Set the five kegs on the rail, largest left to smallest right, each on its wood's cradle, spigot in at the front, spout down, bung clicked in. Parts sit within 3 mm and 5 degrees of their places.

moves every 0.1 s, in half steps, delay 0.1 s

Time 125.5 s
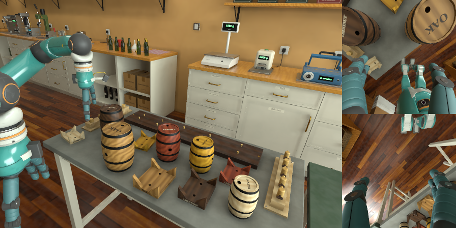C525 R428588332500600500476500597126t500425646i512574647m488574647e417543259 L426582432500600499524500403126t500575645i512426647m488426647e367538476

hold
B500501499
B498503498
B497507496
B495511493
B494514491
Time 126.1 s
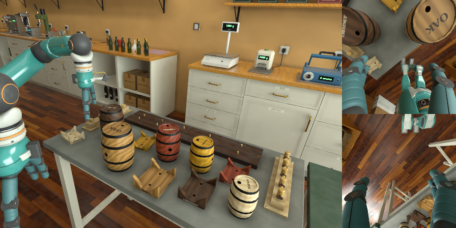C525 R427588332500600500477499597126t500425646i512574647m488574647e414543260 L425582432500600500523500403126t500575645i512426647m488426647e366538478

B493517489
B492521487
B490524485
B489526483
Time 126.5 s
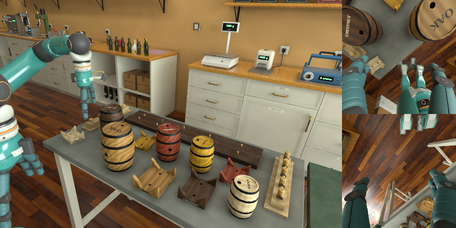C525 R421588336500600501480499598126t500425646i512574647m488574647e404543264 L423582436499600500519500402126t500575645i512426647m488426647e366538484

B488528481
B487531480
B486533479
B486535478
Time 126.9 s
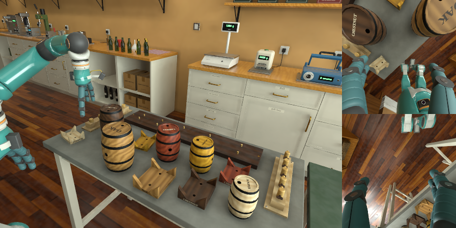C525 R411588341500600501486499599126t500425646i512574647m488574647e390543271 L419582441499600500513500401126t500575645i512426647m488426647e365538493

B485536477
B485537476
B485538476
B484538476
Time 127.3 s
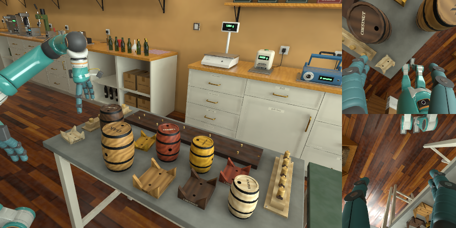C525 R401588348500600500492500600126t500425646i512574647m488574647e377543278 L415582447499600500507500400126t500575645i512426647m488426647e365538501

B484538475
B484538475
B485538476
B485537477
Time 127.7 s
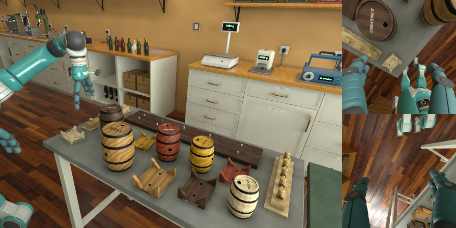C525 R388588358500600500501500600126t500425646i512574647m488574647e357543292 L411582456499600500498500400126t500575645i512426647m488426647e365538515

B485536477
B486534478
B487532479
B487530481
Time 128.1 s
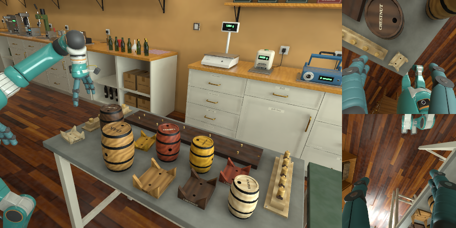C525 R378587368500600500508500600126t500425646i512574647m488574647e343543303 L408582463499600500491500400126t500575645i512426647m488426647e367538525

B488529482
B490526484
B491522485
B492519487
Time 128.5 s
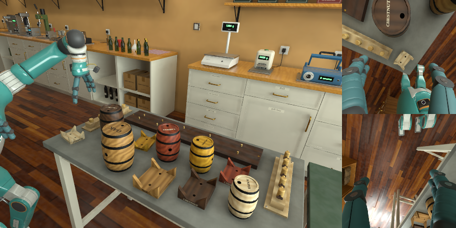C525 R372587375500600500513500599126t500425646i512574647m488574647e333543312 L406582469499600500486499401126t500575645i512426647m488426647e368538533

B493516489
B494513492
B495510494
B497507496
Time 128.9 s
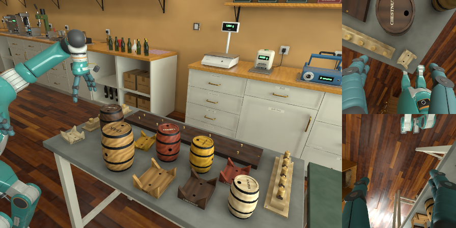C525 R368587379500600500516500599126t500425646i512574647m488574647e329543316 L405582472499600500483500401126t500575645i512426647m488426647e369538536

hold
B500501499
B499502498
B499505497
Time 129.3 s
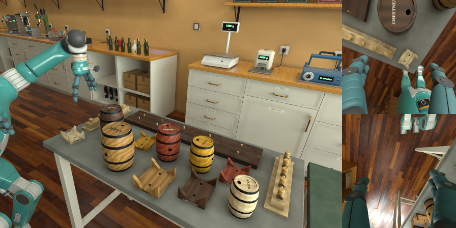C525 R367588380500600500517500599126t500425646i512574647m488574647e327543318 L405582473499600500482500402126t500575645i512426647m488426647e369538537

B498507496
B498510495
B497512494
B497513493
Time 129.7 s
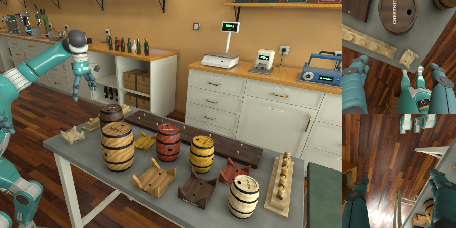C525 R366588382500600500518500598126t500425646i512574647m488574647e325543321 L405582474499600500481500402126t500575645i512426647m488426647e370538540

B496515492
B496517490
B496519489
B495521488
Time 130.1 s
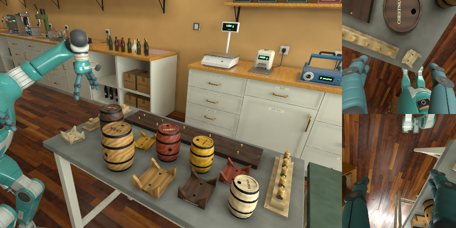C525 R364588387500600500521500598126t500425646i512574647m488574647e321543328 L406582478499600500478500402126t500575645i512426647m488426647e373538545

B494523487
B494525486
B494527485
B494528485
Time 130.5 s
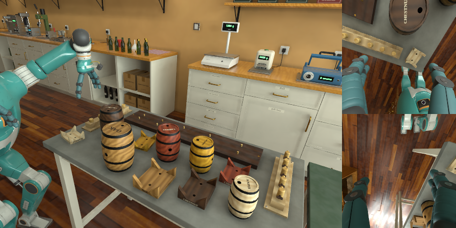C525 R361588395500600500525500597126t500425646i512574647m488574647e315543337 L406582484499600500474500403126t500575645i512426647m488426647e376538552

B493530484
B493531483
B493532482
B493533481
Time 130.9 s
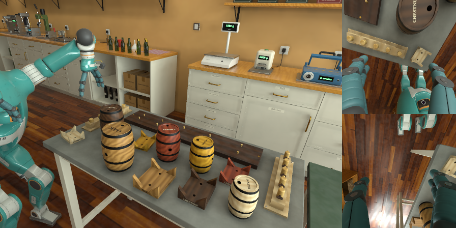C525 R358587404500600500530500595126t500425646i512574647m488574647e309543349 L408582491499600500469500405126t500575645i512426647m488426647e382538561

B492535480
B492535480
B492536480
B491538479
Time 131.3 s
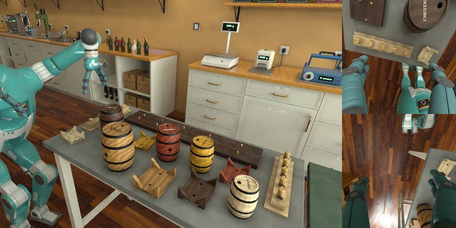C525 R355587415500600500536500593126t500425646i512574647m488574647e303543364 L410582499499600500464500407126t500575645i512426647m488426647e388538570

B491539479
B491539478
B492539478
B492539478
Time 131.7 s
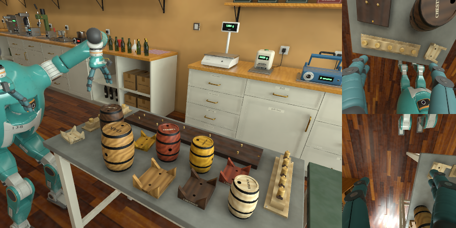C525 R352587428500600500542500591126t500425646i512574647m488574647e297543380 L412582508499600500458500409126t500575645i512426647m488426647e396538580

B491540478
B491540478
B491540478
B491540478
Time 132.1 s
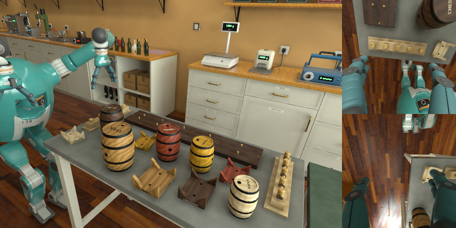C525 R350587441500600500548500588126t500425646i512574647m488574647e292543397 L416582516499600500452500413126t500575645i512426647m488426647e404538590

B491539478
B491539478
B491539478
B492538479
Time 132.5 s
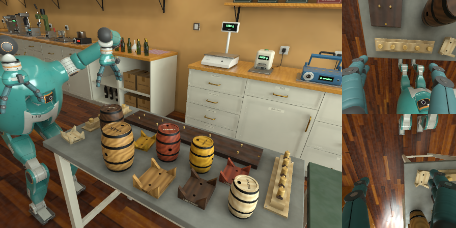C525 R349588454500600500554500584126t500425646i512574647m488574647e288543414 L420582525499600500446500416126t500575645i512426647m488426647e413538599

B492537479
B492537480
B492536480
B492534481
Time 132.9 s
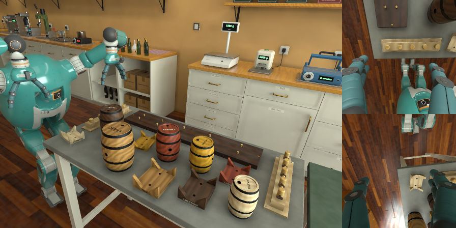C525 R349588466500600500559500581126t500425646i512574647m488574647e285543430 L424582532499600500440500420126t500575645i512426647m488426647e422538607

B492533481
B493532482
B493531483
B493530484
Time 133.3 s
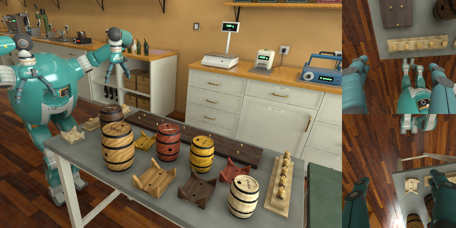C525 R349588476500600500563500578126t500425646i512574647m488574647e284543441 L428582538499600500436500423126t500575645i512426647m488426647e429538612

B493528484
B494527485
B495525486
B495523487
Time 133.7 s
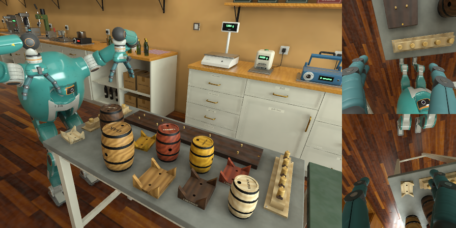C525 R351588487500600500567500574126t500425646i512574647m488574647e284543457 L432582544499600500432500426126t500575645i512426647m488426647e438538618

B495521488
B495519489
B496517490
B496515492
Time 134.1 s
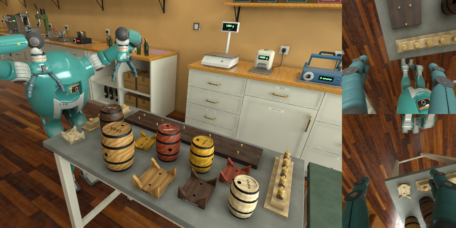C525 R352588493500600500570500572126t500425646i512574647m488574647e283543464 L435582548499600500430500429126t500575645i512426647m488426647e442538621

B497514493
B497512494
B498509494
B498507496
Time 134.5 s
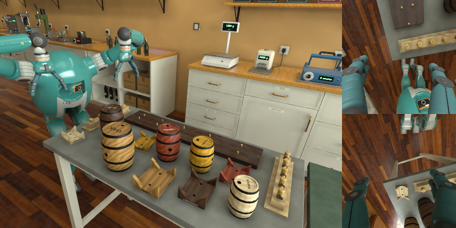C525 R353588498500600500571500570126t500425646i512574647m488574647e284543471 L438582551499600500428500430126t500575645i512426647m488426647e446538624

B499505497
hold
B500501499
B500502499
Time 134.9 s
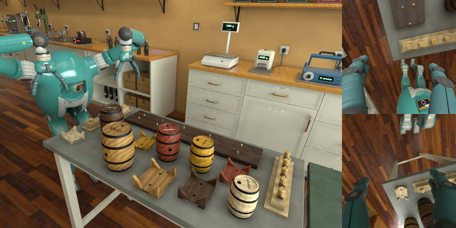C525 R353588499500600500572500570126t500425646i512574647m488574647e284543472 L438582551499600500428499431126t500575645i512426647m488426647e447538624

B500504498
B500506497
B501508496
B501510494
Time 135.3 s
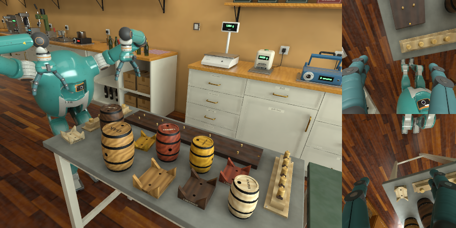C525 R353588500500600500572500569126t500425646i512574647m488574647e284543474 L439582551499600500427500432126t500575645i512426647m488426647e449538625

B501513492
B501515491
B501516491
B502518490
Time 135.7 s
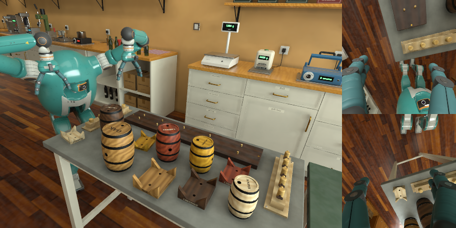C525 R356588503500600500574500567126t500425646i512574647m488574647e286543479 L442582552499600500425500433126t500575645i512426647m488426647e455538625

B502520489
B502523487
B502524486
B502525485
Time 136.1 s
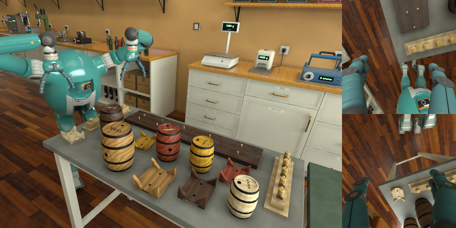C525 R359588506500600500576500565126t500425646i512574647m488574647e288543484 L447582553499600500423500436126t500575645i512426647m488426647e461538626

B502527484
B503529483
B503530483
B503532482
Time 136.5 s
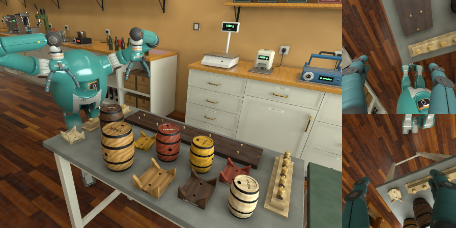C525 R364588513500600500580500561126t500425646i512574647m488574647e293543496 L455582555499600500420500440126t500575645i512426647m488426647e474538626

B503533481
B503534480
B504535480
B504536479
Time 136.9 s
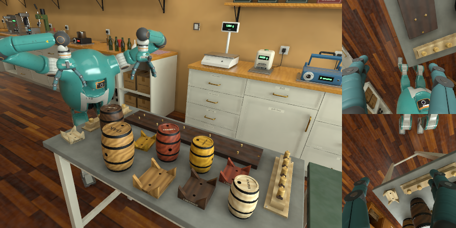C525 R370588520500600500583500556126t500425646i512574647m488574647e299543507 L464582556499600500416500445126t500575645i512426647m488426647e488538626

B503537479
B503538478
B504539478
B504539478
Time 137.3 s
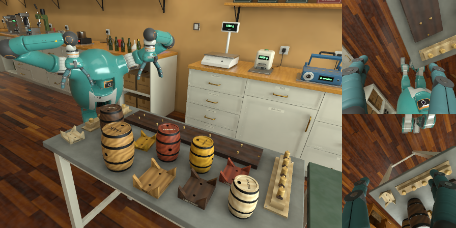C525 R377588526500600500586500551126t500425646i512574647m488574647e304543516 L472582556499600500413500450126t500575645i512426647m488426647e498538625

B504539477
B504539477
B504539477
B504540477
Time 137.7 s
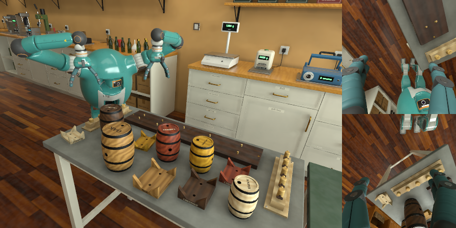C525 R385588532500600500590500545126t500425646i512574647m488574647e312543528 L482582556499600500410500456126t500575645i512426647m488426647e514538623

B504540477
B504539478
B504539478
B503538478
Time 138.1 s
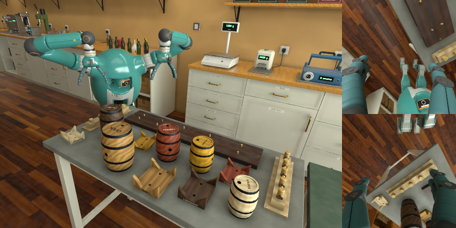C525 R396588539500600500593500537126t500425646i512574647m488574647e323543542 L494582555499600500407500463126t500575645i512426647m488426647e532538619

B503538478
B504537478
B504537479
B503536480
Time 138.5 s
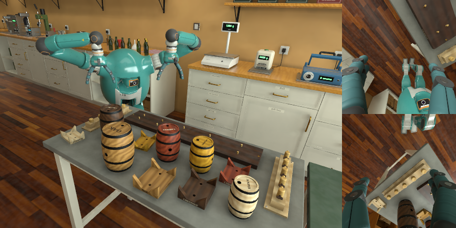C525 R404587545500600500595500531126t500425646i512574647m488574647e332543552 L504582554499600500405500470126t500575645i512426647m488426647e546538615

B503534480
B503533480
B503532481
B503531483
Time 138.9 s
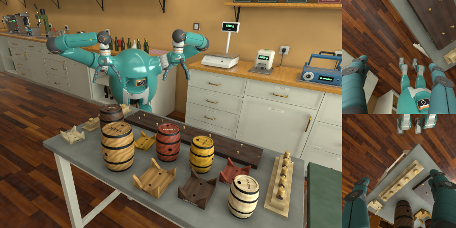C525 R413588549500600500597500525126t500425646i512574647m488574647e341543561 L513582552500600500403500476126t500575645i512426647m488426647e558538611

B503529484
B503528484
B502526484
B502524486
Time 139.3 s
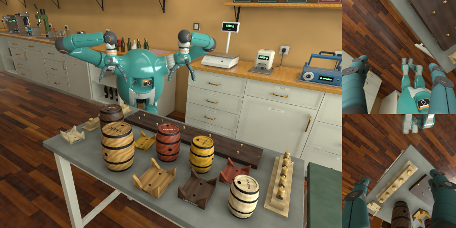C525 R420588552500600500598500520126t500425646i512574647m488574647e348543567 L520582550499600500402500481126t500575645i512426647m488426647e568538606

B502523487
B502521488
B502519489
B502517490
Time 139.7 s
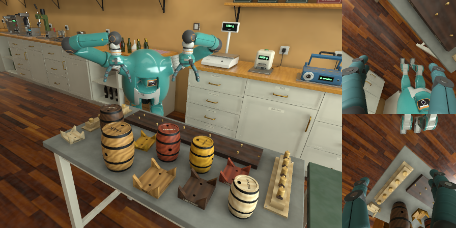C525 R426588554500600500599500516126t500425646i512574647m488574647e355543572 L526582548499600500401500485126t500575645i512426647m488426647e576538603

B501515491
B501513492
B501511494
B501509495
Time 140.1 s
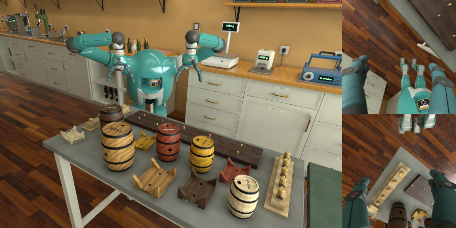C525 R429587555500600500599500514126t500425646i512574647m488574647e358543575 L529582547499600500401500487126t500575645i512426647m488426647e580538600

B500507496
B500505497
hold
B501502499
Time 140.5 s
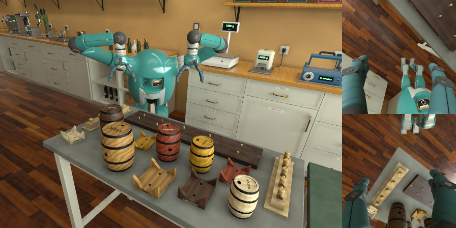C525 R431587556500600500599500512126t500425646i512574647m488574647e360543576 L531582546499600500401500488126t500575645i512426647m488426647e582538599

B505504497
B510508493
B516513488
B521518485
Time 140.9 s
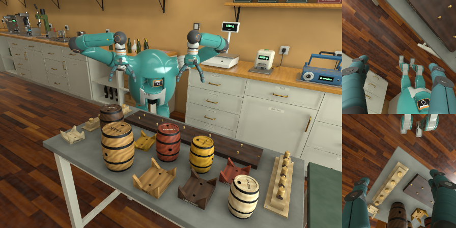C525 R432587554501600500599499511126t500425646i512574647m488574647e362543575 L531582543500600500401500490126t500575645i512426647m488426647e585538593

B526522482
B530525479
B534528475
B537530473
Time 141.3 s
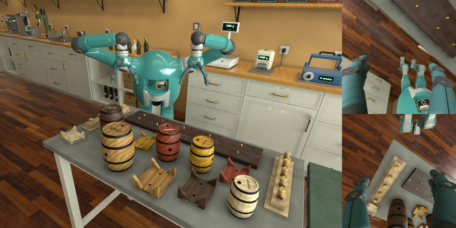C525 R437587547500600500600500506126t500425646i512574647m488574647e367543571 L535582531500600500400500495126t500575645i512426647m488426647e590538580

B540532472
B541533471
B543535469
B544536468
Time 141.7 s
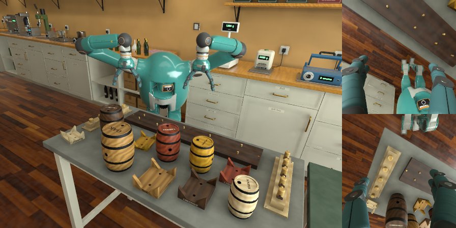C525 R444588532500600500600500496126t500425646i512574647m488574647e378543562 L540582506500600501400500505126t500575645i512426647m488426647e601538546

B544536468
B544535469
B542534470
B540532472
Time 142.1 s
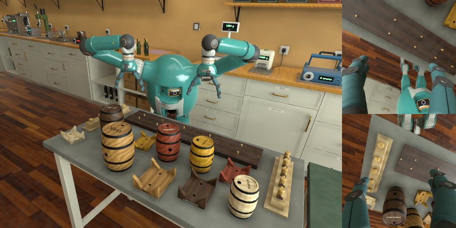C525 R449588517500600500599500486126t500425646i512574647m488574647e386543554 L543582482500600501401500514126t500575645i512426647m488426647e607538516

B537530474
B533527476
B530525478
B526521481
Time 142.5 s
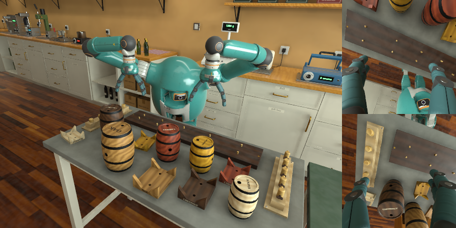C525 R453588504500600500598500479126t500425646i512574647m488574647e393543546 L543582462500600501402500522126t500575645i512426647m488426647e609538492

B521517485
B515513489
B510509492
B505505496
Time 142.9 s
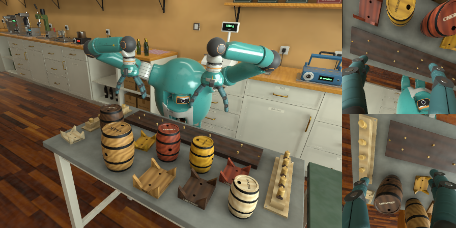C525 R454588497500600500597500474126t500425646i512574647m488574647e395543542 L543582451500600501404500526126t500575645i512426647m488426647e610538480

hold
hold
hold
hold
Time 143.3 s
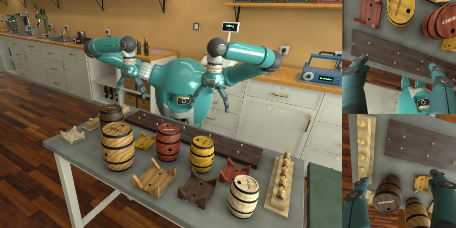C525 R454588497500600500597500474126t500425646i512574647m488574647e396543542 L542582450500600501404500527126t500575645i512426647m488426647e610538480

hold
E497500
E479500
E449500
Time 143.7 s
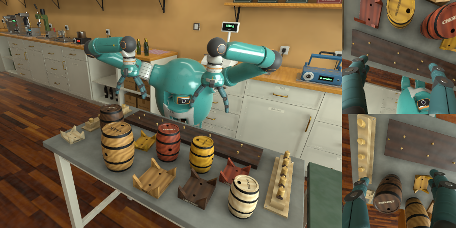C525 R454588497500600500597500474126t500425646i512574647m488574647e396543542 L543582450500600501404500527126t500575645i512426647m488426647e610538480

E421500
E409500
E419500
E447500
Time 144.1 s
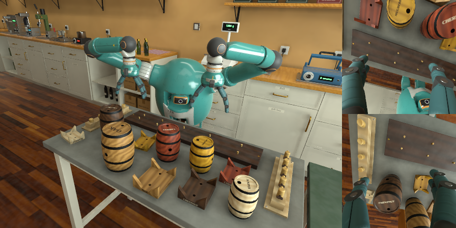C525 R454588497500600500597500474126t500425646i512574647m488574647e396543542 L543582450500600501404500527126t500575645i512426647m488426647e610538480

hold
hold
hold
hold
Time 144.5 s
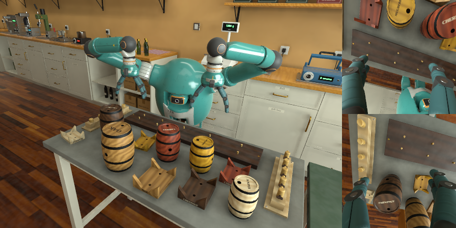C525 R454588497500600500597500474126t500425646i512574647m488574647e396543542 L543582450500600501404500527126t500575645i512426647m488426647e610538480

hold
hold
L521506494500502500500t500496500i500504500m500504500
L546514486500506500500t500488500i500512500m500512500
L571522479500510500500t500488500i500512500m500512500
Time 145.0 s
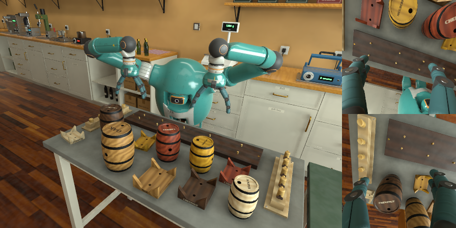C525 R454588497500600500597500474126t500425646i512574647m488574647e396543542 L546583449500600501404500528126t500573646i512428647m488428647e612539480

L586526475500514500500t500490500i500511500m500511500
L594530472500516500500t500493500i500511500m500511500
L599530469500516500500t500494500i500511500m500511500e554526533
L599530469500516500500t500494500i500511500m500511500
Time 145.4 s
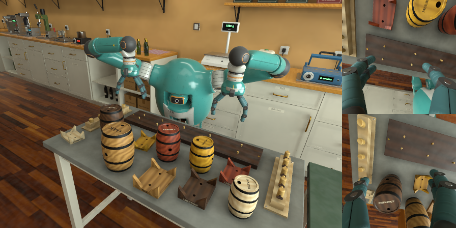C525 R454588497500600500597500474126t500425646i512574647m488574647e396543542 L568590442499600501408499540096t500559646i512445647m488445647e627547487

L600530471499518498500t500494500i500511500m500511500
L602532470499520498500t500493500i500511500m500511500
L601530468500518500500t500492500i500511500m500511500
L600530471500518500500t500491500i500512500m500512500
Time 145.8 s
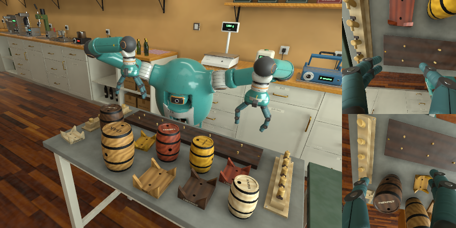C525 R454588497500600500597500474126t500425646i512574647m488574647e396543542 L590597435499600501415499552076t500551646i512458647m488458647e636553493

L600532471499518498500t500491500i500512500m500512500
L597530470499518498500t500491500i500512500m500512500
L595530470500516500500t500492500i500512500m500512500
L586530475500514500500t500489500i500506500m500506500
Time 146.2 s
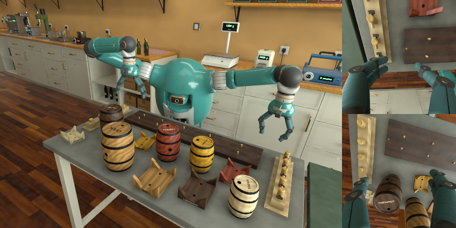C525 R454588497500600500597500474126t500425646i512574647m488574647e396543542 L612603429499600501422498563052t500541646i512472647m488472647e640557497

L571532479499510498500t500488500i500506500m500506500
L544534486t500488500
L517534495t500497499
L506520498t500492498i500508498m500508498
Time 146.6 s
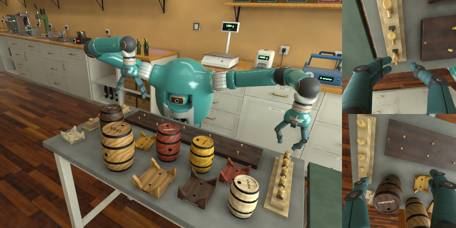C525 R454588497500600500597500474126t500425646i512574647m488574647e396543542 L623611426500600501425499566034t500528646i512477647m488477647e641559498

Lt500495500i500501500m500501500
Lt500492498i500505498m500505498
L498500501t500485496i500509497m500509497
L498502501498502501500t500499500i500498500m500498500
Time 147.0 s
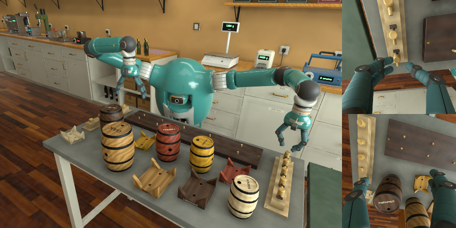C525 R454588497500600500597500474126t500425646i512574647m488574647e396543542 L623612425500600501425499566020t500520644i512483645m488483645e641559498

L499516498t500503502
L501528498498502501500i500493502m500493502
L499532498
L500526500
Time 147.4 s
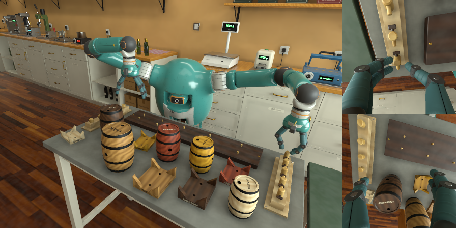C525 R454588497500600500597500474126t500425646i512574647m488574647e396543542 L623617425500600500426500567027t500522646i512479646m488479646e641559498

L500516500
hold
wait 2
Lt500494500i500505500m500505500
hold
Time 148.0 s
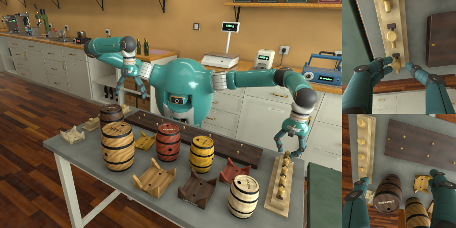C525 R454588497500600500597500474126t500425646i512574647m488574647e396543542 L623619425500600500426500567027t500523646i512478646m488478646e641560498

Lt500494500
Lt500494500i500505500m500505500
Lt500494500i500505500m500505500
Lt500494500
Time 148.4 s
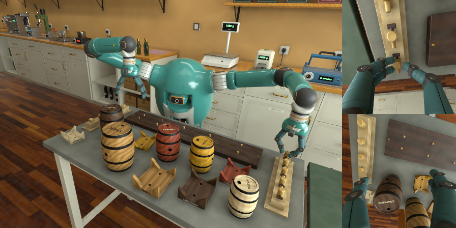C525 R454588497500600500597500474126t500425646i512574647m488574647e396543542 L623619425500600500426500567014t500515646i512484646m488484646e641560498

Lt500499500i500501500m500502500
Lt500496498i500503499m500502499
Lt500494497i500505498m500504498
Lt500493497
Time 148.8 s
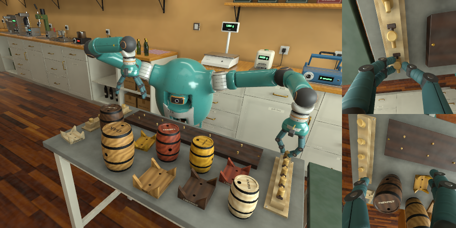C525 R454588497500600500597500474126t500425646i512574647m488574647e396543542 L623619425500600500426500567011t500513646i512485647m488486647e641560498

L498488501i500506498m500505498
L496468499
L483448498500494500500m500504499
L462436498500482500500e487482491
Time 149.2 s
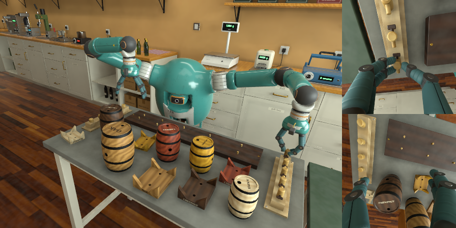C525 R454588497500600500597500474126t500425646i512574647m488574647e396543542 L622614425500600500426500567010t500513646i512486647m488486646e641559498

L445436496500472500500e481478482
L437440496501466502500e477480477
L437448496501464502500e475480476
L439450496500464500500
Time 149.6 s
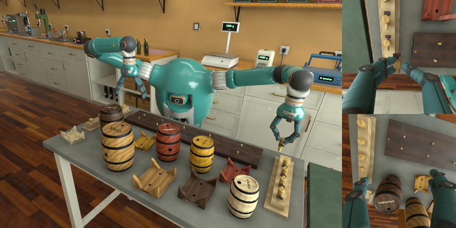C525 R454588497500600500597500474126t500425646i512574647m488574647e396543542 L610600424499600499413499549010t500513646i512486647m488486646e636554494

L439452496500464500500
L437456496500464500500
L437462496500464500500
L437468496501464502500
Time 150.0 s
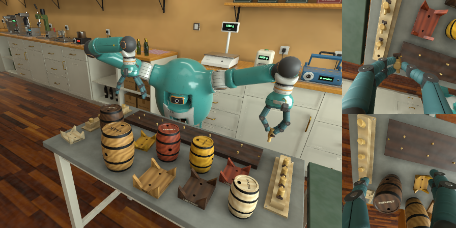C525 R454588497500600500597500474126t500425646i512574647m488574647e396543542 L598591424499600499404500526010t500513646i512486647m488486646e631551489

L437474496501464502500
L435482497500466500500
L432488495498466501500
L431494496499464502500
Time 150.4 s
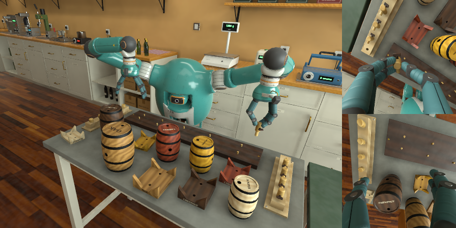C525 R454588497500600500597500474126t500425646i512574647m488574647e396543542 L584585423499600499400499499010t500513646i512486647m488486646e624547484

L431498496501464502500e462482481
L431498496501464502500
L430498494500464500500
L428500495500464500500
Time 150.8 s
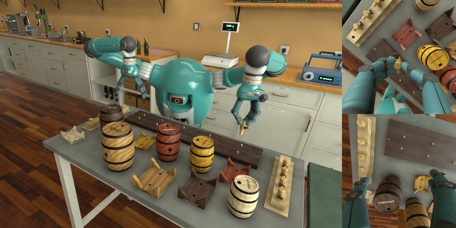C525 R454588497500600500597500474126t500425646i512574647m488574647e396543542 L566584422499600498405498469010t500513646i512486647m488486646e613543478

L426500495499464502500
L424500496499464502500
L422500496501466502500
L416500496500466500500e433484483
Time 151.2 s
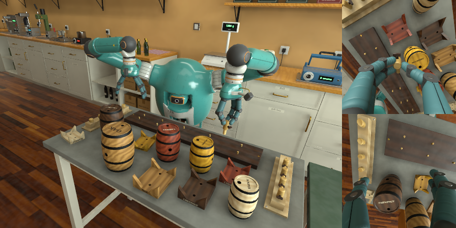C525 R454588497500600500597500474126t500425646i512574647m488574647e396543542 L550584421499600498417498444010t500513646i512486647m488486646e601541473

L418500495500468500500
L424500496499472502500
L443510495499478502500
L466520497500488500500
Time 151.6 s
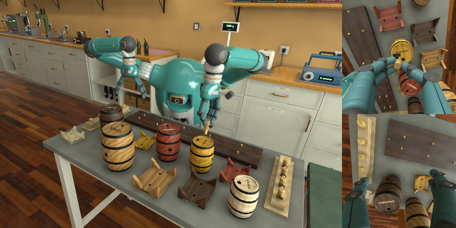C525 R454588497500600500597500474126t500425646i512574647m488574647e396543542 L532585420499600498432497427010t500513646i512486647m488486646e588540470

L485522500
L496512499
hold
hold
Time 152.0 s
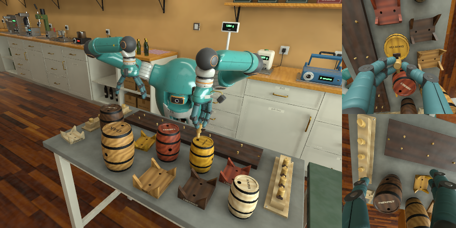C525 R454588497500600500597500474126t500425646i512574647m488574647e396543542 L529588420499600498435498424010t500513646i512486647m488486646e586541470

hold
L501502502501500498500
L499504502501500496500
L498506501501500496500
L498506501501500496500
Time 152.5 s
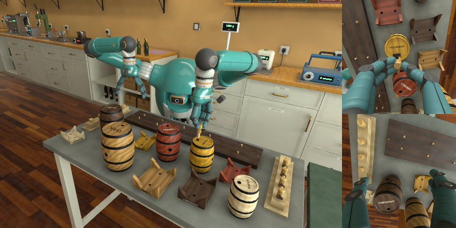C525 R454588497500600500597500474126t500425646i512574647m488574647e396543542 L529589420501600498435499424010t500513646i512486647m488486646e585541469

L498506501
L498506501
L500506500
L500504500502500499500
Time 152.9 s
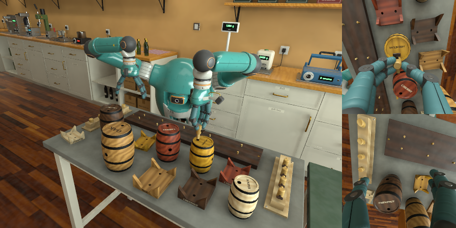C525 R454588497500600500597500474126t500425646i512574647m488574647e396543542 L529590420502600499434501424010t500513646i512486647m488486646e585541469

L500506500
L500510500
L502510499
L500510500
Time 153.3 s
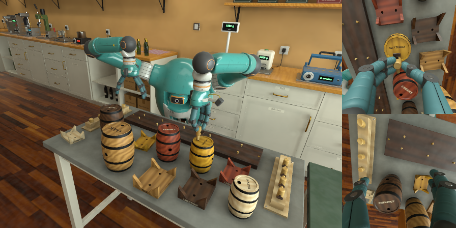C525 R454588497500600500597500474126t500425646i512574647m488574647e396543542 L529591420503600500434501424009t500513646i512486647m488486646e584542469

L500510500
L500508500
L500508500
L500510500
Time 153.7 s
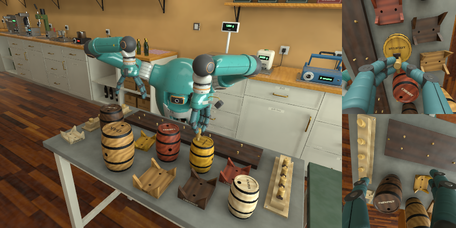C525 R454588497500600500597500474126t500425646i512574647m488574647e396543542 L529593420503600500435501424009t500513646i512486647m488486646e585542468

L500510500
L500508500
L500508500
L500510500
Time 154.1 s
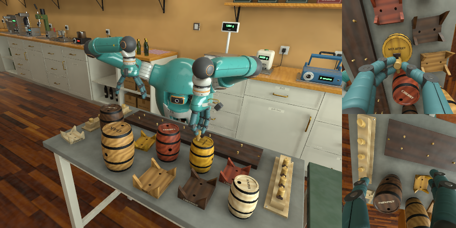C525 R454588497500600500597500474126t500425646i512574647m488574647e396543542 L529596420503600500435501424009t500513646i512486647m488486646e585543468

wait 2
Li500507498
hold
Lt500496498i500505498m500503499
Lt500499500i500501500m500501500
Lt500501500i500499500m500499500
Lt500502500i500497500m500498500
Lt500503500i500496500m500496500
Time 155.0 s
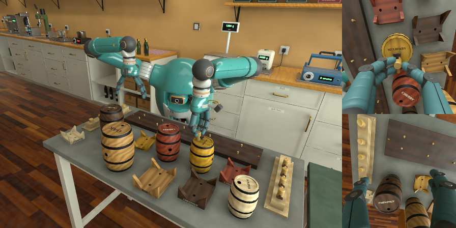C525 R454588497500600500597500474126t500425646i512574647m488574647e396543542 L529597420503600500435501424012t500514646i512484647m488486646e586544468

Lt500504500i500495500m500495500
Lt500513500i500489500m500488500
Lt500520500i500482500m500481500
Lt500525500i500476500m500475500
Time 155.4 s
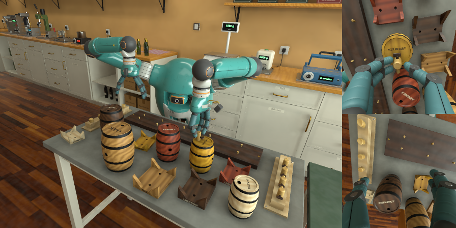C525 R454588497500600500597500474126t500425646i512574647m488574647e396543542 L529597420503600500435501424027t500522646i512477647m488478647e586544468

Lt500527500i500473500m500472500
Lt500524500i500476500m500476500
Lt500516499
Li500492499
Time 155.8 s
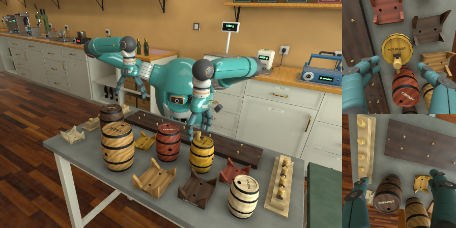C525 R454588497500600500597500474126t500425646i512574647m488574647e396543542 L529597420503600500435501424087t500552646i512448648m488448647e585544468

hold
hold
Lt500501500
hold
hold
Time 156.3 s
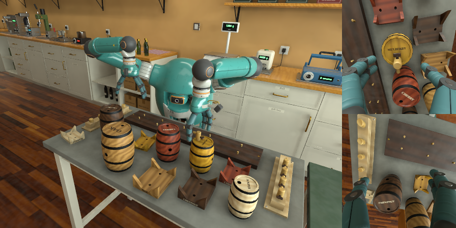C525 R454588497500600500597500474126t500425646i512574647m488574647e396543542 L529597420503600500435501424097t500558645i512443647m488444647e586544468

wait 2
L500496500
L504480499
L513462494500504500500
L543466482500524500500
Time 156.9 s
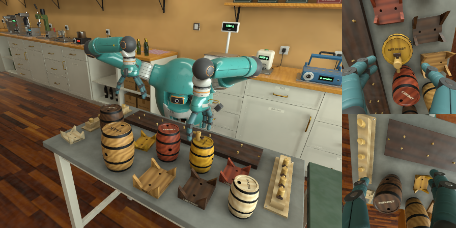C525 R454588496500600500597500474126t500425646i512574647m488574647e396543542 L530594420503600500434502425097t500558645i512443647m488444647e585542468

L571480471500546500500
L586492464502560501500e541506506
L586500464502566501500
L580506468502566499500
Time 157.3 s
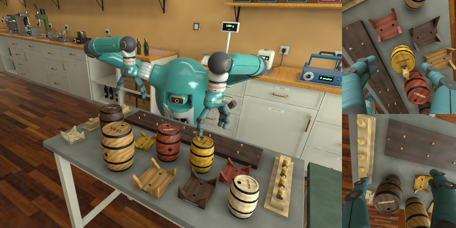C525 R454588496500600500597500474126t500425646i512574647m488574647e396543542 L545590413502600500412501453097t500558645i512443647m488444647e594544470

L575514469502566499500
L565532474501568502500
L552556478501568502500
L535574484500566500500
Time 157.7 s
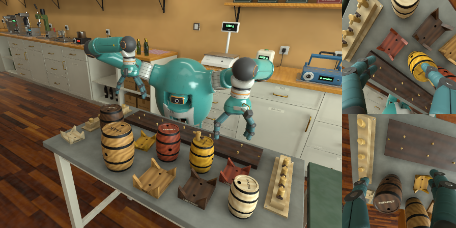C525 R454588497500600500597500474126t500425646i512574647m488574647e396543542 L561595407500600500400500503097t500558645i512443647m488444647e601550469

L520582490500564500500
L515580494500554500500
L511572495500544500500
L505556497501526502500e511518501
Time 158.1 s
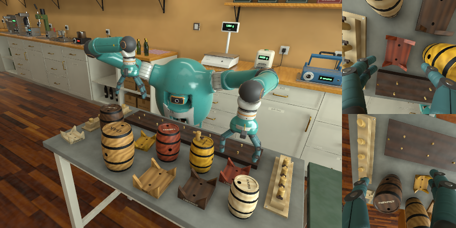C525 R454588497500600500597500474126t500425646i512574647m488574647e396543542 L565613405500600500411500546097t500558645i512443647m488444647e606558468

L502542499e507508502
L500522500
hold
L500500500
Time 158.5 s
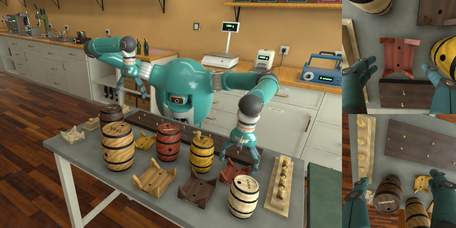C525 R454588497500600500597500474126t500425646i512574647m488574647e396543542 L566620405500600501415499552097t500558645i512443647m488444647e606559468

hold
L500502500
L500516500
L502532501
L502542501
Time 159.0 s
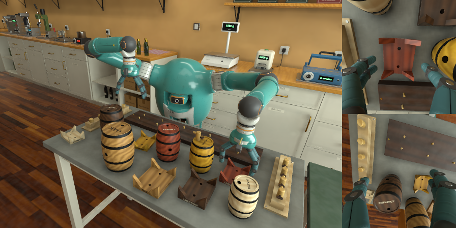C525 R454588497500600500597500474126t500425646i512574647m488574647e396543542 L566623405500600500415499552097t500558645i512443647m488444647e606559468

L500546500498502501500
L500540500
L500530500500500500500
L500514500
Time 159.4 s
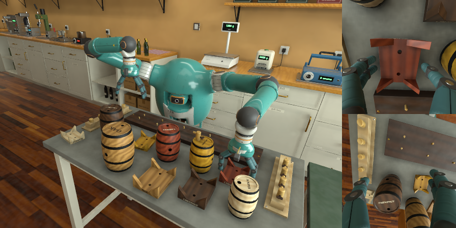C525 R454588497500600500597500474126t500425646i512574647m488574647e396543542 L566632405499600500415500553097t500558645i512443647m488444647e607564467

L500504500
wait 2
Lt500494500i500505500m500504500
hold
Lt500495500i500505500m500504500
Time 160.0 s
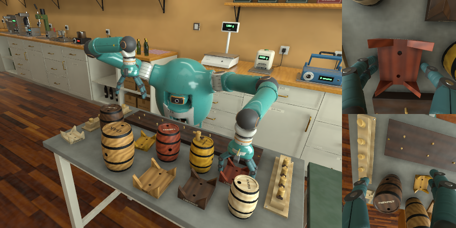C525 R454588497500600500597500474126t500425646i512574647m488574647e396543542 L566633405499600500415499553091t500554645i512446647m488446647e607564467

Li500505500m500505500
Lt500501500i500505500m500505500
Lt500503500i500505500
Lt500498500i500502500m500502500
Lt500488500i500507500m500506500
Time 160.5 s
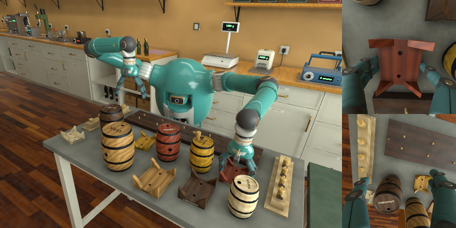C525 R454588497500600500597500474126t500425646i512574647m488574647e396543542 L566633405499600500415499553087t500555645i512451646m488451647e607564467

Lt500479500i500512500m500513500
Lt500478500i500514500m500515500
L501490504t500477498i500518499m500519499
L505470511t500478498
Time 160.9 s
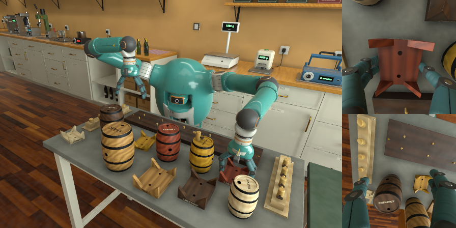C525 R454588497500600500597500474126t500425646i512574647m488574647e396543542 L566633405499600500415499553083t500551646i512451646m488451647e607564467

L512454530
L521450556
L521456577
L508462591
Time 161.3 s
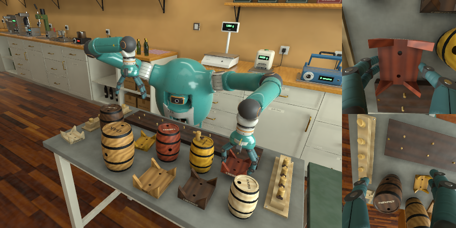C525 R454588496500600500597500474126t500425646i512574647m488574647e396543542 L569623414500600500415500553083t500551646i512451646m488451647e618558475

L487472597e544476542
L463486595
L448496593
L445500589
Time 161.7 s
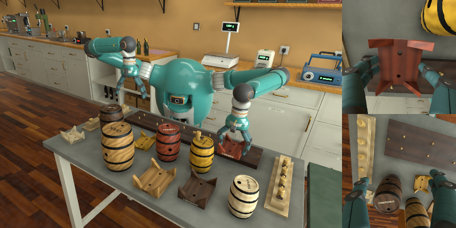C525 R454588497500600500597500474126t500425646i512574647m488574647e396543542 L566618433500600499415500553083t500551646i512451646m488451647e625555481

L444500590500500500500
L442500590
L441500588
L443498588e474482486
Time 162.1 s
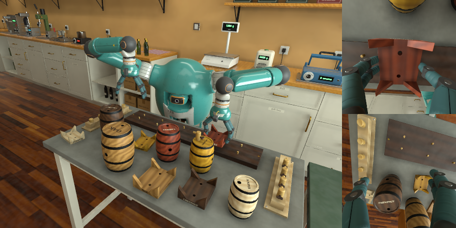C525 R454588497500600500597500474126t500425646i512574647m488574647e396543542 L553618455500600499415501553083t500551646i512451646m488451647e623553480

L441500588e464476483
L441500588
L434500576
L418500557
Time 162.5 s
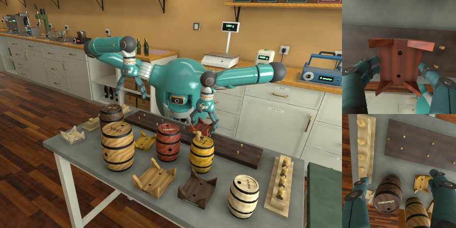C525 R454588497500600500597500474126t500425646i512574647m488574647e396543542 L541618473500600499415500552083t500551646i512451646m488451647e616549477

L412500536e408482465
L418500518e412484474
L436508507e433494481
L463520502
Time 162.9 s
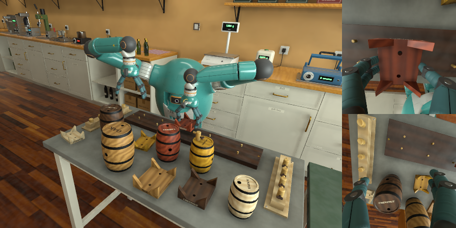C525 R454588497500600500597500474126t500425646i512574647m488574647e396543542 L522618482500600500415500552083t500551646i512451646m488451647e593545469

L485522500
L496510499
hold
hold
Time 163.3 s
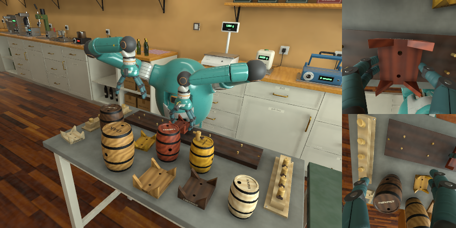C525 R454588497500600500597500474126t500425646i512574647m488574647e396543542 L518622482500600500415500552083t500551646i512451646m488451647e590547467

L501502502501502502500
L501504502
L501506502502500501500
L501508502
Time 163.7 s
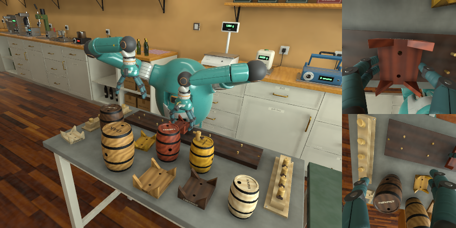C525 R454588497500600500597500474126t500425646i512574647m488574647e396543542 L518623482499600501415499553083t500551646i512451646m488451647e591547467

L501508502
L501508502
L500508500
L500508500
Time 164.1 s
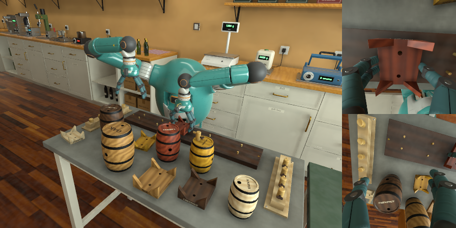C525 R454588497500600500597500474126t500425646i512574647m488574647e396543542 L518625483499600501415498553083t500551646i512451646m488451647e591548467

L500508500
L500508500
L500508500
L500508500
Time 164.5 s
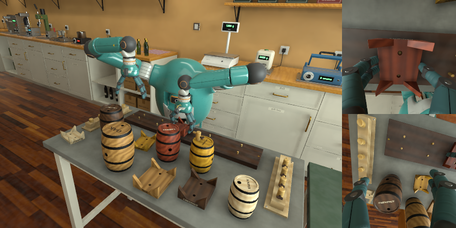C525 R454588497500600500597500474126t500425646i512574647m488574647e396543542 L518627483499600501415498553083t500551646i512451646m488451647e590549466

L500506500
hold
hold
L500500500
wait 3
Lt500487500i500511500m500511500
L500502500t500498500i500502500m500502500
L501504502t500501500i500499500m500499500
Lt500502500i500497500m500497500
Lt500503500i500497500m500497500
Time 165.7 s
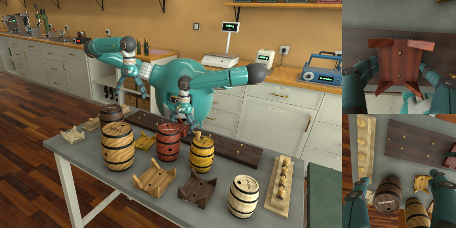C525 R454588497500600500597500474126t500425646i512574647m488574647e396543542 L518627483499600501415499553087t500553645i512449646m488449646e590550466

Lt500506500i500494500m500494500
Lt500505500m500493500
Lt500503500m500492500
Li500499500m500493500
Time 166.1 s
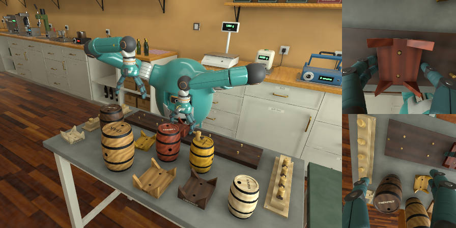C525 R454588497500600500597500474126t500425646i512574647m488574647e396543542 L518627483499600501415499553096t500558646i512444646m488445647e590550466

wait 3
Lm500499500
hold
L501494498
L503474497m500501500
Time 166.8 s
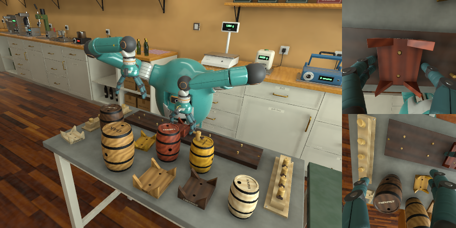C525 R454588497500600500597500474126t500425646i512574647m488574647e396543542 L518627483499600501415499553099t500558646i512444646m488441647e590550466

L516454490m500502500
L540446473m500503500
L561452459500488500500
L573462449500460500500e582494536
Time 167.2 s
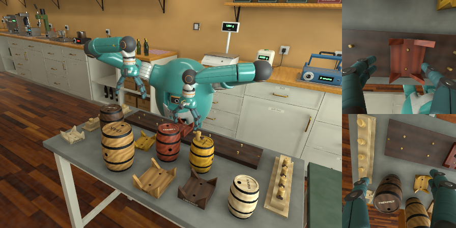C525 R454588497500600500597500474126t500425646i512574647m488574647e396543542 L526616477499600501413498550098t500558646i512444646m488443647e602547471

L577470446502440499500e579496539
L571476450502434499500e570502537
L568480453500432500500e557506534
L565482456499432498500e550506532
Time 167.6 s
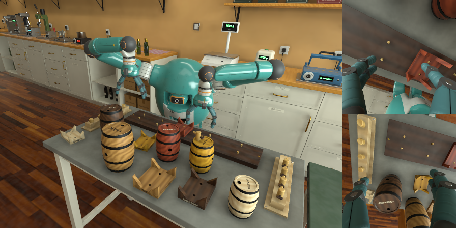C525 R454588497500600500597500474126t500425646i512574647m488574647e396543542 L543611465498600501400498503098t500558646i512444646m488443647e618548479

L561484459499432498500e541502530
L559486459500432500500
L559490457500432500500
L559494459501434498500
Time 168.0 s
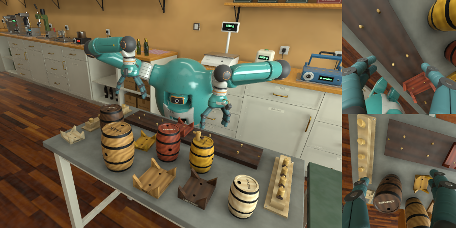C525 R454588497500600500597500474126t500425646i512574647m488574647e396543542 L556607456498600501412498452098t500558646i512444646m488443647e627549486

L557496460499434498500
L556498460500434500500
L556500460500434500500
L556500460500432500500
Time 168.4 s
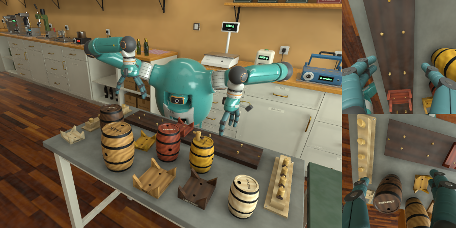C525 R454588497500600500597500474126t500425646i512574647m488574647e396543542 L569607447498600500447499415098t500558646i512444646m488443647e632552490

L556500460500432500500
L556500462499434498500e509500512
L558500462499434498500
L557498460500432500500
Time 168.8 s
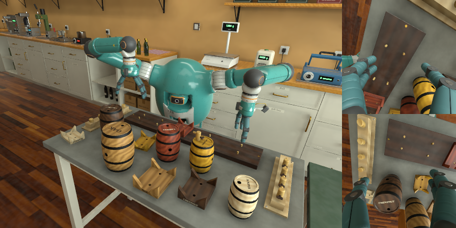C525 R454588497500600500597500474126t500425646i512574647m488574647e396543542 L581607438499600499496499400098t500558646i512444646m488443647e635553492

L559500459500432500500
L559502457499434498500
L561502457499434498500
L561500457500434500500
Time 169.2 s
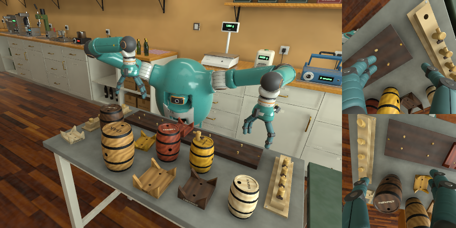C525 R454588497500600500597500474126t500425646i512574647m488574647e396543542 L593607430499600499541500409098t500558646i512444646m488443647e635554493

L565500456500434500500
L566500453499436498500
L566502453499438498500e486494485
L559504457499448498500
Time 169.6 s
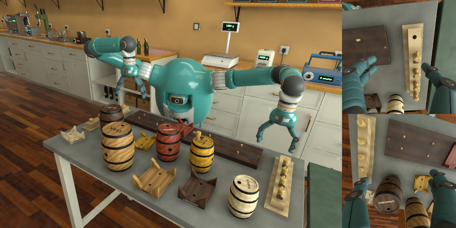C525 R454587497500600500597500474126t500425646i512574647m488574647e396543542 L609607418500600500584500445098t500558646i512444646m488443647e633554490

L547510467498462499500
L528526480498480499500
L512528491500494500500
L503516497
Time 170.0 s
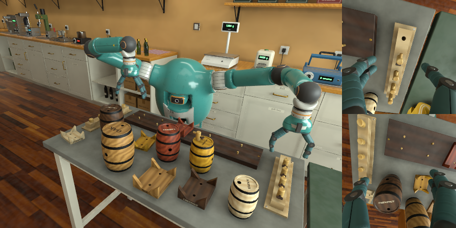C525 R454588497500600500597500474126t500425646i512574647m488574647e396543542 L616611413500600499592499461098t500558646i512444646m488443647e631555488

hold
hold
L500512494t500498500i500503500m500503500
L503526487t500490500i500512500m500511500
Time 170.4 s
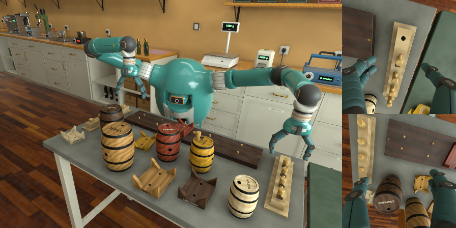C525 R454588497500600500597500474126t500425646i512574647m488574647e396543542 L617613412500600499592500461097t500558646i512444646m488443647e631556487

L501530489t500489500i500513500m500512500
L501526496t500490500i500513500m500512500
L500514500t500494500i500512500m500512500
Lt500496500i500512500m500512500
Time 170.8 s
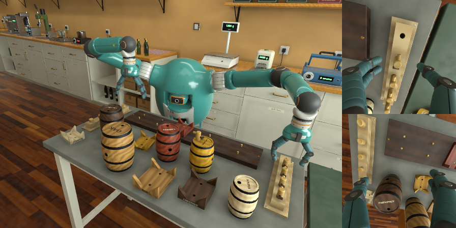C525 R454588497500600500597500474126t500425646i512574647m488574647e396543542 L617618411500600499592500461071t500546646i512459646m488457647e630557485

Lt500495500i500512500m500512500
Lt500493500i500512500m500512500
Lt500490500i500512500m500512500
Lt500488500i500505500m500510500
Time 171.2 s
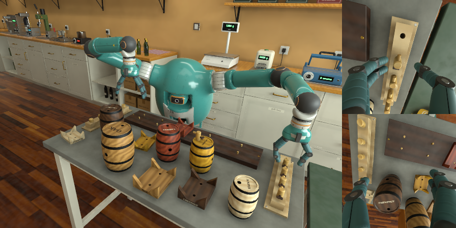C525 R454588497500600500597500474126t500425646i512574647m488574647e396543542 L617618411500600499592500461050t500539646i512473646m488471647e630557485

Lt500488500i500505500m500505500
Lt500488500i500503500m500504500
L500502500t500497499i500504499m500503499
Lt500492497i500509498m500509498
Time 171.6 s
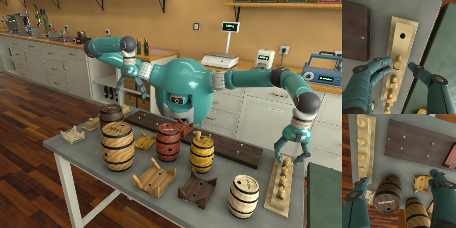C525 R454588497500600500597500474126t500425646i512574647m488574647e396543542 L617618411500600499592500461033t500527646i512477646m488477647e630557485

Lt500495500i500504500m500504500
Lt500497501i500503501m500503501
Lt500498501i500502501m500503501
Lt500496501i500504501m500504501
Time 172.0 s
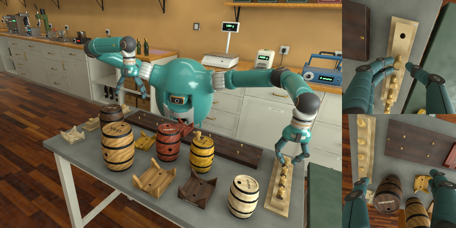C525 R454588497500600500597500474126t500425646i512574647m488574647e396543542 L617618411500600499592500461023t500523645i512482646m488482647e630557485

Lt500495500i500505500m500505500
Lt500495500i500505500m500505500
Lt500495500i500505500m500506500
Lt500495500i500505500m500506500
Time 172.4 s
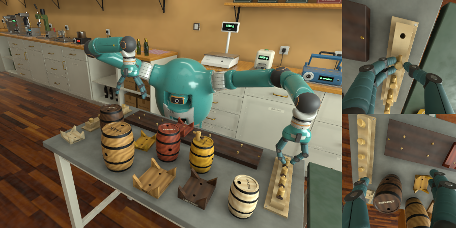C525 R454588497500600500597500474126t500425646i512574647m488574647e396543542 L617618411500600499592500461014t500518645i512487647m488487647e630557485

Lt500499500i500501500m500502500
Lt500496498i500503498m500504498
L500498500t500494497i500504498m500505497
L498480501t500492497i500506498m500507497
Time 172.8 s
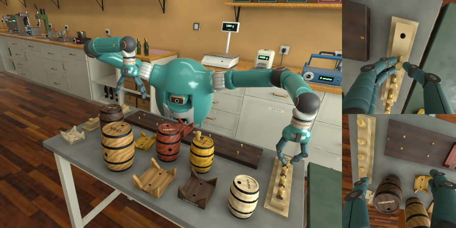C525 R454588497500600500597500474126t500425646i512574647m488574647e396543542 L617618411500600499592500461010t500516645i512489646m488489647e630557485

L490460503i500505499
L465450507500516500500
L436448515500536500500
L412452520500552500500
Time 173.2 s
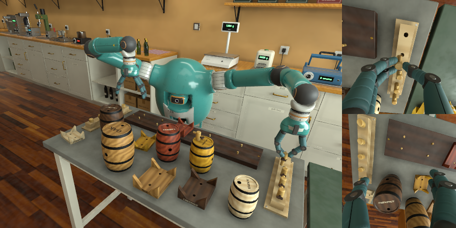C525 R454588497500600500597500474126t500425646i512574647m488574647e396543542 L609608413500600499586499449009t500515645i512489647m488489647e630555486

L400460523500562500500e481478493
L398464521500566500500e477478490
L404466522500566500500e474480486
L408468521500568500500
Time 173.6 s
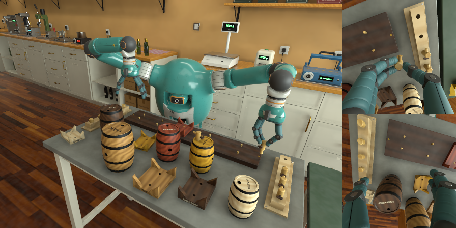C525 R454588497500600500597500474126t500425646i512574647m488574647e396543542 L587600418500600499552499414009t500515645i512489647m488489647e625550483

L412468520501568502500
L412470520501566502500
L412470518500566500500
L412468520500566500500
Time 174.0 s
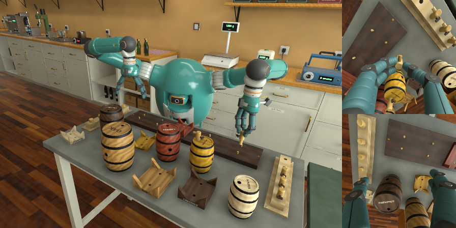C525 R454588497500600500597500474126t500425646i512574647m488574647e396543542 L567593422499600499502499400009t500515645i512489647m488489647e617547479

L412468520500566500500e454478483
L410468520498566501500
L408468521499566502500
L406468519501564502500
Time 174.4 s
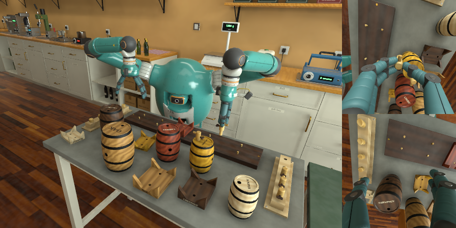C525 R454588497500600500597500474126t500425646i512574647m488574647e396543542 L547586427498600499453498412009t500515645i512489647m488489647e606543475

L406466519500562500500
L414470519498554501500
L426474518498542501500
L445480513498530501500
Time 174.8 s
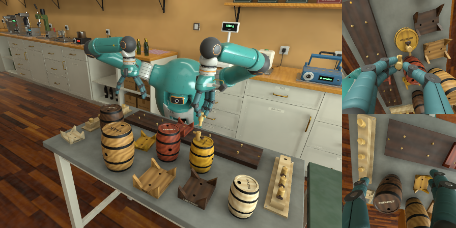C525 R454588497500600500597500474126t500425646i512574647m488574647e396543542 L528579431498600499421498438009t500515645i512489647m488489647e591540471

L461486509500520500500e467488501
L478492504500512500500
hold
L500500500
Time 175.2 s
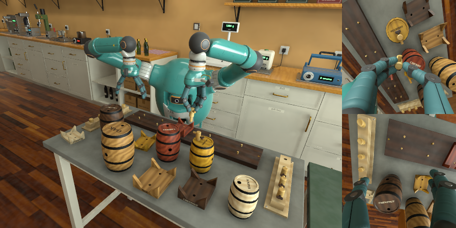C525 R454588497500600500597500474126t500425646i512574647m488574647e396543542 L523577433498600499415497447009t500515645i512489647m488489647e586538471

hold
hold
B500499494
B500497482
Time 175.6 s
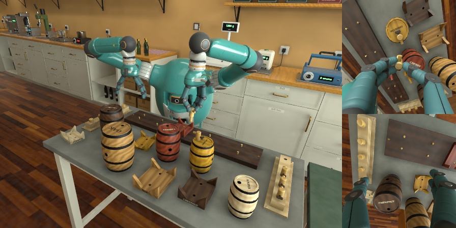C525 R454588497500600500596500473126t500425646i512574647m488574647e395543543 L522577433497600499415497447009t500515645i512489647m488489647e586538471

B500495468
B500494455
B500492445
B500491437
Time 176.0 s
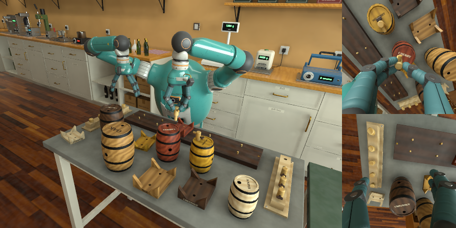C525 R441588508500600500592500461126t500425646i512574647m488574647e389543561 L500577435497600499409497459009t500515645i512489647m488489647e568538465

B499490431
B499490427
B499490428
B500490429
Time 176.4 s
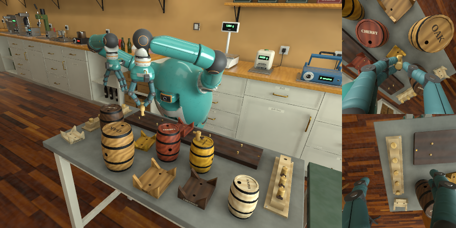C525 R423588530500600500581500442126t500425646i512574647m488574647e384543593 L465577446497600500402497479009t500515645i512489647m488489647e538538459

B500490435
B500492443
B500493452
B500495463
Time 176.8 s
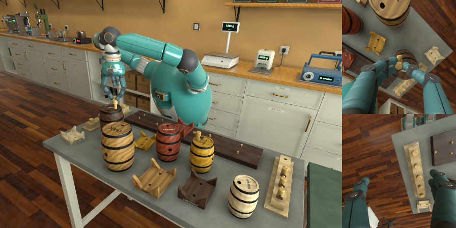C525 R412588550500600500570499428126t500425646i512574647m488574647e385543619 L438577460497600500400497497009t500515645i512489647m488489647e513538460

B500497476
B500499490
hold
hold
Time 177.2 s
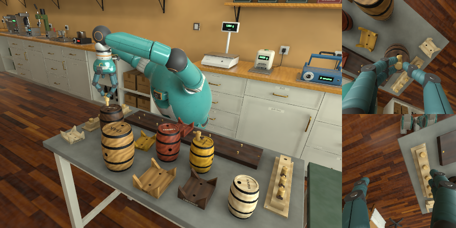C525 R410588555500600500566499425126t500425646i512574647m488574647e387543625 L432577464497600500400497502009t500515645i512489647m488489647e507538461

hold
hold
L497514503
L493524505
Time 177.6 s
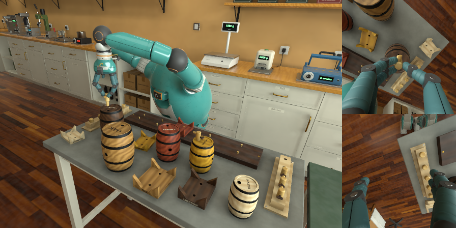C525 R410588555500600500566500425126t500425646i512574647m488574647e387543625 L432578464497600501400497502009t500515645i512489647m488489647e507539461

L495518503
Lt500494499i500505498
L500500500500502500500
hold
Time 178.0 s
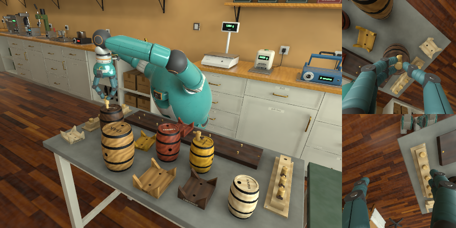C525 R410588555500600500566500425126t500425646i512574647m488574647e387543625 L432581465497600501400497502009t500516646i512489647m488489647e507539460

hold
L500502500
L501504501
L501504501500502503500
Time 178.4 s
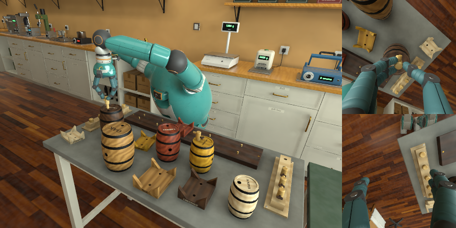C525 R410588555500600500566500425126t500425646i512574647m488574647e387543625 L432581465497600501400497503009t500516646i512489647m488489647e507540460

L500506503
L502506504500502503500
L500506503500502503500
L501506501
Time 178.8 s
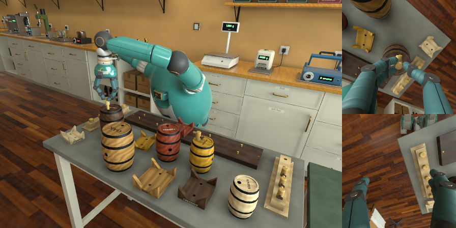C525 R410588555500600500566500425126t500425646i512574647m488574647e387543625 L432582465495600501400495504009t500516646i512489647m488489647e508540459

L500506500
L500506500
L500508500
L500510500
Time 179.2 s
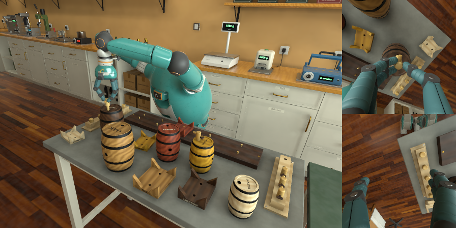C525 R410588555500600500566500425126t500425646i512574647m488574647e387543625 L432584465495600501400495504009t500516646i512489647m488489647e509541459

L500510500
L500510500
L500510500
L500510500
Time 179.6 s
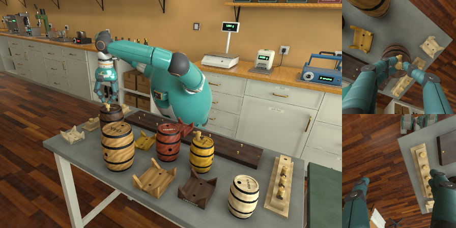C525 R410588555500600500566500425126t500425646i512574647m488574647e387543625 L432586465495600501400495504009t500516646i512489647m488489647e509542458

L500508500
L500508500
L500510500
L500510500
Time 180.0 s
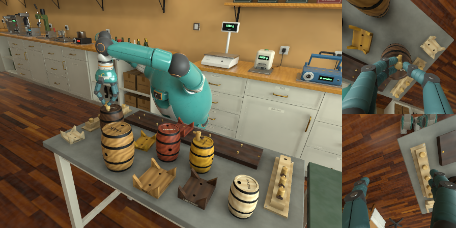C525 R410588555500600500566500425126t500425646i512574647m488574647e387543625 L432588465495600501400495504009t500516646i512489647m488489647e509543458

L500508500
L500508500
L500506500
hold
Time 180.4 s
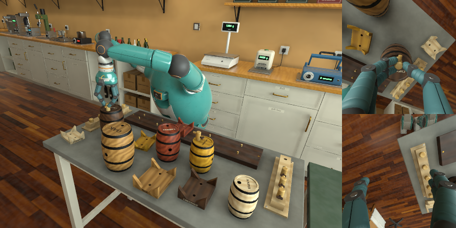C525 R410588555500600500566500425126t500425646i512574647m488574647e387543625 L432590465495600501400495504010t500516646i512489647m488489647e509543457

hold
Lt500497498i500502499m500503499
Lt500501500i500500501m500500501
Lt500502500i500498500m500498500
Lt500503500i500497500m500497500
Lt500504500i500496499m500496499
Lt500507500i500490500m500491500
Lt500514500i500484500m500484500
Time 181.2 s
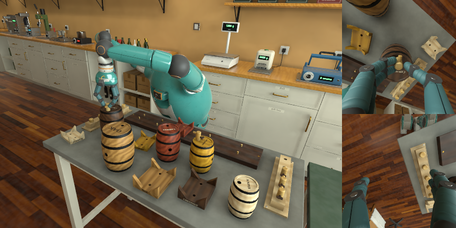C525 R410588555500600500566500425126t500425646i512574647m488574647e387543625 L432590465495600501400495504019t500521646i512485646m488484647e509543457

Lt500520499i500477500m500478500
Lt500524499i500474500m500474499
Lt500526499i500472499m500472499
Lt500526500i500471500m500471500
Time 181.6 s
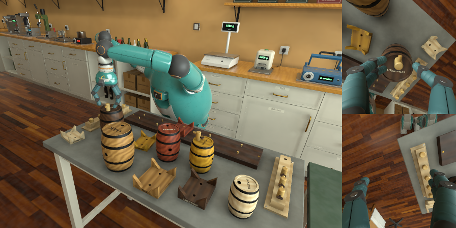C525 R410588555500600500566500425126t500425646i512574647m488574647e387543625 L432590465495600501400495504063t500542646i512461647m488462647e509543457

Lt500528500i500472500m500472500
Lt500521500m500481500
Lt500513499i500488499m500487499
Li500494499
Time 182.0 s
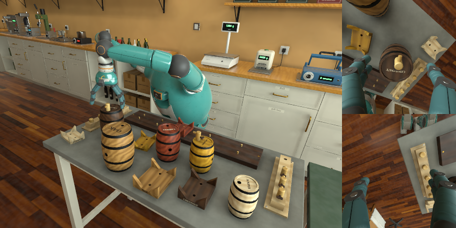C525 R410588555500600500566500425126t500425646i512574647m488574647e387543625 L432590465495600501400495504126t500574646i512429647m488429647e509543457

Lt500501500
Li500498500
hold
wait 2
L503490497
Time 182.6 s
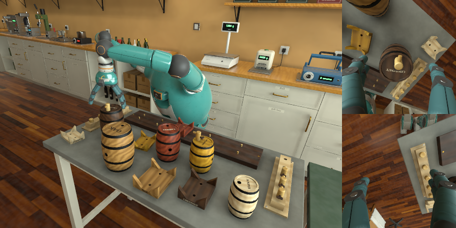C525 R410588555500600500566500425126t500425646i512574647m488574647e387543625 L432590465495600501400495504126t500575646i512426646m488426646e509543457

L505472494
L513464477500506500500
L523470450499514499500
L532482427500522497500
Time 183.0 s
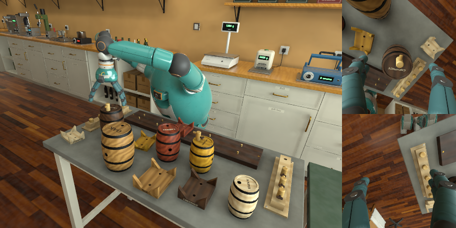C525 R410588555500600500566500425126t500425646i512574647m488574647e387543625 L434584462495600501400495508126t500575646i512426646m488426646e511542457

L537494416500528497500e523506489
L540498413498532496500
L540498413498532496500
L539500414498532496500
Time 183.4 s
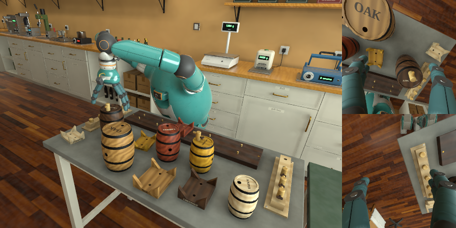C525 R410588555500600500566500425126t500425646i512574647m488574647e387543625 L442582443497600501404497529126t500575646i512426646m488426646e516544455

L539500414498530496500
L535502421498526496500
L529508435499522499500
L520516453499514499500
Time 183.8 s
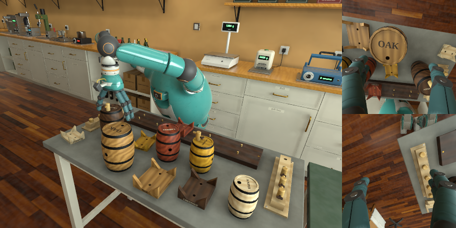C525 R410588555500600500566500425126t500425646i512574647m488574647e387543625 L450583425500600501413499549126t500575646i512426646m488426646e516547453

L511524475499506499500
L504524490
hold
hold
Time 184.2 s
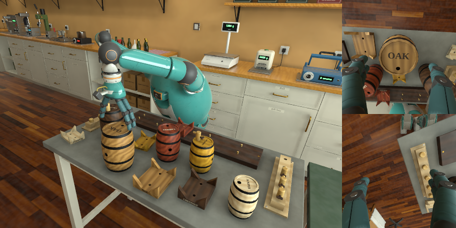C525 R410588555500600500566500425126t500425646i512574647m488574647e387543625 L453587420501600501415500553126t500575646i512426646m488426646e517549452

hold
L500522500
L499544499
L499558499
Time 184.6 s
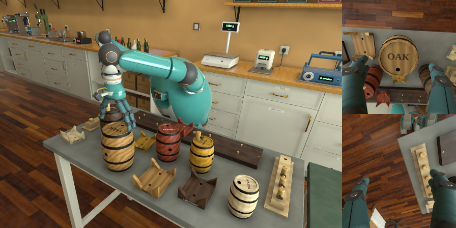C525 R410588555500600500566500425126t500425646i512574647m488574647e387543625 L453591420501600500415500553126t500575646i512426646m488426646e518551451

L499560499501500501500e515514492
L500550500e514512494
L500536500
L500522500
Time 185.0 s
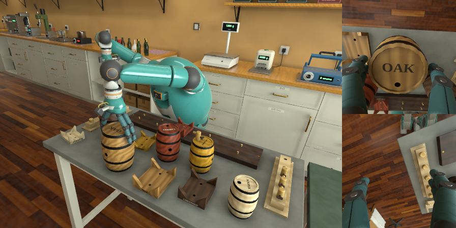C525 R410588555500600500566500425126t500425646i512574647m488574647e387543625 L452602420500600501415500553126t500575646i512426646m488426646e520554449

hold
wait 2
Lt500495500i500505500m500505500
hold
Li500505500m500505500
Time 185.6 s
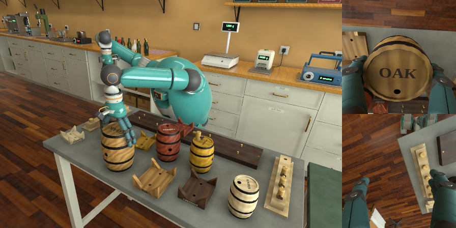C525 R410588555500600500566500425126t500425646i512574647m488574647e387543625 L452604420500600501415499553126t500573646i512429647m488429647e521555449

Lt500497500i500504500m500504500
Lt500497500i500505500m500505500
Lt500497500m500505500
Lt500497500i500499500m500499500
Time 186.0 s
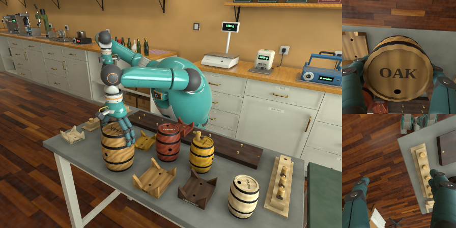C525 R410588555500600500566500425126t500425646i512574647m488574647e387543625 L453604419500600501415499553116t500568646i512434647m488434647e521555449

Lt500497499
Lt500497499
Lt500497499
Lt500497500
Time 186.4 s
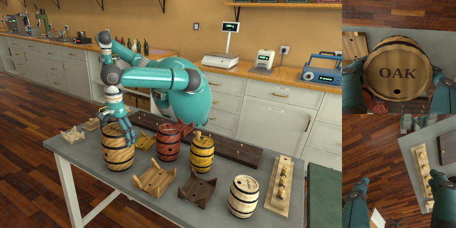C525 R410588555500600500566500425126t500425646i512574647m488574647e387543625 L452604420500600501415499553115t500564645i512432647m488432647e521555449

Lt500498501i500503501m500503501
Lt500491502i500509502m500509502
Lt500484503i500514503m500514503
L500500500500494500500t500481503i500515503m500515503
L500500500500482500500
L500502500500470500500
L501502499500460500500
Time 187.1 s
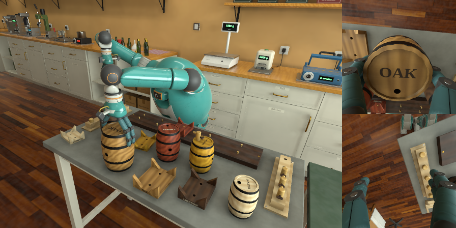C525 R410588555500600500566500425126t500425646i512574647m488574647e387543625 L452604420500600501411499545112t500563646i512434647m488434647e521555449

L501502499499450499500
L500502500499444499500
L500502500500442500500
L501502499500442500500
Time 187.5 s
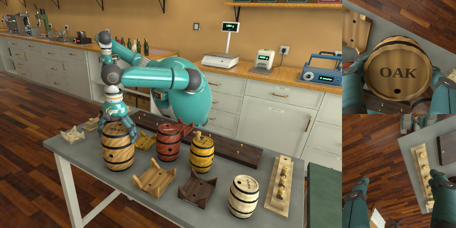C525 R410588555500600500566500425126t500425646i512574647m488574647e387543625 L452604420499600501400499508112t500563646i512435647m488435647e521554449

L501502499500440500500
L500502500501440499500
L499502501501442499500e499492504
L499502501500442500500
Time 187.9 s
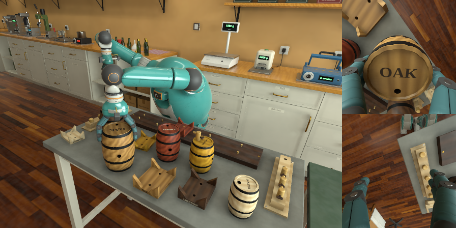C525 R410588555500600500566500425126t500425646i512574647m488574647e387543625 L452604420499600501407499464112t500563646i512434647m488435647e521553450

L500502500500442500500
L501502499500442500500
L499502499500442500500
L499502499500444500500
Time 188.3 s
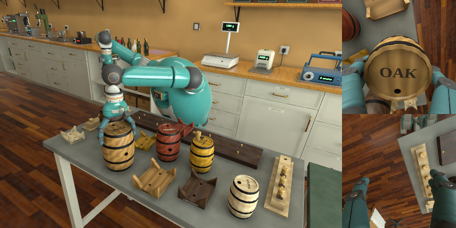C525 R410588555500600500566500425126t500425646i512574647m488574647e387543625 L452604420499600500427499431112t500563646i512434647m488434647e522553450

L499502501500448500500
L499502501500456500500
L500502500500466500500
L500502500500474500500
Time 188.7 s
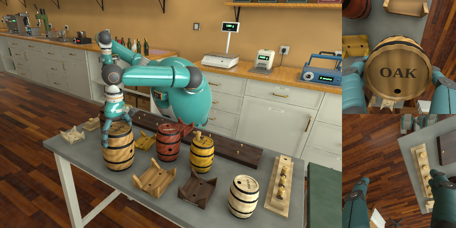C525 R410588555500600500566500425126t500425646i512574647m488574647e387543625 L452604420499600500461499408112t500563646i512434647m488434647e522552450

L500502500500482500500
hold
hold
Rt500504500i500496500m500496500 Lt500486501i500510502m500511502
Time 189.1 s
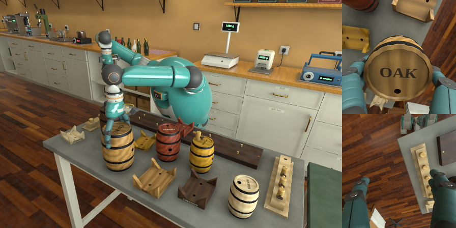C525 R410588555500600500566500425126t500425646i512574647m488574647e387543625 L453604420499600499471499404112t500563646i512434647m488434647e522552450

Rt500512500i500488500m500488500 Lt500495501i500503501m500504501
Lt500501500i500499500m500499500
Rt500510499i500489499m500489499 Lt500502500i500498500m500498500
Rt500507499i500490499m500490499 Lt500503500i500497500m500497500
Rt500506500i500496500m500496500 Lt500504500i500496500m500496500
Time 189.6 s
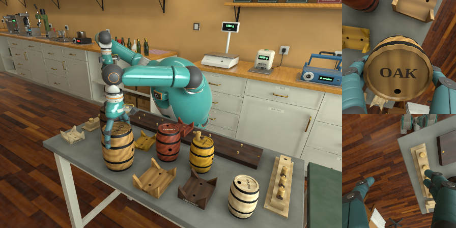C525 R410588555500600500566500425107t500437646i512561647m488561647e387543625 L453604420499600500471499404115t500565646i512433647m488433647e522552450

Rt500506500i500495500m500495500 Lt500508500i500495500m500495500
Rt500501500i500498500m500498500 Lt500507500m500496500
Rt500503501i500491500m500491500 Lt500505500i500498500
Rt500499500i500498500m500498500 Li500499500m500499500
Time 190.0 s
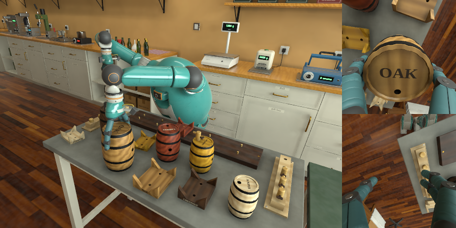C525 R410588555500600500566500425093t500443646i512554646m488554646e387543625 L452604420499600499471499404126t500573646i512427647m488427647e522552450

Rt500502500i500498500m500498500 Lt500501500
Rt500514500i500491500m500491500
Rt500503500i500501500m500501500
hold
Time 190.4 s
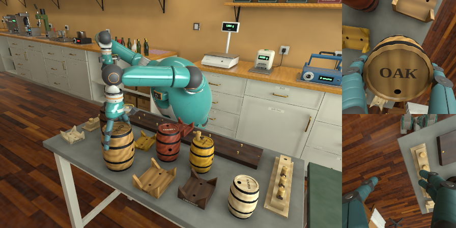C525 R410588555500600500566500425080t500450646i512547647m488547647e387543625 L452604420499600499471499404126t500575646i512426647m488426647e522552450

hold
hold
L500496500
L500480500
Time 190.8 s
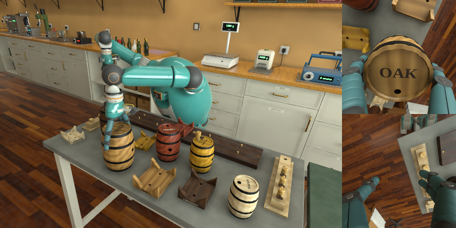C525 R410588555500600500566500425087t500447646i512552647m488552647e387543625 L453604420499600499471499404126t500575646i512426647m488426647e522552450

L502460504e493478507
L514444515
L528436525
L548446540
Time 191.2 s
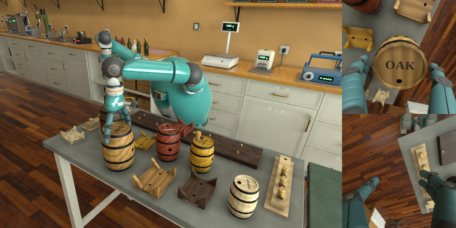C525 R410588555500600500566500425087t500447646i512552647m488552647e387543625 L455594422499600499471499404126t500575646i512426647m488426647e525547451

L560464553
L567478560
L567484560
L560488553
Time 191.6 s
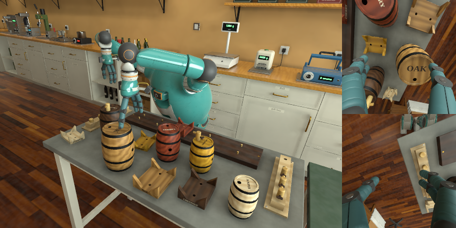C525 R410588555500600500566500425087t500447646i512552647m488552647e387543625 L468587433499600499471498404126t500575646i512426647m488426647e542546452

L551490545
L539494535
L527494524e524498506
L513498512e513492506
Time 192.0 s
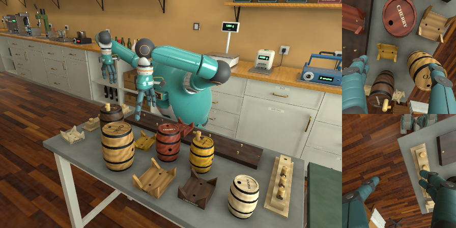C525 R410588555500600500566500425087t500447646i512552647m488552647e387543625 L478584442499600499471499404126t500575646i512426647m488426647e551546453

Le501498501
L500500500
hold
B500501501
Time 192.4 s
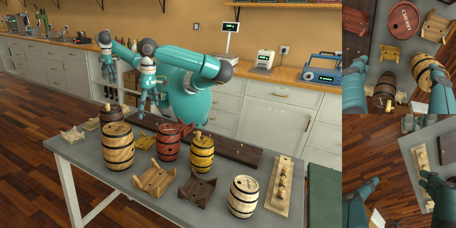C525 R410588555500600500566500425087t500447646i512552647m488552647e387543625 L479584443499600500471499404126t500575646i512426647m488426647e552546453

B499505510
B498512526
B496520542
B495526554
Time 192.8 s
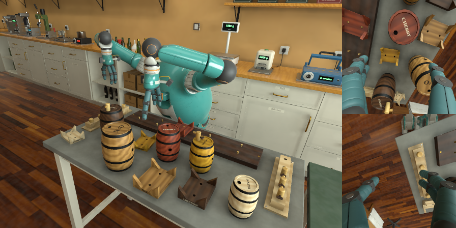C525 R414588548501600500570499429087t500447646i512552647m488552647e388543613 L489584440499600499476499403126t500575646i512426647m488426647e565546453

B494528560
B494528559
B495525553
B496519541
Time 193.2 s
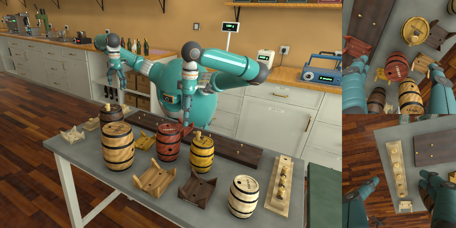C525 R433588523500600500582500443087t500447646i512552647m488552647e395543582 L526584430499600500494499400126t500575646i512426647m488426647e598546457

B498511524
hold
hold
hold
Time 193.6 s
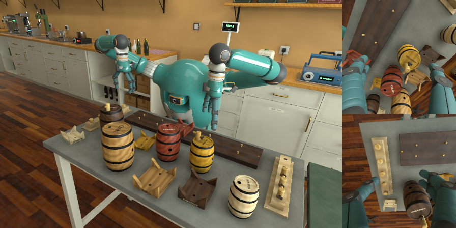C525 R441587515500600500585500448087t500447646i512552647m488552647e398543575 L540584428499600500500500400126t500575646i512426647m488426647e606546459

hold
hold
hold
hold
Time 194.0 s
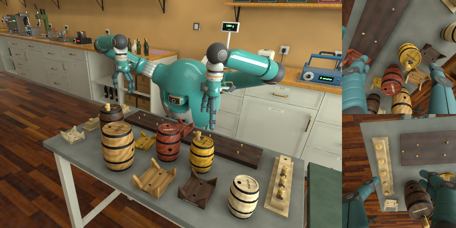C525 R441588516500600500585500448087t500447646i512552647m488552647e398543576 L539584429499600499500499400126t500575646i512426647m488426647e605546459

R520500490
R545500477500498500500
R567500464500496500500
R582500454500494500500e536472421
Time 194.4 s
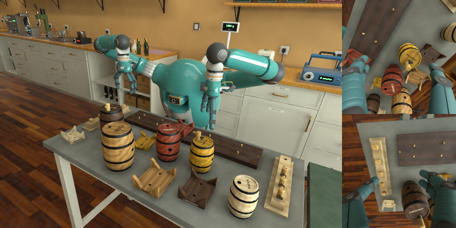C525 R447588512500600500586500449087t500447646i512552647m488552647e400541567 L539584429499600499500499400126t500575646i512426647m488426647e605546459

R589500445500492500500
R586500438500494500500
R576500425499494498500
R562504415499492498500e559494417
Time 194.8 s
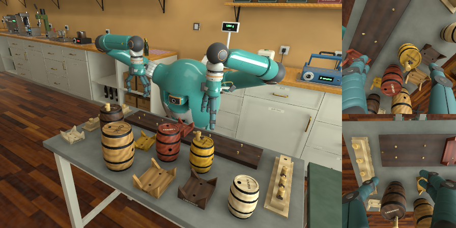C525 R464588502500600501588500452087t500447646i512552647m488552647e409537552 L539584429499600499500499400126t500575646i512426647m488426647e605546459

R545520409499492498500e554506424
R532536407497492499500e549518430
R515556413498492501500
R503568418498492501500
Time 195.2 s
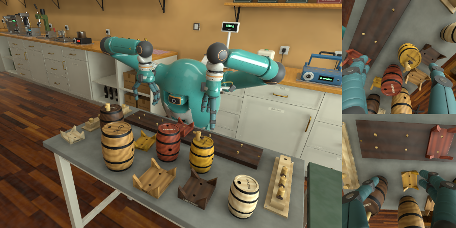C525 R475592482501600501590500457087t500447646i512552647m488552647e421538534 L539584429499600499500499400126t500575646i512426647m488426647e605546459

R496576420497494499500
R493576424497494499500
R495568435498494501500
R496562448498496501500e523536469
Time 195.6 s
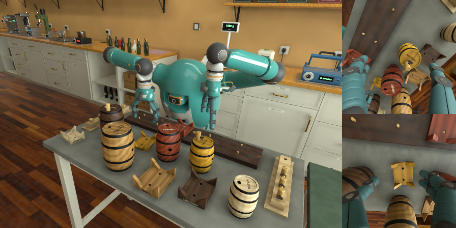C525 R476607464501600500593499462087t500447646i512552647m488552647e427549522 L539584429499600499500499400126t500575646i512426647m488426647e605546459

R496552470e513526480
R497540488e502518492
R498522497499498498500
R500508500
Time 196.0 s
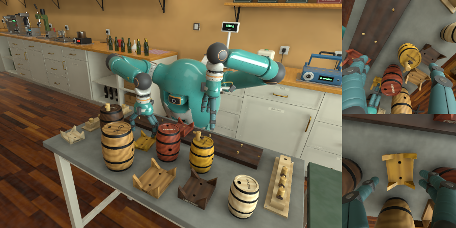C525 R475620456501600500593499464087t500447646i512552647m488552647e431556517 L539584429499600499500499400126t500575646i512426647m488426647e605546459

R500500500500500500500
hold
R500502500
R500514500
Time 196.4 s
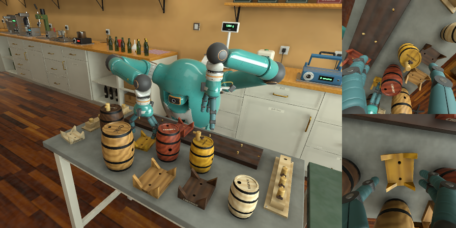C525 R475620456501600500593499464087t500447646i512552647m488552647e431556517 L539584429499600499500499400126t500575646i512426647m488426647e605546459

R503530501
R503540501
R502542499
R500536500
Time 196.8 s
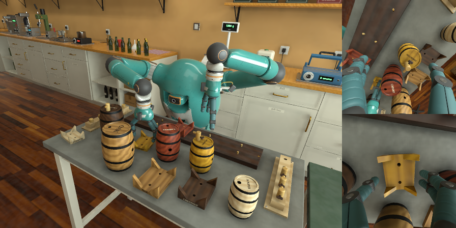C525 R476627456501600500593499464087t500447646i512552647m488552647e430560516 L539584429499600499500499400126t500575646i512426647m488426647e605546459

R500526500
R500514500
R500504500
hold
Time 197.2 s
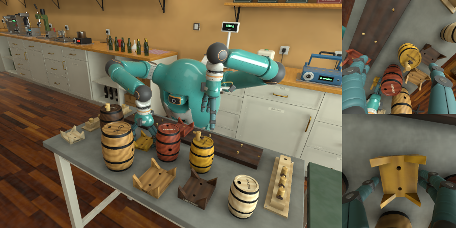C525 R476631456501600500593499464087t500447646i512552647m488552647e430562515 L539584429499600499500499400126t500575646i512426647m488426647e605546459

hold
Rt500504500i500495500m500495500
hold
Ri500495500m500495500
Rt500503500i500495500m500495500
Ri500495500m500495500
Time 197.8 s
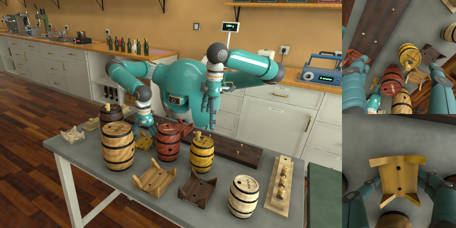C525 R476631456501600500593499464079t500451646i512547647m488547647e430562515 L539584429499600499500499400126t500575646i512426647m488426647e605546459

Rt500502500i500495500m500495500
Ri500497500m500497500
Rt500511500i500492500m500492500
Rt500520498i500486499m500486499
Rt500521498i500485499m500485499
R502488503t500523497i500483498m500483498
R505468511500502500500i500482498m500482498e496476509
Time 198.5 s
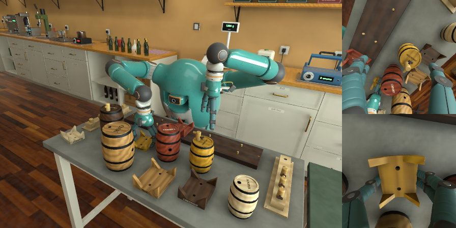C525 R476631456501600500593499464074t500453646i512544647m488544647e430562516 L539584429499600499500499400126t500575646i512426647m488426647e605546459

R512452530500504500500e490462518
R521446557500508500500e484452527
R530452580500510500500
R535462591500512500500
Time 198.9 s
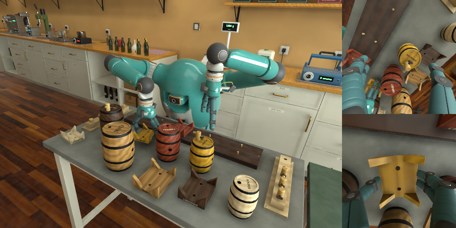C525 R479621466501600500592499460074t500453646i512544647m488544647e427552521 L539584428499600500500500400126t500575646i512426647m488426647e605546459

R537476597500514500500
R539488601502514499500e488466526
R537498595502512499500e494472520
R533502583502510499500e498478515
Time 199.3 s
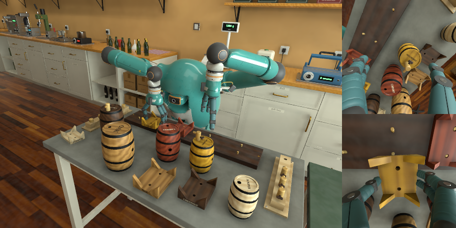C525 R487617487500600499587499451074t500453646i512544647m488544647e423545527 L539584429499600499500499400126t500575646i512426647m488426647e605546459

R524510562502506499500
R514522538
R508522516502502499500
hold
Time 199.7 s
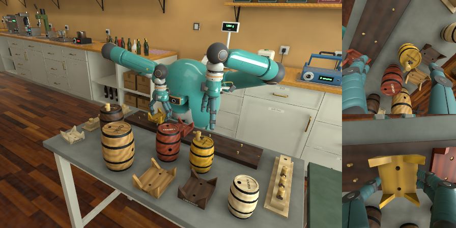C525 R491620499500600500585499448074t500453646i512544647m488544647e424545527 L539584429499600499500499400126t500575646i512426647m488426647e605546459

R501502502
hold
hold
R500502500
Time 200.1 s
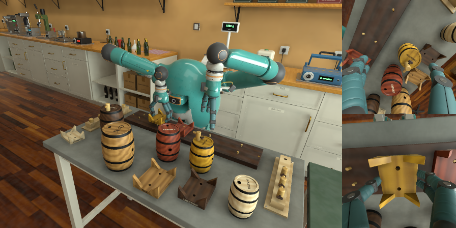C525 R492621500501600500585499447074t500453646i512544647m488544647e423545527 L539584429499600499500499400126t500575646i512426647m488426647e605546459

R498506501500498500500
R498510501
R498510501
R500510500
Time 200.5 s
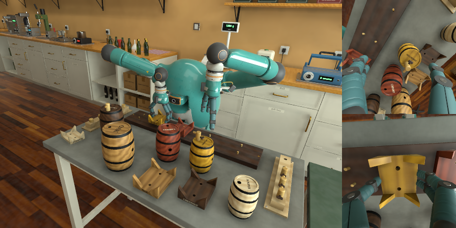C525 R491622500501600500585499448074t500453646i512544647m488544647e423546527 L539584429499600499500499400126t500575646i512426647m488426647e605546459

R500508500
R500508500
R500508500
R500508500
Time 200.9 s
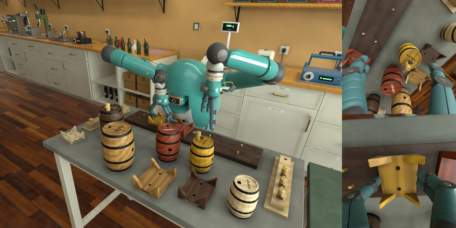C525 R491624500501600500586499448074t500453646i512544647m488544647e423547526 L539584429499600499500499400126t500575646i512426647m488426647e605546459

R500508500
R500508500
R500508500
R500506500
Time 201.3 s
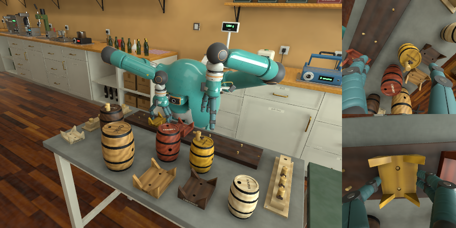C525 R491626500501600500586499448074t500453646i512544647m488544647e423548526 L539584429499600499500499400126t500575646i512426647m488426647e605546459

hold
hold
R500500500
hold
hold
hold
R500500500
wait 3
R500502500t500515499i500488499m500488499 L513500483500512500500t500495500i500505500m500505500
R498506501t500504500i500496500m500496500 L529500463500526500500t500488500i500512500m500512500
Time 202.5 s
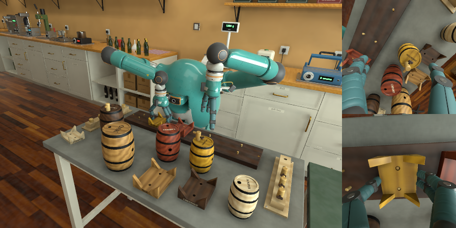C525 R491626500501600500586499448074t500453646i512544647m488544647e423548525 L540584427499600499496499400126t500574646i512427647m488427647e606547459

Rt500499500i500501500m500501500 L540500447500540500500
Rt500498500i500502500m500502500 L548500437499554498500t500491499i500510499m500510499
Rt500497500i500503500m500503500 L554500431499562498500t500493499i500510499m500511499
R500500500t500496500i500505500m500505500 L558500434499566498500t500494500i500511500m500511500
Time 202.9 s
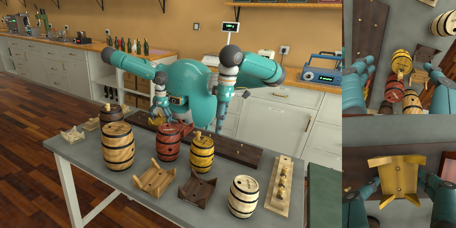C525 R491626500501600500586499448079t500450645i512546646m488546646e423548526 L550584414499600500459499409102t500561646i512442647m488442647e607549458

R500484500t500495500i500507500m500507500 L560502442499566498500t500494500i500512500m500512500
R500462500t500497500i500507500 L562502448499568498500t500494500i500512500m500513500
R500442500t500499500i500503500m500503500 L565500457499568498500t500493500i500512500m500512500
R501426502 L571500466499568498500t500492500i500512500m500512500e514502508
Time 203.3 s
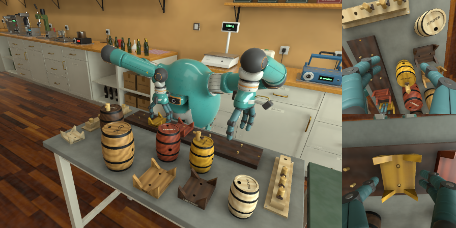C525 R491619500501600500586499448089t500446645i512553646m488553646e423545528 L564584402500600500420500440081t500554646i512455647m488456646e608551458

R500416500i500499500 L573506474499568498500t500491500i500512500m500512500e519500512
R500412500 L572514479500568500500t500491500i500512500m500512500e523510511
R500412500m500499500 L572526486500568500500t500491500i500512500m500512500
R500414500 L572536495499568498500t500491500i500512500m500512500
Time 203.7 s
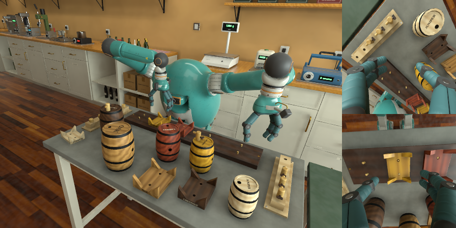C525 R491602500501600500586499448089t500447646i512553646m488553647e423539532 L578586397500600500402500481060t500545646i512467647m488468647e611552460

R500426500e512468519 L570544504499568498500t500489500i500505500m500505500
R502438499e508482509 L568548507500568500500t500488500i500505500m500505500
R502454499e502502496 L569552509500566500500t500488500i500503500
R500468500e501504494 L568554507500562500500t500498500i500502500m500501500
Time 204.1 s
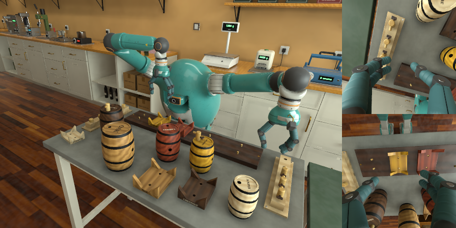C525 R491587500501600500586499448088t500447646i512553646m488552646e425533535 L594596398500600500405500532039t500532646i512476647m488476647e620557465

R500482500 L561554507500556500500t500495499i500506499m500505499
L549550507500544500500t500496500i500501500m500501500
L532544506500526500500t500494498i500503499m500503499
L515536502500510500500t500489497i500507498m500507498
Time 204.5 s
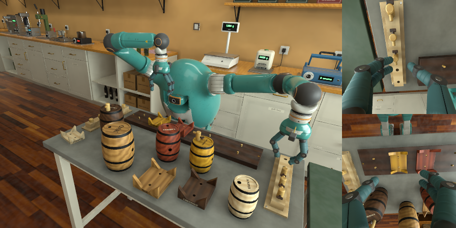C525 R491583500501600500586499448088t500447646i512553646m488552646e425533535 L607609400500600500425500566029t500525645i512480646m488479646e628560471

L504522500t500498500i500500499m500501500
Li500497501m500497501
hold
hold
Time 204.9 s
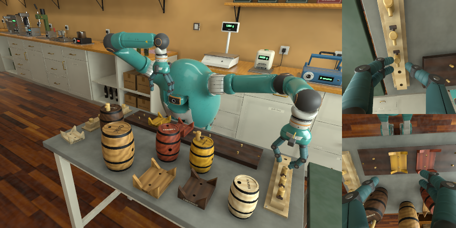C525 R491583500501600500586499448088t500447646i512553646m488552646e425533535 L607612400500600500425500566026t500523645i512479646m488479646e628561472

L500514500
L502528499
L502530499
L499524498
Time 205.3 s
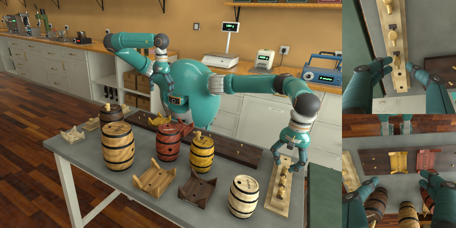C525 R491583500501600500586499448088t500447646i512553646m488552646e425533535 L608616400500600500425500566028t500523645i512478647m488478647e629561472

L500514500
hold
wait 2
Lt500495500i500505500m500505500
hold
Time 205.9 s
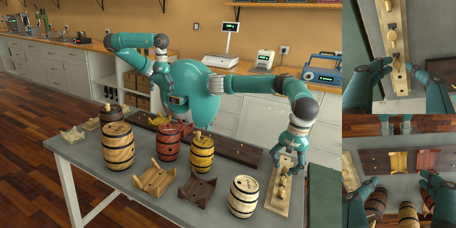C525 R491583500501600500586499448088t500447646i512553646m488552646e425533535 L608618400500600500425500566028t500523645i512478647m488478647e629561472

Li500505500m500505500
Lt500495500i500505500m500505500
Lt500495500i500505500m500505500
Li500505500m500505500
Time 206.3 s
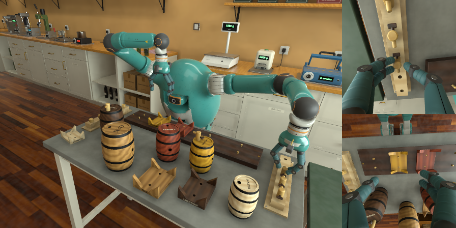C525 R491583500501600500586499448088t500447646i512553646m488552646e425533535 L608618400500600500425500566016t500517645i512484647m488484647e629561472

Lt500495500i500505500m500505500
Lt500499500i500501500m500501500
Lt500496498i500503498m500502498
Lt500494497i500505497m500504498
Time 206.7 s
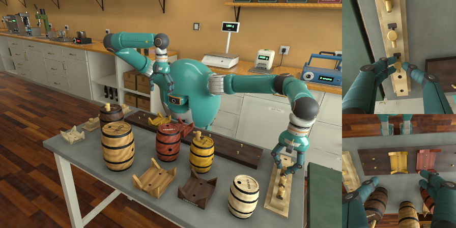C525 R491583500501600500586499448088t500447646i512553646m488552646e425533535 L608618400500600500425500566011t500515646i512486647m488487647e629561472

L498490501
L496468500t500494498i500506498
L483448499500498500500m500504499
L462436500500494500500
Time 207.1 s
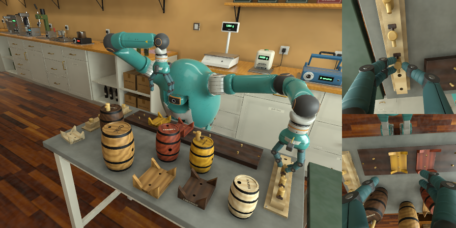C525 R491583500501600500586499448088t500447646i512553646m488552646e425533535 L607615400500600500425500566010t500514645i512487646m488487646e629561472

L443432500500490500500
L429434499500486500500
L422436499500484500500
L420436500500484500500
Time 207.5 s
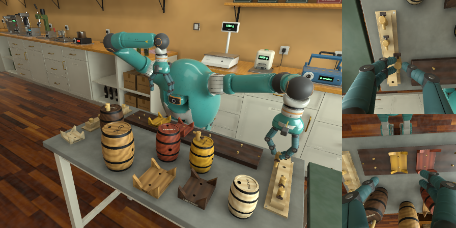C525 R491583500501600500586500448088t500447646i512553646m488552646e425533535 L593599399500600499420500559010t500514645i512487647m488487646e622558466

L420436500501482502500e453474470
L420436500501482502500e448468473
L418440504500482500500e447470474
L414446509500482500500e446472477
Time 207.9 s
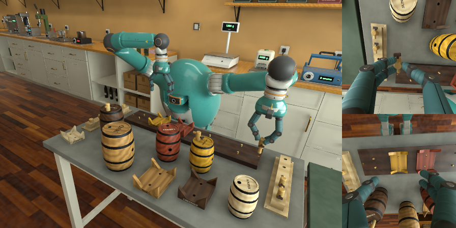C525 R491584500501600500586500448088t500447646i512553646m488552646e425533535 L575584400499600500412499548010t500514645i512487647m488487646e611552460

L411458512500482500500e448474480
L407470520501480502500e452480483
L405482528501480502500e457482487
L405492533500480500500e458484489
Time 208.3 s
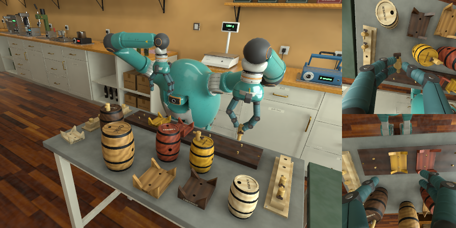C525 R491583500501600500586500448088t500447646i512553646m488552646e425533535 L558576403499600500407499536010t500514645i512487647m488487646e602548456

L405498537500480500500e459484490
L406502542501482502500
L409504547499482503500
L415506552499480503500
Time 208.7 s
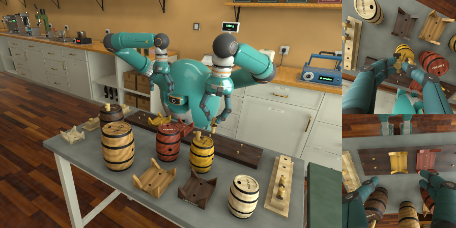C525 R491583500501600500586499448088t500447646i512553646m488552646e425533535 L534576412499600500402499521010t500514645i512487647m488487646e591544454

L418508558501482502500
L420510561501482502500
L422512564501484502500e462484500
L425512565500484500500e459482502
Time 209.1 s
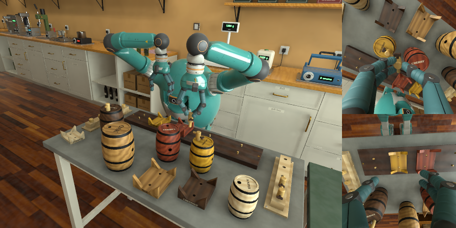C525 R491583500501600500586500448088t500447646i512553646m488552646e425533535 L516578426498600500400498507010t500514645i512487647m488487646e583541453

L430510562500486500500e456484501
L440510551501490502500
L455516537501492502500
L475526520
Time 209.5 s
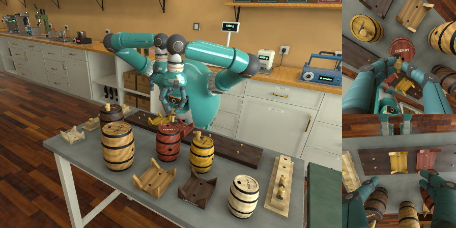C525 R491583500501600500586499448088t500447646i512553646m488552646e425533535 L501580438498600500400498497010t500514645i512487647m488487646e574539453

L489524509
hold
hold
hold
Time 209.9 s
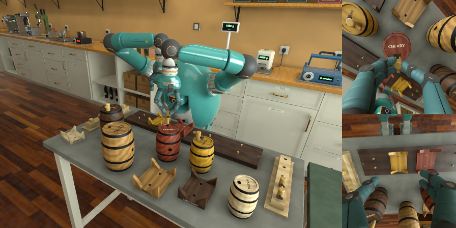C525 R491583500501600500586500448088t500447646i512553646m488552646e425533535 L499584440498600500400498496010t500514645i512487647m488487646e573540452

L500500500
L501504502
L501506502
L501506502502500499500
L501504502
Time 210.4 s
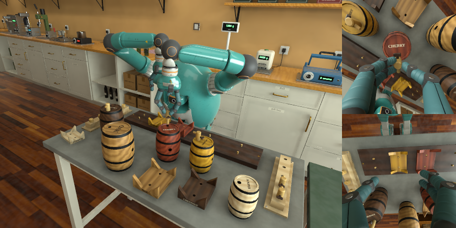C525 R491583500501600500586499448088t500447646i512553646m488552646e425533535 L499585441498600500400498496010t500514645i512487647m488487646e574540452

L500504500
L500506500
L500506500
L500506500
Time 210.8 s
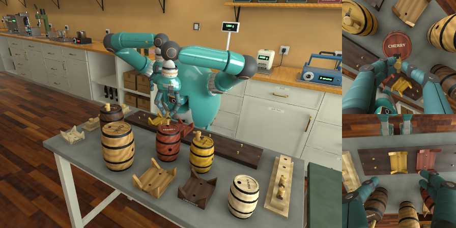C525 R491583500501600500586499448088t500447646i512553646m488552646e425533535 L499586441498600501400498496010t500514645i512487647m488487646e574540452

L500508500
L500510500
L500510500
L500510500
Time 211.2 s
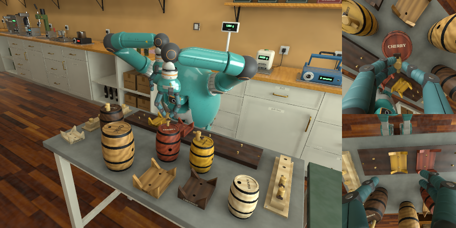C525 R491583500501600500586499448088t500447646i512553646m488552646e425533535 L499588441498600500400499496010t500514645i512487647m488487646e574541452

L500510500
L500508500
L500508500
L500510500
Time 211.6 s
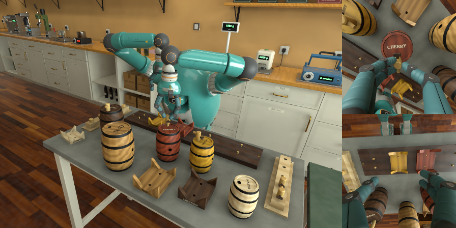C525 R491583500501600500586499448088t500447646i512553646m488552646e425533535 L499590441498600501400498496010t500514645i512487647m488487646e574542451

L500510500
L500510500
L500510500
hold
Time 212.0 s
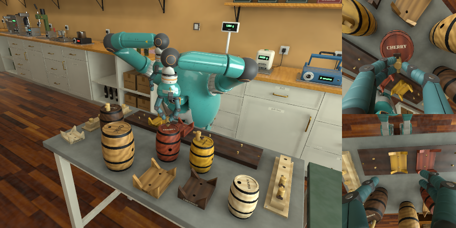C525 R491583500501600500586499448088t500447646i512553646m488552646e425533535 L499592441498600501400498496010t500514645i512487647m488487646e574543451

L500502500
hold
hold
R483500510 Lt500497499i500503499m500502499
R463500523 Lt500501500i500501500m500501500
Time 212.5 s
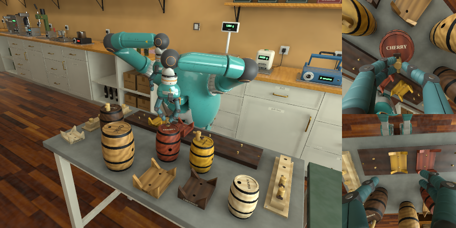C525 R491583500501600500586499448088t500447646i512553646m488552646e425533535 L499593441498600501400498496010t500514645i512487647m488487646e574543451

R442500536 L500500500t500502500i500498500m500498500
R428500544e442510562 Lt500503500i500497500m500497500
R422498548e439512573 Lt500503500i500496500m500495500
R419498552e441518579 L500498500t500507500i500492500m500491500
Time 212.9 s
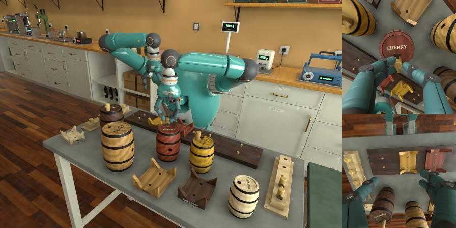C525 R480583507501600500586499448088t500447646i512552646m488552646e414535544 L499593441498600501400498496013t500516645i512485647m488486646e575543451

R416500554e444524584 L503480498t500515500i500485500m500484500
R415500552e450526587 L514464492501498502500t500522500i500478500m500478500
R417498551e459526589 L539466476507488512500t500527500i500474500m500474500
R423500550e467526588 L566480459519476523500t500528500i500472500m500472500
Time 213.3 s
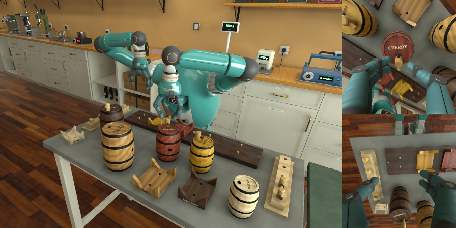C525 R458583520501600499586499448088t500447646i512552646m488552646e400542569 L502588439497600501400497494048t500534646i512468647m488468647e579542452

R433500544e478524579 L587492446527468533500t500523500i500474500m500474500
R440498537503500501500 L594500442533464534500t500517499i500482499
R454498528 L590502444537464534500
R468500520 L584504446542464533500
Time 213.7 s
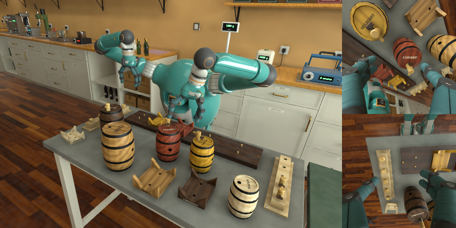C525 R444583529501600500586499448088t500447646i512552646m488552646e396547584 L520586428471594519408478467104t500561646i512440647m488440647e602551455

R483500510 L582512447545464531500
R495500503 L579524449546466528500e543528516
L574542452547470527500e526526508
L569558455552474527500
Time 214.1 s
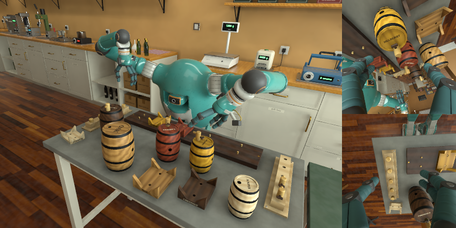C525 R441583531501600500586499448088t500447646i512552646m488552646e395547587 L535588418446577534425475439108t500563645i512438646m488438647e611557458

L564568458552476524500
L559572462549480522500
L551566469541486517500
L535556476531490512500
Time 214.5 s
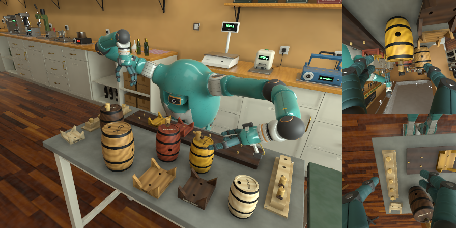C525 R441583531501600500586499448088t500447646i512552646m488552646e395548586 L551604408425546548443492418108t500563645i512438646m488438647e607569452

L509542492518494506500
L488528507
L487512510
R500500500 L496504505500500500500
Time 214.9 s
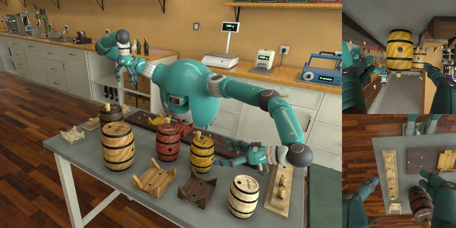C525 R441583531501600500586499448088t500447646i512552646m488552646e395548586 L552612407422537550446500416108t500563645i512438646m488438647e606573451

hold
hold
L484508505
L468516513
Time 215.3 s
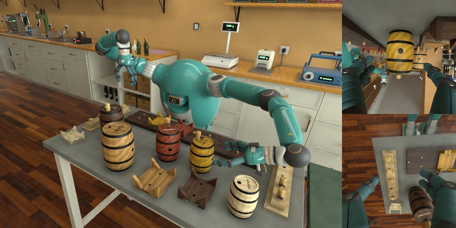C525 R441583531501600500586500448088t500447646i512552646m488552646e395548586 L552612407421537549447500415108t500563645i512438646m488438647e606573451

L458522519
L454524524
L453522527
L457520526e506492506
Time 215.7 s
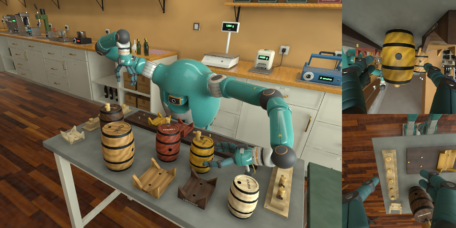C525 R441583531501600500586500448088t500447646i512552646m488552646e395548586 L542617412422537550446500416108t500563645i512438646m488438647e608573452

L464516522e501492502
L474512516
L486508508499500498500
hold
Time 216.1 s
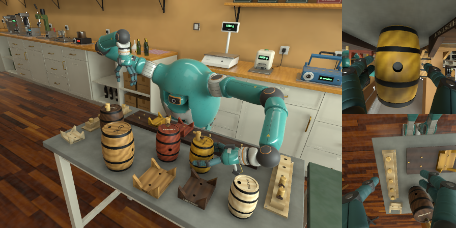C525 R441583531501600500586499448088t500447646i512552646m488552646e395547586 L535620416421537550447500416108t500563645i512438646m488438647e608572452

L500498500
hold
Lt500493500i500505500m500503499
Lt500492500i500506500m500504499
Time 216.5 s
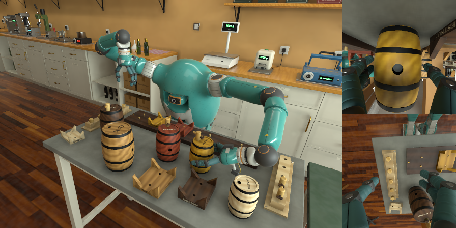C525 R441583531501600500586500448088t500447646i512552646m488552646e395547586 L535620416422538549446500416108t500563645i512438646m488438647e608571452

Lm500505500
Lt500498500i500506500m500506500
Li500506500m500506500
Lt500499500i500506500m500506500
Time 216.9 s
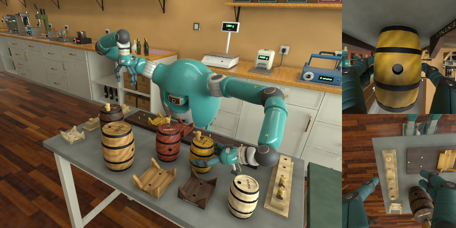C525 R441583531501600500586499448088t500447646i512552646m488552646e395547586 L535620416422538549446500416094t500556645i512445646m488445646e608571452

Lt500498500i500500501m500500501
Lt500497500i500499500m500499500
Lt500496500
Lt500496501
Lt500489501i500509501m500509501
Lt500477499i500519500m500518500
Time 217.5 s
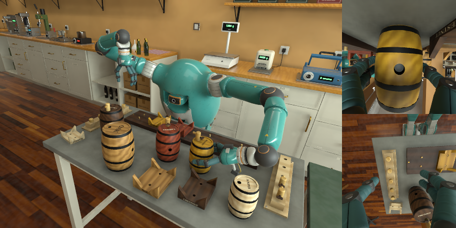C525 R441583531501600500586499448088t500447646i512552646m488552646e395547586 L535620416422538549447500415091t500553645i512446646m488446646e608571452

L501498502t500467496i500527499m500526499
L500480507i500525499
L498460520t500466495i500526498m500526498
L496448547
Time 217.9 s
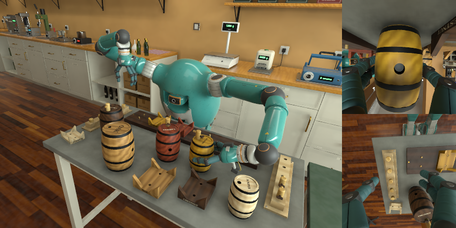C525 R441583531501600500586500448088t500447646i512552646m488552646e395547586 L535616418422538549447500416086t500551646i512448647m488448647e611569454

L495446576499502498500
L493442591491516489500
L491440595481530477500
L487444593473540467500
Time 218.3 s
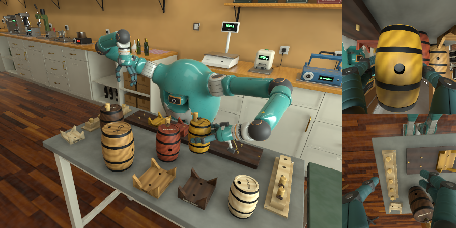C525 R441583531501600500586500448088t500447646i512552646m488552646e395547586 L533604437432548555437499422086t500551645i512448647m488448647e620562463

L483450590467546466500
L475462586464548468500
L469472580462548472500
L463482577458548477500e445468473
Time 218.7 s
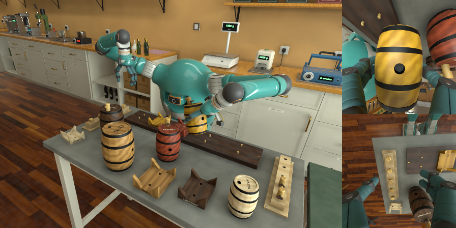C525 R441583531501600500586500448088t500447646i512552646m488552646e395547586 L529596457467576556414499450086t500551645i512448647m488449647e614558460

L459488575455546481500e434462473
L455494575455546483500e424460472
L451500573455548488500e413460474
L446504569454548493500e406456481
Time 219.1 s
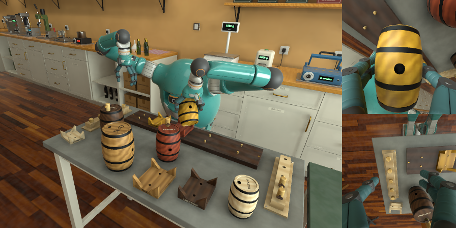C525 R441583531501600500586500448088t500447646i512552646m488552646e395547586 L520596473495595531401500485086t500551645i512448647m488449647e598549454

L442510566452546499500e397454489
L437514562453546503500e390454497
L433518560455546507500e385456508
L431520559455546511500e383456520
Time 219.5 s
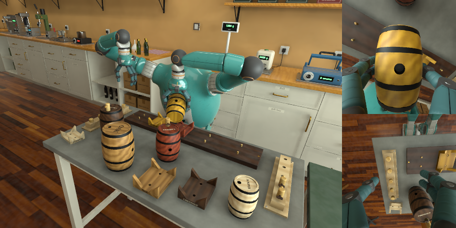C525 R441583531501600500586500448088t500447646i512552646m488552646e395547586 L506599486499600496402500521086t500551645i512448647m488449647e573539453

L431522559457544515500
L436522553465538515500
L444522546473530514500e405502521
L464526529483518510500e431518507
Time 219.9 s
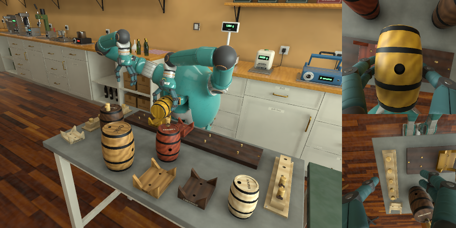C525 R441583531501600500586500448088t500447646i512552646m488552646e395547586 L492605498484594471413500549086t500551645i512448647m488449647e549534459

L482528513491510505500e459518502
L493518504e484508501
hold
hold
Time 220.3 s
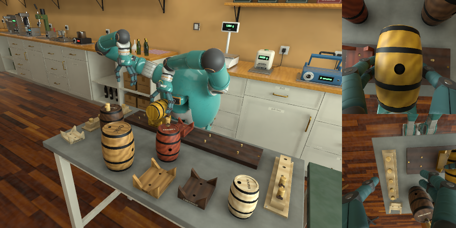C525 R441583531501600500586500448088t500447646i512552646m488552646e395547586 L489609499480593468415500553086t500551645i512448647m488449647e543536459

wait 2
L503500501
L504504502
L503506505
L503506505502500499500
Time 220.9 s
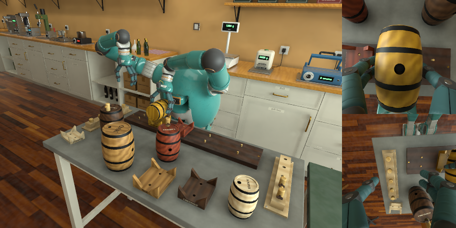C525 R441583531501600500586499448088t500447646i512552646m488552646e395547586 L490610500480593468415500552086t500551645i512448647m488449647e543537459

L503506505
L504506502
L502506503500502500500
L502506503
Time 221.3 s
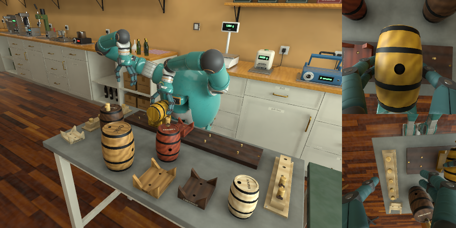C525 R441583531501600500586499448088t500447646i512552646m488552646e395547586 L490611501481593469415500553086t500551645i512448647m488449647e542538459

L501506502
L501506502
L501506502
L500506500
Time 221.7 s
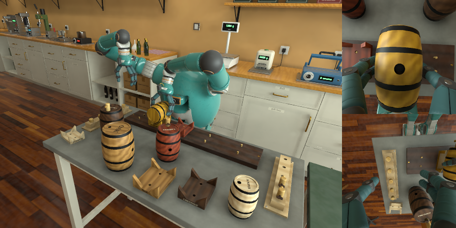C525 R441583531501600500586499448088t500447646i512552646m488552646e395547586 L491613501480593469415500553086t500551645i512448647m488449647e542538458

L500506500
L500506500
L500506500
L501506502
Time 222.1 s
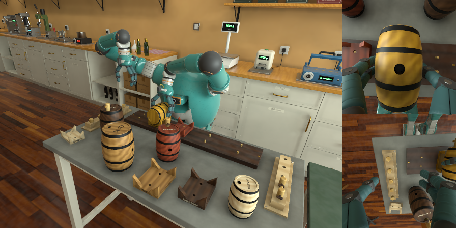C525 R441583531501600500586499448088t500447646i512552646m488552646e395547586 L491615501480593469415500553086t500551645i512448647m488449647e541539458

L501504502
L501504502502500499500
hold
hold
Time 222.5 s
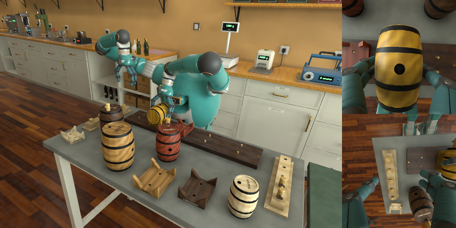C525 R441583531501600500586500448088t500447646i512552646m488552646e395547586 L491615501480593469415500553086t500551645i512448647m488449647e541540458

L500498500500500500500
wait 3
L500502500t500479499i500516500m500516500
L500504500t500496500i500503500m500503500
L503504501t500501500i500499500m500499500
Lt500502500i500498500m500498500
L500504500t500503500i500497500m500497500
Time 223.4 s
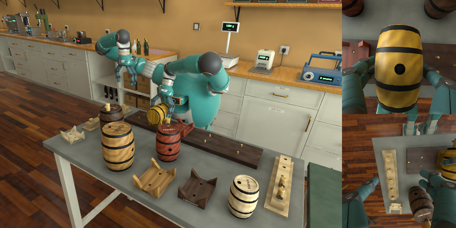C525 R441583531501600500586499448088t500447646i512552646m488552646e395547586 L491615501480593469415499553090t500554645i512447646m488447646e541540458

Lt500507500i500494500m500494500
Lt500514500i500487500m500487500
Lt500511500i500490500m500490500
Lt500506500i500494500
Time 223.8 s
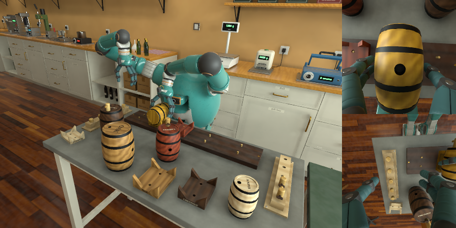C525 R441583531501600500586500448088t500447646i512552646m488552646e395547586 L491616501480593469415500553109t500564646i512438647m488438647e540540458

hold
hold
hold
hold
hold
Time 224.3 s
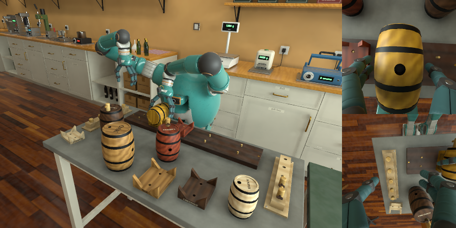C525 R441583531501600500586499448088t500447646i512552646m488552646e395547586 L491616501480593469415500553115t500567645i512435647m488435647e540540458

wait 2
L502492503
L507472507
L511450503502500499500
L511432484
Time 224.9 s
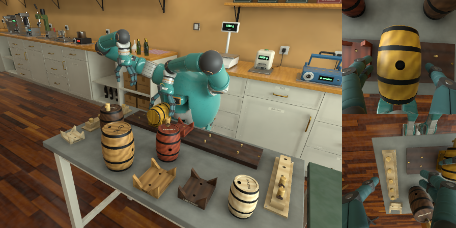C525 R441583531501600500586499448088t500447646i512552646m488552646e395547586 L492610502480593470415499553115t500567645i512435647m488435647e543537458

L510426459503500498500
L505436431507500496500
L502446412509498495500e579512479
L501450406507498493500e568512484
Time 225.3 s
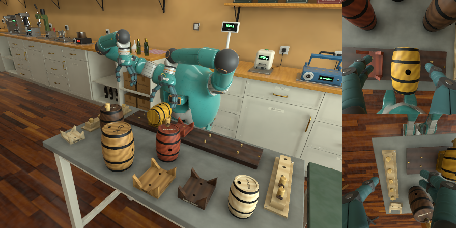C525 R441583531501600500586499448088t500447646i512552646m488552646e395547586 L493595488483595474415499553115t500567645i512435647m488435647e560537454

L499452407507500496500e554514488
L498458402509500495500e542518488
L498468398507498493500e529518489
L499478395507498493500e518518491
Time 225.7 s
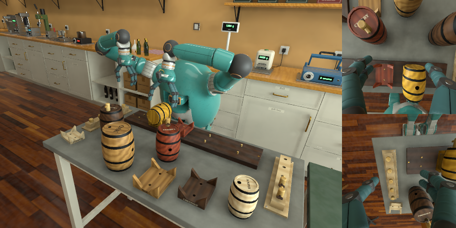C525 R441583531501600500586499448088t500447646i512552646m488552646e395547586 L493586466487597480415499552115t500567645i512435647m488435647e570541452

L499488395509500495500e511518491
L499496395509500495500
L499506395509498495500
L498520398507498493500
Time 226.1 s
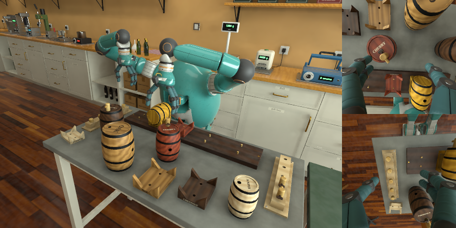C525 R441583531501600500586499448088t500447646i512552646m488552646e395547586 L492585443491599488414499552115t500567645i512435647m488435647e570545449

L496532402506500494500
L496546406507500496500
L498556409509500495500
L499562414507498493500
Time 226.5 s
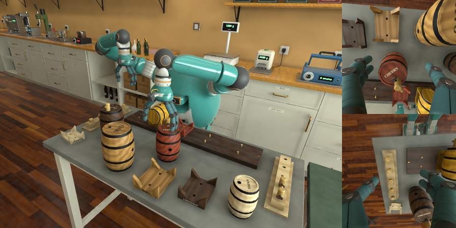C525 R441583531501600500586500448088t500447646i512552646m488552646e395547586 L492594422496600495414499551115t500567645i512435647m488435647e564552447

L496566418506498494500
L496566418505500497500
L498562424505500497500
L498558436505500497500
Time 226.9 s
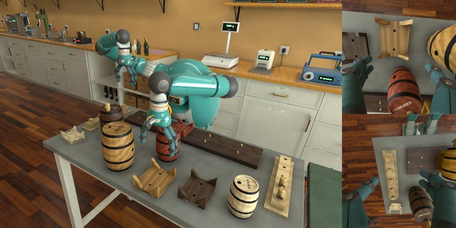C525 R441583531501600500586500448088t500447646i512552646m488552646e395547586 L492609404500600501414499551115t500567645i512435647m488435647e553561445

L497552453
L498544473
L498532489
L498518497
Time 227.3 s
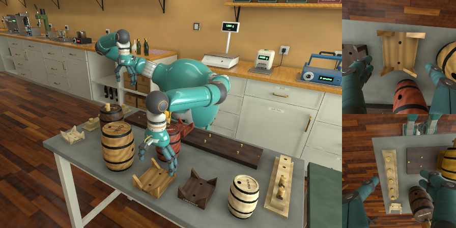C525 R441583531501600500586500448088t500447646i512552646m488552646e395547586 L492618397500600502414499551115t500567645i512435647m488435647e547566446

hold
hold
L500498500
hold
L500500500
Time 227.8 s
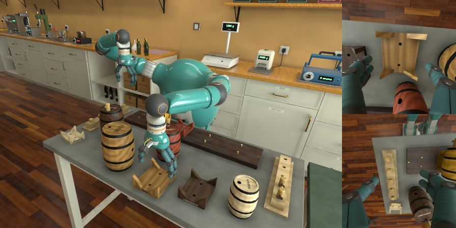C525 R441583531501600500586499448088t500447646i512552646m488552646e395547586 L491619397500600501414500551115t500567645i512435647m488435647e547567446

L499512498
L495530496
L493544497499500498500
L496550498
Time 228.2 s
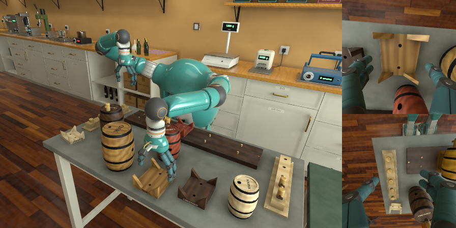C525 R441583531501600500586499448088t500447646i512552646m488552646e395547586 L491624396500600501414500551115t500567645i512435647m488435647e547568446

L499542498
L500534500
L500520500
hold
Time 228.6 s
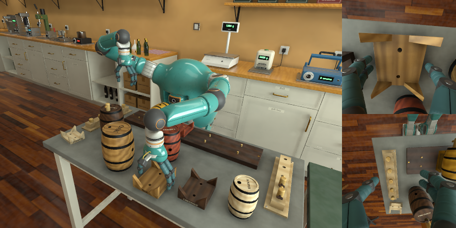C525 R441583531501600500586499448088t500447646i512552646m488552646e395547586 L490632396501600501414500551115t500567645i512435647m488435647e546573445

L500500500
hold
Lt500496500i500502500m500503500
Lt500494500i500505500m500505500
Lm500505500
Lt500497500i500505500m500505500
Li500505500m500505500
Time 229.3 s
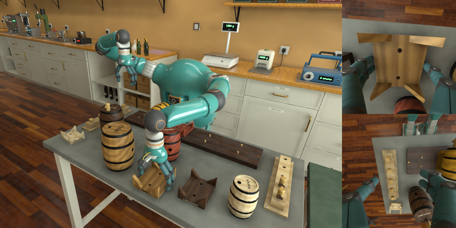C525 R441583531501600500586499448088t500447646i512552646m488552646e395547586 L490633396501600501414500551104t500561646i512440647m488440647e546573445

Lt500503500i500505500m500501500
Lt500500501i500501500m500502500
Lt500490502i500506501m500507501
Lt500481502i500513502m500514502
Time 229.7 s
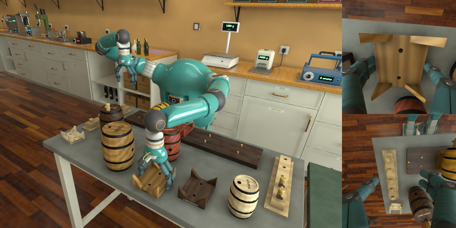C525 R441583531501600500586499448088t500447646i512552646m488552646e395547586 L490633396501600501414500551103t500562646i512442647m488442646e546573445

Lt500478501i500517501m500517501
L500498500i500516501
L503482498t500478500i500518500m500518500
L508460498
L523436491
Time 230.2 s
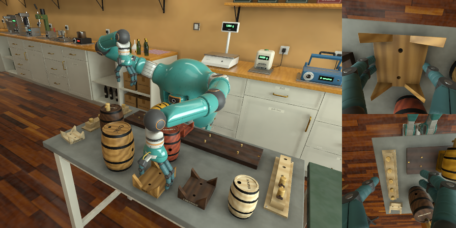C525 R441583531501600500586500448088t500447646i512552646m488552646e395547586 L491630396501600501414500551100t500560646i512444647m488444647e547571445

L538420486
L550414481
L556414480
L565418488
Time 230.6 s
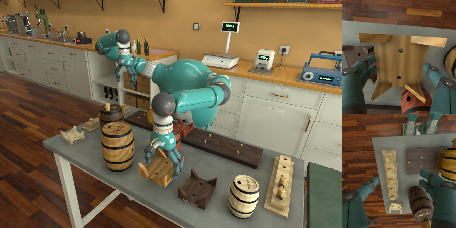C525 R441583531501600500586499448088t500447646i512552646m488552646e395547586 L500613392501600501414500551100t500561646i512444647m488444647e552563445

L575428500
L586448517e596466500
L593470532e618476505
L596488542e624492510
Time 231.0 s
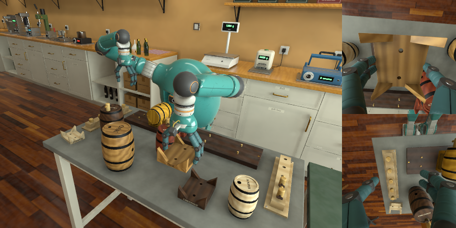C525 R441583531501600500586499448088t500447646i512552646m488552646e395547586 L514600393501600500414500551100t500561646i512444647m488444647e565557445

L595496547e620498520
L594500550e614500528
L595502552502502499500e609504536
L594506553e602502543
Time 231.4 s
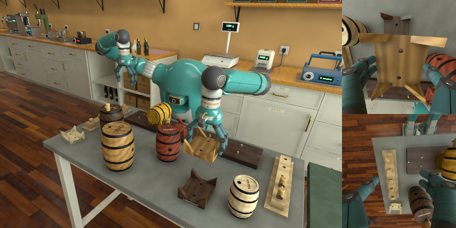C525 R441583531501600500586499448088t500447646i512552646m488552646e395547587 L538598404501600500414501551100t500561646i512444647m488444647e598556451

L590510555
L583518559
L579528564
L574536570
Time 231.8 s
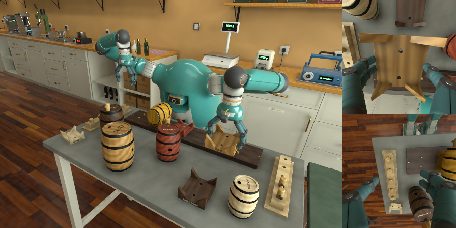C525 R441583531501600500586499448088t500447646i512552646m488552646e395547586 L558601417501600500414501552100t500561646i512444647m488444647e619558463

L566544572501502502500
L561546573
L560546571
L553544564502500499500
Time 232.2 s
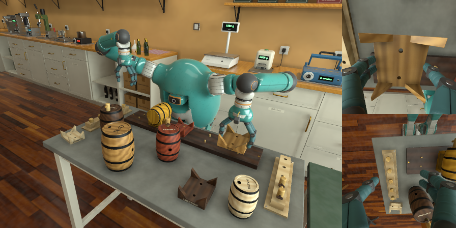C525 R441583531501600500586499448088t500447646i512552646m488552646e395547586 L573611433500600500415500552100t500561646i512444647m488444647e634560480

L545540554e537510560
L529536536e526512543
L516534518
L507522507
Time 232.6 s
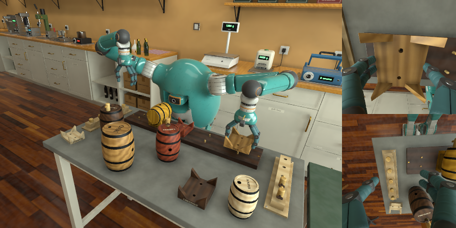C525 R441583531501600500586499448088t500447646i512552646m488552646e395547586 L581620443500600501415500552100t500561646i512444647m488444647e640561490

L501508502
hold
hold
hold
L501500497
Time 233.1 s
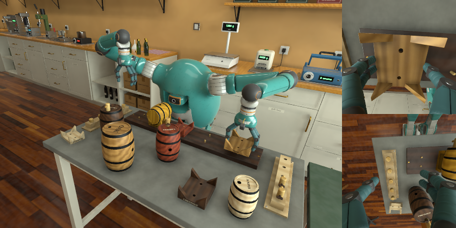C525 R441583531501600500586500448088t500447646i512552646m488552646e395547586 L582622444501600501415500552100t500561646i512444647m488444647e640561490

L502504496
L502506496
L501506497
L500508500
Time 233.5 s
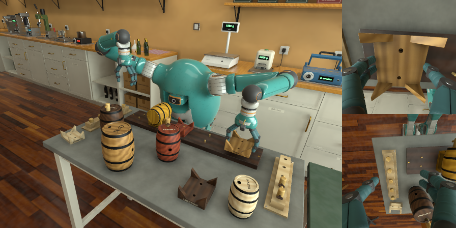C525 R441583531501600500586500448088t500447646i512552646m488552646e395547586 L582623443501600501415500552100t500561646i512444647m488444647e640561490

L500508500
L502508499
L500508500
L500508500
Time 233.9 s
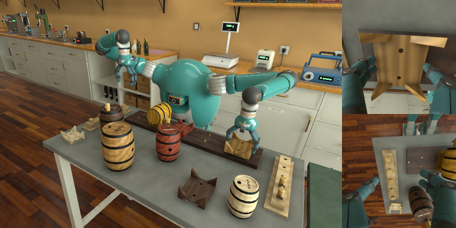C525 R441583531501600500586500448088t500447646i512552646m488552646e395547586 L582625443501600501415500552100t500561646i512444647m488444647e640561490

L500506500
L500506500
L500508500
hold
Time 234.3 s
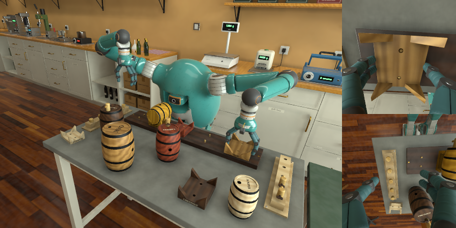C525 R441583531501600500586500448088t500447646i512552646m488552646e395547586 L582627443501600501415500552100t500561646i512444647m488444647e640561490

hold
L500500500
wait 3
R485508483500510500500t500504500i500496500m500496500 L500502500t500483501i500511501m500512501
R470518462500522500500t500505500 L500504500t500495501i500503501m500503501
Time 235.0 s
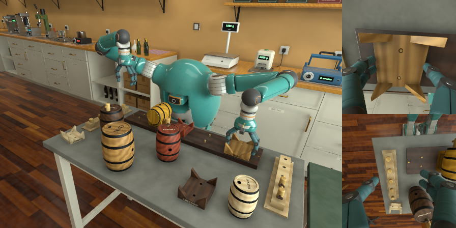C525 R440584530501600500584499446087t500447646i512552646m488552646e395548586 L582627443501600501415500552100t500561645i512444647m488444646e640561490

R454530444500536500500t500503500 Lt500501500i500499500m500499500
R443536430498548501500t500504500i500496500m500496500 Lt500502500i500498500m500498500
R436540419498558501500t500511500i500490500m500490500 Lt500503500i500497500m500497500
R431542415500566500500t500501500i500497500m500497500e500508458 L500498500t500504500i500495500m500495500
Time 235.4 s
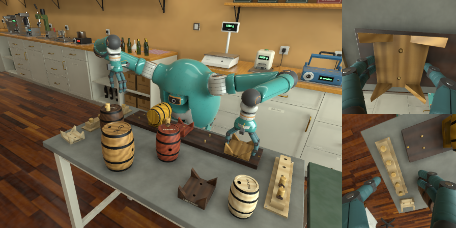C525 R428591515501600500560499420075t500454646i512546646m488546646e394551580 L582627443501600501415500552105t500564645i512441647m488441646e640561489

R431542415498570501500t500497500i500502500m500502500 L500482500t500505500i500493500m500493500
R432540417498570504500t500494500 L500462500t500502500i500495500m500495500
R435540421499570503500 L500442500
R433540419498570501500 L500428500
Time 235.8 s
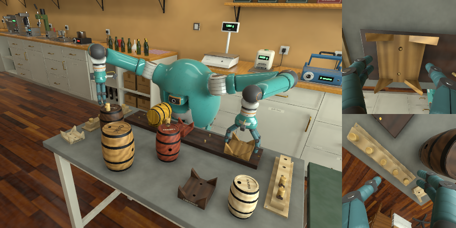C525 R413600497501600500512500401079t500451646i512547646m488547647e394554568 L582619443500600501415500552115t500567645i512435647m488435647e640561490

R432542417498570501500e512514439 L500418500t500499500
R431542415498570501500e517514436 L500412500
R431540415498566504500e522518425 L500412500
R434542416498560504500e528524419 L500416500
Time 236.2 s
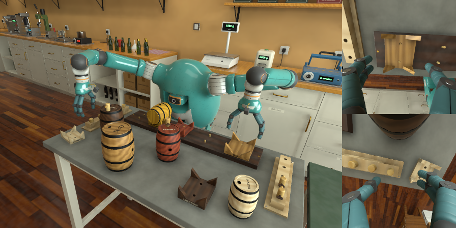C525 R398609478501600500460501408079t500451646i512548646m488547646e398558553 L582600443500600501415500552114t500566645i512435647m488435647e639560488

R443540427497550502500e530524423 L500426500
R454538441498540501500 L500438500
R472536466498522501500 L500454500
R488534484 L500466500
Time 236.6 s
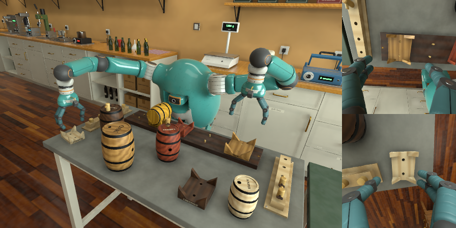C525 R389617466501600500436501423079t500451646i512548646m488547646e403562540 L582587443500600501415500552114t500566645i512435647m488435647e637559484

R496520493 L500482500
R501506497498502501500
R502500499
hold
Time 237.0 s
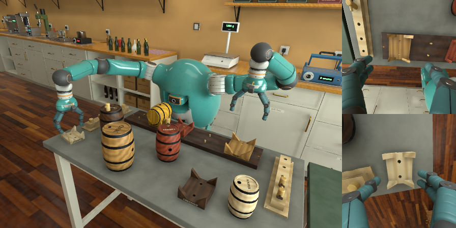C525 R388621465500600499435500424079t500451646i512548646m488547646e404565538 L582584443500600501415500553114t500566645i512435647m488435647e636559483

R499502498
R501512494500498500500
R506526491
R505536492
R502538496
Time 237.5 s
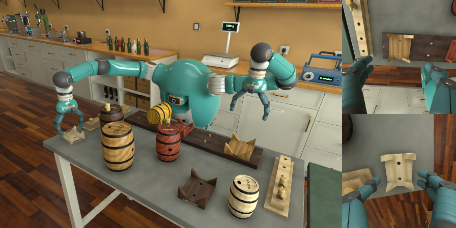C525 R389625463501600499435500424079t500451646i512548646m488547646e404567537 L582584443501600501415500553114t500566645i512435647m488435647e636559482

R501534497
R500526500
R500514500
hold
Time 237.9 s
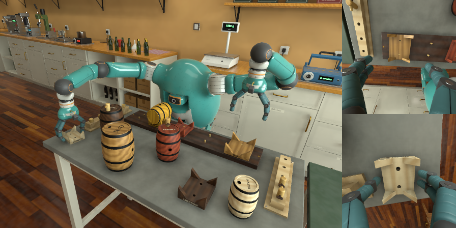C525 R389631463500600499435500424079t500451646i512548646m488547646e404570537 L582584443501600501415500553114t500566645i512435647m488435647e636559482

hold
hold
Rt500506500i500495500m500495500
hold
Ri500495500m500495500
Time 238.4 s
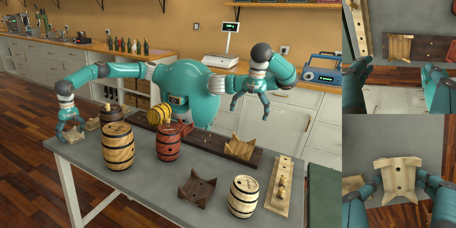C525 R389631463500600499435500424073t500455646i512545646m488545646e404570537 L582584443501600501415500553114t500566645i512435647m488435647e636559483

Ri500495500m500495500
Rt500499500i500495500m500495500
Ri500495500m500499500
Rt500508499m500496500
Rt500517498i500492499m500491499
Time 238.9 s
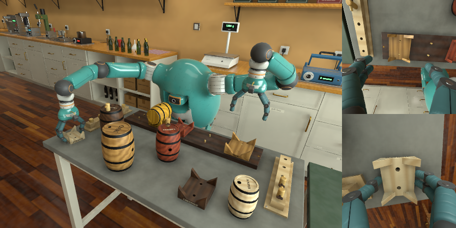C525 R389631463500600499435500424069t500454646i512541647m488541647e404570537 L582584443501600501415500552114t500566645i512435647m488435647e636559483

Rt500523496i500487498m500485498
Rt500521497i500485498m500484498
R499488503500502500500t500522497i500483498m500482498
R502470508500504500500
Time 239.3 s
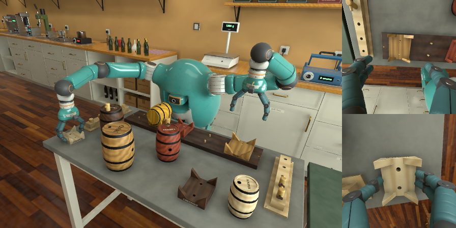C525 R389631463500600499435500424066t500458645i512541646m488541646e404570537 L582584443501600501415500552114t500566645i512435647m488435647e636559483

R507452519500512500500
R515446535500522500500t500521496e482460539
R517444546500530500500
R518448548500534500500
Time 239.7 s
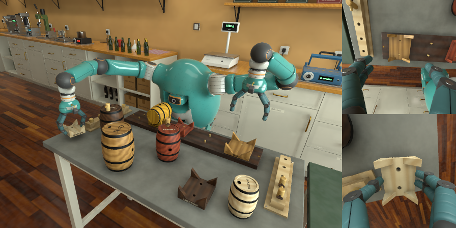C525 R391621469500600499426499433066t500458645i512541646m488541647e400562545 L582584443501600501415500553114t500566645i512435647m488435647e636559483

R518452548499536498500
R517456546499536498500
R518462548502536499500
R520470551502536499500
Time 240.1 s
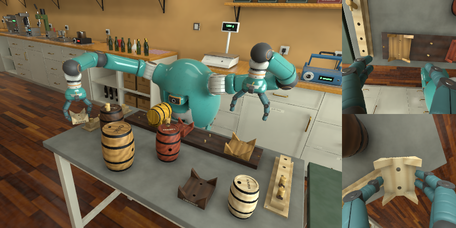C525 R395610480500600498411499455065t500458645i512541646m488541647e397557557 L582584443501600501415500553114t500566645i512435647m488435647e636559483

R520482556500536500500
R521490557500536500500e489486558
R522496559502536499500e492486556
R522498559501534497500
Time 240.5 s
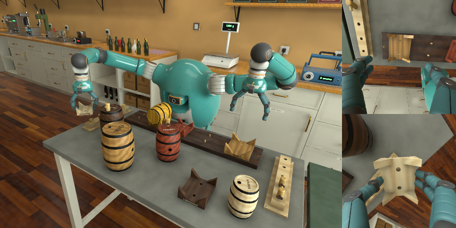C525 R399607492499600499402499482065t500458645i512541646m488541647e394554569 L582584443501600501415500552114t500566645i512435647m488435647e636559482

R523500561499534498500
R524500565500536500500
R523500564502532499500
R521500557502528499500
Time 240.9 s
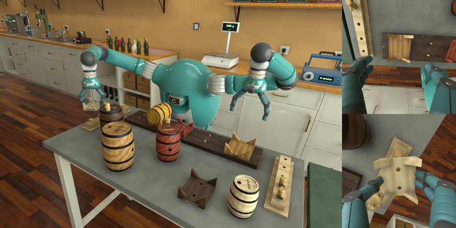C525 R404607506499600499400499508065t500458645i512541646m488541647e393554583 L582584443500600501415500553114t500566645i512435647m488435647e636559482

R518500548500524500500
R515498540500518500500
R510498527502510499500
hold
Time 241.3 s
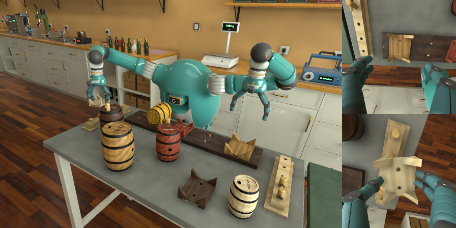C525 R408607516499600499403499524065t500458645i512541646m488541647e393555591 L582584443501600501415500553114t500566645i512435647m488435647e636559482

R501500502
hold
hold
B500501500
B499504498
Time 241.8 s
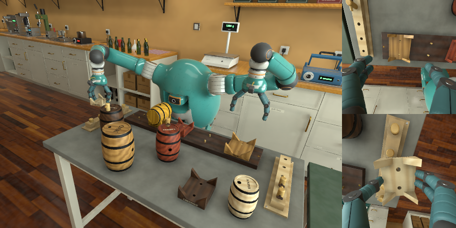C525 R408607517499600499403500525065t500458645i512541646m488541647e393555591 L582584443501600501415500552114t500566645i512435647m488435647e636559482

B499508495
B498512493
B498515492
B497519490
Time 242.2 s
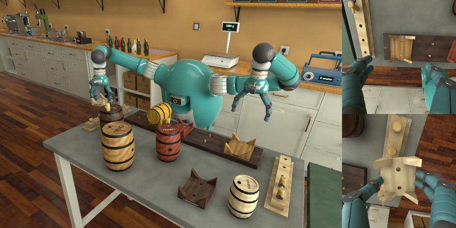C525 R411607518499600500404500526065t500458645i512541646m488541647e396555591 L584584440501600501416500554114t500566645i512435647m488435647e637559480

B497523487
B496526485
B496529484
B495531483
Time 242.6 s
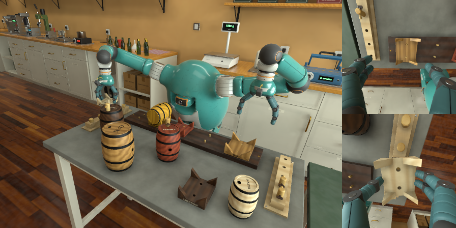C525 R418607518499600500405500530065t500458645i512541646m488541647e406555592 L588584434501600501418500557114t500566645i512435647m488435647e643559472

B495533481
B495535480
B495536480
B495537480
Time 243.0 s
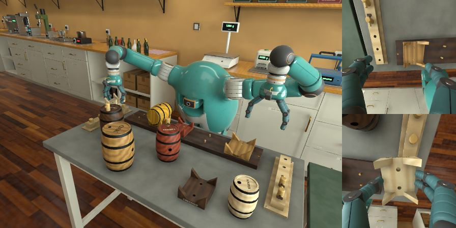C525 R431607519499600500407500536065t500458645i512541646m488541647e425555594 L594584423501600501422500563114t500566645i512435647m488435647e652559456

B495538479
B495538479
B495537479
B495536480
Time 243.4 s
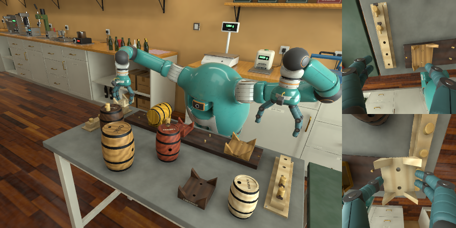C525 R441607518499600500409500542065t500458645i512541646m488541647e437555594 L599584414501600501426500567114t500566645i512435647m488435647e658559445

L499500501 B495535480
B495533481
B495531483
B496529484
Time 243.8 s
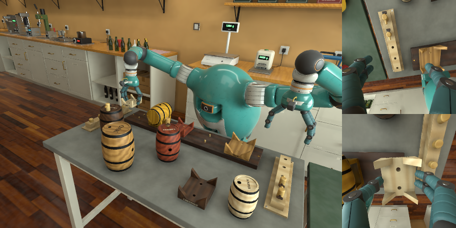C525 R453607517499600500412499548065t500458645i512541646m488541647e456555593 L604584403501600501430500572114t500566645i512435647m488435647e665559429

B496526485
B496523487
B497519490
B498515492
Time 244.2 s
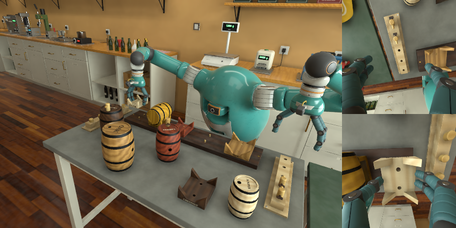C525 R461607517499600500414499551065t500458645i512541646m488541647e467555591 L607584396501600501433500574114t500566645i512435647m488435647e669559419

B498512493
B499508495
B500504498
hold
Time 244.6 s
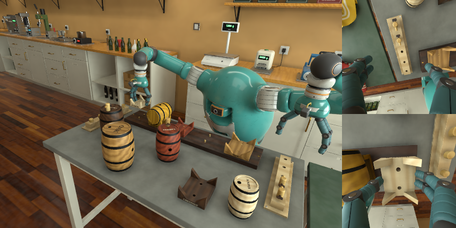C525 R464607516499600500415499552065t500458645i512541646m488541647e471555591 L607584393501600501434500575114t500566645i512435647m488435647e670559415

hold
R500500500
hold
hold
hold
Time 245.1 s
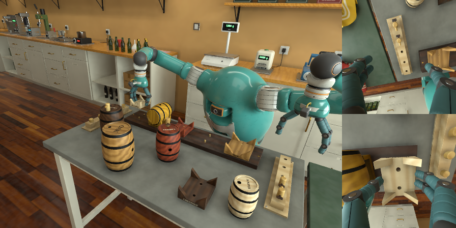C525 R463607516499600500415499552065t500458645i512541646m488541647e470555591 L607584393501600501434500575114t500566645i512435647m488435647e670559416

R501518498
R504536498
R505546497498500499500
R505548497
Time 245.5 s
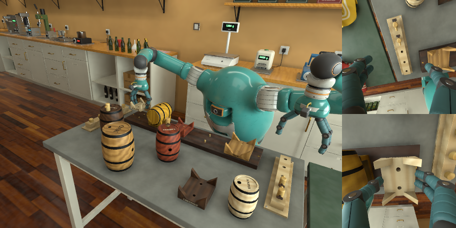C525 R464613515500600499415500552065t500458645i512541646m488541647e470556591 L607584393501600501434500575114t500566645i512435647m488435647e670559416

R505544497500498497500
R504532495
R503516497
hold
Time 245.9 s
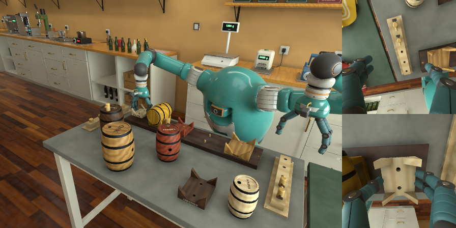C525 R465621515501600499414501552065t500458645i512541646m488541647e469558590 L607584393501600501434500575114t500566645i512435647m488435647e670559416

hold
R499500502
R499504502
R497508500502500501500
R497508500
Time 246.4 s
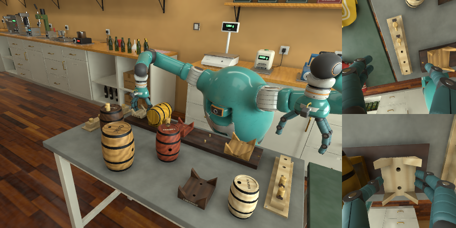C525 R465621515501600499414501552065t500458645i512541646m488541647e469558590 L607584393501600501434500575114t500566645i512435647m488435647e670559416

R500508500502502501500
R500508500
R500508500
R500508500
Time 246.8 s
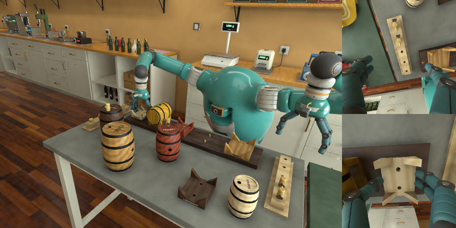C525 R464623515500600500415500552065t500458645i512541646m488541647e469559589 L607584393501600501434500575114t500566645i512435647m488435647e670559416

R500510500
R500508500
R500508500
R500508500
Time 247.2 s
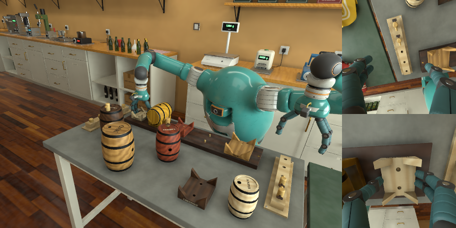C525 R465625515500600500415500552065t500458645i512541646m488541647e468559589 L607584393501600501434500575114t500566645i512435647m488435647e670559416

R500508500
hold
hold
R500500500
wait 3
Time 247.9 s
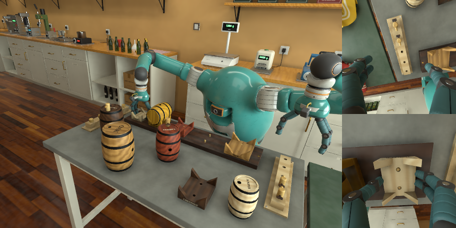C525 R465626515500600500415500552065t500458645i512541646m488541647e468559589 L607584393501600501434500575114t500566645i512435647m488435647e670559416

R500500500
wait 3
R500504500t500515498i500488499m500487499 L489500519503496500500t500502500i500498500m500498500
R500506500t500504500i500496500m500496500 L476500540507490501500
Rt500499500i500501500m500501500 L458500554511486502500
Rt500498500i500502500m500502500 L443500562514482502500
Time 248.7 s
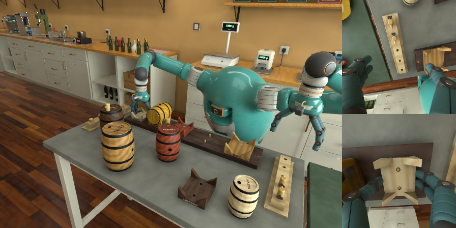C525 R465626515500600500415500552068t500457645i512542646m488542647e468559589 L602584401500600506429496571118t500568645i512433647m488433646e668558414

Rt500497500i500503500m500503500 L426500557517476502500
R500498500t500496500i500504500m500504500 L414500547520474501500
R500478500t500494500i500506500m500506500 L407500533523474501500
R500452500i500504500m500504500 L404500522524472500500
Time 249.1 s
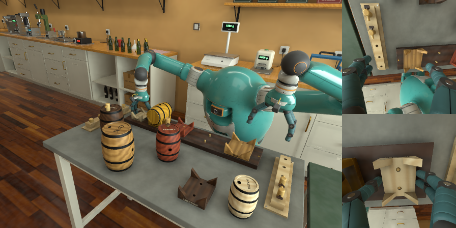C525 R465626515500600501415500552074t500454645i512545646m488545647e468559589 L587584412498598518419488557118t500568645i512433647m488433646e659557408

R500426500t500498500 L406500516523472498500
R500406500 L407502515523472498500e425496474
R500396500 L409502513523474498500e428496479
R500394500 L407500512522474496500e425498482
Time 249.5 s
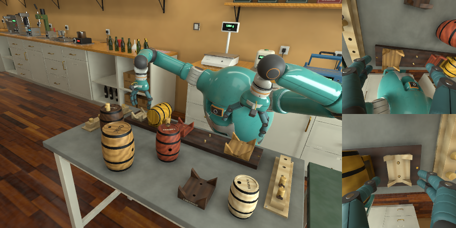C525 R465605515500600500415500552080t500451645i512548646m488548647e470555589 L563584416494593536408481533118t500568645i512433647m488433646e637556399

R500404500 L407504509522474493500
R500420500 L408506505522474493500
R501436498 L405510499524474494500
R500456497 L406516492524476491500
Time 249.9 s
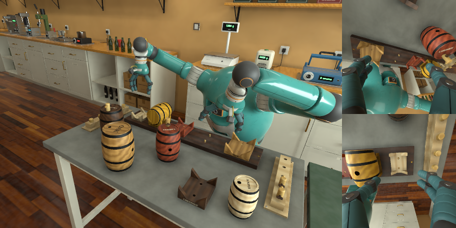C525 R465586515500600500415500552080t500451645i512548646m488548647e470551586 L542585418491586551402483511118t500568645i512433647m488433646e619557396

R498478499 L403520487522476490500
L402522481522478490500
L405526478522480490500
R500500500 L408526478520480489500
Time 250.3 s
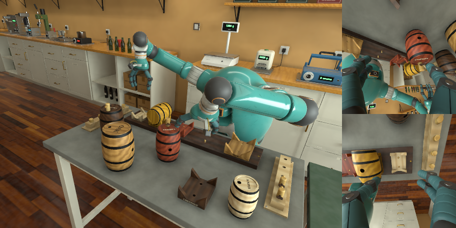C525 R465583515500600500415500552080t500451645i512548646m488548647e470550585 L520590414489577563401492492118t500568645i512433647m488433646e597562398

L418524484516484490500
L433524492512488495500
L456526504507494498500
L480526514
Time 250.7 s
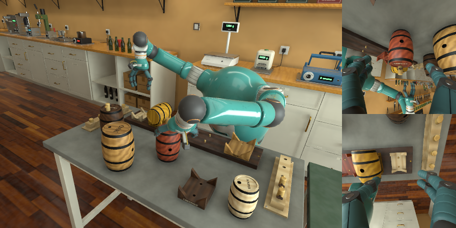C525 R464583515500600501415500552080t500451645i512548646m488548647e470550585 L506595413487570570402499483118t500568645i512433647m488433646e580567403

L492514512
hold
L500500500
hold
L500502500
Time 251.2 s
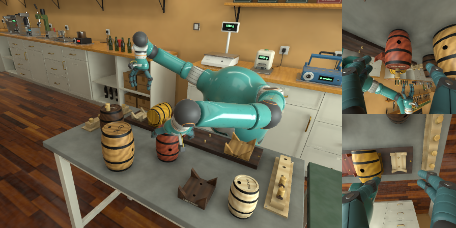C525 R465583515500600501415500552080t500451645i512548646m488548647e470550585 L505597414487570570402499483118t500568645i512433647m488433646e580568403

L498514511
L496528526501498498500
L494538534e511508491
L491542540e507510492
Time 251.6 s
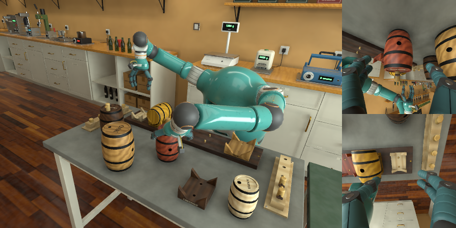C525 R465583515500600501415500552080t500451645i512548646m488548647e470550585 L504603419487570570402500482118t500568645i512433647m488433646e582569402

L492544543
L493546542
L493542542500500500500
L491540540
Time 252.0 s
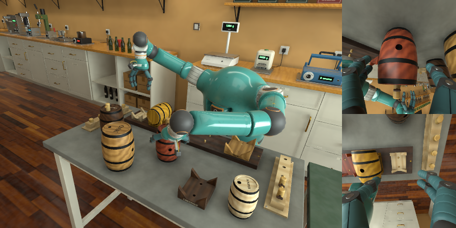C525 R465583515500600501415500552080t500451645i512548646m488548647e470550585 L502612429487570570402500482118t500568645i512433647m488433646e584574401

L492534533
L496526523
L498514511
hold
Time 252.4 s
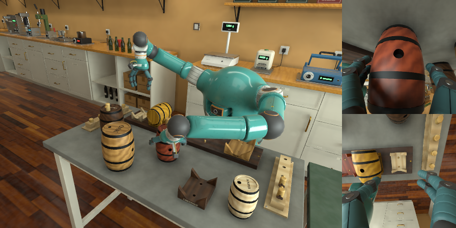C525 R465583515500600501415500552080t500451645i512548646m488548647e470550585 L501618434487570570402500482118t500568645i512433647m488433646e584576401

hold
Lt500494500i500504500m500505500
Lt500493500i500505500
Li500505500m500505500
Li500505500m500505500
Lt500499500i500505500m500505500
Lt500499500i500505500m500505500
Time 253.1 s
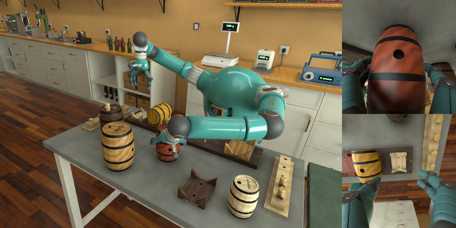C525 R465583515500600501415500552080t500451645i512548646m488548647e470550585 L501618434487570570402500482104t500561645i512440647m488440646e584576401

Lt500497500i500499500m500499500
Lt500497500i500498500
Lt500496500m500498500
Lt500501500i500501500m500502500
Lt500489501i500511501m500511501
Lt500476501i500521501m500521501
L502496501t500466499i500527501m500527501
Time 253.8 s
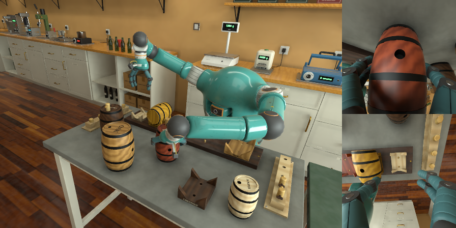C525 R465583515500600501415500552080t500451645i512548646m488548647e470550585 L501618434487570570402500482098t500558646i512442647m488442647e584576401

L503480505496502499500t500467498
L504458514489506498500t500466497i500526500m500526500
L508446533471514496500
L513444549456520496500
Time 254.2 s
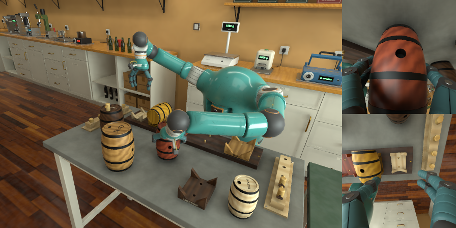C525 R465583515500600501415500552080t500451645i512548646m488548647e470550585 L502613436490575565401500485096t500557646i512444647m488444647e582569402

L517444557444524497500
L517448560440526498500
L520458562439528500500
L520468565441528504500e471422554
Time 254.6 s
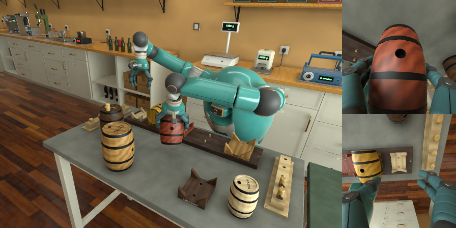C525 R465583515500600501415500552080t500451645i512548646m488548647e470550585 L505603447500594535400499502096t500557646i512444647m488444647e578556408

L522480567440526508500e473428559
L523490568440528511500e472436563
L523498571443528514500e471440570
L523504571445528518500
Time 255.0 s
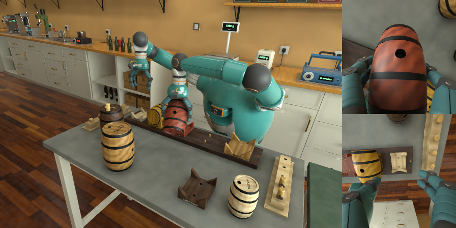C525 R465583515500600501415500552080t500451645i512548646m488548647e470550585 L511599462495598483404500526096t500557646i512444647m488444647e570537425

L526512571445526521500e459466581
L526516571449524522500e449484586
L523518565456522520500
L519520557466518518500
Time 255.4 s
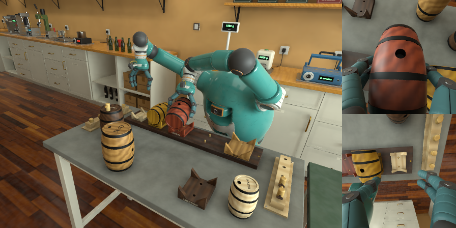C525 R465583515500600501415500552080t500451645i512548646m488548647e470549585 L516602477473582449411499545096t500557646i512444647m488444647e560531444

L512526537480512511500
L507528519490506505500
L503518505
R500500500
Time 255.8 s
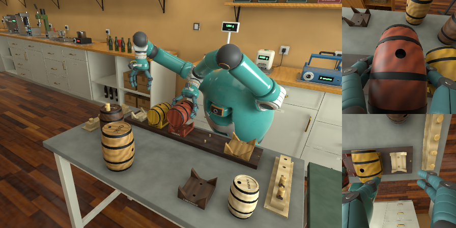C525 R465584515500600501415500552080t500451645i512548646m488548647e470549585 L518607483463571440415500552096t500557646i512444647m488444647e556532453

hold
L502498501500500500500
hold
hold
L502502501
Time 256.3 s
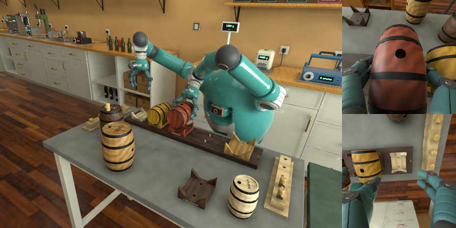C525 R465584515500600501415500552080t500451645i512548646m488548647e470549585 L518608483463571440415500552096t500557646i512444647m488444647e556532453

L503506503
L504508501
L504508501499502502500
L503508503
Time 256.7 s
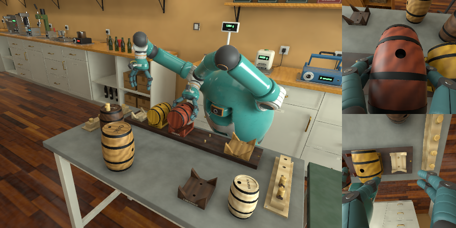C525 R465584515500600501415500552080t500451645i512548646m488548647e470549585 L519609483463571440415500552096t500557646i512444647m488444647e555532453

L503506503
L504506501
L504508501
L502508501
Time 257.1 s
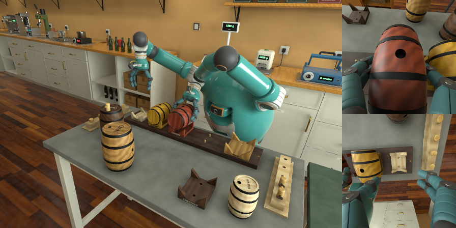C525 R465584515500600501415500552080t500451645i512548646m488548647e470549585 L520611484462571440415500553096t500557646i512444647m488444647e554533454

L500506500
L500506500
L502506501
L502506501
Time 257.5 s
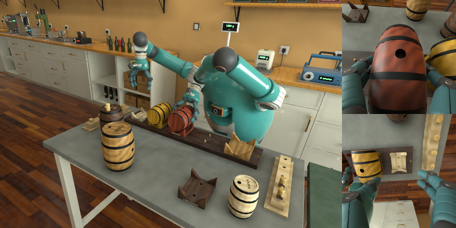C525 R465584515500600501415500552080t500451645i512548646m488548647e470549585 L520613484462571440415500553096t500557646i512444647m488444647e553534454

L500506500
L500506500
L500504500
L500504500
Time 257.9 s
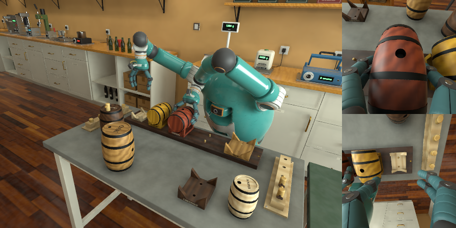C525 R465583515500600501415500552080t500451645i512548646m488548647e470549585 L520614484462571440415500553096t500557646i512444647m488444647e553535455

hold
hold
L500498500
hold
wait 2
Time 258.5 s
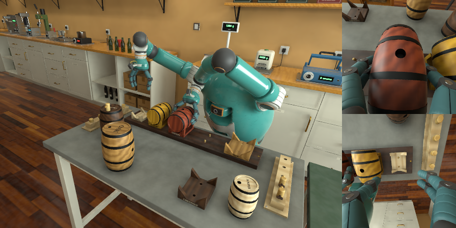C525 R465584515500600501415500552080t500451645i512548646m488548647e470550585 L520614484462571440415500553096t500557646i512443647m488444647e553535455

L500502500t500479500i500516501m500516501
L500504500t500497500i500503500m500503500
Lt500501500i500499500m500499500
L500504500t500502500i500498500m500498500
Lt500503500i500497500m500497500
Lt500507500i500494500m500494500
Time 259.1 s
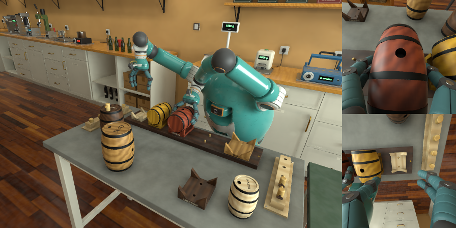C525 R465583515500600501415500552080t500451645i512548646m488548647e470549585 L520615484462571440415500553100t500559645i512441647m488442647e553535455

Lt500508500i500492500m500494500
Lt500505500i500496500
hold
hold
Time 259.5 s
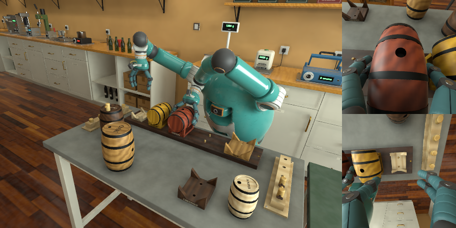C525 R465583515500600501415500552080t500451645i512548646m488548647e470549585 L520615484462571440415500553114t500566645i512435647m488435647e553535455

hold
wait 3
L500492500
L501472498
L502452489
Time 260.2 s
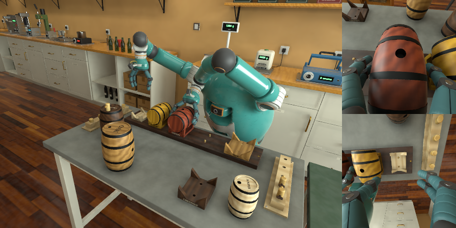C525 R465584515500600501415500552080t500451645i512548646m488548647e470549585 L520613484462571440415500553114t500567645i512435647m488435647e553535454

L504438469504500498500
L506436447510500495500
L509448423512500492500
L509462404515498489500
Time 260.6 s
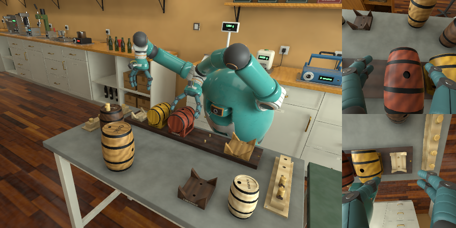C525 R465583515500600500415500552080t500451645i512548646m488548647e470549585 L521600475464574444415499553114t500567645i512435647m488435647e561529444

L510470397518498489500e586508395
L510476397519498487500
L510480397519498487500
L510484397519500487500
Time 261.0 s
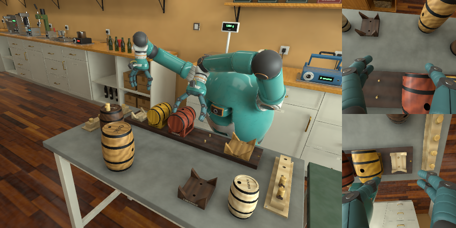C525 R465583515500600500415500552080t500451645i512548646m488548647e470549585 L523594453472585455415499552114t500567645i512435647m488435647e580531421

L510490397520500486500
L509498396522498487500
L509506396522498487500e560532462
L509516399520498486500e548532470
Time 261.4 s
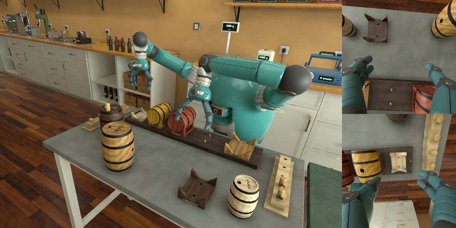C525 R465583515500600500415500552080t500451645i512548646m488548647e470549585 L525593427482594472414499551114t500567645i512435647m488435647e600541405

L509528402520498486500e535534475
L509540404520500486500
L508548409519500487500
L508554412518498489500
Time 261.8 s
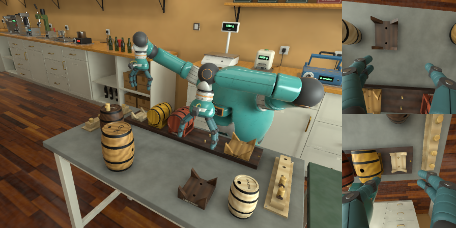C525 R465583515500600500415500552080t500451645i512548646m488548647e470549585 L527601406492599487414500550114t500567645i512435647m488435647e606549400

L507556413516498490500
L506554420514500491500
L506552436512500492500
L504546453508500494500
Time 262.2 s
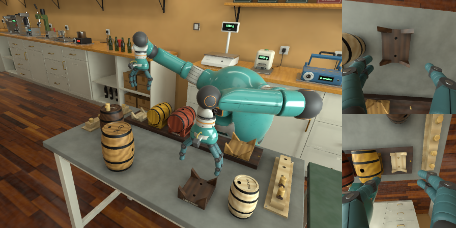C525 R465583515500600500415500552080t500451645i512548646m488548647e470549585 L529614389500600499413500550114t500567645i512435647m488435647e604557397

L502540473
L501530490500500500500
L500516497
hold
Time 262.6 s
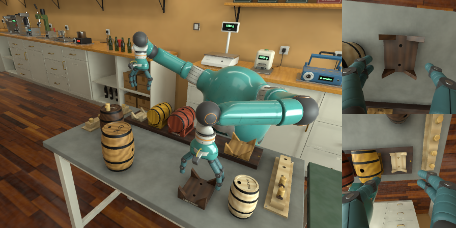C525 R465583515500600501415500552080t500451645i512548646m488548647e470549585 L529620386501600501413500550114t500567645i512435647m488435647e603560397

hold
L496514502t500496500i500502500m500502500
L494532500t500495501e500506500
L496544502502500501500t500485502i500510502m500510502e498508499
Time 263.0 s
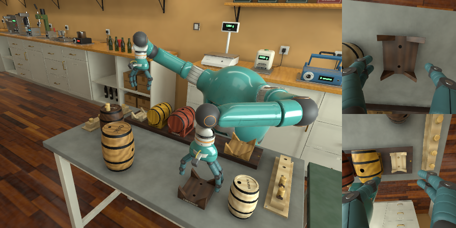C525 R465583515500600501415500552080t500451645i512548646m488548647e470549585 L529624386501600501413500550110t500564646i512437647m488437647e603561397

L497544500t500498500i500502500m500502500e500514497
L500538500t500487501i500511501m500511501
L500528500t500505499i500498499m500498499
L500516500t500495500i500505500m500505500
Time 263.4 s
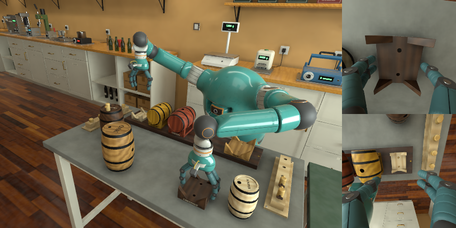C525 R465584515500600501415500552080t500451645i512548646m488548647e470549585 L528632386500600501413500550094t500555647i512444648m488444648e602564396

Lt500508499i500495499m500495499
Lt500505499
Lt500506499
Lt500495499i500503499m500503499
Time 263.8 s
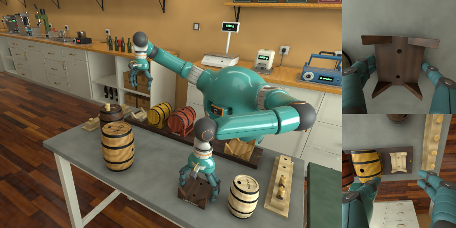C525 R465583515500600501415500552080t500451645i512548646m488548647e470549585 L528633386500600501413500550105t500561646i512440647m488440647e602564396

Lt500492500m500504500
Lt500493500m500505500
Lt500497500i500505500m500505500
Lt500504500i500501500m500505500
Lt500500501i500504501m500503501
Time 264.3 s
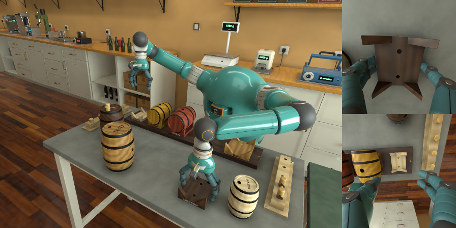C525 R465583515500600501415500552080t500451645i512548646m488548647e470549585 L528633386500600501413500550095t500557646i512444646m488445646e602564396

Lt500490501i500509501m500507501
Lt500480501i500516501m500514501
L499496502t500479500i500516500m500516500
L501478508t500478499i500518500m500518500
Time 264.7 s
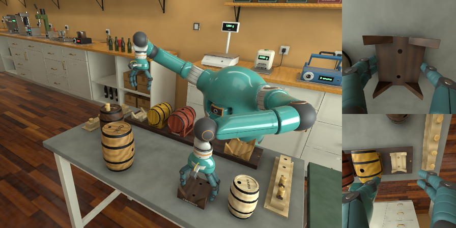C525 R465584515500600501415500552080t500451645i512548646m488548647e470549585 L528633386500600501413500550092t500555646i512447647m488447647e602564396

L506460521i500518500
L515452547
L519450572
L523450586
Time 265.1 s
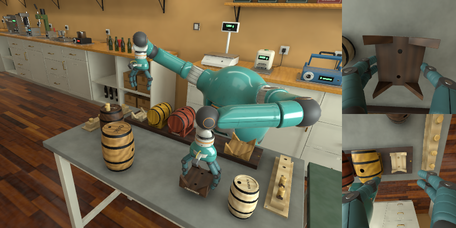C525 R465583515500600501415500552080t500451645i512548646m488548647e470549585 L531623396500600501413499550091t500555646i512447647m488447647e606559396

L523452595500502500500
L525460599e515470508
L527470600e509472508
L527484603500502500500e499480507
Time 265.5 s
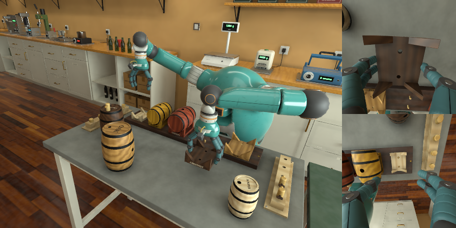C525 R465584515500600501415500552080t500451645i512548646m488548647e470550585 L537614417500600500414500550091t500555646i512447647m488447647e610553398

L526496605e492484506
L526504605e481488507
L526508605e474486509
L527512603503502500500e464484514
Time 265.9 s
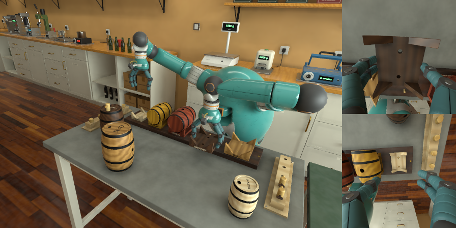C525 R465584515500600501415500552080t500451645i512548646m488548647e470550585 L543614441500600500414500551091t500555646i512447647m488447647e606550400

L527516600
L523516589
L518518574
L510524549
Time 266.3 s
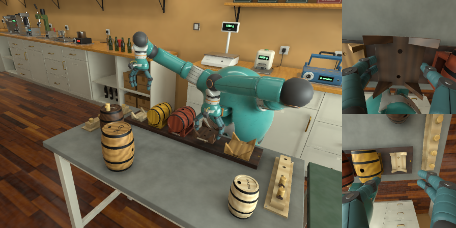C525 R465584515500600501415500552080t500451645i512548646m488548647e470549585 L548618461500600501414500552091t500555646i512447647m488447647e596547403

L505526525
L502518510
L502506501500502500500
hold
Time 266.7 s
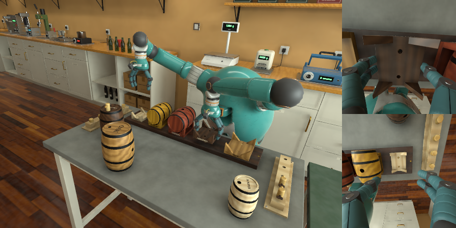C525 R465584515500600501415500552080t500451645i512548646m488548647e470549585 L549622464500600501415500552091t500555646i512447647m488447647e592549404

hold
L500500500
L503504500
L506506500501500498500
L504506498
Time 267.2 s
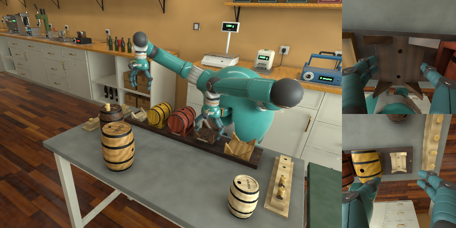C525 R465584515500600501415500552080t500451645i512548646m488548647e470549585 L549623464500600501415500553091t500555646i512447647m488447647e592549403

L503508500
L502508501
L500508500e497498503
L500508500
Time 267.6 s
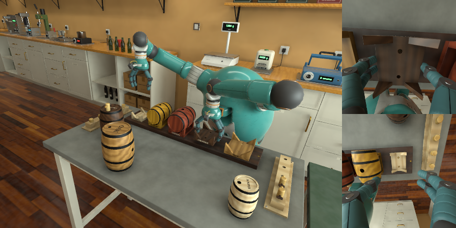C525 R465584515500600501415500552080t500451645i512548646m488548647e470549585 L550624464501600501415500552091t500555646i512447647m488447647e592550403

L500506500
L500508500
L500508500
L500508500
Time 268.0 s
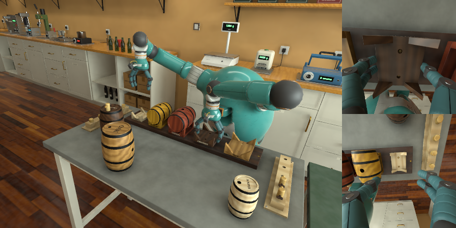C525 R465583515500600501415500552080t500451645i512548646m488548647e470549585 L550626464501600501415500553091t500555646i512447647m488447647e591551403

L500506500
L500504500
hold
hold
L500500500
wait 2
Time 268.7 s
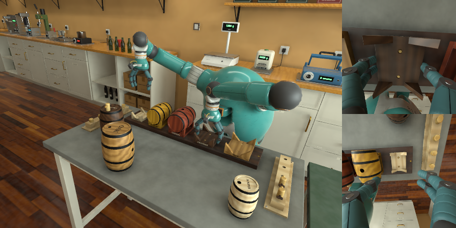C525 R465583515500600501415500552080t500451645i512548646m488548647e470550585 L550627464501600501415500553092t500556646i512447647m488447647e591551403

hold
L500500500
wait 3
Lt500485500i500513500m500512500
L500502500t500496500i500504500m500504500
L500504500t500501500i500499500m500499500
Lt500502500i500498500m500498500
Lt500503500i500497500m500497500
Lt500504500i500496500m500495500
Lt500505500i500494500m500493500
Lt500503500i500493500m500492500
Li500496500m500493500
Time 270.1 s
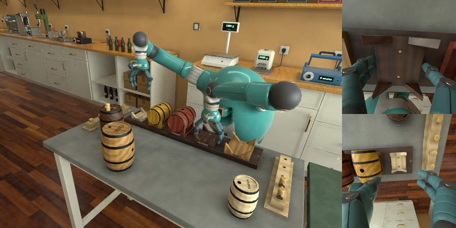C525 R465584515500600501415500552080t500451645i512548646m488548647e470550585 L550627464501600501415500553104t500561646i512441647m488441647e591551403

Li500497500
Li500499500
Lm500503500
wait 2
L500496500i500501500m500502500
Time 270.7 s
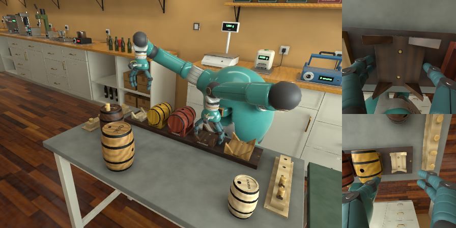C525 R465583515500600501415500552080t500451645i512548646m488548647e470549585 L550627464501600501415500553107t500562645i512438647m488438647e591551403

L501478498m500502500
L505458491
L518444473500502500500i500501500
L531440455
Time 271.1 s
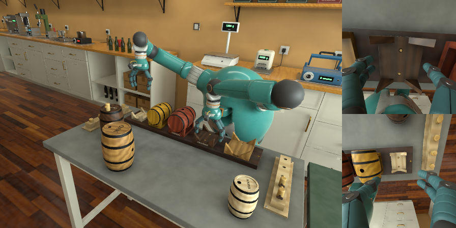C525 R464584515500600500415500552080t500451645i512548646m488548647e470550585 L551621463501600501415500553106t500562645i512439647m488439647e597548402

L543444439500504500500
L549452429500506500500e611498488
L552456426500506497500e612502494
L553460424500504497500
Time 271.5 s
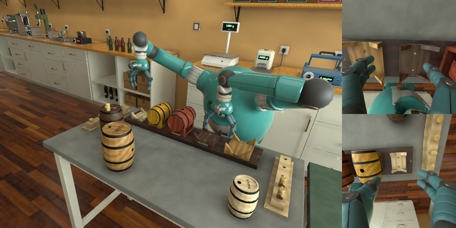C525 R465583515500600500415500552080t500451645i512548646m488548647e470550585 L560609448500600502417499556106t500562645i512439647m488440647e621547400

L553466421498506499500
L554476420498506499500
L555486418498506499500
L557496417498506499500
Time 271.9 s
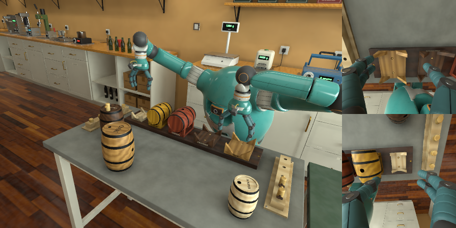C525 R465583515500600500415500552080t500451645i512548646m488548647e470550585 L572602431500600502419499559106t500562645i512439647m488440647e644553402

L555502415498506499500
L557506417498506499500
L557508417498506499500
L557510417500506500500
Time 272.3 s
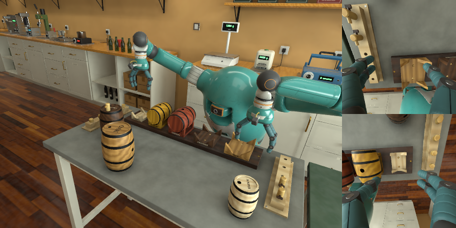C525 R465583515500600500415500552080t500451645i512548646m488548647e470550585 L583603414501600501422500563106t500562645i512439647m488440647e657557406

L554514420498506499500
L551516423498504499500e533514520
L545518433498504499500e524512515
L536522447e519512511
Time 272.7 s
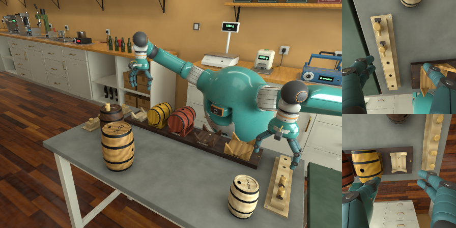C525 R465584515500600500415500552080t500451645i512548646m488548647e470550585 L597606394501600502425499566106t500562645i512439647m488440647e668561413

L522528469e512506508
L508528488
L501518496
L500506500500500500500
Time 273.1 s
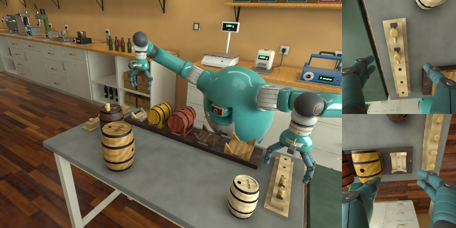C525 R465583515500600501415500552080t500451645i512548646m488548647e470549585 L601612388501600501425500566106t500562645i512439647m488440647e670562414

L500500500
hold
L498502499t500495500i500505500m500505500
L494516498499500502500t500488500i500512500m500512500
L493528496i500512500m500512500
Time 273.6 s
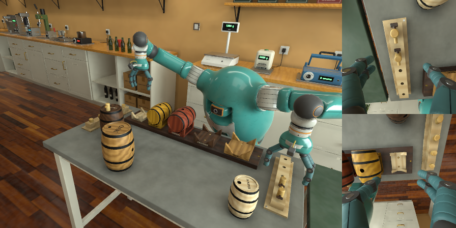C525 R465583515500600501415500552080t500451645i512548646m488548647e470549585 L600612388501600501425500566101t500560645i512441647m488442647e670562414

L497528497t500491500i500512500m500512500
L500524500500502503500t500495500i500512500m500512500
L500514500t500496500i500512500m500512500
L500504500500500500500t500495500i500512500m500512500
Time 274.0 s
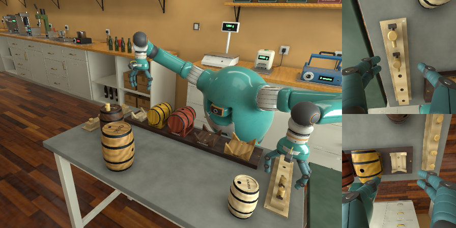C525 R465584515500600501415500552080t500451645i512548646m488548647e470549585 L600618387500600501426499567078t500550646i512454647m488455647e670562414

Lt500492500i500512500m500512500
Lt500491500i500512500m500512500
Lt500491500i500512500m500512500
Lt500488500i500505500m500505500
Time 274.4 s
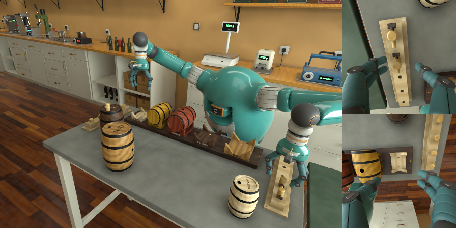C525 R465584515500600501415500552080t500451645i512548646m488548647e470549585 L600618387500600501426499567057t500542646i512468647m488469647e670562414

Lt500488500i500505500m500505500
Lt500488500i500504500m500503500
Lt500498499
Lt500494498i500508498m500508498
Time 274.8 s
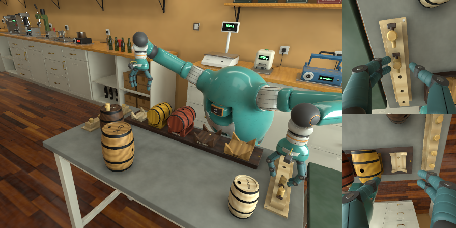C525 R465583515500600501415500552080t500451645i512548646m488548647e470549585 L600618387500600501426499567034t500527646i512476647m488477647e670562414

Lt500496500i500501500m500501500
Lt500496500i500505500m500505500
Lt500497501m500503501
Lt500496500i500504500m500504500
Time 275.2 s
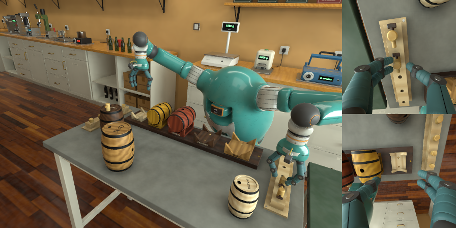C525 R465583515500600501415500552080t500451645i512548646m488548647e470549585 L600618387500600501426499567026t500524645i512481646m488481646e670562414

Li500505500m500505500
Lt500496500m500505500
Lt500496500i500504500m500505500
Lt500496500i500505500m500505500
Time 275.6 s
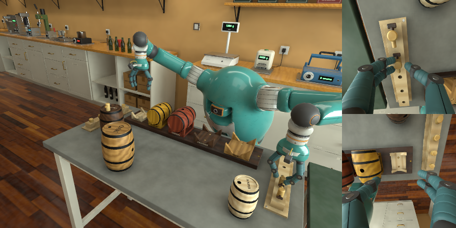C525 R465583515500600501415500552080t500451645i512548646m488548647e470549585 L600618387500600501426499567018t500520645i512485646m488485647e670562414

Lt500496500i500505500m500505500
Lt500496500i500499500m500500499
Lt500499500i500501499m500502499
Lt500497498i500504498m500504498
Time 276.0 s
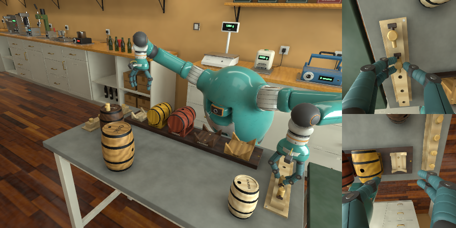C525 R465583515500600501415500552080t500451645i512548646m488548647e470549585 L600618387500600501426499567012t500516645i512487647m488488647e670562414

Lt500496498i500507498m500506498
L498490499t500498499i500505499m500504499
L497470497
L491456492500490500500t500497499i500503499
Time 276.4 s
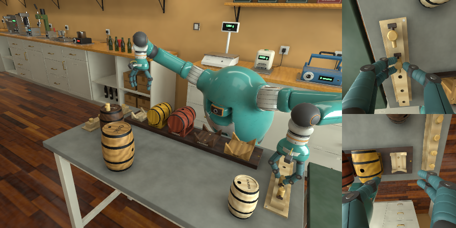C525 R465583515500600501415500552080t500451645i512548646m488548647e470549585 L600617387500600501426499567010t500516645i512488647m488489646e670562414

L480452483500470500500
L473456474500452500500
L468464470500440500500
L467472468499434502500
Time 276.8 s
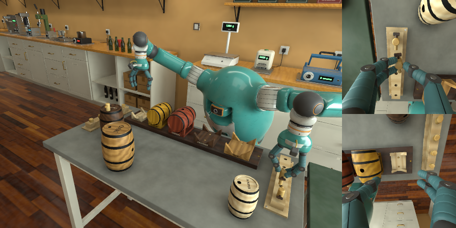C525 R465583515500600501415500552080t500451645i512548646m488548647e470549585 L595607383499600501411499545011t500516645i512488647m488489646e663560410

L467474468499434502500t500496499
L468476470499434502500t500495498i500504498m500503499
L468476470500434500500t500494498m500504499
L470476471500434500500i500505498
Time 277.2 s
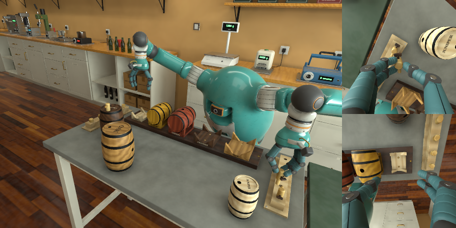C525 R465583515500600501415500552080t500451645i512548646m488548647e470549585 L588601376499600500400499496010t500516645i512489646m488489646e655558405

L470476471499434502500
L470476471497434500500
L468476472499434502500e458486487
L467476471499436502500
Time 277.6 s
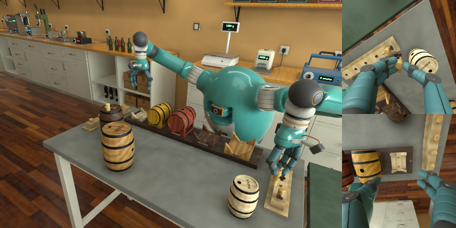C525 R465583515500600501415500552080t500451645i512548646m488548647e470549585 L581596369499600499415499448010t500516645i512488646m488489647e646556402

L468474470499438502500
L470476471499442502500
L473480474499450502500
L474482478500460500500
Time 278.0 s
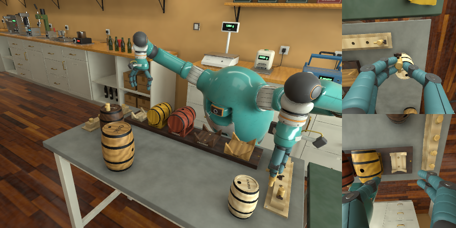C525 R465583515500600501415500552080t500451645i512548646m488548647e470550585 L574590363499600498447498415010t500516645i512488646m488490647e636554399

L479484482500470500500
L485488487499480502500
hold
hold
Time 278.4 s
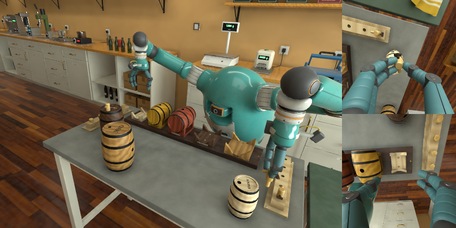C525 R464584515500600501415500552080t500451645i512548646m488548647e470550585 L570587359499600498464498407010t500516645i512488646m488490647e631553399

hold
B501498500
B502492500
B505484501
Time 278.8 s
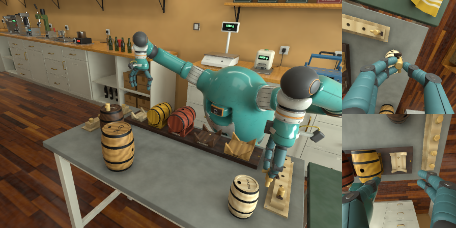C525 R464583515500600501415499552080t500451645i512548646m488548647e469550586 L569587359498600498465497406010t500516645i512488646m488490647e630553399

B507477501
B508473501
B509472501
L501500498 B508475501
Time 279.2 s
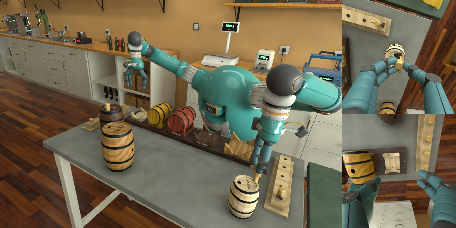C525 R455584521500600501415500552080t500451645i512548646m488548647e459550592 L560587365498600497465497406010t500516645i512488646m488490647e621553406

B506482501
B503490500
hold
hold
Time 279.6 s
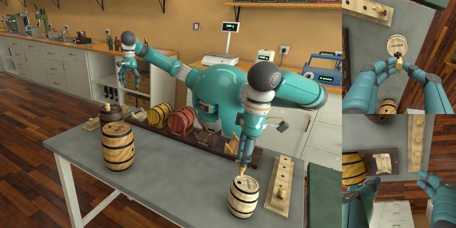C525 R448584524500600500414500552080t500451645i512548646m488548647e454550595 L554587369499600497465497406010t500516645i512488646m488490647e616553409

hold
hold
hold
hold
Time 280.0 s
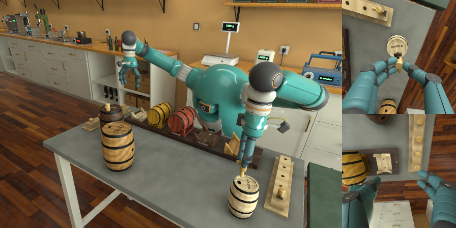C525 R449584524500600501414500552080t500451645i512548646m488548647e454550595 L555587369498600497465497406010t500516645i512488646m488490647e616553408

hold
L500514500501500498500
L502524501504500498500
L503518500
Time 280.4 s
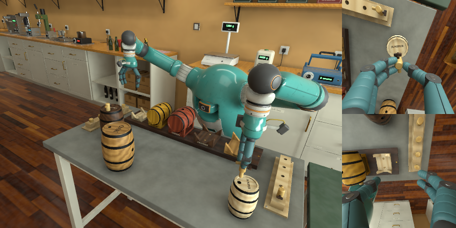C525 R449584524500600501414500552080t500451645i512548646m488548647e454550595 L555590369499600499465499406010t500516645i512488646m488490647e616554408

L501506498
hold
hold
L500502500
L500506500499500502500
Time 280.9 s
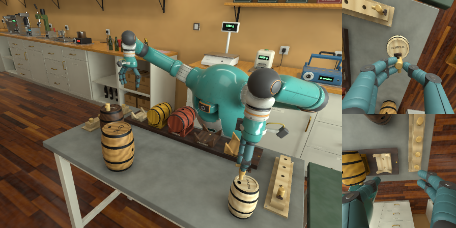C525 R449583524500600501414500552080t500451645i512548646m488548647e454550595 L555591369499600499465499406010t500516645i512488646m488490647e616554408

L499508502
L499506502497502500500
L500506500
L500508500
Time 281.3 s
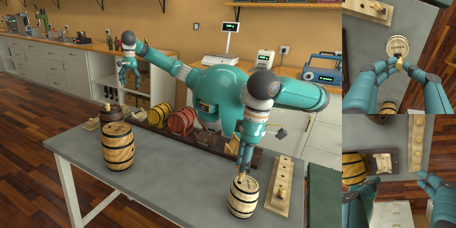C525 R449583524500600501414500552080t500451645i512548646m488548647e454550595 L555593369499600498464497407010t500516645i512488646m488490647e617554408

L500510500
L500510500
L500508500
L500508500
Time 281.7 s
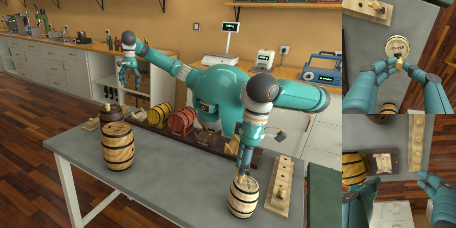C525 R449583524500600501414500552080t500451645i512548646m488548647e454550595 L555595369498600498464497407010t500516645i512488646m488490647e618555408

L500510500
L500510500
L500510500
L500510500
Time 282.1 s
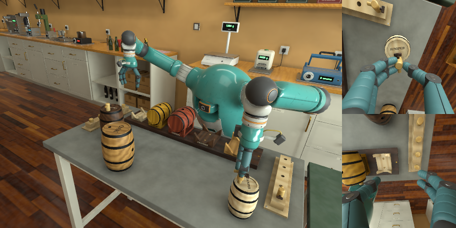C525 R449583524500600501414500552080t500451645i512548646m488548647e454550595 L555597369499600498464497407010t500516645i512488646m488490647e618556408

L500508500
L500508500
L500510500
L500510500
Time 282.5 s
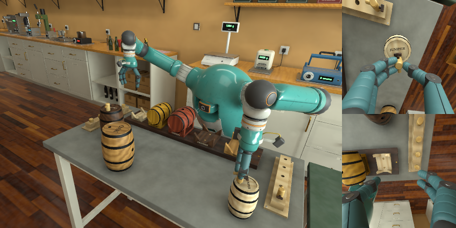C525 R449583524500600501414500552080t500451645i512548646m488548647e454550595 L555599369499600498464497407010t500516645i512488646m488490647e619556408

L500508500
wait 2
Lt500497499i500502499m500502499
Lt500499500i500501500m500500501
Lt500502500i500498500m500498500
Lt500503500i500497500m500497500
Lt500504500i500496500m500496500
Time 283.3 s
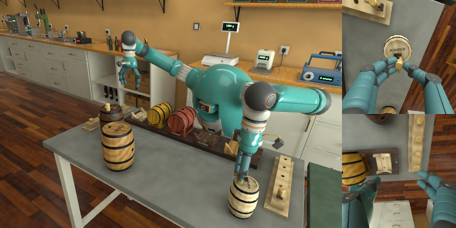C525 R449584524500600501414500552080t500451645i512548646m488548647e454550595 L555600369498600498464497407012t500517645i512487647m488489647e619556408

L500500500t500508500i500490500m500488500
Lt500516500i500483500m500481500
Lt500523500i500477500m500475499
Lt500527500i500473500m500473499
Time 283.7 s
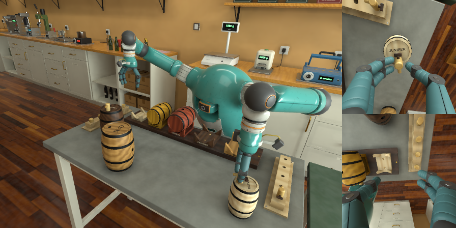C525 R449583524500600501414500552080t500451645i512548646m488548647e454550595 L555600369499600498464497407036t500528645i512475647m488475647e619556408

Lt500528500i500472500m500472500
Lt500518500i500479500
Lt500509500m500488500
hold
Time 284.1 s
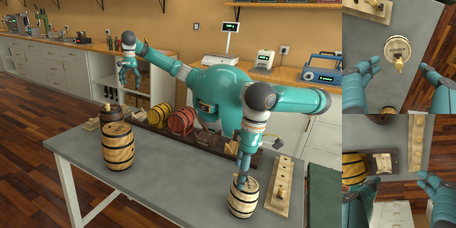C525 R449583524500600501414500552080t500451645i512548646m488548647e454550595 L555600369499600498464497407094t500557646i512446647m488446647e619556408

hold
hold
hold
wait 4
L503490500
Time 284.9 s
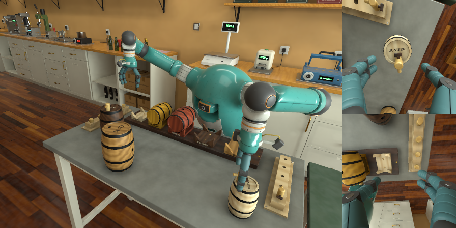C525 R449583524500600501414500552080t500451645i512548646m488548647e454550595 L555600369499600498464497407097t500558646i512443647m488443647e619556408

L508474499
L522474496504498511500
L539492492506496529500
L552510490511494545500
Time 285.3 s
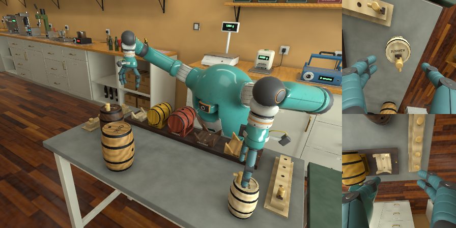C525 R449584524500600500414500552080t500451645i512548646m488548647e454550595 L558596368492600499465497406097t500558646i512443647m488443647e621556409

L556520491515494553500
L553524491518494558500
L552526490519494560500
L550526488518494558500
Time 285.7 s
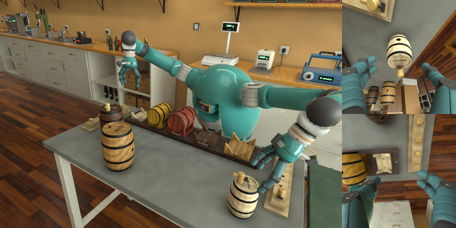C525 R449583524500600500414500552080t500451645i512548646m488548647e454550595 L570601366448585510473495404097t500558646i512443647m488443647e647560419

L547524488518494556500
L543524490517496547500
L539526492515496540500e516516509
L524526494510498531500
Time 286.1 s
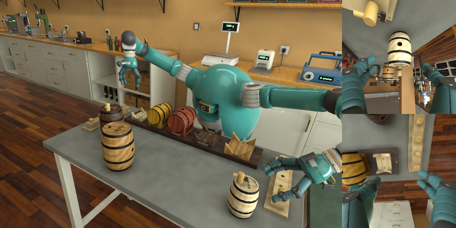C525 R449584524500600500414500552080t500451645i512548646m488548647e454550595 L579606364421559517479499402097t500558646i512443647m488443647e654562423

L498524499
L486520504
hold
hold
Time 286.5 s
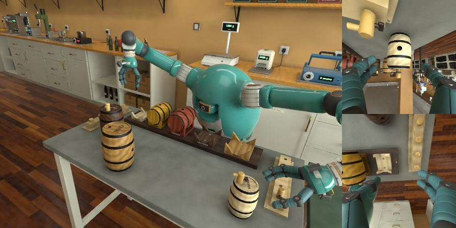C525 R449584524500600500414500552080t500451645i512548646m488548647e454550595 L579609364418554518479499402097t500558646i512443647m488443647e653563423

L500500500
hold
L492506501
L476514503501498498500
L461524505
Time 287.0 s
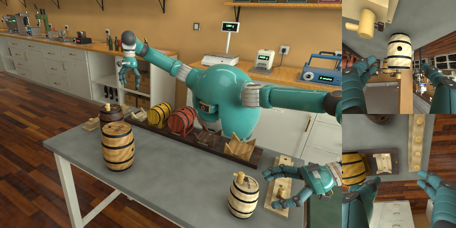C525 R449583524500600501414500552080t500451645i512548646m488548647e454550595 L577610364418554517479499402097t500558646i512443647m488443647e652563422

L452530506500498497500
L451532507
L451532510
L457530510
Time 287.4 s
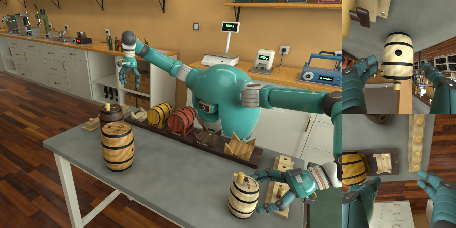C525 R449584524500600501414500552080t500451645i512548646m488548647e454550595 L568616365418555517480500402097t500558646i512443647m488443647e649563420

L466522508
L478514504
hold
hold
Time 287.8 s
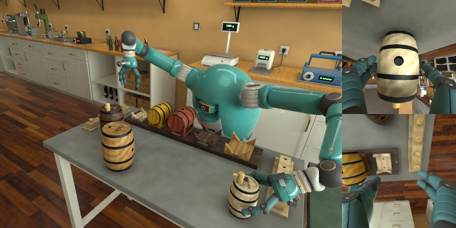C525 R449584524500600501414500552080t500451645i512548646m488548647e454550595 L560621367418555517480500402097t500558646i512443647m488443647e646563417

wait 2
Lt500495500i500503500m500503500
Lt500494500i500504500m500504500
Lm500504500
Li500504500m500504500
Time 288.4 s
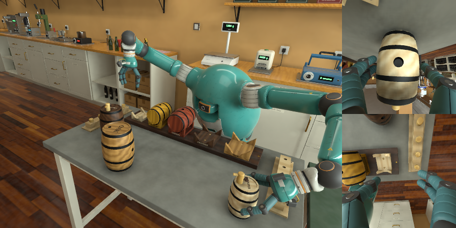C525 R449583524500600501414500552080t500451645i512548646m488548647e454550595 L561621367418555516480500402091t500554646i512446647m488446647e646563417

Li500504500m500504500
Lt500499500i500504500m500504500
Lt500498500i500504500m500504500
Lt500497500i500504500m500505500
Lt500497500i500499500
Lt500497500i500499500m500499500
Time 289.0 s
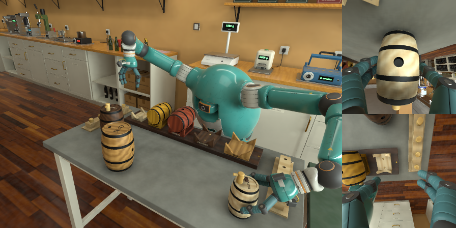C525 R449583524500600501414500552080t500451645i512548646m488548647e454550595 L561621367418555517480500402083t500551646i512451647m488451647e646563417

Lt500497500
Lt500501500m500501500
Lt500490500i500509500m500510500
Lt500477498i500519499m500520499
L499498502t500468494i500526497m500526496
L498482506498502499500
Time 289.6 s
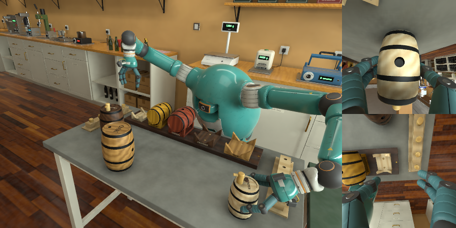C525 R449583524500600501414500552080t500451645i512548646m488548647e454550595 L561621367418556516480500402076t500547646i512453647m488454647e646563417

L494466519498506496500t500467493i500525497m500526496
L483464546496518483500
L473470570493530472500
L467474583488538465500
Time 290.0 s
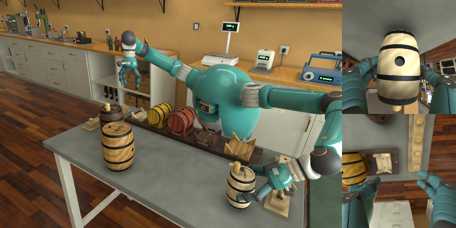C525 R449583524500600501414500552080t500451645i512548646m488548647e454550595 L557615377428565525467500406075t500546646i512453647m488455646e647562419

L465476589482542460500
L464478586478544462500
L464478586475546465500
L466478584472544468500
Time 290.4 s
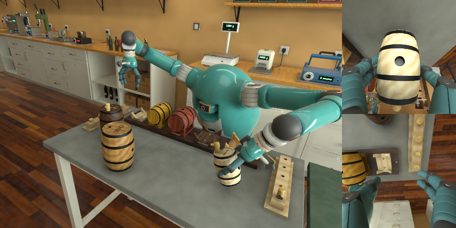C525 R449583524500600501414500552080t500451645i512548646m488548647e454550594 L551611394456584531441499419075t500546646i512453647m488455646e642561416

L468480581473540471500e443478480
L472482574476534476500
L474484565479528482500
L481488552486520488500
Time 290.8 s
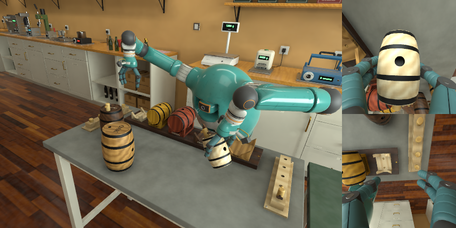C525 R449584524500600501414500552080t500451645i512548646m488548647e454549595 L545607411483596522420499440075t500546646i512453647m488455646e631557411

L487490536491514495500
L494494519494508498500
L498498506
hold
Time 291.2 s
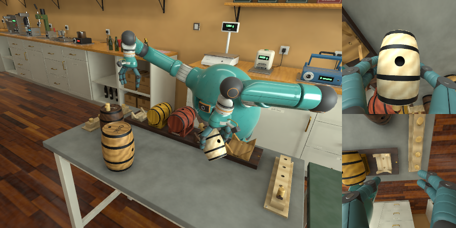C525 R449584524500600501414500552080t500451645i512548646m488548647e454549595 L543606418489598516415499447075t500546646i512453647m488455646e624554410

hold
hold
B501499499
B501496497
B502494494
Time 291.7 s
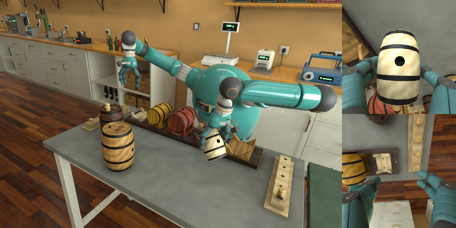C525 R448583525500600501415499552080t500451645i512548646m488548647e454549595 L542606418489598517415499447075t500546646i512453647m488455646e623555410

B503492493
B503492493
B503493494
B502495495
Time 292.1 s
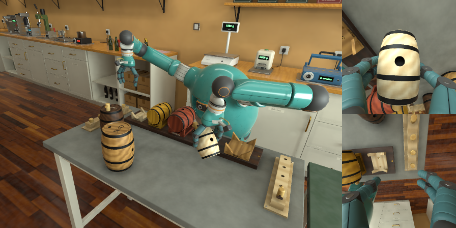C525 R444584529500600500416500554080t500451645i512548646m488548647e452549600 L536606421489598517414499449075t500546646i512453647m488455646e617555411

hold
hold
hold
B501499499
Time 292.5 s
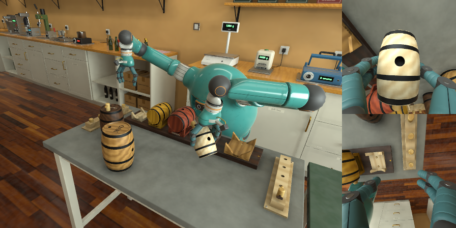C525 R444583530500600501416500554080t500451645i512548646m488548647e452549601 L535606421489598517414499450075t500546646i512453647m488455646e616554411

hold
B501498499
B500498499
B500498498
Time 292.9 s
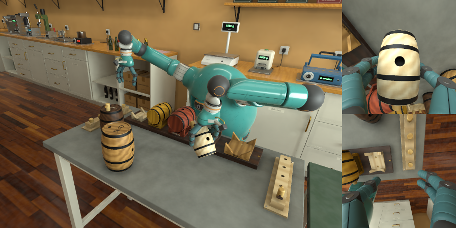C525 R443584531500600501416500555080t500451645i512548646m488548647e451549601 L534606422489598517414499450075t500546646i512453647m488455646e615555411

B501498498
B501497498
B501497497
B502497497
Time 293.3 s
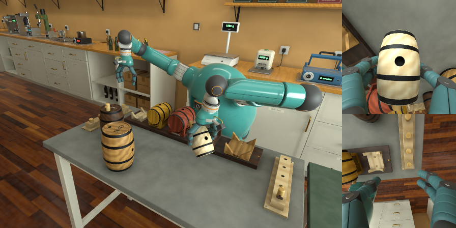C525 R442584533500600501417500555080t500451645i512548646m488548647e450549603 L532606423490598517413499450075t500546646i512453647m488455646e613555412

B502497497
B501496497
B501496496
B502496496
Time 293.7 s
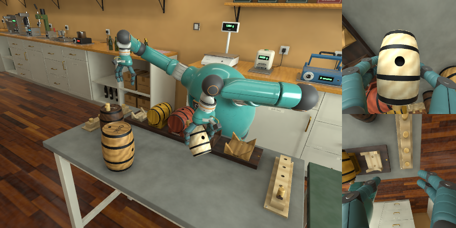C525 R440583535500600501417500556080t500451645i512548646m488548647e449549605 L529606424490598517413499451075t500546646i512453647m488455646e610555412

B502496496
B502496496
B502495496
B502495496
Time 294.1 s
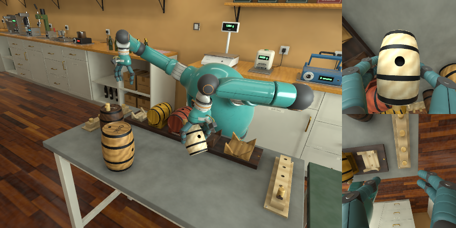C525 R438583538500600501418500557080t500451645i512548646m488548647e448549608 L525606426490598517412499452075t500546646i512453647m488455646e606555413

B501495496
B501495496
B502495496
B502495495
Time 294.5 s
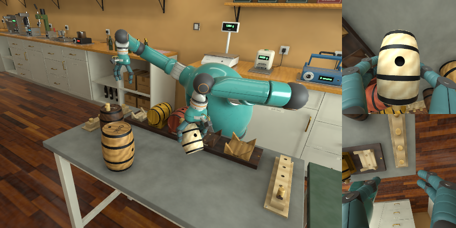C525 R436583541500600500419500558080t500451645i512548646m488548647e447549611 L522606428490598517411499454075t500546646i512453647m488455646e603554414

B502495495
B502495496
B502495496
B502495496
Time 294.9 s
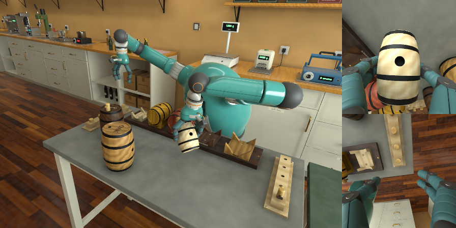C525 R434583544500600501419500559080t500451645i512548646m488548647e446549614 L518606430490598517411499455075t500546646i512453647m488455646e599555414

B502495495
B502496496
B502496496
B502496496
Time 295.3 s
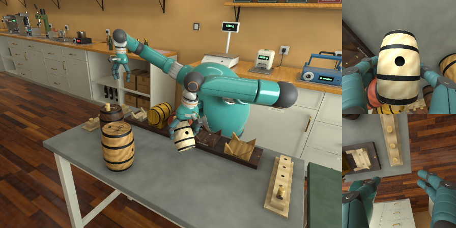C525 R432584546500600500420500560080t500451645i512548646m488548647e445549616 L515606431491598517410499456075t500546646i512453647m488455646e596555415

B502496496
B501496496
B501496497
B501496497
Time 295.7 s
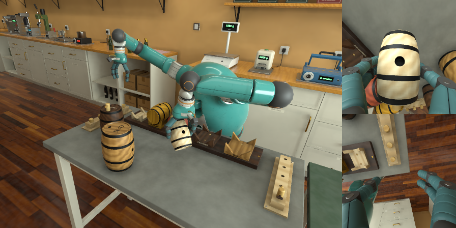C525 R431583549500600501421500561080t500451645i512548646m488548647e444549619 L512606433491598518410499457075t500546646i512453647m488455646e592555416

B501496497
B502497497
B502497497
hold
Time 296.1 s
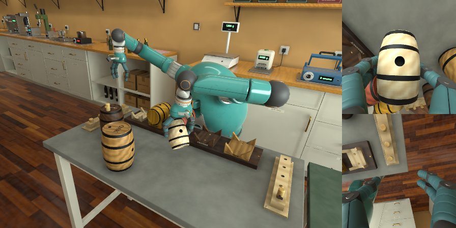C525 R429584551500600501421500562080t500451645i512548646m488548647e443549621 L509606435491598518409499458075t500546646i512453647m488455646e589554417

B500498498
B501498498
hold
B500498499
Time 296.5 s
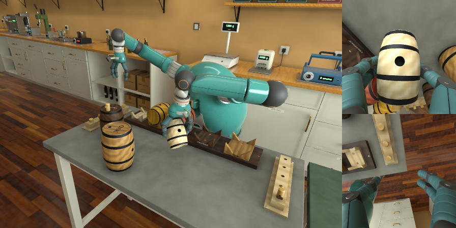C525 R429583553500600500422500562080t500451645i512548646m488548647e443549622 L508606435491598518409499458075t500546646i512453647m488455646e588555417

hold
hold
hold
B502498498
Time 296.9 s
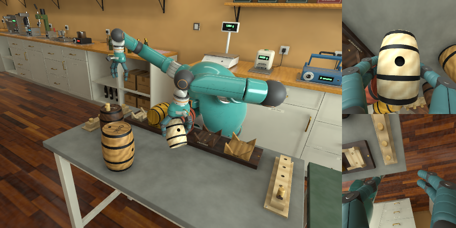C525 R428583553500600501422500562080t500451645i512548646m488548647e443549622 L508606436491598518409499458075t500546646i512453647m488455646e588554417

B503494494
B503492493
hold
B501497498
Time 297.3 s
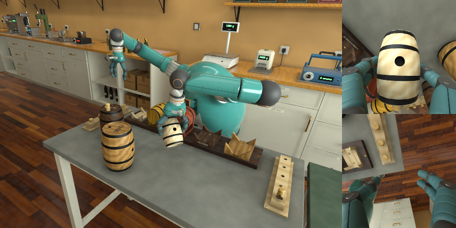C525 R425584557500600500423500564080t500451645i512548646m488548647e442549626 L503606439492598518408499460075t500546646i512453647m488455646e583554418

B502497496
B503496495
hold
hold
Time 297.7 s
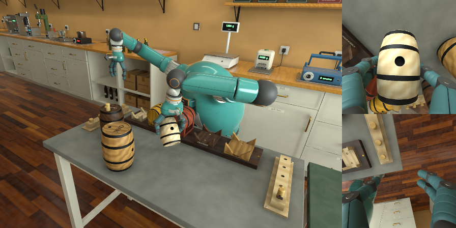C525 R424584559500600500423500564080t500451645i512548646m488548647e441549628 L500606440492598518408499461075t500546646i512453647m488455646e580555419

hold
B500499500
B500499499
B501498498
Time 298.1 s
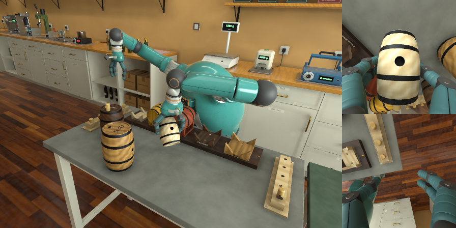C525 R424584559500600501424500564080t500451645i512548646m488548647e441549628 L501606440492598518408499461075t500546646i512453647m488455646e580555419

hold
B501498498
B501498498
B502497497
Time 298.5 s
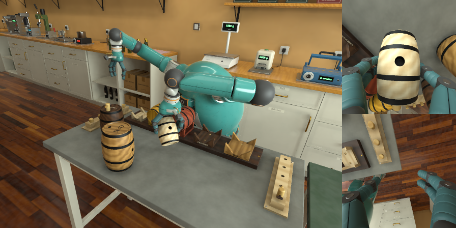C525 R424583560500600501424500565080t500451645i512548646m488548647e441549629 L499606440492598518408499461075t500546646i512453647m488455646e579555419

B502497497
B502497497
B502497497
B502497497
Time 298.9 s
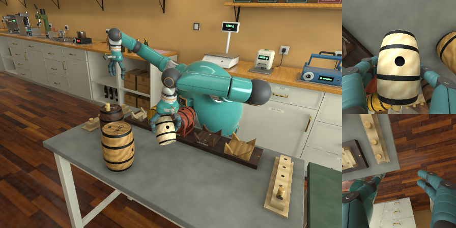C525 R422583562500600501425500566080t500451645i512548646m488548647e440549631 L497606442492598518407499462075t500546646i512453647m488455646e576555420

B502496496
B502496496
B502496496
B502496496
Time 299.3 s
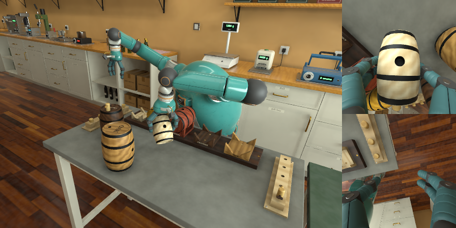C525 R420584565500600501425500567080t500451645i512548646m488548647e439549633 L493606443492598518407499463075t500546646i512453647m488455646e572555421

B502496496
B502495496
B503495496
B503496495
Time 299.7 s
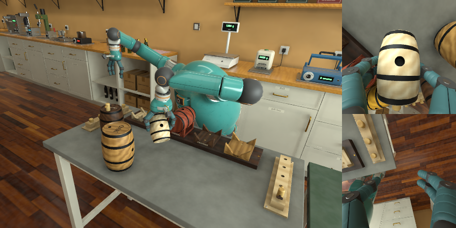C525 R419583568500600501426500567080t500451645i512548646m488548647e438549636 L490606446492598518406499465075t500546646i512453647m488455646e569555422

B502496495
B502495496
B503495496
B503495495
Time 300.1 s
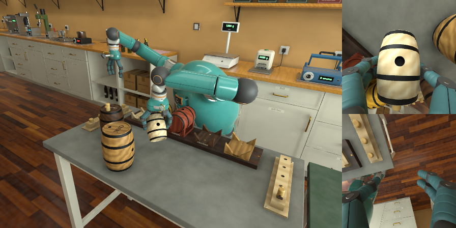C525 R417583571500600500427500568080t500451645i512548646m488548647e437549639 L487606448492598518406499466075t500546646i512453647m488455646e565554423

B503495495
B502496496
B502496496
B502496495
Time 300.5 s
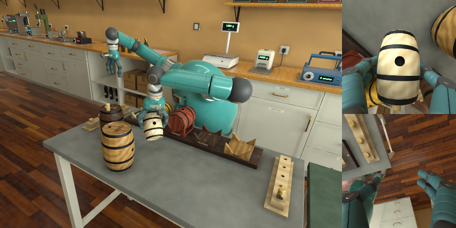C525 R415583574500600501428500569080t500451645i512548646m488548647e436549642 L483606450493598519406499467075t500546646i512453647m488455646e561555424

B503495496
B503495496
B502496496
B502497496
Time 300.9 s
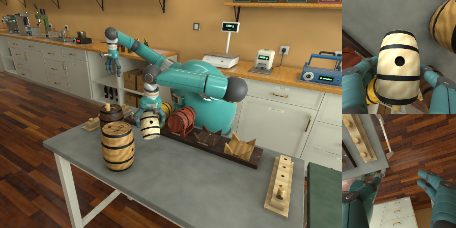C525 R413584577500600501429500570080t500451645i512548646m488548647e435549644 L480606452493598519405499468075t500546646i512453647m488455646e558555425

B502497497
B502497497
B502497497
B501497497
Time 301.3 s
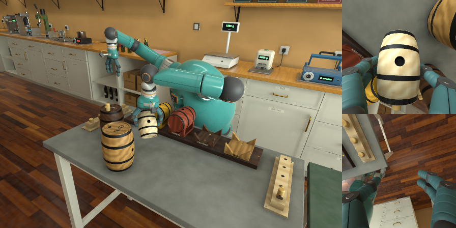C525 R412584579500600501430500571080t500451645i512548646m488548647e435549646 L477606453493598519405499469075t500546646i512453647m488455646e554555425

B501497497
B501497498
B501498498
B501498498
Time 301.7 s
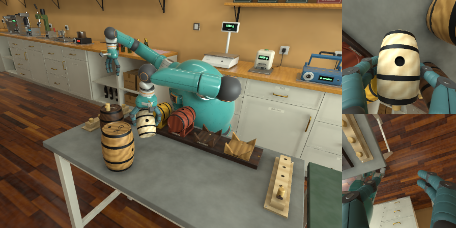C525 R411584581500600501430500572080t500451645i512548646m488548647e434549648 L475606455493598519405499470075t500546646i512453647m488455646e552555426

hold
B501499499
hold
hold
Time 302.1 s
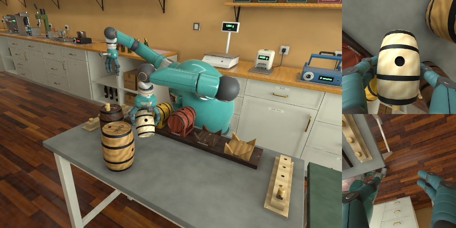C525 R411583582500600501430500572080t500451645i512548646m488548647e434549648 L474606455493598519404499470075t500546646i512453647m488455646e551555426

B500499499
B502496496
B506490490
B508486486
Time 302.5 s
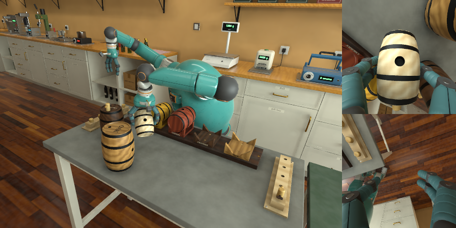C525 R410583585500600501432499573080t500451645i512548646m488548647e433549651 L471606457493598519404499472075t500546646i512453647m488455646e547555428

B507487488
hold
hold
hold
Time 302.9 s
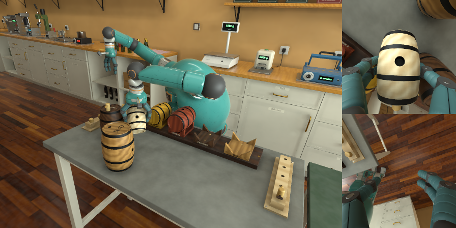C525 R406584590500600500433500574080t500451645i512548646m488548647e432549656 L465606462494598519403499474075t500546646i512453647m488455646e541554430

hold
hold
hold
hold
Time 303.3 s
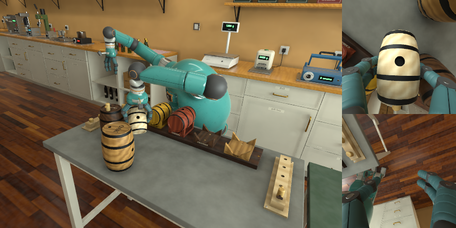C525 R406584590500600501433500574080t500451645i512548646m488548647e432549656 L466606461494598519403499474075t500546646i512453647m488455646e541555430

hold
hold
L499496502
L500482513494506499500
L497464530486514496500
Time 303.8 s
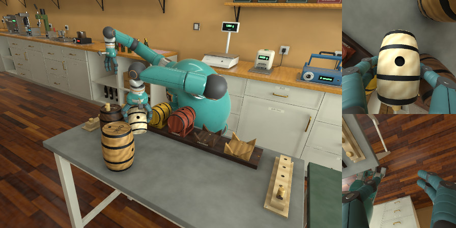C525 R406584590500600501433500574080t500451645i512548646m488548647e432549656 L466605462494598518403499474075t500546646i512453647m488455646e540554430

L496456553476524495500
L494456576469532497500
L495470597461538498500
L495488608456542500500e394446553
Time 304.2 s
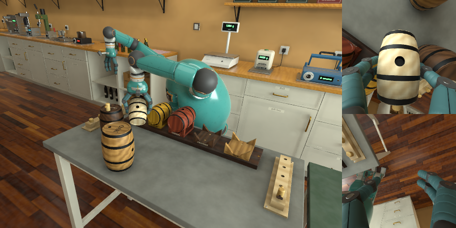C525 R406583590500600501433500574080t500451645i512548646m488548647e432549656 L465598472498600503400499491075t500546646i512453647m488455646e530549433

L495502612454544503500e389442570
L496512610455546506500e388448585
L497524604460544510500e392460596
L497534598464540512500e399468606
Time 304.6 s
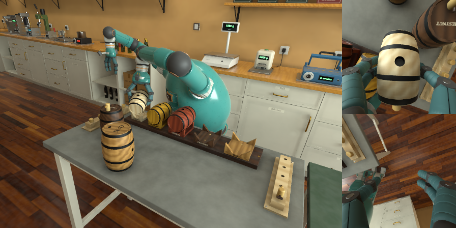C525 R406584590500600501433500574080t500451645i512548646m488548647e432550656 L464598498489594467404500530075t500546646i512453647m488455646e500535453

L499538583473534512500e419478601
L499538565480524511500
L500536539489514506500
L501530518497506503500
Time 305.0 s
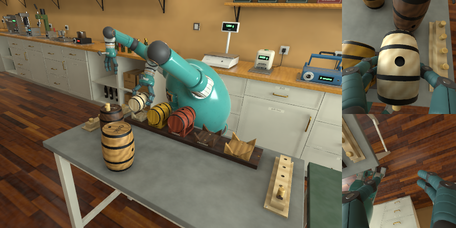C525 R406584590500600501433500574080t500451645i512548646m488548647e432549656 L463607514473584453414500550075t500546646i512453647m488455646e485533472

L499518506
hold
hold
hold
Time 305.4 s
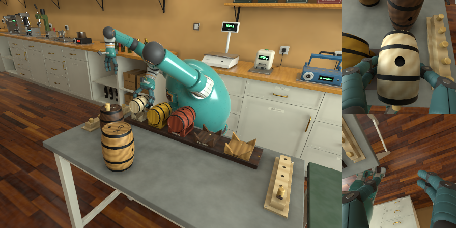C525 R406583590500600501433500574080t500451645i512548646m488548647e432549656 L463610516471583453414500551075t500546646i512453647m488455646e483534474

L502500501500502500500
L503504503
L503508503
L503508503
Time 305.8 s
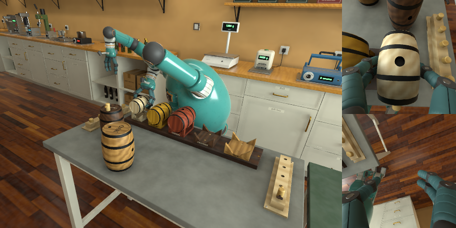C525 R406583590500600501433500574080t500451645i512548646m488548647e432549656 L464611516471583453415500552075t500546646i512453647m488455646e483535474

L505508504498502499500
L505508504
L503508503
L501506503
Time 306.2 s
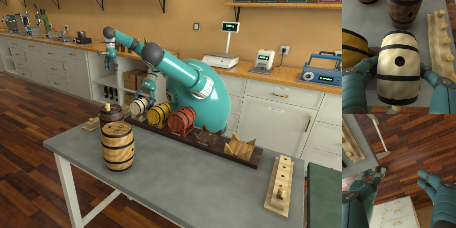C525 R406583590500600501433500574080t500451645i512548646m488548647e432549656 L464613517471583452415500553075t500546646i512453647m488455646e481535475

L501506503499502502500
L502508501
L502508501500500500500
L499506502
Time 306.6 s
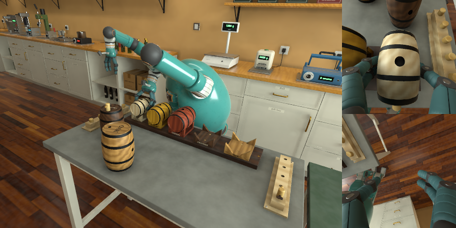C525 R406583590500600501433500574080t500451645i512548646m488548647e432549656 L465615517470583452416500554075t500546646i512453647m488455646e481536476

L499506502
L500506500
L500506500
L500506500
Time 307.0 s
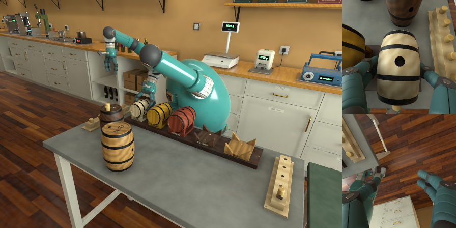C525 R406583590500600501433500574080t500451645i512548646m488548647e432549656 L465617517470583452415500553075t500546646i512453647m488455646e479537476

L500504500
hold
hold
L500498500
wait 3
L500502500t500480498i500516499m500516499
Lt500497500i500503500m500503500
L500504500t500501500i500499500m500499500
Lt500502500i500497500m500498500
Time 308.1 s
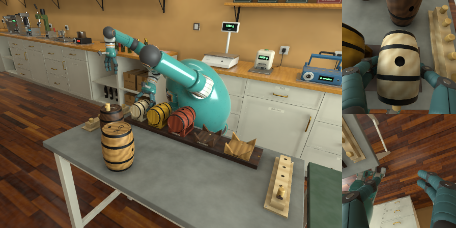C525 R406583590500600501433500574080t500451645i512548646m488548647e432549656 L465617517470583452415500553078t500548645i512452646m488454646e479538477

Lt500503500i500497500m500497500
Lt500506500i500494500m500494500
Lt500508500i500493500m500492500
Lt500506500i500496500m500494500
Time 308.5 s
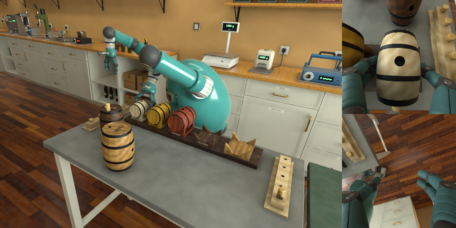C525 R406584590500600501433500574080t500451645i512548646m488548647e432549656 L465617517470583452415500553087t500552645i512448647m488450647e479538477

Lt500503500
hold
hold
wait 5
L503494503
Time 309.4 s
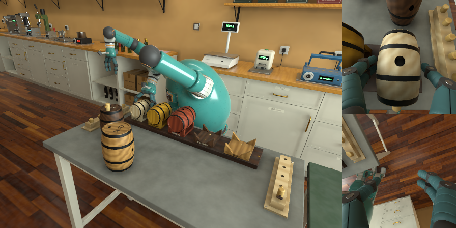C525 R406583590500600501433500574080t500451645i512548646m488548647e432549656 L465617517470583452415500553094t500556646i512445647m488445647e479538477

L509478513
L512458523503500499500
L510440531505500498500
L498430532510500493500
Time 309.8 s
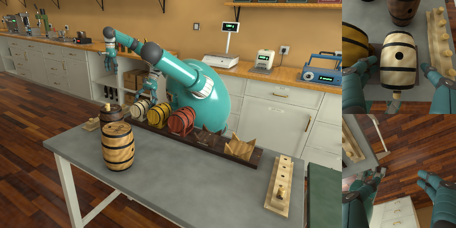C525 R406584590500600501433500574080t500451645i512548646m488548647e432549656 L467609522471584454415500553094t500556646i512445647m488445647e482533478

L472430531519500487500
L446442532525500483500
L429470536526500481500
L420496540528500482500e475532502
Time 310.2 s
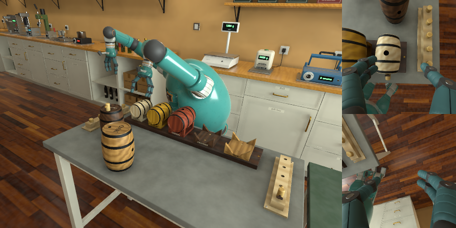C525 R406583590500600501433500574080t500451645i512548646m488548647e432549656 L459597529480592467415500553094t500556646i512445647m488445647e484532475

L420516540529500485500e469542506
L424530536527500484500e465550508
L430548534527500484500e463560509
L438558531526500487500e468556507
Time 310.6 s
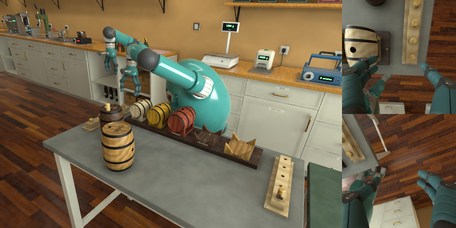C525 R406584590500600501433500574080t500451645i512548646m488548647e432550656 L440603539495599490415501553094t500556646i512445647m488445647e475545477

L452558524520500489500e473554505
L468552516514500493500e480544504
L483544508
L495530502
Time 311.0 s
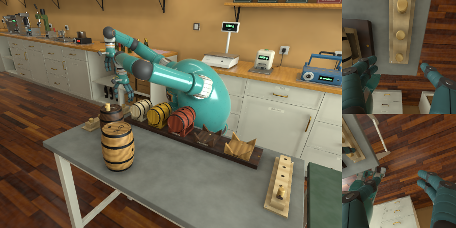C525 R406584590500600501433500574080t500451645i512548646m488548647e432550656 L432615543501600501415500553094t500556646i512445647m488445647e471554478

L499514502
L500504500500500500500
hold
hold
L500516500t500491500i500507500m500507500
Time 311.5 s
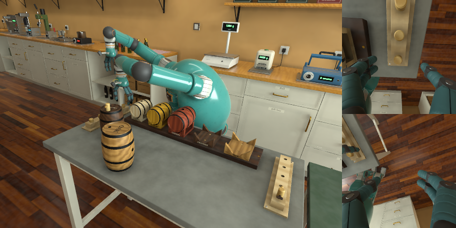C525 R406583590500600501433500574080t500451645i512548646m488548647e432550656 L432617543501600501415500553094t500556646i512445647m488445647e470555478

L499532502t500486500i500512500m500512500
L499536502i500512500m500512500
L500528500i500512500m500512500
L500516500t500497500i500512500m500512500
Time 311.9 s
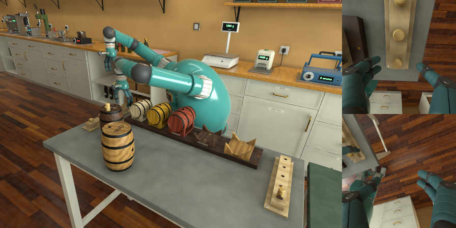C525 R406584590500600501433500574080t500451645i512548646m488548647e432550656 L432623543501600501415500553071t500544646i512456647m488456647e469559478

L500506500t500497500i500512500m500512500
Lt500495500i500512500m500512500
Lt500489500i500511500m500510500
Lt500488500i500505500m500505500
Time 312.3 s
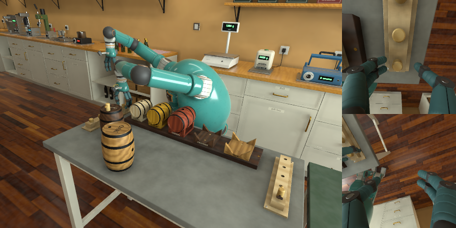C525 R406583590500600501433500574080t500451645i512548646m488548647e432550656 L432624543501600501415500553054t500540646i512469647m488469647e469559478

Lt500488500i500504500m500504500
Lt500496499i500505499m500505499
Lt500488496i500513497m500513497
Lt500496499i500502499m500502499
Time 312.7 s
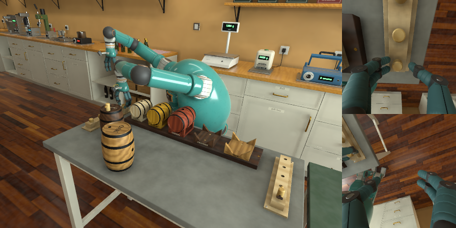C525 R406583590500600501433500574080t500451645i512548646m488548647e432550656 L432624543501600501415500553036t500528645i512476646m488475646e469559478

Lt500499501i500501501m500501501
Lt500499502i500501502m500501502
Li500502501m500502501
Lt500496500i500504500m500504500
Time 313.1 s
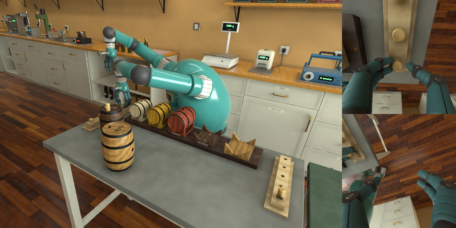C525 R406583590500600501433500574080t500451645i512548646m488548647e432550656 L432624543501600501415500553027t500524645i512480647m488479647e469559478

Lt500495500i500505500m500505500
Lt500495500i500505500m500505500
Lt500496500i500505500m500505500
Lt500495500i500500499m500501500
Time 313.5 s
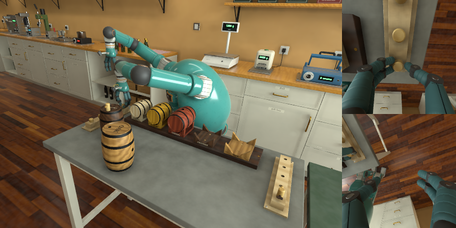C525 R406583590500600501433500574080t500451645i512548646m488548647e432550656 L432624543501600501415500553018t500519645i512484647m488484647e469559478

Lt500498499i500502499m500502499
Lt500488495i500510496m500510496
Lt500480490i500518493m500518492
L500496500t500475487i500522490m500522490
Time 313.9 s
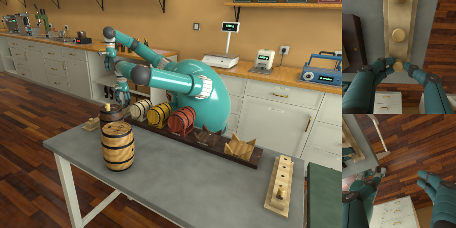C525 R406584590500600501433500574080t500451645i512548646m488548647e432550656 L432624543501600501415500553014t500516645i512485646m488485646e469559478

L503478499i500521491
L506456496i500520491
L517438486m500520491
L528422478
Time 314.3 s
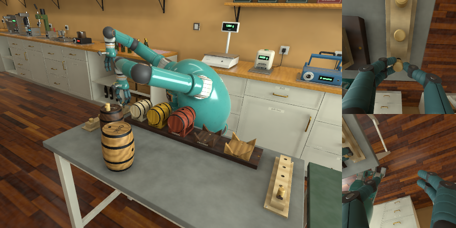C525 R406584590500600501433500574080t500451645i512548646m488548647e432550656 L433618543501600501415500553012t500515644i512487646m488486646e471555476

L534414469
L539414467
L550426459
L560444450498500499500e549466450
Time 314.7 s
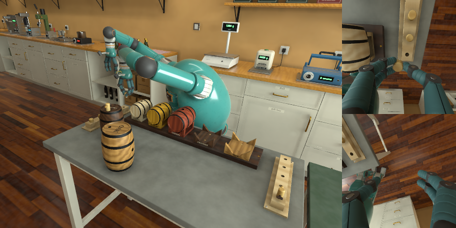C525 R406583590500600500433500574080t500451645i512548646m488548647e432550656 L441599536500600501415500553012t500515644i512487646m488486646e479546468

L569468441e556476440
L574490439
L568502443
L555506452
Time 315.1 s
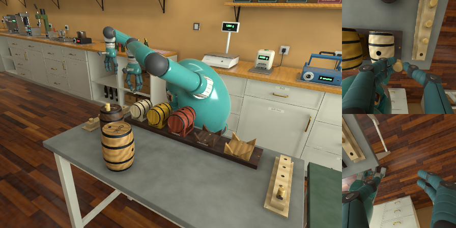C525 R406583590500600500433500574080t500451645i512548646m488548647e432549656 L455593525500600501415500553012t500515644i512487646m488486646e489543458

L536516470
L518524484
L507518494
hold
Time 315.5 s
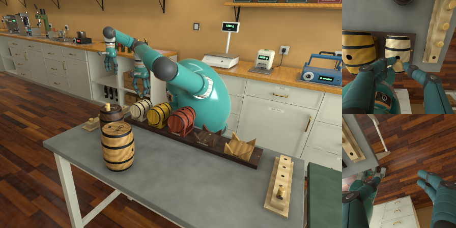C525 R406584590500600501433500574080t500451645i512548646m488548647e432549656 L463597517500600501415500553012t500515644i512487646m488486646e496545449

hold
hold
L498502499
L498506499501500498500
L498510499
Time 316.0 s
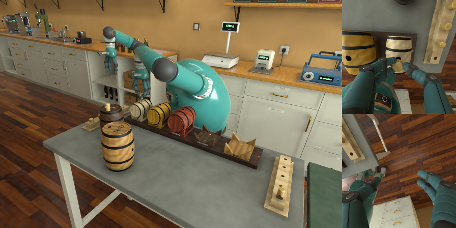C525 R406583590500600501433500574080t500451645i512548646m488548647e432549656 L463597517501600500415501553012t500515644i512487646m488486646e496546449

L498510499503502499500
L498508499
L498508499
L500510500
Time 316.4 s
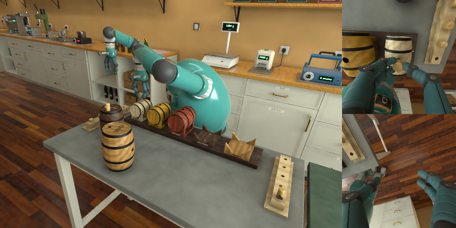C525 R406583590500600501433500574080t500451645i512548646m488548647e432549656 L463599517502600502416501554012t500515644i512487646m488486646e496547449

L500510500
L500510500
L500512500
L500516500
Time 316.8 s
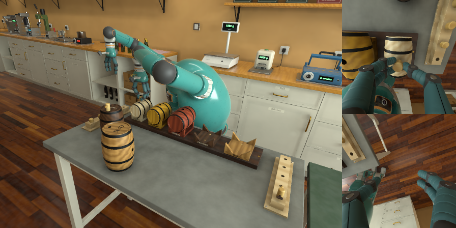C525 R407583590500600501433500574080t500451645i512548646m488548647e432549656 L463601517502600502416500554012t500515644i512487646m488486646e496548448

L500516500
L500518500
L500522500
L500522500
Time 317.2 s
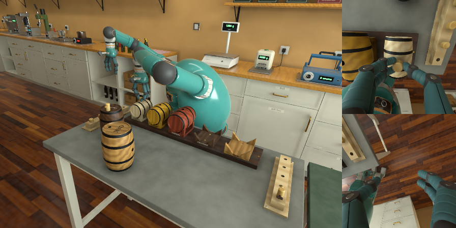C525 R407583590500600501433500574080t500451645i512548646m488548647e432549656 L463602517501600502416500553011t500515644i512487646m488486646e495549448

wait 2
L500510500t500488495i500510496m500510496
L500506500t500499500i500501500m500501500
L500504500t500501500i500499500m500499500
L500500500t500503500i500498500m500498500
Lt500503500i500497500m500497500e504492502
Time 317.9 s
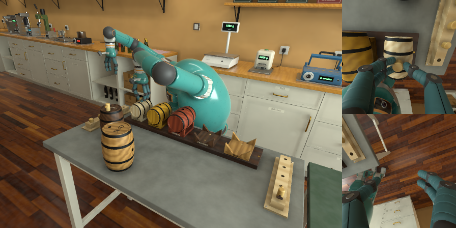C525 R406584590500600501433500574080t500451645i512548646m488548647e432549656 L463603517502600502416501554016t500517644i512485646m488484646e495549448

Lt500508500i500491500m500491500
Lt500508501i500490500m500490500
L500496500t500506501m500492500
L496480500i500497501m500497501
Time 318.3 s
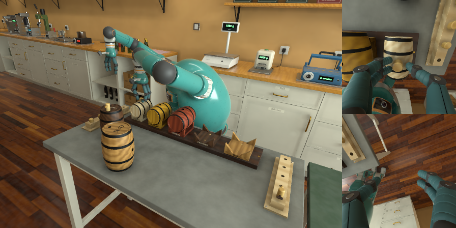C525 R406583590500600501433500574080t500451645i512548646m488548647e432549656 L463602517502600502416501554033t500525645i512476646m488475646e496548448

L488460503
L463454514m500501500
L436456524
L418468531
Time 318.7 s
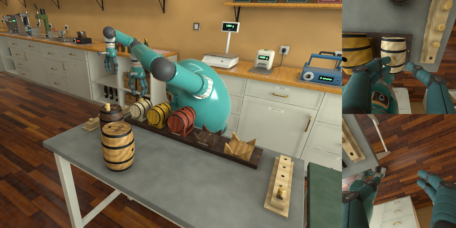C525 R407583590500600501433500574080t500451645i512548646m488548647e432549656 L455593519502600502416501554034t500526645i512475647m488475647e491545454

L411484532499498502500
L411510532499498502500
L416538530
L427562526
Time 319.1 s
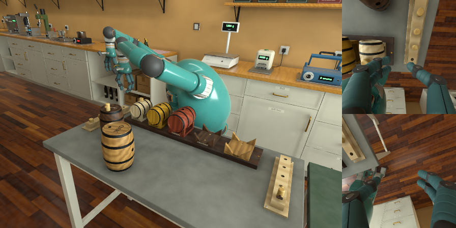C525 R406583590500600501433499574080t500451645i512548646m488548647e432549656 L436595527502600502415501553033t500526645i512475647m488475646e480547466

L441576519499498502500
L454574514e473530525
L464566512
L479552508499500502500
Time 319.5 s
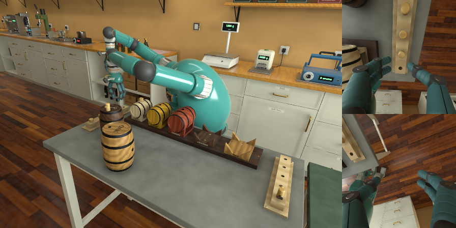C525 R406584590500600501433500574080t500451645i512548646m488548647e432549656 L425610530502600501415501552033t500526645i512475647m488475646e473554473

L492540503
L497520501
L500506500
hold
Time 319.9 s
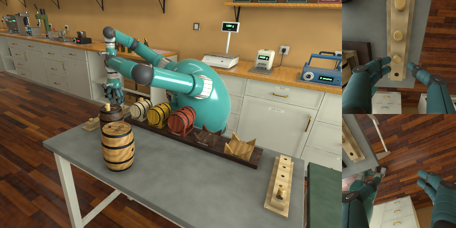C525 R406583590500600501433500574080t500451645i512548646m488548647e432549656 L424616531501600501415501552033t500526645i512475647m488475646e472557473

hold
L502520501
L503536499501502503500
L503540499
L500532500
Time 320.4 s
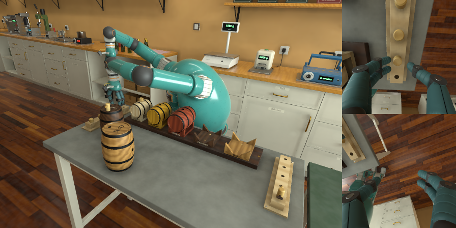C525 R406584590500600501433500574080t500451645i512548646m488548647e432549656 L424621531500600501415500553033t500526645i512475647m488475646e472560472

L500518500
L500506500
hold
L500500500
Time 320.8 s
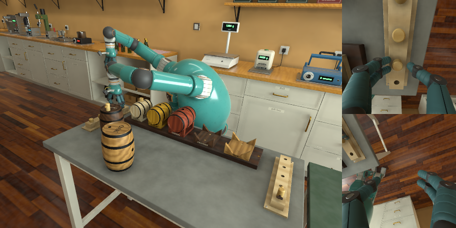C525 R406583590500600501433500574080t500451645i512548646m488548647e432549656 L424624531500600501415500553033t500526645i512475647m488475646e471561471

Lt500496500i500505500m500504500
Li500506500
Lt500496500m500505500
Lt500496500i500501499m500505500
Lt500496500m500504500
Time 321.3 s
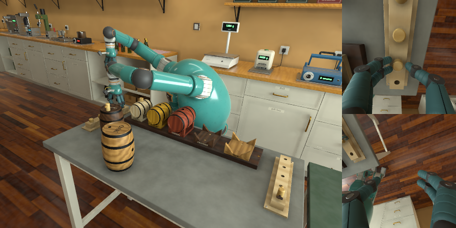C525 R406583590500600501433500574080t500451645i512548646m488548647e432549656 L424624531500600501415500553026t500521645i512477648m488480646e471561471

Lt500496500m500505500
Lt500496500m500505500
Lt500496500
Lt500496500m500505500
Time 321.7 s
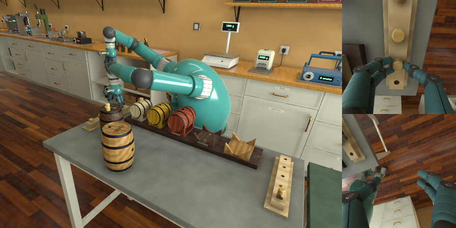C525 R406583590500600501433500574080t500451645i512548646m488548647e432549656 L424624531500600501415500553019t500517645i512478646m488484647e471561472

Lt500497499i500503500m500503499
Lt500490496i500508498m500508497
Lt500486494i500512497m500512495
L500496500t500487494i500510497m500512495
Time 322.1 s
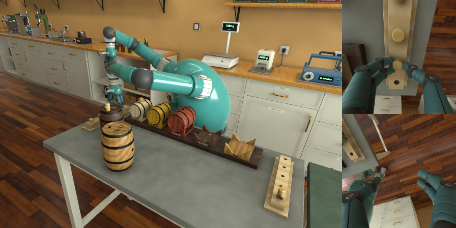C525 R406583590500600501433500574080t500451645i512548646m488548647e432549656 L424624531500600501415500553013t500514645i512482646m488486646e471561472

L503478499t500485493i500510496m500514494
L509454495500502500500i500510496m500514494
L526432490500504500500t500484493i500512496m500516494
L545420483500508500500
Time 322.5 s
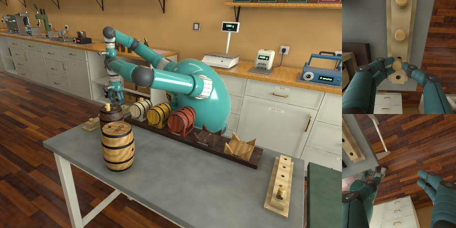C525 R406584590500600501433500574080t500451645i512548646m488548647e432549656 L427615530500600501416499554012t500513644i512482645m488487646e474557470

L556414479500512500500m500515494
L559414476499512497500t500482492i500513496m500516494
L567420473499514497500t500480490i500515495m500518492
L577430471501514498500t500477488i500517493m500520490e551460462
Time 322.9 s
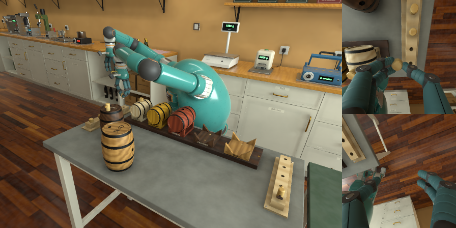C525 R406584590500600500433500574080t500451645i512548646m488548647e432549656 L440596524500600501422500562011t500513644i512482646m488487646e482548462

L587450467501514498500t500477487i500518493m500521490
L594470464499514497500
L599486462499514497500
L599496462499512497500
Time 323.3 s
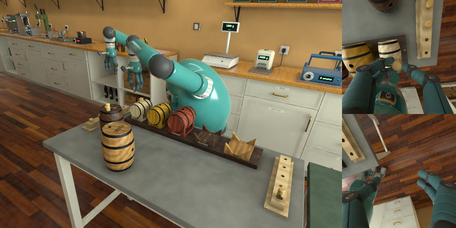C525 R406584590500600500433500574080t500451645i512548646m488548647e432549656 L458588518501600501428500569011t500513644i512483646m488487646e492543454

L590502466501510498500
L577502471501508498500
L559502476499506497500
L542502484499504497500
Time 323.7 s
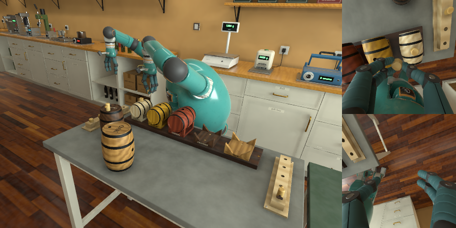C525 R406583590500600500433500574080t500451645i512548646m488548647e432549656 L478588510501600501433500574011t500513644i512483646m488487646e508544442

L521502492t500480490i500516494m500519492
L505500498t500485494i500512496m500515494
hold
Lt500485493
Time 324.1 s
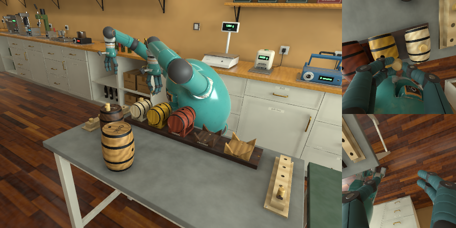C525 R406583590500600501433500574080t500451645i512548646m488548647e432549656 L481588509501600501434500575011t500513644i512482646m488487646e510544441

B500501501
L500500500500502500500 B498504510
Le506494501 B495511526
B491518543
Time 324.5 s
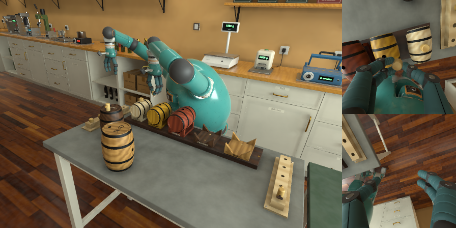C525 R407584584500600500430500572080t500451645i512548646m488548647e431550650 L484588506502600500432501573012t500513645i512483646m488487646e517544439

B488524555
B486527561
B487526560
B489522552
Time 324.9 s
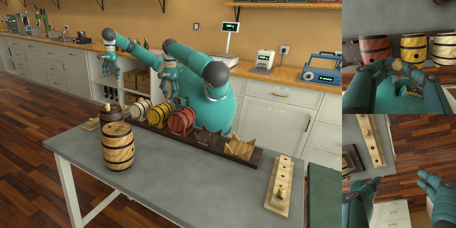C525 R418583552500600501419500558080t500451645i512548646m488548647e428550622 L507588489501600501420500560012t500513645i512483646m488487646e551543429

B492516539
B495509523
hold
hold
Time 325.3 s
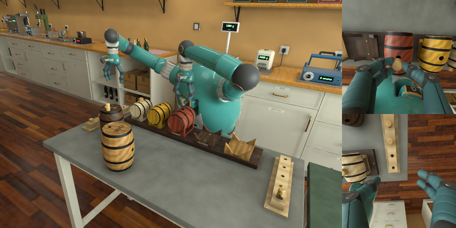C525 R424583539500600501414499552080t500451645i512548646m488548647e429550610 L518588483501600501415500553012t500513645i512483646m488487646e566543427

hold
hold
hold
hold
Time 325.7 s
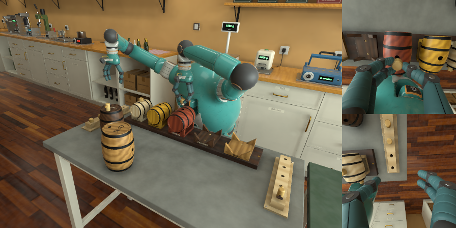C525 R423583540500600501415500552080t500451645i512548646m488548647e429550610 L517588483501600501415500553012t500513645i512483646m488487646e566543427

hold
L503514500
L507526501
L504520501
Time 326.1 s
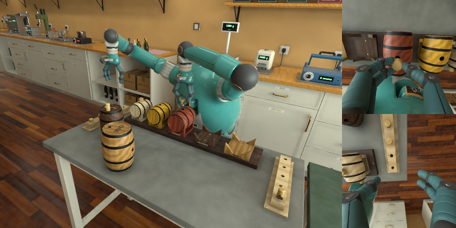C525 R423583540500600501414500552080t500451645i512548646m488548647e429550610 L518591483501600501415501553012t500513645i512483646m488487646e566545427

L502506501
hold
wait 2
L499502502498498499500
L497506500496498499500
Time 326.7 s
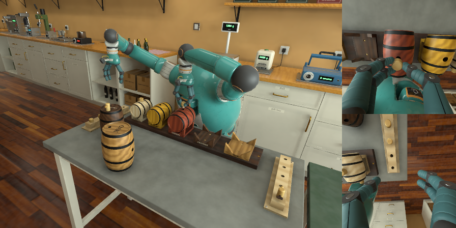C525 R423583540500600501414500552080t500451645i512548646m488548647e429550610 L518592484501600501415501553012t500513645i512483646m488487646e566545427

L497506500496500499500
L499506502497500497500
L499508502
L500510500
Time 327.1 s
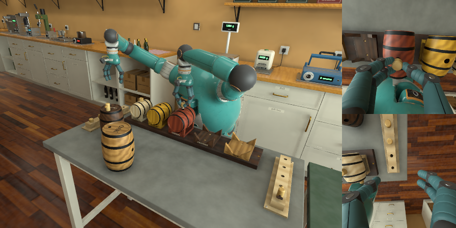C525 R423583540500600501414500552080t500451645i512548646m488548647e429550610 L518594484503600498415503553012t500513645i512483646m488487646e564545427

L500510500
L500510500
L500512500t500483492i500513495m500516493
L500512500t500481491i500515494m500518492
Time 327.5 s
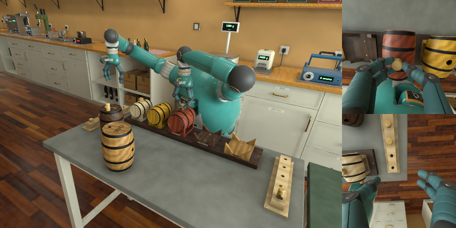C525 R423583540500600501414500552080t500451645i512548646m488548647e429550610 L518595484503600498415503553011t500513644i512482646m488487646e564545427

L500514500t500478489i500517493m500520491
L500516500t500477488i500518493m500521490
L500518500
L498520499
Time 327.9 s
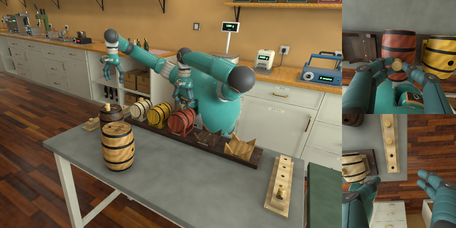C525 R423583540500600500414500552080t500451645i512548646m488548647e429550610 L518596484503600498415503552011t500513644i512483645m488487646e563546427

Lt500477487m500520491
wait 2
L500508500t500488495i500509497m500510496
L500506500t500500501i500501500m500501500
L500504500t500502500i500499500m500499500
L500502500t500503500i500498500m500498500
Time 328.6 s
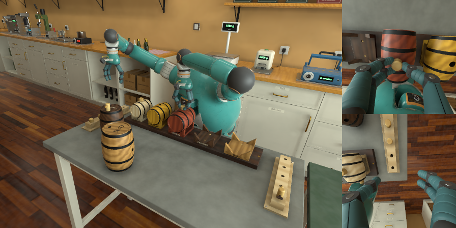C525 R423584540500600501414500552080t500451645i512548646m488548647e429550610 L518597484503600498415504553013t500514645i512482645m488486646e563546427

Lt500503499i500497500m500497500
Lt500509500i500492500m500490500
Lt500509501i500491501m500488501
L501496498t500508501i500493501m500487501
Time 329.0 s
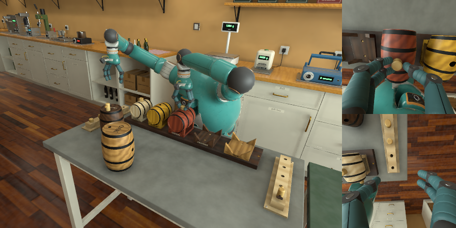C525 R423583540500600500414500552080t500451645i512548646m488548647e429550610 L518598484503600498415503553024t500520644i512476646m488481646e563546427

L505478497i500499501m500495501
L514460491i500503500m500499500
L538462472m500502500e561490497
L563474452500502500500i500502500
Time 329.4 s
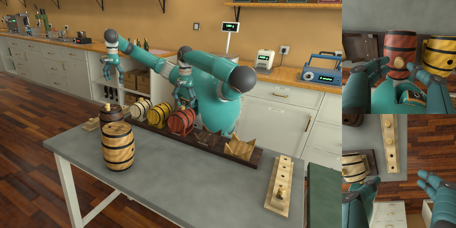C525 R423584540500600500414500552080t500451645i512548646m488548647e429550610 L520592482503600498415503553035t500525645i512474647m488474647e570545426

L580482440500504500500
L584488435500504500500
L585490436501504498500
L585490436500504497500
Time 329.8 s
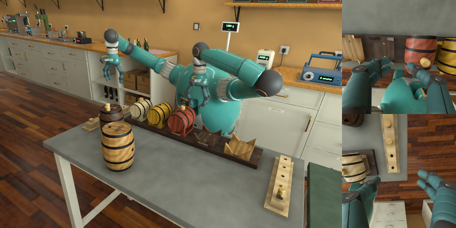C525 R423583540500600500414500552080t500451645i512548646m488548647e429550610 L537588469502600499416502555034t500526645i512475646m488475647e598551427

L583490432498504499500
L582492428500504500500
L577494424501504498500
L570496420501504498500e580526552
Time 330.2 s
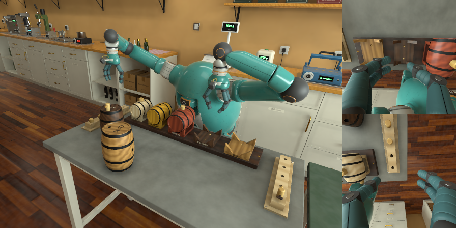C525 R423583540500600500414500552080t500451645i512548646m488548647e429550610 L556586453501600500418501557034t500526645i512475647m488475647e625557438

L565498416498504499500
L561500412498504499500
L559504411501504498500e541496547
L555506410500506500500e532476549
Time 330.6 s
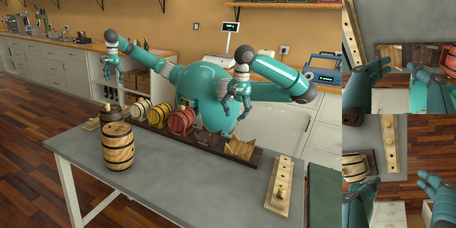C525 R423584540500600500414500552080t500451645i512548646m488548647e429550610 L570586434501600501420501560034t500526645i512475647m488475647e637560448

L551512406e518472537
L543520402497504500500e505480518
L536530401498506499500e494490498
L529538403500506500500e488500484
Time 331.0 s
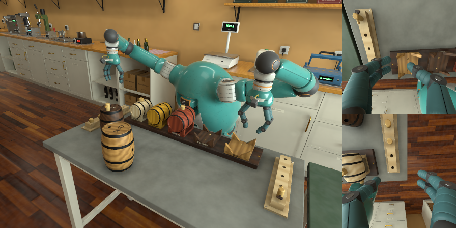C525 R423583540500600500414500552080t500451645i512548646m488548647e429550610 L581589414501600501422500562034t500526645i512475647m488475647e639556453

L526542403e481502476
L525544402497504500500e478504470
L524542404497504500500
L522542405500504500500
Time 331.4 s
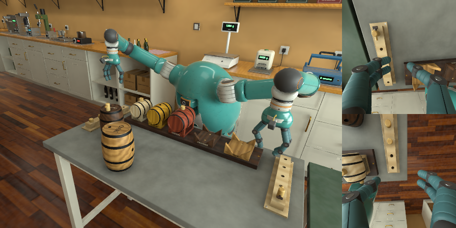C525 R423583540500600500414500552080t500451645i512548646m488548647e429550610 L587597395501600502424499565034t500526645i512475647m488475647e636556449

L519542418
L514542432497502500500
L506542457497502500500
L500538479
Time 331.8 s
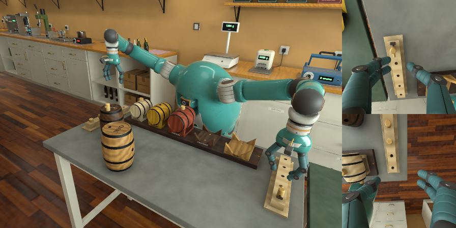C525 R423584540500600501414500552080t500451645i512548646m488548647e429549610 L593607377500600502425499566034t500526645i512475647m488475647e628557441

L498522493
L498506499
hold
hold
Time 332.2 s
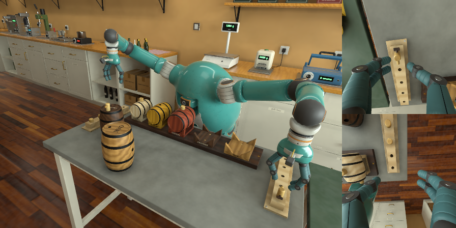C525 R423583540500600501414500552080t500451645i512548646m488548647e429549610 L593611375500600502425499567034t500526645i512475647m488475647e628557441

hold
L498500499
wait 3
L495518496499500502500t500498500i500502500m500502500
L495532493t500489497i500508498m500508498
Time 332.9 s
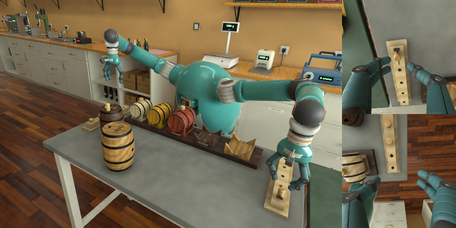C525 R423583540500600501414500552080t500451645i512548646m488548647e429549610 L592611375500600501425499566034t500526645i512475647m488475647e628558440

L497534495t500497499i500503499m500503499
L498530499497502500500t500488496i500510497m500510497
L499518502t500504502i500498501m500498501
L500504500500500500500
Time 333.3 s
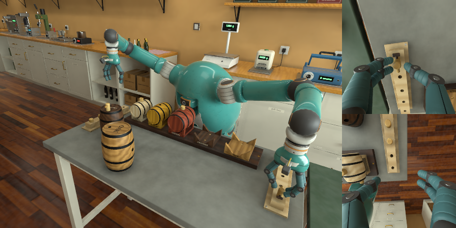C525 R423583540500600501414500552080t500451645i512548646m488548647e429549610 L592619374500600500426500567017t500516643i512482645m488483645e628558440

hold
Li500498501
Lt500496500i500503500m500503500
Li500504500m500504500
Lt500495500i500505500m500504500
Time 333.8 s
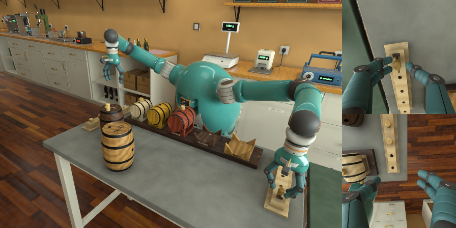C525 R423583540500600501414500552080t500451645i512548646m488548647e429549610 L592619374500600500426500567025t500521645i512479646m488479646e628558440

Lt500495500i500504500m500504500
Lt500496500i500504500m500504500
Lt500495500i500505500m500504500
Lt500495500m500504500
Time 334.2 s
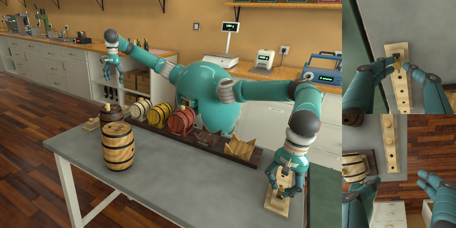C525 R423583540500600501414500552080t500451645i512548646m488548647e429549610 L592619374500600500426500567014t500515645i512484646m488484646e628558440

Lt500501500i500505500m500504500
Lt500499500i500501500m500501500
Lt500495498i500503499m500502499
L500498500t500492497i500503498m500502499
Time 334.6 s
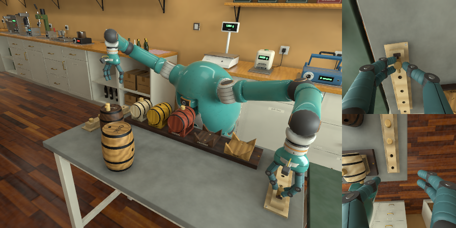C525 R423583540500600501414500552080t500451645i512548646m488548647e429549610 L592619374500600500426500567012t500515646i512486647m488486647e628558440

L497480500i500504498
L489458504500496500500i500506498m500504499
L464448508500480500500
L434446511500462500500
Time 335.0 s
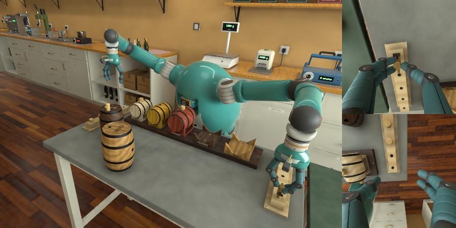C525 R423583540500600501414500552080t500451645i512548646m488548647e429549610 L590612375500600500423500564010t500513645i512486647m488486646e627557439

L412452516500448500500
L403458519499438502500
L403462519499434502500
L408462517500432500500
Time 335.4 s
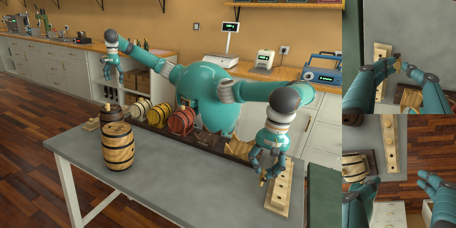C525 R423584540500600501414500552080t500451645i512548646m488548647e429549610 L570602378499600499404500528010t500513645i512486647m488486647e618559433

L410464517500432500500
L415466515499432502500
L415466515499432502500e437496474
L415468515500432500500
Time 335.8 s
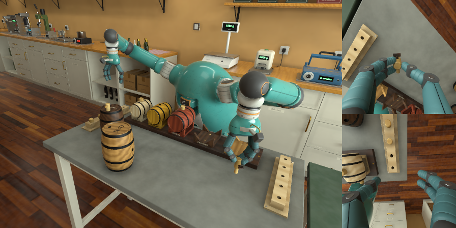C525 R423584540500600501414500552080t500451645i512548646m488548647e429550610 L550594382500600499403499477010t500513645i512486647m488486647e605559426

L415466515499432502500
L415468515500432503500
L413466517500432503500
L409464519499434502500e420472497
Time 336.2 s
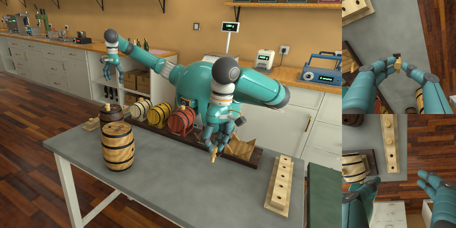C525 R423583540500600501414500552080t500451645i512548646m488548647e429550610 L534588385500600499422499437010t500513645i512486647m488486647e593558423

L406464519499436502500e421456508
L409464519500438503500e419454514
L417468515500446503500e419460517
L430472513500458500500e428464522
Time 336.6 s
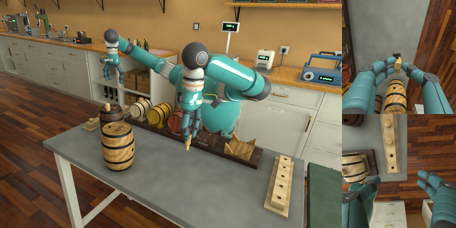C525 R423584540500600501414500552080t500451645i512548646m488548647e429550610 L511579390499600498466498406010t500513645i512486647m488486647e570548425

L447478509500470500500e445476521
L462484507499480502500
L480492504499490502500
hold
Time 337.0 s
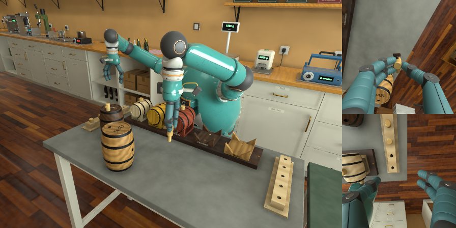C525 R423584540500600501414500552080t500451645i512548646m488548647e429550610 L500574392500600498487498401010t500513645i512486647m488486647e560544428

hold
hold
hold
B500500499
B501498490
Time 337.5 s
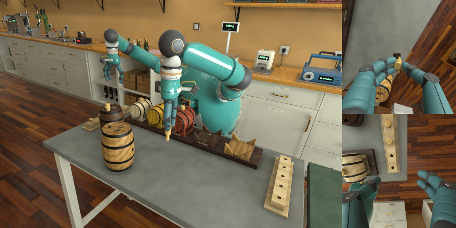C525 R423583540500600501414500552080t500451645i512548646m488548647e429550610 L500574392499600498487498401010t500513645i512486647m488486647e561545428

B503494474
B504490457
B505487445
B506486439
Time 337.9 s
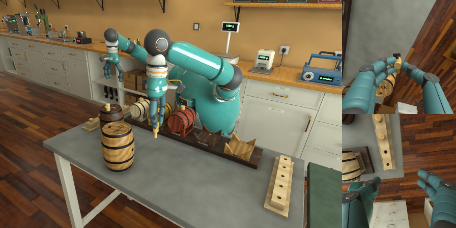C525 R419583554500600501420499560080t500451645i512548646m488548647e432550627 L482574399499600498477498403010t500513645i512486647m488486647e541545430

B505487441
B504488449
B503491462
B502496479
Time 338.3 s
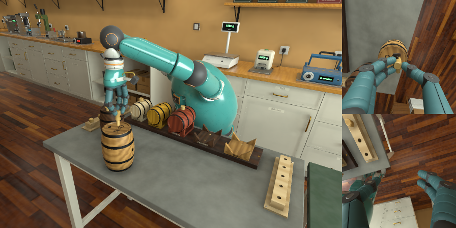C525 R415584581500600500431500573080t500451645i512548646m488548647e439550649 L450574418499600498461498408010t500513645i512486647m488486647e516545437

hold
Lt500495499m500505498
hold
hold
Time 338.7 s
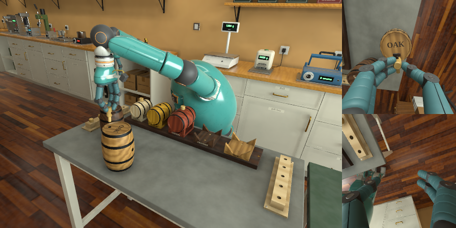C525 R415583583500600501433500574080t500451645i512548646m488548647e440550650 L447574420499600498459498409010t500513645i512486647m488487646e515545437

hold
hold
hold
L497506503
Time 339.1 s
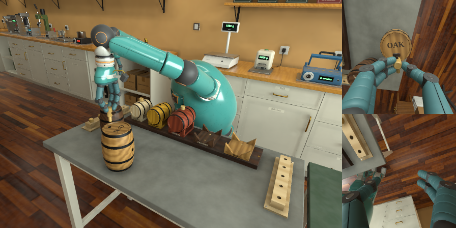C525 R415583584500600501433500574080t500451645i512548646m488548647e440550650 L447574420499600498459498409010t500513646i512486647m488487646e515545438

L493514506
L492518503500502500500
L495516502
hold
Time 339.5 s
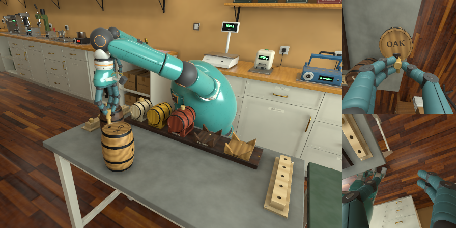C525 R415584584500600501433500574080t500451645i512548646m488548647e440550650 L445578421499600498458498409010t500513646i512486647m488487646e515546437

hold
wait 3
L501500498
L503500499
hold
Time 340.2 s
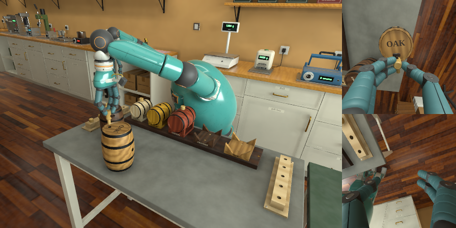C525 R415583584500600501433500574080t500451645i512548646m488548647e440550650 L445578421499600498458498409010t500513646i512486647m488487646e515546437

L500500500
Lm500503499
hold
L499502502499500497500
L497504503495498496500
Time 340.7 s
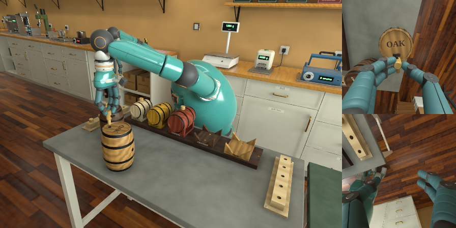C525 R415583584500600501433500574080t500451645i512548646m488548647e440550650 L445578421500600498458498409010t500513646i512486647m488487646e515546437

L497506503494498495500
L498506504495500496500
L498506504497500497500
L499506502497500497500
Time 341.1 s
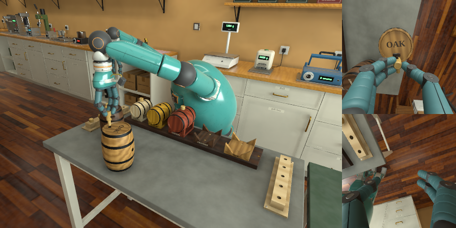C525 R415583584500600501433500574080t500451645i512548646m488548647e440550650 L445579422503600494459496409010t500513646i512486647m488487646e513546438

L499506502
L500506500
L501506498
L500508500
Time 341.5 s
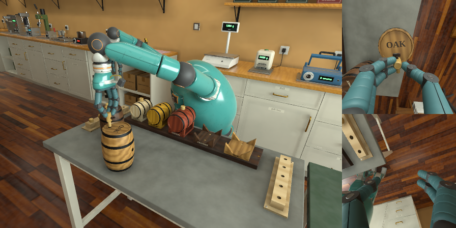C525 R415583584500600501433500574080t500451645i512548646m488548647e440550650 L445581422504600493459495409010t500513646i512486647m488487646e513546438

L500510500
L500510500
L500508500
L500508500
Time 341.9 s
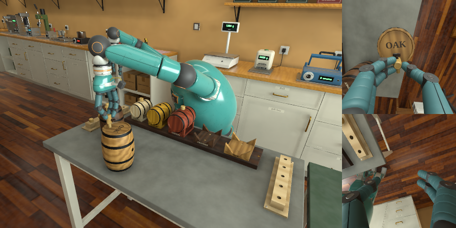C525 R415583584500600501433500574080t500451645i512548646m488548647e440550650 L445583422504600493459495409010t500513646i512486647m488487646e514547437

L500510500
L500510500
L500510500
L500510500
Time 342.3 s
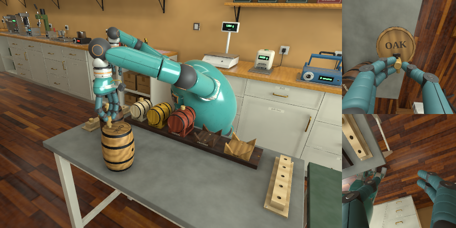C525 R415583584500600501433500574080t500451645i512548646m488548647e440550650 L445585422504600493459495409010t500513646i512486647m488487646e514548436

L500508500
L500508500
hold
hold
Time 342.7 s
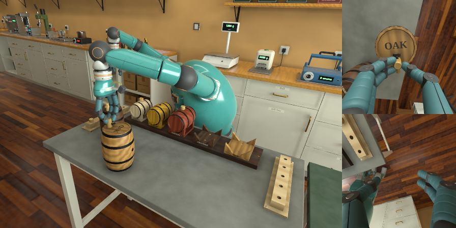C525 R415583584500600501433500574080t500451645i512548646m488548647e440550650 L445586422504600494459496409011t500514646i512486647m488487647e514549436

hold
Lt500497499i500503499m500502500
Lt500501500i500501500m500501500
Lt500502500i500498500m500498500
Lt500503500i500497500m500497500
Lt500504500i500496500m500495500
Lt500508500i500492500m500492500
Lt500510500i500491500m500491500
hold
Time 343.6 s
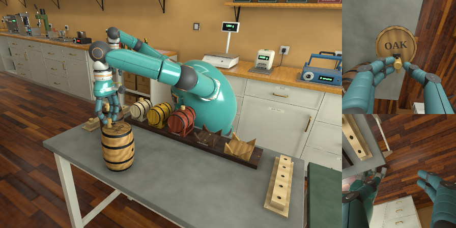C525 R415584584500600501433500574080t500451645i512548646m488548647e440550650 L445586422504600494459496409019t500518646i512482647m488482647e514549436

hold
Li500499500
hold
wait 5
L498488504
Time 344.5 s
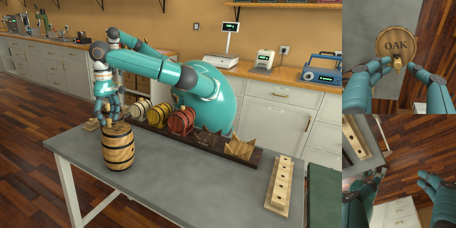C525 R415583584500600501433500574080t500451645i512548646m488548647e440550650 L445586422504600494459496409034t500526646i512475647m488475647e514549436

L495468511
L489462534500510500500
L479474565501524498500
L474488585503532499500
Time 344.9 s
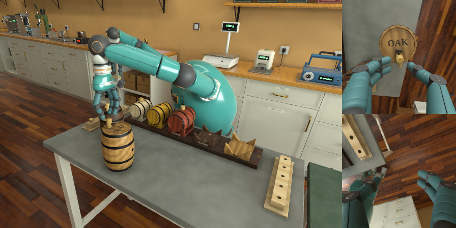C525 R415583584500600501433500574080t500451645i512548646m488548647e440550650 L443580427503600493454496411034t500526646i512475647m488475647e511546439

L472496589503536499500
L472498584503538499500e476486524
L473500582503538499500e476478528
L475500579503538499500e477486527
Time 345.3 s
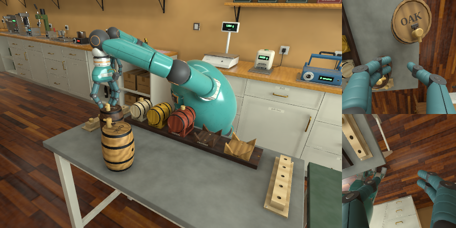C525 R415584584500600501433500574080t500451645i512548646m488548647e440550650 L437579446503600494431498427034t500526646i512475647m488475647e506543444

L476500575503538499500e472492527
L477500573503536499500
L477500573503536499500
L478500571503538499500
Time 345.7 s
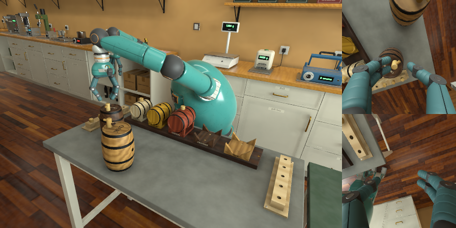C525 R415584584500600501433500574080t500451645i512548646m488548647e440550650 L432580461502600495415499447034t500526646i512475647m488475647e502542449

L477504569503538499500
L478508567503536499500
L478516567503536499500
L479524565503538499500
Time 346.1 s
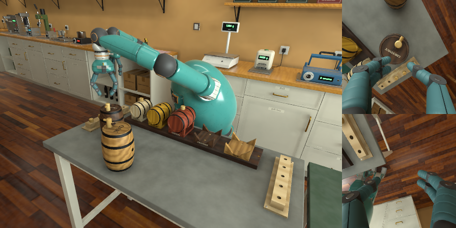C525 R415583584500600501433500574080t500451645i512548646m488548647e440550650 L427581479502600496403501476034t500526646i512475647m488475647e493543457

L480532563502538501500
L480538561502538501500
L481546560503538499500
L481552560504538500500
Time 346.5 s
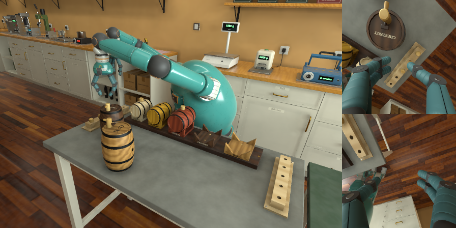C525 R415583584500600501433500574080t500451645i512548646m488548647e440550650 L423588493501600497400501506034t500526646i512475647m488475647e487547463

L482554558502536501500
L479558559502536501500
L479560561502538501500
L480562561502536501500
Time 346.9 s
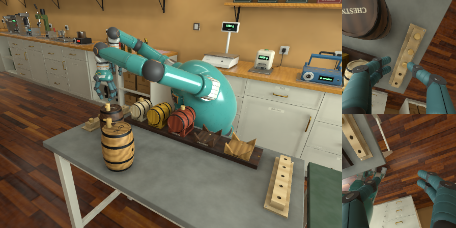C525 R415583584500600501433500574080t500451645i512548646m488548647e440550650 L418601506501600499406501534034t500526646i512475647m488475647e481554469

L483560556502530501500
L486554540502520501500
L493546519499510502500e490514511
L499532506
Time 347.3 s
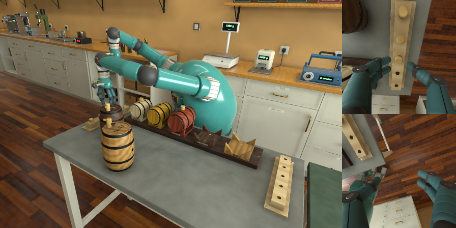C525 R415584584500600501433500574080t500451645i512548646m488548647e440550650 L415614517500600500414500552034t500526646i512475647m488475647e477560474

L499514502502500501500
hold
L500498500
hold
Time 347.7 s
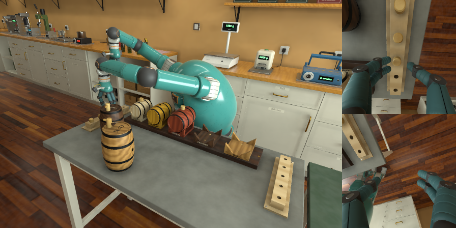C525 R415584584500600501433500574080t500451645i512548646m488548647e440550650 L415617517500600500415500552034t500526646i512475647m488475647e477560474

L503508503500502500500
L506524505
L506534505
L504534502
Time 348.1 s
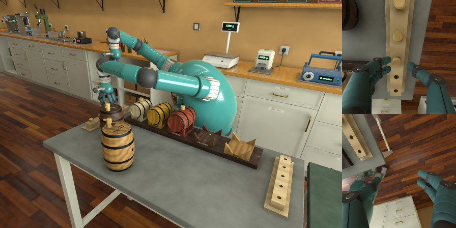C525 R415584584500600501433500574080t500451645i512548646m488548647e440550650 L416620518500600500415500553034t500526646i512475647m488475647e477562473

L500524500
L500510500502500501500
L500502500
hold
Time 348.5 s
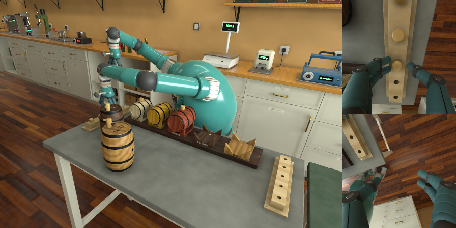C525 R415584584500600501433500574080t500451645i512548646m488548647e440550650 L416624518500600501415499553034t500526646i512475647m488475647e477564472

hold
Lt500494500i500506500m500505500
hold
Lt500494500i500506500m500505500
Lt500494500i500506500m500505500
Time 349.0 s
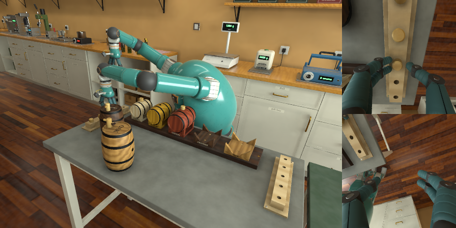C525 R415583584500600501433500574080t500451645i512548646m488548647e440550650 L416624518500600501415499553025t500521646i512480647m488479647e476564472

Lt500494500i500506500m500505500
Lt500494500i500506500m500505500
Li500501500m500505500
Lt500497499i500503499m500501500
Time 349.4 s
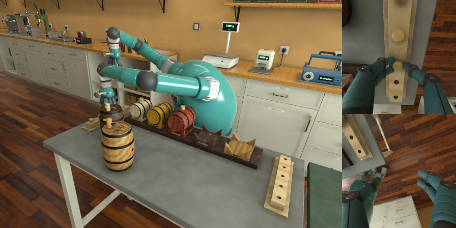C525 R415583584500600501433500574080t500451645i512548646m488548647e440550650 L416624518500600501415499553016t500516646i512484648m488483647e476564472

Lt500488495i500510496m500508497
Lt500479489i500518492m500515493
hold
Lm500515494
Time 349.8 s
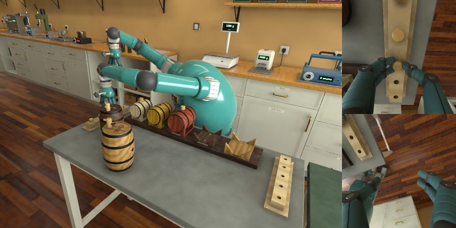C525 R415584584500600501433500574080t500451645i512548646m488548647e440550650 L416624518500600501415499553013t500514646i512484647m488485646e476564472

L503490499t500481491i500517493
L505470498
L517450497
L536436493
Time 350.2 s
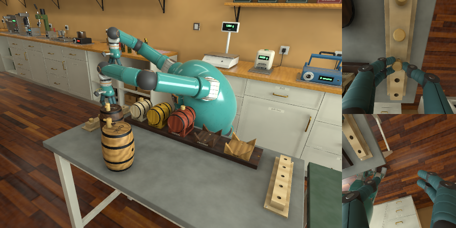C525 R414584584500600501433500574080t500451645i512548646m488548647e440550650 L417620518500600501415499553012t500514645i512485647m488485646e478561471

L554430488
L564428485
L568430485t500479490i500520492m500517493
L569430484t500477488i500522491m500519492
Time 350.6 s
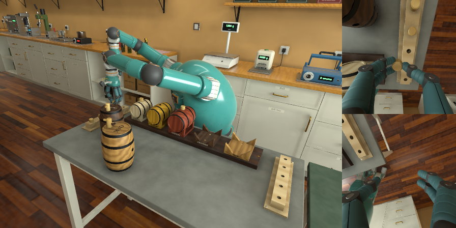C525 R415583584500600500433500574080t500451645i512548646m488548647e440550650 L428606515499600501415499553012t500514645i512485647m488485646e483554464

L575438482t500474486i500523489m500520491
L584452481499500497500
L591468480
L594484477e558480452
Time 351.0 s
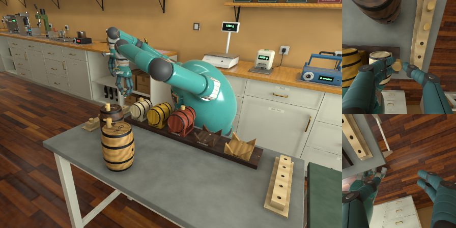C525 R415584584500600500433500574080t500451645i512548646m488548647e440550650 L447592511499600500415499553011t500513645i512485647m488485646e496545452

L596496478
L598500479
L596502478
L594502477
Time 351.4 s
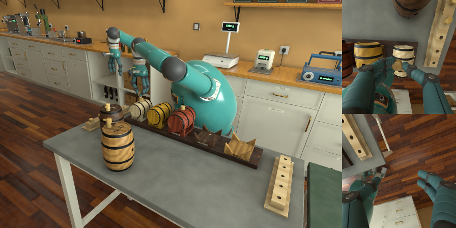C525 R415583584500600500433500574080t500451645i512548646m488548647e440550650 L468590506500600500415500553011t500513645i512485647m488485646e510543441

L588502481
L578504483
L557510487498500499500
L532520493e525498489
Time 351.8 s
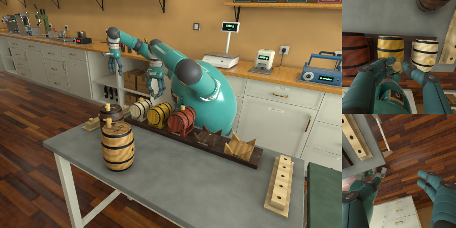C525 R415583584500600500433500574080t500451645i512548646m488548647e440550650 L487591502500600500415500553011t500513645i512485647m488485646e521544435

L512522499501500498500t500477488i500521491m500519492
Lt500482492i500517493m500515494
L501504498
hold
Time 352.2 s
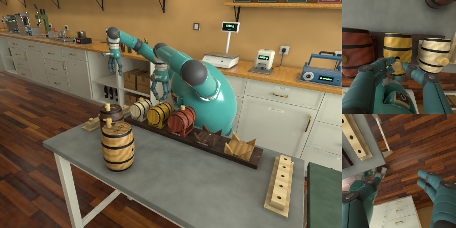C525 R415584584500600501433500574080t500451645i512548646m488548647e440550650 L489594501500600500415500553012t500514645i512485647m488485646e523544434

L500500500
hold
L498504499499500497500
L499508497500500496500
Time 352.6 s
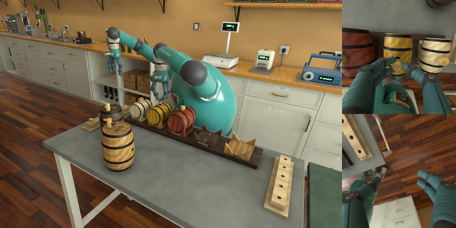C525 R415583584500600501433500574080t500451645i512548646m488548647e440550650 L489595501501600500415501553012t500514645i512485647m488485646e522544434

L499508497
L501508498
L500508500
L500510500
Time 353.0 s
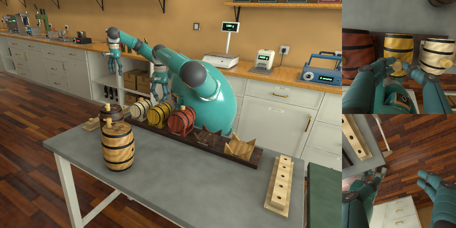C525 R415583584500600501433500574080t500451645i512548646m488548647e440550650 L490596501502600500415502553012t500514645i512485647m488485646e522545434

L500510500
L500510500t500480491i500518493
L500512500t500478489i500520491m500517492
L500514500t500476487i500522490m500519491
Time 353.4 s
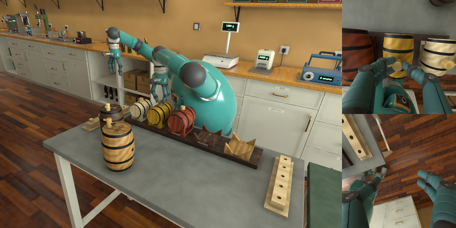C525 R415583584500600501433500574080t500451645i512548646m488548647e440550650 L489598501502600500415502553012t500514645i512485647m488485646e522546434

L500516500t500474486i500523489m500520491
L500518500i500523490
L500520500t500475487
L501520498t500474486i500522491
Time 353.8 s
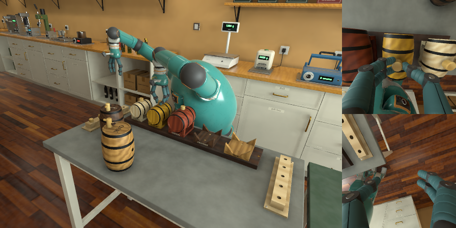C525 R415583584500600501433500574080t500451645i512548646m488548647e440550650 L489599501502600500415502553011t500513645i512485646m488485645e522546433

hold
L500512500
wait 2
L500508500t500486494i500512496m500510497
L500506500t500499500i500501500m500501500
L500502500t500502500i500499500m500499500
L500500500t500503500i500498500m500498500
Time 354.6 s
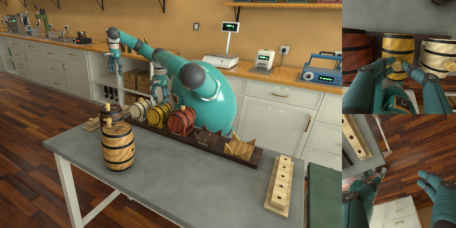C525 R415584584500600501433500574080t500451645i512548646m488548647e440550650 L489600501502600500415502553014t500515645i512484647m488484646e521546433

Lt500503500i500497500m500497500
L500500500t500509500i500492500m500492500
Lt500517500i500482499m500481500
L501496498t500523500i500477499m500475500
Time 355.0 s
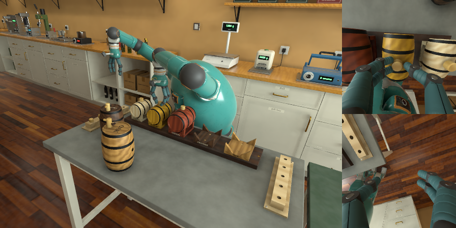C525 R415583584500600501433500574080t500451645i512548646m488548647e440550650 L489600501502600500415502553031t500524645i512476647m488476646e521546433

L501478494t500527500i500474499m500472500
L499460484499496502500t500528500i500474500m500472500
L497460454504480511500t500526500i500473500m500474500
L498468424510462522500t500525500i500475500m500478500
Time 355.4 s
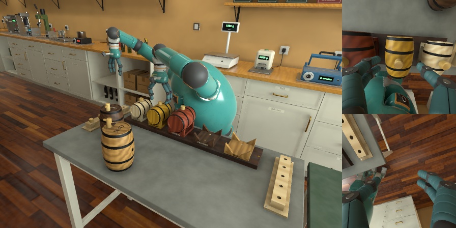C525 R414584584500600500433500574080t500451645i512548646m488548647e440550650 L489593496498600501412498547095t500556646i512445647m488443647e528546431

L498478404515450529500i500483500
L498484400518446533500t500509500i500490499m500490499
L498490404522446532500t500506499i500496500m500495500
L498492409526446530500t500503500
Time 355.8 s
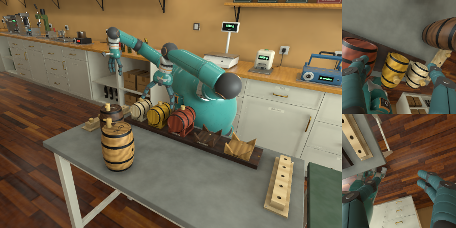C525 R415583584500600500433500574080t500451645i512548646m488548647e440550650 L487589475473596510404472507126t500573646i512427646m488426646e561554425

L497494411530448529500
L498498413533450529500e618536530
L497502415536452528500
L497506417540454527500
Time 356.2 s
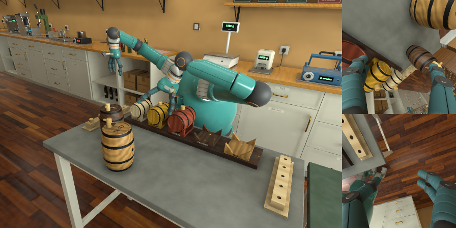C525 R415584584500600500433500574080t500451645i512548646m488548647e440550650 L486588455448584518418457462126t500575646i512426647m488426647e587561431

L497514417544456525500
L497518417546458524500
L496526414548460524500e542528524
L496534414551464523500
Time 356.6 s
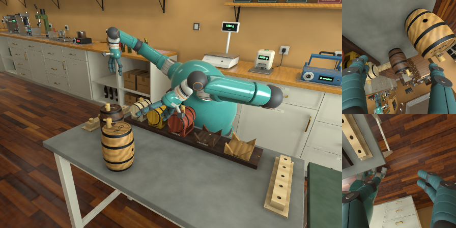C525 R415583584500600500433500574080t500451645i512548646m488548647e440550650 L484592436427564523445465424126t500575646i512426647m488426647e600566438

L495538416553470523500
L494542413552472522500
L490542421545476516500
L487538437536484512500e480530482
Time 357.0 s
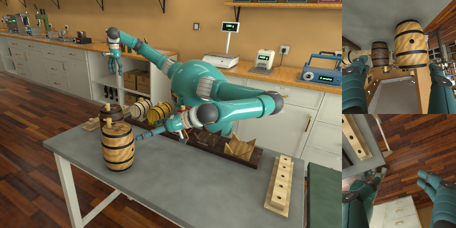C525 R415583584500600501433500574080t500451645i512548646m488548647e440549650 L483600417413542527467492406126t500575646i512426647m488426647e600572437

L478530466521492507500e477516483
L474520490507498503500e478494485
L482510501e488490492
L493502501e495500496
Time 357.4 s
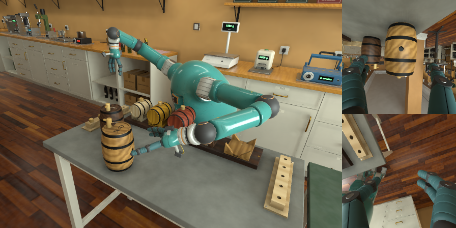C525 R414583584500600500433500574080t500451645i512548646m488548647e440550650 L478604413411536528470500405126t500575646i512426647m488426647e595573434

Le502502501
hold
hold
L483504503500498500500
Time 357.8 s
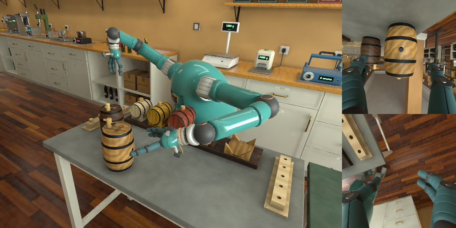C525 R415583584500600501433500574080t500451645i512548646m488548647e440550650 L478605413411536528470500404126t500575646i512426647m488426647e595574434

L467514505
L455518508499498497500e466476482
L449520510e459476479
L448522513e456478480
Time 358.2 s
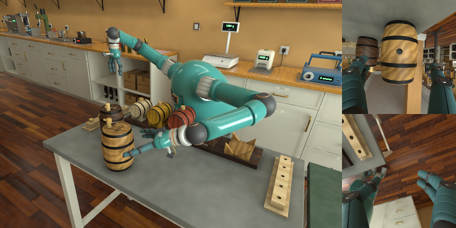C525 R415583584500600501433500574080t500451645i512548646m488548647e440550650 L470608414411538526472500404126t500575646i512426647m488426647e590571431

L447520515500498500500e451472482
L449524514e448474483
L454520514
L462514511
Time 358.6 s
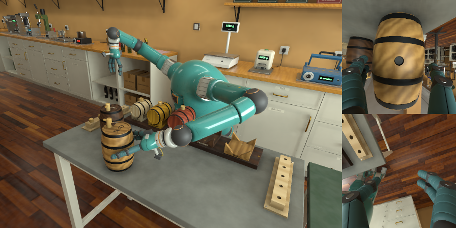C525 R415583584500600501433500574080t500451645i512548646m488548647e440550650 L459613417411538525473500404126t500575646i512426647m488426647e579566427

L471510506
L485506504
hold
hold
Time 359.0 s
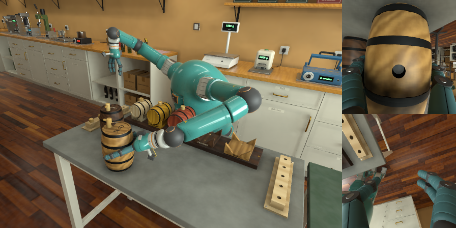C525 R415583584500600501433500574080t500451645i512548646m488548647e440550650 L454615419411538525473500404126t500575646i512426647m488426647e572564425

hold
Lt500495500i500505500m500505500
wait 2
Lt500497500i500504500m500497500
Lt500497500i500499500
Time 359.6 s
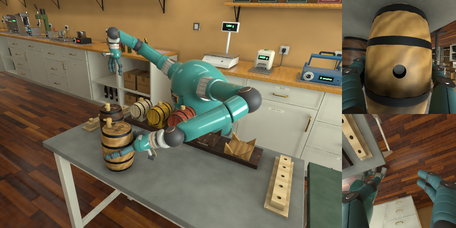C525 R415584584500600501433500574080t500451645i512548646m488548647e440550650 L454615419411538525473500404123t500570646i512431647m488429647e572564425

Lt500497499i500499500
Lt500499499i500501500m500501500
Lt500490503i500511503m500511503
Lt500477505i500521504m500521505
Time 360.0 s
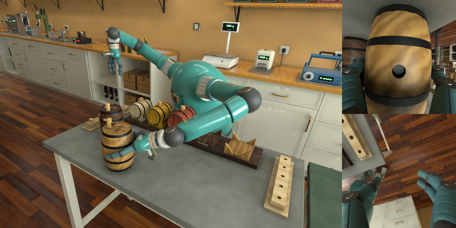C525 R415583584500600501433500574080t500451645i512548646m488548647e440550650 L454615419411538525473500404121t500567646i512431647m488428647e572564425

Lt500466504i500528504m500527506
L499488502i500528504m500523505
L501466503t500466502i500528503m500522504
L505436509
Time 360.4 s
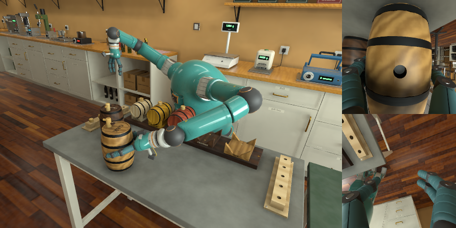C525 R414584584500600501433500574080t500451645i512548646m488548647e440550650 L454612419411538525473500404116t500566647i512433647m488432648e574564425

L512410517
L513404519498508495500
L512416517493522486500
L508438510490538478500
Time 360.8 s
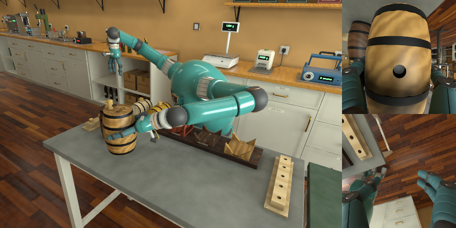C525 R415583584500600501433500574080t500451645i512548646m488548647e440550650 L457593423415543531465499406116t500565647i512432647m488432648e578563427

L504454506485550471500
L503466508481558469500
L506478516478558470500
L508486521472558474500
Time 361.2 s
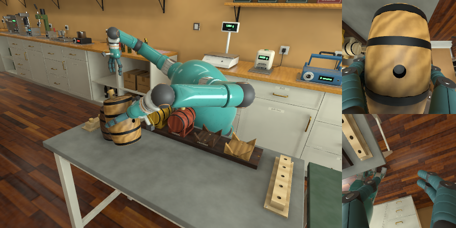C525 R414584584500600501433500574080t500451645i512548646m488548647e440550650 L458587425440562551435499424116t500565647i512432647m488432648e565559424

L509490524471560478500
L508492526470558479500
L508494526470554484500
L507494523472548489500
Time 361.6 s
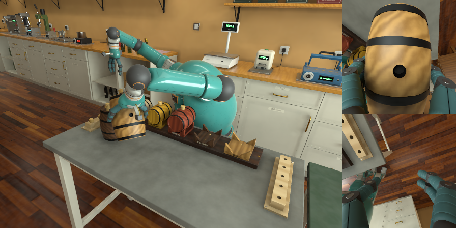C525 R414584584500600501433500574080t500451645i512548646m488548647e440550650 L462586430479583551407499463116t500565647i512432647m488432648e543553425

L509496519475540493500
L507496519480532495500e480482510
L508496517486526498500e488484508
L506496511490518498500
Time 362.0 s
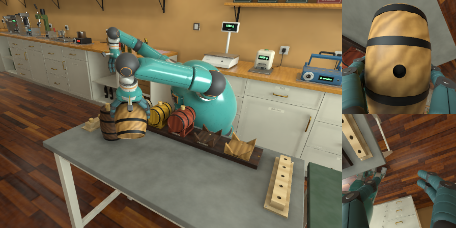C525 R414584584500600501433500574080t500451645i512548646m488548647e440550650 L464586434495591540401499489116t500565647i512432647m488432648e538550427

hold
hold
L500496500500500500500
hold
Lt500467502i500529504 B499500503
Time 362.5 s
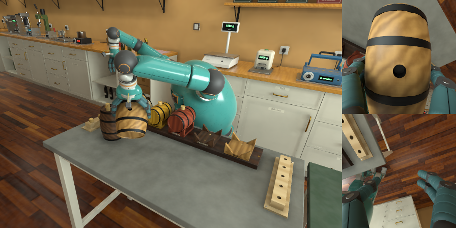C525 R415584584500600501433500574080t500451645i512548646m488548647e440550650 L464586435497592539400500492116t500565647i512432647m488432648e538549427

B495502513
B490503526
B485504538
L504496500 B480505550
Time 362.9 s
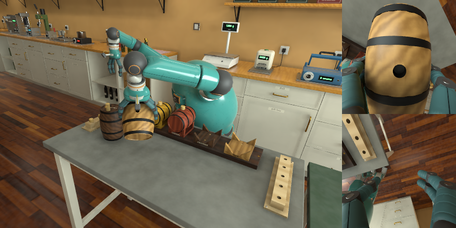C525 R417584575500600501428500569080t500451645i512548646m488548647e438550642 L477586429494592538401500485116t500566647i512432647m488432648e552549428

B476507559
B473507567
B472507571
B471507574
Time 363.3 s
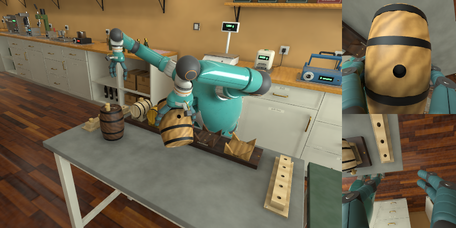C525 R430584551500600501415500553080t500451645i512548646m488548647e436550621 L518586420486592536406500465116t500565647i512432647m488432648e591549433

B471507573
B472507570
B475506564
B478506556
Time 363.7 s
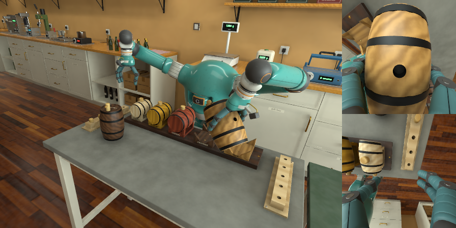C525 R446583531500600501407500536080t500451645i512548646m488548647e438550603 L558586420479592533415499448116t500565647i512432647m488432648e622549445

B482505546
B486504535
B491502523
B496501510
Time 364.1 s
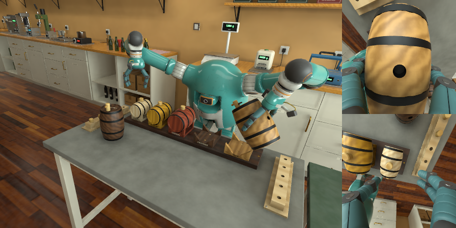C525 R459583519500600501403499523080t500451645i512548646m488548647e442550589 L584586424475592530422499437116t500565647i512432647m488432648e647549458

hold
Li500530504m500521504
hold
hold
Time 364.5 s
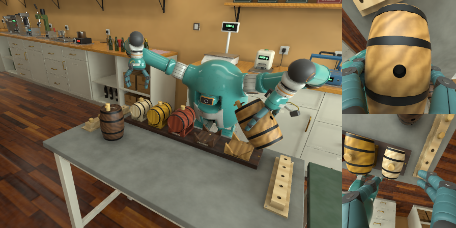C525 R459584518500600501403500522080t500451645i512548646m488548647e443550587 L585586424475592530423500437116t500565647i512432647m488432648e650549460

hold
hold
L497496511495510496500
L497496523488522491500
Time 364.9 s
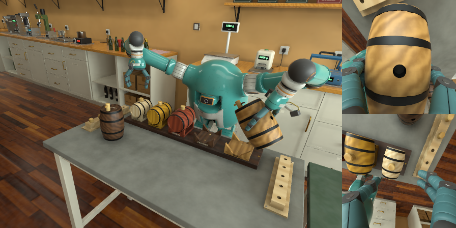C525 R460584518500600501403500522080t500451645i512548646m488548647e443550587 L585586425477593529421500439116t500565647i512432647m488432648e650549460

L494496534481534488500
L494496538477542488500
L494496541472548488500
L495500542468550489500
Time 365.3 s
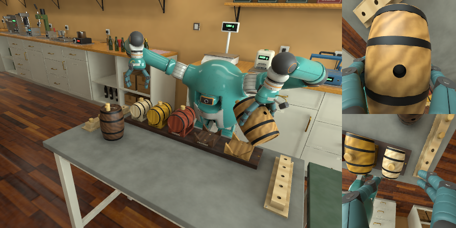C525 R460584518500600501403500522080t500451645i512548646m488548647e443550587 L584586433493598517406499466116t500565647i512432647m488432648e651547461

L494510538465552492500
L497520530466552494500
L497528523467554499500e529504513
L496532521466554501500e535508516
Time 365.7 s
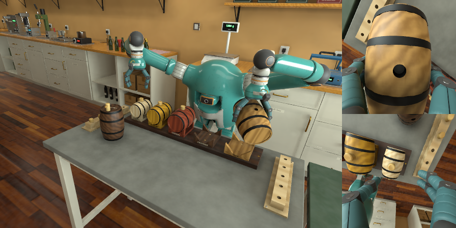C525 R460584518500600500403500522080t500451645i512548646m488548647e443550587 L584590439499600495400499501116t500565647i512432647m488432648e654547463

L498534520468550505500e542514520
L499532519470548508500
L498530517476542510500
L499530514480534509500
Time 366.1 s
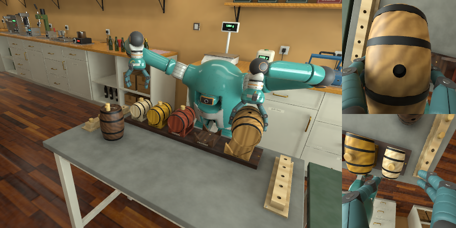C525 R460583518500600500403500522080t500451645i512548646m488548647e443550587 L583599443486595471410500543116t500565647i512432647m488432648e665552468

L500528507488520507500
L499526505495508503500
L499516503
hold
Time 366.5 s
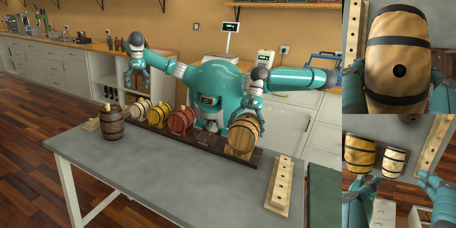C525 R460584518500600500403500522080t500451645i512548646m488548647e443550587 L582605444480592467414500551116t500565647i512432647m488432648e669554470

Lt500468502i500531504m500520504
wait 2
L500496500500502500500
L499498503
L500502504501502502500
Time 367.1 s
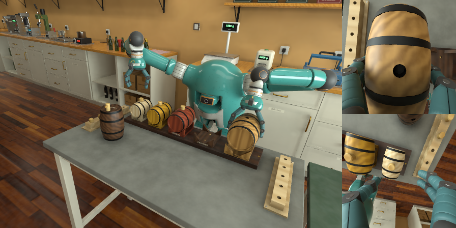C525 R460584518500600500403500522080t500451645i512548646m488548647e443550587 L583605444480592468415500552116t500566647i512432647m488432648e669554470

L499506505503502501500
L498506504503502501500
L498506504
L499506503501502502500
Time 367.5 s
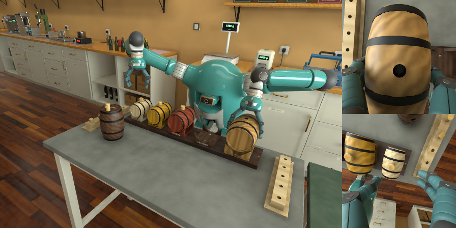C525 R460584518500600500403500522080t500451645i512548646m488548647e443550587 L582607444479593469415498553116t500566647i512432647m488432648e669555470

L499506503
L501506502
L501504502
L501504502
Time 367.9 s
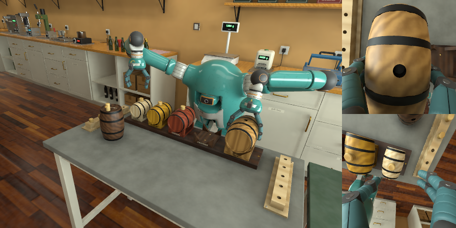C525 R460584518500600500403500522080t500451645i512548646m488548647e443550587 L582609445478593470416498554116t500566647i512432647m488432648e670555471

L500504500
L500504500
L500504500
L501504502
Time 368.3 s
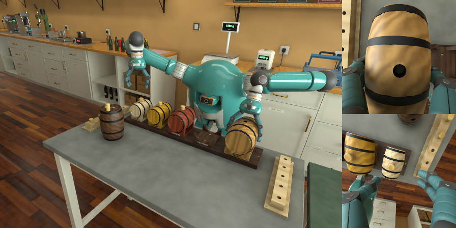C525 R460584518500600500403500522080t500451645i512548646m488548647e443550587 L582610445478593470416498554116t500566647i512432647m488432648e670556471

L501502502
hold
hold
L500498500
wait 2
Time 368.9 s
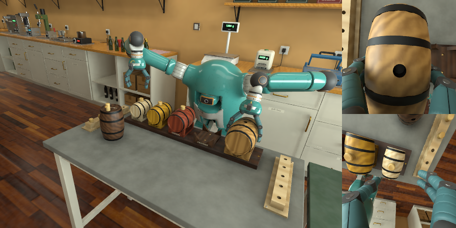C525 R460584518500600500403500522080t500451645i512548646m488548647e443550587 L582610445478593470416498554116t500566647i512432647m488432648e670556470

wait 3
Lt500467502i500532504
hold
R499500498498500501500t500496500i500505500m500505500 L500500500t500477503i500523504m500514503
R489502490492500502500t500487500i500513500m500513500 L500502500t500493501i500506501m500504501
R481504483485498502500t500479500i500518500m500518500 L498504501t500501500i500499500m500499500
R476506475479498503500t500482500i500516500m500516500 L498504501t500502500i500498500m500498500
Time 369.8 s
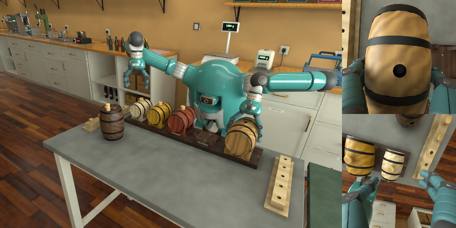C525 R457584516499600494402500522102t500440646i512559647m488559647e442550588 L582611445478593470416498553119t500567646i512431646m488430647e670556470

R474508471473498505500t500490501i500513500m500513500 Lt500503501i500498501
R471508471468498505500t500494500 Lm500500501
R471508471465498507500t500496500m500504500 L501498502
R472508472466498509500t500498499i500501500 L507480508
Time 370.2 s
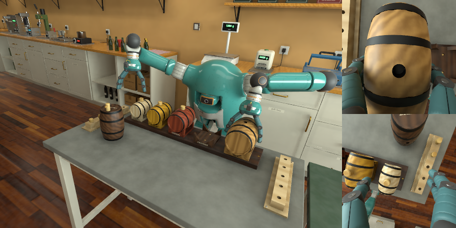C525 R451586509495596472402501520126t500427646i512572647m488572647e442553596 L582611445478593470416498554126t500570647i512428647m488427647e670556470

R472508472467496508500 L513458511m500503502
R472508472466496506500 L529438506t500501500m500501501
R472508472465498507500 L546428496t500502499m500501500
R473508470466498509500 L562432480502500499500t500502499i500499500m500500499
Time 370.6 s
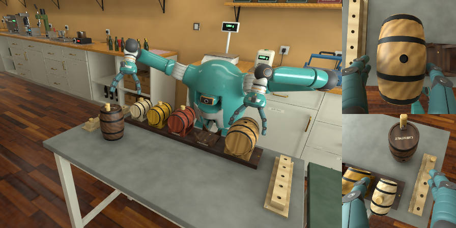C525 R445587502491585448402501518126t500427645i512572647m488572647e442556604 L588598446478593470416498554125t500571647i512429647m488429648e675556475

R473510470469498507500 L570440466t500502499
R474514471473498505500 L575446458m500499499
R479516473478498506500 L572450458t500501499m500499499
R487518473486500504500 L564456463
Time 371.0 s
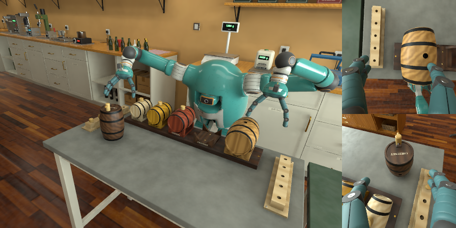C525 R439590495488572432401500516126t500427645i512572647m488572647e443558609 L604585437478593470416497554126t500573646i512428647m488429647e682559482

R492520475496500500500 L553462469
L541470476m500499500
R498502497 L529480483
L514490492
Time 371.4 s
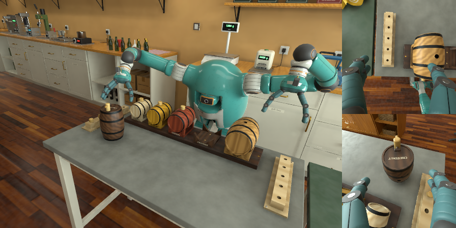C525 R438592491488571430401500516126t500427645i512572647m488572647e442559607 L614579432478593470416497554126t500573645i512428647m488428647e683560484

R500500500 L503498498
hold
hold
hold
R501502497
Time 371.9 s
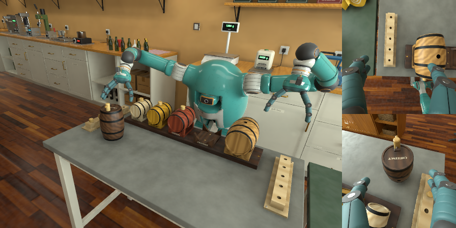C525 R438592491488571430401500517126t500427645i512572647m488572647e442559607 L614578431478593470416498554126t500573645i512428647m488428647e683560484

R499514487 L500500500
R498526476499502498500
R497536467
R497542460
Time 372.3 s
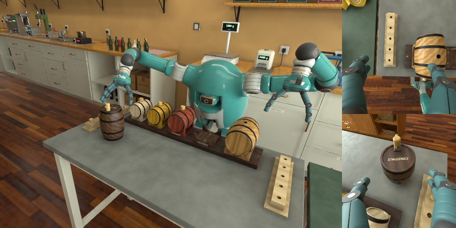C525 R438597487488571430402501517126t500427645i512572647m488572647e441559602 L614578431478593470416498554126t500573645i512428647m488428647e683560484

R495544456
R492544458e493506460
R493542460e495504459
R493538460498500501500e496506461
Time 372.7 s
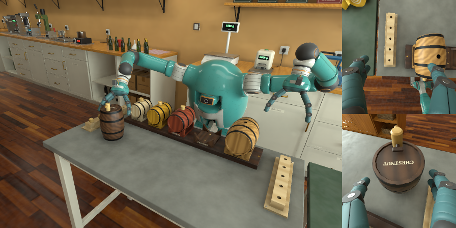C525 R437607477489571430402501517126t500427645i512572647m488572647e439561593 L614578431478593470416498554126t500573645i512428647m488428647e683560484

R493532469
R496522477
R498512489
R498504497
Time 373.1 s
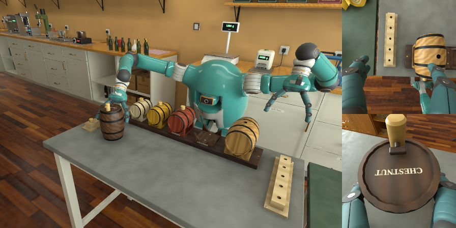C525 R436612472488570430402501517126t500427645i512572647m488572647e439563587 L614578431478593470416498554126t500573645i512428647m488428647e683560484

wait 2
Rt500505500i500496500m500496500
Rt500506500i500495500
Rm500496500
Rt500504500i500496500m500496500
Rt500503500i500496500m500496500
Ri500496500m500496500
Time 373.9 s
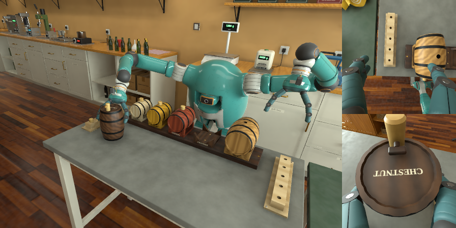C525 R436612472488570430402501517115t500434645i512566647m488566647e439563587 L614578431478593470416498554126t500573645i512428647m488428647e683560484

Rt500502500i500496500m500496500
Rt500503500i500496500m500496500
Ri500496500m500501500
Rt500499500i500501500m500501500
Rt500511502i500491501m500491501
Rt500524502i500481502m500480502
R503496501t500534501i500473502m500472502
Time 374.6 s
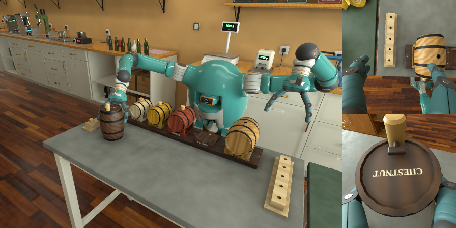C525 R436612472488570430402501517109t500437646i512562647m488563647e439563587 L614578431478593470416498554126t500573645i512428647m488428647e683560484

R508480498502496499500m500474502
R517462493504490500500t500534499i500472501m500472501
R539450479513476499500m500473501
R565446469522462499500
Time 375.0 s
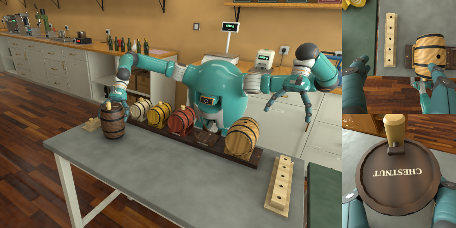C525 R438607471493573432401501512105t500439646i512560647m488561647e439561584 L614578431478593470416498554126t500573645i512428647m488428647e683560484

R580448462528452500500
R583450460530446503500
R583452460532442507500e536472388
R582452461532442511500
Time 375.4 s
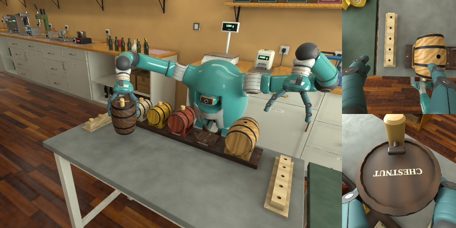C525 R456597463515586450403501474105t500439646i512560647m488561647e444557563 L614578431479593470416498554126t500573645i512428647m488428647e683560484

R582458466530444515500
R582464470526444517500
R583472475526442520500
R583478479523442524500
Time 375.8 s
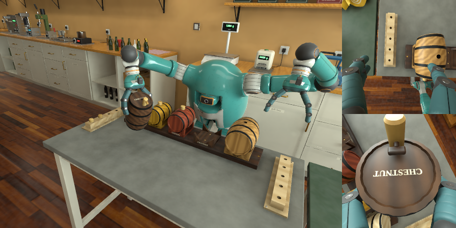C525 R475589457520596479424501435105t500439646i512560647m488561647e459551539 L614578431479593470416498554126t500573645i512428647m488428647e683560484

R583486484521444527500
R586490489519444528500e588476441
R588494492515444530500e584478453
R587494493511444531500e577484462
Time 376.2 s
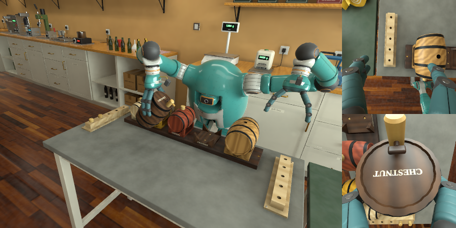C525 R493587454504600499459501409105t500439646i512560647m488561647e478547524 L614578431479593470416498554126t500573645i512428647m488428647e683560484

R586498496507444531500e569482471
R589498497503444533500e567480477
R589496497500444532500e564480483
R591496498498444532500
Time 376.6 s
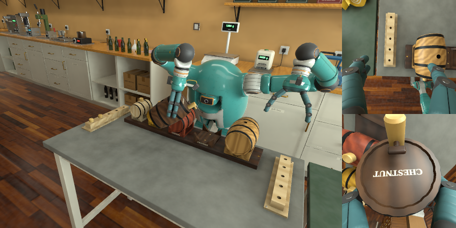C525 R510587453482598501497500400105t500439646i512560647m488561647e490544520 L614578431479593470416498554126t500573645i512428647m488428647e683560484

R592500499493444532500
R594504503490444531500
R591512514487444529500
R590524526484442528500e523478507
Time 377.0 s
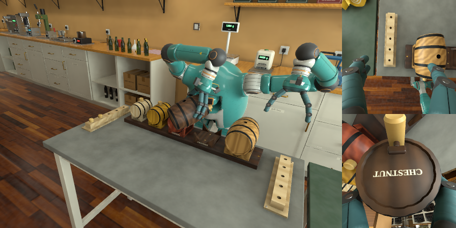C525 R529588453461591484539500408105t500439646i512560647m488561647e502540518 L614578431478593470416498554126t500573645i512428647m488428647e683560484

R582538540480444526500e512480509
R572550551480448521500e507486508
R555550551481456516500
R540546544485466511500e500510493
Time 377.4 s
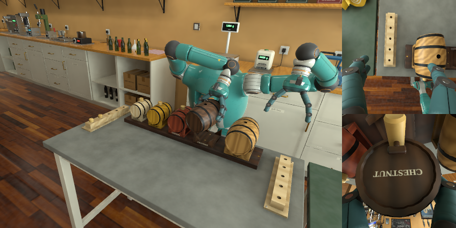C525 R549597462459576450577500436105t500439646i512560647m488561647e505536520 L614579431478593470416498554126t500573645i512428647m488428647e683560484

R525540527492480507500e499530482
R513534514498492504500e502530483
R505518504
R501504502500500500500
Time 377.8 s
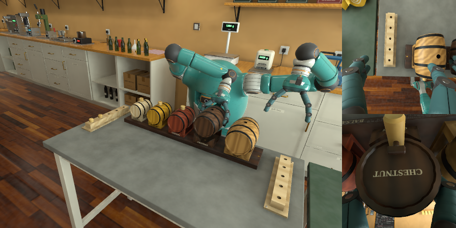C525 R553606467462571441585500447105t500439646i512560647m488561647e506541517 L614579431478593470416498554126t500573645i512428647m488428647e683560484

hold
hold
hold
R499502503498498501500
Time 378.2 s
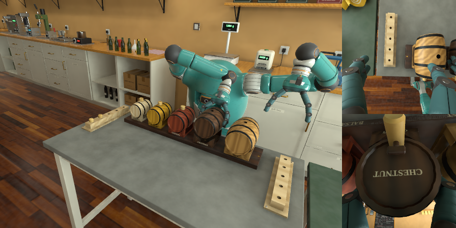C525 R553606467463572441584500447105t500439646i512560647m488561647e505541517 L614578431478593470416498554126t500573645i512428647m488428647e683560484

R498506504
R498508504
R499508503497500499500
R500508504
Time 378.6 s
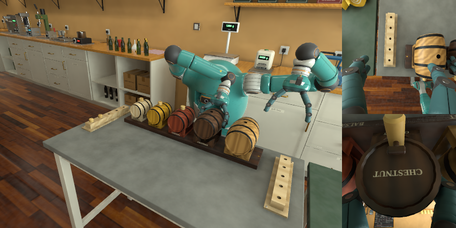C525 R553608467463571440585499447105t500439646i512560647m488561647e505542516 L614578431478593470416498554126t500573645i512428647m488428647e683560484

R499506503
R499506503498498501500
R499506503
R500506500
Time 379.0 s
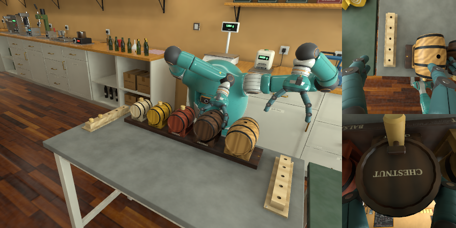C525 R553610468464570439585499448105t500439646i512560647m488561647e505543516 L614578431478593470416498554126t500573645i512428647m488428647e683560484

R500506500
R501506502
R501506502
R500506500
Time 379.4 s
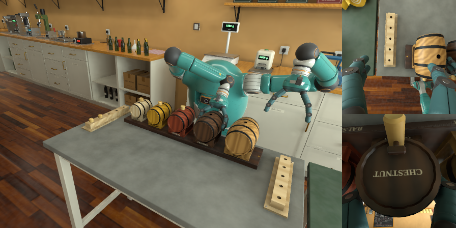C525 R553612468463570439585499448105t500439646i512560647m488561647e505544515 L614578431478593470416498554126t500573645i512428647m488428647e683560484

R500504500
hold
hold
R500498500
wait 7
R500500500t500524501i500481501m500480502 Lt500495500i500504500m500505500
R500502500t500507501i500494501m500494501 Lt500488500i500511500m500512500
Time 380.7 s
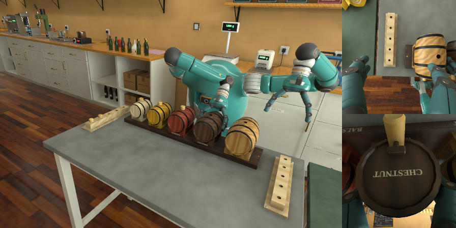C525 R553612468464570439586499448105t500439646i512560647m488561647e505544515 L614578431478593470416498554126t500572646i512428647m488429647e683560484

R500504500t500499500i500501500m500501500 Lt500488500
Rt500498500i500502500m500502500 Lt500491499i500510499m500510499
Rt500497500i500503500m500503500 Lt500494499i500510499m500511499
Rt500496500i500504500m500504500 Lt500495500i500510500m500511500
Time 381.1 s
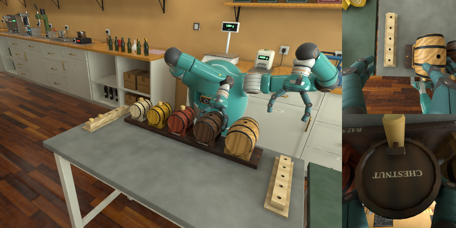C525 R553612468464570439586499448110t500436646i512562647m488564647e505544515 L614578431478593470416498554101t500560645i512441647m488442647e683560484

R500502500t500492500i500508500m500508500 Lt500495500i500512500m500512500
Rt500494500i500506500m500504500 Lt500494500i500512500m500513500
Rm500502500 Lt500493500i500511500m500512500
Lt500492500i500512500m500512500
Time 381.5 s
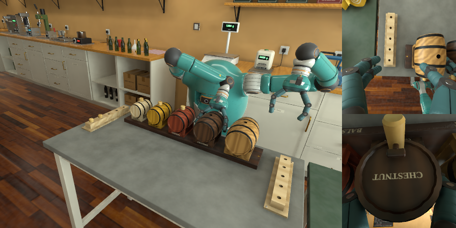C525 R553613468463570439585499448124t500428646i512570647m488570647e505545515 L614578431478593470416498554078t500552645i512456647m488458646e683560484

Lt500491500i500512500m500512500
Lt500491500i500512500m500512500
Lt500491500i500512500m500511500
Lt500490500i500505500m500505500
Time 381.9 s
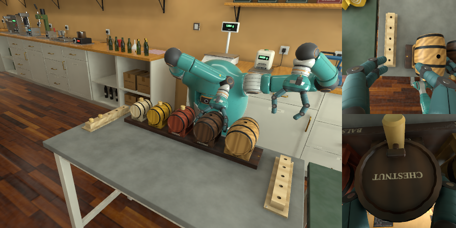C525 R553613468463570439585499448124t500428646i512570647m488570647e505545515 L614578431478593470416498554058t500543645i512467647m488469647e683560484

Lt500488500i500505500m500504500
Lt500488500i500503500
Lt500498500i500504500m500503500
Lt500489497i500512497m500511497
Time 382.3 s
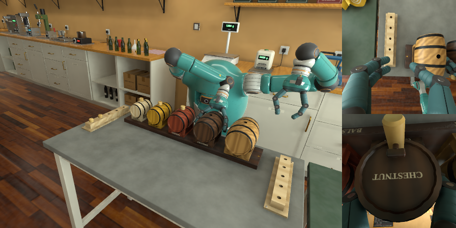C525 R553613468463570439585499448124t500428646i512570647m488570647e505545515 L614578431478593470416498554039t500530645i512474647m488475647e683560484

Lt500498500i500502500m500501500
Lt500487497i500508498m500507498
Lt500500501i500495501m500495501
Lt500501501
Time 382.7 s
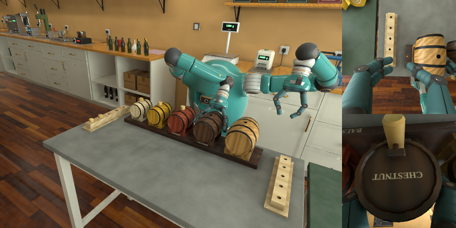C525 R553612468463570439585499448124t500428646i512570647m488570647e505545515 L614578431478593470416498554024t500522644i512480645m488480645e683560484

hold
Lm500497501
R502496503
R506484515
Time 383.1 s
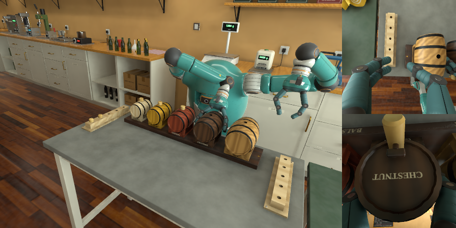C525 R553612468463570439585499448124t500428646i512570647m488570647e505545515 L614578431478593470416498554033t500526645i512475646m488476646e683560484

R512466528502500499500
R506448538505502497500
R494432545510502494500
R470428543519500489500
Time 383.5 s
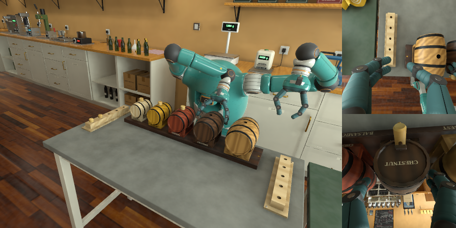C525 R554602476465573442585499448124t500428646i512570647m488570647e502538519 L614578431478593470416498554034t500526645i512475646m488475647e683560484

R449426539524500486500
R436436537529500483500e411480550
R430446539531500482500
R426462539529500483500
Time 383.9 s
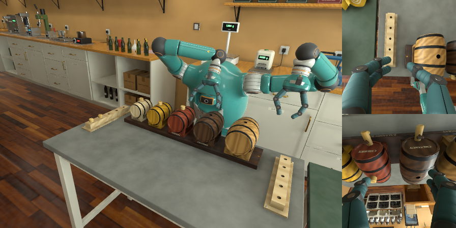C525 R541587485475587458585499448124t500428646i512570647m488570647e483534530 L614578431478593470416498554034t500526645i512475646m488475647e683560484

R424476540529502483500
R420490542531502482500
R417496544531500482500
R417500544529500483500e429530558
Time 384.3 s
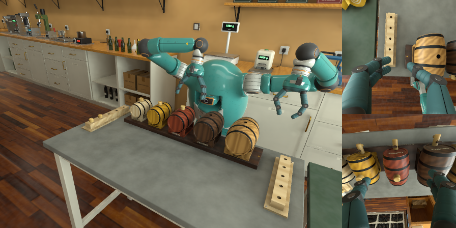C525 R526584494487596476585499448124t500428646i512570647m488570647e469538538 L614578431478593470416498554034t500526645i512475646m488475647e683560484

R419500543528502484500e439526559
R428500540522502487500e453524551
R439500534520500491500e462520546
R453502527515500494500
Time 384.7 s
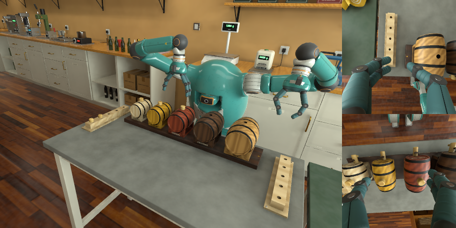C525 R508584504499600496585499447124t500428646i512570647m488570647e453545553 L614578431478593470416498554034t500526645i512475646m488475647e683560484

R469502518510500497500
R484500509
R495500503502500499500
R500500500
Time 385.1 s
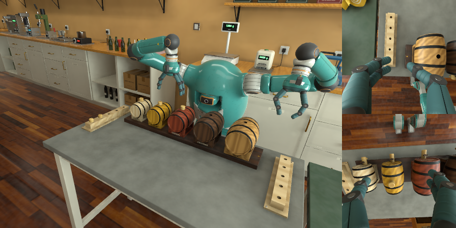C525 R504584507501600501585499448124t500428646i512570647m488570647e451547556 L614578431478593470416498554034t500526645i512475646m488475647e683560484

hold
hold
B500498499
B501495497
B501491495
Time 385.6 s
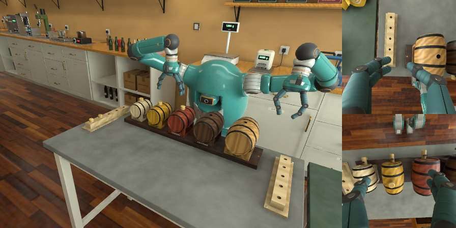C525 R503584507501600501585500447124t500428646i512570647m488570647e450547557 L614579431478593470416498554034t500526645i512475646m488475647e682560484

B502487494
B502484492
B503481490
B503478489
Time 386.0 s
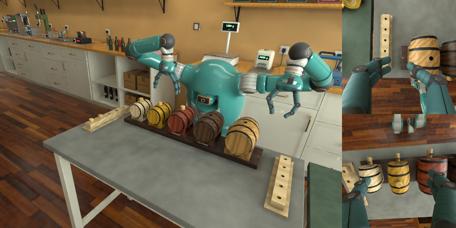C525 R496584511501600501584500445124t500428646i512570647m488570647e443547563 L605578433478593471417498556034t500526645i512475646m488475647e673560484

B503475488
B504472486
B504470484
B504468484
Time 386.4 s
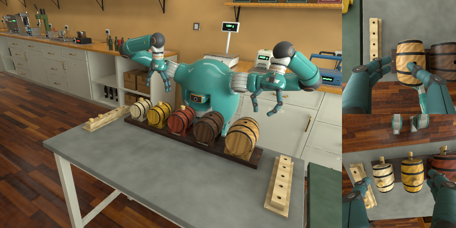C525 R483584519501600501582500442124t500428646i512570647m488570647e431547573 L588578437476593472419498559034t500526645i512475646m488475647e658560485

B504466483
B504465482
B505464481
B505463481
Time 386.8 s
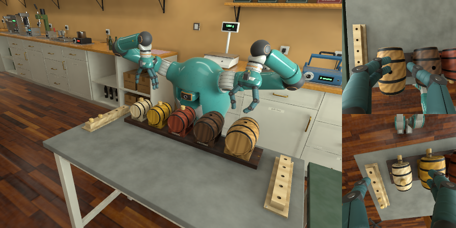C525 R465584531501600501578499438124t500428646i512570647m488570647e417547588 L566578443475593473423498563034t500526645i512475646m488475647e638560487

B505462481
B505462481
B505462481
B504462481
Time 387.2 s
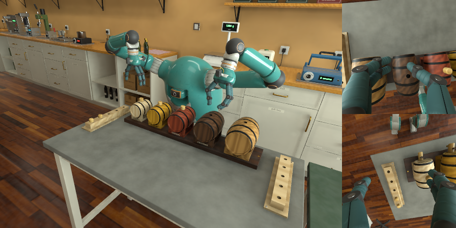C525 R447584545501600500574499433124t500428646i512570647m488570647e402547604 L543578451474593474427498568034t500526645i512475646m488475647e617560491

B504463481
B505465482
B505466482
R500500497 B504467483
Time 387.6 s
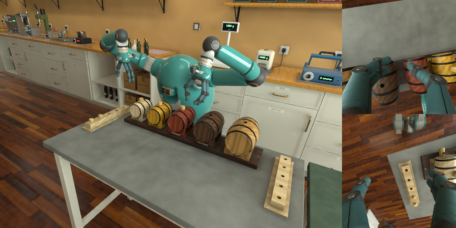C525 R430584559501600500571499429124t500428646i512570647m488570647e389547621 L520578460472593476431498572034t500526645i512475646m488475647e597560495

B504469485
B503472486
B503475487
B503478488
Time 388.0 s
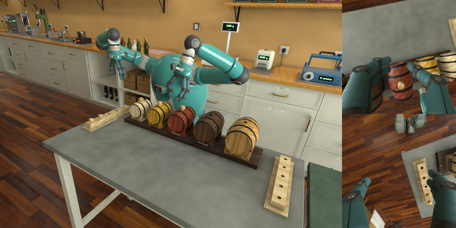C525 R417584572501600500567499426124t500428646i512570647m488570647e379547635 L502578469471593477434498575034t500526645i512475646m488475647e582560500

B503480490
B502483492
B502487493
B502490495
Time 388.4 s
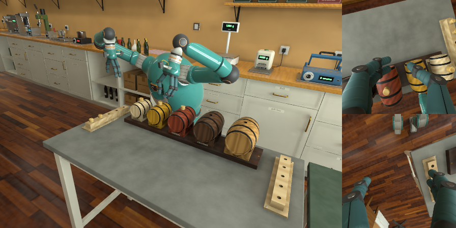C525 R409584580501600500565499424124t500428646i512570647m488570647e374547643 L492578474470593478436498577034t500526645i512475646m488475647e573560503

B501494497
hold
hold
hold
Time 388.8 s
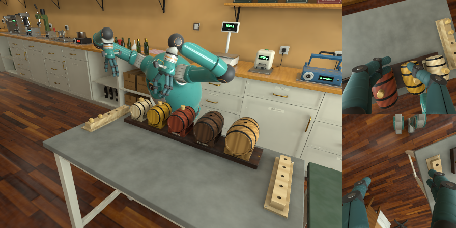C525 R407584582501600500564499423124t500428646i512570647m488570647e373547645 L489578476470593478437498578034t500526645i512475646m488475647e571560504

hold
hold
hold
hold
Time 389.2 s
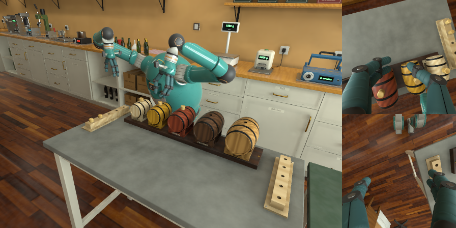C525 R407584582501600500564499423124t500428646i512570647m488570647e373547645 L489578475470593478437498578034t500526645i512475646m488475647e571560504

L481508507501498498500
L458516514503496497500
L438524520505494497500
L424528526507494495500
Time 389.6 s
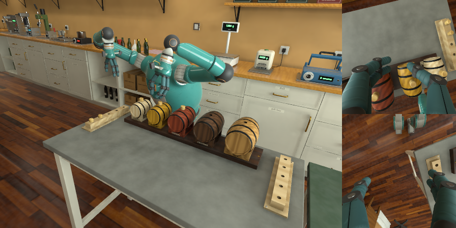C525 R408584582501600500564499423124t500428646i512570647m488570647e373547645 L481582478472594480435497576034t500526645i512475646m488475647e565557501

L415534530509492492500
L410534530511490494500
L407536530509490492500
L407536533509488492500e402478478
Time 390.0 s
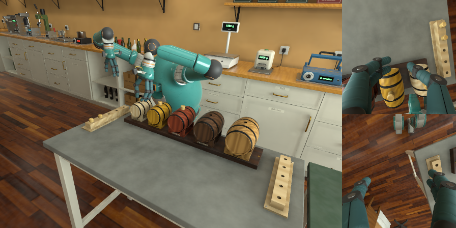C525 R408584582501600500564500423124t500428646i512570647m488570647e373547645 L464588484478596485430496571034t500526645i512475646m488475647e552554495

L409534531511488491500
L409532531511488491500
L409536531509488492500
L409536531509490492500
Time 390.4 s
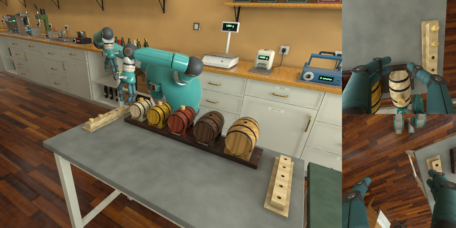C525 R407584582501600500564500423124t500428646i512570647m488570647e373547645 L441597493488599492423496563034t500526645i512475646m488475647e523550491

L409536531509490492500e393500510
L409536531508488491500
L410534533507490492500
L415536530507492492500
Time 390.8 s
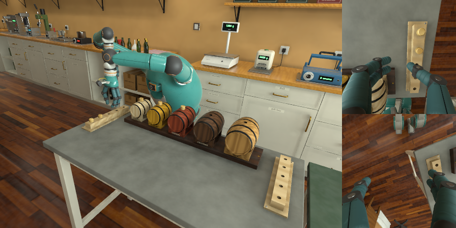C525 R407584582501600500564500423124t500428646i512570647m488570647e373547645 L421606500496600498418498557034t500526645i512475646m488475647e498552494

L425534525505492494500
L439534521504494495500
L464536514
L485532505
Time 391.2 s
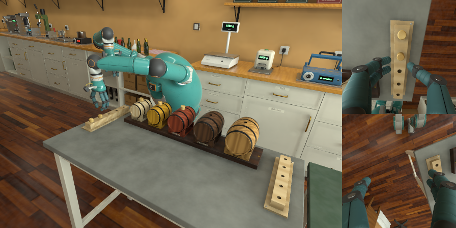C525 R407584582501600500564499423124t500428646i512570647m488570647e373547645 L408614505501600501415500553034t500526645i512475646m488475647e483556500

L497518500
hold
L500500500
hold
L500502500
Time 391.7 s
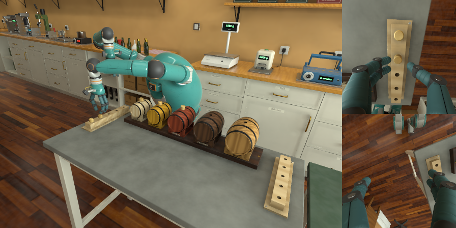C525 R407584582501600500564499423124t500428646i512570647m488570647e373547645 L408616505500600501415500553034t500526645i512475646m488475647e483558499

L500518500500498500500
L500534500
L500536500
L500532500
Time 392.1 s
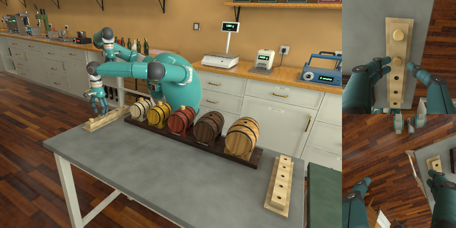C525 R407584582501600500564499423124t500428646i512570647m488570647e373547645 L408621505500600501415500552034t500526645i512475646m488475647e483559499

L500518500
L500506500
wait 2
Lt500496500i500504500m500504500
Lm500505500
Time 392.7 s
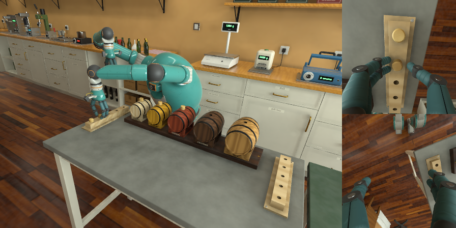C525 R407584582501600500564499423124t500428646i512570647m488570647e373547645 L408624505500600501415500552033t500525645i512476646m488475647e483561498

Lt500496500i500504500m500505500
Lt500496500i500504500m500505500
Lt500496500i500504500m500505500
Lt500496500i500504500m500505500
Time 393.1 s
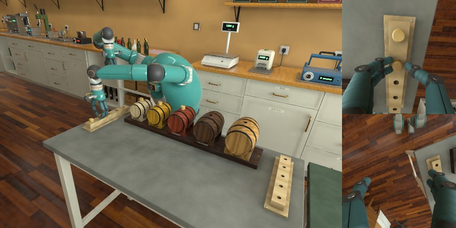C525 R407584582501600500564499423124t500428646i512570647m488570647e373547645 L408624505500600501415500552022t500520645i512481646m488482647e483561498

Lt500496500i500504500m500505500
Lt500496500i500504500m500505500
Lt500496500i500505500m500500499
Lt500495498i500504499m500505498
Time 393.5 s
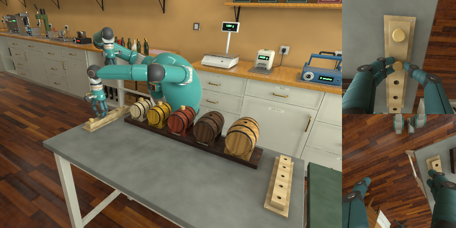C525 R408584582501600500564499423124t500428646i512570647m488570647e373547645 L408624505500600501415500552016t500517646i512483647m488484647e483561498

Lt500485493i500511495m500513494
Lt500478488i500517492m500519492
L500496500t500483492i500514494m500515494e500490503
L506478502m500515494
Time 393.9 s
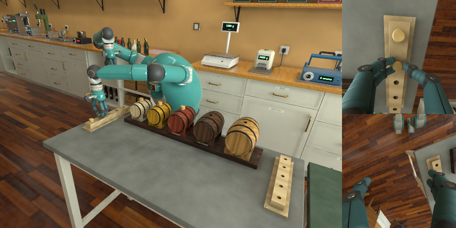C525 R407584582501600500564499423124t500428646i512570647m488570647e373547645 L408624505500600501415500552012t500514644i512485646m488486646e483560498

L514460505i500514494
L539452513t500483492i500515494
L564450519
L581448523t500481491i500516493m500517493
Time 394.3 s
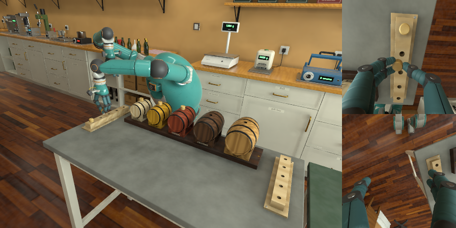C525 R407584582501600500564499423124t500428646i512570647m488570647e373547645 L416614507500600500415499552012t500514644i512485646m488486646e491555496

L587450526t500478489i500518492m500519492
L587452526t500476488i500520491m500521491
L588450527e577474491
L588450527e576476495
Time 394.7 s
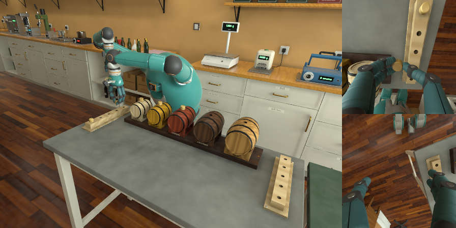C525 R407584582501600500564499423124t500428646i512570647m488570647e373547645 L435603513499600500415499552012t500514644i512485646m488486646e508549493

L590450525e575478499
L588452524
L588452524
L593458518
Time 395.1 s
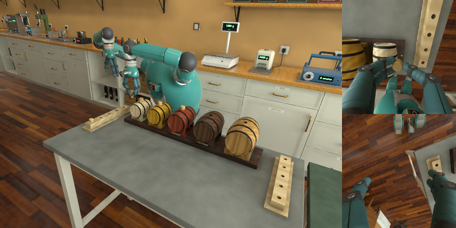C525 R407584582501600500564499423124t500428646i512570647m488570647e373547645 L455592518499600500415499552012t500514644i512485646m488486646e525545493

L597464511
L600474498
L601484488
L601492479
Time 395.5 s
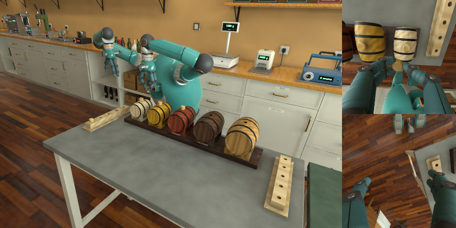C525 R407584582501600500564499423124t500428646i512570647m488570647e373547645 L474586519499600500415499552012t500514644i512485646m488486646e540547494

L600498474
L600500471
L600500465503498497500
L595500458
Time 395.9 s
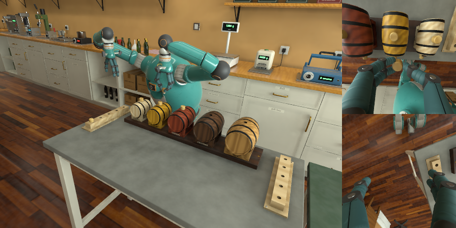C525 R408584582501600500564499423124t500428646i512570647m488570647e373547645 L499586512499600501414499552012t500514644i512485646m488486646e567558502

L589500450
L584500441e564518554
L578500433e556500557
L575500427e542494550
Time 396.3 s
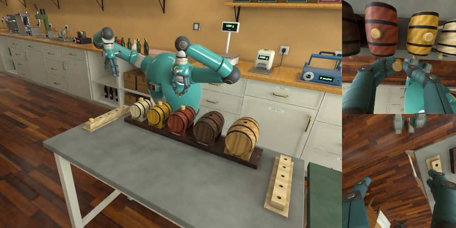C525 R408584582501600500564499423124t500428646i512570647m488570647e373547645 L518586499500600502414499552011t500514644i512485646m488486646e582562514

L569500425e528492538
L567500423e519484533
L566498422498500499500e512470532
L566498422e505460528
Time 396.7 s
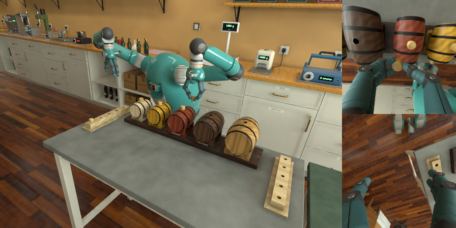C525 R408584582501600500564499423124t500428646i512570647m488570647e373547645 L533586482500600502414499551011t500514644i512485646m488486646e587559522

L564500424e498462520
L557502433e494470510
L546504445e490478502
L530514463e494486500
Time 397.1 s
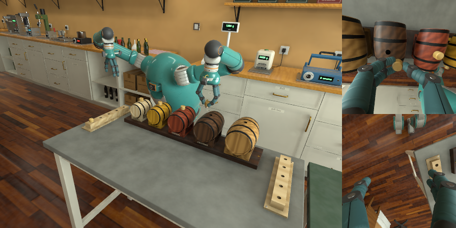C525 R408584582501600500564499423124t500428646i512570647m488570647e373547645 L545586468500600502414499551011t500514644i512485646m488486646e587553525

L514524481
L505518491
hold
hold
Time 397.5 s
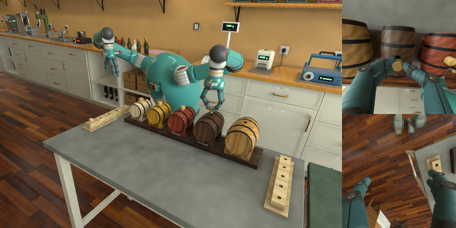C525 R408584582501600500564499423124t500428646i512570647m488570647e373547645 L548590464500600501414499551011t500514644i512485646m488486646e586551525

hold
Lt500477488i500521490
hold
L500504497498500499500
L500506494497502497500
L500508497
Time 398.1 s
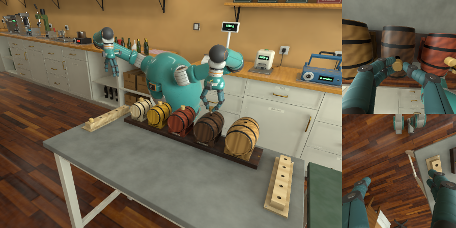C525 R408584582501600500564499423124t500428646i512570647m488570647e373547645 L548590464501600500414501552011t500514644i512485646m488486646e586551525

L498508499498500499500
L500508497
L501510498
L500510500
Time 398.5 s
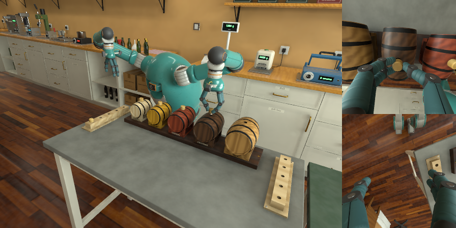C525 R407584582501600500564499423124t500428646i512570647m488570647e373547645 L548592463502600499415502552011t500514644i512485646m488486646e586551525

L499510502
L500512500m500519492
L500514500
L500516500
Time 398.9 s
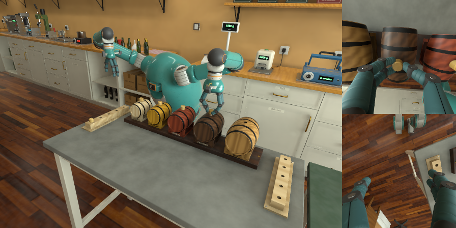C525 R407584582501600500564499423124t500428646i512570647m488570647e373547645 L548593463502600499415502552011t500514644i512485646m488487646e587551526

L500516500
L500518500
L501522498
Lt500477488i500519492m500520491
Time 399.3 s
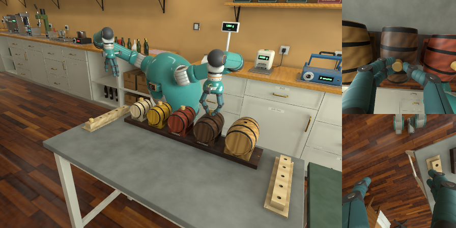C525 R407584582501600500564499423124t500428646i512570647m488570647e373547645 L548594463502600499414502552011t500514644i512485645m488487646e587551526

hold
hold
Rt500509500i500492500m500492500 L500510500t500488495i500510497m500510497
Rt500512500i500488500m500489500 L500508500t500501500i500501500m500501500
Rt500511500i500489500m500489500 L500504500t500502500i500499500m500499500
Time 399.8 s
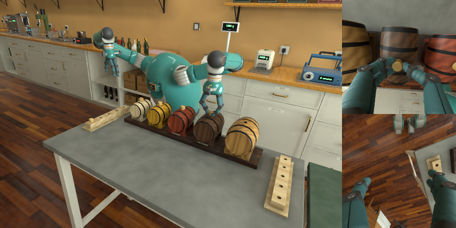C525 R407584582501600500564499423116t500433646i512566647m488566647e373547645 L548595463502600499415502552012t500514644i512484646m488487646e587551526

Rt500508499i500489499m500490499 L500502500t500502500i500498500m500497500
Rt500505500i500489500m500490500 L498502499t500503500i500496500m500496500
Rt500505500i500489500m500489500 Lt500507500i500492500m500490500
Rt500506500i500488500m500488500 Lt500509501i500491500m500488501
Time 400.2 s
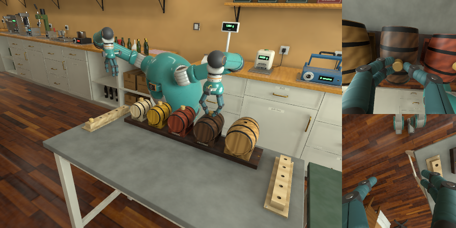C525 R408584582501600500564499423094t500443645i512554647m488554647e373547645 L548595463502600499415502552017t500517644i512482646m488485646e587551526

Rt500507500i500488500m500489500 L500498500t500506501i500495501
Rt500508500i500488500m500489500 L496480502t500503501m500496501
Rt500509500i500488500m500488500 L487462502
Rt500509500i500488500m500488500 L462462504t500501500m500501500
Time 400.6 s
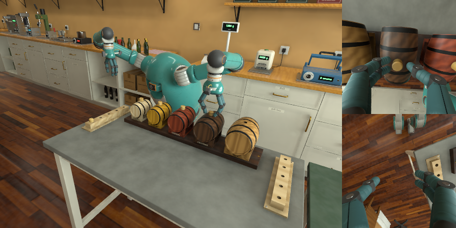C525 R408584582501600500564499423071t500451646i512538647m488540647e373547645 L547592463502600499414502552034t500525645i512475647m488474647e586551525

Rt500509500i500488500m500488500 L432468504500500500500e475506462
Rt500509500i500495500m500495500 L415476506e468500458
Rt500512500i500495500m500494500 L411482507e462488461
Rt500512500 L418488508e461484466
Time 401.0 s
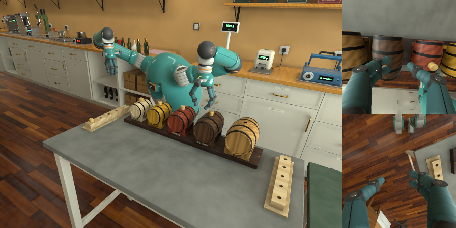C525 R407584582501600500564499423049t500462646i512527647m488529647e373547645 L532586465502600499414502552034t500526645i512475647m488474647e579550516

Rt500502499i500497499m500497499 L431490506e466490472
Rt500511497i500490497m500489497 L446492503
Rt500503500i500498500m500498500 L460494503
Rt500513497i500493498m500492498 L480496501499500502500
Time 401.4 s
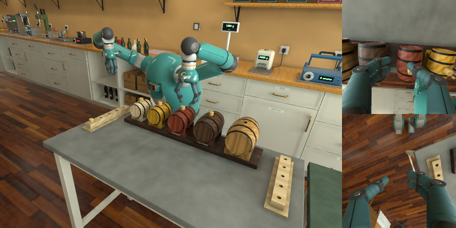C525 R407584582501600500564499423032t500472644i512521645m488522645e373547645 L518584466502600500414502552034t500526645i512475647m488475647e572550510

Rt500500501i500505501m500505501
Rt500499501i500504501m500504501
hold
B501501501
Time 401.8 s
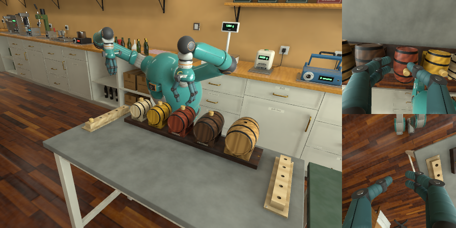C525 R408584582501600500564499423031t500475645i512523646m488523646e373547645 L517583466501600499414501552034t500526645i512475647m488475647e572550510

B505503510
B511508526
B519515543
B525520555
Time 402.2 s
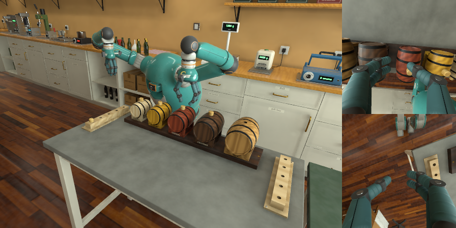C525 R409584573501600500568499427033t500474645i512524646m488524647e371547630 L524583464501600499412502547034t500526645i512475647m488475647e580550510

B528522561
B527521561
B524518555
B519514543
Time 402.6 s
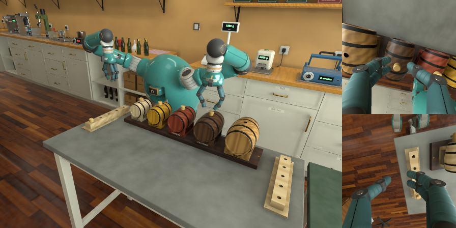C525 R418584541501600501581500441033t500474645i512524646m488525647e370547590 L551584454501600499405501530034t500526645i512475647m488475647e597550511

B511509526
hold
hold
hold
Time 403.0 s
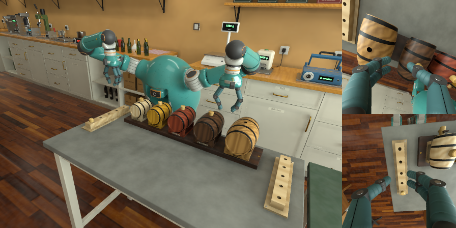C525 R423584530501600501584500446033t500474645i512524646m488525647e371547580 L562584452501600500403501524034t500526645i512475647m488475647e602550511

hold
hold
hold
L500500500
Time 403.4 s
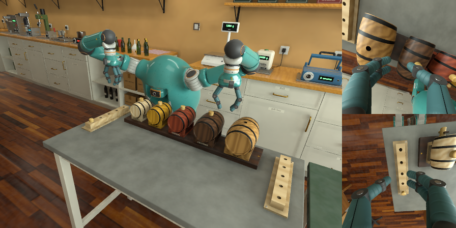C525 R423584531501600501584499446033t500474645i512524646m488525647e371547581 L562583453501600500403501524034t500526645i512475647m488475647e602550511

hold
hold
hold
R492510486
R481522469
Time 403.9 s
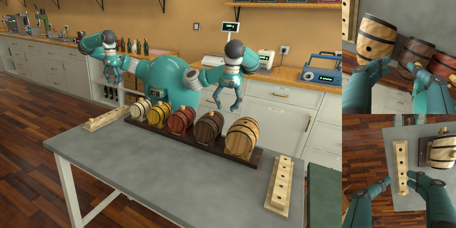C525 R422585530501600501584499446033t500474645i512524646m488525647e371547581 L562583453501600499403501524034t500526645i512475647m488475647e602550511

R474534453
R467540443500498500500
R463546436
R461548432
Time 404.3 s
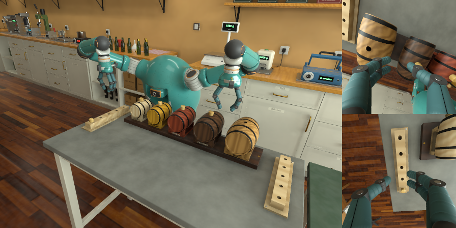C525 R416593518502600501585499447033t500474645i512524646m488525647e371553575 L562584453501600499403501524034t500526645i512475647m488475647e602550511

R461550428498498501500e507524473
R461550428
R461548432
R463546436498498501500
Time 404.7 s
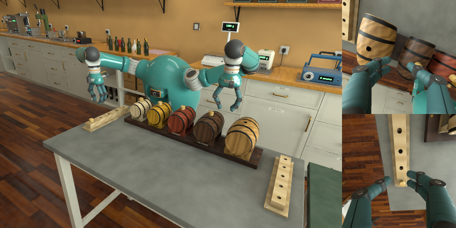C525 R408603504502600501585499447033t500474645i512524646m488525647e373558570 L562583453501600499403502524034t500526645i512475647m488475647e602550511

R468544444
R477542458
R487538475
R495532491
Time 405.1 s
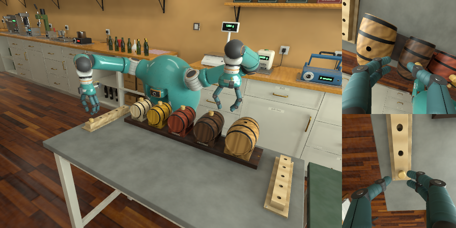C525 R402613493502600501585499448033t500474645i512524646m488525647e376564563 L562584453501600499403502524034t500526645i512475647m488475647e602550511

R499518498
hold
hold
R501516495498500501500e500502500
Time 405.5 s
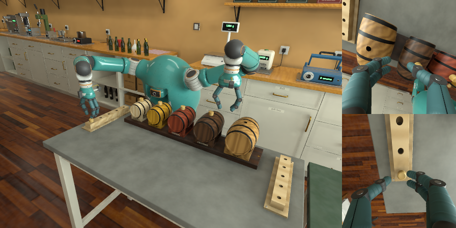C525 R402616492501600500585499448033t500474645i512524646m488525647e376566562 L562584453501600499403501524034t500526645i512475647m488475647e602550511

R504530491e502506496
R503532493
R502526499
R500516500
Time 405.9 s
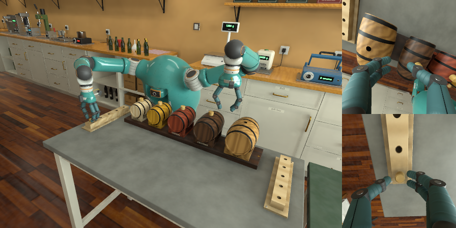C525 R402622491501600500585499448033t500474645i512524646m488525647e376568561 L562584453501600500403501524034t500526645i512475647m488475647e602550511

hold
R500500500
hold
Rt500504500i500496500m500496500
Rt500505500i500495500m500495500
Rm500495500
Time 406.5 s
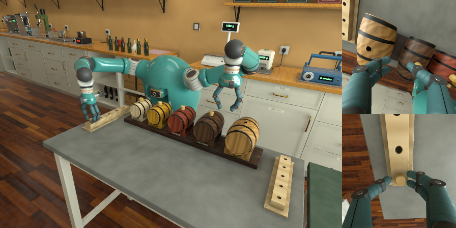C525 R402623491501600500585499448030t500476645i512523647m488523647e376568561 L562583453501600499403501524034t500526645i512475647m488475647e602550511

Rt500505500i500495500m500495500
Rt500505500i500495500m500495500
Rt500505500i500495500m500495500
Rt500505500i500495500m500495500
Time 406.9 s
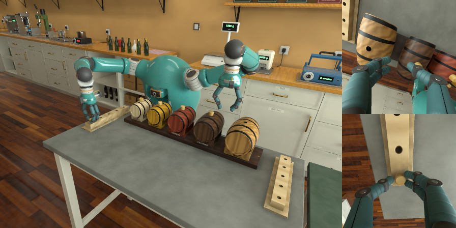C525 R402623491501600500585499448018t500482645i512517647m488517647e376568561 L562584453501600500403501524034t500526645i512475647m488475647e602550511

Rt500499500i500495500m500495500
Rt500509496i500493497m500493497
Rt500519491i500486494m500486494
R500496500t500528485i500481490m500480490
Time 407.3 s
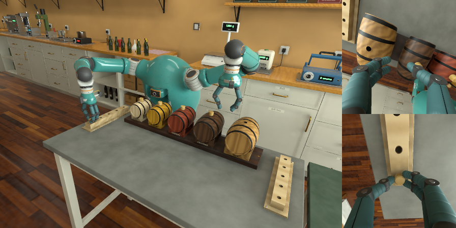C525 R402623491501600500585499448015t500482646i512515647m488515647e376568561 L562584453501600500403501524034t500526645i512475647m488475647e602550511

R502478499500502500500t500526486i500482491m500481491
R510456496500508500500i500481492m500480491
R524444493500518500500t500525487i500481492
R535444488500528500500
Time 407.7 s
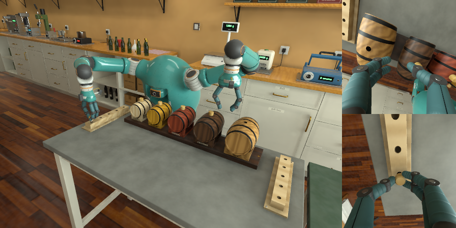C525 R403616490501600499583499444011t500485644i512514646m488514646e378565560 L562583453501600499403501524034t500526645i512475647m488475647e602550511

R540446485500536500500
R540450485500538500500
R540452485500538500500e532466480
R538454486500538500500
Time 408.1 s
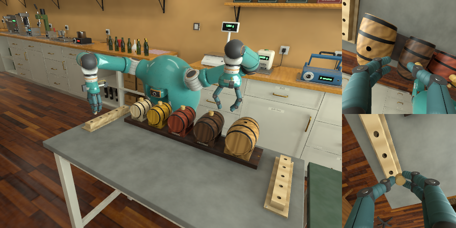C525 R412605487501600500565499424011t500485644i512514646m488514646e384558555 L562584453501600500403502524034t500526645i512475647m488475647e602550511

R536454485500538500500
R536454485500536500500
R538452486500536500500
R540452485497536499500
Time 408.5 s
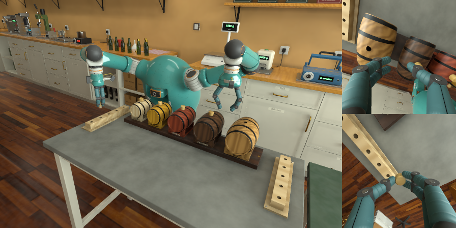C525 R419596484501600500544500410011t500486644i512514646m488514646e390554552 L562583453501600500403502524034t500526645i512475647m488475647e602550511

R537454487498532501500
R533458489500528500500
R529466489500522500500
R523474491500516500500
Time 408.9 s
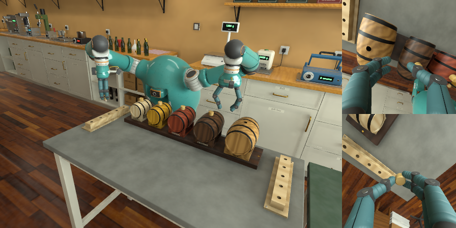C525 R428585482501600499520499402011t500486644i512514646m488514646e399548548 L562583453501600499403502524034t500526645i512475647m488475647e602550511

R511486495500508500500
R502496499
hold
hold
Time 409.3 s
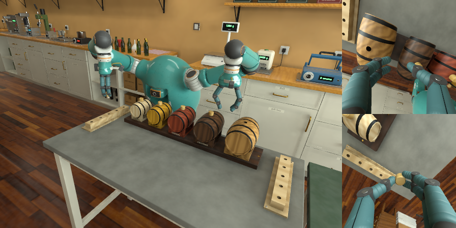C525 R430582480500600499513499401011t500486644i512514646m488514646e403547547 L562584453501600500403501524034t500526645i512475647m488475647e602550511

B500500501
B501502508
B503507522
Rt500524488i500480491 B504511537
B506515550
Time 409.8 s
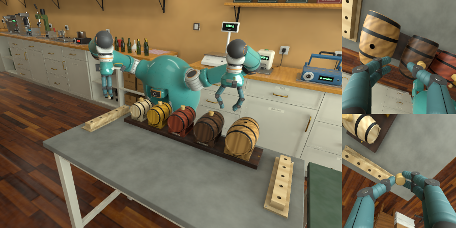C525 R437582476501600499517499402011t500485644i512514646m488514646e408547538 L569583455502600499402502519034t500526645i512475647m488475647e609550516

B507518560
B507520567
B507521569
B507520567
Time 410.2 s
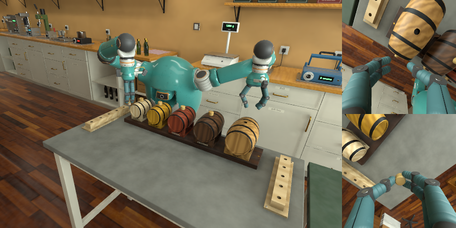C525 R468582459501600500536499407011t500485644i512514646m488514646e428547514 L602584463501600500400501501034t500526645i512475647m488475647e630550532

B507519563
B506516554
B505512542
B503508528
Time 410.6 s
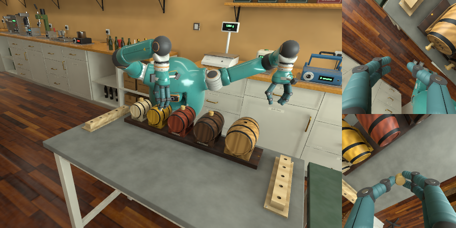C525 R500582449500600500552500415011t500485644i512514646m488514646e449547497 L631584477501600500402501482034t500526645i512475647m488475647e645550548

B502504513
B502502508
B504504518
B508507534
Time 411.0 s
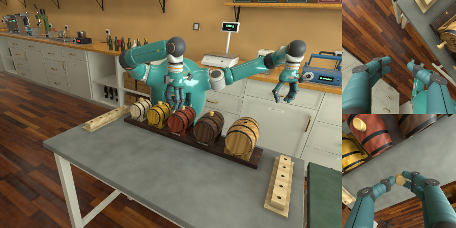C525 R508582447501600500556499417011t500485644i512514646m488514646e455547493 L638583482501600500403501478034t500526645i512475647m488475647e648550553

B511511548
B513514558
B515515566
B516515569
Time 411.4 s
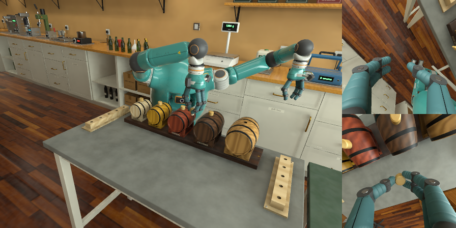C525 R535582442501600500568499427011t500485644i512514646m488514646e478547478 L658584497501600500407501463034t500526645i512475647m488475647e657550570

B516516569
B514515564
B512513556
B510510545
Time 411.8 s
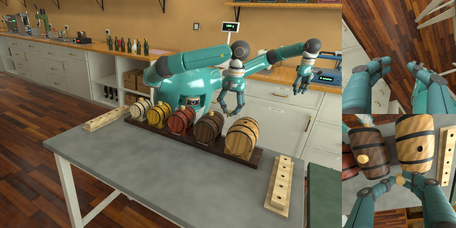C525 R571582442501600500582500443011t500485644i512514646m488514646e507547466 L680584520501600501417501445034t500526645i512475647m488475647e664550592

B507507531
B504503516
hold
hold
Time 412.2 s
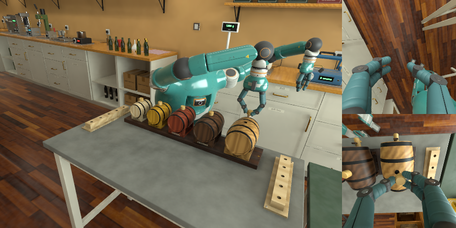C525 R585582444501600500586500449011t500485644i512514646m488514646e516547463 L687584531501600501422501438034t500526645i512475647m488475647e666550598

hold
hold
R500502500t500523489m500479490
R497508497
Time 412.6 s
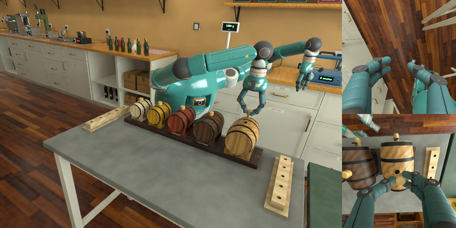C525 R585582444501600500586499449011t500485644i512514646m488514646e515547463 L687584531501600501421501438034t500526645i512475647m488475647e666550598

R494516493
R494518493
R496516494500502500500
R499510497
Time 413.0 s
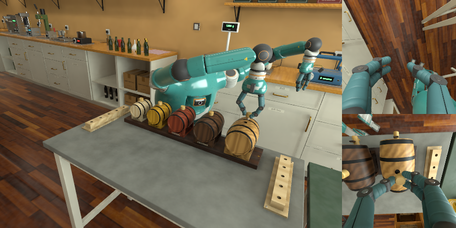C525 R584585443501600500586499449011t500485644i512514646m488514646e514549461 L687584531501600501421501438034t500526645i512475647m488475647e666550598

hold
hold
hold
R499500502
R498504506
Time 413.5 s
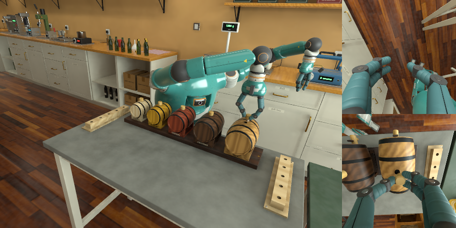C525 R584586443501600500586499449011t500485644i512514646m488514646e513549461 L687584531501600501421501438034t500526645i512475647m488475647e666550598

R497506507499498497500
R495506507
R496506505501500498500
R499506504
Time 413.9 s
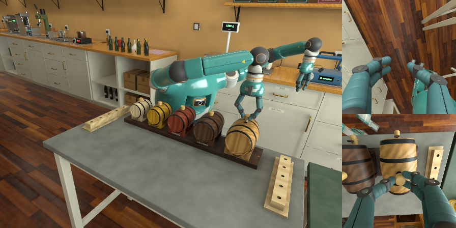C525 R583587444502600499586498449011t500485644i512514646m488514646e511549460 L687583531501600501421501438034t500526645i512475647m488475647e666550598

R499506502
R500508500
R500510500
R500510500
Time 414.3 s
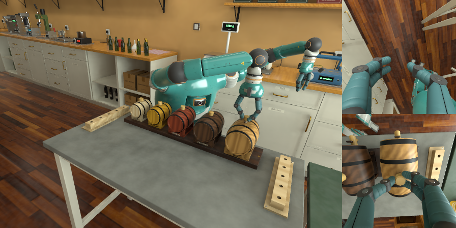C525 R583589445503600500586498449011t500485644i512514646m488514646e510550459 L687583531501600501421501438034t500526645i512475647m488475647e666550598

R500510500
R500512500
R500516500500500500500
R500518500
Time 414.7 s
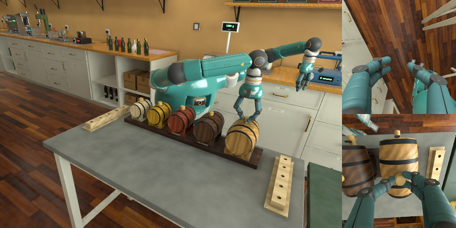C525 R583590445503600499586497449011t500485644i512514646m488514646e510551459 L687583531501600501421501438034t500526645i512475647m488475647e666550598

R501518498
R501522498
R501522498
R501522498
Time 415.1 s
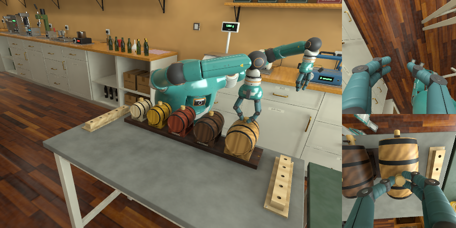C525 R583591445504600499586496449011t500485644i512514645m488513645e509551459 L687583531501600501421501438034t500526645i512475647m488475647e666550598

hold
Rt500525487i500481492m500481492
R501520498
R501522498
R501520498
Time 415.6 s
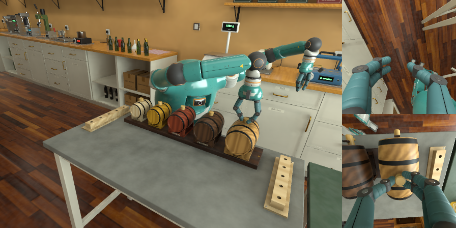C525 R583592445503600499586497449011t500485644i512514646m488514646e509552459 L687584531501600501421501438034t500526645i512475647m488475647e666550598

R501518498
hold
R501518498
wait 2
R501516498t500513494i500490496m500490496
R501512498t500499500i500499500m500499500
R501508498t500498500i500501500m500501500
R501506498t500498500i500502500m500502500
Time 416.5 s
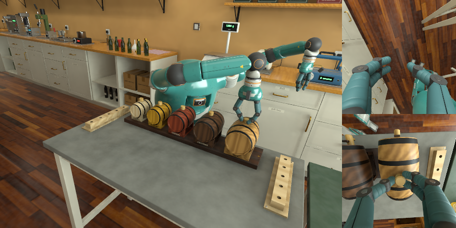C525 R583592445503600499586497449014t500484644i512515646m488515646e509552458 L687583531501600501421501438034t500526645i512475647m488475647e666550598

Rt500497500i500504500m500504500
Rt500492500i500510500m500510500
Rt500481501i500521501m500521501
R500500500t500476501i500531500m500531500
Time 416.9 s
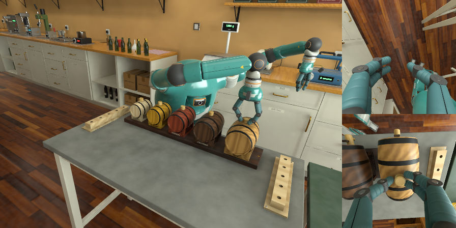C525 R583593445503600500586497449031t500475645i512524646m488524646e510552458 L687583531501600501421501438034t500526645i512475647m488475647e666550598

R500482500t500476501i500527500m500527500
R499464502i500516500m500516500
R499448502i500505500m500506500e509468516
R498438499m500501500
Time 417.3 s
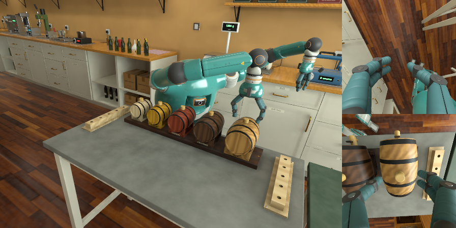C525 R583586445503600500586497449079t500452646i512548646m488548646e511548460 L687583531501600501421501438034t500526645i512475647m488475647e666550598

R500436500
R499444502
R500456500
R500468500
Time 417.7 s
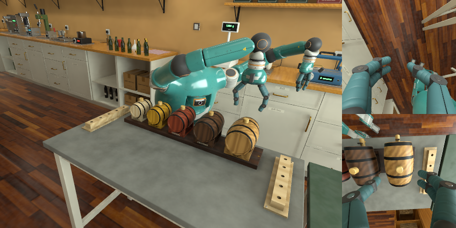C525 R582573445503600500586497449080t500451646i512548646m488548646e514543464 L687583531501600501421501438034t500526645i512475647m488475647e666550598

R500482500
hold
hold
hold
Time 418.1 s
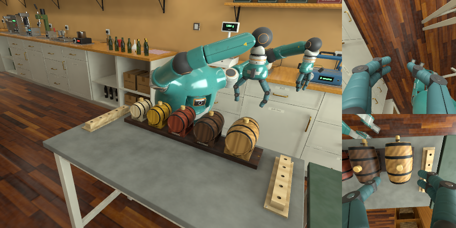C525 R582571445503600499586497449080t500451646i512548646m488548646e515542465 L687583531501600501421501438034t500526645i512475647m488475647e666550598

hold
hold
hold
hold
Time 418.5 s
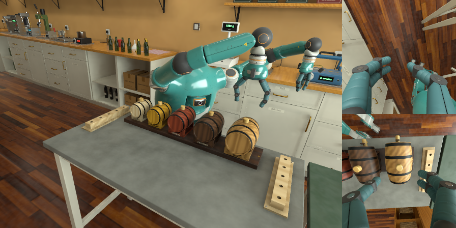C525 R583571445503600499586497449080t500451646i512548646m488548646e515542465 L687583531501600501421501438034t500526645i512475647m488475647e666550598

hold
hold
hold
hold
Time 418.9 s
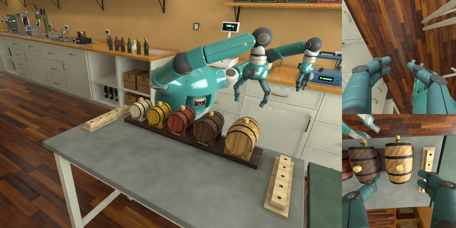C525 R582571445503600499586497449080t500451646i512548646m488548646e515542465 L687583531501600501421501438034t500526645i512475647m488475647e666550598

done
